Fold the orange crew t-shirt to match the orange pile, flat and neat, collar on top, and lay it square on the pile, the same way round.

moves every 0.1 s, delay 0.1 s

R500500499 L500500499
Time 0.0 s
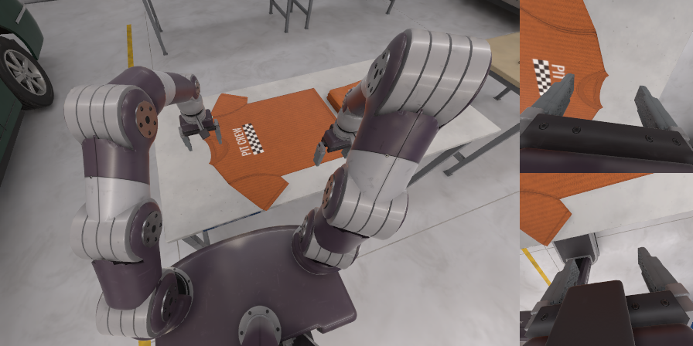C559 R562641352500600501595500532094e548535305 L453642367500600500405500468094e452552306

L499500499
B500499500
L498500499 B500498500
L497500498 B500497500
L497500498 B500497500
L496500498 B500496500
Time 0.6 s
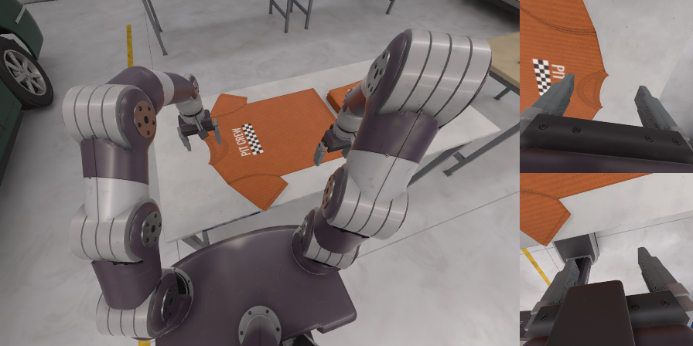C559 R562641352500600501595500532094e548535305 L452642366500600500405500468094e452551306

L495500498 B500495500
L494500497 B500494500
L494501497 B500493500
L492500497 B500492500
L491500497 B500491500
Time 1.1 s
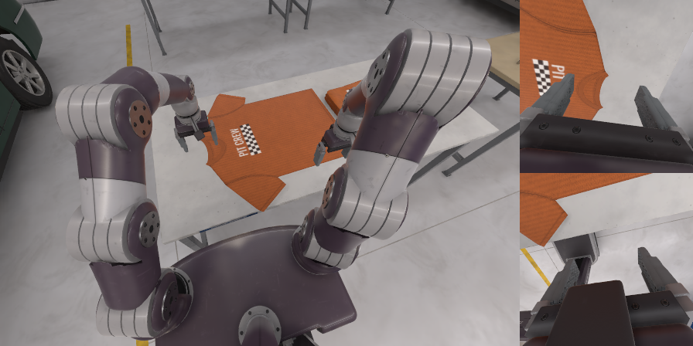C559 R562641352500600501595500532094e548535305 L449642365500600500405500468094e450551305

L491500497 B500491500
L491500496 B500490500
L490500496 B500489500
L489500496 B500489500
L489500496 B500488500
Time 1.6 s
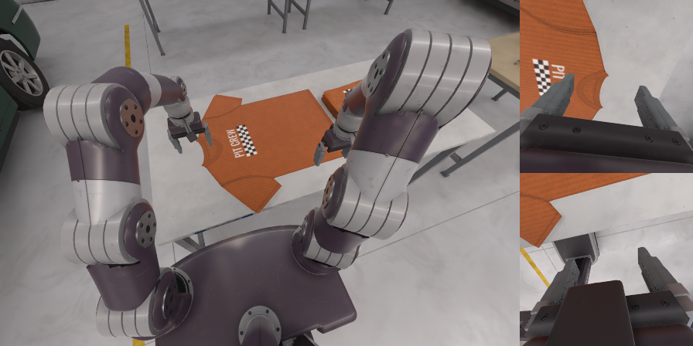C559 R562641352500600501595500532094e548535305 L444642364500600500405500468094e448550304

L487500496 B500487500
L486500495 B500486500
L487500495 B500487500
L486500495 B500486500
L486500495 B500485500
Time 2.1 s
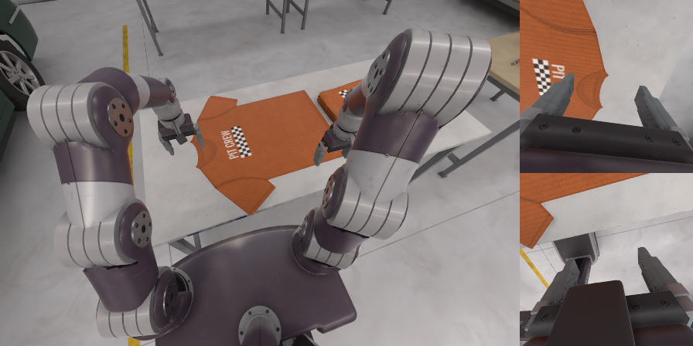C559 R562641352500600501595500532094e548535305 L437642361500600500405500468094e444549303

L485500495 B500484500
L485500495 B500484500
L485500494 B500484500
L484500494 B500483501
L483500494 B500483501
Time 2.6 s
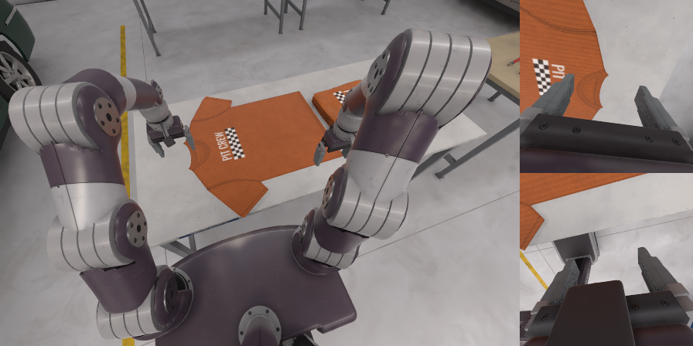C559 R562641352500600501595500532094e548535305 L429642359500600500405500468094e441548301

L483500495 B500483500
L483500494 B500483500
L483500494 B500482500
L483500494 B500482500
L483500494 B500482500
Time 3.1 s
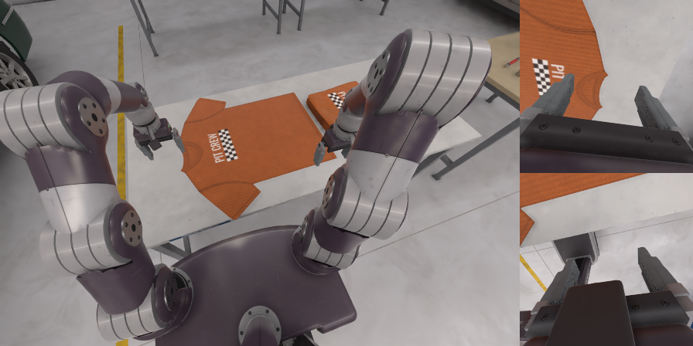C559 R562641352500600501595500532094e548535305 L420642356500600500405500468094e437548300

L483500494 B500482500
L482500494 B500482500
L482500494 B500482500
L483501495 B500482500
L483501494 B500482500
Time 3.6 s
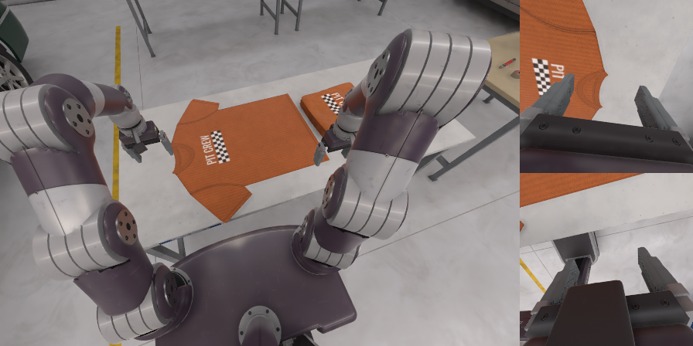C559 R562641352500600501595500532094e548535305 L411642353500600500405500468094e432548299

L483500494 B500482500
L483500494 B500482500
L484500494 B500482500
L484500494 B500483500
L484500495 B500483500
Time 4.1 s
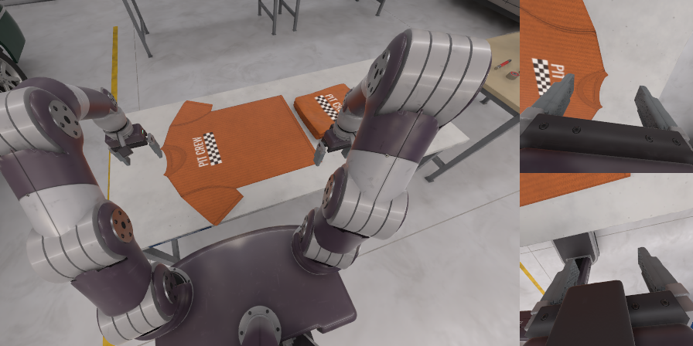C559 R562641352500600501595500532094e548535305 L402642350500600500405500468094e428548297

L484500495 B500484500
L485500495 B500484500
L485500494 B500484500
L485500494 B500485500
L486500495 B500485500
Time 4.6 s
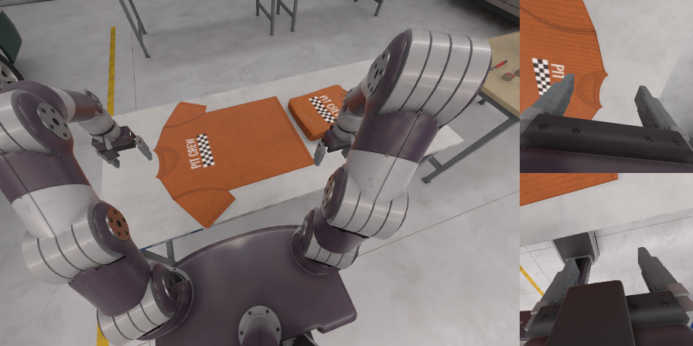C559 R562641352500600501595500532094e548535305 L394642347500600500405500468094e424549296

L486500495 B500486500
L487500495 B500486500
L488500496 B500487500
L488500496 B500487501
L489500496 B500488501
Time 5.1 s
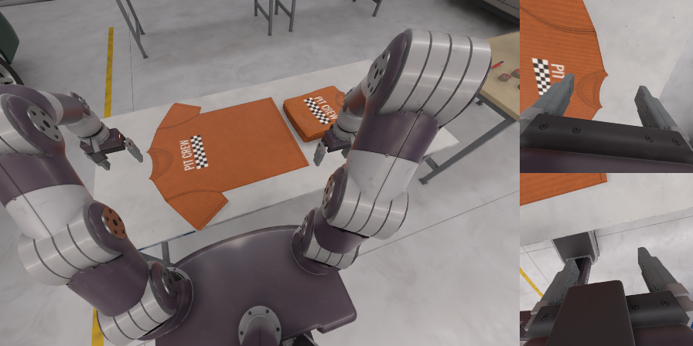C559 R562641352500600501595500532094e548535305 L388642345500600500405500468094e421550296

L490501496 B500489500
L490501496 B500490500
L490500496 B500490500
L491500497 B500491500
L493500497 B500492500
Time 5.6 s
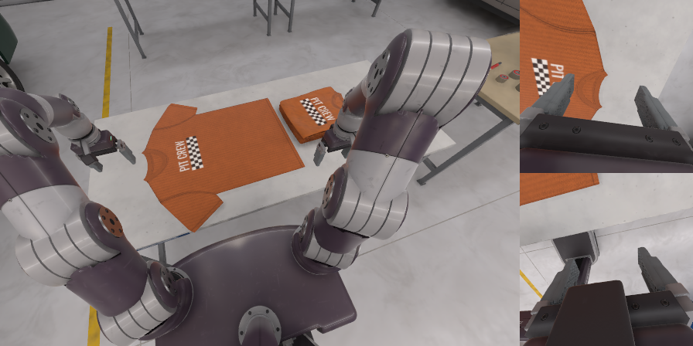C559 R562641352500600501595500532094e548535305 L383642344500600500405500468094e418551295

L493500497 B500493500
L494500497 B500493500
L495500498 B500494500
L496500498 B500495500
L496500499 B500496500
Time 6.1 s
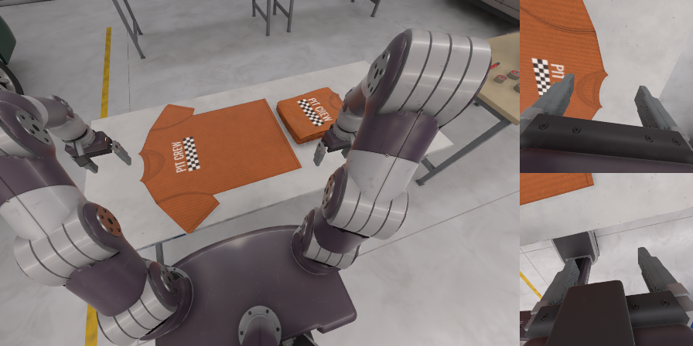C559 R562641352500600501595500532094e548535305 L380642342500600500405500468094e416552295

L496500498 B500497500
B500498500
hold
L500501499
hold
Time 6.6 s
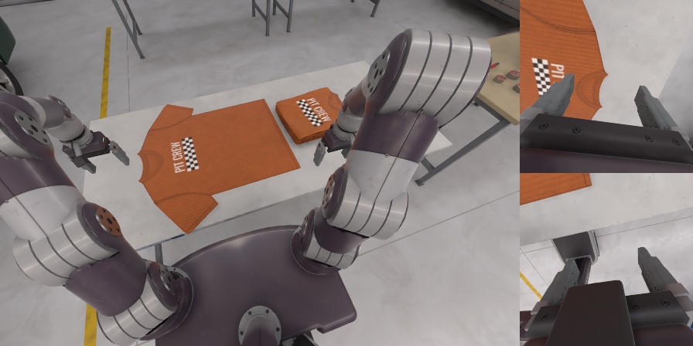C559 R562641352500600501595500532094e548535305 L379642342500600500405500468094e416552295

hold
hold
R497501506500507500496 L502501500500507500496
R494503513500514500491 L503503501500514500491
R492504517500516500500 L503504502500517500500
R492503518500516500496 L503504503500516500496
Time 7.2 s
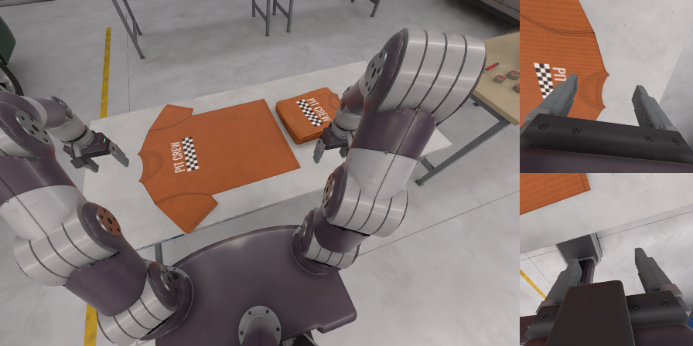C559 R560641356500600500598500519085e548536308 L379643343500600500402500481085e416552295

R492503517500517500500 L503503502500516500500
R493503516501517500495 L504503502500517500495
R493503516501516500500 L504503502500517500500
R492503516500516500496 L503503502500516500496
R492503517500516500500 L503503501500516500500
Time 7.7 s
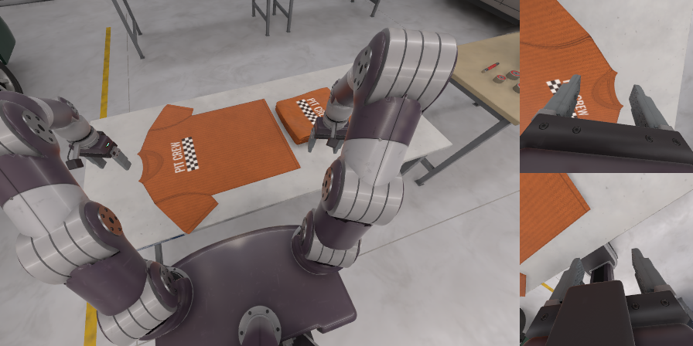C559 R556643365500600500599500489072e547539315 L381645344500600500401500511072e417553297

R492503517500517500495 L503503501500516500495
R493503516501517500500 L504503501501517500500
R493503516501516500496 L504503502501517500496
R493503516501516500500 L503503502500516500500
R492503516500516500495 L503503502500516500495
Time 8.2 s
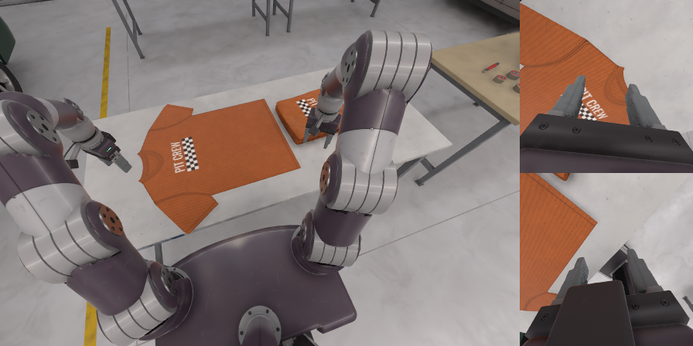C559 R551645374501600500592499460063e545543322 L383647345500600500408500540063e417554297

R492503517500516500500 L503503502500517500500
R492503517501516500496 L504503501500517500496
R492504516501517500500 L504504501500516500500
R492503516501517501495 L504504501500516500495
R493503517501516501500 L503503502500517500500
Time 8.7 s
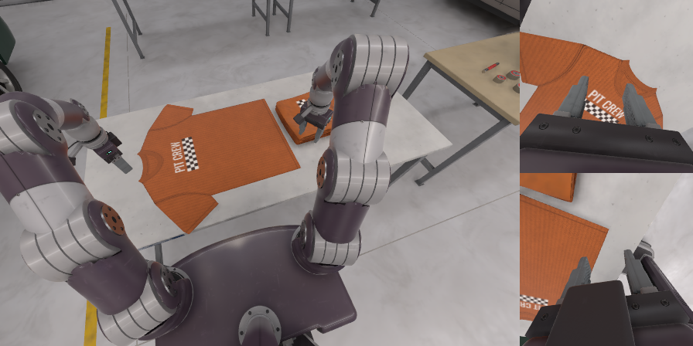C559 R547646383501600500575499434049e544547329 L384648347500600500424500565049e418555299

R493503517500516500496 L503503502500517500496
R492503516500517500500 L503503502500516500500
R492503516501517500495 L503503501500516500495
R492503517501516500500 L504503501500517500500
R492503516500516500496 L504503501500517500496
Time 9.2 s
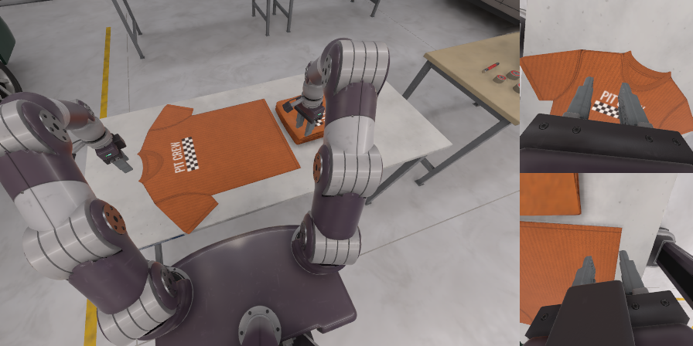C559 R543648392500600500552500415040e542553335 L386650348500600500448500585040e418556300

R492503516500517500500 L503503502500516500500
R493503515501516500500 L503503502501515500500
R496501510501510500500 L502502500501510500500
R499500503 L501500499
hold
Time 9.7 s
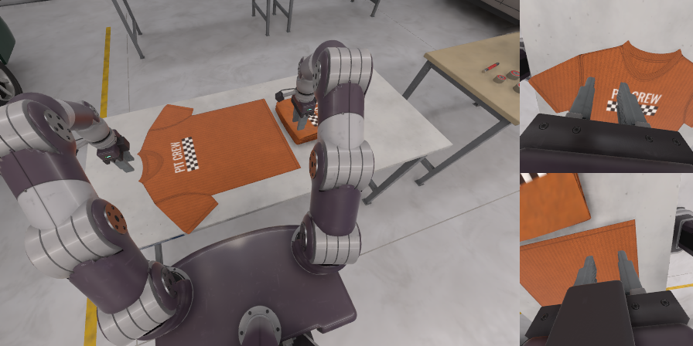C559 R539649399500600499530499405036e540557339 L387651349500600500470500595036e419556300

hold
hold
hold
R500500498
L501500498
hold
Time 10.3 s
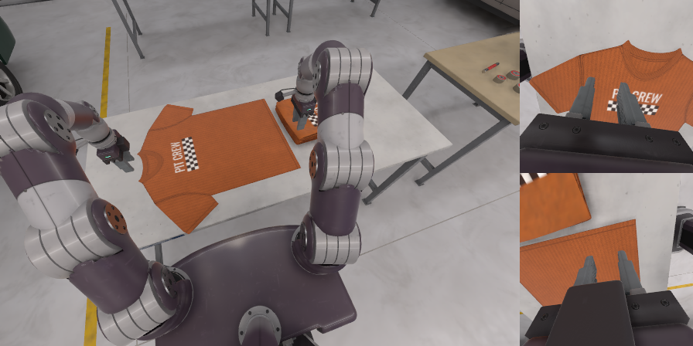C559 R539649399500600500530500405036e540557339 L387651349500600500469500595036e419556300

hold
R501499499 L500500499
hold
R499508499 L500507498
R496524501500499500500 L500521498500499500500
R495536502500498500503 L500532498500499500503
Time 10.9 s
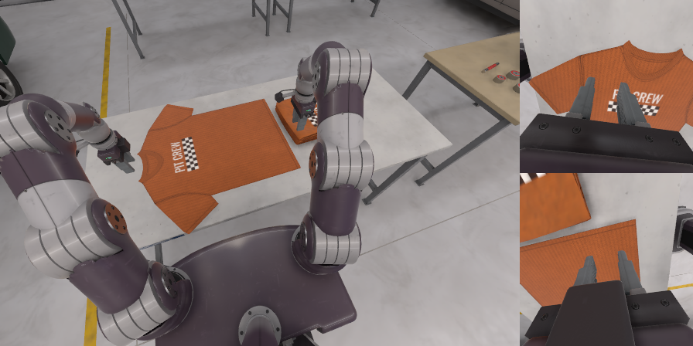C559 R538653399500600500531500405036e540559341 L387655349500600500469500595036e418558302

R494539503500498500500 L500535499500499500500
R494538503501498500500 L501534498500499500500
R494538503501498500500 L501534498500498500500
R495538503501498500503 L501533498
R495538502 L501534498501499500500
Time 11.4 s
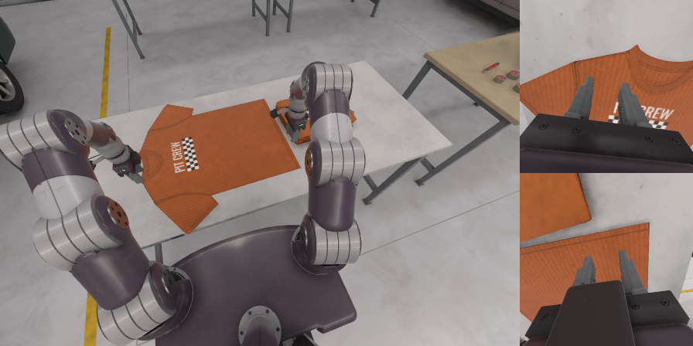C559 R535674401500600500534499406042e538571348 L387673348500600500467500594039e415568307

R495534502501499500500 L501534498501499500503
R497526501 L500534498500498500500
R499521500 L500530498
R500520500 L500522499
R501519501 L500515499
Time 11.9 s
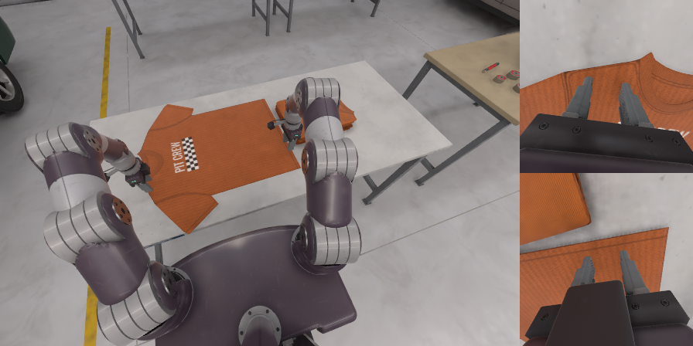C559 R534688402500600500535500406042e537582353 L388690348501600499465501594042e412579311

R501519500 L501513499
R500515500 L500512499
R500510500 L500508500
R500506500 L500505499
R500504499 L501504499
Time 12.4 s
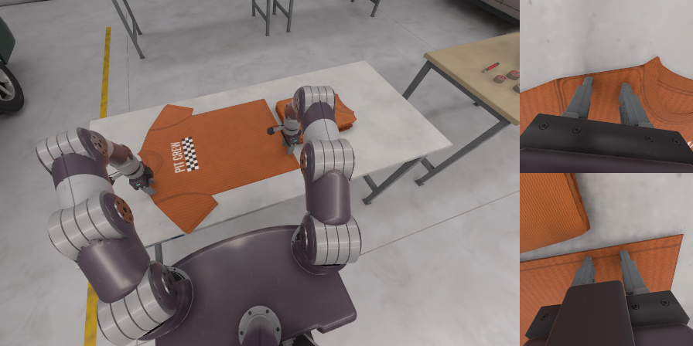C559 R534695402500600500535500406042e537587354 L388695348500600500465500594042e411583312

R500504499 L500505499
R500505499 L500505499
L500504499
R500504499
hold
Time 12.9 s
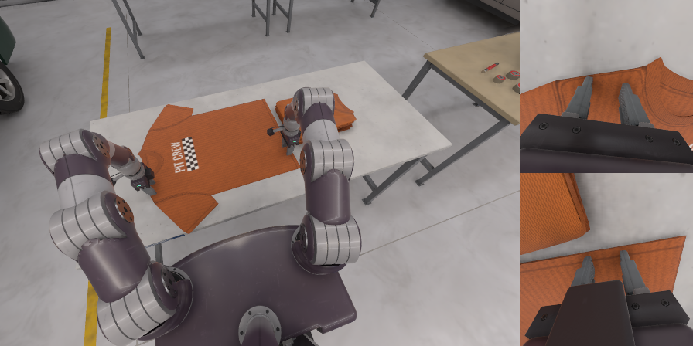C559 R534696403500600501535501406042e537588355 L387696348500600500465500594042e411584313

hold
R500504499499500500494 L500503499500500500494
hold
hold
hold
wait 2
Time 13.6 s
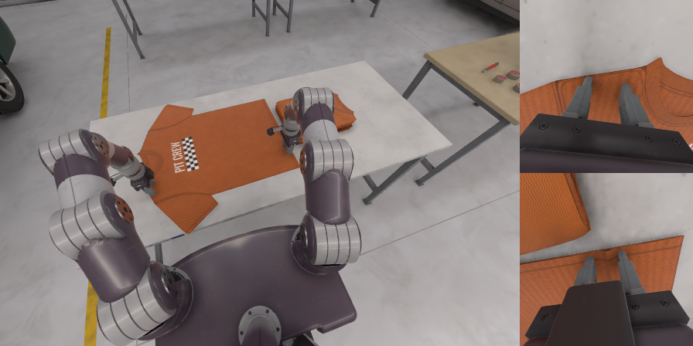C559 R534696403500600500535500406036e537588355 L387696348500600501465500594037e411584313

hold
hold
R500504498500500500495 L501503499499500500495
hold
hold
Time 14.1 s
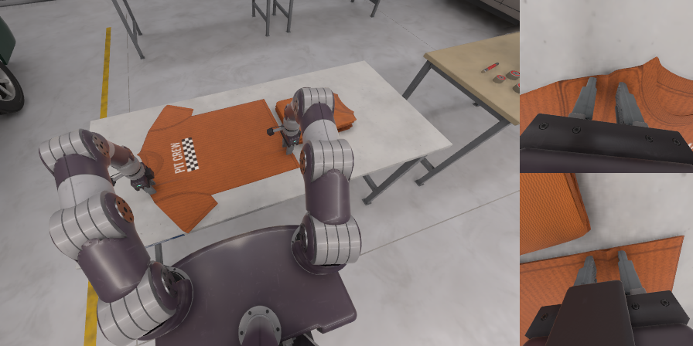C559 R534696403500600501535501406032e537588355 L387696348500600500465500594032e411584313

hold
R501504498499500501495 L501503499500500500495
hold
hold
hold
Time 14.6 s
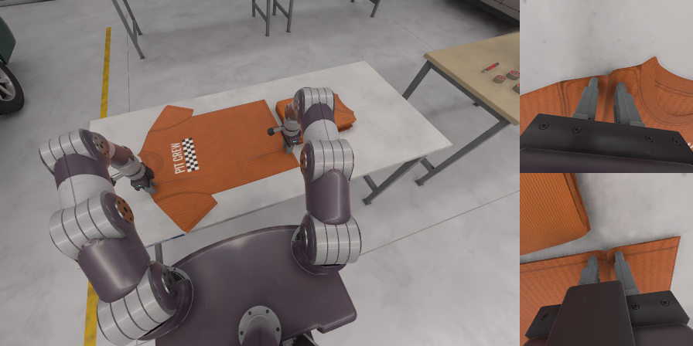C559 R534696403500600501535501406027e537588355 L387696348500600501465499594027e411584313

R500503498499500500495 L501503498499500500495
hold
hold
L500502499500500500500
R500503498500500500495 L501502499500500500495
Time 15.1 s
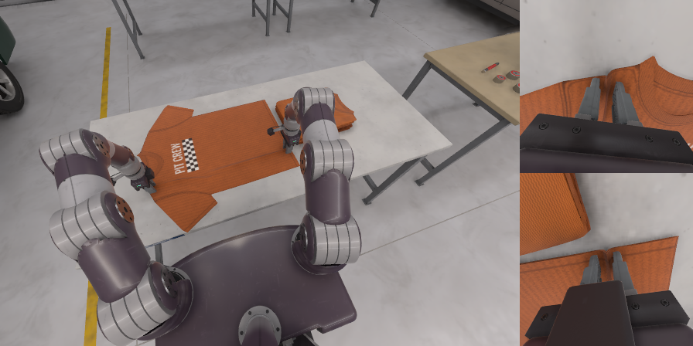C559 R534696403500600500535500406022e537588355 L387696348500600500465500594022e411584313

hold
hold
hold
R501503498499500500495 L500503498500500500495
hold
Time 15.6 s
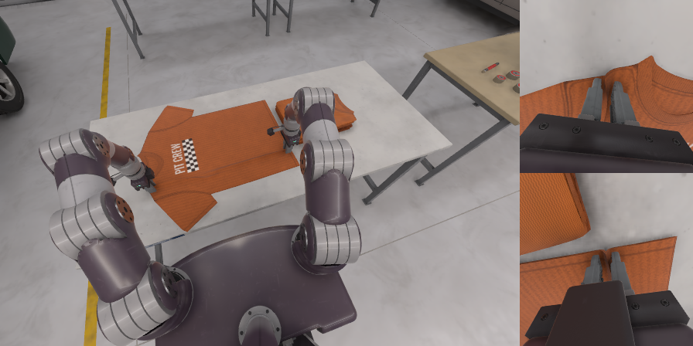C559 R534696403500600500535500406014e537588355 L387696348500600501465499594014e411584313

hold
R500503499500500500500
R500503499500500500496 L501502499499500500496
hold
hold
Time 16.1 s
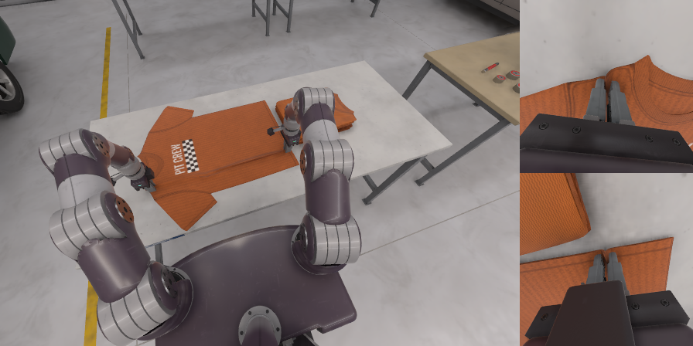C559 R534696403500600500535500406010e537588355 L388696348500600500465500594010e411584313

hold
R500503498500500500497 L500502499500500500497
hold
hold
hold
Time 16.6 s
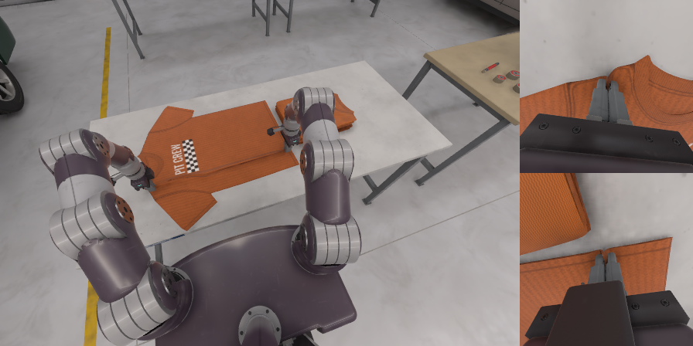C559 R534696403500600501535501406006e537588355 L387696348500600500465500594006e411584313

hold
L501502498500500500490
hold
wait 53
R500501498 L500501499
R500496498e500495501 L500496499e500496501
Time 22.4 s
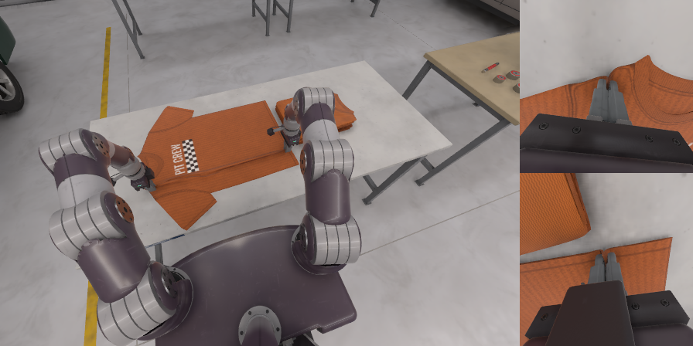C559 R534696403500600501535501406006e537588355 L387696348500600501465499594005e411583312

R500490499e500489502 L500489499e500488501
R501482499500500500490e500482501 L500481499e499480502
R501476499e500476500 L501475499e499475501
R500470499e500471500 L501471498e500472500
R500469499e500471499 L500470499e501472499
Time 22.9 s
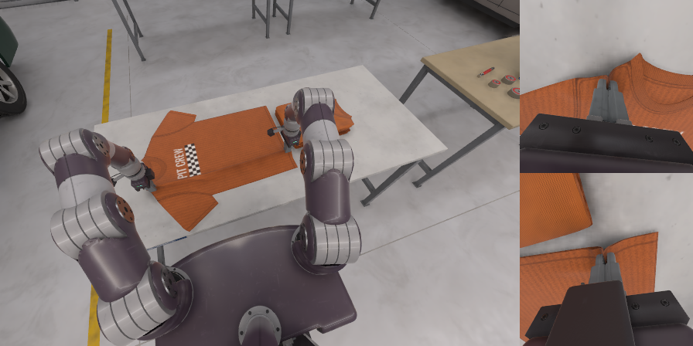C559 R534696402500600500535500406005e537588355 L388696348500600500465500594004e411583312

R500474499e500476499 L500475499e500476500
R501479499e500480500 L500478499e500479500
R500480499e500480501 L500480499e500480500
R500479499e500479501 L500479499e500480500
R500479499e500480501 L500479499e500480500
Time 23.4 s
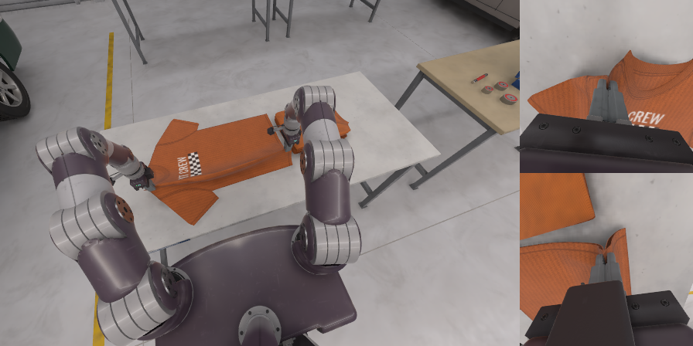C559 R534694402500600500535500406005e537587354 L388695348500600500465500594004e411582312

R501481499e500482500 L500480499e500481501
R501480499e500481500 L500480499e500481501
R500480499e500481500 L500481499e500481501
R500481499e500481501 L500481499e500481501
R500482499e500482501 L501482499e500482501
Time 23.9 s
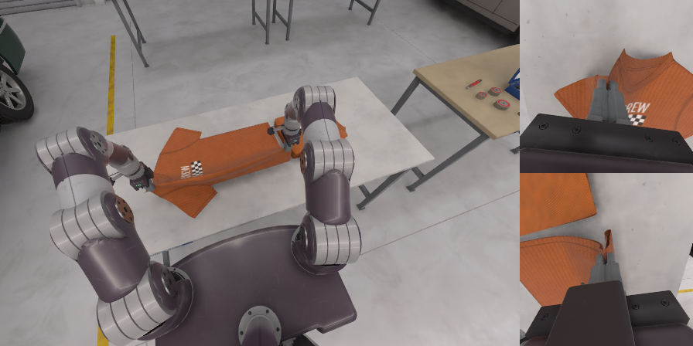C559 R534695402500600500535500406005e537587354 L388695348500600500465500594004e411582312

R501486499e500486502 L500486499e499486502
R501493499 L500493499
L500498499
hold
hold
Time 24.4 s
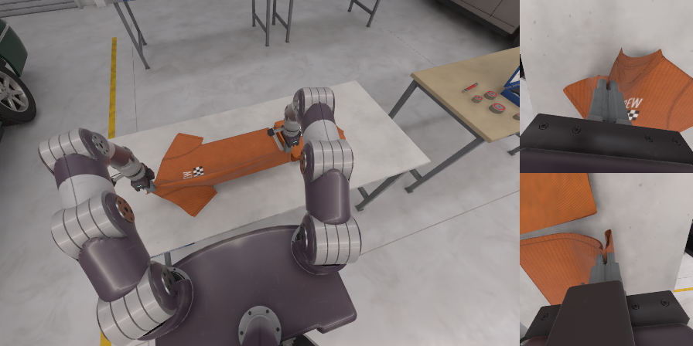C559 R534696402500600500535500406005e537588355 L388696347500600500465500594004e411583312

hold
hold
hold
hold
hold
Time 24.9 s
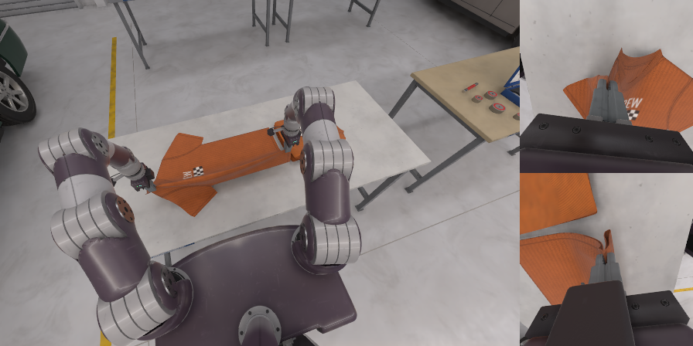C559 R534696402500600500535500406005e537588355 L388696348500600500465500594004e411583312

hold
hold
hold
R500495499 L500495499
R500491499 L500490499
R500487498 L500487499
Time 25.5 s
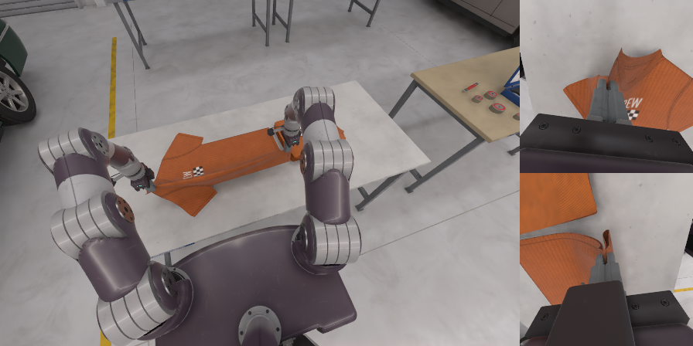C559 R534695402500600500535500406005e537586354 L388695347500600500465500594004e411582312

R500486498 L499486498
R499484499501500500500 L499484498
R499484498 L499483498501500500500
R500482497 L500481498
R500481497501500501500 L500480497501500500500
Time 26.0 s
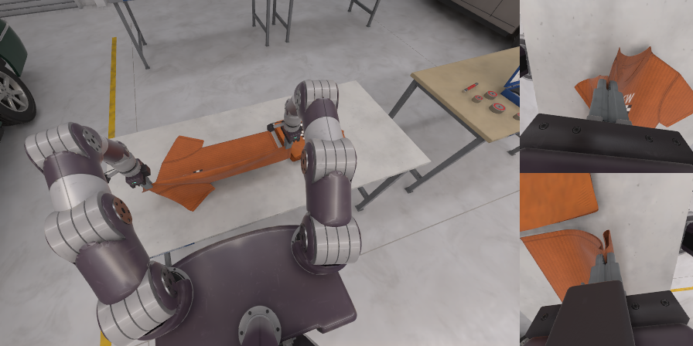C559 R533687402500600501535501406005e537580352 L387687347500600501465499594004e412575309

R500479497 L500480497501500501500
R500478497501500501500 L499479497
R500478496501500500500 L500478497502500500500
R500478496502500500500 L500477496502500500500
R500476496 L500476495502500501500
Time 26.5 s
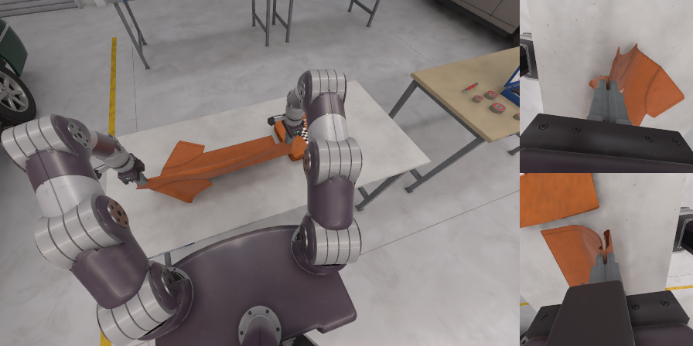C559 R533676401499600504535504406005e537570347 L387676346499600504465496594004e414566305

R500475495502500501500 L500475495
R500476495502500501500 L500475495502500501500
R500475495502500501500 L500475495
R500475494502500501500 L500475494502500500500
R500475493502500501500 L500475493503500500500
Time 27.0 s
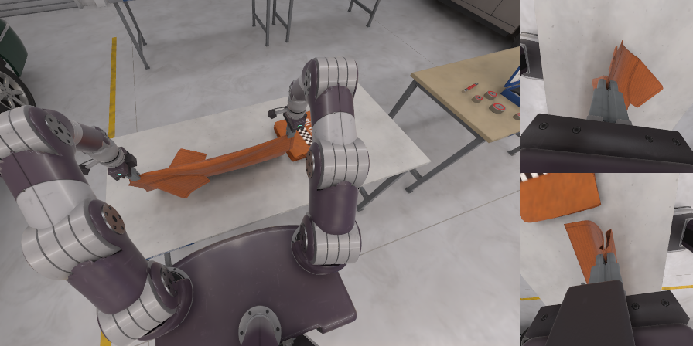C559 R533663399497600508535508407005e538560341 L387663344497600507465493593004e417556299

R501474492502500501500 L500475492503500501500
R502474490503500501500 L501474490503499501500
R502475488503500501500 L502474488503500501500
R502474486503500501500 L502474486503500501500
R502474485504500502500 L502474485504500501500
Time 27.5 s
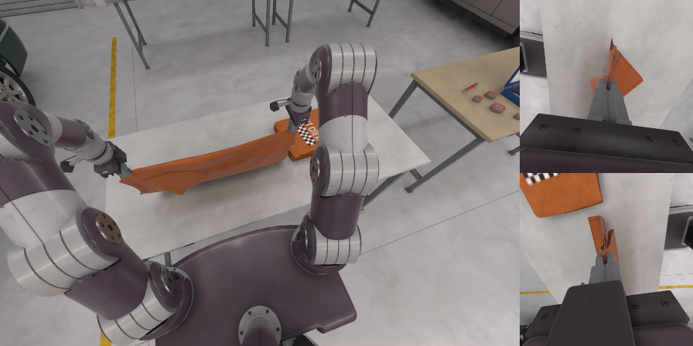C559 R534650394496599513535513407005e539549331 L387649340495599513465486593004e422546289

R503474484504500502500 L503474484504500502500
R504474483504500501500 L504475483504500502500
R504475482504500501500 L504475482504500501500
R503476481504500502500 L504475481504500501500
R503476481504500502500 L504476481504500501500
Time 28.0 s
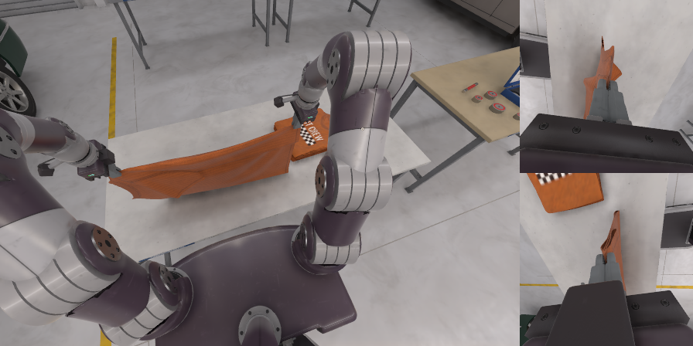C559 R535636386493598521534522409005e540539316 L389636331492598520466478591004e429537276

R504476482504500502500 L504477481504500501500
R505477482504500501500 L504477481504500501500
R504478482504500501500 L504478482504500502500
R504479482503500501500 L504479483504500502500
R504480483503500501500 L504479483503500501500
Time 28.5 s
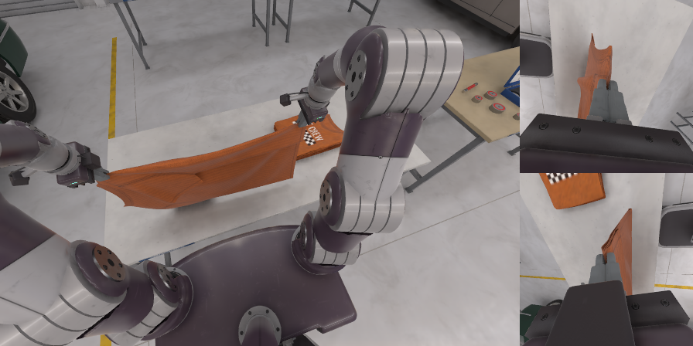C559 R537624377490595528533530411004e541532300 L391624322489595528467470589004e438531263

R504480483503500502500 L503480483503500501500
R504481483503499502500 L504482483503500501500
R504482483503500501500 L504482483503500501500
R504483484503500501500 L504483484503500501500
R504483484503500501500e498494476 L504483484503500501500e516495484
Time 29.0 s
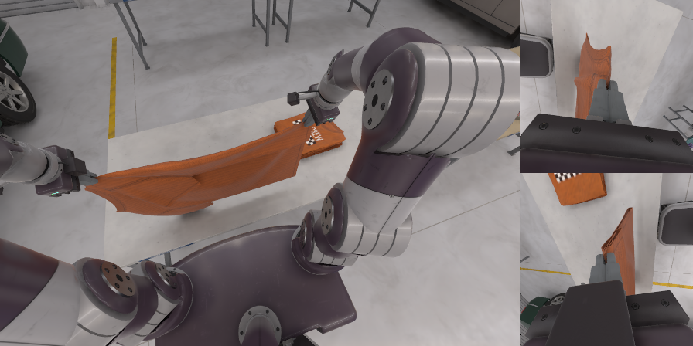C559 R539614368488593534533536413004e541530286 L394614314487593533467464587004e448529252

R504485484503500501500e497494478 L504484484503500501500e516495486
R504486485503500501500 L504486484503500501500
R504487485502500501500 L503487485502500501500
R504487486502500501500 L503487486502500501500
R504489487502500501500 L503488487502500501500
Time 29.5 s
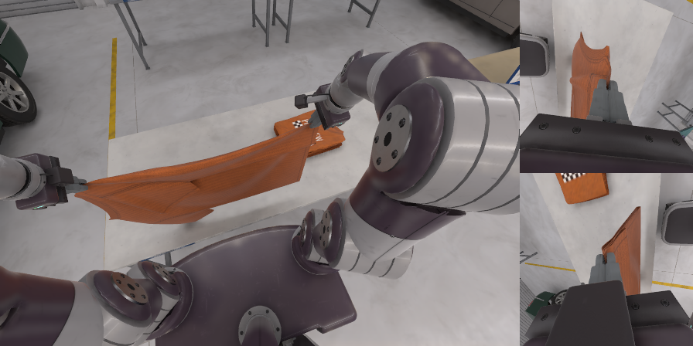C559 R542607360486591538532541415004e539529274 L396607306485591538468459586004e457529246

R503489488502500501500 L504490487502500500500
R503490488502500500500 L503491488502500500500
R503492489 L503491490502500501500
R502493491501500501500 L503492491
R502494492501500501500 L502494492501500500500
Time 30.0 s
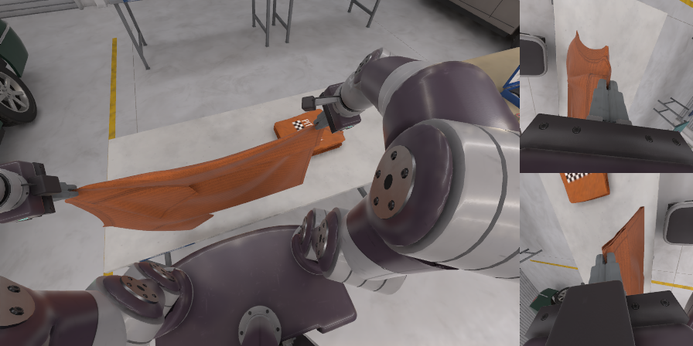C559 R544602354485590541532544416004e537530266 L398602299484590542469455584004e464530242

L501497495
L500499498
R500500500
hold
hold
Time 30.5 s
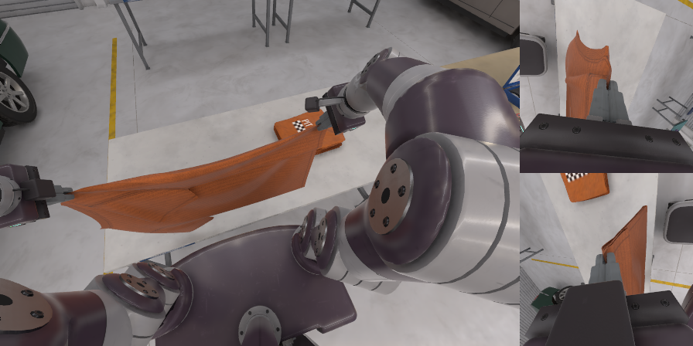C559 R544601352484589542531545416004e536530264 L398601298484589542469455584004e465530242

hold
R500501501
hold
hold
hold
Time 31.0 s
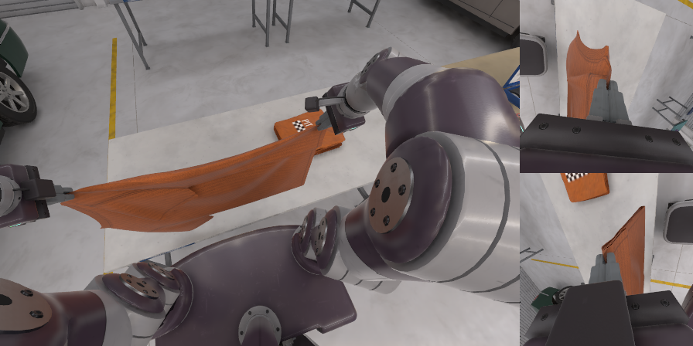C559 R544601352484589542531545416004e536530265 L398601298484589542469455584004e465530242

hold
hold
hold
hold
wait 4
R500504502 L499504502
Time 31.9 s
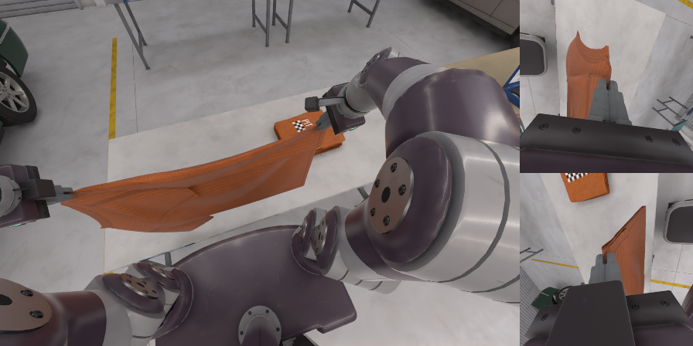C559 R544601352484589542531545416004e536530265 L398601298484589542469455584004e465530242

R499508504 L499509504
R498511506 L498512506
R498512507 L498512507
R498513508500500500500 L498513507
R498514508 L498514508499500500500
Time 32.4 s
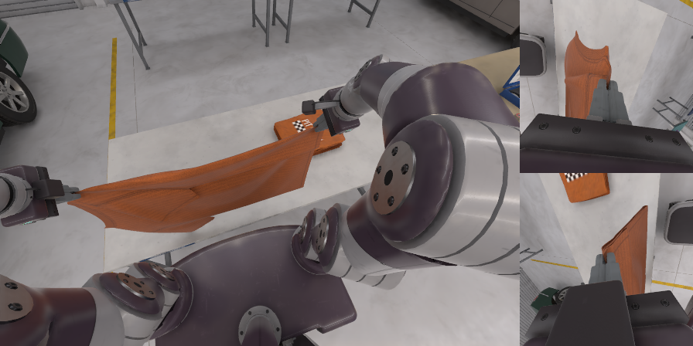C559 R543606355484590542531544416004e538529269 L397606301485589542469455584004e461529244

R497514510500500500500e505496516 L497514510
R497515511499500499500e505496518 L496514511499500500500
R496515513e505498520 L496515513
R496515514499500500500e505500521 L496515515499500500500
R495514516499500500500e504500524 L495514516
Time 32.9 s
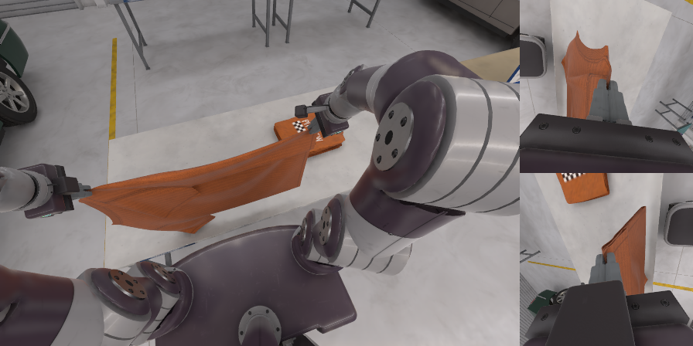C559 R541615362485591540532542415004e540529279 L395615307485591540468458585004e452529249

R495514518499500499500 L495514517499500500500
R495515519499500499500 L495515518498499499500
R495516519499500500500 L494516519
R494516519499500500500 L494517519499500500500
R494517519499500499500 L494517519499500500500
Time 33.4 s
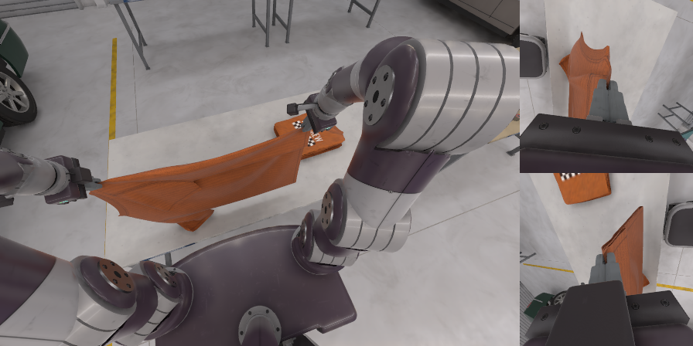C559 R538623371486592537532539414004e542530294 L392623316486592537467461586004e442530258

R495518519499500499500 L494517519499500500500
R495519519498500499500 L494518519499500499500
R494519519 L495519519498500499500
R494519519499500500500 L494520519
R495519519499501500500 L494520519499500500500
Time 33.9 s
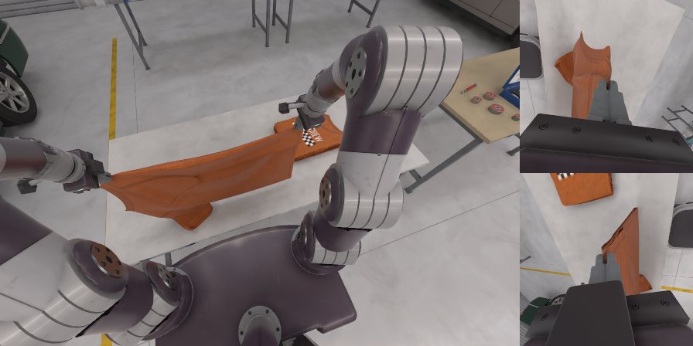C559 R535633382487593534533536413004e541535309 L389633327488593533467465587004e432534269

R495520519498500499500 L494520519499500500500
R494520519 L494520519498500500500
R494520519499500499500 L495520519498500499500
R495521519 L495520519
R495521519499500500500 L494521519499500500500
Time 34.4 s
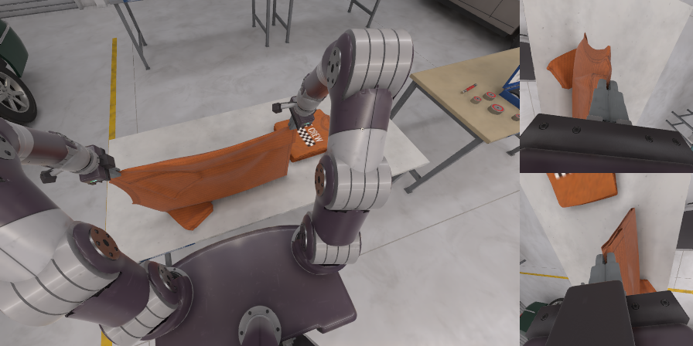C559 R531644392489595530533532411004e540543323 L385644337489595530467468589004e424541282

R495520519499500500500 L494521519499500500500
R495520519499500500500 L494520519
R495520519 L495520519500500500500
R495519519500500499500 L495520519499500500500
R495519518499500499500 L495519518
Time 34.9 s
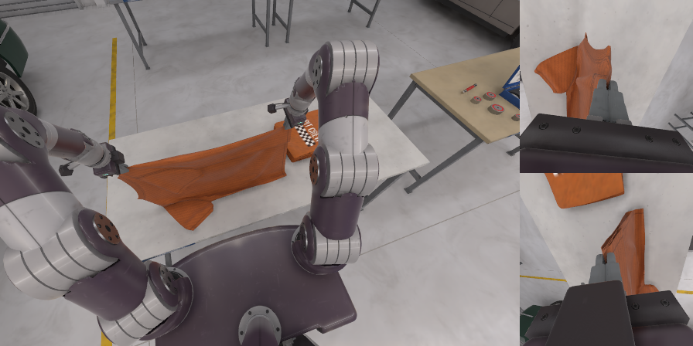C559 R528655402489595528533530411004e538553335 L382655348489595528467470589004e418551293

R495519518 L494519518500500500500
R495519517500500500500 L495518517500500500500
R495518517500500500500 L495518517499500500500
R495517517 L495517516
R495517516500500500500 L495518516
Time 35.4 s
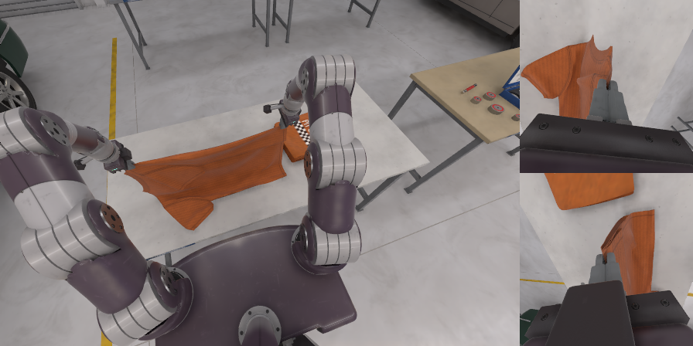C559 R525665412490596526533528410004e536564345 L379665357490596526466472590004e414561302

R496517516500500499500 L495517515500500499500
R496516515 L495516515
R496516514500500500500 L496515514500500500500
R496515514500500500500 L496515514
R497514513 L496514513
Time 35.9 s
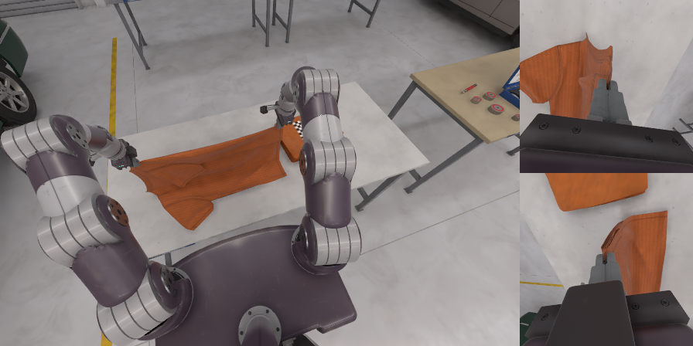C559 R522674420491596525534527410004e534576351 L376674365491596525466473590004e411572308

R497513512500500500500 L496514512499500500500
R497512511 L497512511
R497512511500500500500 L497511510
R497511509 L497510509
R498510508 L498510508
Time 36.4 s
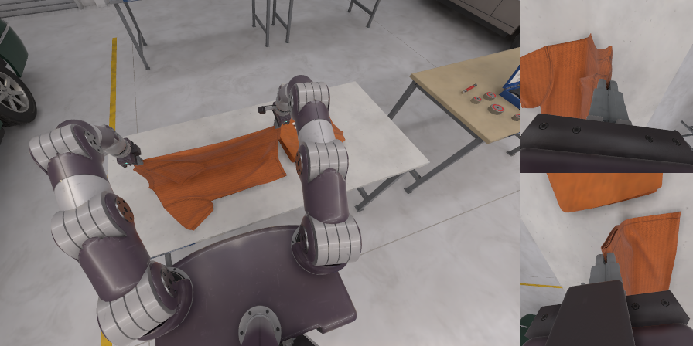C559 R520681427491597524534526410004e533587355 L374680371491597524466474591004e410582312

R498508507 L498508507
R498507506500500500500 L498507506
R499504503 L499504503
hold
L500500499
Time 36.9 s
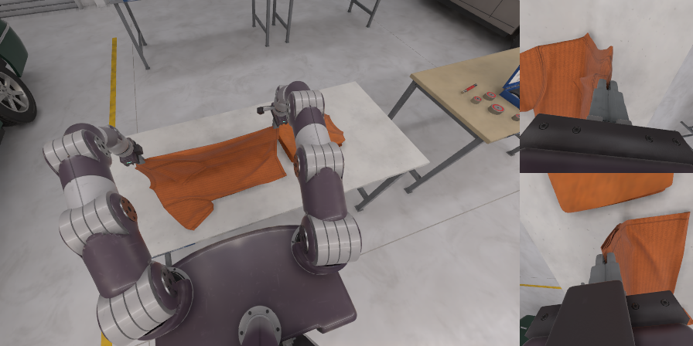C559 R519684429491597524534526410004e532592356 L373684374491597524466474590004e409586314

R501499499
hold
hold
hold
hold
hold
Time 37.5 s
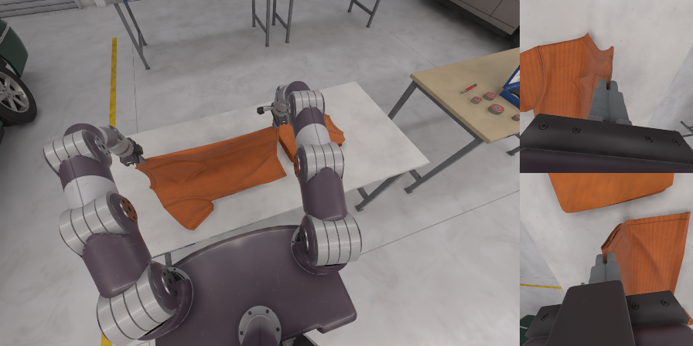C559 R520684430491597524534526410004e532592357 L373684374491597524466474590004e409587314

hold
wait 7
R501500498 L501499497 B501500500
R501500497 B502500500
R501500496 L501500496 B504500500
R502500495 L502501495 B504500500
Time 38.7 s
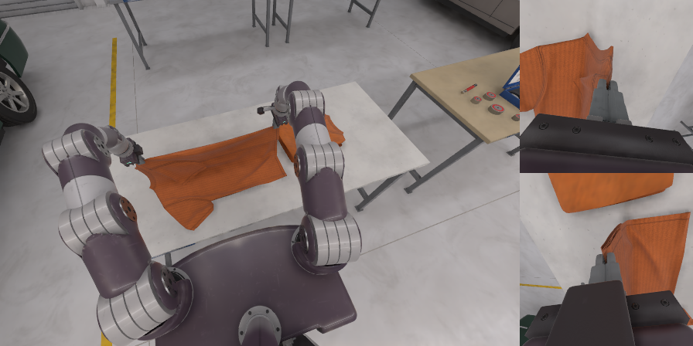C559 R520684429491597525534526410004e532591357 L373683374491597524466474590004e409586314

R502500494 L502500494 B505500500
R502499493 L502499493 B506500500
R502499492 L502499492 B507500500
R503500492 L502500493 B508500500
R503500491 L503500492 B508500500
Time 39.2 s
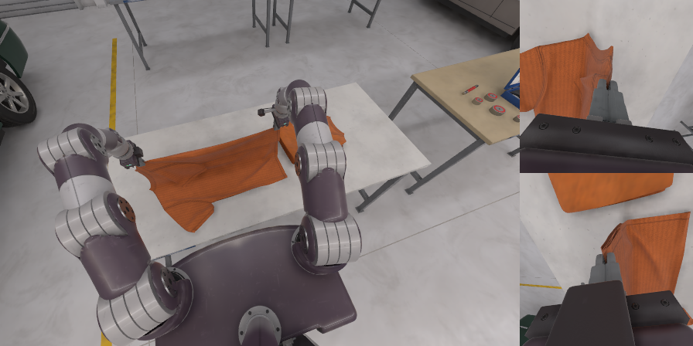C559 R521684426491597525534526410004e533588356 L374684371491596525466474590004e409583313

R503500490 L503499490 B509500500
R503499489 L503499489 B510500500
R503499488 L503499488 B511500500
R503500489 L503501488 B512500500
R504500488 L504500487 B512500500
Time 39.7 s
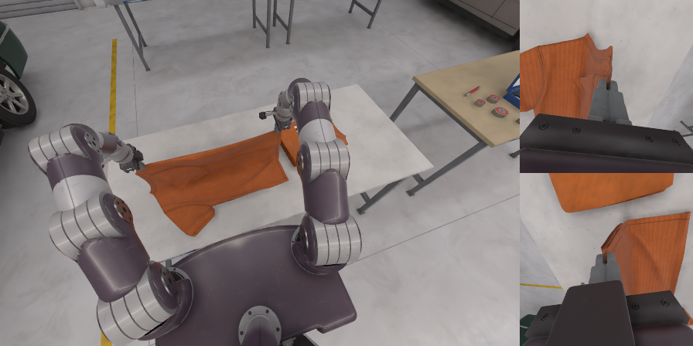C559 R522684421491597524534526410004e533583354 L376683366491596525466474590004e409579311

R505500487 L504499487 B513500500
R505500486 L504500486 B513500500
R504499485 L504499486 B514500500
R504500485 L505500485499500499500 B515500500
R505500484 L505500485 B516500500
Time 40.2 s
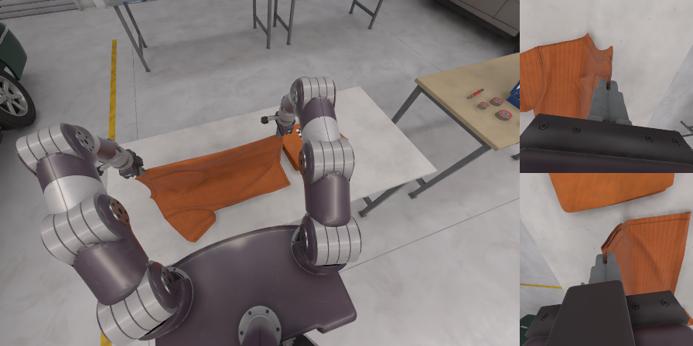C559 R524684415491596525534526410004e534578352 L378683360491596525466474590004e410575309

R505500484 L505500485 B516500500
R505499484 L505500484 B516500500
R505499484 L505499483 B516500500
R505500483 L505500482 B517500500
R505500483 L505500483 B517500500
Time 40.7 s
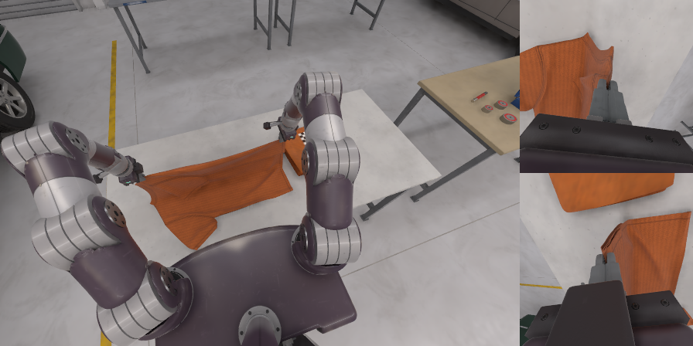C559 R527684407491596525534526410004e536573350 L381683352491597524466474591004e410571306

R505500482 L505500483 B517500499
R506500482 L506500482 B518500499
R506500482 L506499482 B518500500
R505500482 L505500482 B518500500
R505500482 L505500482 B518500500
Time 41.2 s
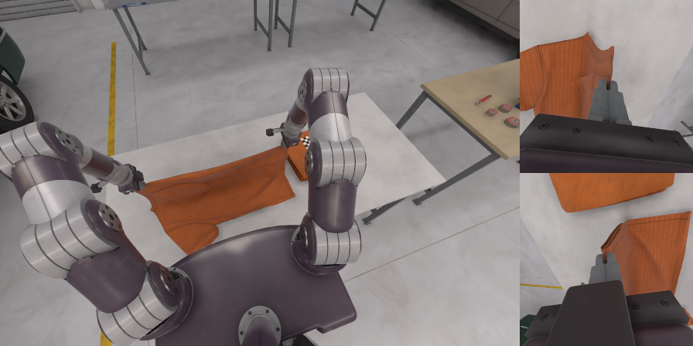C559 R530684398491597524534526410004e537569347 L384683343491597524466474591004e410568302

R505500481e504494494 L505500482e502495491 B518500500
R506500482e504493495 L506500482e503496490 B518500500
R506500482e504494495 L506500482e502495490 B518500500
R506500482e504494494 L506500482500500500500e501496492 B518500500
R505500482 L505500482 B518500500
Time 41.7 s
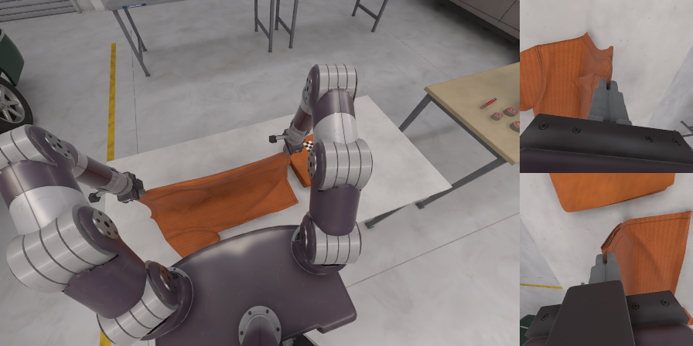C559 R533683389491597525534526410004e539565343 L386683334491597524466475591004e412565297

R505500483 L505500482 B518500500
R505500483 L505500482 B517500500
R505500483 L506501482 B517500500
R505500483 L505500483 B516500500
R505500483 L505500484 B516500500
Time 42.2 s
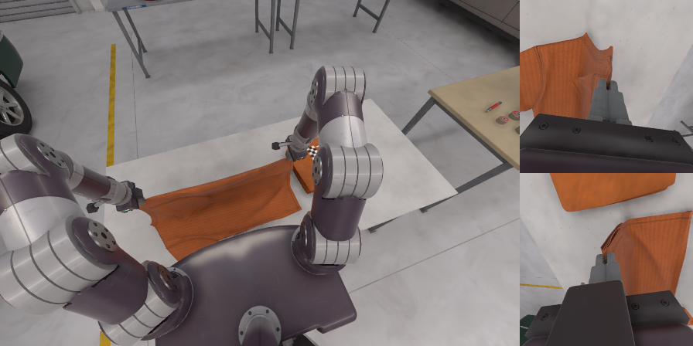C559 R535682381491597524534526410004e541564337 L389682326491597524466474591004e414564290

R505501484 L505500485 B516500500
R505501485 L505500485 B515500500
R504500485 L504500485 B514500500
R504500486 L504501486 B514500500
R504500486 L504500486 B514500500
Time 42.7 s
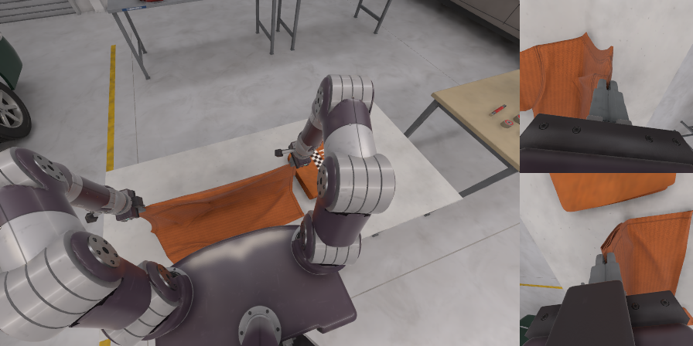C559 R538682373492597524534526410004e542564330 L392682318491597524466475591004e417564284

R504501487 L504500487 B513500500
R504501488 L504501488 B512500500
R504500488 L503501489 B511500500
R503500489 L503500489 B510500500
R503500490 L503500490 B510500500
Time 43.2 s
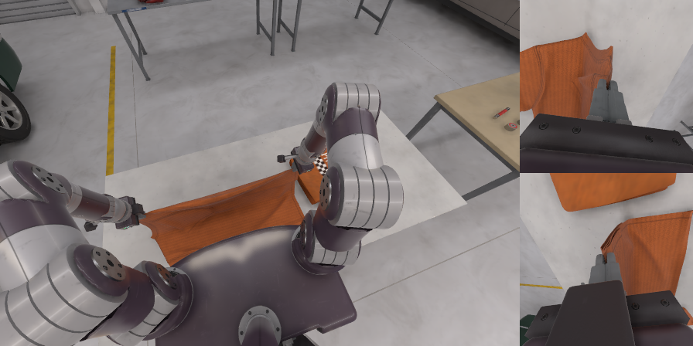C559 R540682367491597524534526409004e543564324 L393682313491597524466475591004e420564279

R503500491 L503500491 B509500500
R503500492 L503500492 B508500500
R502500493 L502500492 B507500500
R502500494 L502500492 B507500500
R502501494 L502500494 B506500500
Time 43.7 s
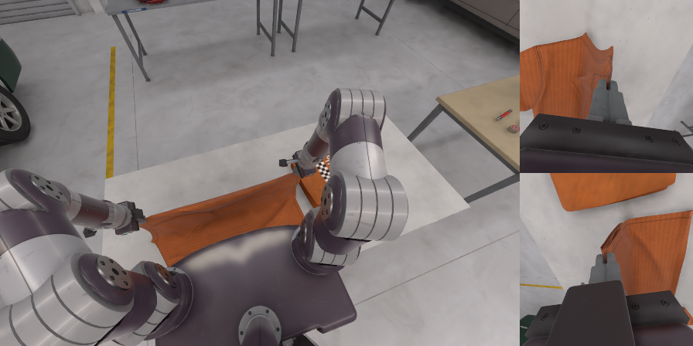C559 R541682364492597524534526409004e544564321 L395682308491597524466475591004e422564275

R501500495 L502501496 B505500500
R501500496 L501500496 B504500500
R501500497
R501500498 L501500498 B502500500
R501500498 L501500498
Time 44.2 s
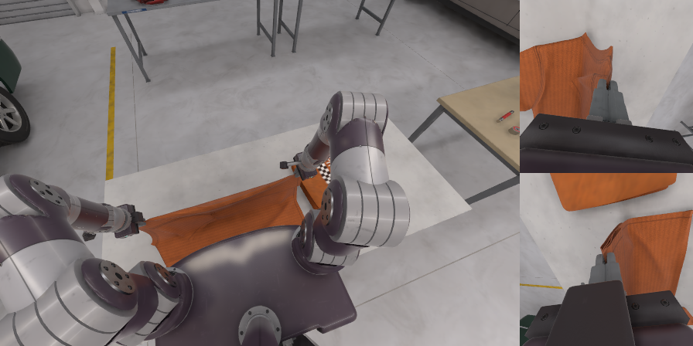C559 R542683362492597524534525409004e544564319 L395682306491597524466475591004e423564274

hold
hold
hold
hold
R499503503 L499503503
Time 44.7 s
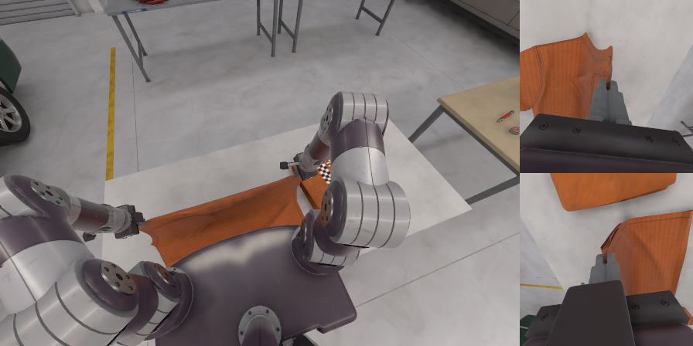C559 R542682361492597524534526409004e544564319 L396682306491597524466475591004e423564274

R498506506 L498506506
R497508509 L498509509
R497509510499499500500 L497510510
R497510511 L496510511499500500500e495511510
R497512512499500500500 L496511512e495512512
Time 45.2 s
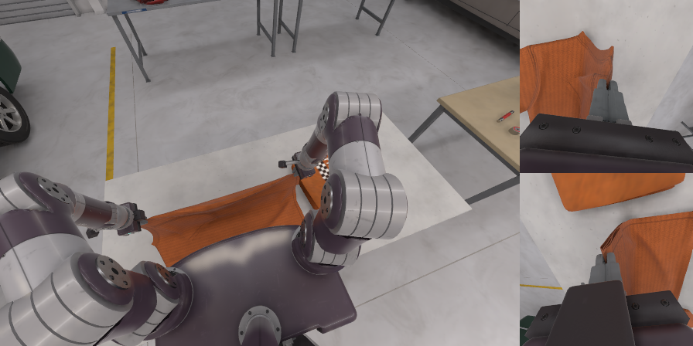C559 R540686365491597523535524409004e544567325 L394686310491597523466475591004e420568278

R496513514 L496513513499500500500e494513513
R496513514499500500500 L495513514499500500500e493513514
R496514515498500500500 L495514515499500500500e494514514
R496515516 L495515516499500500500e492515516
R495516517499500499500e498509511 L496516517498500499500e491515519
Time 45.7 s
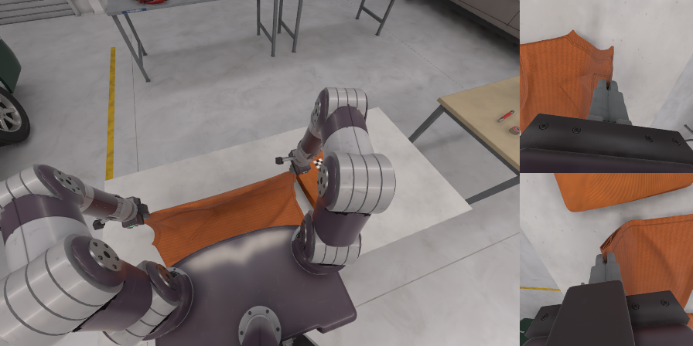C559 R538693373492598520534522409004e543574336 L392693318492597521466478591004e416575286

R495516518499500499500e496510506 L495516518e489514521
R495517518498500499500e497511506 L494516518499500500500e489514522
R495517519498500499500 L494517518498500500500
R495518519498500499500 L495518518
R494518519 L495518519498500499500
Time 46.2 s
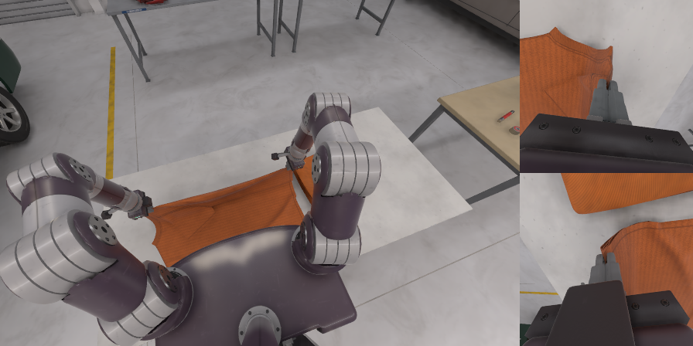C559 R535701383493598517535519408004e540583344 L389701327493598517466482592004e410582298

R495518519499500499500 L494518519
R495517518498500499500 L494518518498500499500
R495517518498500499500 L494517518
R495517518498500499500 L495517517498500500500
R495517517 L495517517498500500500
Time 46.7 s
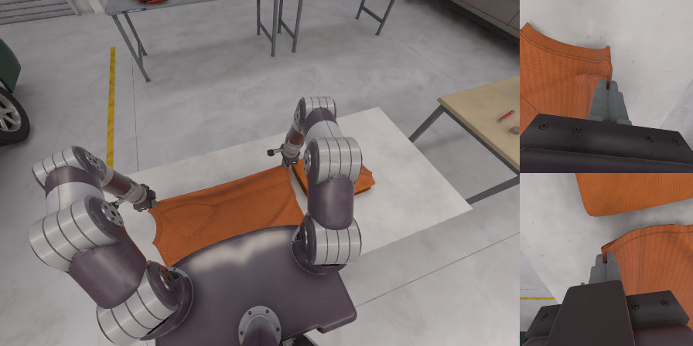C559 R532711393495599513535514407004e537595352 L386711337495599514466485593004e407592307

R496517517499500499500 L495516517498499500500
R496516516498500499500 L495516517499499500500
R496516515e496518516 L495516516498500499500
R496515514499500499500e495514520 L496515515
R496515513498500499500 L496514514499500499500
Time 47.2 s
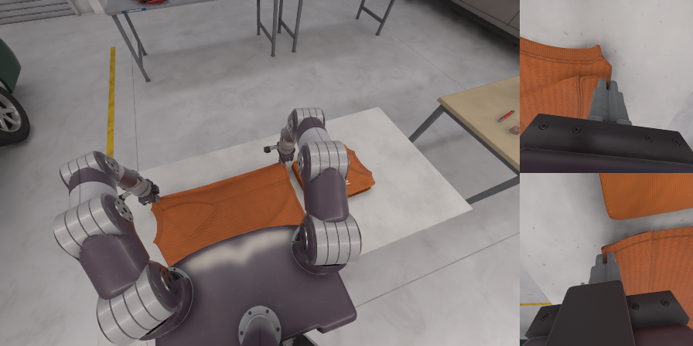C559 R529721402496599510535511407004e535606358 L383721347496599509465490593004e406605312

R496514512 L497514512498500500500
R497512513499500500500 L497513511498500500500
R498512511499500499500 L497512509
R498511509499500499500 L497511508499500499500
R497510508499500500500 L498510507
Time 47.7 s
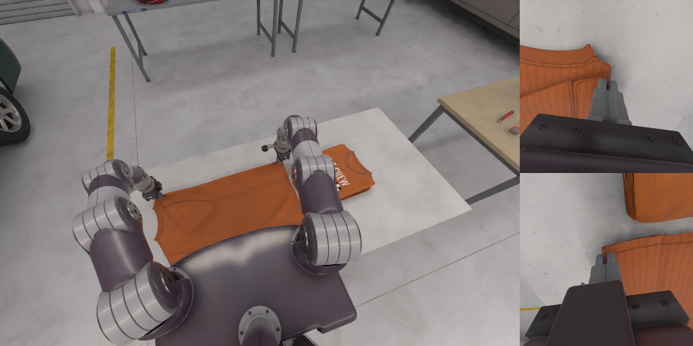C559 R527728408498600506535506407004e533620358 L381728353497600507465493593004e407617314

R498508506499500500500 L498508506499500500500
R499505503 L499505503
hold
hold
hold
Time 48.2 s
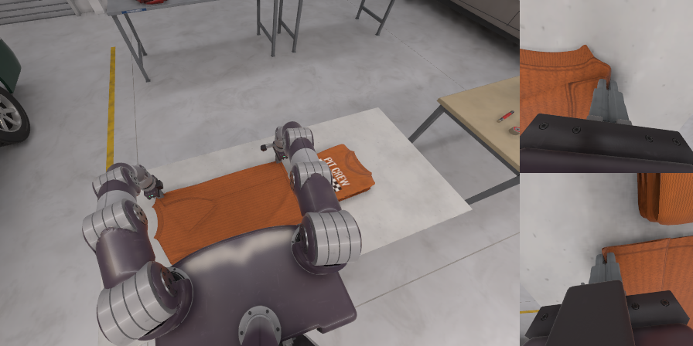C559 R526731410498600505535505407004e533626357 L380731355498600505465494593004e408622314

hold
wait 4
R499500502500500500514 L499501502500500500514
R499501504500500500521 L499502505500500500521
R499501505 L499501505
R499500504500500500507 L499500504500500500507
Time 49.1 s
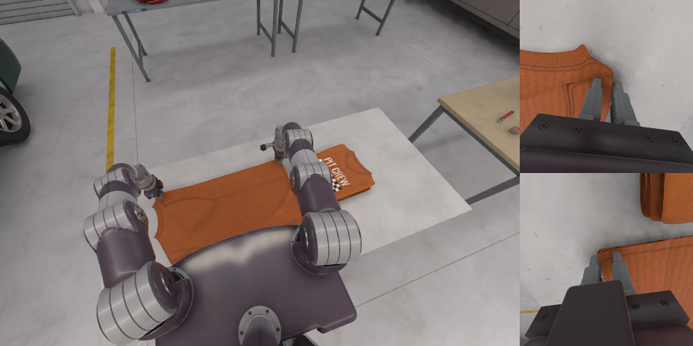C559 R526731411498600505535505407025e533629356 L379731356498600505465494593025e408624314

R499499504 L499499504
R499499503 L499498504
R499494503 L499494504
R499489504500500500504 L499489504500500500504
R499486504 L499486504
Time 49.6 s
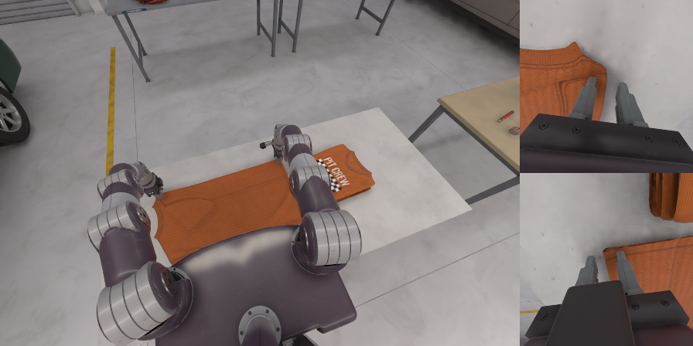C559 R525729413498600505535505407037e533630355 L379730359498600505465495593036e408624314

R499485503 L499485503
R500480500 L500480500
R501475496 L501475496
R502472494 L502472494
R502472493 L502472494
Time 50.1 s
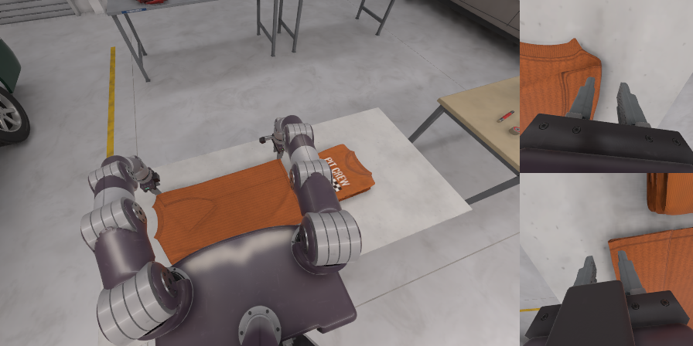C559 R525719414498600505535505407036e533616358 L379719359498600505465494593036e408612315

R502472493 L502472494
R501472494 L502473494
R501472495 L502472494
R502474494 L502474494
R502484496 L501483496
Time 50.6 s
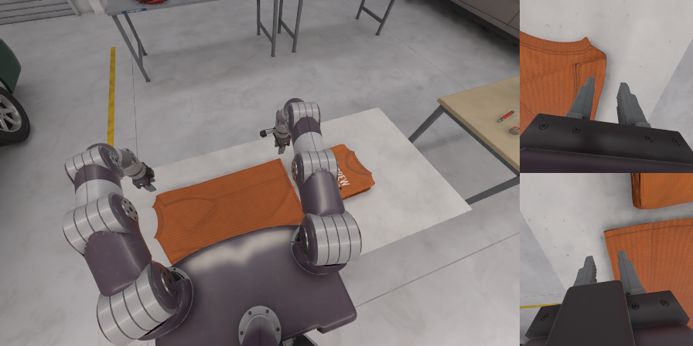C559 R526705411498600505535506407036e533598358 L380705357498600505465494593036e408596314

R501494498
hold
hold
B499500500
B491500500
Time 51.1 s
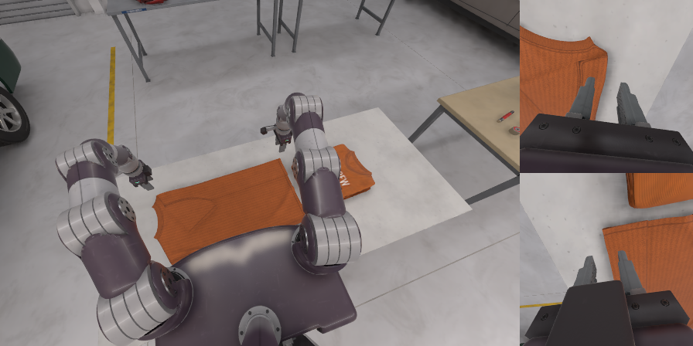C559 R526702411498600505535505407036e533597358 L380702356498600505465495593036e408595313

B476500500
B460500501
B451500501
B450500501
B457500501
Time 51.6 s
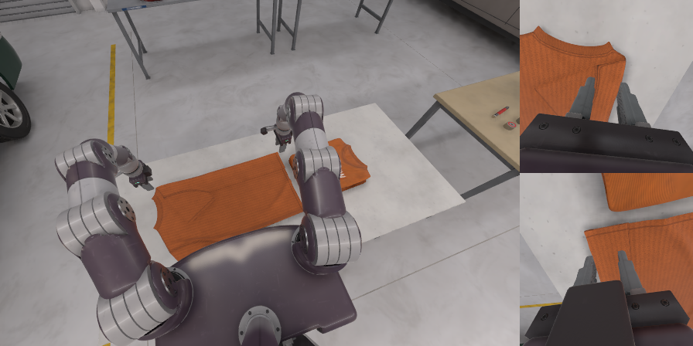C559 R526702411498600505535505407036e534597356 L380702356498600505465495593036e409595311

B470500501
hold
hold
hold
hold
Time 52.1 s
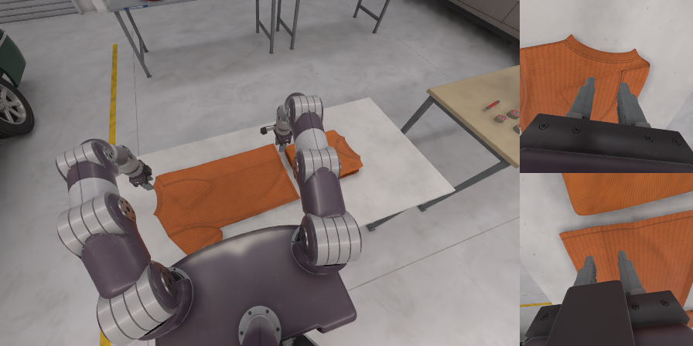C559 R526702411498600505535505407036e533597358 L380702356498600505465495593036e408595313

hold
hold
hold
hold
R502501494 L505501493
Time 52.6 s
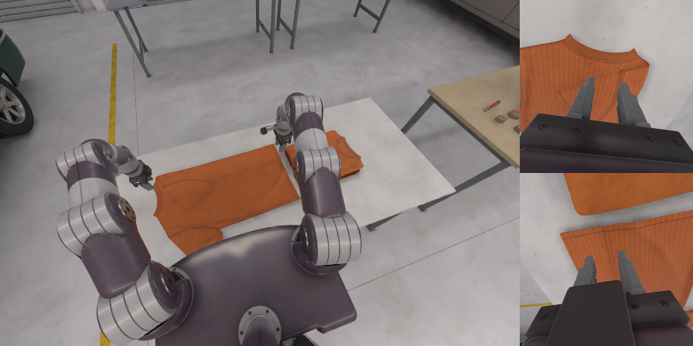C559 R526702411498600505535505407036e533597358 L380702356498600505465495593036e408595313

R503502488 L511501484
R505502484500500500500 L515501479500500500500
R505503482 L517502477
R506504480499500500500 L519503475499500500500
R506504479 L520503473
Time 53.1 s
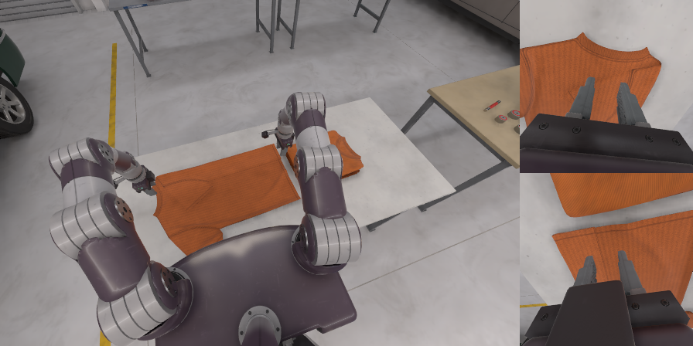C559 R528703404498600504535505407036e534592357 L386703348498600505465495593036e410588311

R506504477 L522503470499500499500
R507505476 L523503468
R507505475499500499500 L523503467
R507505475 L524504467499500500500
R507506474499500500500 L525504465
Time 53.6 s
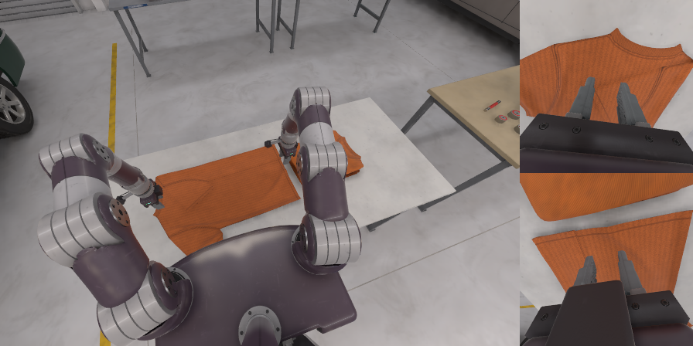C559 R531706393499600504535504407036e536588356 L398705332498600504465496593036e414582308

R508506473499500500500 L526504464499500499500
R508505473 L526504464499500499500
R507505472499500500500 L525504465
R507505474e503498498 L525504465499501500500e506499500
R507506474499500499500 L525504466499501499500
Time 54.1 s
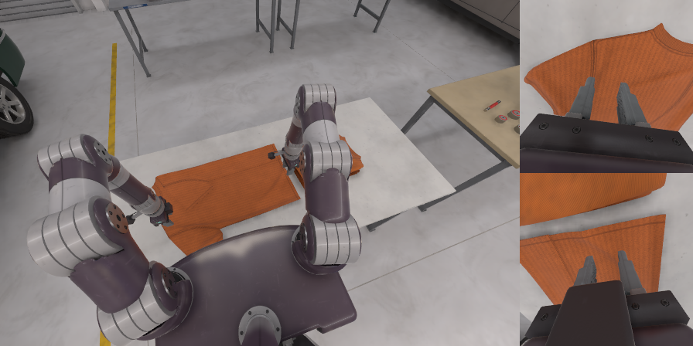C559 R536709379499600502535503407036e538586355 L411707314498600502465497594036e418580306

R507505475 L525504467499500499500
R507505475499500500500 L523504468
R507504477499501500500 L522503469499500500500
R507505477 L521503471499500499500
R505505480 L519503473
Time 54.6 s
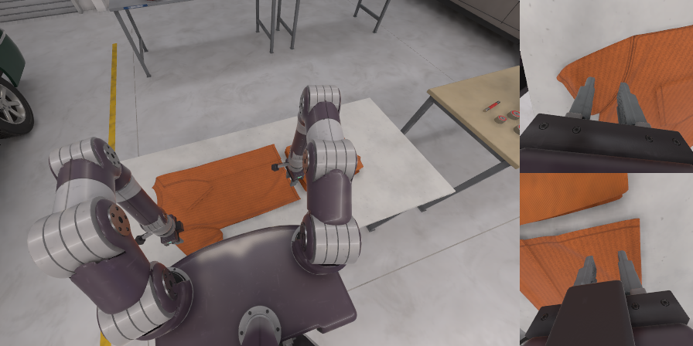C559 R539712367500600501535501406036e541587354 L424709298499600501465499594036e421584306

R504504482499500500500 L517503476
R504503484 L515503479
R504503486 L513502482499500500500
R503502491 L508501489
L503501496
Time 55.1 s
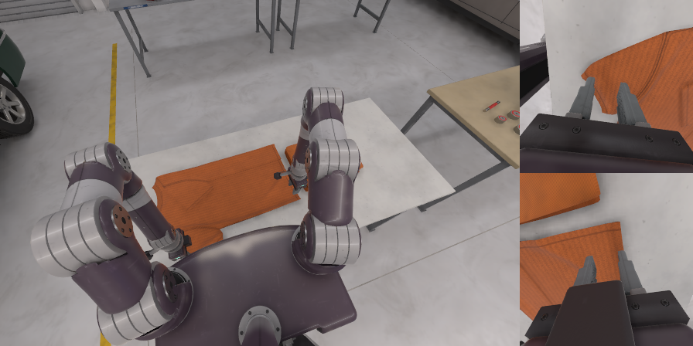C559 R542714359500600500534500406036e543588354 L432710288500600500465500594036e424587307

hold
hold
hold
L500500499
R501505500 L503506498
R504512500 L507516498
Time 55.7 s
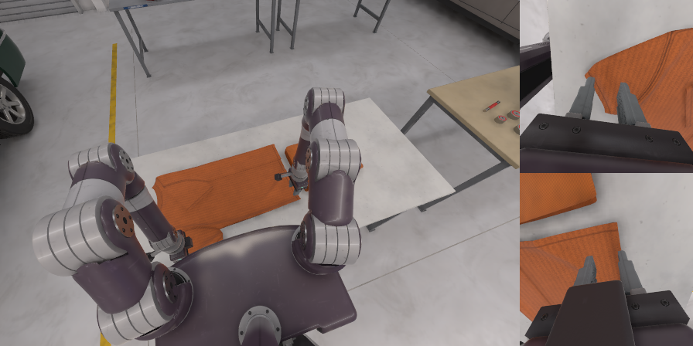C559 R542714359500600500535500406036e543588354 L433711287500600500465500594036e424588307

R507518501 L510524498
R508520501 L511526498
R508520501 L512525497
R508520501 L512525497
R506518501 L509523497
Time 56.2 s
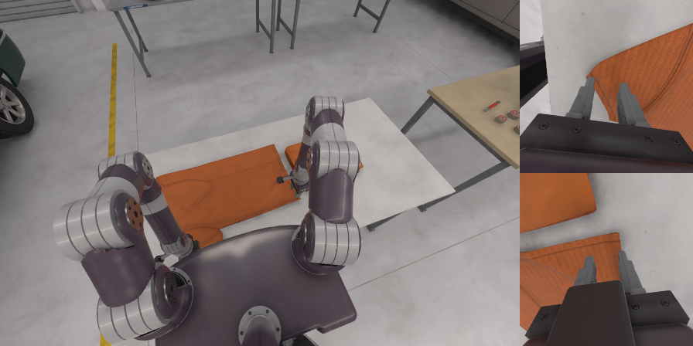C559 R545724360500600500535500406036e547598356 L438723286500600500465500594036e432603311

R503516500 L504519498
R500514499 L501515500
R500514499 L500514500
R500512499 L500512499
R500508500 L500508499
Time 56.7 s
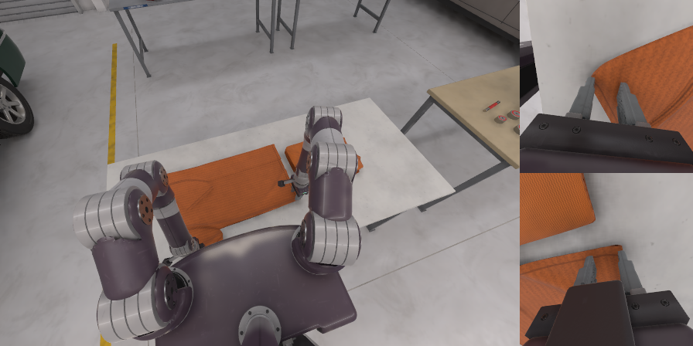C559 R547732360500600500535500406036e547606356 L440732286500600500465500594036e433611312

R500505499 L500505499
R500504500 L500504499
R500504499 L500505499
R500504499 L500505500
R500503499 L499504500
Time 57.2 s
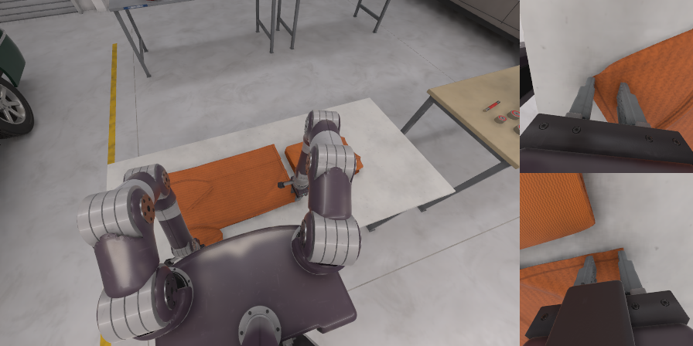C559 R547735360500600500535500406036e547608356 L440735286500600500465500594036e433613312

hold
hold
hold
hold
R500502499499500500494 L500504500500500500494
hold
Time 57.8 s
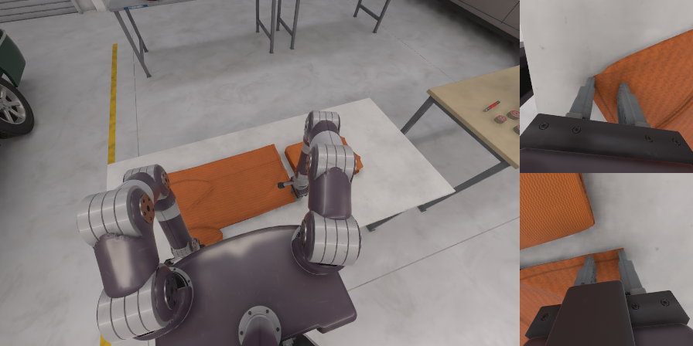C559 R547735360500600500535500406033e547608356 L440735286500600500465500594035e432613312

hold
hold
R499503499500500500495 L500504499499500500495
hold
hold
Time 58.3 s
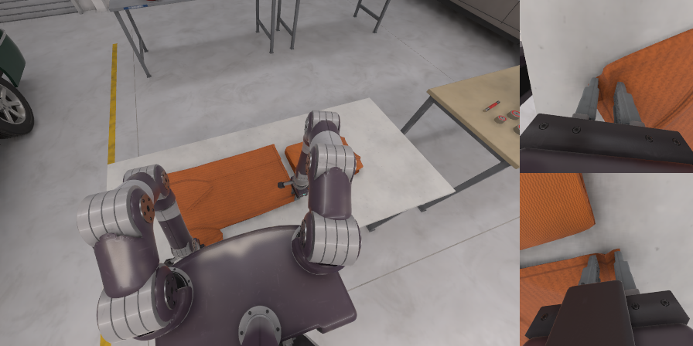C559 R547735360500600500535500406026e547608356 L440735287500600501465499594026e433613312

hold
R500502499500500500496 L500504498499500500495
hold
R500503498
hold
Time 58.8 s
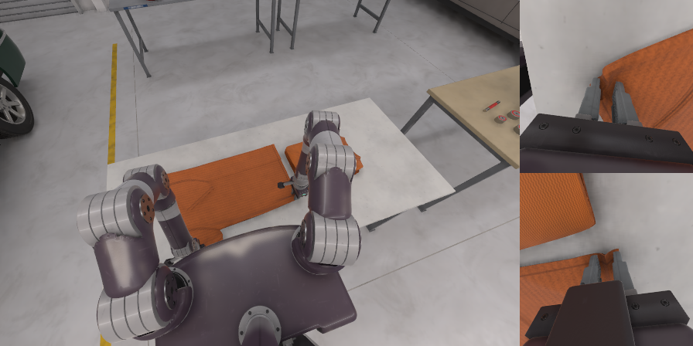C559 R547735360500600501535501406023e547608356 L440735287500600501465499594022e433613312

hold
R500503499499500500494 L500504498499500500495
hold
hold
hold
R500503498500500500496 L500504499499500500495
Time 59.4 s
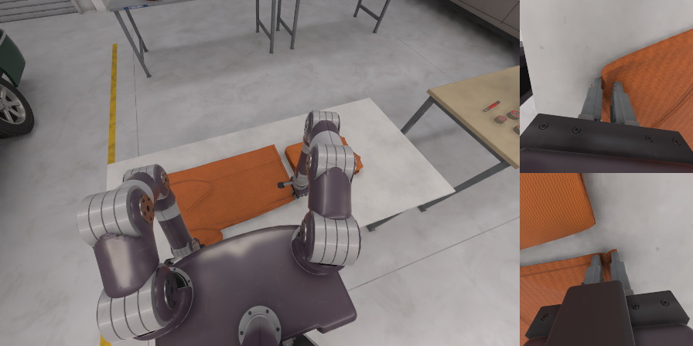C559 R547735360500600500535500406017e547608356 L440735287500600501465500594018e432613312

hold
hold
hold
R500503499499500500496 L500504498500500500496
hold
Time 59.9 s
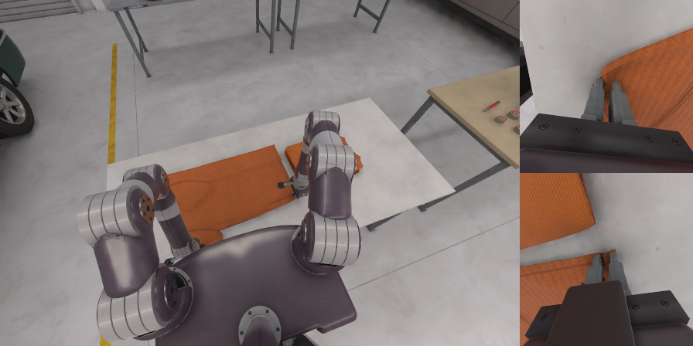C559 R547735360500600501535501406009e547608356 L440735287500600500465500594010e432613312

hold
hold
R500503499500500500497 L500503498499500500497
L500503498499500500497
R500503498500500500503
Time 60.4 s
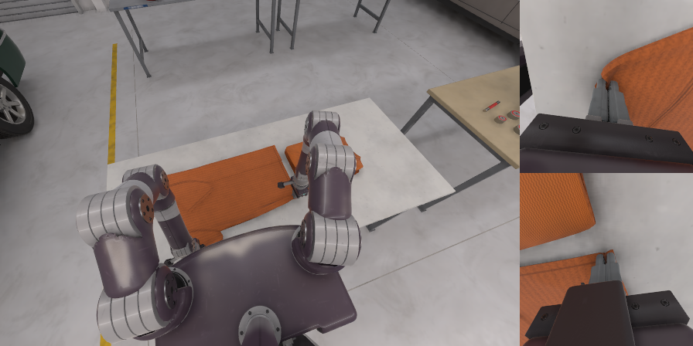C559 R547735361500600500535500406004e547608356 L440735286500600501465500594006e432613312

hold
R500503498499500500495
hold
hold
R499503499500500500500
hold
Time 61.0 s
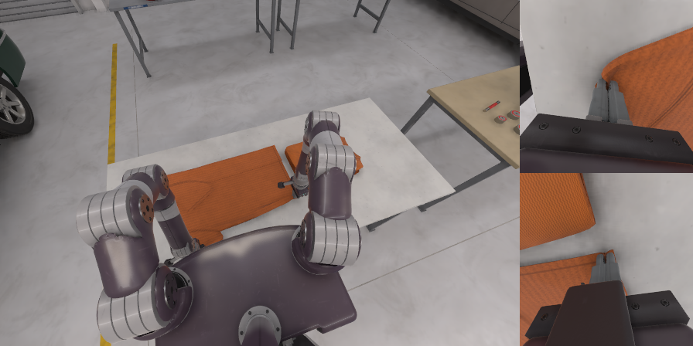C559 R547735360500600500535500406003e547608356 L440735286500600501465500594006e432613312

R500503498
hold
hold
hold
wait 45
R500500499 L500497499
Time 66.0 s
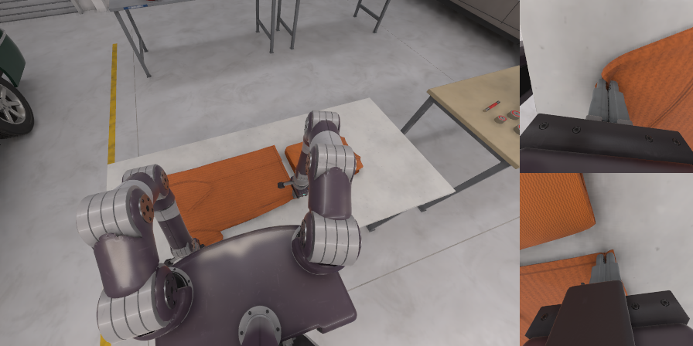C559 R547735360500600500535500406003e547608356 L440735286500600501465500594006e432613312

R500497499 L500491499
R500495499 L500487501500501501495
R499493499 L500486501
R499493500 L499485502
R499494501 L498484503
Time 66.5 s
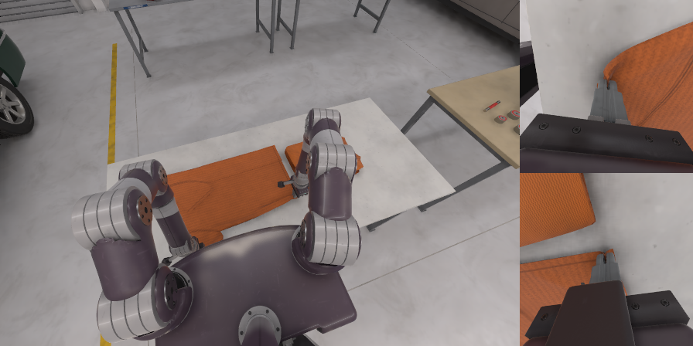C559 R546732360500600500535500406003e547605356 L439728287499600500466500594003e433607312

R500494502 L497483506
R500493502 L497483507
R499492503 L497482508501499500500
R498492503 L496481510
R498492504 L495481512
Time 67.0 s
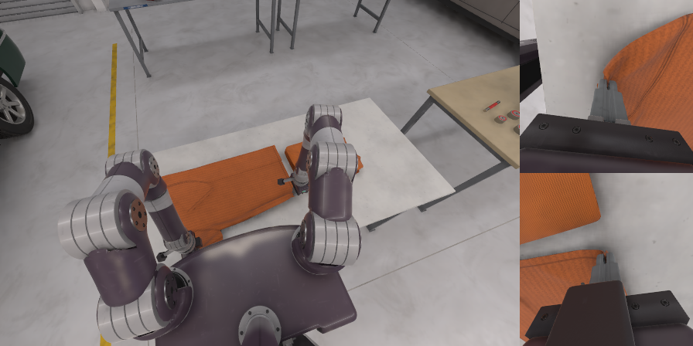C559 R546728362500600500535500406003e546602356 L438718291499600501465498594003e432595311

R498492505 L495481514
R498493505 L494482516
R498493506 L493482518
R498492507 L492482521501500500500
R497492507 L492483522
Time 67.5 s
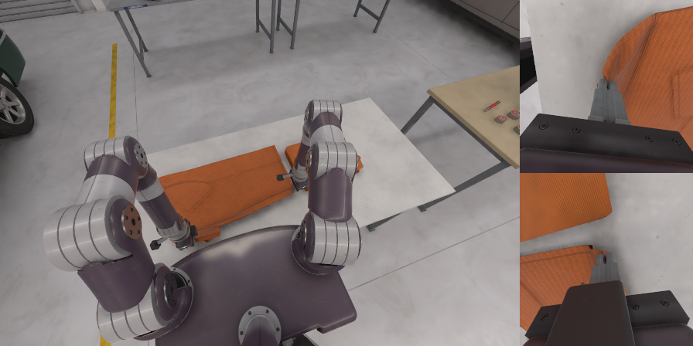C559 R545724365500600500535500406003e545598356 L434708300499600502465498594003e432582310

R497493508 L491484524
R497494509 L490485527501500501500
R497494509 L489487528
R496495510 L489488529
R496495511 L488489531501500500500
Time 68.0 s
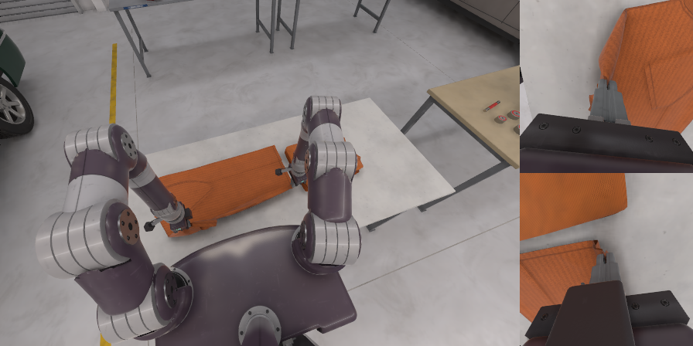C559 R543721370500600500535500406003e543595356 L429700314499600503465497594003e431574309

R496496511 L489491532
R496497511 L488494533
R496498511 L487496533501500501500
R496498511499500500500 L487498533
R496499511498500500500 L487499533
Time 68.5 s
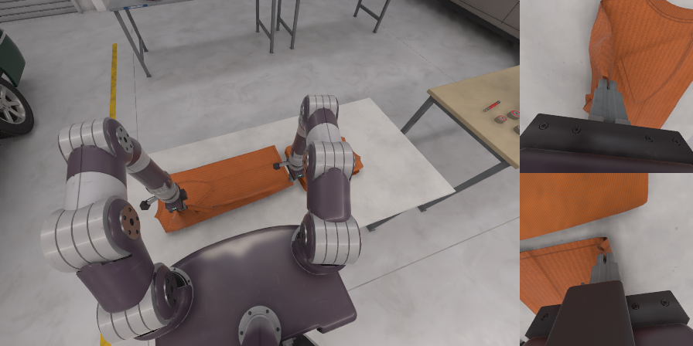C559 R541719376500600499535499406003e541595356 L422697332498600504465496594003e430573311

R496500511497500500500 L488502532501500500500
R496501511497500500500 L488504532502500500500
R496502511498500500500 L489506531
R496503510498500500500 L489508530
R496503509497500500500 L489510528
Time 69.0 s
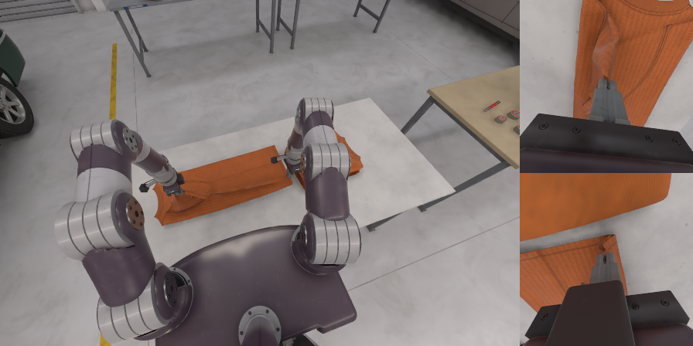C559 R538720382500600494535495406003e540599357 L415700349498600505465495594003e428581316

R497504508497500500500 L489512527502500501500
R497504509498500500500e499506502 L491513525e498525505
R497505508498500500500 L492514523
R497506506497500499500 L492515521
R498506506497500499500 L492516519
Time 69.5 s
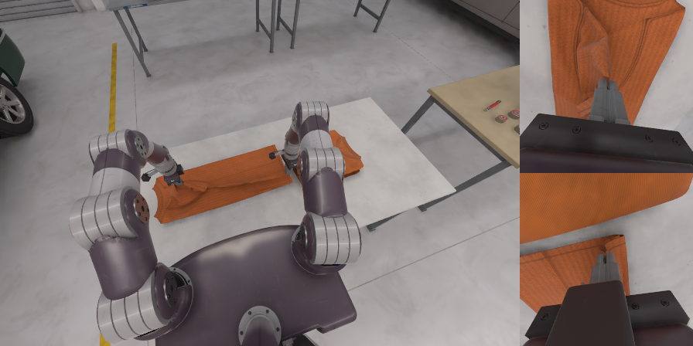C559 R536721387501599489535490407003e538603359 L410706362498600506465494594003e426593320

R498507505498500500500 L493517517
R498507505498500500500 L494518515502500501500
R499507504498500500500 L495518512
R499507503498500500500 L496518510
R499507503498500500500 L496517509501500500500
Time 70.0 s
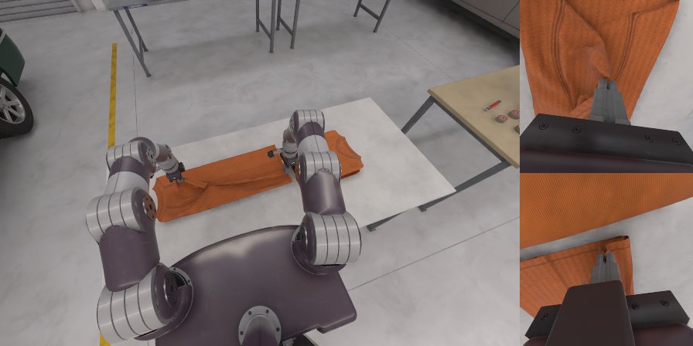C559 R535725389501599485535485407003e538611359 L407715370497600507465493593003e425606322

R499507503498500500500 L497518507
R499507501498500500500 L498517506
R500506501 L499516504
R500506501499500500500 L499515502
R500506500498500500500 L499514502502500501500
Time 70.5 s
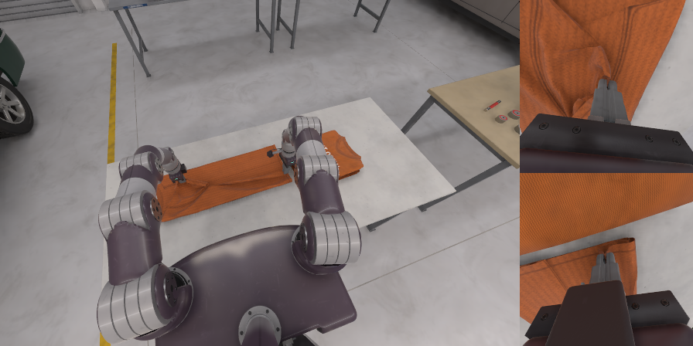C559 R535728391501598481535482408003e537617358 L406724373497600507465493593003e425618322

R500505499 L499514501
R500504499499500500500 L500512500501500500500
R500503499 L500507499
hold
R500500500
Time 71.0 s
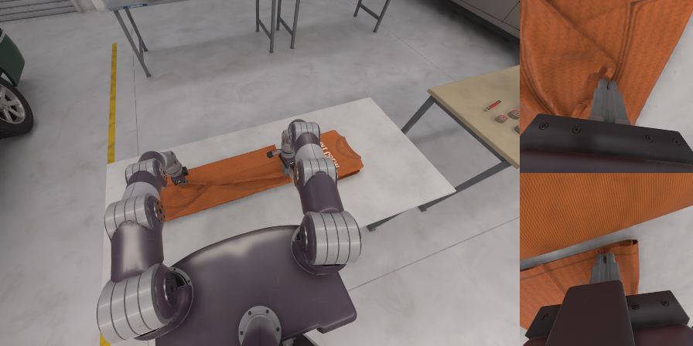C559 R535730391501598479534480408003e537621358 L406729373497600508465491593003e425623322

hold
hold
R501496497 L501493496
R502493494 L502487493
R502491492 L503484491
R502492492 L504485489
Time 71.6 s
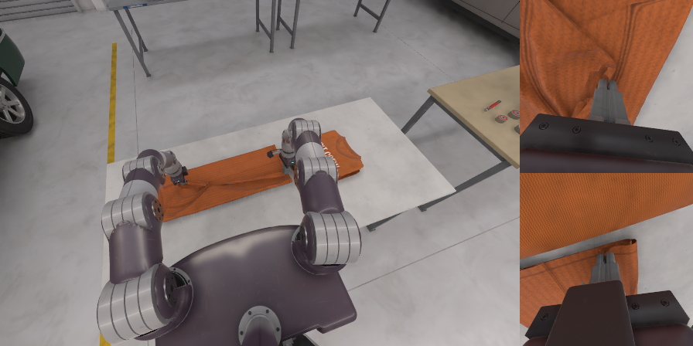C559 R535728389501598480534481408003e538617358 L406725371497600509465491593003e425616322

R503493492499500500500 L504486489
R503494492 L504487488
R503495491 L505488487
R503495489 L505489486
R504496487 L506490483
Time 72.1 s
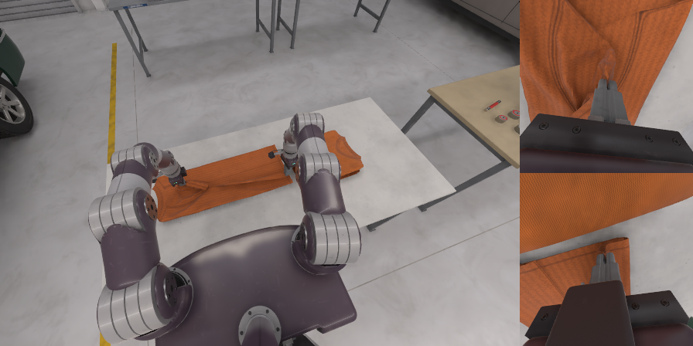C559 R537725386501598479535480408003e539611359 L409718366497600509465491593003e425605321

R505496486 L506490480
R505497485 L507490479
R505497486 L506491480
R504497489 L505494484
R503498492 L503497489
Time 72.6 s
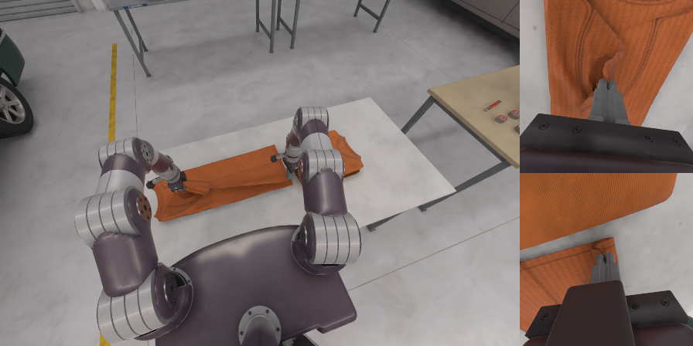C559 R539723379501598479534480408003e540605359 L412713356497600509465491593003e426595319

R501500496 L502500495
R500502499 L500503500
R499503501 L498507503
R499504503 L497511505
R498505503 L497512507
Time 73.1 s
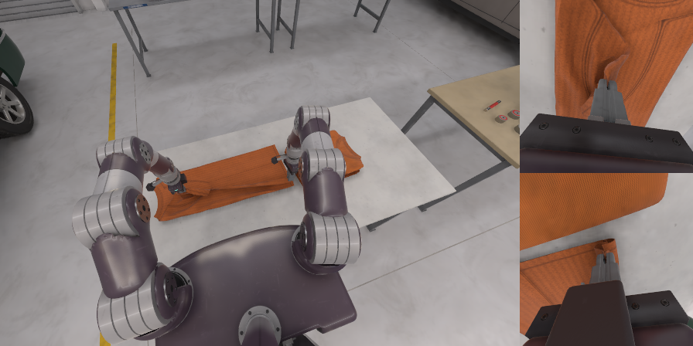C559 R539724378501598479534480408003e540607359 L412715356497600508465491593003e426598319

R498505503 L497512508
R499505503 L497512507
R499504504 L497512507
R499504504 L497511507
R499505503 L497511507
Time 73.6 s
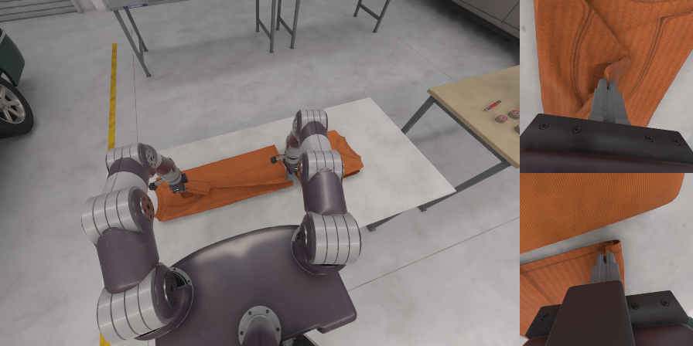C559 R539727381501598479534480408003e539610359 L410721360497600508465492593003e425606321

R499505504 L497511507
R498505504 L498511507
R498504504 L498511508
R499504503 L497511507
R500503502 L498507504
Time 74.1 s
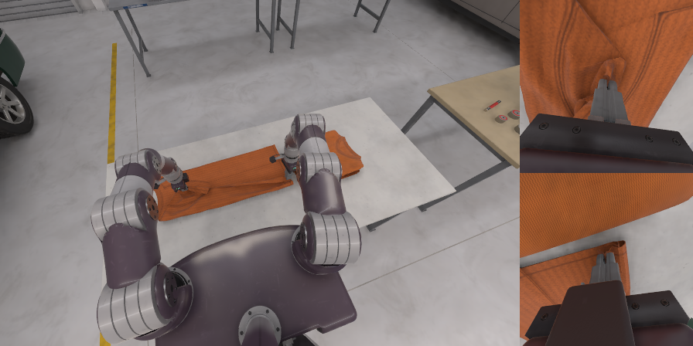C559 R538729383501598479534480408003e539614359 L409727364497600508465492593003e425615321

hold
R500500499
hold
hold
hold
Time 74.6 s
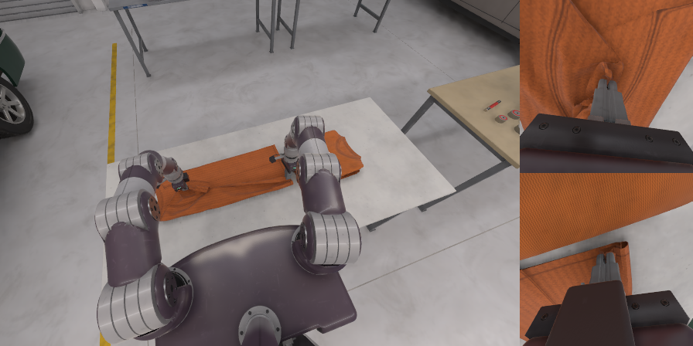C559 R538730383501598479534480408003e539615359 L408729365497600508465491593003e425616321

R500498498 L502490495
R501495497 L504479490
R501494497 L504473488
R501495496 L505473486
R501496496 L505475485
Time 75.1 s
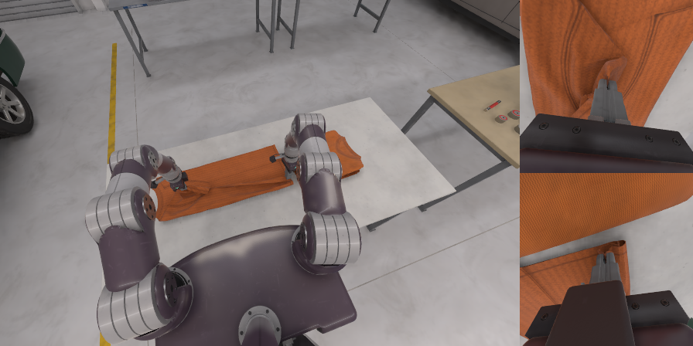C559 R538728383501598479534480408003e539612359 L410719361497600509465491593003e425603321

R501495496 L506477484
R501495496 L506477483
R502495495 L506478481
R502495495 L507478479
R502495495 L508478477
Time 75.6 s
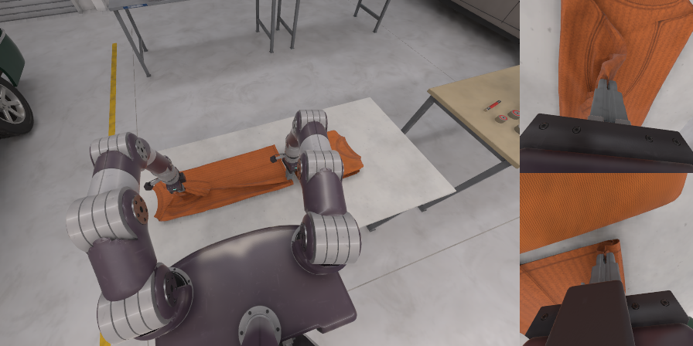C559 R539725381501598479534480408003e540609359 L414707352497600509465491593003e427588317

R502495494 L509479475
R502495494 L509481474
R501496494 L508485475
R501497495 L507489476
R501497495 L508492475
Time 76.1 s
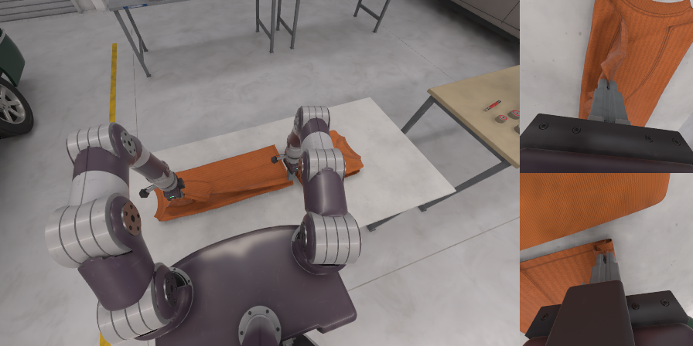C559 R540723378501598479534480408003e540605359 L418698339497600509465491593003e429576311

R502497494 L508494475
R502497494 L508495475
R502497494 L507496476
R501498495 L507497479
R501499495 L505498484
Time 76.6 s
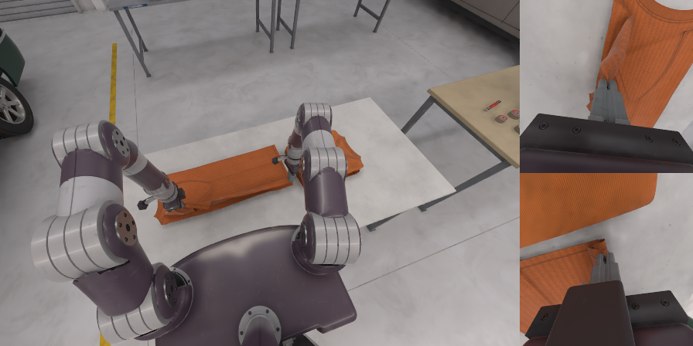C559 R540722376501598479534480408003e541603359 L422695328497600509465491593003e430571306

hold
hold
L499502503
R500500501 L497503507
R499500501 L496504509
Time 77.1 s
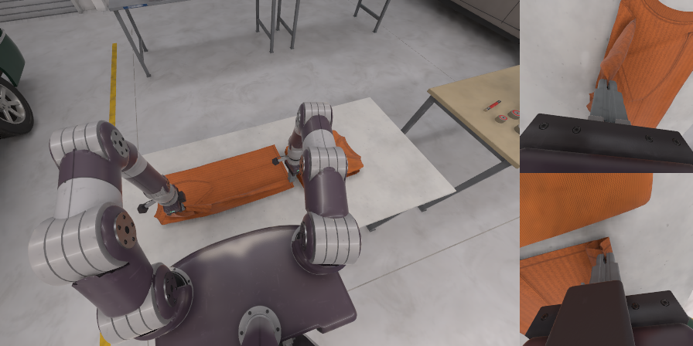C559 R541722376501598479534480408003e541603359 L422696327497600508465491593003e430571307

R499501501 L496504510
R499501501 L496505511
R500501501 L495506512
R500502501 L495507514
R499502502 L494510515
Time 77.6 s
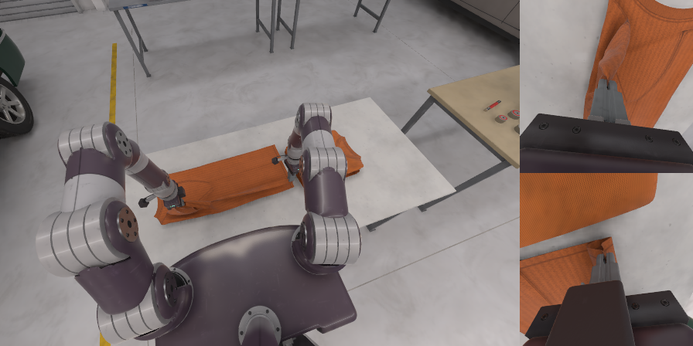C559 R540722377501598479534480408003e541604359 L420699334497600508465491593003e429575310

R499502503 L494512516
R499503503 L493513518
R499503503 L493515518
R499503503 L493516518
R499503503 L494515518
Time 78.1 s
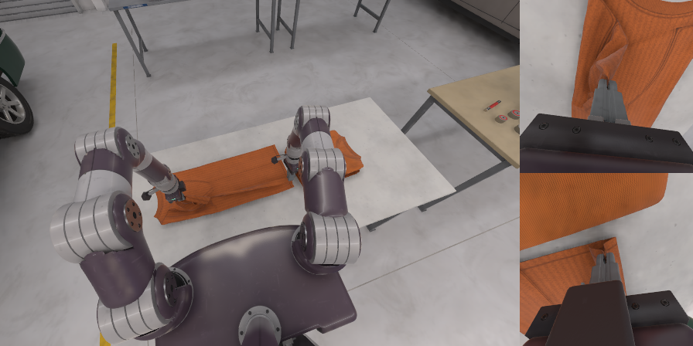C559 R540724378501598479534480408003e540606359 L416706343497600508465492593003e427585314

R499504503 L494515517
R498504503 L494515517
R498504503 L494516517
R499503504 L494516517
R499503503 L494516516
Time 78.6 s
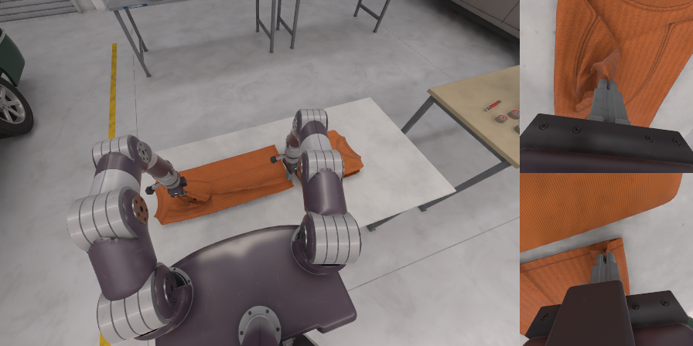C559 R539726381501598479534480408003e540609359 L413715353497600508465492593003e426596318

R499504502 L495516515
R499504502 L495515515
R499504503 L495514514
R499503503 L495513513
R499504502 L496513512
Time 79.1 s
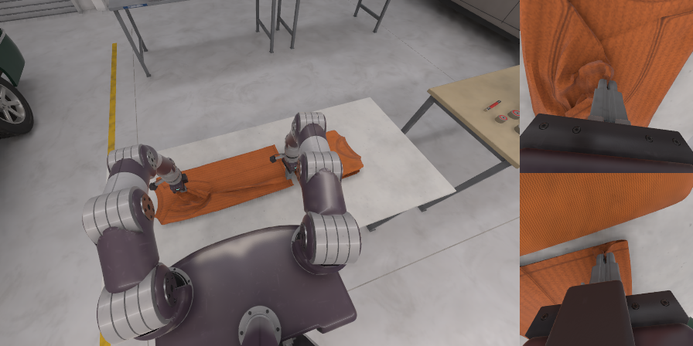C559 R538728382501598479534480408003e539612359 L410723361497600508465492593003e425607321

R499503503 L496514511
R499504503 L496513511
R499504502 L496511510
L497507506
hold
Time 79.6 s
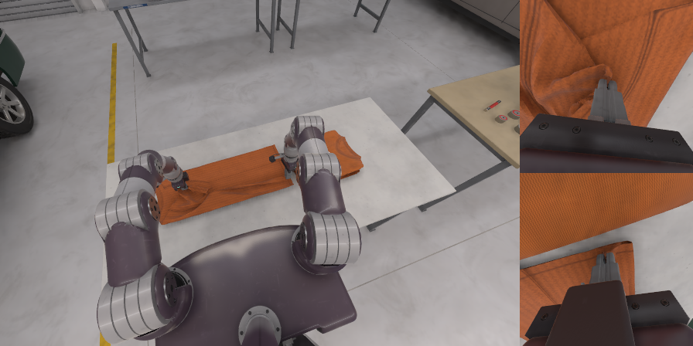C559 R537730384501598479534480408003e539615358 L408729366497600508465492593003e425617321

hold
hold
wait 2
R500500500 L499500502
R500501500 L498501504
R500501500 L498501505
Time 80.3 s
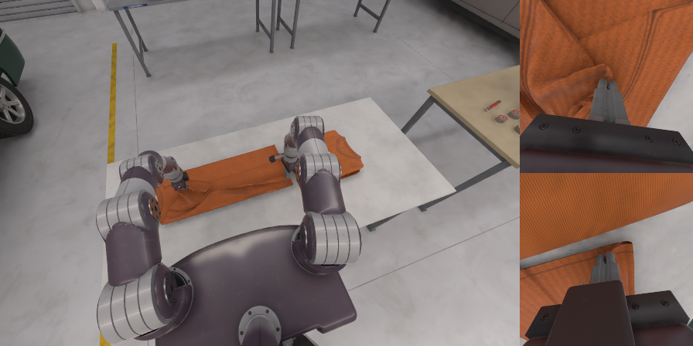C559 R537730384501598479534480408003e539615359 L407729367497600508465491593003e425618321

R500502501500500500510 L498501506500500500510
R499501503 L498501506
R499501504500500500514 L498502505500500500512
R498501505 L498501506
R498501505500500500506 L498501506501500500506
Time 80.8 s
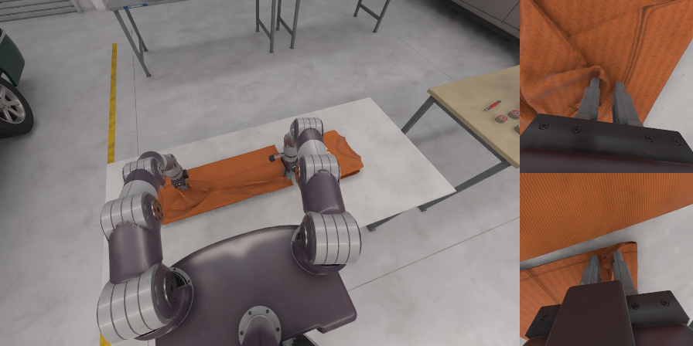C559 R537730386501598479534480408024e538618358 L406730370497600508465492593024e425622322

R498501506 L498501507
R498500508501500500506 L498500507502500501506
R498501508 L498500508502500501500
R497501507 L497499508503500501500
R497500509502500500500 L497499509504500501500
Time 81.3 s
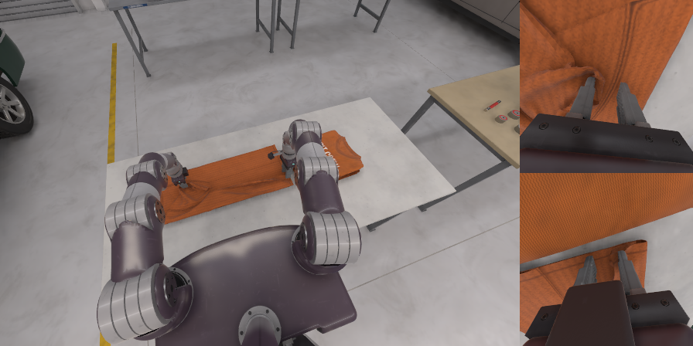C559 R536731390501598479534480408036e538622358 L405730375496599510465489593036e425625321

R496500511504500500500 L497499510504500502500
R496500513505499500500 L496499510505500502500
R496500512505500500500 L496499510505500502500
R496499512505500500500 L496499510505500502500
R496499512505500500500 L497498511505500501500
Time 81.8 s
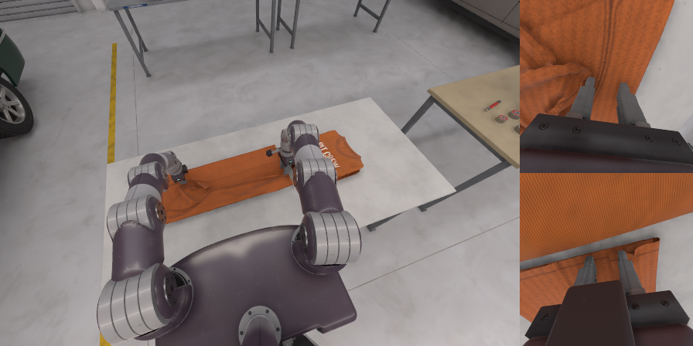C559 R534731396501599486535486407036e536623357 L403729380493598518466481592036e425627321

R496500512505500500500 L497498511505500501500
R496499511505500500500 L496497510504500502500
R496492509505500500500 L496491505503500501500
R496484508505500501500 L496483500
R496479507505500501500 L495478498
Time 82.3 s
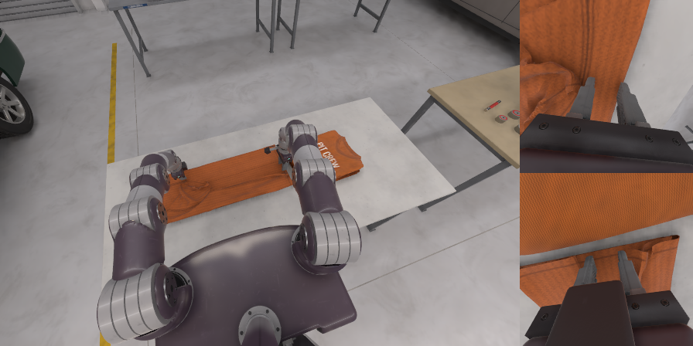C559 R531729402501600494535495406036e535619358 L401727384491597524466474591036e424624321

R496478506505500500500 L495478496
R497475504 L493476491498500500500
R498473500 L492475486496500499500
R498470499 L491473483496500499500
R498470498 L491473482496500498500
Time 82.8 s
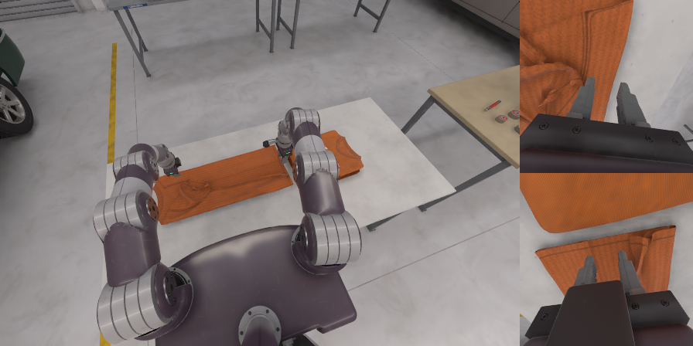C559 R530716404500600500535500406036e534605359 L397714381492597522466477591036e421609321

R498470499 L491473482495500498500
R498471498 L491473482495500498500
R498470498 L491473482495500499500
R498472498 L492475483496500499500
R499482499 L494483489
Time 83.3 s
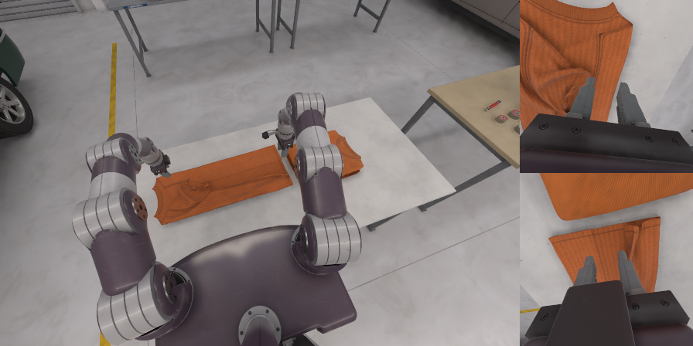C559 R528700404500600500535500406036e534591357 L393700372494599515466484593036e418594318

L498494495
R500500499 L500500499499500500500
hold
hold
R500502495500493500503 L504502496499496499503
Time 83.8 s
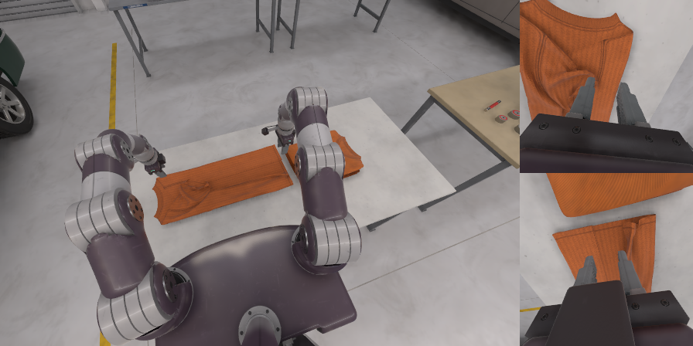C559 R528697404500600500535500406036e533589356 L392697370495599513465486593036e418593317

R500505491500485500505 L508504494499491499504
R500507489500482500500 L509506493499489499500
R500507489500482500500 L509505494499489499500
R500506489500482501500 L509505493499488499500
R500506489500482501504 L509505493499488499504
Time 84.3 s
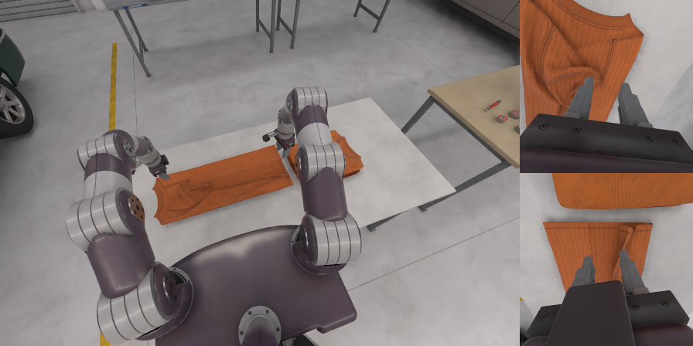C559 R528700400500600500558500419041e533589356 L396699368495599510451488586040e420593318

R501506489500482500500 L509506493499489499500
R500506489500482500500 L509506494499489498500
R500506489500482500500 L509505494499489498500
R500507489500482500505 L509505493499489499504
R500506489500482500500 L509505493499489499500
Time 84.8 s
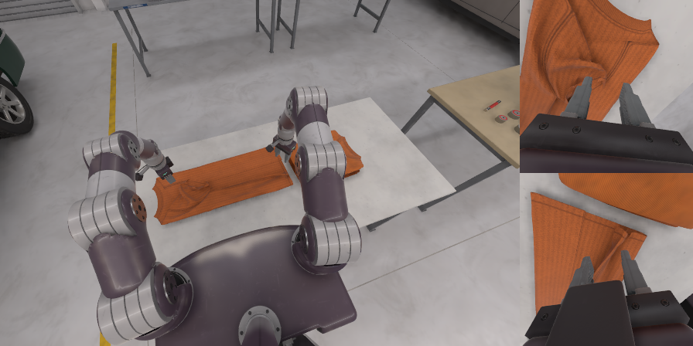C559 R528703395500600500581500442050e533588356 L400702365495600508434491574048e422593318

R500506490500483500500 L509505494499489499500
R500506489500483500500 L509505494499489499500
R500506490500482500505 L509506493499489499504
R500506489500482500500 L509506493499489498500
R501506489500482501500 L509505493499489498500
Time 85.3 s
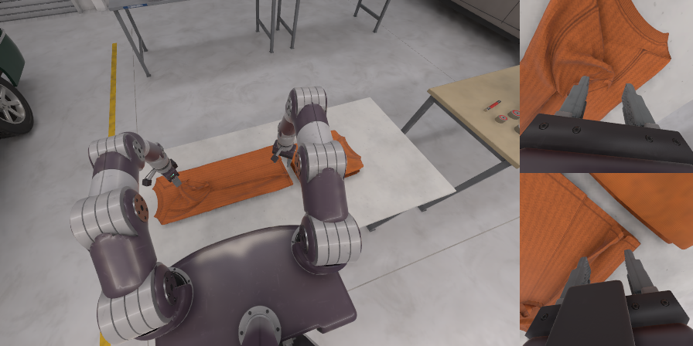C559 R528707390500600500596500471055e532589356 L405705362496600505420494559052e424594319

R501506489500482501500 L509505493499489499500
R500507489500483500504 L510505494499489499504
R500507490500483500500 L510505494499489499500
R500506489500482500500 L509505493499489499500
R500506489500482500500 L509505493499489498500
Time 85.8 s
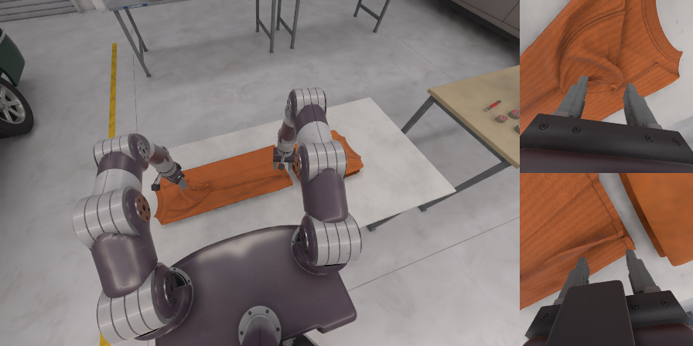C559 R529710385500600500600500503059e533590355 L410708359497600502409497542056e426595319

R500506489500482500505 L509506494499489498504
R500506490500483500500 L509506494499489499500
R500506490500484500500 L509505494499490499500
R500504493500490500500 L506502496499494499500
R500501497500496500500 L502501498
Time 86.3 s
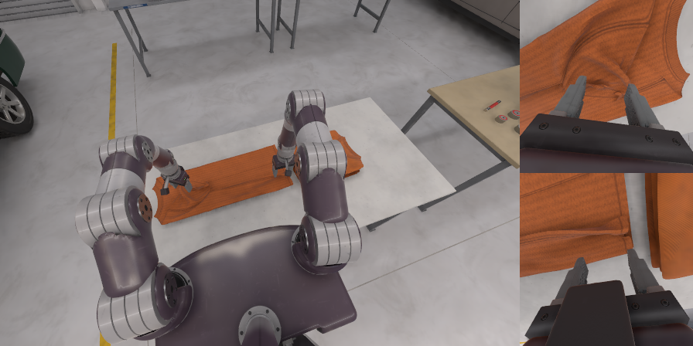C559 R528713379500600500594500533064e532591355 L415711356500600500403500524060e428596320

hold
hold
R502507497 L499509493
R503515494 L498518487
R503519493 L497522484
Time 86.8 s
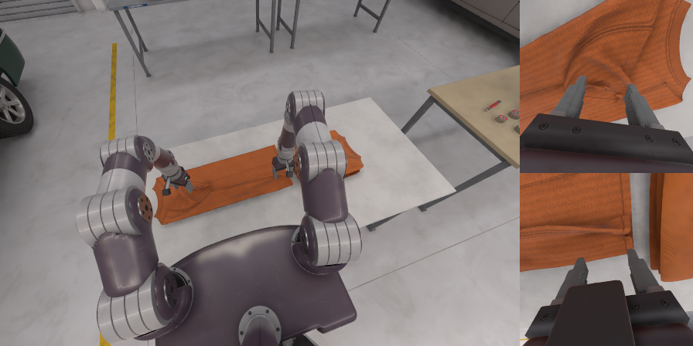C559 R529715379500600500594500535064e532593356 L414713355500600500403500523060e427598320

R502518493 L497522484
R502518493 L497522485
R503517494 L497521485
R502516496 L498517491
R500513499 L500514499
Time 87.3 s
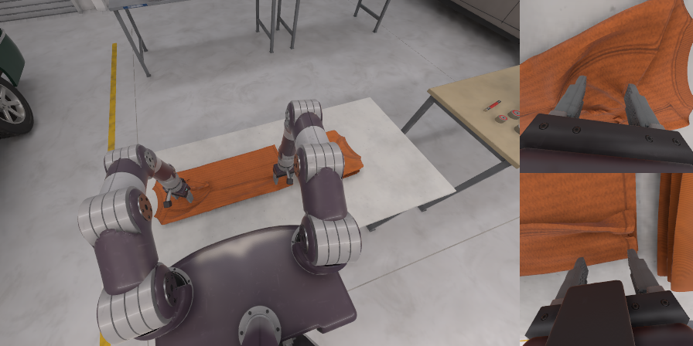C559 R530725376500600500594500535064e533601357 L413725347500600500403500523060e424606319

R499512500 L501512503
R500511501 L501511502
R500511501 L501511502
R500511501 L501511502
R499507503 L502506507501500500500
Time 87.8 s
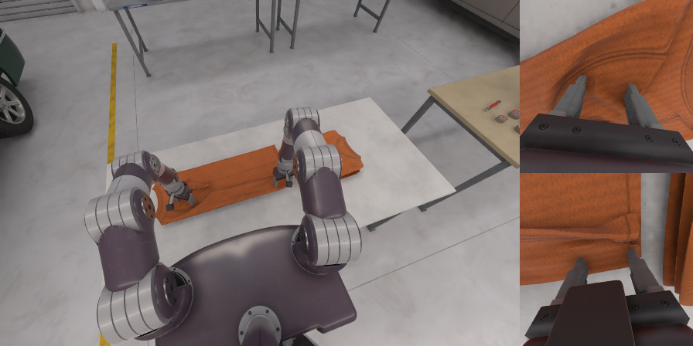C559 R530731376500600500594500535064e533608357 L413731349500600499403500523060e425612320

R498502506 L503502510
R497500508 L503500512502500500500
R497500508 L503500511
R497500507 L503499512502500500500
R497500507 L503500512
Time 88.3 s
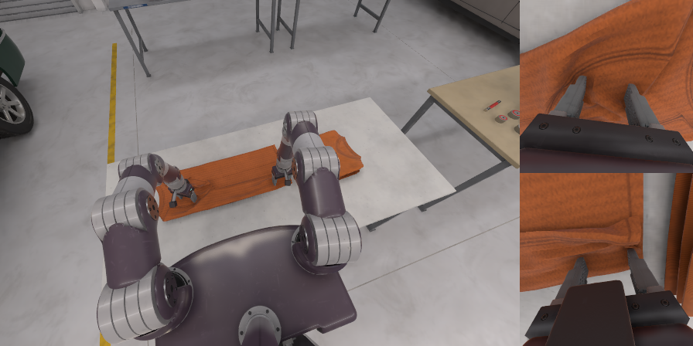C559 R529733380500600500594500535064e532610357 L414732354500600501403500523060e427615321

R497500508 L503500512502500499500
R498500508 L503500512
R498500508 L503500512
R497500507 L503500512501500500500
R497500508 L503500512502500500500
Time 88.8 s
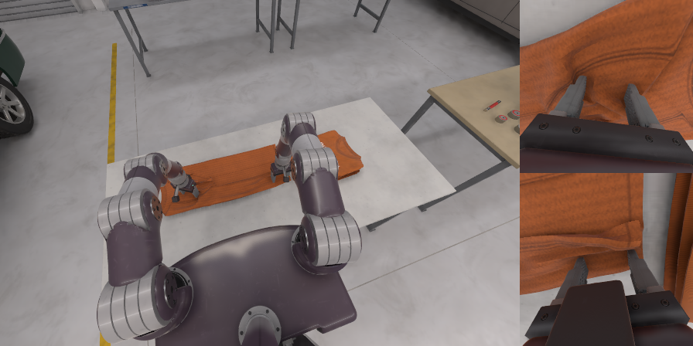C559 R527733385500600500594500535064e531611357 L416732361501600503403500523060e428618322

R497500508 L503500511
hold
hold
L500500500
hold
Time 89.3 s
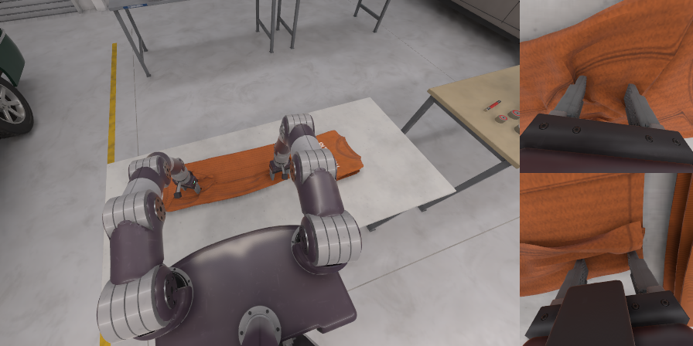C559 R526733387500600500594500535064e531612358 L417732365501600504403500523060e429619322

hold
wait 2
R502500495 L499500493
R503500491 L497500487499500500500
R503500489 L496500484
R503500489 L496500484499500500500
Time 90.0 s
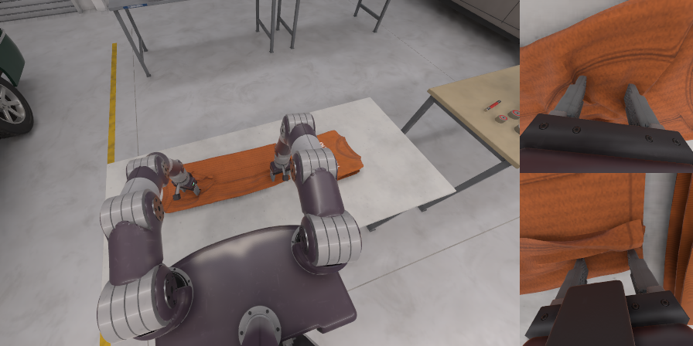C559 R527733384500600500594500535064e531611357 L416732361501600504403500523060e428617322

R504500489 L497500483499500501500
R504500489 L497500483498500501500
R504500489 L497501484
R504500489 L497500485498500500500
R504500488 L497501484
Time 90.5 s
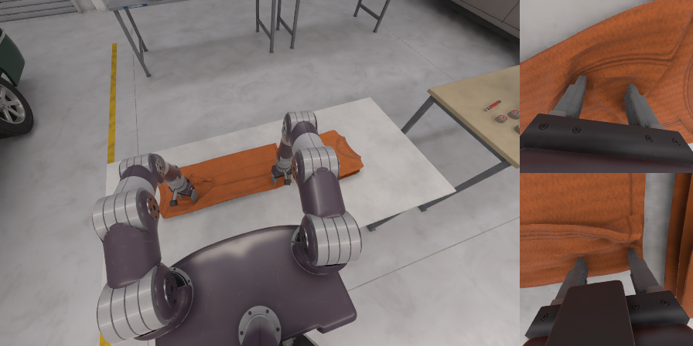C559 R529733379500600500594500535064e532609357 L414732353500600501403500523060e426614320

R503500489 L497500483
R503500488 L498500484499500500500
R504500487 L500500485
R504500486 L502500486
R503499488 L502499487
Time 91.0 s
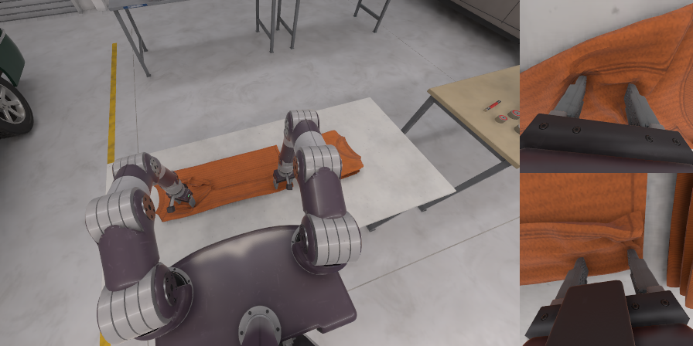C559 R531733373500600500594500535064e533608357 L414732345500600500403500523060e424611319

R502493492 L501493492
R501486496 L500487496
R500482499 L500483499
R500482499500501500493 L500483500500501500494
R499484501500507500500 L501484502500505500500
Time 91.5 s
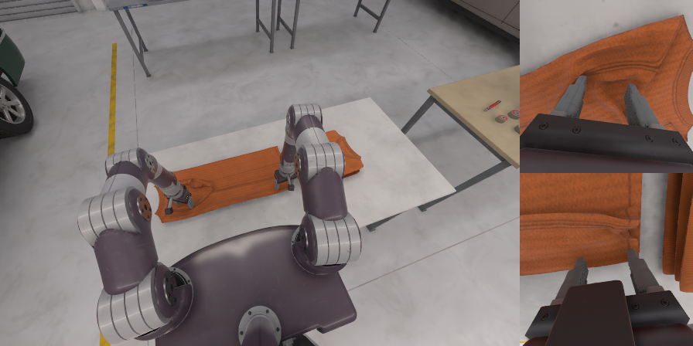C559 R531726371500600500594500534064e534600356 L414726344500600500403500524054e424604318

R499486504500514500486 L502486503500511500494
R498487505500518500500 L502487505500514500500
R498487504500518500494 L501487505500514500494
R497486504500518500500 L501486506500513500500
R497486504500518500493 L502486505500514500494
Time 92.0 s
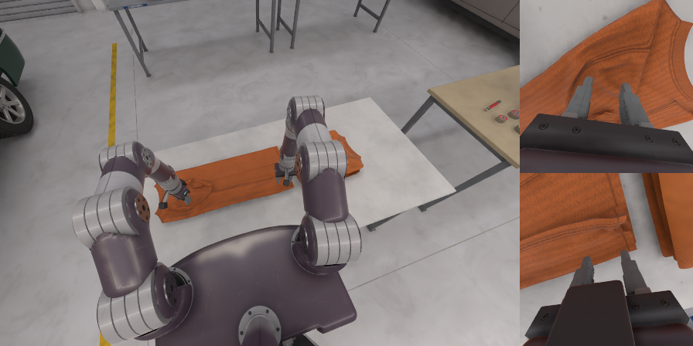C559 R530719374500600500600500505044e533594355 L415719346500600500411500545042e425598318

R498487505500518500500 L502487506500514500500
R498487504500518500493 L502487505500514500494
R498487505500518500500 L501487505500513500500
R498487504500517500500 L501488504500513500500
R499492502500511500500 L501492503500508500500
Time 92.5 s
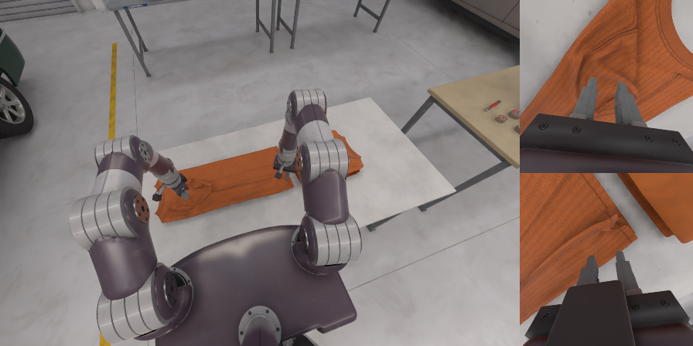C559 R529712377500600500596500473030e532588354 L415712349500600500424500565030e427593318

hold
hold
L500500499500500500500
R500501499500501500500 L500501498
R501503499501507501500 L501503496501503501500
R503506499502514501500 L502506494502506501500
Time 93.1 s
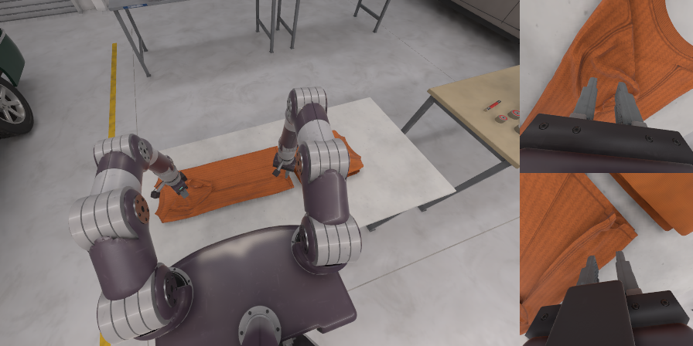C559 R529711377500600500595500468030e533588354 L415711350500600500426500568030e427593318

R504507498502517501500 L503507493503508502500
R503508498502518501500 L503507492503508502500
R503507499502518502500 L503508492503507502500
R503507499502518502500 L502508493503507501500
R504508499502517501500 L503507493502508501500
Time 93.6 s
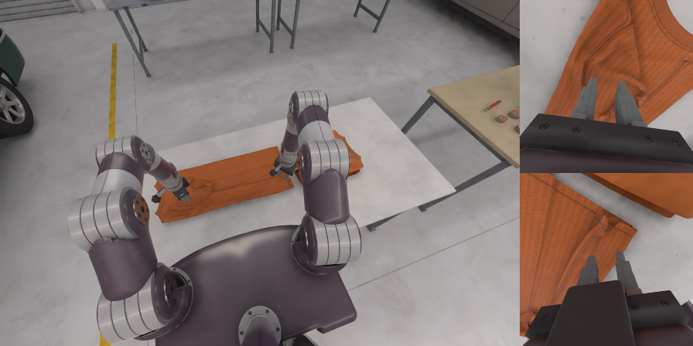C559 R531715377498600504580504440030e535591355 L417715347497600505436494577030e428594318

R504508499502518501500 L503507492502508502500
R503507499503518502500 L502507493503507502500
R503507499503518502500 L502508493503507502500
R503508499502518501500 L502508493503508502500
R504508499502517501500 L503508493503508502500
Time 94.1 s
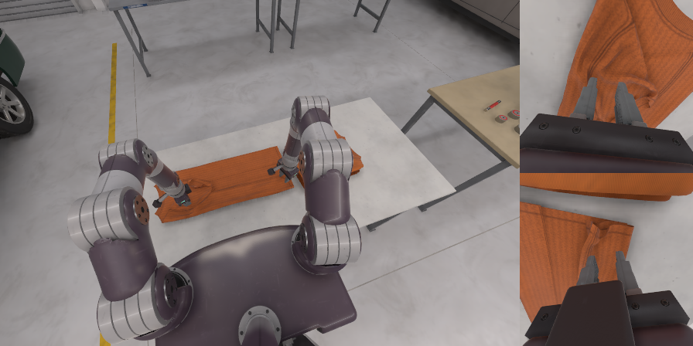C559 R532719377497600508556509418030e536595354 L418719343495599510448489585030e429597317

R504507499502517502500 L502507493503507501500
R504507499502518502497 L502507492502507501500
R504507499502518501500 L503508492502508502500
R504507499502518501500 L503508493503508502500
R504507500503518501500 L503507493503507502500
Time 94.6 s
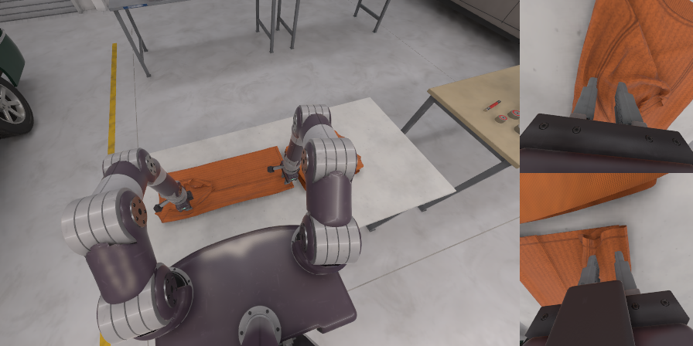C559 R535723377498599512527512405027e538600351 L420723340494599515461484591030e431601310

R503508499503517501500 L502507493503507501500
R502508499501510501500 L502508495
R501508500 L501509498
R500509500500500500500 L500509499
R500509499 L500508500
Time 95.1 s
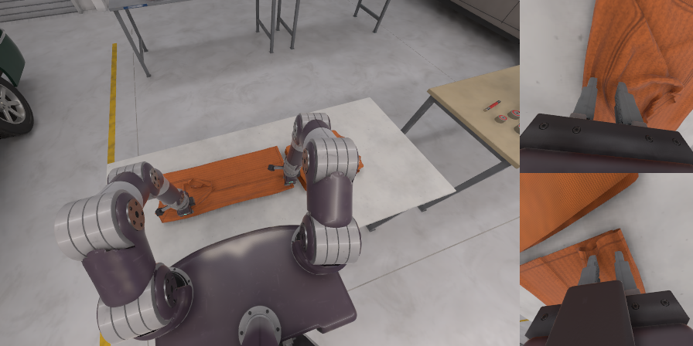C559 R536728377499599515508515401027e538604349 L420727338494598518468481593030e431605307

R500509499 L500509499
R500508499 L500509499
R500509499 L500509499
R500508500 L500508499500500501497
R500505499 L500505499
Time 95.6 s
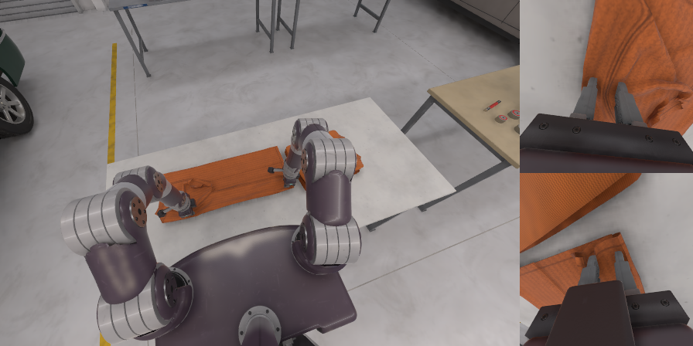C559 R536732377499599515508515401027e538609349 L420732338494598518468481593030e432610306

L500502499
hold
hold
hold
hold
R500501501499500500507 L499502501499500499507
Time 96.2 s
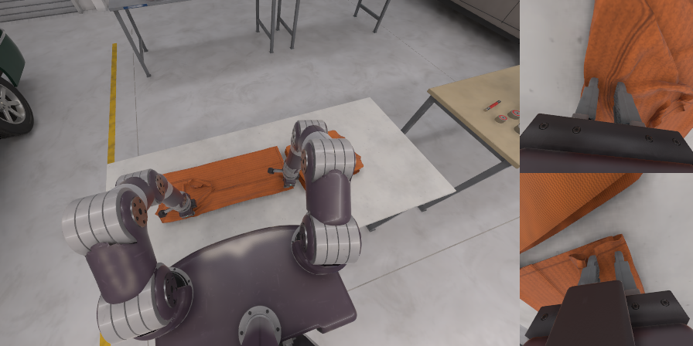C559 R536733377499599515508515401027e538609349 L420733338493598518468481593027e432611306

R500501502498500500512 L499502502498500499512
R500502503497500500500 L499502503497500499500
R500502503498500500506 L499502502497500499506
R499501504498501500500 L499502503498500499500
R499501504498500500505 L499502503498500499506
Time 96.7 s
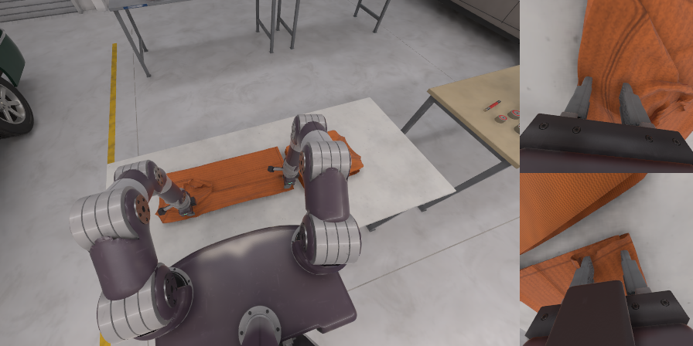C559 R536733378499599511508511401045e538608355 L420732339495599514468485594044e429609314

R500502504 L499502503
R500501503499500499500 L499502502499500500500
hold
hold
R500501501
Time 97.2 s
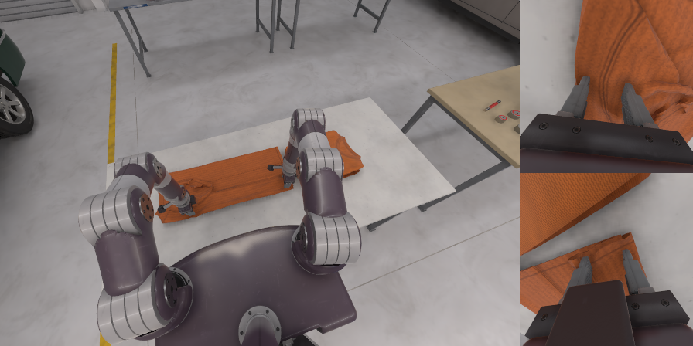C559 R535733379499600509508509401050e537608359 L420733340496599511468488594050e428608317

hold
hold
hold
R501501501
Re500502496
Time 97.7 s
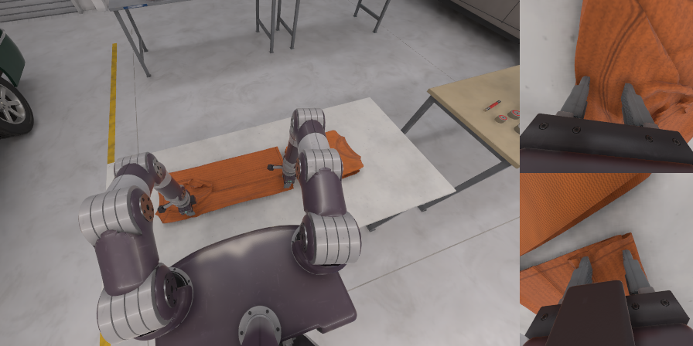C559 R536733379499600509508509401050e537608359 L420733340496599511468488594050e428608317

Re500503493
Re500504489
Re500505484
Re500507478
R500501501500500500506e500509473 L499501501500500500506
Re500510472 L499501503
R500501503499500499506e500510472 L499502502500500499505
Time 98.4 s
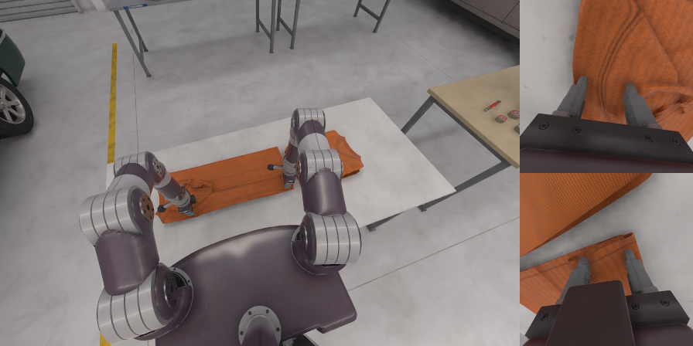C559 R536733379499600509508509401055e538608359 L419733341496599511468489594056e428608318

R500501504 L499502503500500499500
R500501504498500499505e499511474 L499502503499500500506
R500502504 L498502504499500500500
R500501504497500499506 L498502503500500500506
R500502504e498513473 L498501504500500500500
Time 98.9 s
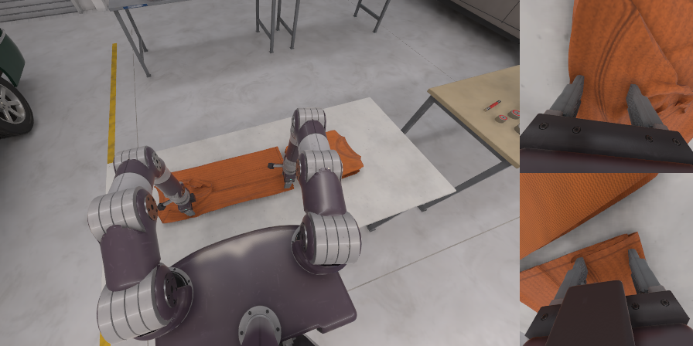C559 R535732381498600507508507401072e538608359 L419732342496600509468490594072e426607322

R500502504499501498505e498513473 L499502504500500500506
R500503500 L498502504500500499500e496501509
R501504495499500499506 L499502502500500499505e496500510
R500502499 L498502504500500500500e497501506
R500502502499500500506 L498501504500500500506
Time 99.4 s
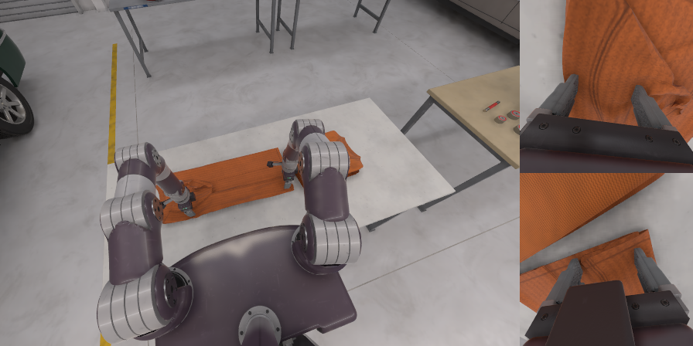C559 R535733383500600506508506401083e537612353 L418733344497600507468492594083e426608326

R500501502 L498501505
R500501502500500500505 L499501504500500499506
R500501502 L499501505
R500502502 L499502504
L499501503
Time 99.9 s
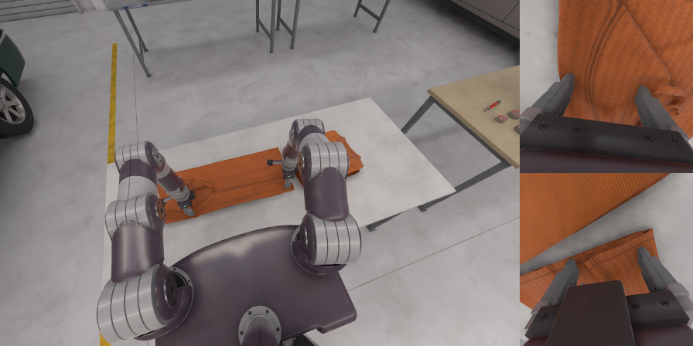C559 R535733385500600505508505400094e537613353 L418733346497600506468493594094e426608326

R500501500
L499501500
hold
hold
hold
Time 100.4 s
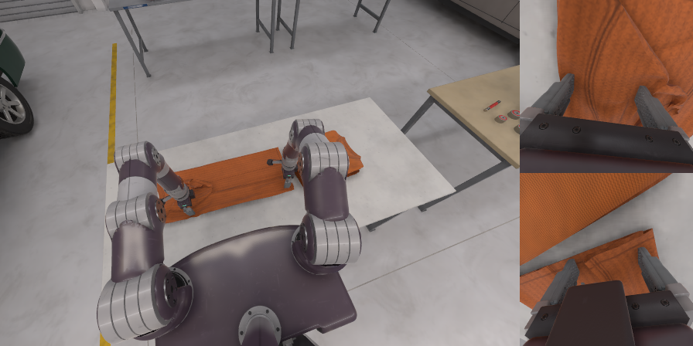C559 R535733385500600505508505400094e537613353 L418733346498600506468493594094e425608326

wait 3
R500494500 L500494500
R500487500 L500487500
R500483499 L500482499
R500482498500499500491 L499482499500500500490
R500483498499494500500 L498485503500501500487
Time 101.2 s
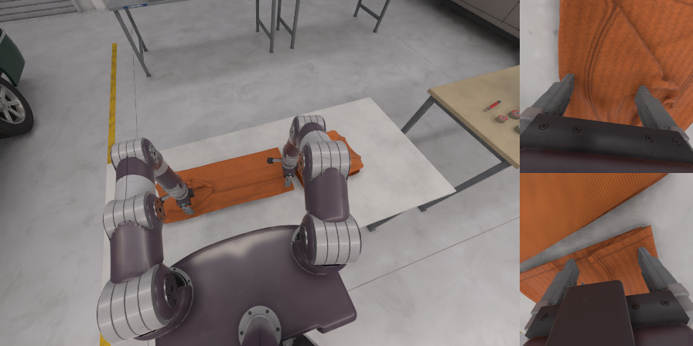C559 R535728385500600505508505400090e537606353 L418727346498600507468493594093e425602325

R500485499498488500491 L497489507500502500484
R500487499498485500500 L497491509499503500500
R500486498499484500492 L496491510499503500486
R500486497499484500500 L496491510500503500500
R499486498499484499491 L496491509500503500487
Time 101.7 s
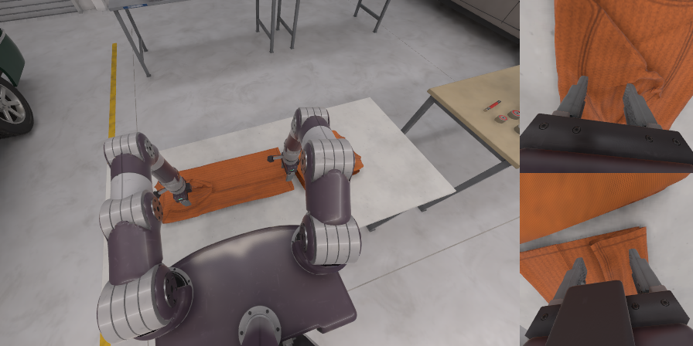C559 R535720384499600503531503405068e538599352 L416722350498600506472494596054e425598325

R499487498498484499500 L496491509499503500500
R499486498498485500491 L496491509499503500487
R500486498499485500500 L496491509500503500500
R500487498499485500500 L497492508500503500500
R500492498 L498495505
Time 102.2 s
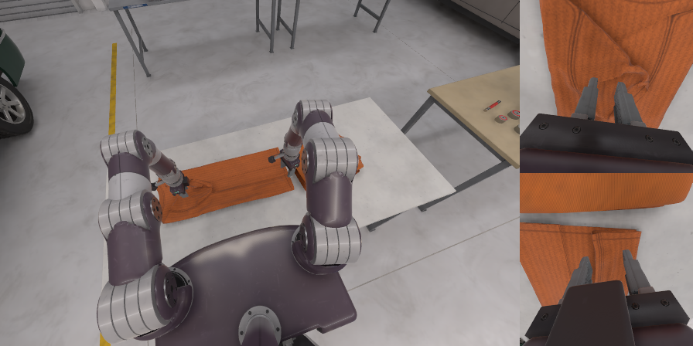C559 R535713384500600501557501418050e537593351 L414717355498600505477495597028e425596325

R500497499499497500500
hold
hold
L501504498501506500500
L501509498501512500503
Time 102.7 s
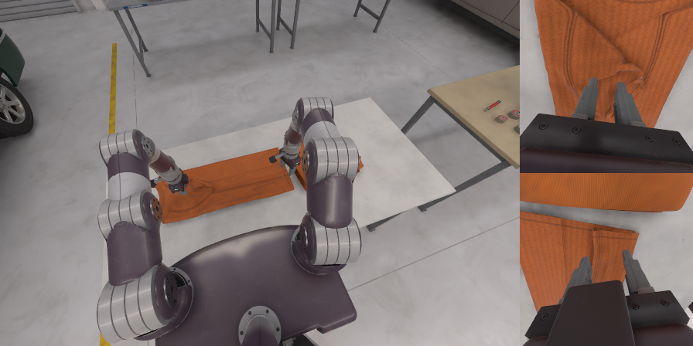C559 R534711384500600500561500421050e537592351 L413716356498600505479495598028e425597325

L500511498501515500500
L500511499502515500500
L501511498502515500500
L501511497501515500500
L501510498502515499500
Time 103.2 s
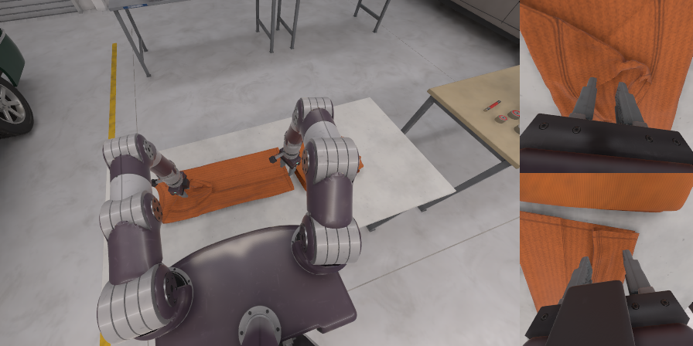C559 R534711384500600500561500421050e537593351 L414722356500600507505493600031e424602325

L501510498502514499503
L501511497502514500500
L501511498501514500500
L500510499501509500500
L500509499
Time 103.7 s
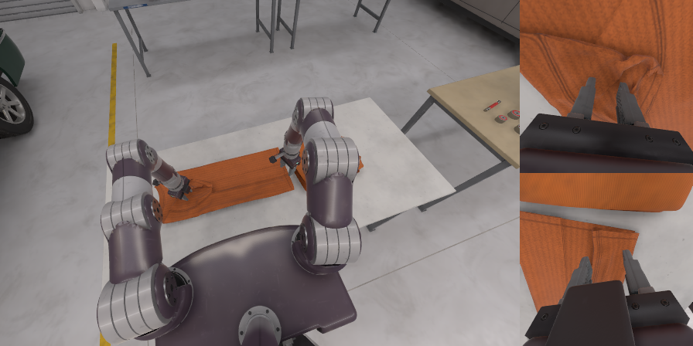C559 R534711384500600500561500421050e537593351 L414728355503600509530490595034e422607325

L500508499
L500508499
L501509499
L500508500500500500506
L501505501
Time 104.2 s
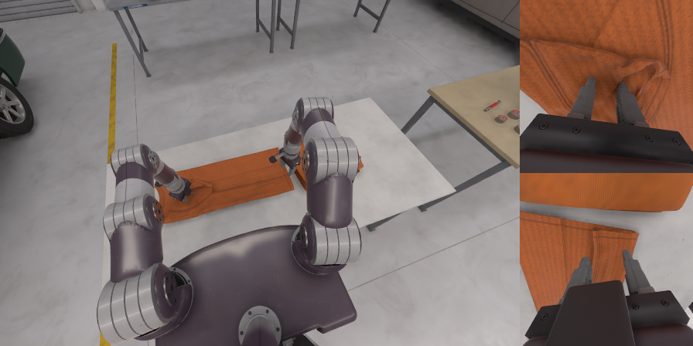C559 R534711384500600500561500421050e537593351 L414732355503600509531490595034e422611325

L501502501499500501511
L501502501
L501502502499500500506
L501501502499500500500
L501502502499500500505
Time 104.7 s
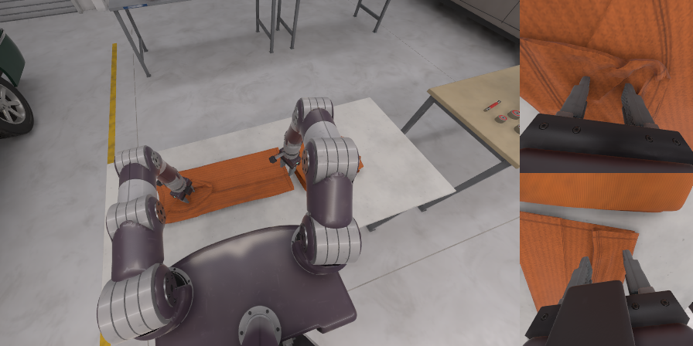C559 R534711384500600500561500421050e537593351 L414733356502600507531492595051e423612325

L502502503
L502501503500500500506
L501501502
L501501502500500500505
L501501503
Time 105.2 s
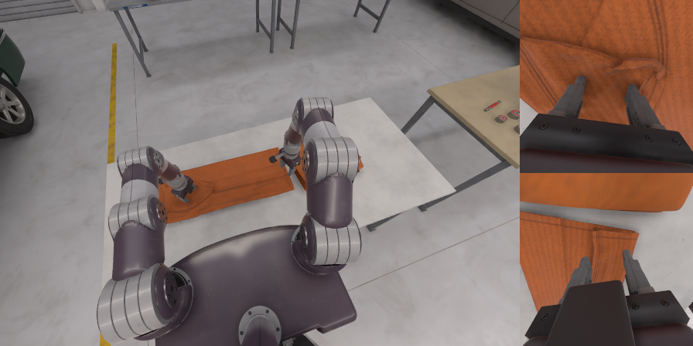C559 R534711384500600500561500421050e537593351 L415733358502600506532494595067e425613325

L502502503500500500505
L502501502
L501501502500500500506
L501501503
L501501503500500500505
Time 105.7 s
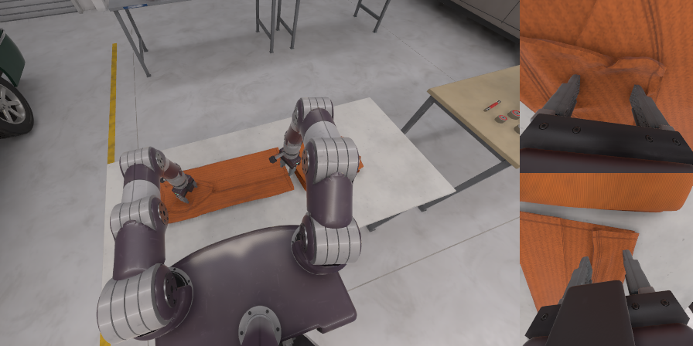C559 R534711384500600500561500421050e537593351 L415733359502600505532495595078e425614326

L502502502
L502501502500500500506
L501501503
L501501503501500500505
L501501503
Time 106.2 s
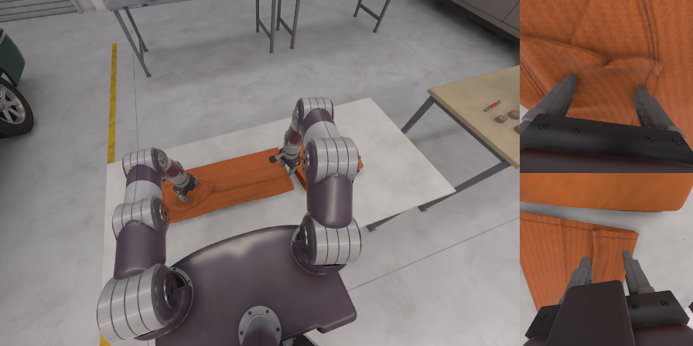C559 R534711384500600500561500421050e537593351 L416733361502600504532496595093e426615326

L501501502500500500500
L502498503
L502495505
L502492506
L502490504501499500490
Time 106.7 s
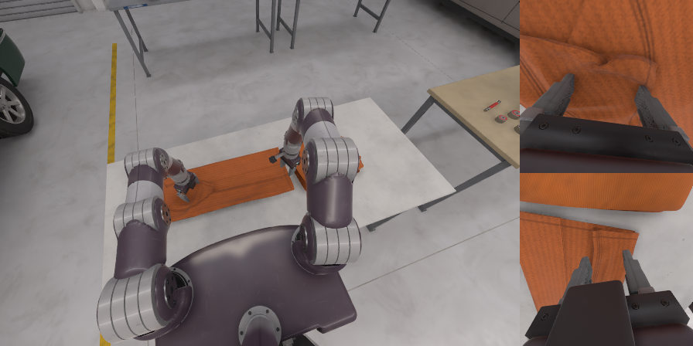C559 R534711384500600500561500421050e537593351 L417731363501600504532496595094e427615326

L501484497500493500490
L499479491498486500492
L497475488498483500500
L497474487498482501492
L498475486498482501500
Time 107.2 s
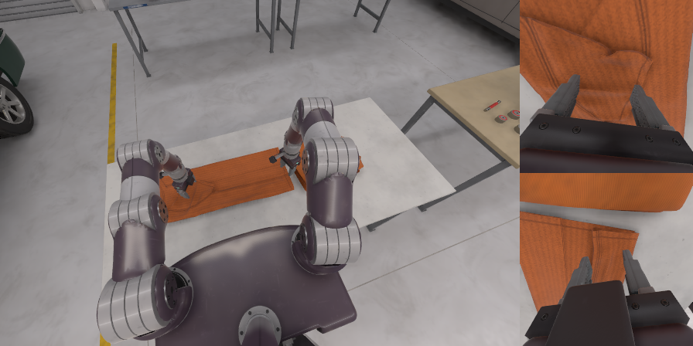C559 R534711384500600500561500421050e537593351 L416721360501600503513497599070e427602326

L498477487497484500500
L498485492498490500500
L499494496499496500500
L500500498
hold
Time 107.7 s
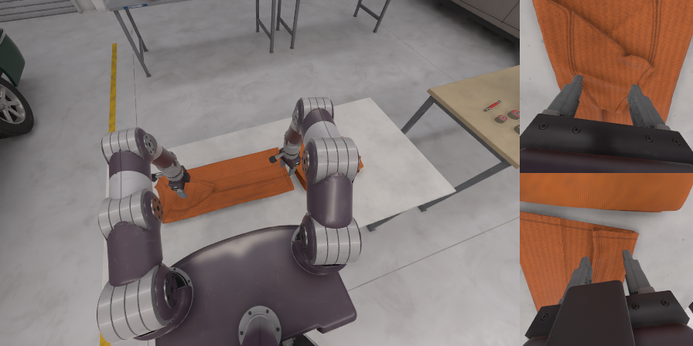C559 R534711384500600500561500421050e537593351 L416714356500600500494500600070e427595325

hold
hold
R498511495 L500509492500498500500
R496522491 L499518485500495500500
R494527489 L499523481500494500500
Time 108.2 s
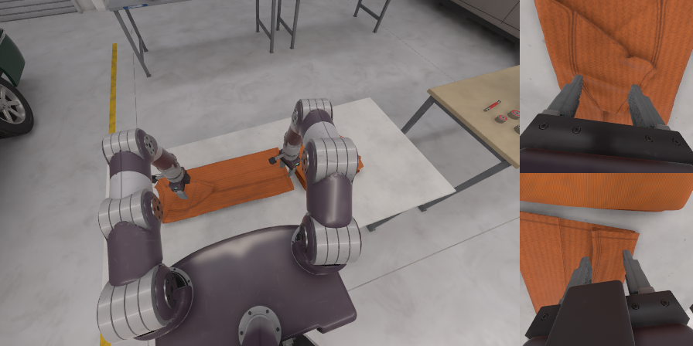C559 R534716382500600499561500421050e536596352 L416717354500600500491500600070e426597325

R494526490 L499522481500494500500
R494527490 L499522481500495500500
R495526491 L499521482500495500500
R497519494 L500517488
R499512497 L500512495
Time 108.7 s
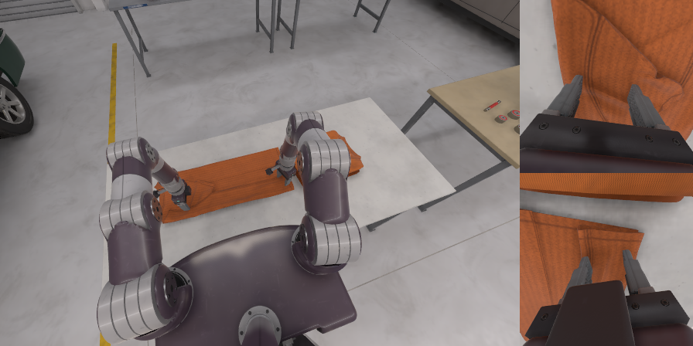C559 R531729378500600499561500421050e534607352 L416728345500600500482500598070e424605325

R500509499 L500509499
R500508499 L500508500
R500508499 L500508499
R500508499 L500508499
R501505497501499500500 L501505495501499500500
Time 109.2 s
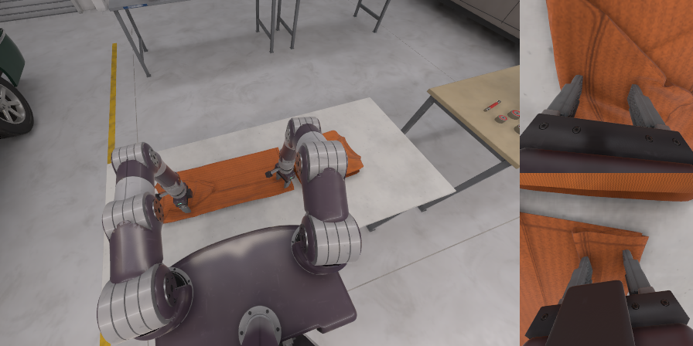C559 R531733378500600499561500421050e534611352 L415733345500600500482500598070e424609325

R501502495 L502502491
R501501494500499500500 L503501488500498500500
R501500494 L503501488
R501500494500498500500 L503500488499499500500
R501501493 L503500488500499500500
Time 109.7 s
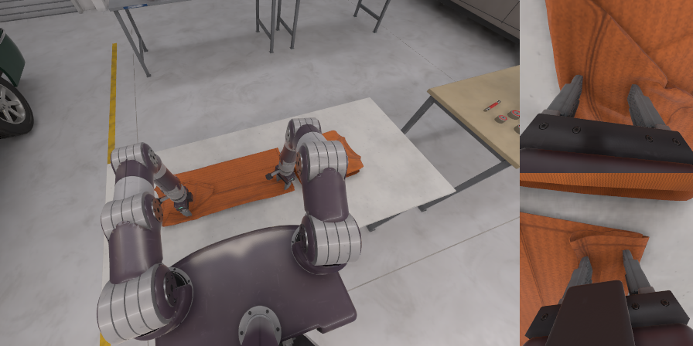C559 R531733376500600500563500422050e534611352 L417733341500600500480500598070e423608325

R501501493500498500500 L503501488500498500500
R501500493 L502501488
R501501494 L502500488499499500500
R501501494500499500500 L503500488499499500500
R501500494500498500500 L503501489500499500500
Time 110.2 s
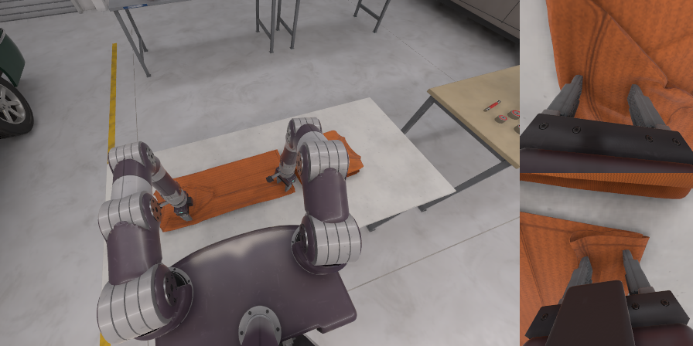C559 R532733373500600500564501423050e535610351 L418733335500600500477500597070e423607324

R501500493 L503501489500498500500
R501501494499499500500 L503501488
R501501494499498500500 L502501488
R501501494 L502500488500499500500
R501500494500499500500 L502499489500498500500
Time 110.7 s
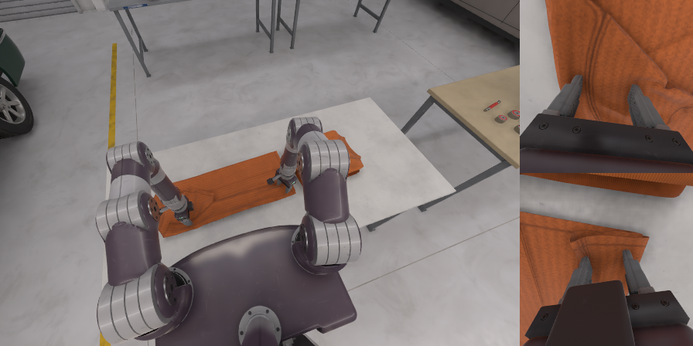C559 R532733371500600500567500425050e535609351 L419733330500600501475499597070e422606324

R501494495 L502495493
R500489497 L501489497
R500486500 L500486499
R500484499500498500500 L500485500500499500494
R499482498500493500500 L501482507500495500500
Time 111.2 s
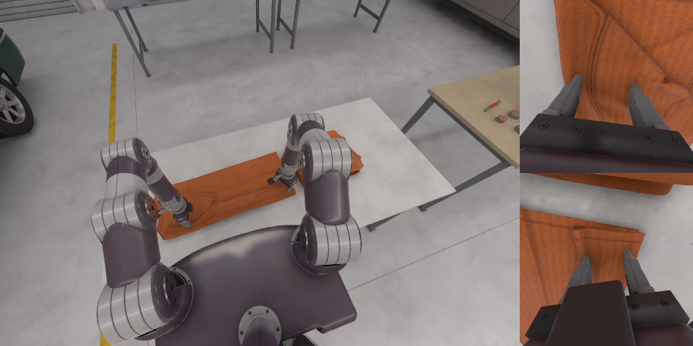C559 R532728370500600500568500426050e535604351 L420728328500600500473500596067e422601323

R498480497500487500497 L503480513500490500492
R497479497500484500500 L504479516500487500500
R497479497500483500500 L504480516500487500495
R497479496500483500500 L504480516499487500500
R497479496500483500497 L504479516499487500494
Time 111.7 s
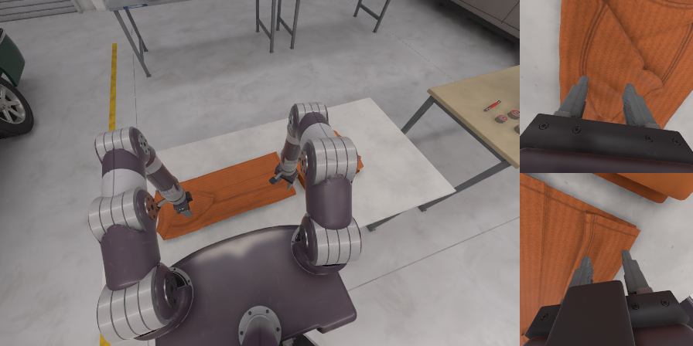C559 R531717368500600500585500447047e534593349 L421717336500600500454500589054e426591324

R497479496499483500500 L504479516500487500500
R498479496499483500500 L504479516501487500495
R498479496500483500500 L504479517500487500500
R498481496500484500500 L504481515500488500500
R498488497500490500500 L502488509500492500500
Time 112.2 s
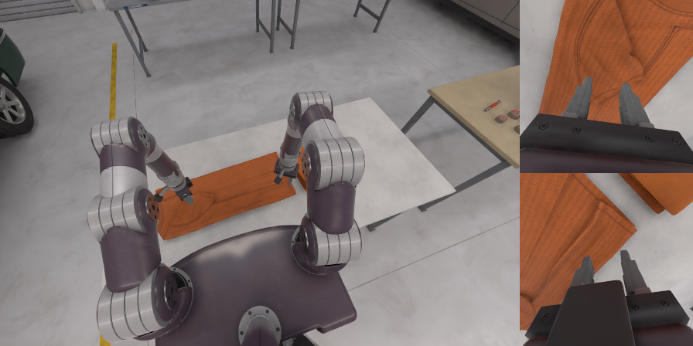C559 R530706367500600500597500476044e533582345 L423706345500600500434500575043e430583323

R499496498500497500497
R500500499500500500497 L500500500
hold
L500500499
hold
hold
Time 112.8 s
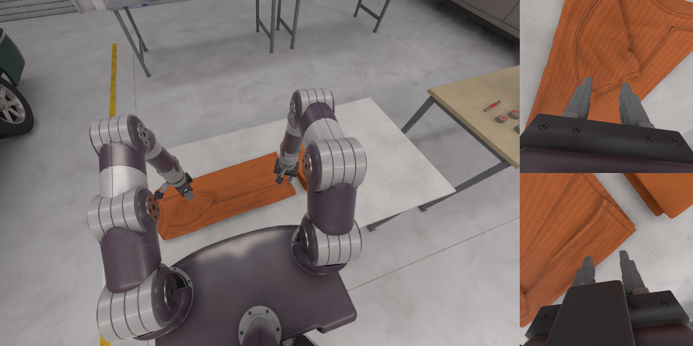C559 R529705367500600500598500479041e533581345 L423705346500600500432500573043e430582323

R499500499
R497500499 B501499498
R495500498500499500500 B502498496
R494500497 B503497494
R492500496500498500500 B504496493
R489500495500498500500 B505495491
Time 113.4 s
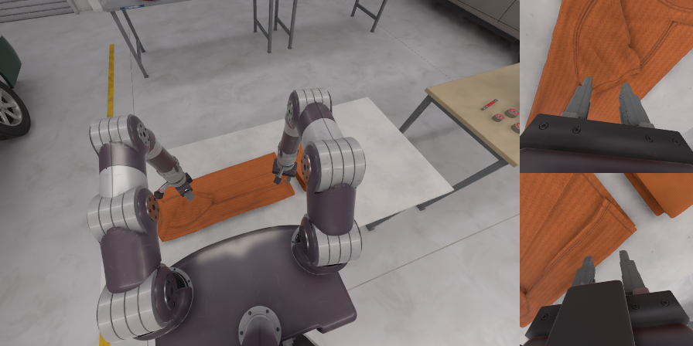C559 R527705366500600500598500480041e531581344 L423705346500600500432500573043e430582323

R487500494500498500500 B505494488
R485500494500497500500 B506493486
R483500493500497500500 B507492485
R482500492500497501500 B508491484
R480500491500496501500 B508490482
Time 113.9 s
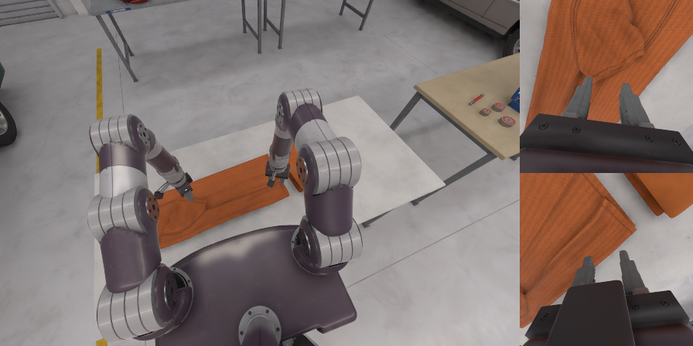C559 R518705362500600500599500485041e524581343 L423705346500600500432500573043e431582323

R479500490500496500500 B509490481
R478500489500496500500 B509489480
R476500488500496500500 B510488478
R475500487500495500500 B510488477
R475500486500495501500 B511488477
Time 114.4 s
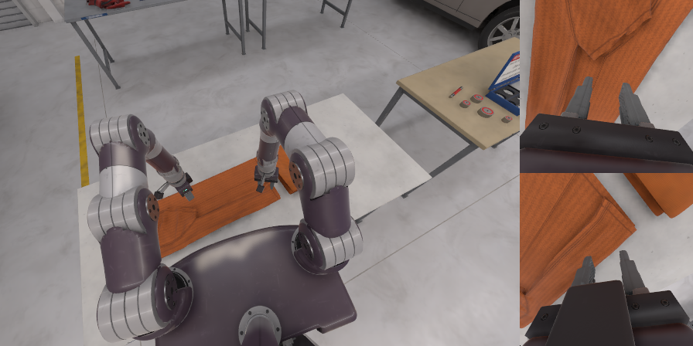C559 R506705357501600500600499493041e514581339 L423705346500600500432500573043e431582323

R475500486500495501500 B511487476
R475500485499495500500 B511487476
R474501484499495500500 B511487475
R474500483500495500500 B511487475
R475500483500496501500 B512486475
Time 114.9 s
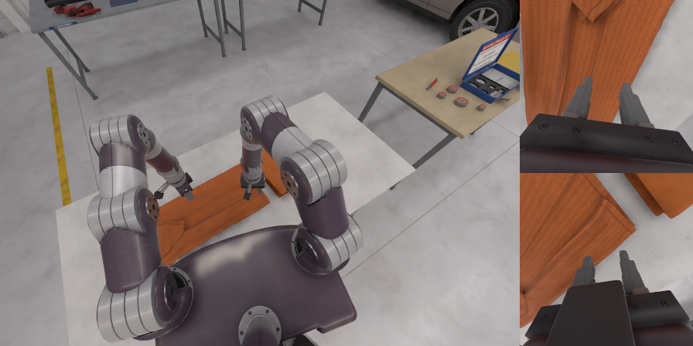C559 R493705349501600500600499502041e504581333 L423705346500600500432500573043e431582323

R475500483500495501500 B512487475
R476501483500495501500 B511487476
R477500483500495500500 B510487476
R477499482500496500500 B511487477
R479500483500496500500 B510488478
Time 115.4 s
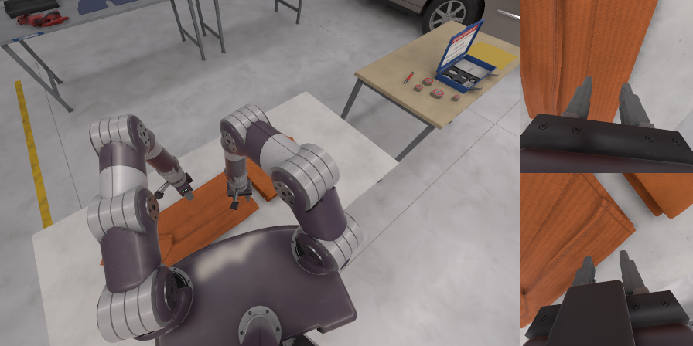C559 R480705340501600500599499510041e494581326 L423705346500600500432500573043e431582323

R480500485500496501500 B510489479
R481500485500496501500 B509490479
R482500485500496500500 B509490481
R484500485500496500500 B508491483
R486500486499497500500 B508491484
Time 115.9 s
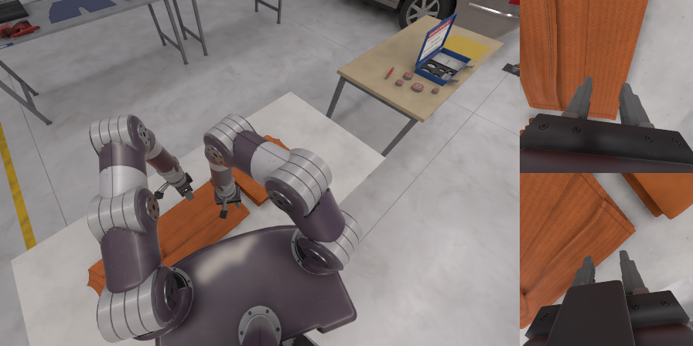C559 R470705332501600501598499517041e488581319 L423705346500600500432500573043e431582323

R488500488499497501500 B507492485
R490500489500497501500 B506493487
R491500490 B505494489
R492500491500499500500 B504495491
R494500494500499500500 B503497493
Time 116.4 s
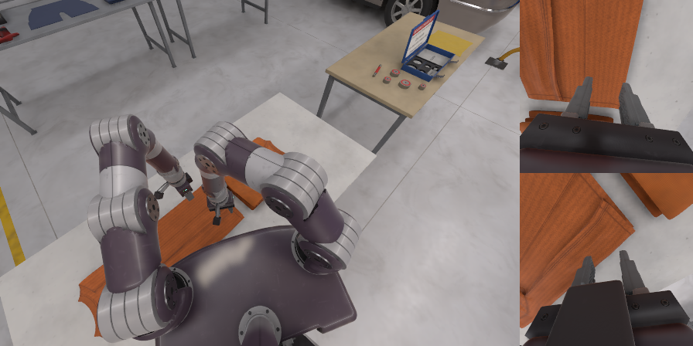C559 R465705326500600500598500521041e484582315 L423705346500600500432500573043e431582323

R496500495500499500500 B502498495
R497500497500499500500 B501498497
R499500498
hold
hold
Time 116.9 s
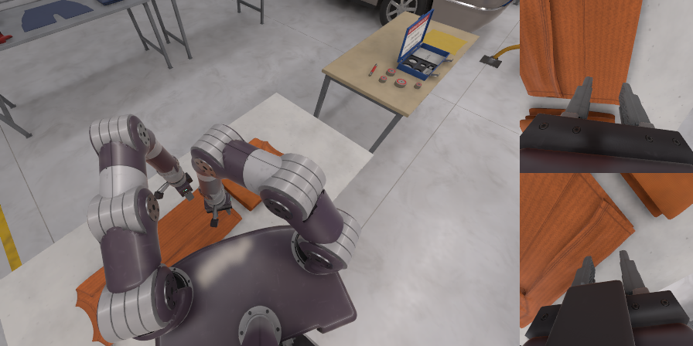C559 R464705325500600500597500523041e483582314 L423705346500600500432500573043e430582323

hold
R502501500500497500500 L502501503500507500500
R504502501500494500500 L504502507500515500500
R505503501500492500500 L505503509500519500500
R504503501500492500500 L504503509500519500500
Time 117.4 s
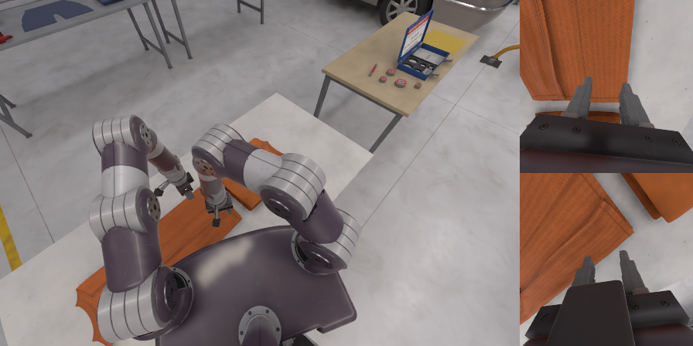C559 R465706326500600500596500529041e484582315 L424706348500600500446500584043e432584324

R504503501500493500500 L504502509500518500500
R504503501500493500500 L504502509500518500500
R505503500500492500500 L504502509501518500500
R505503500500492500500 L504502509501519500500
R505503501500493500500 L504502509500519500500
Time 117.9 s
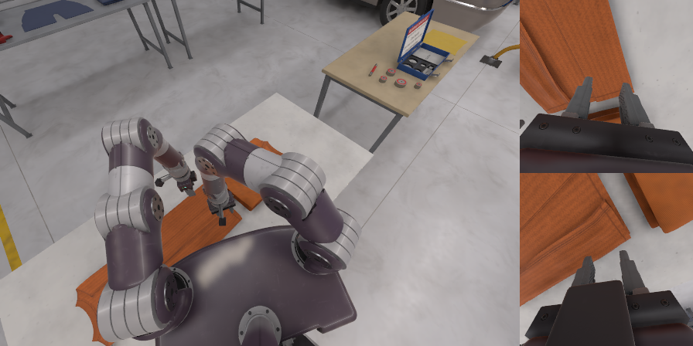C559 R467707326500600500591500543041e484583316 L426707354500600500477500597043e434587325

R504503501500493500500 L504503509500518500500
R504502501500493500500 L504503509501518500500
R504502501500493500500 L504503509501518500500
R504502501500492500500 L504502509500518500500
R504503501500492500500 L505502508500518500500
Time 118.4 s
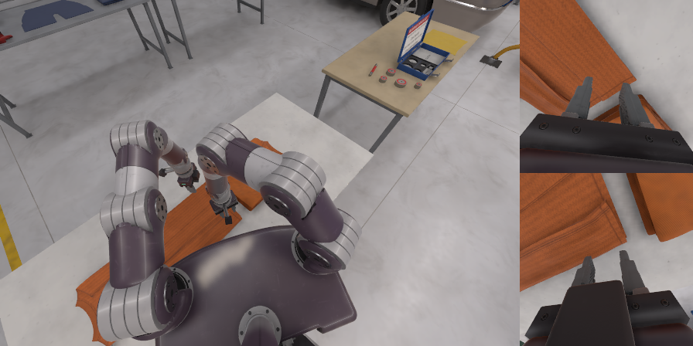C559 R469708327500600500584500554041e485584317 L428708359500600500510500599043e435590326

R504503501500493501500 L505502508500518500500
R504503501500493501500 L504503509500519500500
R505502501500492500500 L504503509500519500500
R505502501501492500500 L504502509501518500500
R504503500501493500500 L504502508501518500500
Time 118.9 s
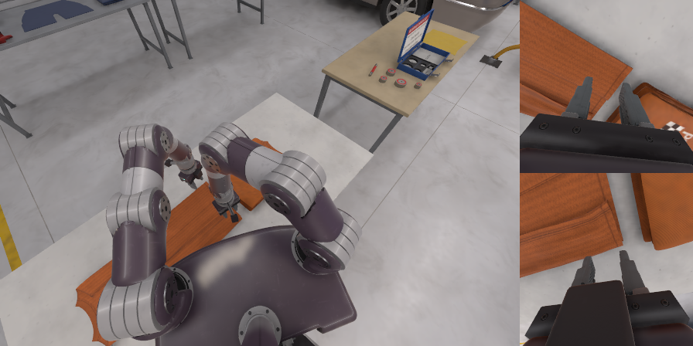C559 R471710328500600500576500565041e486585318 L430710364500600500543500590043e437594327

R504503500500493500500 L504502509500518500500
R504503501500493500500 L504502509500518500500
R504502501500493500500 L504503508500517500500
R503501500 L503502505501511500500
R502501499500498500500
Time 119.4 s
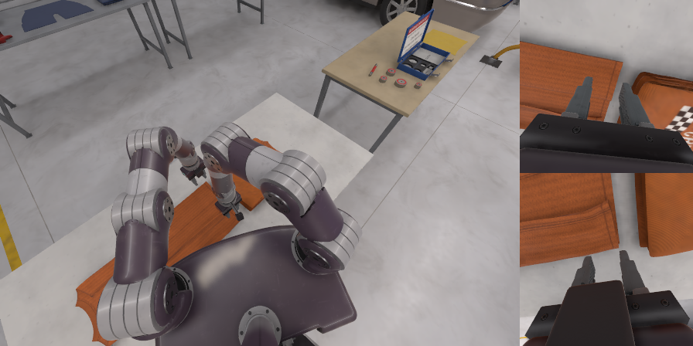C559 R472711329500600500568500574041e486586319 L431711368500600500567500574043e439597328

hold
hold
R500510498 L500510498
R499521497 L500521497
R498526497 L500527497
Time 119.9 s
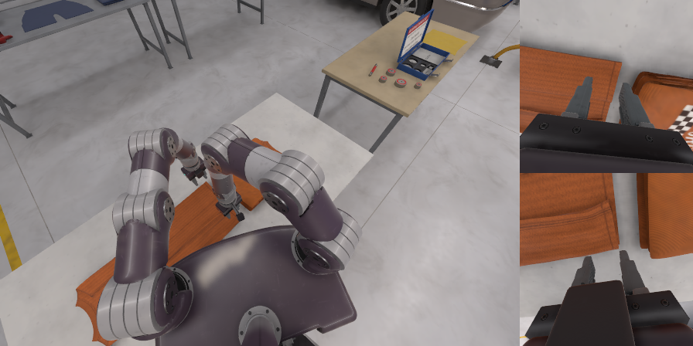C559 R472715329500600500567500574041e485590320 L431715368500600500568500574043e438601329

R497525498 L500526498
R498525497 L501525497
R499525496 L501524497500500500500
R500519497 L501519498
R500513499 L500513499
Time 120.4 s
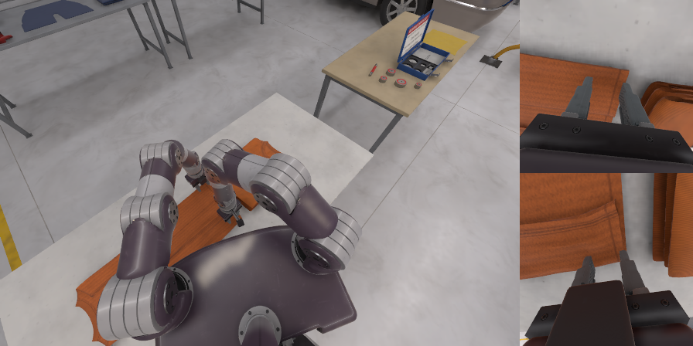C559 R471728327500600500567500574041e483602320 L431728367500600499568500574043e438613329

R500510500 L500510499
R500510500 L500510500
R500508499 L501508499
R500506499 L501505500
R500504499 L501504499
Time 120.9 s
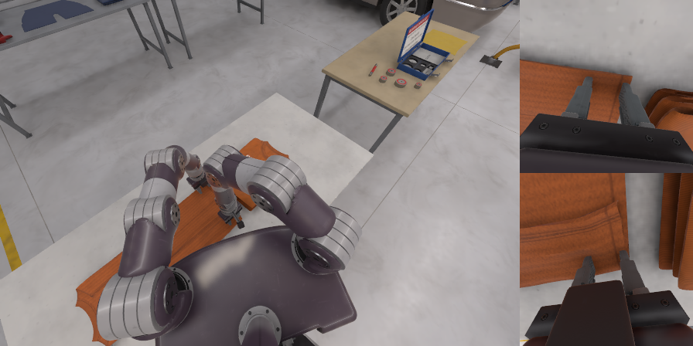C559 R471733328500600500567500574041e482607320 L431732367500600500568500574043e439618328

R501504499 L500504499
R501504499 L500504499
R501505500 L500505499
hold
hold
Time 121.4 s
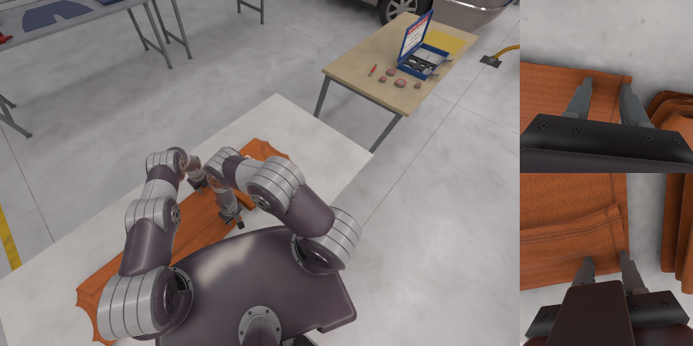C559 R471734328500600500567500574041e482608321 L431734368500600500568500574043e438620329

hold
hold
R501503499500500500495 L501504498500500500493
hold
hold
hold
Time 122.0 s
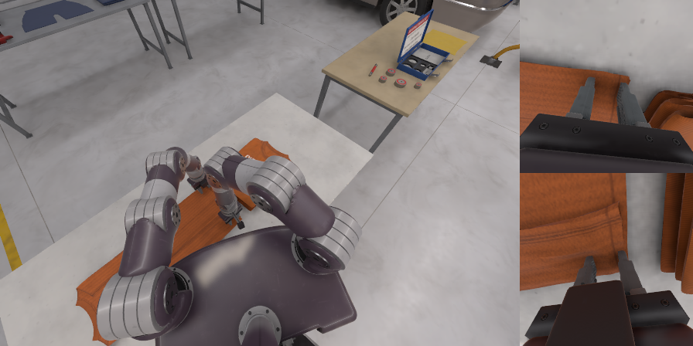C559 R471734328500600501567500574037e482608321 L431734367500600501568500574036e438619328

R501503499499500499495 L500503498499500500496
hold
hold
hold
R501504499500500500495 L501503499500500500494
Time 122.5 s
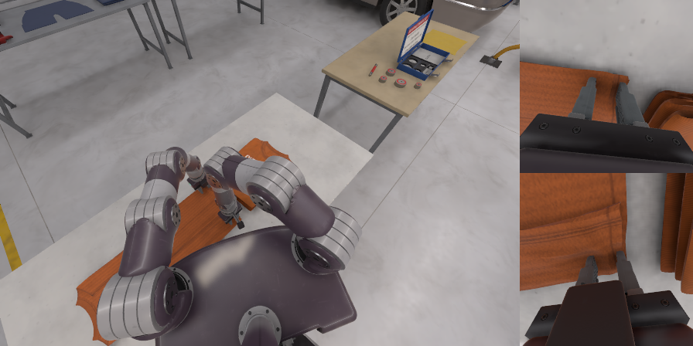C559 R471734328500600500567500574032e482608321 L431734367500600500568500574033e438619328

hold
R501503499
hold
R501503499500500500494 L500503498499500500495
hold
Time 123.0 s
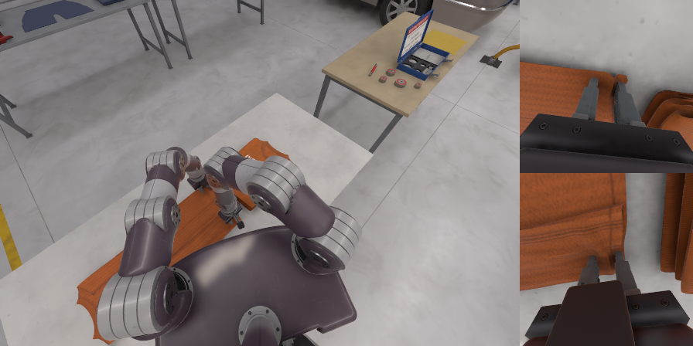C559 R471734328500600500567500574023e482608321 L431734367500600501568500574023e438619328

hold
hold
R501503499499500500495 L500503498500500500495
hold
hold
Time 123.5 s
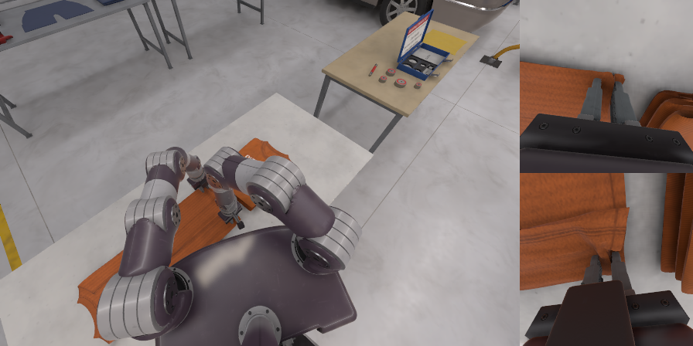C559 R471734328500600500567500574019e482608321 L431734367500600501568500574018e438619328

hold
R501503499500500499494 L501503499499500500494
hold
hold
hold
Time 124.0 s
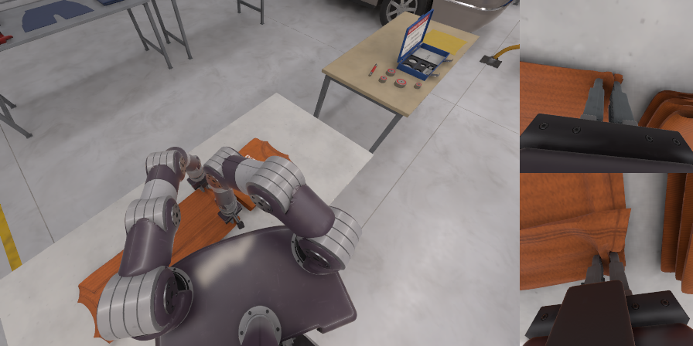C559 R471734328500600500567500574014e482608321 L431734367500600500568500574014e438620328

R501503500500500500495 L500504498500500500495
hold
hold
hold
R501503499500501500497 L501503498500500500496
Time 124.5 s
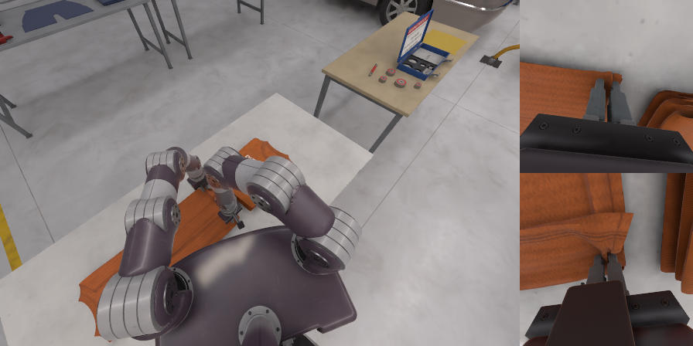C559 R471734328500600500567500574009e482608321 L431734367500600500568500574011e438619328

hold
hold
hold
hold
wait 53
R501496499 L500497499
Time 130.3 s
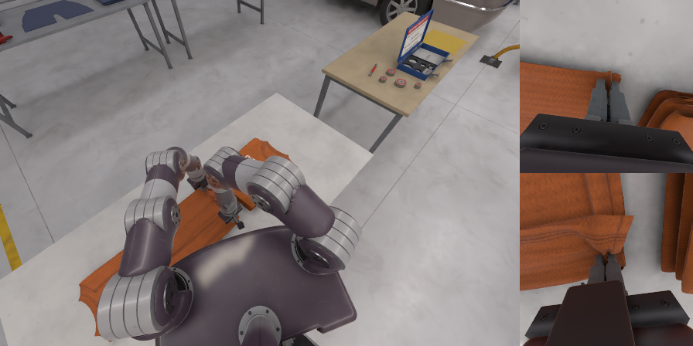C559 R471734328500600500568500574007e482608321 L431734367500600501568500574008e438619328

R501489499 L500490499
R501485499 L500484499
R501483500 L501481499
R501479500 L502478499
R501474500 L502474500
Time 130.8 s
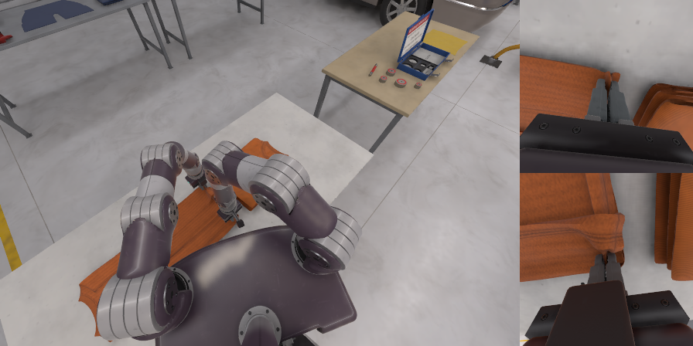C559 R471725328500600500568500574007e483600320 L432726367500600501568500574008e438610329

R502472500 L502471501
R502472501 L502471501
R502471501 L502471501
R502471501 L502471501
R502472501 L502471501
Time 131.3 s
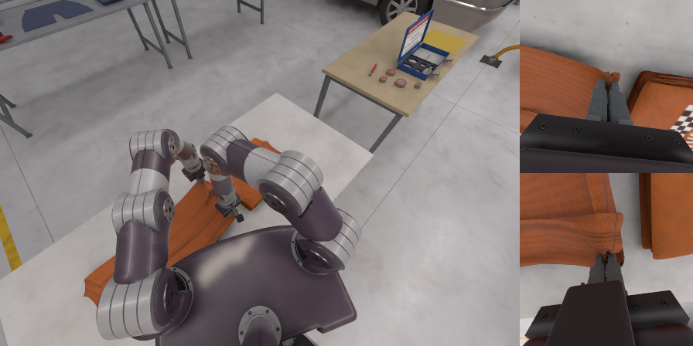C559 R472710329500600500568500574007e486585319 L432710368500600501568500574008e439596328

R502472500 L502471501
R502472500 L502471500
R502472501 L502471500
R502472501 L502471501
R502472501 L502471501
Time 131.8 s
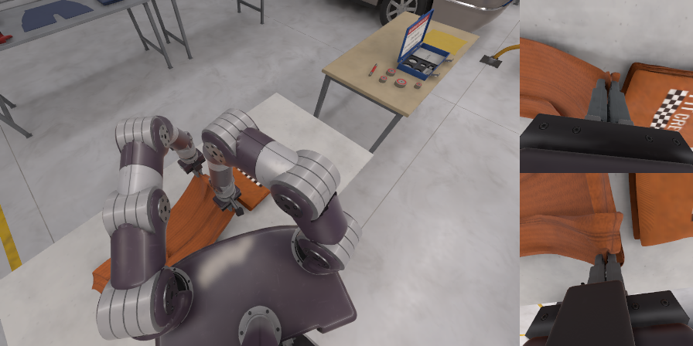C559 R473695329500600500568500574007e491572316 L433695368500600501568500574008e440584325

R502472501 L502472501
R502473500 L502474500
R501483500 L501483500
hold
hold
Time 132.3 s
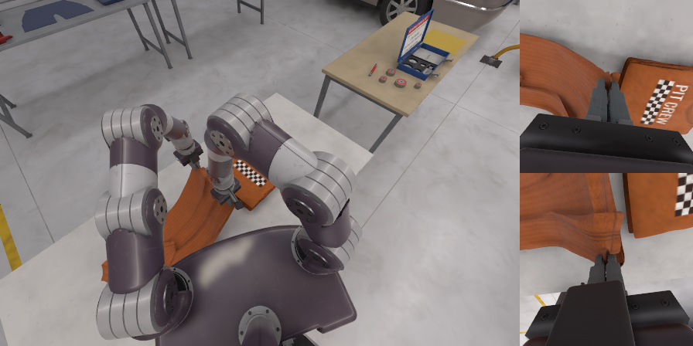C559 R473685330500600500568500574007e495563314 L433685369500600501568500574008e441576323

hold
hold
hold
B501498500
B505491500
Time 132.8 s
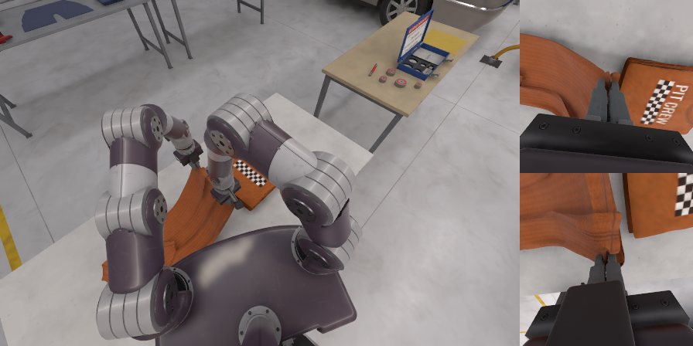C559 R473685330500600500568500574007e495563314 L433685369500600500568500574008e441576323

B511481500
B517470500
B522460500
B526453500
B530447500
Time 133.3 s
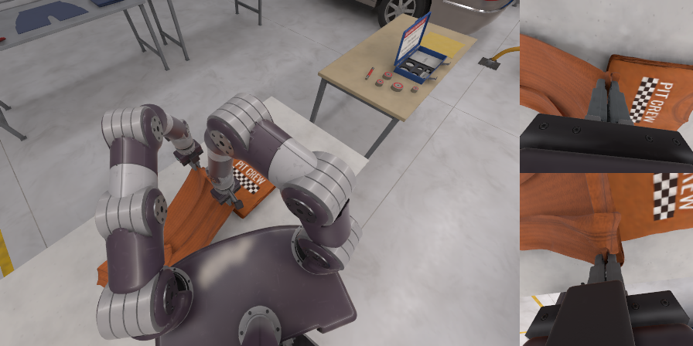C559 R473685330500600500568500574007e496563314 L434685369500600500568500574008e441576323

B532443499
B532442499
B532442500
B531444500
B529449500
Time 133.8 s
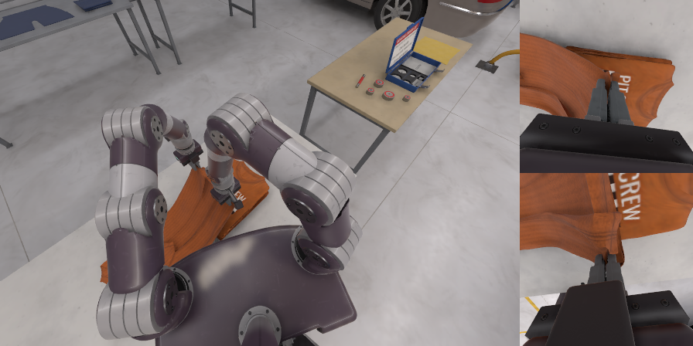C559 R473685330500600500568500574007e495563313 L433685369500600500568500574008e440576322

B525456499
B520464500
B514474500
B509484500
hold
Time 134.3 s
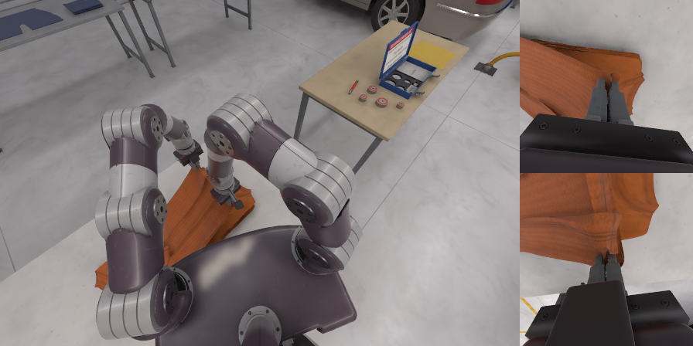C559 R473685329500600500568500574007e494563313 L433685368500600500568500574008e440576322

hold
hold
hold
hold
hold
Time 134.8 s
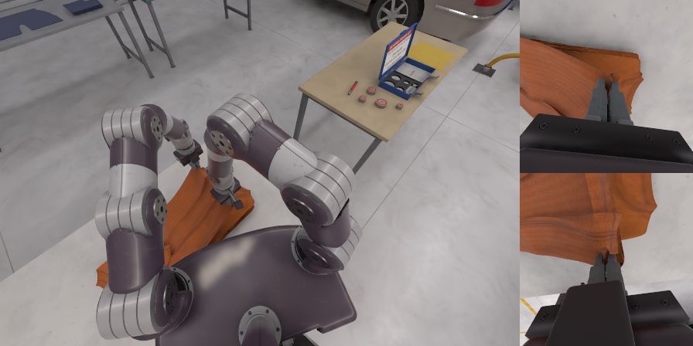C559 R473685330500600500568500574007e495563314 L433685369500600500568500574008e441576323

hold
hold
hold
hold
hold
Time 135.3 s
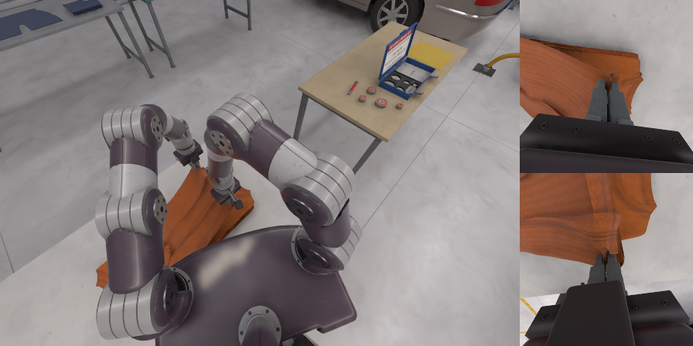C559 R473685330500600500568500574007e495563314 L433685369500600500568500574008e441576323

R503503501 L503503501
R505507503 L505507503
R507510505 L507510505
R508512507 L508511507500499500500
R509514508500499500500 L508514507
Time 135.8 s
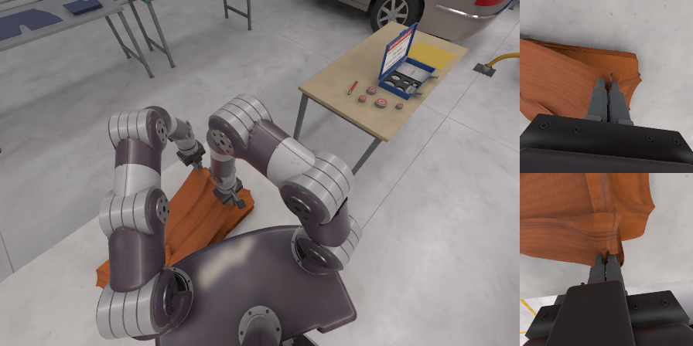C559 R476689332500600500568500574007e495566317 L436689371500600500567500574008e442581324

R510515508 L509515508
R510517508 L509517508
R510518507 L509518507
R510520507 L508520506
R508520506 L508520506
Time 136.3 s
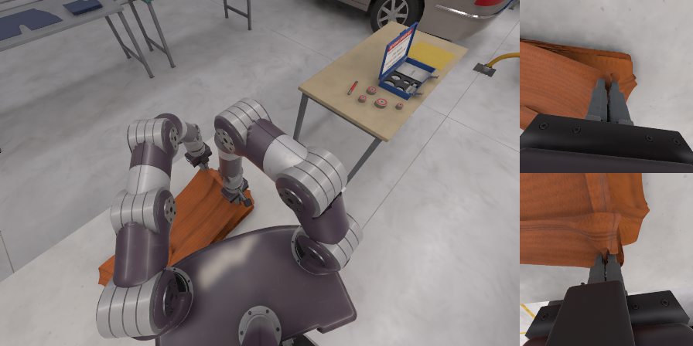C559 R480698337500600500567500574007e496574323 L440698375500600500567500574008e445591328

R508521506 L507521506
R507522506 L507522505
R507522505 L506522504501499500500
R507522504500499500500 L505522504
R505520503 L504521503
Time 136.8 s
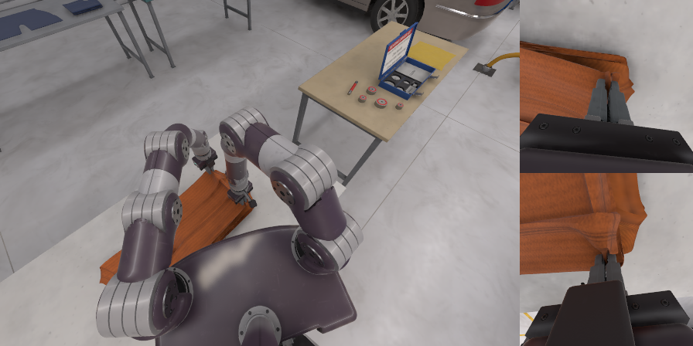C559 R484709340500600500566500575007e495585328 L443709378500600500566500575008e447603329

R504519502 L503519502
R503518501 L502517500
R502516501 L502516500
R501513500 L501514500
R501511499 L501511500
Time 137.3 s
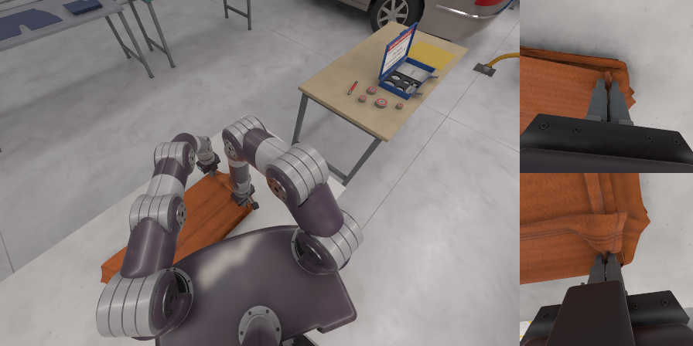C559 R485718341500600500566500575007e495593331 L444718379500600500566500575008e447613329

L500506499
R500505499 L500505498500499500500
hold
R501504499500499500500
hold
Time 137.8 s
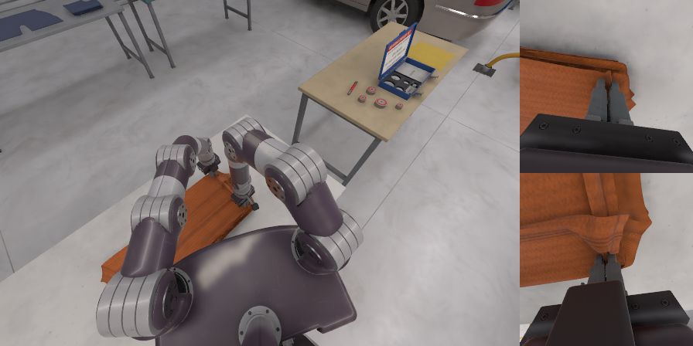C559 R485719342500600500566500575007e494594332 L444719380500600501566500575008e447614330

hold
R500503499 L500503499
R500502499499500500507 L500502499499500500507
R502502500 L501502500
R503502502500500500506 L503502501500500500505
R503502502 L503501501
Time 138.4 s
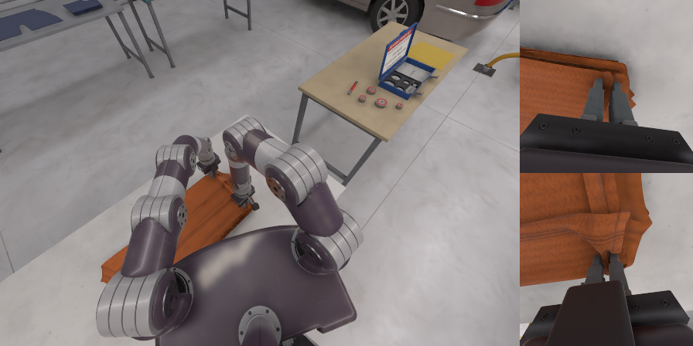C559 R485719342500600500566500575018e495593332 L444719380500600500566500575019e447614330

R503502502500500500506 L503501501500500500506
R504502503 L503502502
R504502502500500500506 L503502502500500500505
R503502502 L503501502
R503502502500500499506 L503501502500500500506
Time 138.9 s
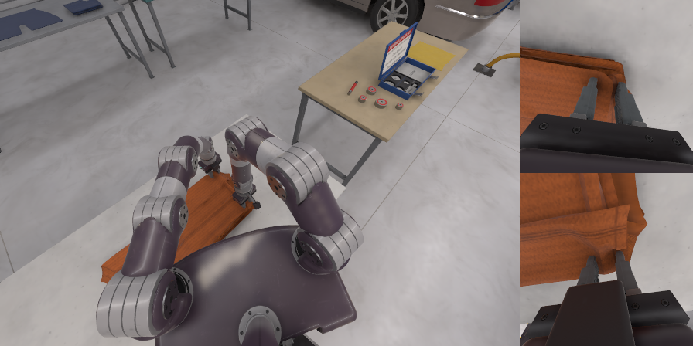C559 R486719343499600500566500575030e496593333 L445719381500600500566500575030e448616330

R504502502 L503501502
R504502502500500500506 L503501501500500500505
R503502502 L503501502
R503501502 L502500502
R503497501 L502496501500500500497
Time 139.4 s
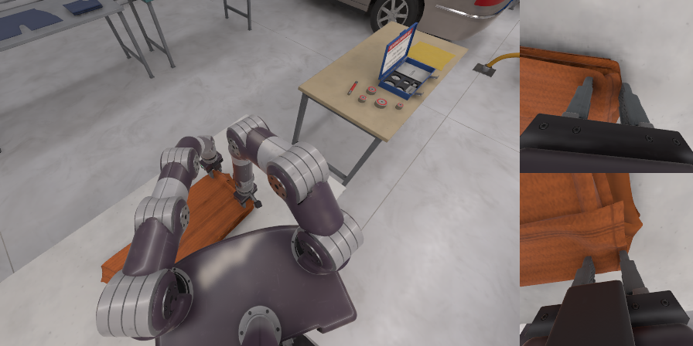C559 R487719344500600500566500576041e497593334 L447719382500600500566501575042e449618329

R502493500 L501492500500500500490
R501490499 L501488500
R500487498500500500497 L500486499501500500508
R496480494 L496480494
R491474491 L491474490
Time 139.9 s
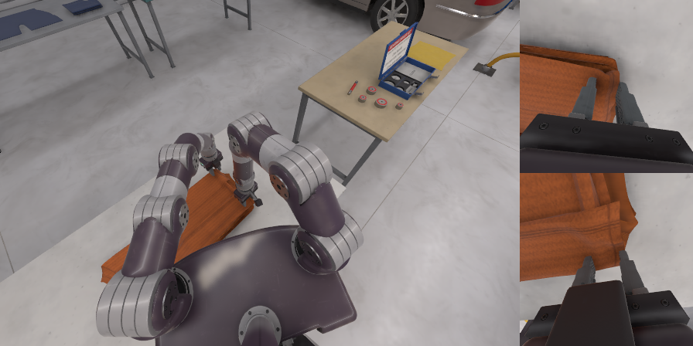C559 R488714344500600500566500575038e498587332 L447714382500600500566500575040e449609330

R489471488 L489470488
R489471487 L489470487499500500496
R489470488 L489470487
R490472489500500500497 L490472488
R494483492 L494482492
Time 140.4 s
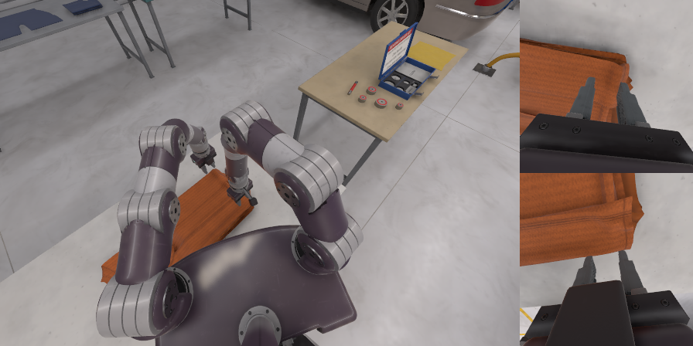C559 R482698338500600500566500575037e497573323 L441699376500600500566500575036e445590327

hold
L500500499
L500500500500500500500
hold
hold
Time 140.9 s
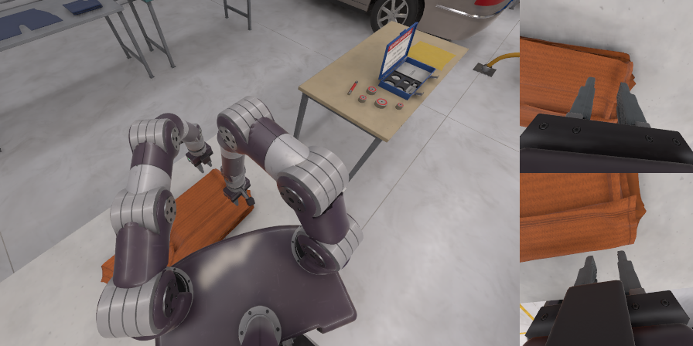C559 R481696337500600500566500575035e497572322 L440696375500600500566500575036e445588327

hold
hold
R502500497500501500500 L506509495501500499496
R503500495 L512518491503501498492
R504501493 L515522488503501497500
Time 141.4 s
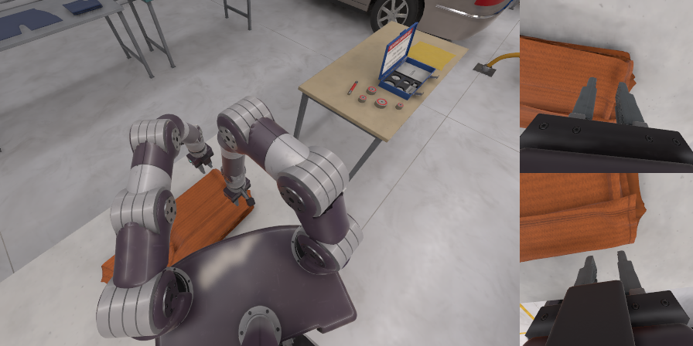C559 R482696336500600500566500575035e497572322 L442699374501600501566498575028e446589327

R504501493500501500500 L515521488503501497496
R504501493 L514521488503500497500
R504501493 L514521488504501497496
R504501493500501500500 L515521488504501497500
R503500493 L514520489503501497500
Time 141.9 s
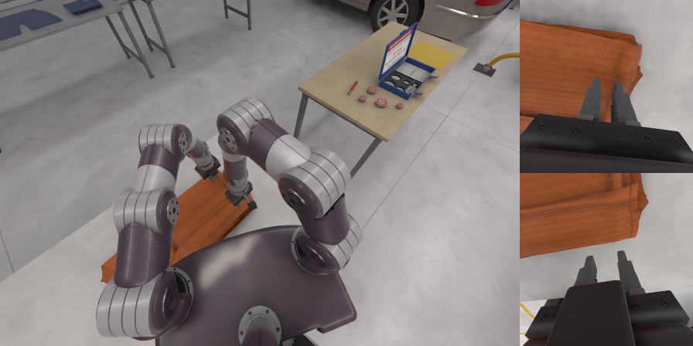C559 R484696333500600500567500574035e497571321 L450710368506600507567490574020e448594328

R502500496 L509516492
L503511497501500499500
L501509500
L500509500
L500508499
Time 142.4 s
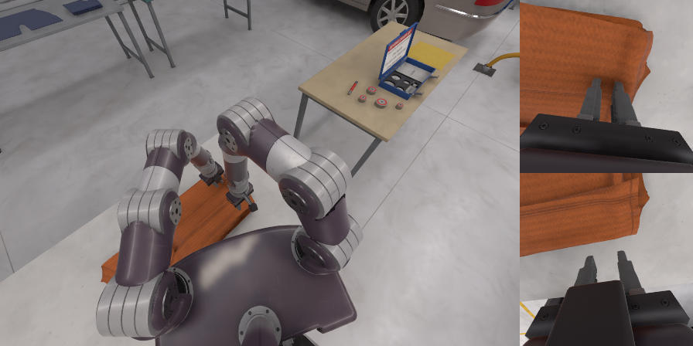C559 R484696332500600500568500574035e497571321 L452717366508599509567488573020e449599328

L500507499500500500506
L501505500499500501500
L502502501499500502507
L503502502499500502500
L503502502498500501506
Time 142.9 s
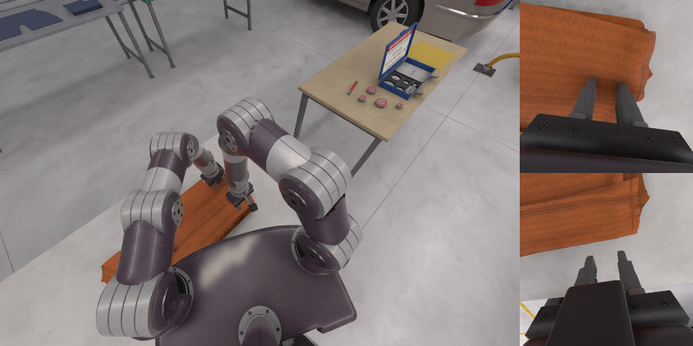C559 R484696332500600500568500574035e497571321 L453719367506600507567491573033e450601329

L503502502499500501500
L502502501499500501506
L503502502499500501500
L503502502499500501507
L503502503
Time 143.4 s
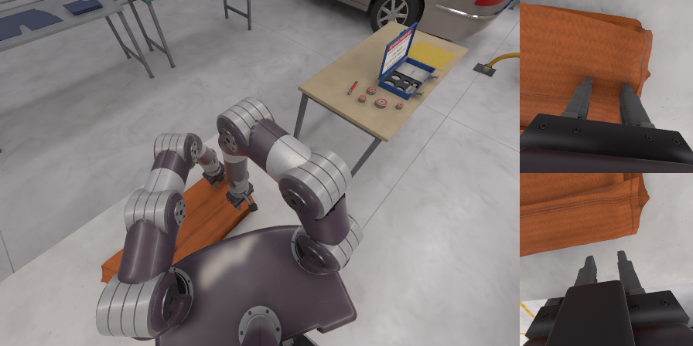C559 R484696332500600500568500574035e497571321 L454719369504600505567494574050e452602329

L503502502500500500506
L504502502500500500500
L503502502499500500507
L503502502
L503501502500500500506
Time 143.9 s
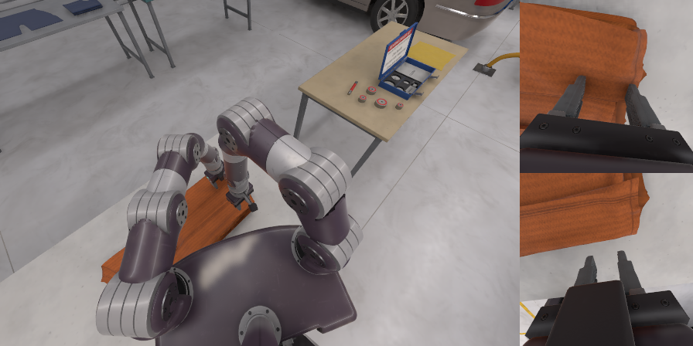C559 R484696332500600500568500574035e497571321 L455719370504600503567495574063e453604329

L503501502
L503502502500500500506
L503501503
L503501502500500500506
L504502502
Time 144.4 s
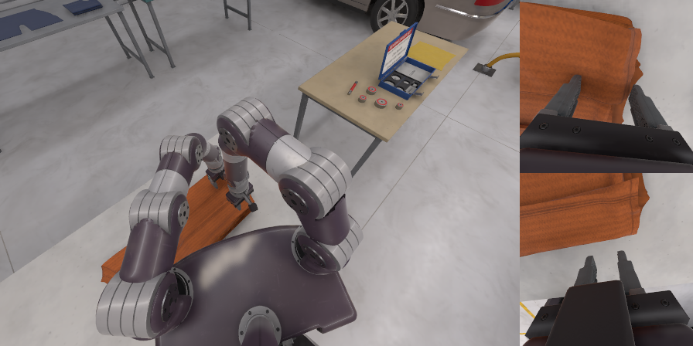C559 R484696332500600500568500574035e497571321 L457719371503600503567496574080e454605329

L503501502
L502496502
L502492501501500500500
L501489500
L499487499500500500488
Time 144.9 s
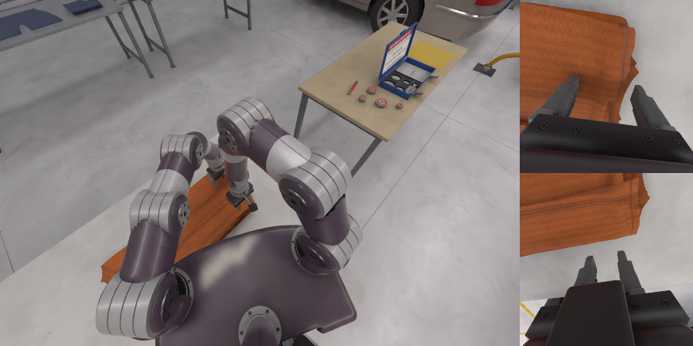C559 R484696332500600500568500574035e497571321 L457716372502600503567496574080e455603329

R497501498 L490484499
R493503497 L481483497499500501489
R491503497 L476482496
R491503498 L476482495499500501488
R492503498 L476482495498500501500
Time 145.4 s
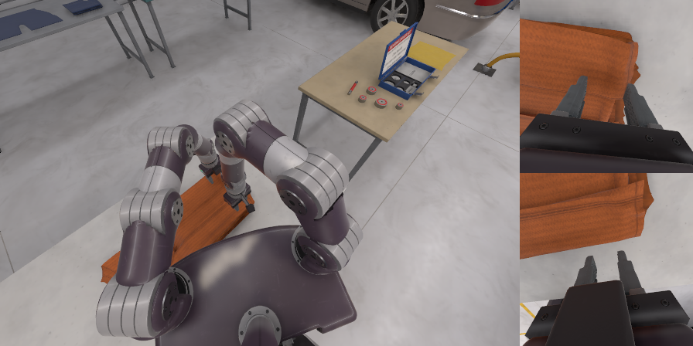C559 R481697332500600500568500574035e495573320 L448707371502600502567497574045e449594328

R492503497 L476482496498500501489
R492503497 L476482496499500501500
R493503498 L478483496499500501500
R496502498 L486489496
hold
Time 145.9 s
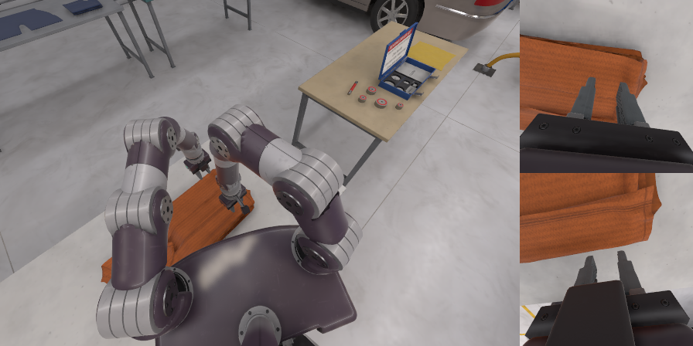C559 R477699331500600500568500574035e492574319 L437699369501600500567500574034e443587326

R500500499 L500500500500500501500
hold
L501500499
B500501500
L501500499 B497505500
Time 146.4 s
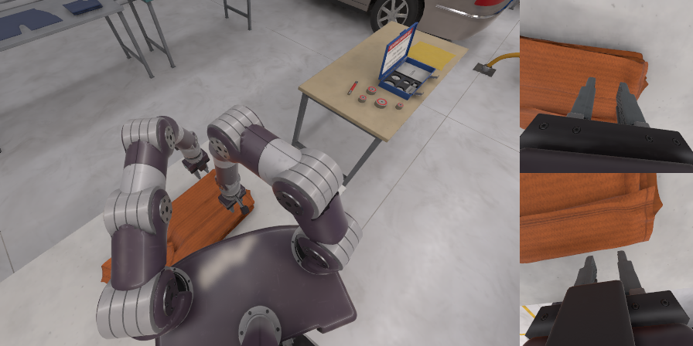C559 R477699331500600500568500574035e492574319 L437699369500600500567500574034e442587326

B493513500
B488523500
B484532500
B479540500
B476548500
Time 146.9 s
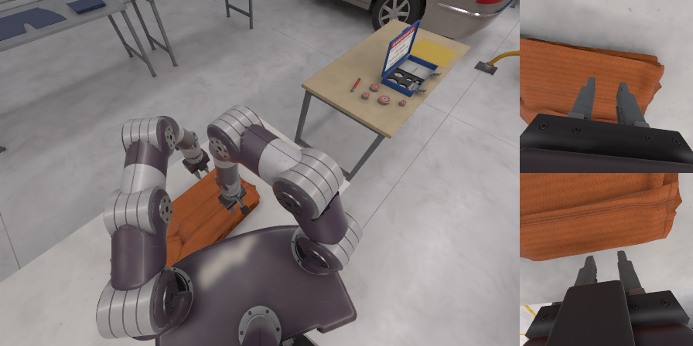C559 R477699330500600500568500574035e492574319 L437699368500600500567500574034e443587326

B472554500
B470558500
B469561500
B468563500
B468562500
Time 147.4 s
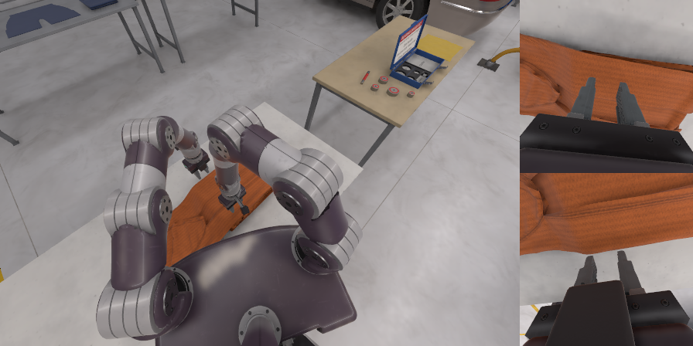C559 R477698331500600500567500574035e492574319 L437699369500600500567500574034e443587326

B469560500
B471557500
B473552500
B476546500
B480538500
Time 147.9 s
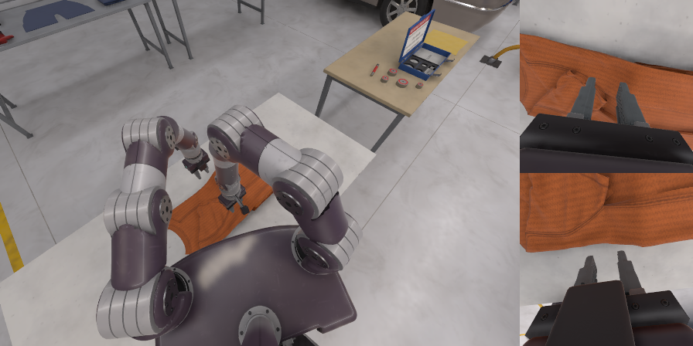C559 R477698331500600500568500574035e493574320 L437699369500600500567500574034e443587327

B485530500
B490521500
B494512500
hold
hold
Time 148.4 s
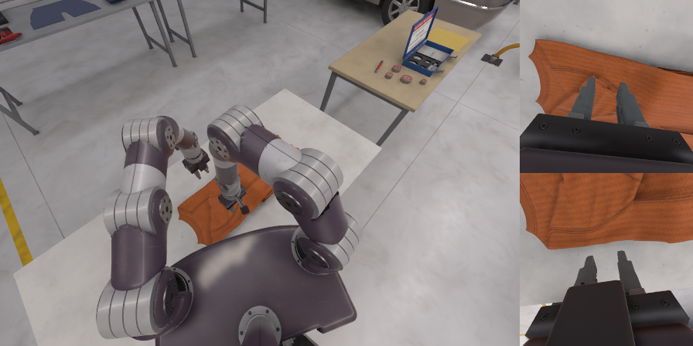C559 R477698331500600500568500574035e493574319 L437699369500600500567500574034e443587326

hold
hold
hold
R495502493 L495502493
R491504488 L491504488
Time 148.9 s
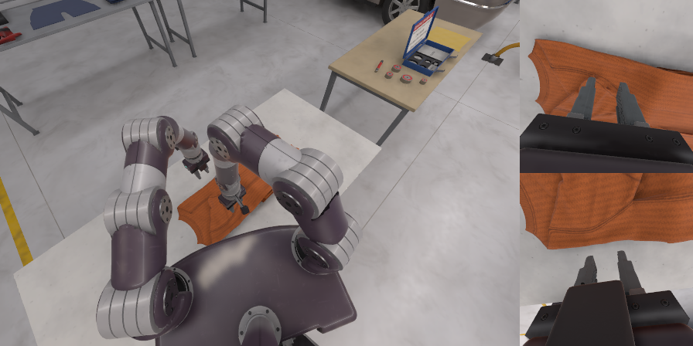C559 R476699330500600500568500574035e492574318 L436699368500600500567500574034e442587326

R488506484 L486505483
R485506481 L484506481
R483507478 L482507478
R482508477 L481508476
R481508477 L480508476
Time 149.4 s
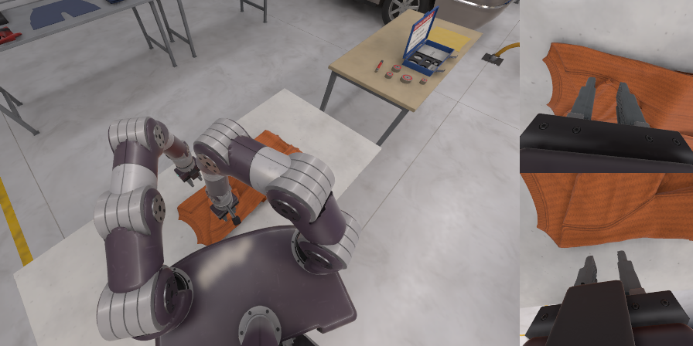C559 R468702320500600500568500574035e485578311 L428702358500600500567500574034e436585324

R481508476500500500500 L480508475
R480508476 L480508476
R481508477 L481508476
R482508479 L482507478
R485507480 L483507480500500500500
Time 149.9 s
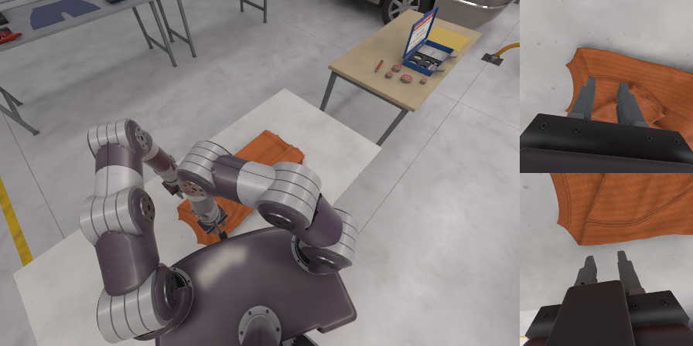C559 R459707308500600500568499574035e477583302 L418707346500600500567500574034e427585321

R487506483 L485506482
R489505486 L489505485
R494503492 L494502492
L498501497
hold
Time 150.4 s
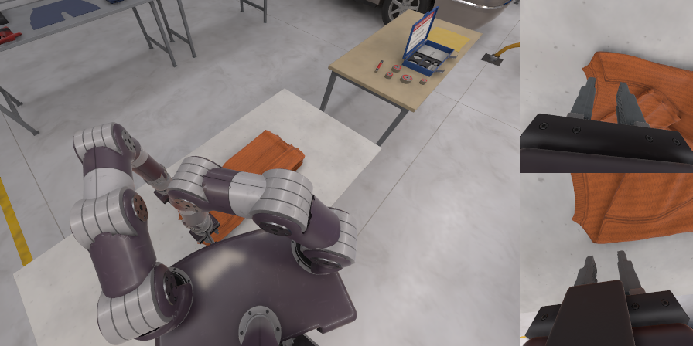C559 R454709302500600500568500574035e475585297 L413709340500600500567500574034e422585319

hold
R500500499
hold
R500506500 L501506500
R499518501 L500518501
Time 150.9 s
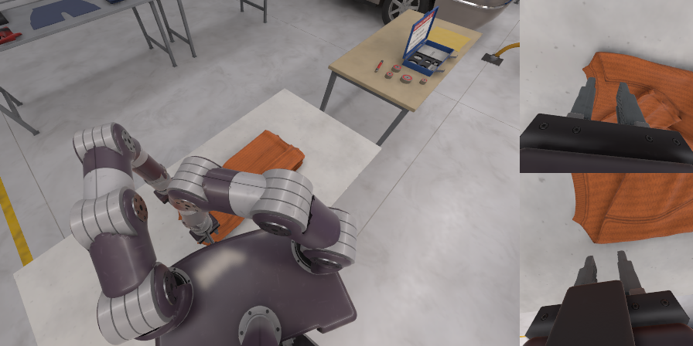C559 R454709302500600500568500574035e474586297 L413709340500600500568500574034e422586320

R497527502 L499527502500500500503
R497530503 L498530503
R497529503500500500503 L498529503
R497529502 L499529503
R498525501 L500525502
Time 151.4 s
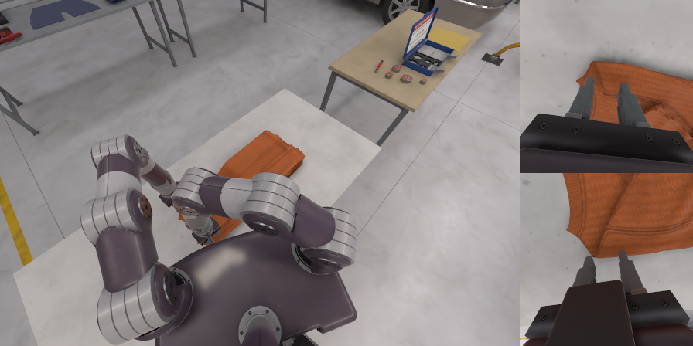C559 R452724303501600500568500574038e471601299 L412725341500600500568500574037e421601322

R499518500 L500517500
R500512499 L500512500
R501510499 L501510499
R501509499 L501509500
R501507500501500501497 L501506499
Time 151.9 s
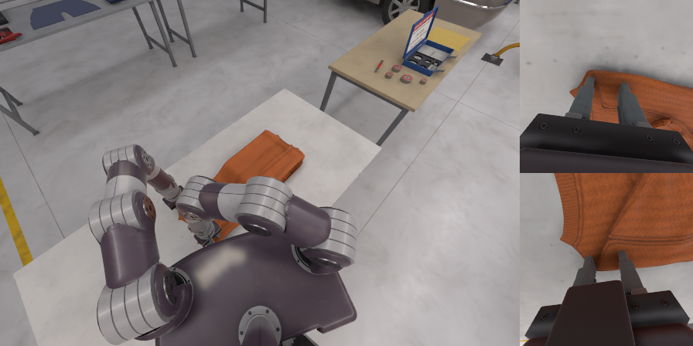C559 R452732304500600500568500574038e471608299 L412732342500600500568500574037e421608322

R501505500501500500496 L500504500
R500504499500500500500 L500504499
R500504499500500500503 L501505499
R501505500 L501505499
R501504500
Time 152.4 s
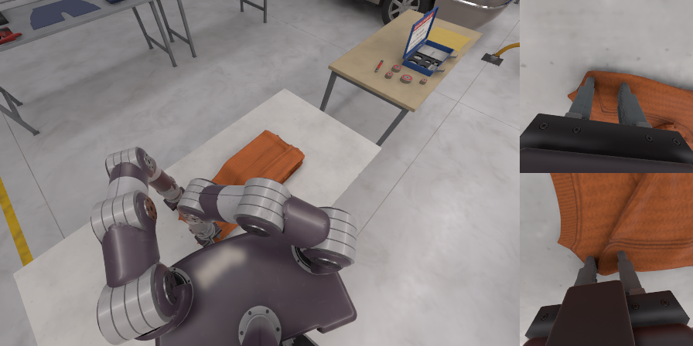C559 R451734304500600500568499574037e470610299 L412734342500600500568500574037e420610322

L501503499
hold
hold
hold
hold
R501503500499500501494 L501503499500500500494
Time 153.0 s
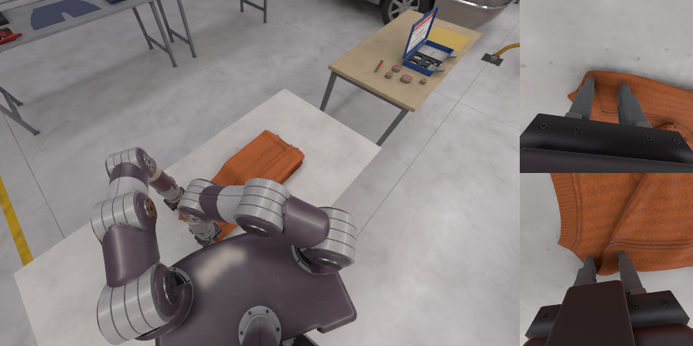C559 R451734304501600501568499574037e470610299 L411734342500600501567499574037e420610323

hold
hold
R501503499500500500500
R501503499500500500496 L500503499499500500495
hold
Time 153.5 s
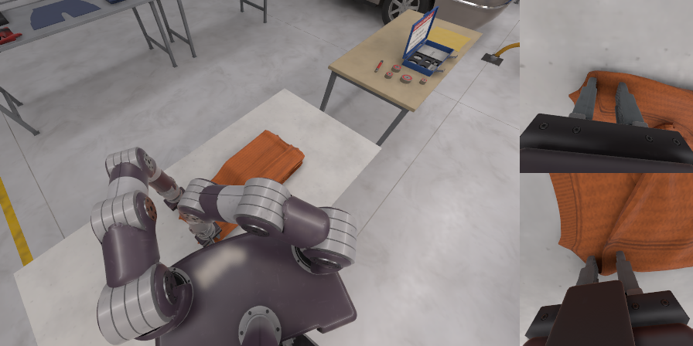C559 R451734304500600501568499574028e470610299 L412734342500600501568499574027e420610322

hold
hold
R500503499499500500494 L500503498499500500495
hold
hold
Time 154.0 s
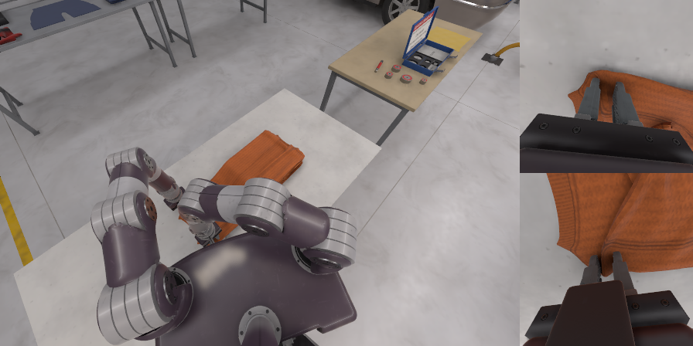C559 R451734304501600500568499574022e470610299 L411734342500600501568499574023e420610322

hold
R500503499500500501495 L500503498500500500494
hold
hold
hold
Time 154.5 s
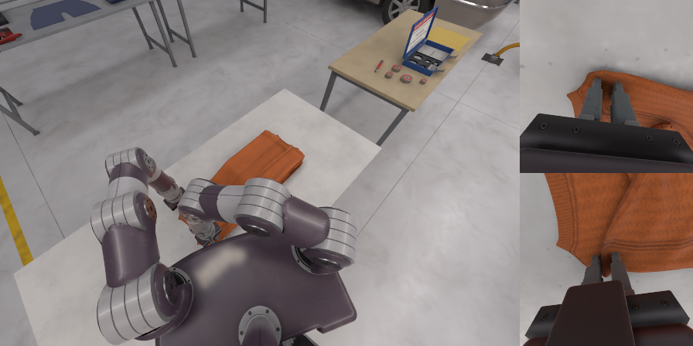C559 R451734304500600501568500574018e470610299 L411734342500600501568499574018e420610322

R501504499500500500494 L500503498499500500495
hold
hold
R501503499499500500500
R501503499499500500496 L501503499499500500495
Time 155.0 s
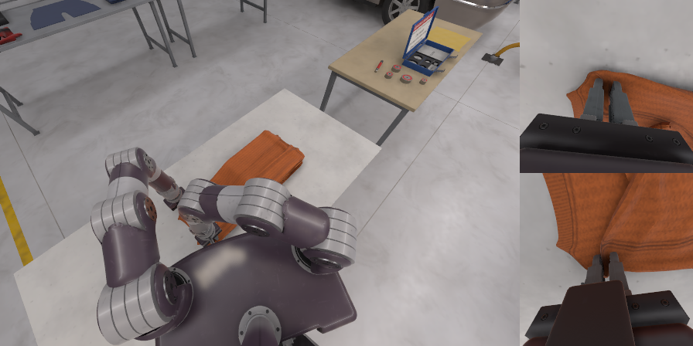C559 R451734304500600501568499574013e470610299 L411734342500600501568499574014e420610322

hold
hold
hold
R500504499500500500497 L500504498500500500496
R500504499500500500497
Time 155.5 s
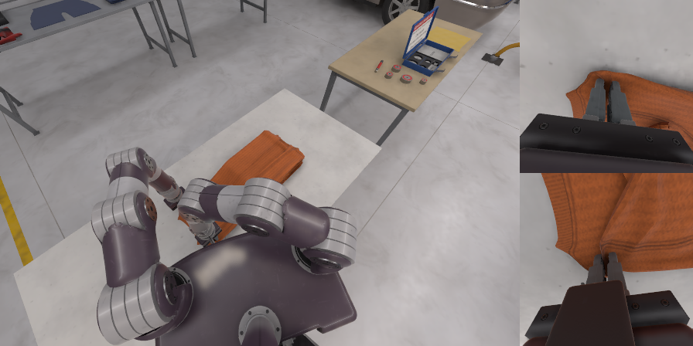C559 R451734304500600501568499573007e470610299 L411734342500600501568499574007e420610322

hold
hold
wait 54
R501496500 L501496499
R502489501 L502488500
R503483502 L502483501
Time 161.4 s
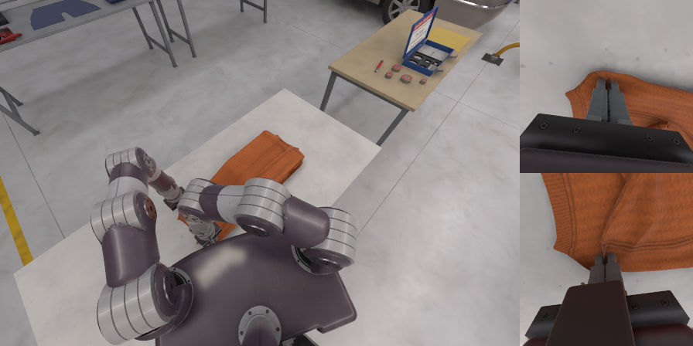C559 R452732304500600501568499574005e471607299 L412732342500600501568499574006e421608322

R504479501500500500495 L503479502
R503476501 L504476501
R503475501 L503474501
R502473501 L503472501
R503471501 L503471501
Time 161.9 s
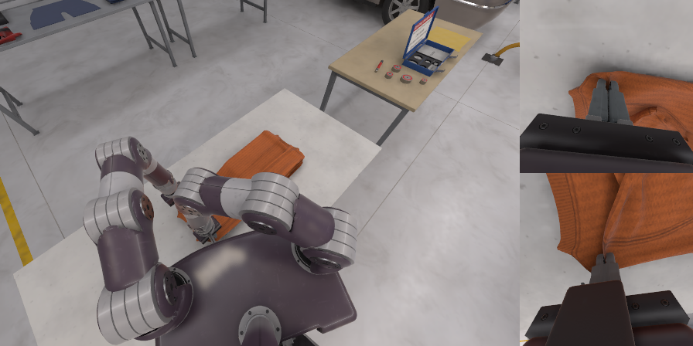C559 R453720305500600501568500574003e473595300 L413720343500600501568499574006e422596322

R503469501 L503469501
R504468501 L504468501
R506468503 L506467503
R508467505 L507466505
R510466507 L509466507499500500490
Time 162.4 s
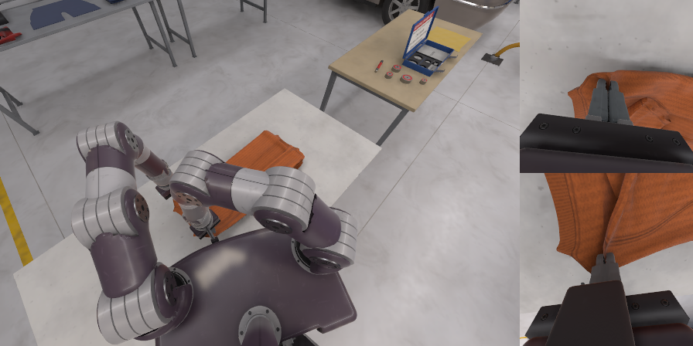C559 R455703306500600501568500574003e478579300 L415703344500600501568499574006e426580319

R511466508 L511466508
R512467509 L512467510
R513468510 L513467511
R514469512 L515469511
R515471513 L515470512
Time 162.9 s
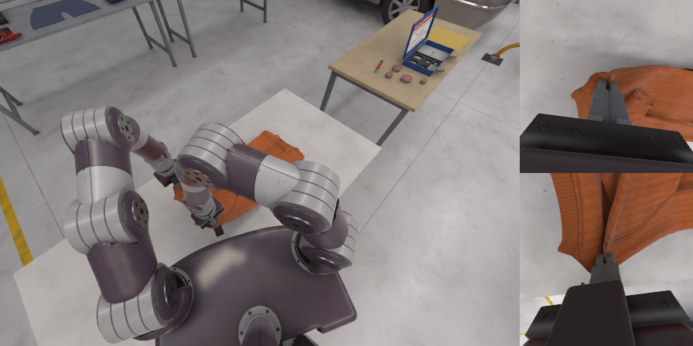C559 R461686311500600500568500574003e488563301 L420686349500600500568500574005e432568315

R516472514 L516471514
R517474514 L517473515
R516476514 L517476514
R516479514 L516479514
R515481514 L515481514
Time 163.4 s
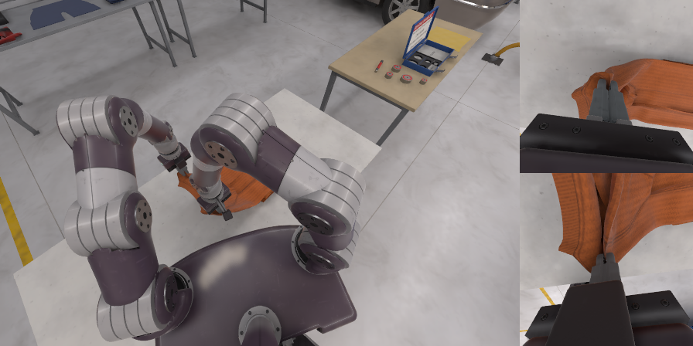C559 R468671319500600500568500574003e499552303 L429671357500600500568500574005e439561313

R515484514 L515484513
R514486513 L515486513
R513488512500500500500 L513488512
R512489510 L511490510
R510492508 L510491509
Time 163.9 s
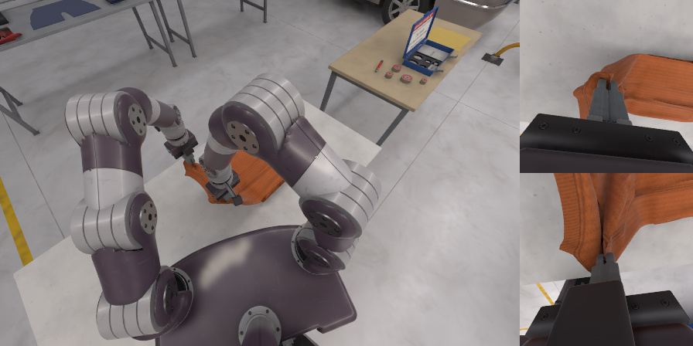C559 R476663327500600500568500574003e507547304 L436663364500600500568500574005e443560313

R506496505 L506495505
R502499501
hold
hold
hold
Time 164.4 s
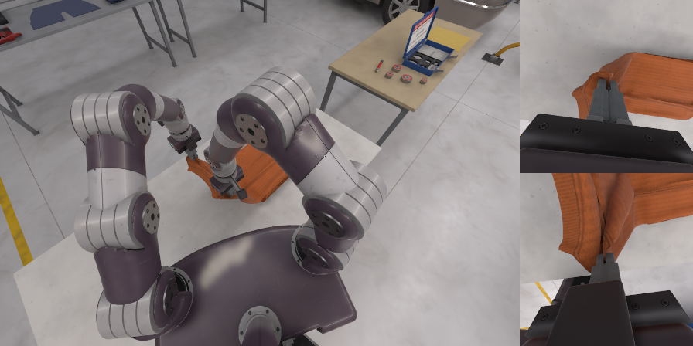C559 R478662328500600500568500574003e508547305 L438662366500600500568500574005e444560313

hold
hold
hold
hold
hold
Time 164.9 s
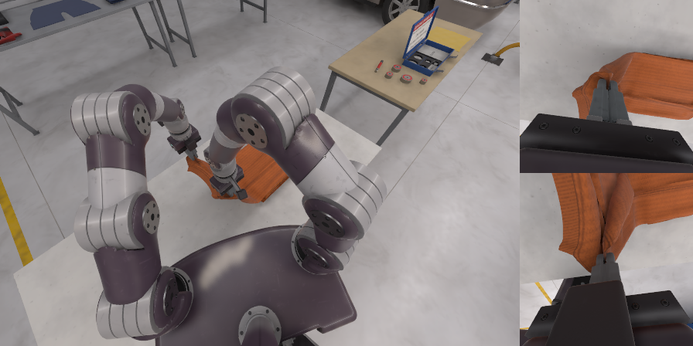C559 R478662328500600500568500574003e508547305 L438662366500600500568500574005e444560313

hold
B502496500
B507486500
B514474500
B521463500
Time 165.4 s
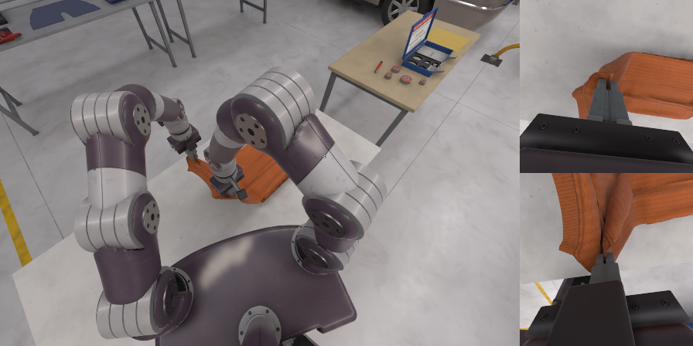C559 R478662329500600501568499574003e511547308 L438662367501600500568499574005e447560316

B526454500
B529448500
B531445500
B531445500
B528449500
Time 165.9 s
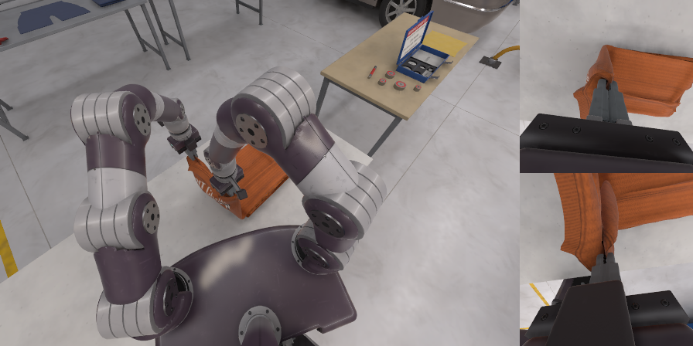C559 R478662328500600500568500574003e510547307 L437662366500600500568500574005e446560316

B525455499
B520464499
B514475500
B507487500
hold
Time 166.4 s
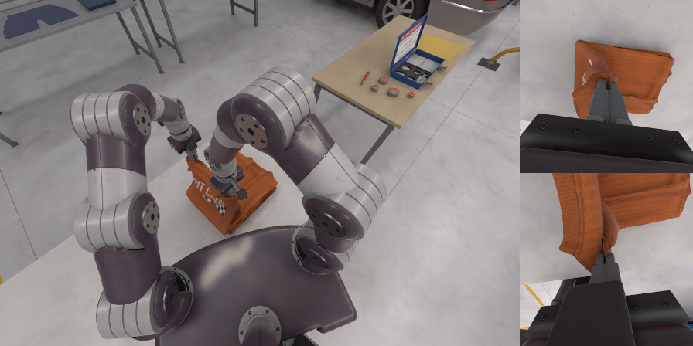C560 R477662328500600500568500574003e507547304 L437662366500600500568500574005e443560312

hold
hold
L501500500
hold
hold
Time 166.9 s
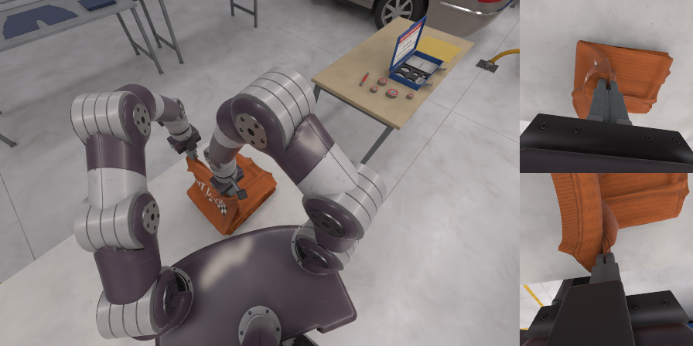C559 R478662328500600500568500574003e508547305 L438662366500600500568500574005e444560313

hold
hold
hold
hold
R500500499 L500500499
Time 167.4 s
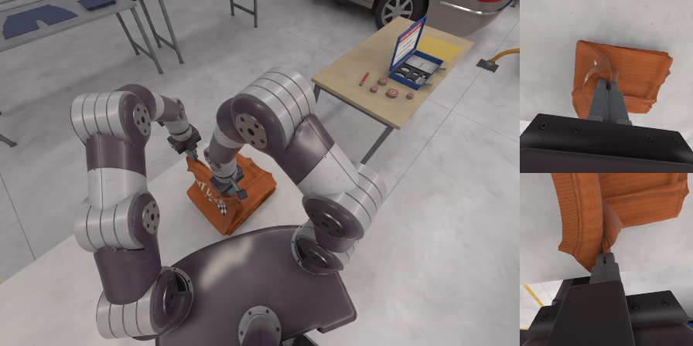C559 R478662328500600500568500574003e508547305 L438662366500600500568500574005e444560313

R499500498 L499500498 B501499500
R498500497 L498500497 B501498500
R498500497 L497500497 B502496500
R497500496 L497500496 B502495500
R496500495 L496499495 B503494500
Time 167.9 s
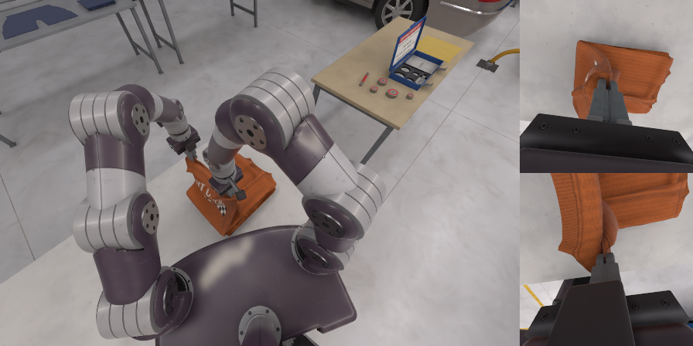C559 R477662328500600500568500573003e508547304 L437662366500600500568500574005e444560313

R495500494 L495499494 B503493500
R493500493 L493500493 B504492500
R493500492 L493500492 B504491500
R492500492 L492500492 B505490500
R492500492 L492500491 B505489500
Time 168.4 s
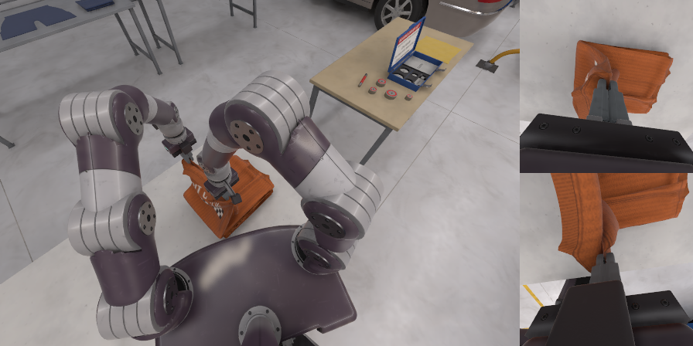C559 R473662324500600500568500574003e506547303 L433662362501600500568500574005e442558311

R491500491 L491500491 B506488500
R490500490 L490500490 B506487500
R489500489 L490500489 B506487500
R489500489 L489500489 B506486500
R489500488 L489500488 B507486500
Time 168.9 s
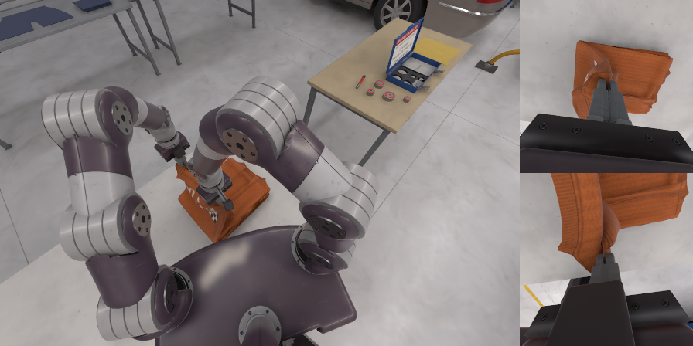C559 R468662319500600500568500574003e503548300 L428662357500600500568500574005e439556309

R489500488 L488499489 B507485500
R488501489 L488500489 B507485500
R488501488 L488500488 B507484500
R488500487 L488500487 B508484500
R488500488 L487500487 B508484500
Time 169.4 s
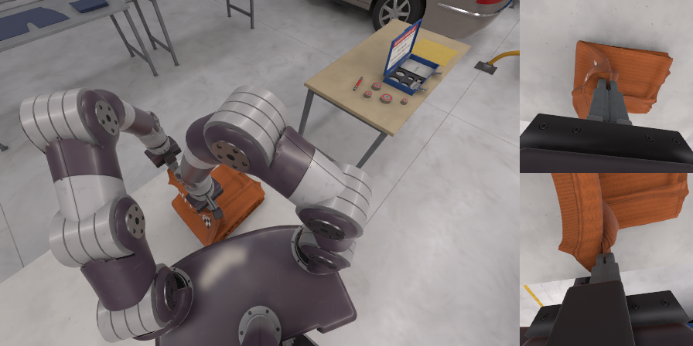C559 R462662313500600500568500574003e500549297 L422662351501600500568500574005e435554306

R487500488 L487500487 B508484500
R487500488 L487500488 B507484500
R488500487 L488499488 B507485500
R488500488 L489500487 B507485500
R488500488 L488500488 B508485500
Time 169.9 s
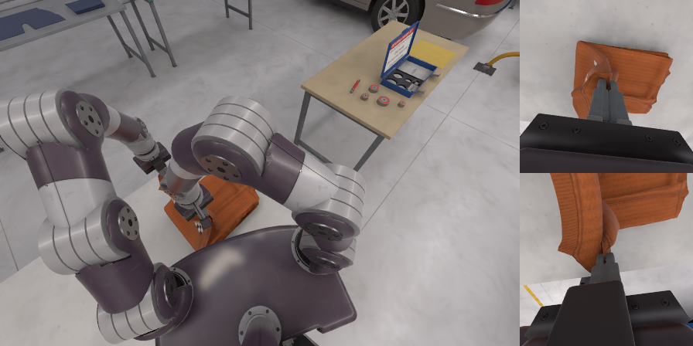C559 R455662307500600500568500574003e496550294 L415662345500600500568500574005e431552303

R488500489 L488500489 B507485500
R489500489 L489500489 B507485500
R490500489 L490500489 B506486500
R491500489 L490500489 B506487500
R490500490 L490500490 B506488500
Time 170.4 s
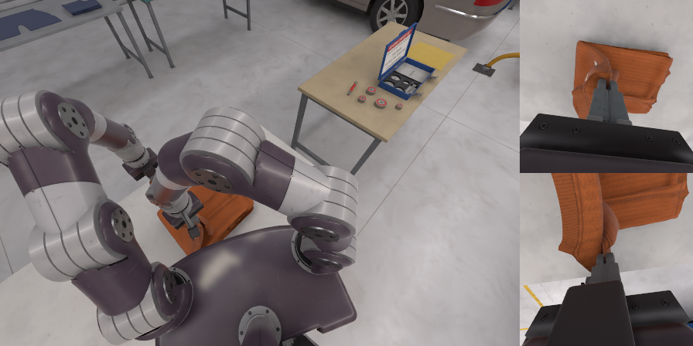C559 R449662301500600500568500574003e493552291 L409662339500600500568500574005e428551299

R490500491 L490500491 B506488500
R492500492 L492500492 B505489500
R493500493 L493500492 B505490500
R494500493 L494499492 B504491500
R494501493 L494500493 B504492500
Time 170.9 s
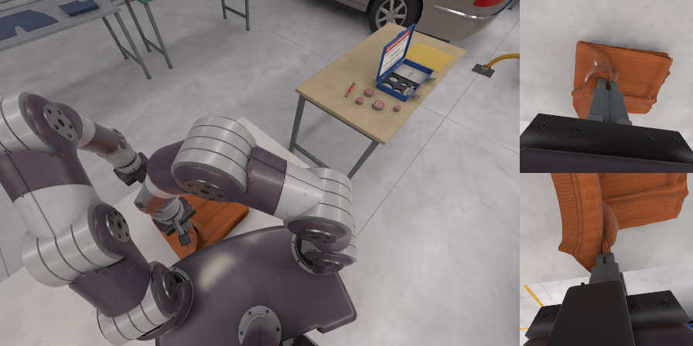C559 R444662297500600500568500574003e490553289 L404662335500600500568500574005e425550297

R495500494 L495500495 B503493500
R496500495 L496500495 B503494500
R497500497 L497500496 B502496500
R498500497 L498500497 B502497500
L499500498
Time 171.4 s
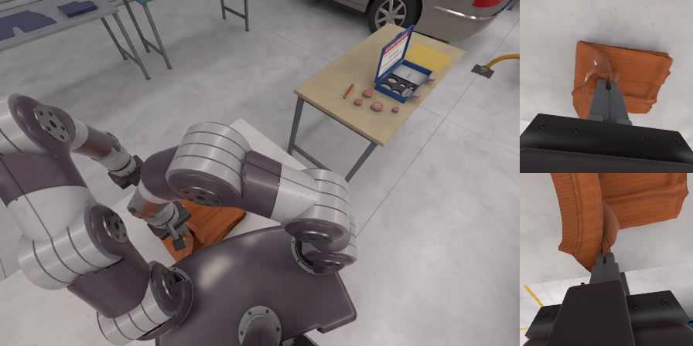C559 R442662294500600500568500574003e489554288 L402662332500600500568500574005e424550296

R499500498 B501499500
hold
hold
hold
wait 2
R503497502 L503497502500500501500
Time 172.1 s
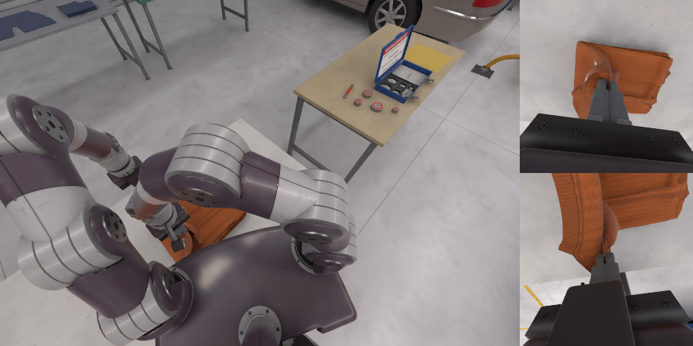C559 R441662294500600500568500574003e489554288 L402662332500600500568500574005e424550296

R505494504499500500500 L505494504
R507493506499500501500 L506492506499500501500
R508493507499500501500 L507493508498500501500
R508494508499500501500 L508494508
R508494509499500501500 L508494509499500502500
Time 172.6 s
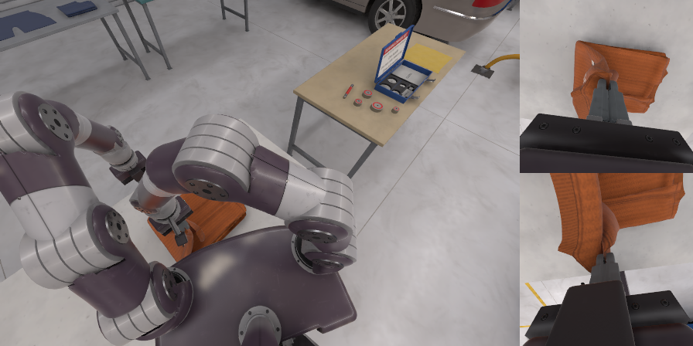C559 R444658297498600498568502574003e492551289 L404659335499600498567502574005e427549297

R509496509498500501500 L508495509499500502500
R510497509498500502500 L509497509498500502500
R511501510 L510501510498500502500
R511503510498500502500 L511504511498500502500
R511507510498500502500 L511507511498500502500
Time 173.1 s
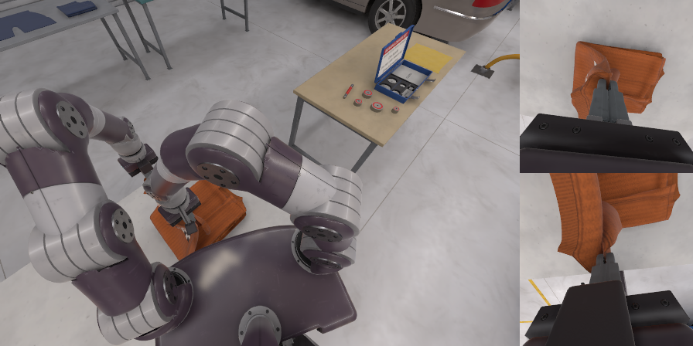C559 R449658303495600495567507573003e496549293 L409658341495600495567507574005e430550300

R512511511498500502500 L511510511498500502500
R512514511498500502500 L511514511498500502500
R512515510498500502500 L511515511498501502500
R511516510498500502500 L511516511498501502500
R511516510498500502500 L511516511498500502500
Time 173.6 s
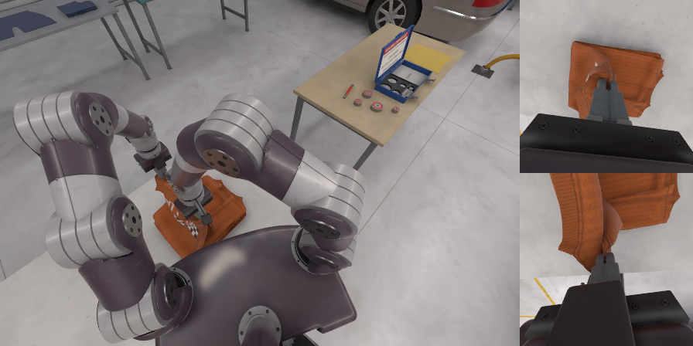C559 R454665309492599491567512573003e497552298 L414665347491599490567513573005e433557308

R511516510498500502500 L511516510499500502500
R511516509498500502500 L510516509499500502500
R510517509498500502500 L510517509499500502500
R510518509499500502500 L509518509499500502500
R510519508499500502500 L509519509499500501500
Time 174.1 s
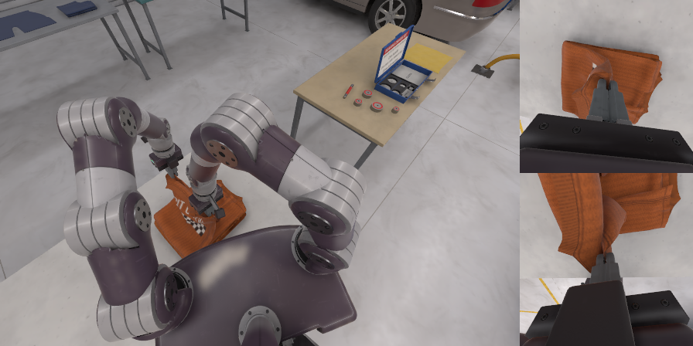C559 R459674314489599487567517573003e496557305 L419674353488598487567518572005e437566315

R510519508 L509519509499500501500
R509519508499500501500 L509519509499500501500
R509520508499500502500 L509520508499500502500
R509520507499500502500 L508520508
R509519507499500501500 L508519508499500501500
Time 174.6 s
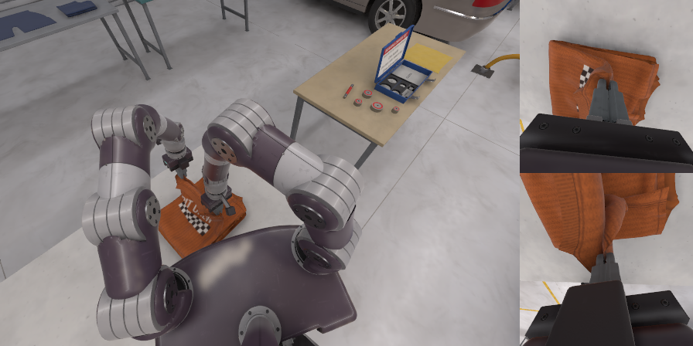C559 R464684319486598485566520572003e496565311 L423684358486598485566521572005e439576321

R508519507499500501500 L508519507499500501500
R507519507499500501500 L507519507499500501500
R507519506499500501500 L507519507499500501500
R508519506499501502500 L507519506499500501500
R508519506 L507519506500500502500
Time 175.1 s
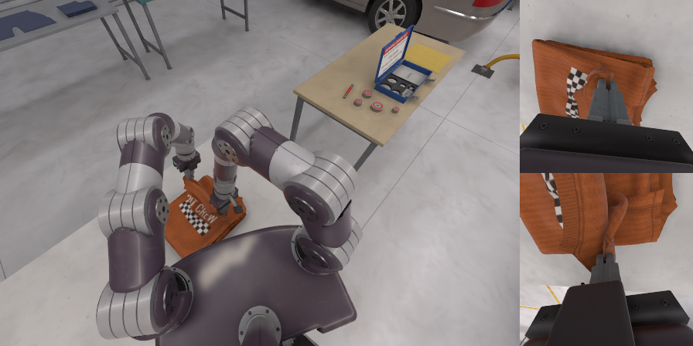C559 R468694323484597483566523572003e497574317 L427694362485597482566524572005e442588326

R507518506499500501500 L507518506
R506517505499500501500 L506517505500501501500
R506517505 L505517505499501501500
R506516505500500501500 L506516505
R506515505 L506515505
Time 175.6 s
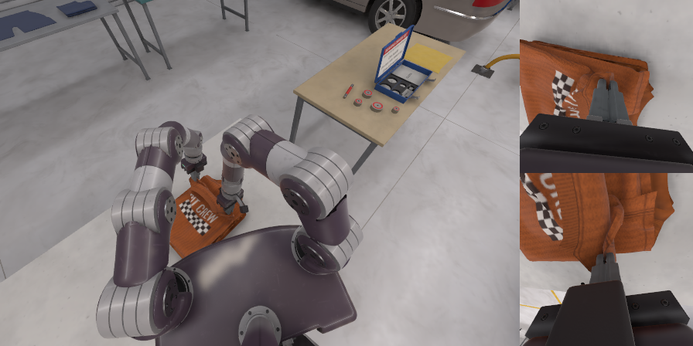C559 R471703326483597481566525571003e499583321 L430703365482597481566526571005e445598328

R505514504500500501500 L505514505500500500500
R505514504 L505515504
R505514504 L505514503500500501500
R504512503499500500500 L504512503500500501500
R504511502 L504511503
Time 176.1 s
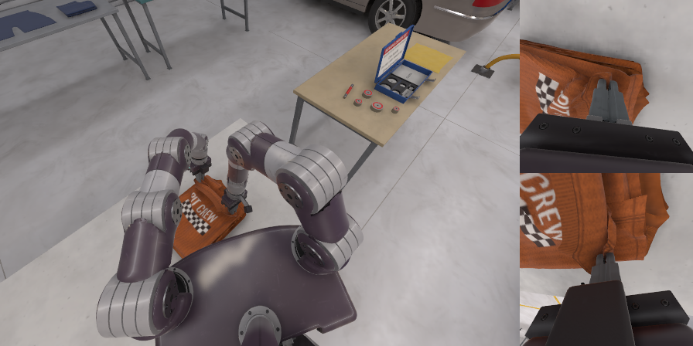C559 R473711329482596480565527571003e499590324 L432711368482596480565527571005e446608329

R503510503500500501500 L503510503
R503509502 L503509502
R503508501 L503508502500500501500
R502505500
hold
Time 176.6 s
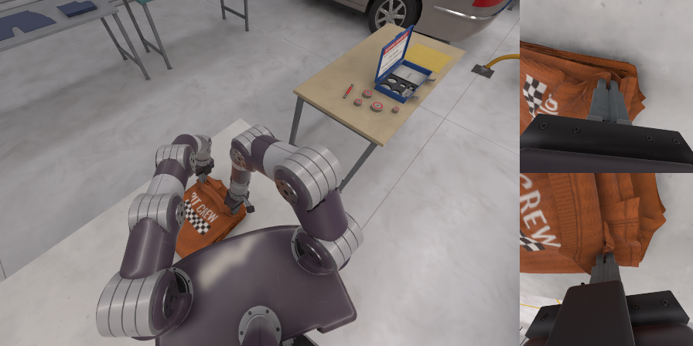C559 R475715330482596480565527571003e500594326 L433715369481596480565528571005e447614329

hold
hold
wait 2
R502500501500500500510 L502500500500500500510
R503500503500500500521 L503500502500500500519
R504500504 L503500502
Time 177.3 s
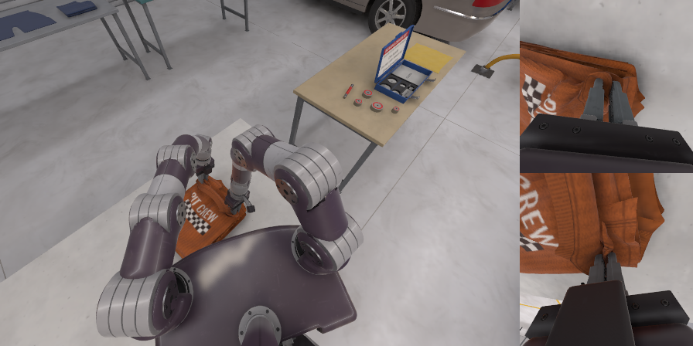C559 R475715331482596480565527571024e501594326 L434715370481596480565528571024e448615329

R503500503 L503500502
R504499503501500499500 L504498503501500499500
R504498503502500498500 L505497505502500498500
R504497503503500497500 L505497506503500497500
R505497503503500497503 L504498505503500497503
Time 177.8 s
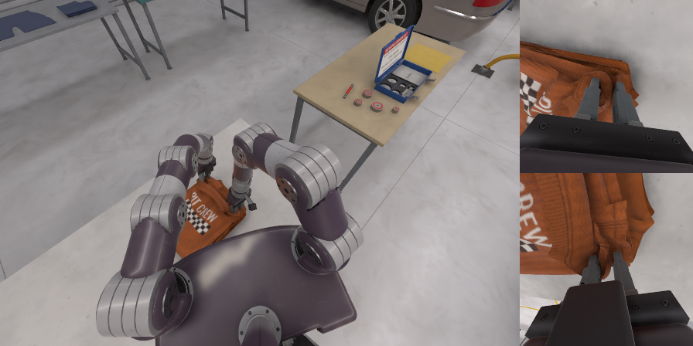C559 R477714333484597482566524571024e501593327 L436714372483597482566525571024e448615329

R504497504503500497500 L504497503503500497500
R504497504503500497500 L504496503504500497500
R505494504504500497500 L505493504504500497500
R506490504504500496500 L505489504504500496500
R505488504504500496500 L505487504504500496500
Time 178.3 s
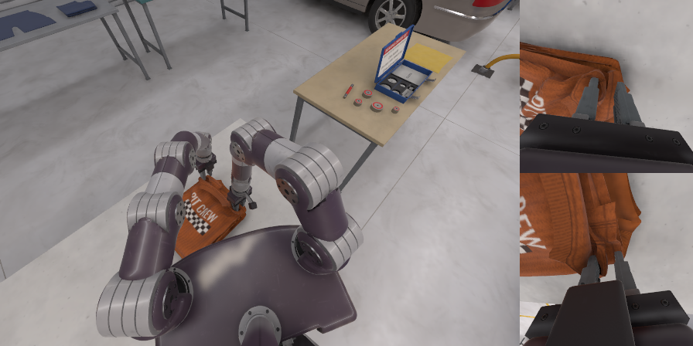C559 R479711336489599488567516573027e500588327 L438711374489599488567516573027e448609329

R505487503504500496500 L505487504504500496500
R505487504504500496500 L505488504504500496500
R505488503504500496497 L504487503504500496500
R499488497503500497500 L500486497503500497500
R492487491502500497500 L495486489502500498497
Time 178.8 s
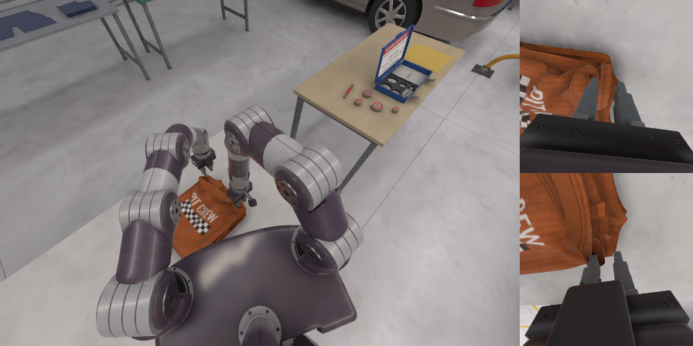C559 R481704337495600495568507573024e497580326 L440704376495600495568507573027e446599328

R488487488502500498500 L492487484501500499500
R488487487 L491487484501500499497
R488487488501499499500 L492487484501500498500
R488487488501500498497 L492486485
R488487488501500498500 L492486484501500499500
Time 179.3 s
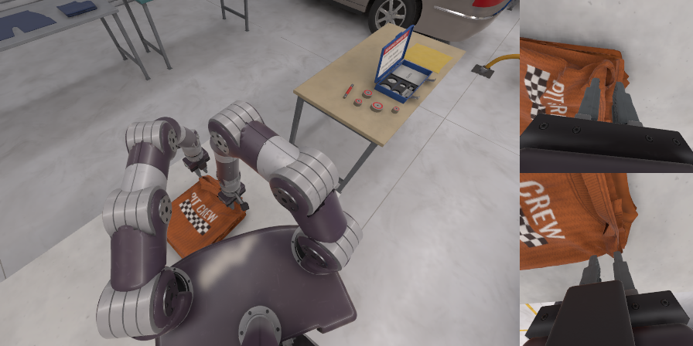C559 R474697331498600498568503574023e491573321 L435697368498600498568503574023e442587325

R488487488502500499500 L492487484501500499500
R489487488502500499500 L492487484501500499497
R489488489501500499500 L492487486501500499500
R493492493 L495492491
hold
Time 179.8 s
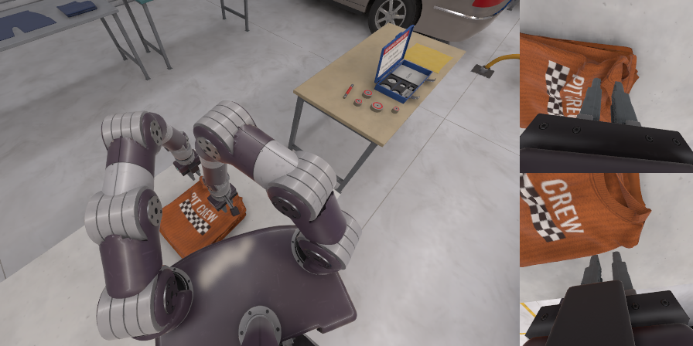C559 R469691326500600500568500574021e488568314 L432691362500600500568500574020e439578321

R501501499500500500500 L501500499
R501501500
hold
L500500499
R500500497500500500506 L499506497501499499500
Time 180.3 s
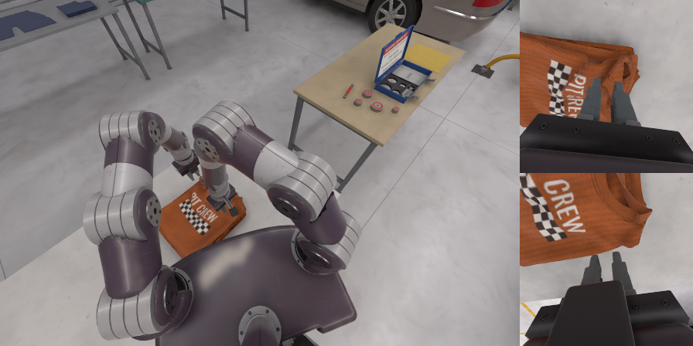C559 R469691326500600500568500574021e488568314 L432691361500600500568500574020e439578321

R499500495 L498515494503498497500
R498500493500500500508 L498523491505497496500
R498500493 L497525490505496495500
R498500493500500500507 L497525491505496496497
R498500493 L497524491505497496500
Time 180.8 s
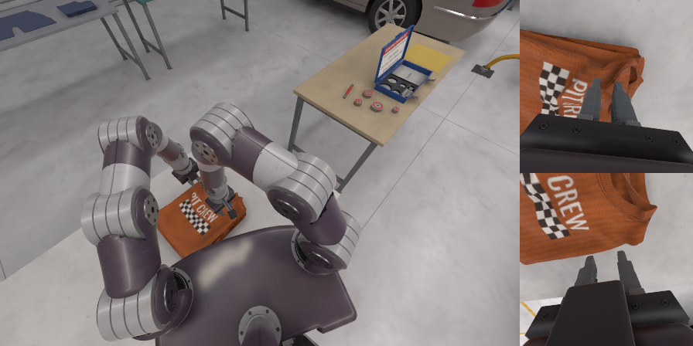C559 R468691323500600500568500574042e487568312 L430702358506600507563491577017e435583322

R499500493500500500507 L497524491505497496500
R499500493 L497521492505496496500
R499501494500500500507 L497519492505497497500
R498500493e498501499 L499514494e502523475
R498500493500500500507e497500497 L501511495e502516488
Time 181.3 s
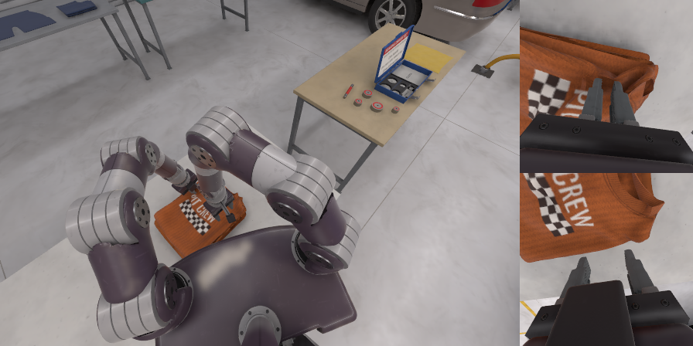C559 R467691320500600500568500574056e486567310 L429712354511598515559481579017e432595314

R499500493e498500495 L501510498500499500497
R498500494500500500507 L501509499
R498500493 L501509499500500500500
R499500493 L501508500500500500509
Re498500498 L501505501498500502500e503507501
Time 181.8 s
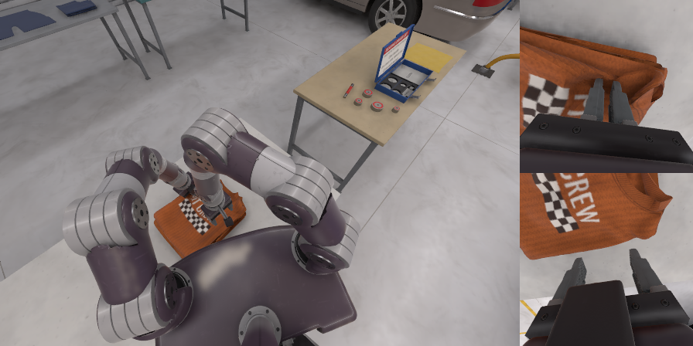C559 R466690317500600500568500574070e485566308 L429716354511598515558481579022e432598314

L502502502496500503507
L503502502496500503500
L503503501497500503507
R500500499 L503502502498500502500
L503501502498500502507
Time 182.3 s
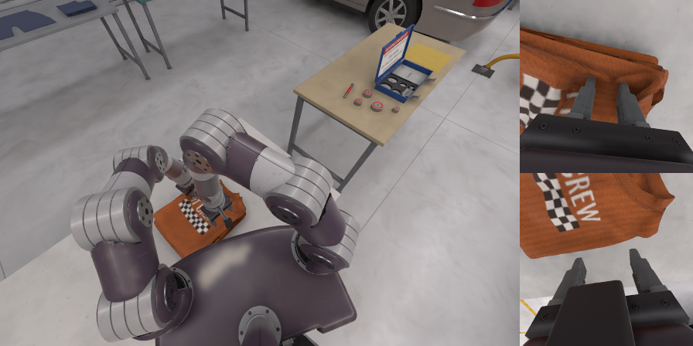C559 R466690317500600500568500574070e485566308 L430716356507599510559488580036e435599316

L503502502498500501500
L503502502498500501507
L503501502
L503502502499500501507
L503502502499501501500
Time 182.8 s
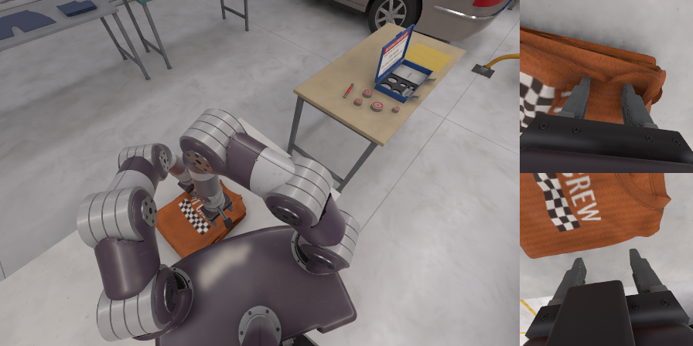C559 R466690317500600500568500574070e485566308 L431716357505600507559492580055e436600318

L503501502499501501506
L503501503499500500500
L503502502499500500507
L503502502
L503501502500500501507
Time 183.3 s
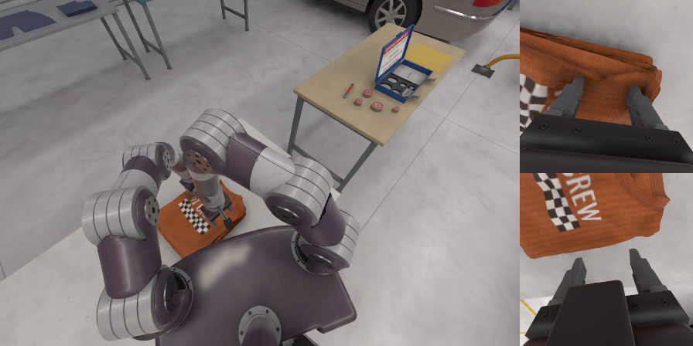C559 R466690317500600500568500574070e485566308 L432716359504600505560494580068e438601319

L504501503
L504502502499500500507
L503502503
L503502502500500500507
L503501502
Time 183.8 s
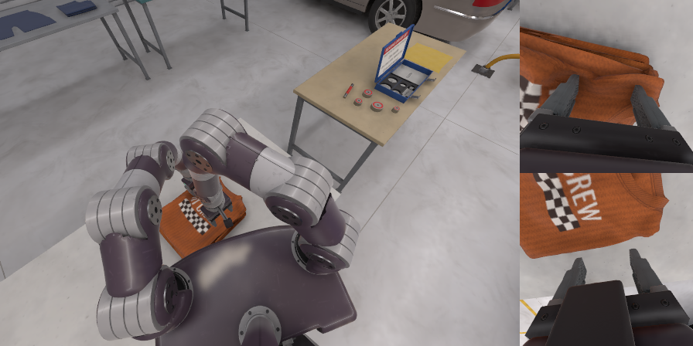C559 R466690317500600500568500574070e485566308 L433716361503600504559495580087e439602320

L503501502500500500507
L504502502
L503502502
L502501501500500500500
hold
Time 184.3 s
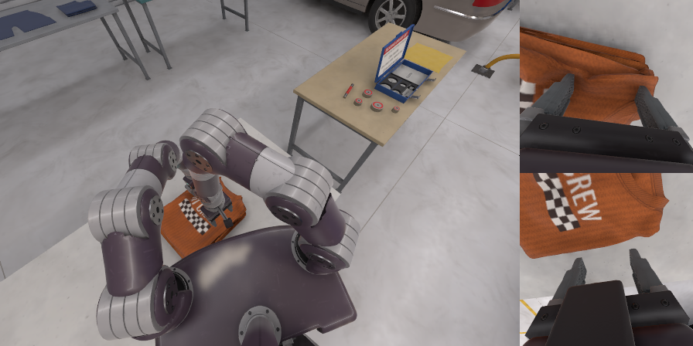C559 R466690317500600500568500574070e485566308 L434716362503600504559496580094e440602321

L501501500500500500500
hold
hold
L502500501499500501500
L503499502497500503500
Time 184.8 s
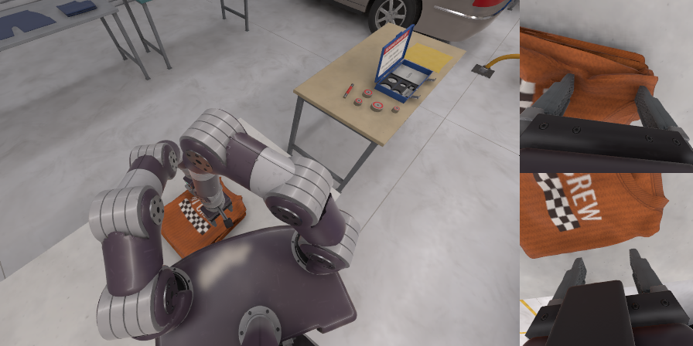C559 R466690317500600500568500574070e485566308 L435716362502600503559497580094e440602321

L503498503496500503500
L504497503496500503500
L505498504
L507499507499500501500
L508499509
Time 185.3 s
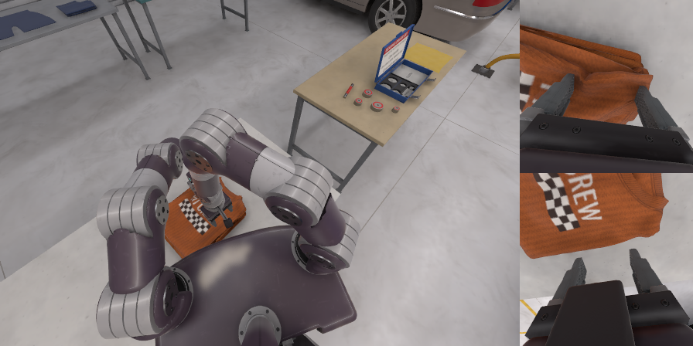C559 R466690316500600500568500574070e485566308 L437715365498600497559504580094e443604323

L508500509
L507500509
L507501508
L508500509
L508499508
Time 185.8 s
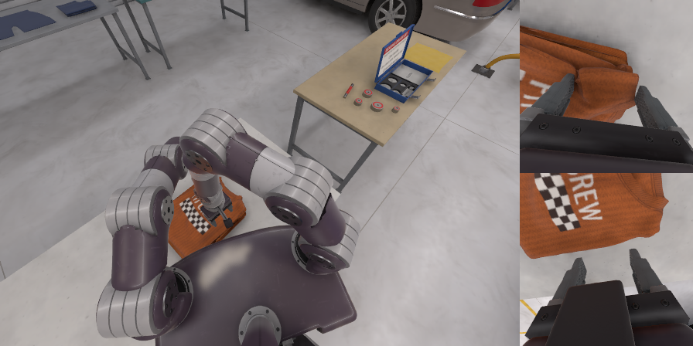C559 R466690316500600500568500574070e485566308 L440715369498600497559504580094e446607324

L506492508
L504486504
L504482504
L502482501500500500495
L496484494500501500500
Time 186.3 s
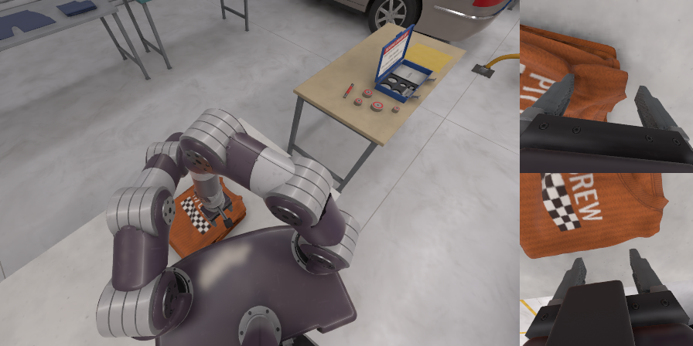C559 R466690316500600500568500574070e485566308 L442708372498600497559504580093e447603324

L489484488501502499492
L485485484501503499500
L484485483500503499495
L485485483500503500500
L486484483500503500495
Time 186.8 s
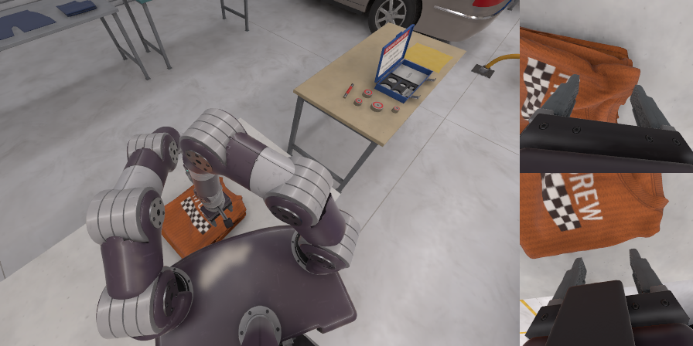C559 R466690316500600500568500574070e485566308 L435700365499600499563502577080e443591320

L485484483500503500500
L485485483500503499495
L485485483500503499500
L486486485501503500500
L491491490
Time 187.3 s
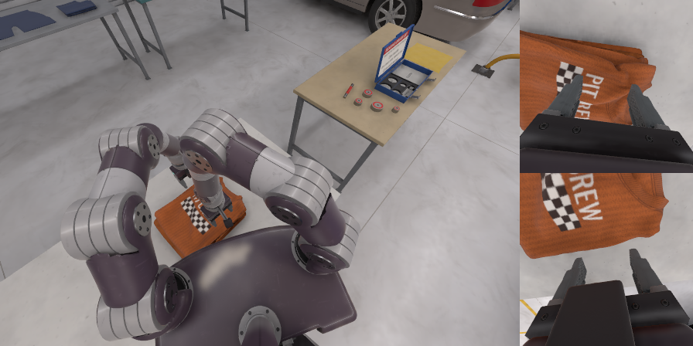C559 R466690316500600500568500574070e485566308 L428692356500600500567500574070e437581314

hold
L500500499499500500500
hold
hold
R497505497500500500503 L498504497500500500503
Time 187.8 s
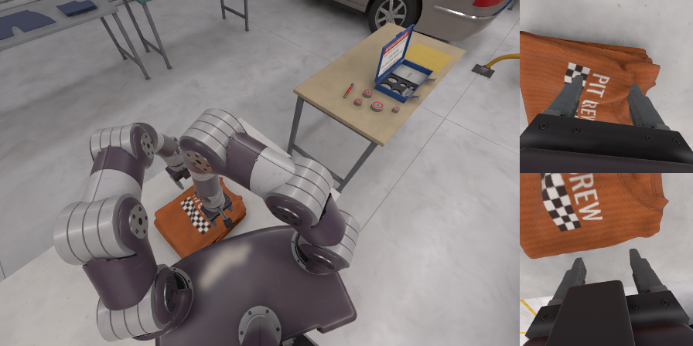C559 R466690316500600500568500574070e485566308 L427691355500600500568500573070e437580313

R493510495500500500505 L494508494500500500505
R491512494 L492511493
R491512494500500500503 L492511493500500500503
R492512493 L493510493
R492512493 L492510493
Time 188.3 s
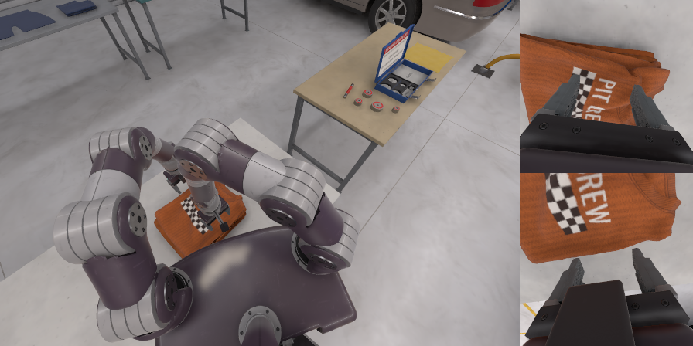C559 R462696314501600500568500574078e480572306 L423696352500600500568500573078e434583314

R493512493 L492510493
R492511494 L493510493
R495507496 L496506495
R498502499500500501503 L499502498500500500503
R501500499
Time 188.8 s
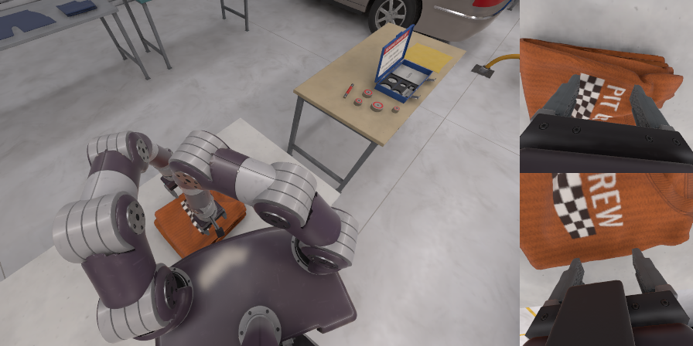C559 R459700312500600500568500574081e477576305 L420700350500600500568500573081e432585314

hold
hold
hold
R502508501 L504506497
R504515503 L508513495
R504518504 L509516493
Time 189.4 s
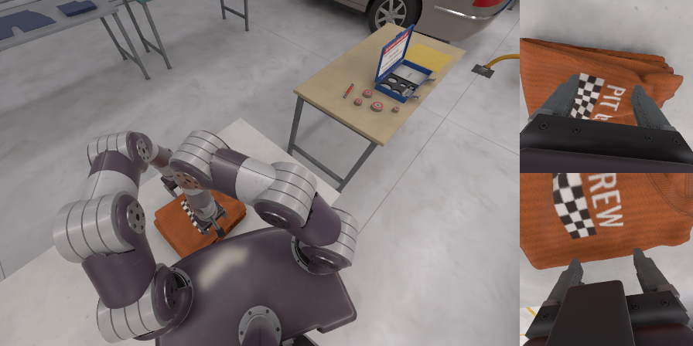C559 R459702312500600499568500574081e477579306 L421702349500600499568500573081e432587314

R504517504 L509516493
R504517503 L510515493
R504517503 L509515494
R503516502 L506515496
R501514501 L502513498
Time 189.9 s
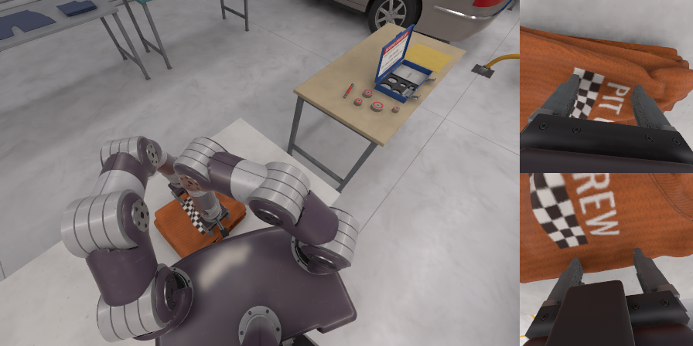C559 R461711314500600499568500574081e475587309 L425710346500600499568500573081e434592316

R501513499 L501513499
R500512499501500500497 L500511499501500500497
R501508499501500500496 L501508499
L501504500
R501501499500500500503 L501503500
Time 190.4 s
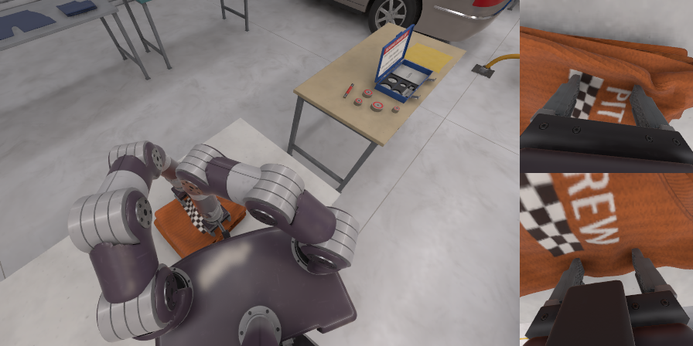C559 R461717314500600500568500574077e474591309 L426715346500600500568500573078e434596316

L500503500
L499502501
L497501502500500500503
L497501503
L496501504
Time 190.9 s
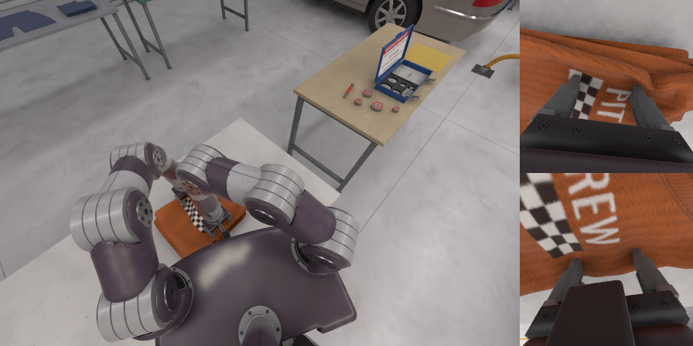C559 R461717314500600500568500574080e474591309 L425716347500600500568500573081e433597317

L496501504501500500497
L496500504
L497500504
L497500504
L496501504
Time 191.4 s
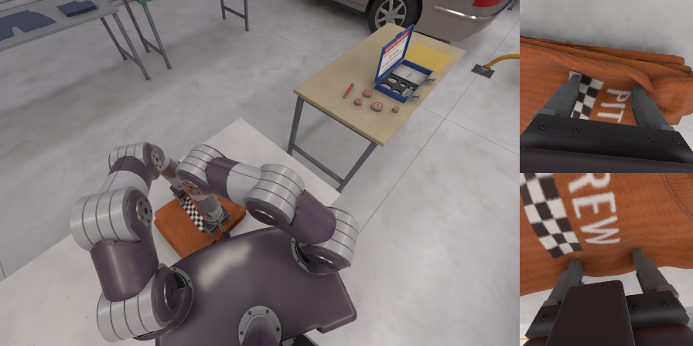C559 R461717314500600500568500574080e474591309 L423716349500600500568500573078e432598317

L496501504
L496501504500499500503
R501500499 L497499503
R501497499 L498494502500500501500
R501494499 L499489501
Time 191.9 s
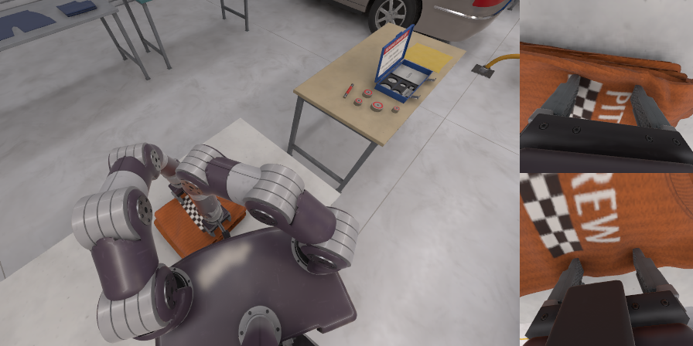C559 R461716314500600500568500574080e474591309 L421716350500600500567500574081e431598317

R501492499 L500486500
R501490500 L501485500500500500497
R504485502 L505483502
R507481505 L508481506
R509478506 L509481507
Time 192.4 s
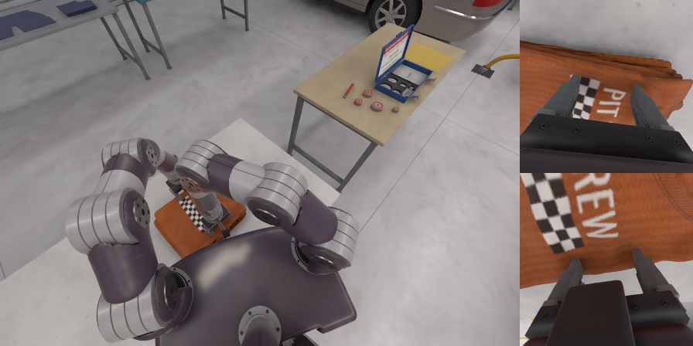C559 R462710315500600500568500574080e477584309 L422708352500600500568500574078e433591316

R509478506 L509481508
R509478506 L509481508
R509478507 L509481508500500500503
R509477506 L509481508
R509479506 L509483507
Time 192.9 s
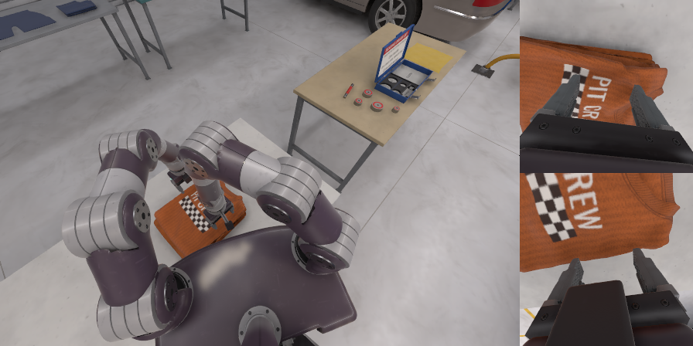C559 R466699319500600500568500574080e483573311 L426698356500600500568500574081e437584316

R506487503 L506489504
L502496501
hold
hold
hold
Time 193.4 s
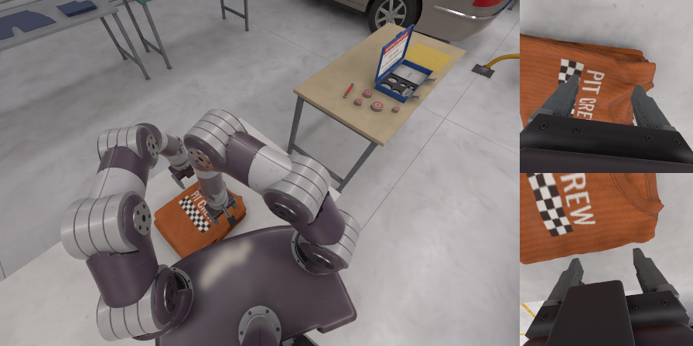C559 R468694320500600500568500574080e485570311 L428694358500600500568500574081e438583315

hold
R505503506500500500486 L505503504500500500485
R510506512500500500471 L510506510500500500471
R513508514 L512508512
R513508514500500500486 L512508512500500500485
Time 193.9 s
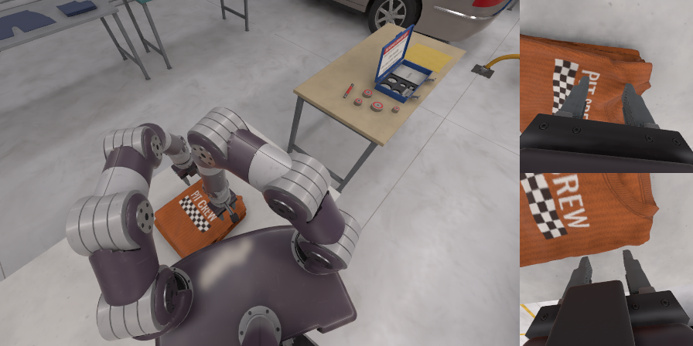C559 R471696324500600500568500574051e486571315 L431696361500600500568501574052e439586317

R513508514 L511507512
R512507514500500500485 L511507511501500500486
R512507514 L511507511
R512507513 L511507511
R508505507 L507505506
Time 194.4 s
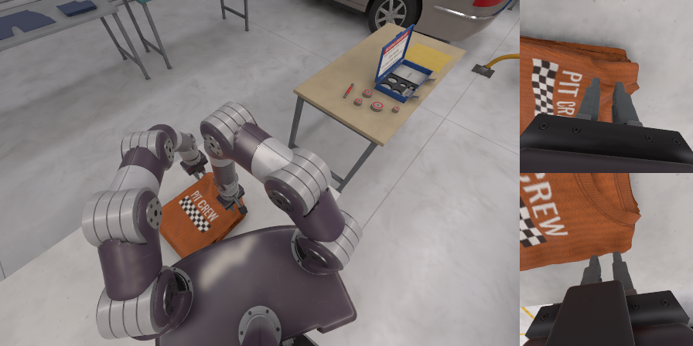C559 R477700332500600500568500574022e489575322 L436700368500600500568501574023e443592321

R503501502 L503501502
hold
hold
R502511501500500500496 L498511499
R503522503500500500492 L496521499
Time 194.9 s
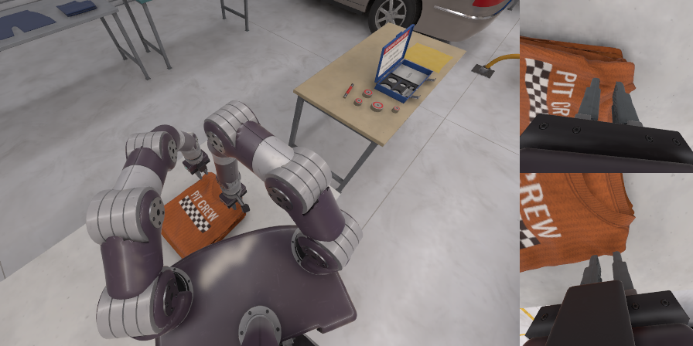C559 R478702333500600500568500574018e489576324 L436702369500600500568500574023e443594322

R504527504 L495526498
R504525503 L495524498
R503518501 L497518498
R502510500 L499510499
R501506499 L500506499
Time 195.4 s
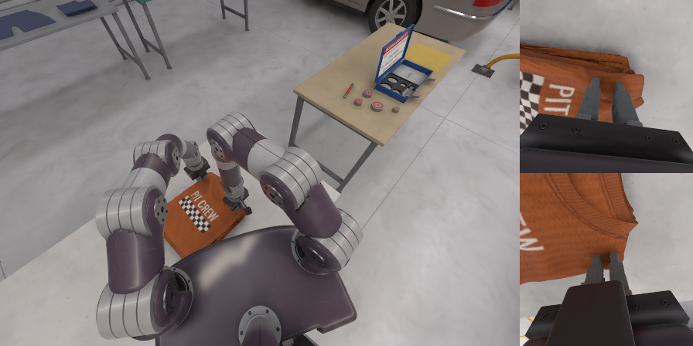C559 R479712334501600500568500574014e488586327 L435712368500600500568500574023e441603323

R500506499 L501506499
R500507499 L501506499
R501507499 L500506499
R501506499 L500507499
R500506499 L500506499
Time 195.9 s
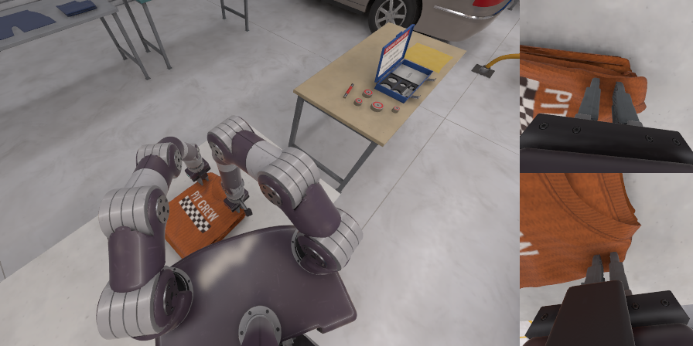C559 R479716334501600500568500574014e488590328 L435715368500600500568500574023e441606323

L501504499
hold
hold
R501500499 L500500499
R501494500 L500494499
R500487500 L500487499
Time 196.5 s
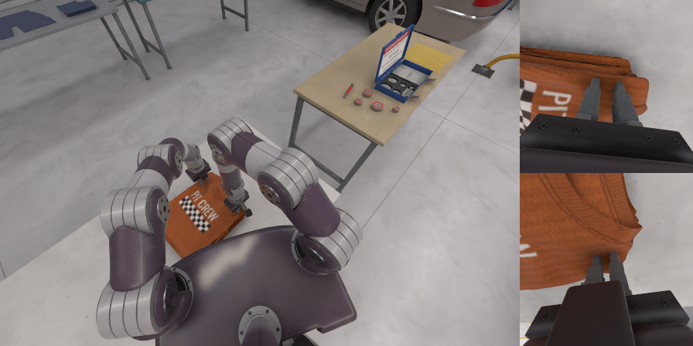C559 R479716334500600500568500574014e488589328 L435716368500600500568500574023e441605323

R500482499 L500482499
R500482499 L501482499
R500482499 L501482499
R501484499 L501483499
R501490499 L500489499
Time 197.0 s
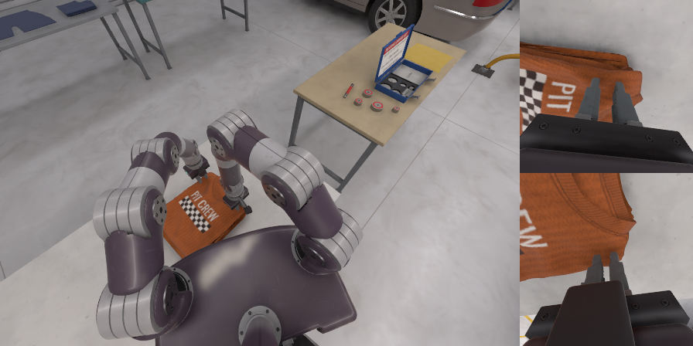C559 R479707334500600500568500574014e490581326 L435707368500600500568500574023e442597322

hold
hold
hold
R509493502500503500516 L500497494500493500507
R519487504500506500532 L500494489500486500512
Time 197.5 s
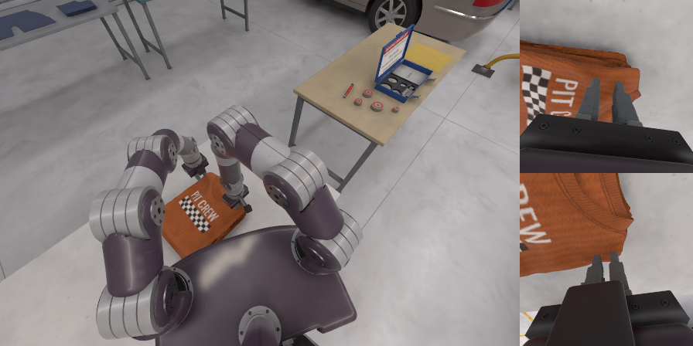C559 R480705334501600500568500573014e491579326 L435705368500600500567500574023e442596321

R525484505500507500500 L500492487500483500500
R525485505500507500516 L500493487500484500505
R524485505500507500500 L499493487500484500500
R523485505500507500516 L499493487500483500505
R524484505500507500500 L499493487500483500500
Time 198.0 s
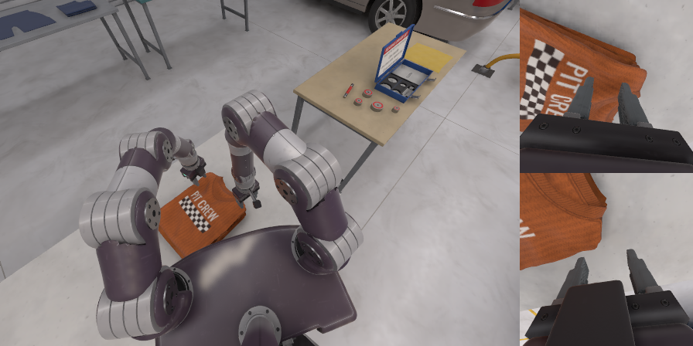C559 R492697338500600500577500564075e501570329 L434701361500600500542500591045e441589318

R524485505500507500516 L500493487499484500506
R524485504500507500500 L500493486499484500500
R524486504500507499500 L500493487500483500504
R524488505500507499500 L501497486500482500500
R525491505500506500500 L503501484500482500504
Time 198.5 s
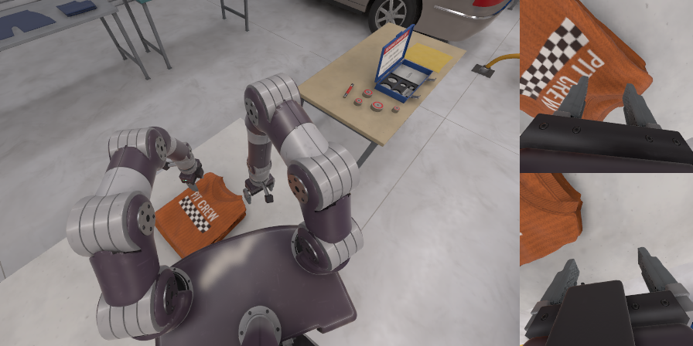C559 R504689341500600500584500554094e512563330 L434698355500600500512500599055e441583315

R524493505500505500500 L505504484500482500500
R524494505500505500500 L505504484500482500504
R524494505500505500500 L505503484499482500500
R524493505500505500500 L505504483499482500504
R525494504500505499500 L505504484500482500500
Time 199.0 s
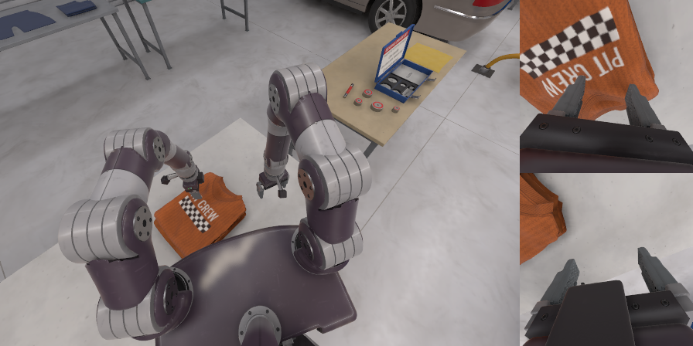C559 R517685345499600500589501545094e523559332 L436700347500600500479500598067e442581313

R525494504500505499500 L504504484500482500504
R524493505500505500500 L504503484500482500500
R524493505500505500500 L505504484500482500504
R524494505500505499500 L505504484500482500500
R524494505501505499500 L504503484500482500504
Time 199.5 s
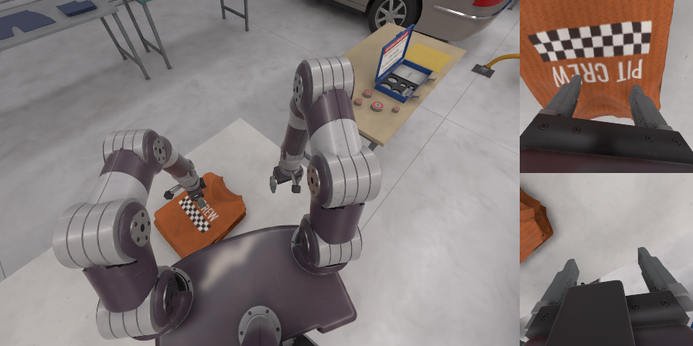C559 R530682348500600500593501537094e534556332 L439702339500600500448500585075e443580311

R524493505501505500500 L504504483500482500500
R523494504500505500500 L504505485500483500500
R515496502 L503510490500489500500
L501516496
L500519499
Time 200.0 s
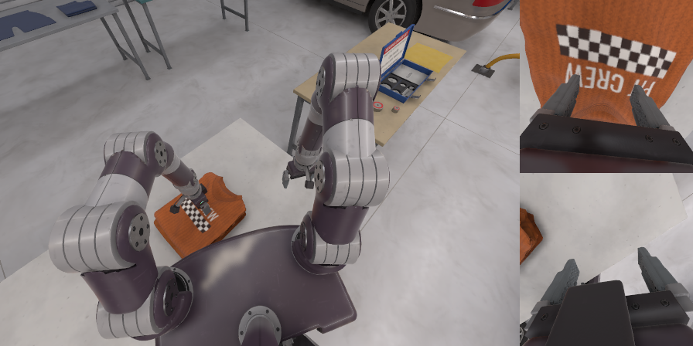C559 R540679350500600500595500530094e540554331 L441705332500600500427500569079e444583311

L500518500
L500513499
L500508499
L500506499
L500505500
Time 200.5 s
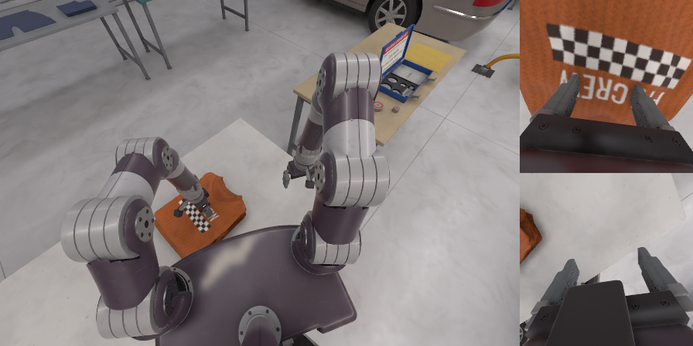C559 R540679350500600500595500530094e540555331 L441712332500600500427500569079e444588313

L500505500
L500505499
L500506499
L500506499
hold
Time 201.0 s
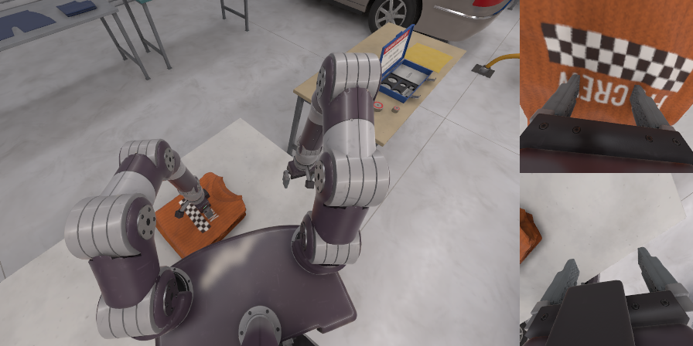C559 R540679350500600500595500530094e540555331 L441715333500600500427500569078e444591314

hold
hold
L500500499
L500492499
L500483499
L500478499
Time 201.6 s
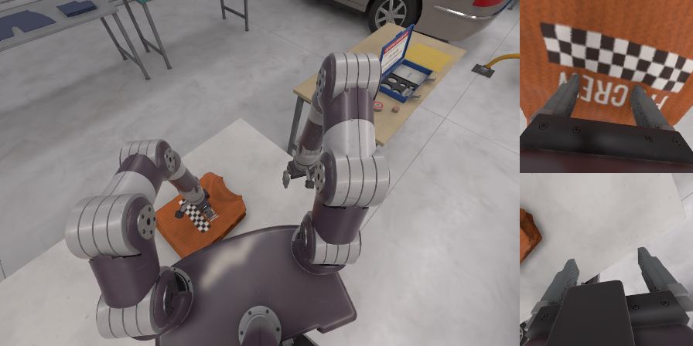C559 R540679350500600500595500530094e540555331 L441713332500600500427500569079e444588313

L500478499
L500486499
hold
L500500500
L500500500
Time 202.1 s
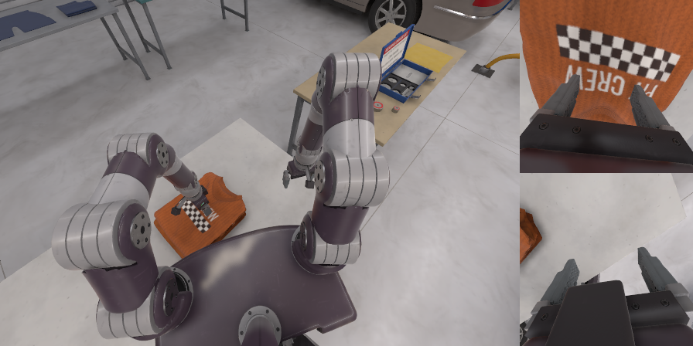C559 R540679350500600500595500530094e540554331 L441706332500600500427500569079e444582311

hold
hold
L493492493500500500503
L486483487500500500505
R500500499 L483479483
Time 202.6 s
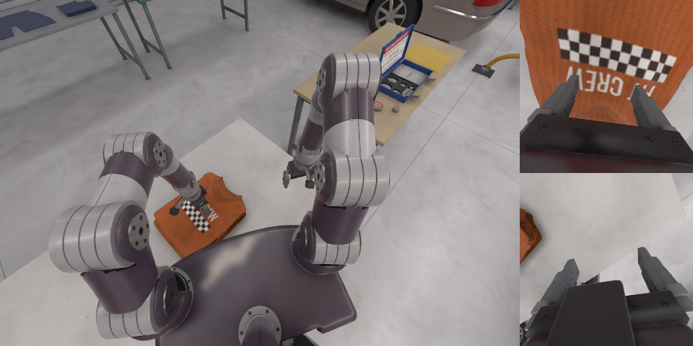C559 R540679350500600500595500530094e540555331 L438702330500600500427500569084e442579309

L483479483500500500503
L483479483
L483479484
L483479484
L483479483499500500505
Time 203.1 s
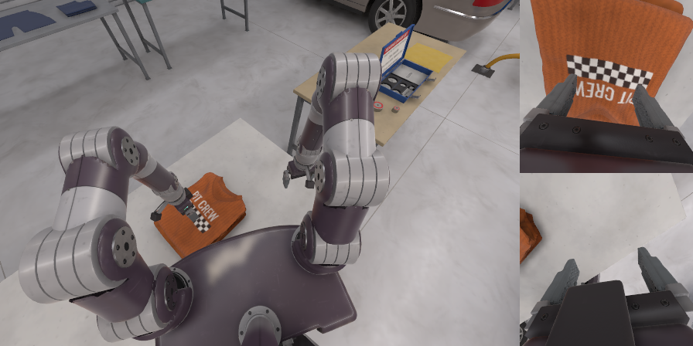C559 R540679350500600500595500530094e540555331 L430691322500600501427500569087e436567300

L484479483
L484479484500500500503
L483479484
L484481485
L490488490
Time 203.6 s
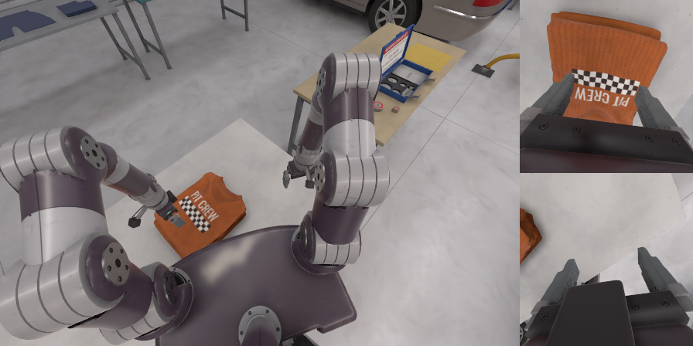C559 R540679350500600500595500530094e541555331 L421680313500600501427500569094e432558290

hold
L499500499
hold
L499499498
L492494492
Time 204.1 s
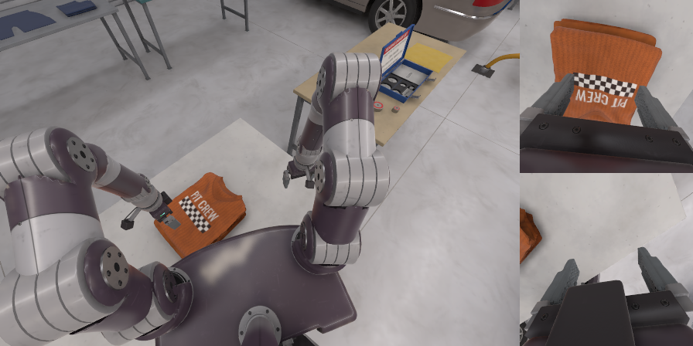C559 R540679350500600500595500530094e541555331 L420679312500600500427500569094e432557289

L484488485
L479485482
L479485481
L479484480
L480485482
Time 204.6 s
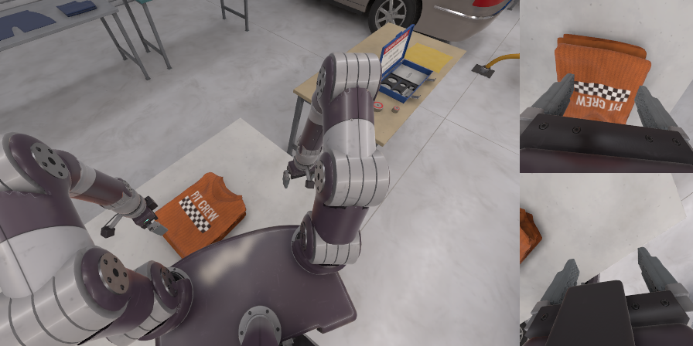C559 R540679350500600500595500530094e541555331 L411671303500600501427500569094e428551280

L488491489
L496497495
hold
hold
L500501500
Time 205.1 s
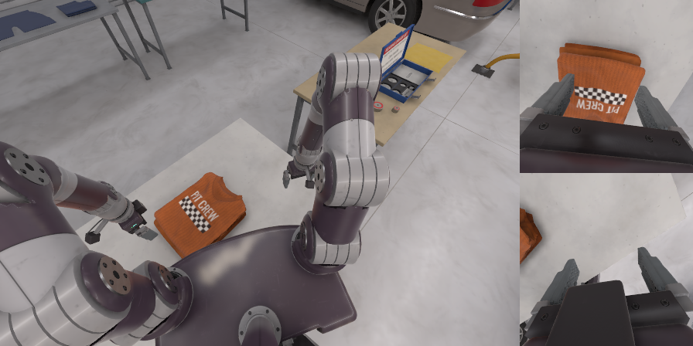C559 R540679350500600500595500530094e540555331 L408669300500600500427500569094e428549277

hold
hold
hold
hold
L500500499
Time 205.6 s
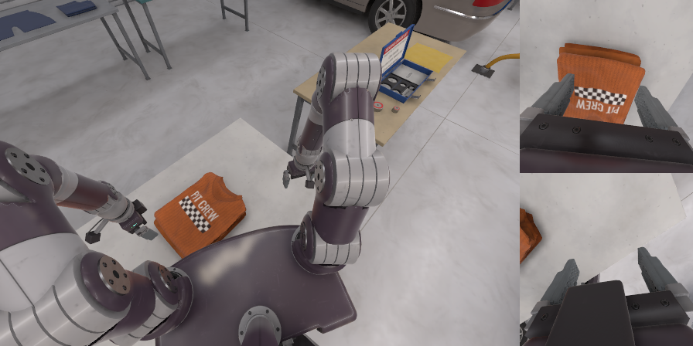C559 R540679350500600500595500530094e541555331 L408669301500600500427500569094e428549277

hold
hold
hold
hold
hold
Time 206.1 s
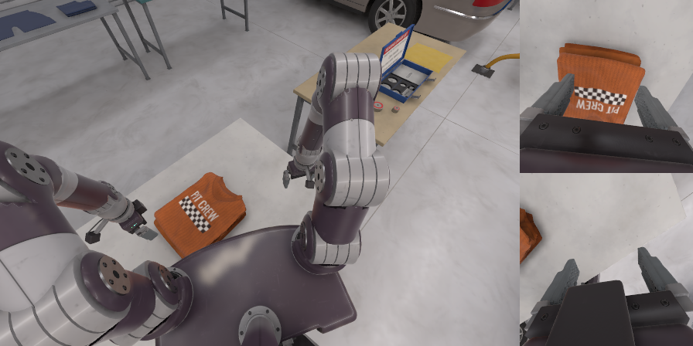C559 R540679350500600500595500530094e541555331 L408669301500600500427500569094e428549277

done
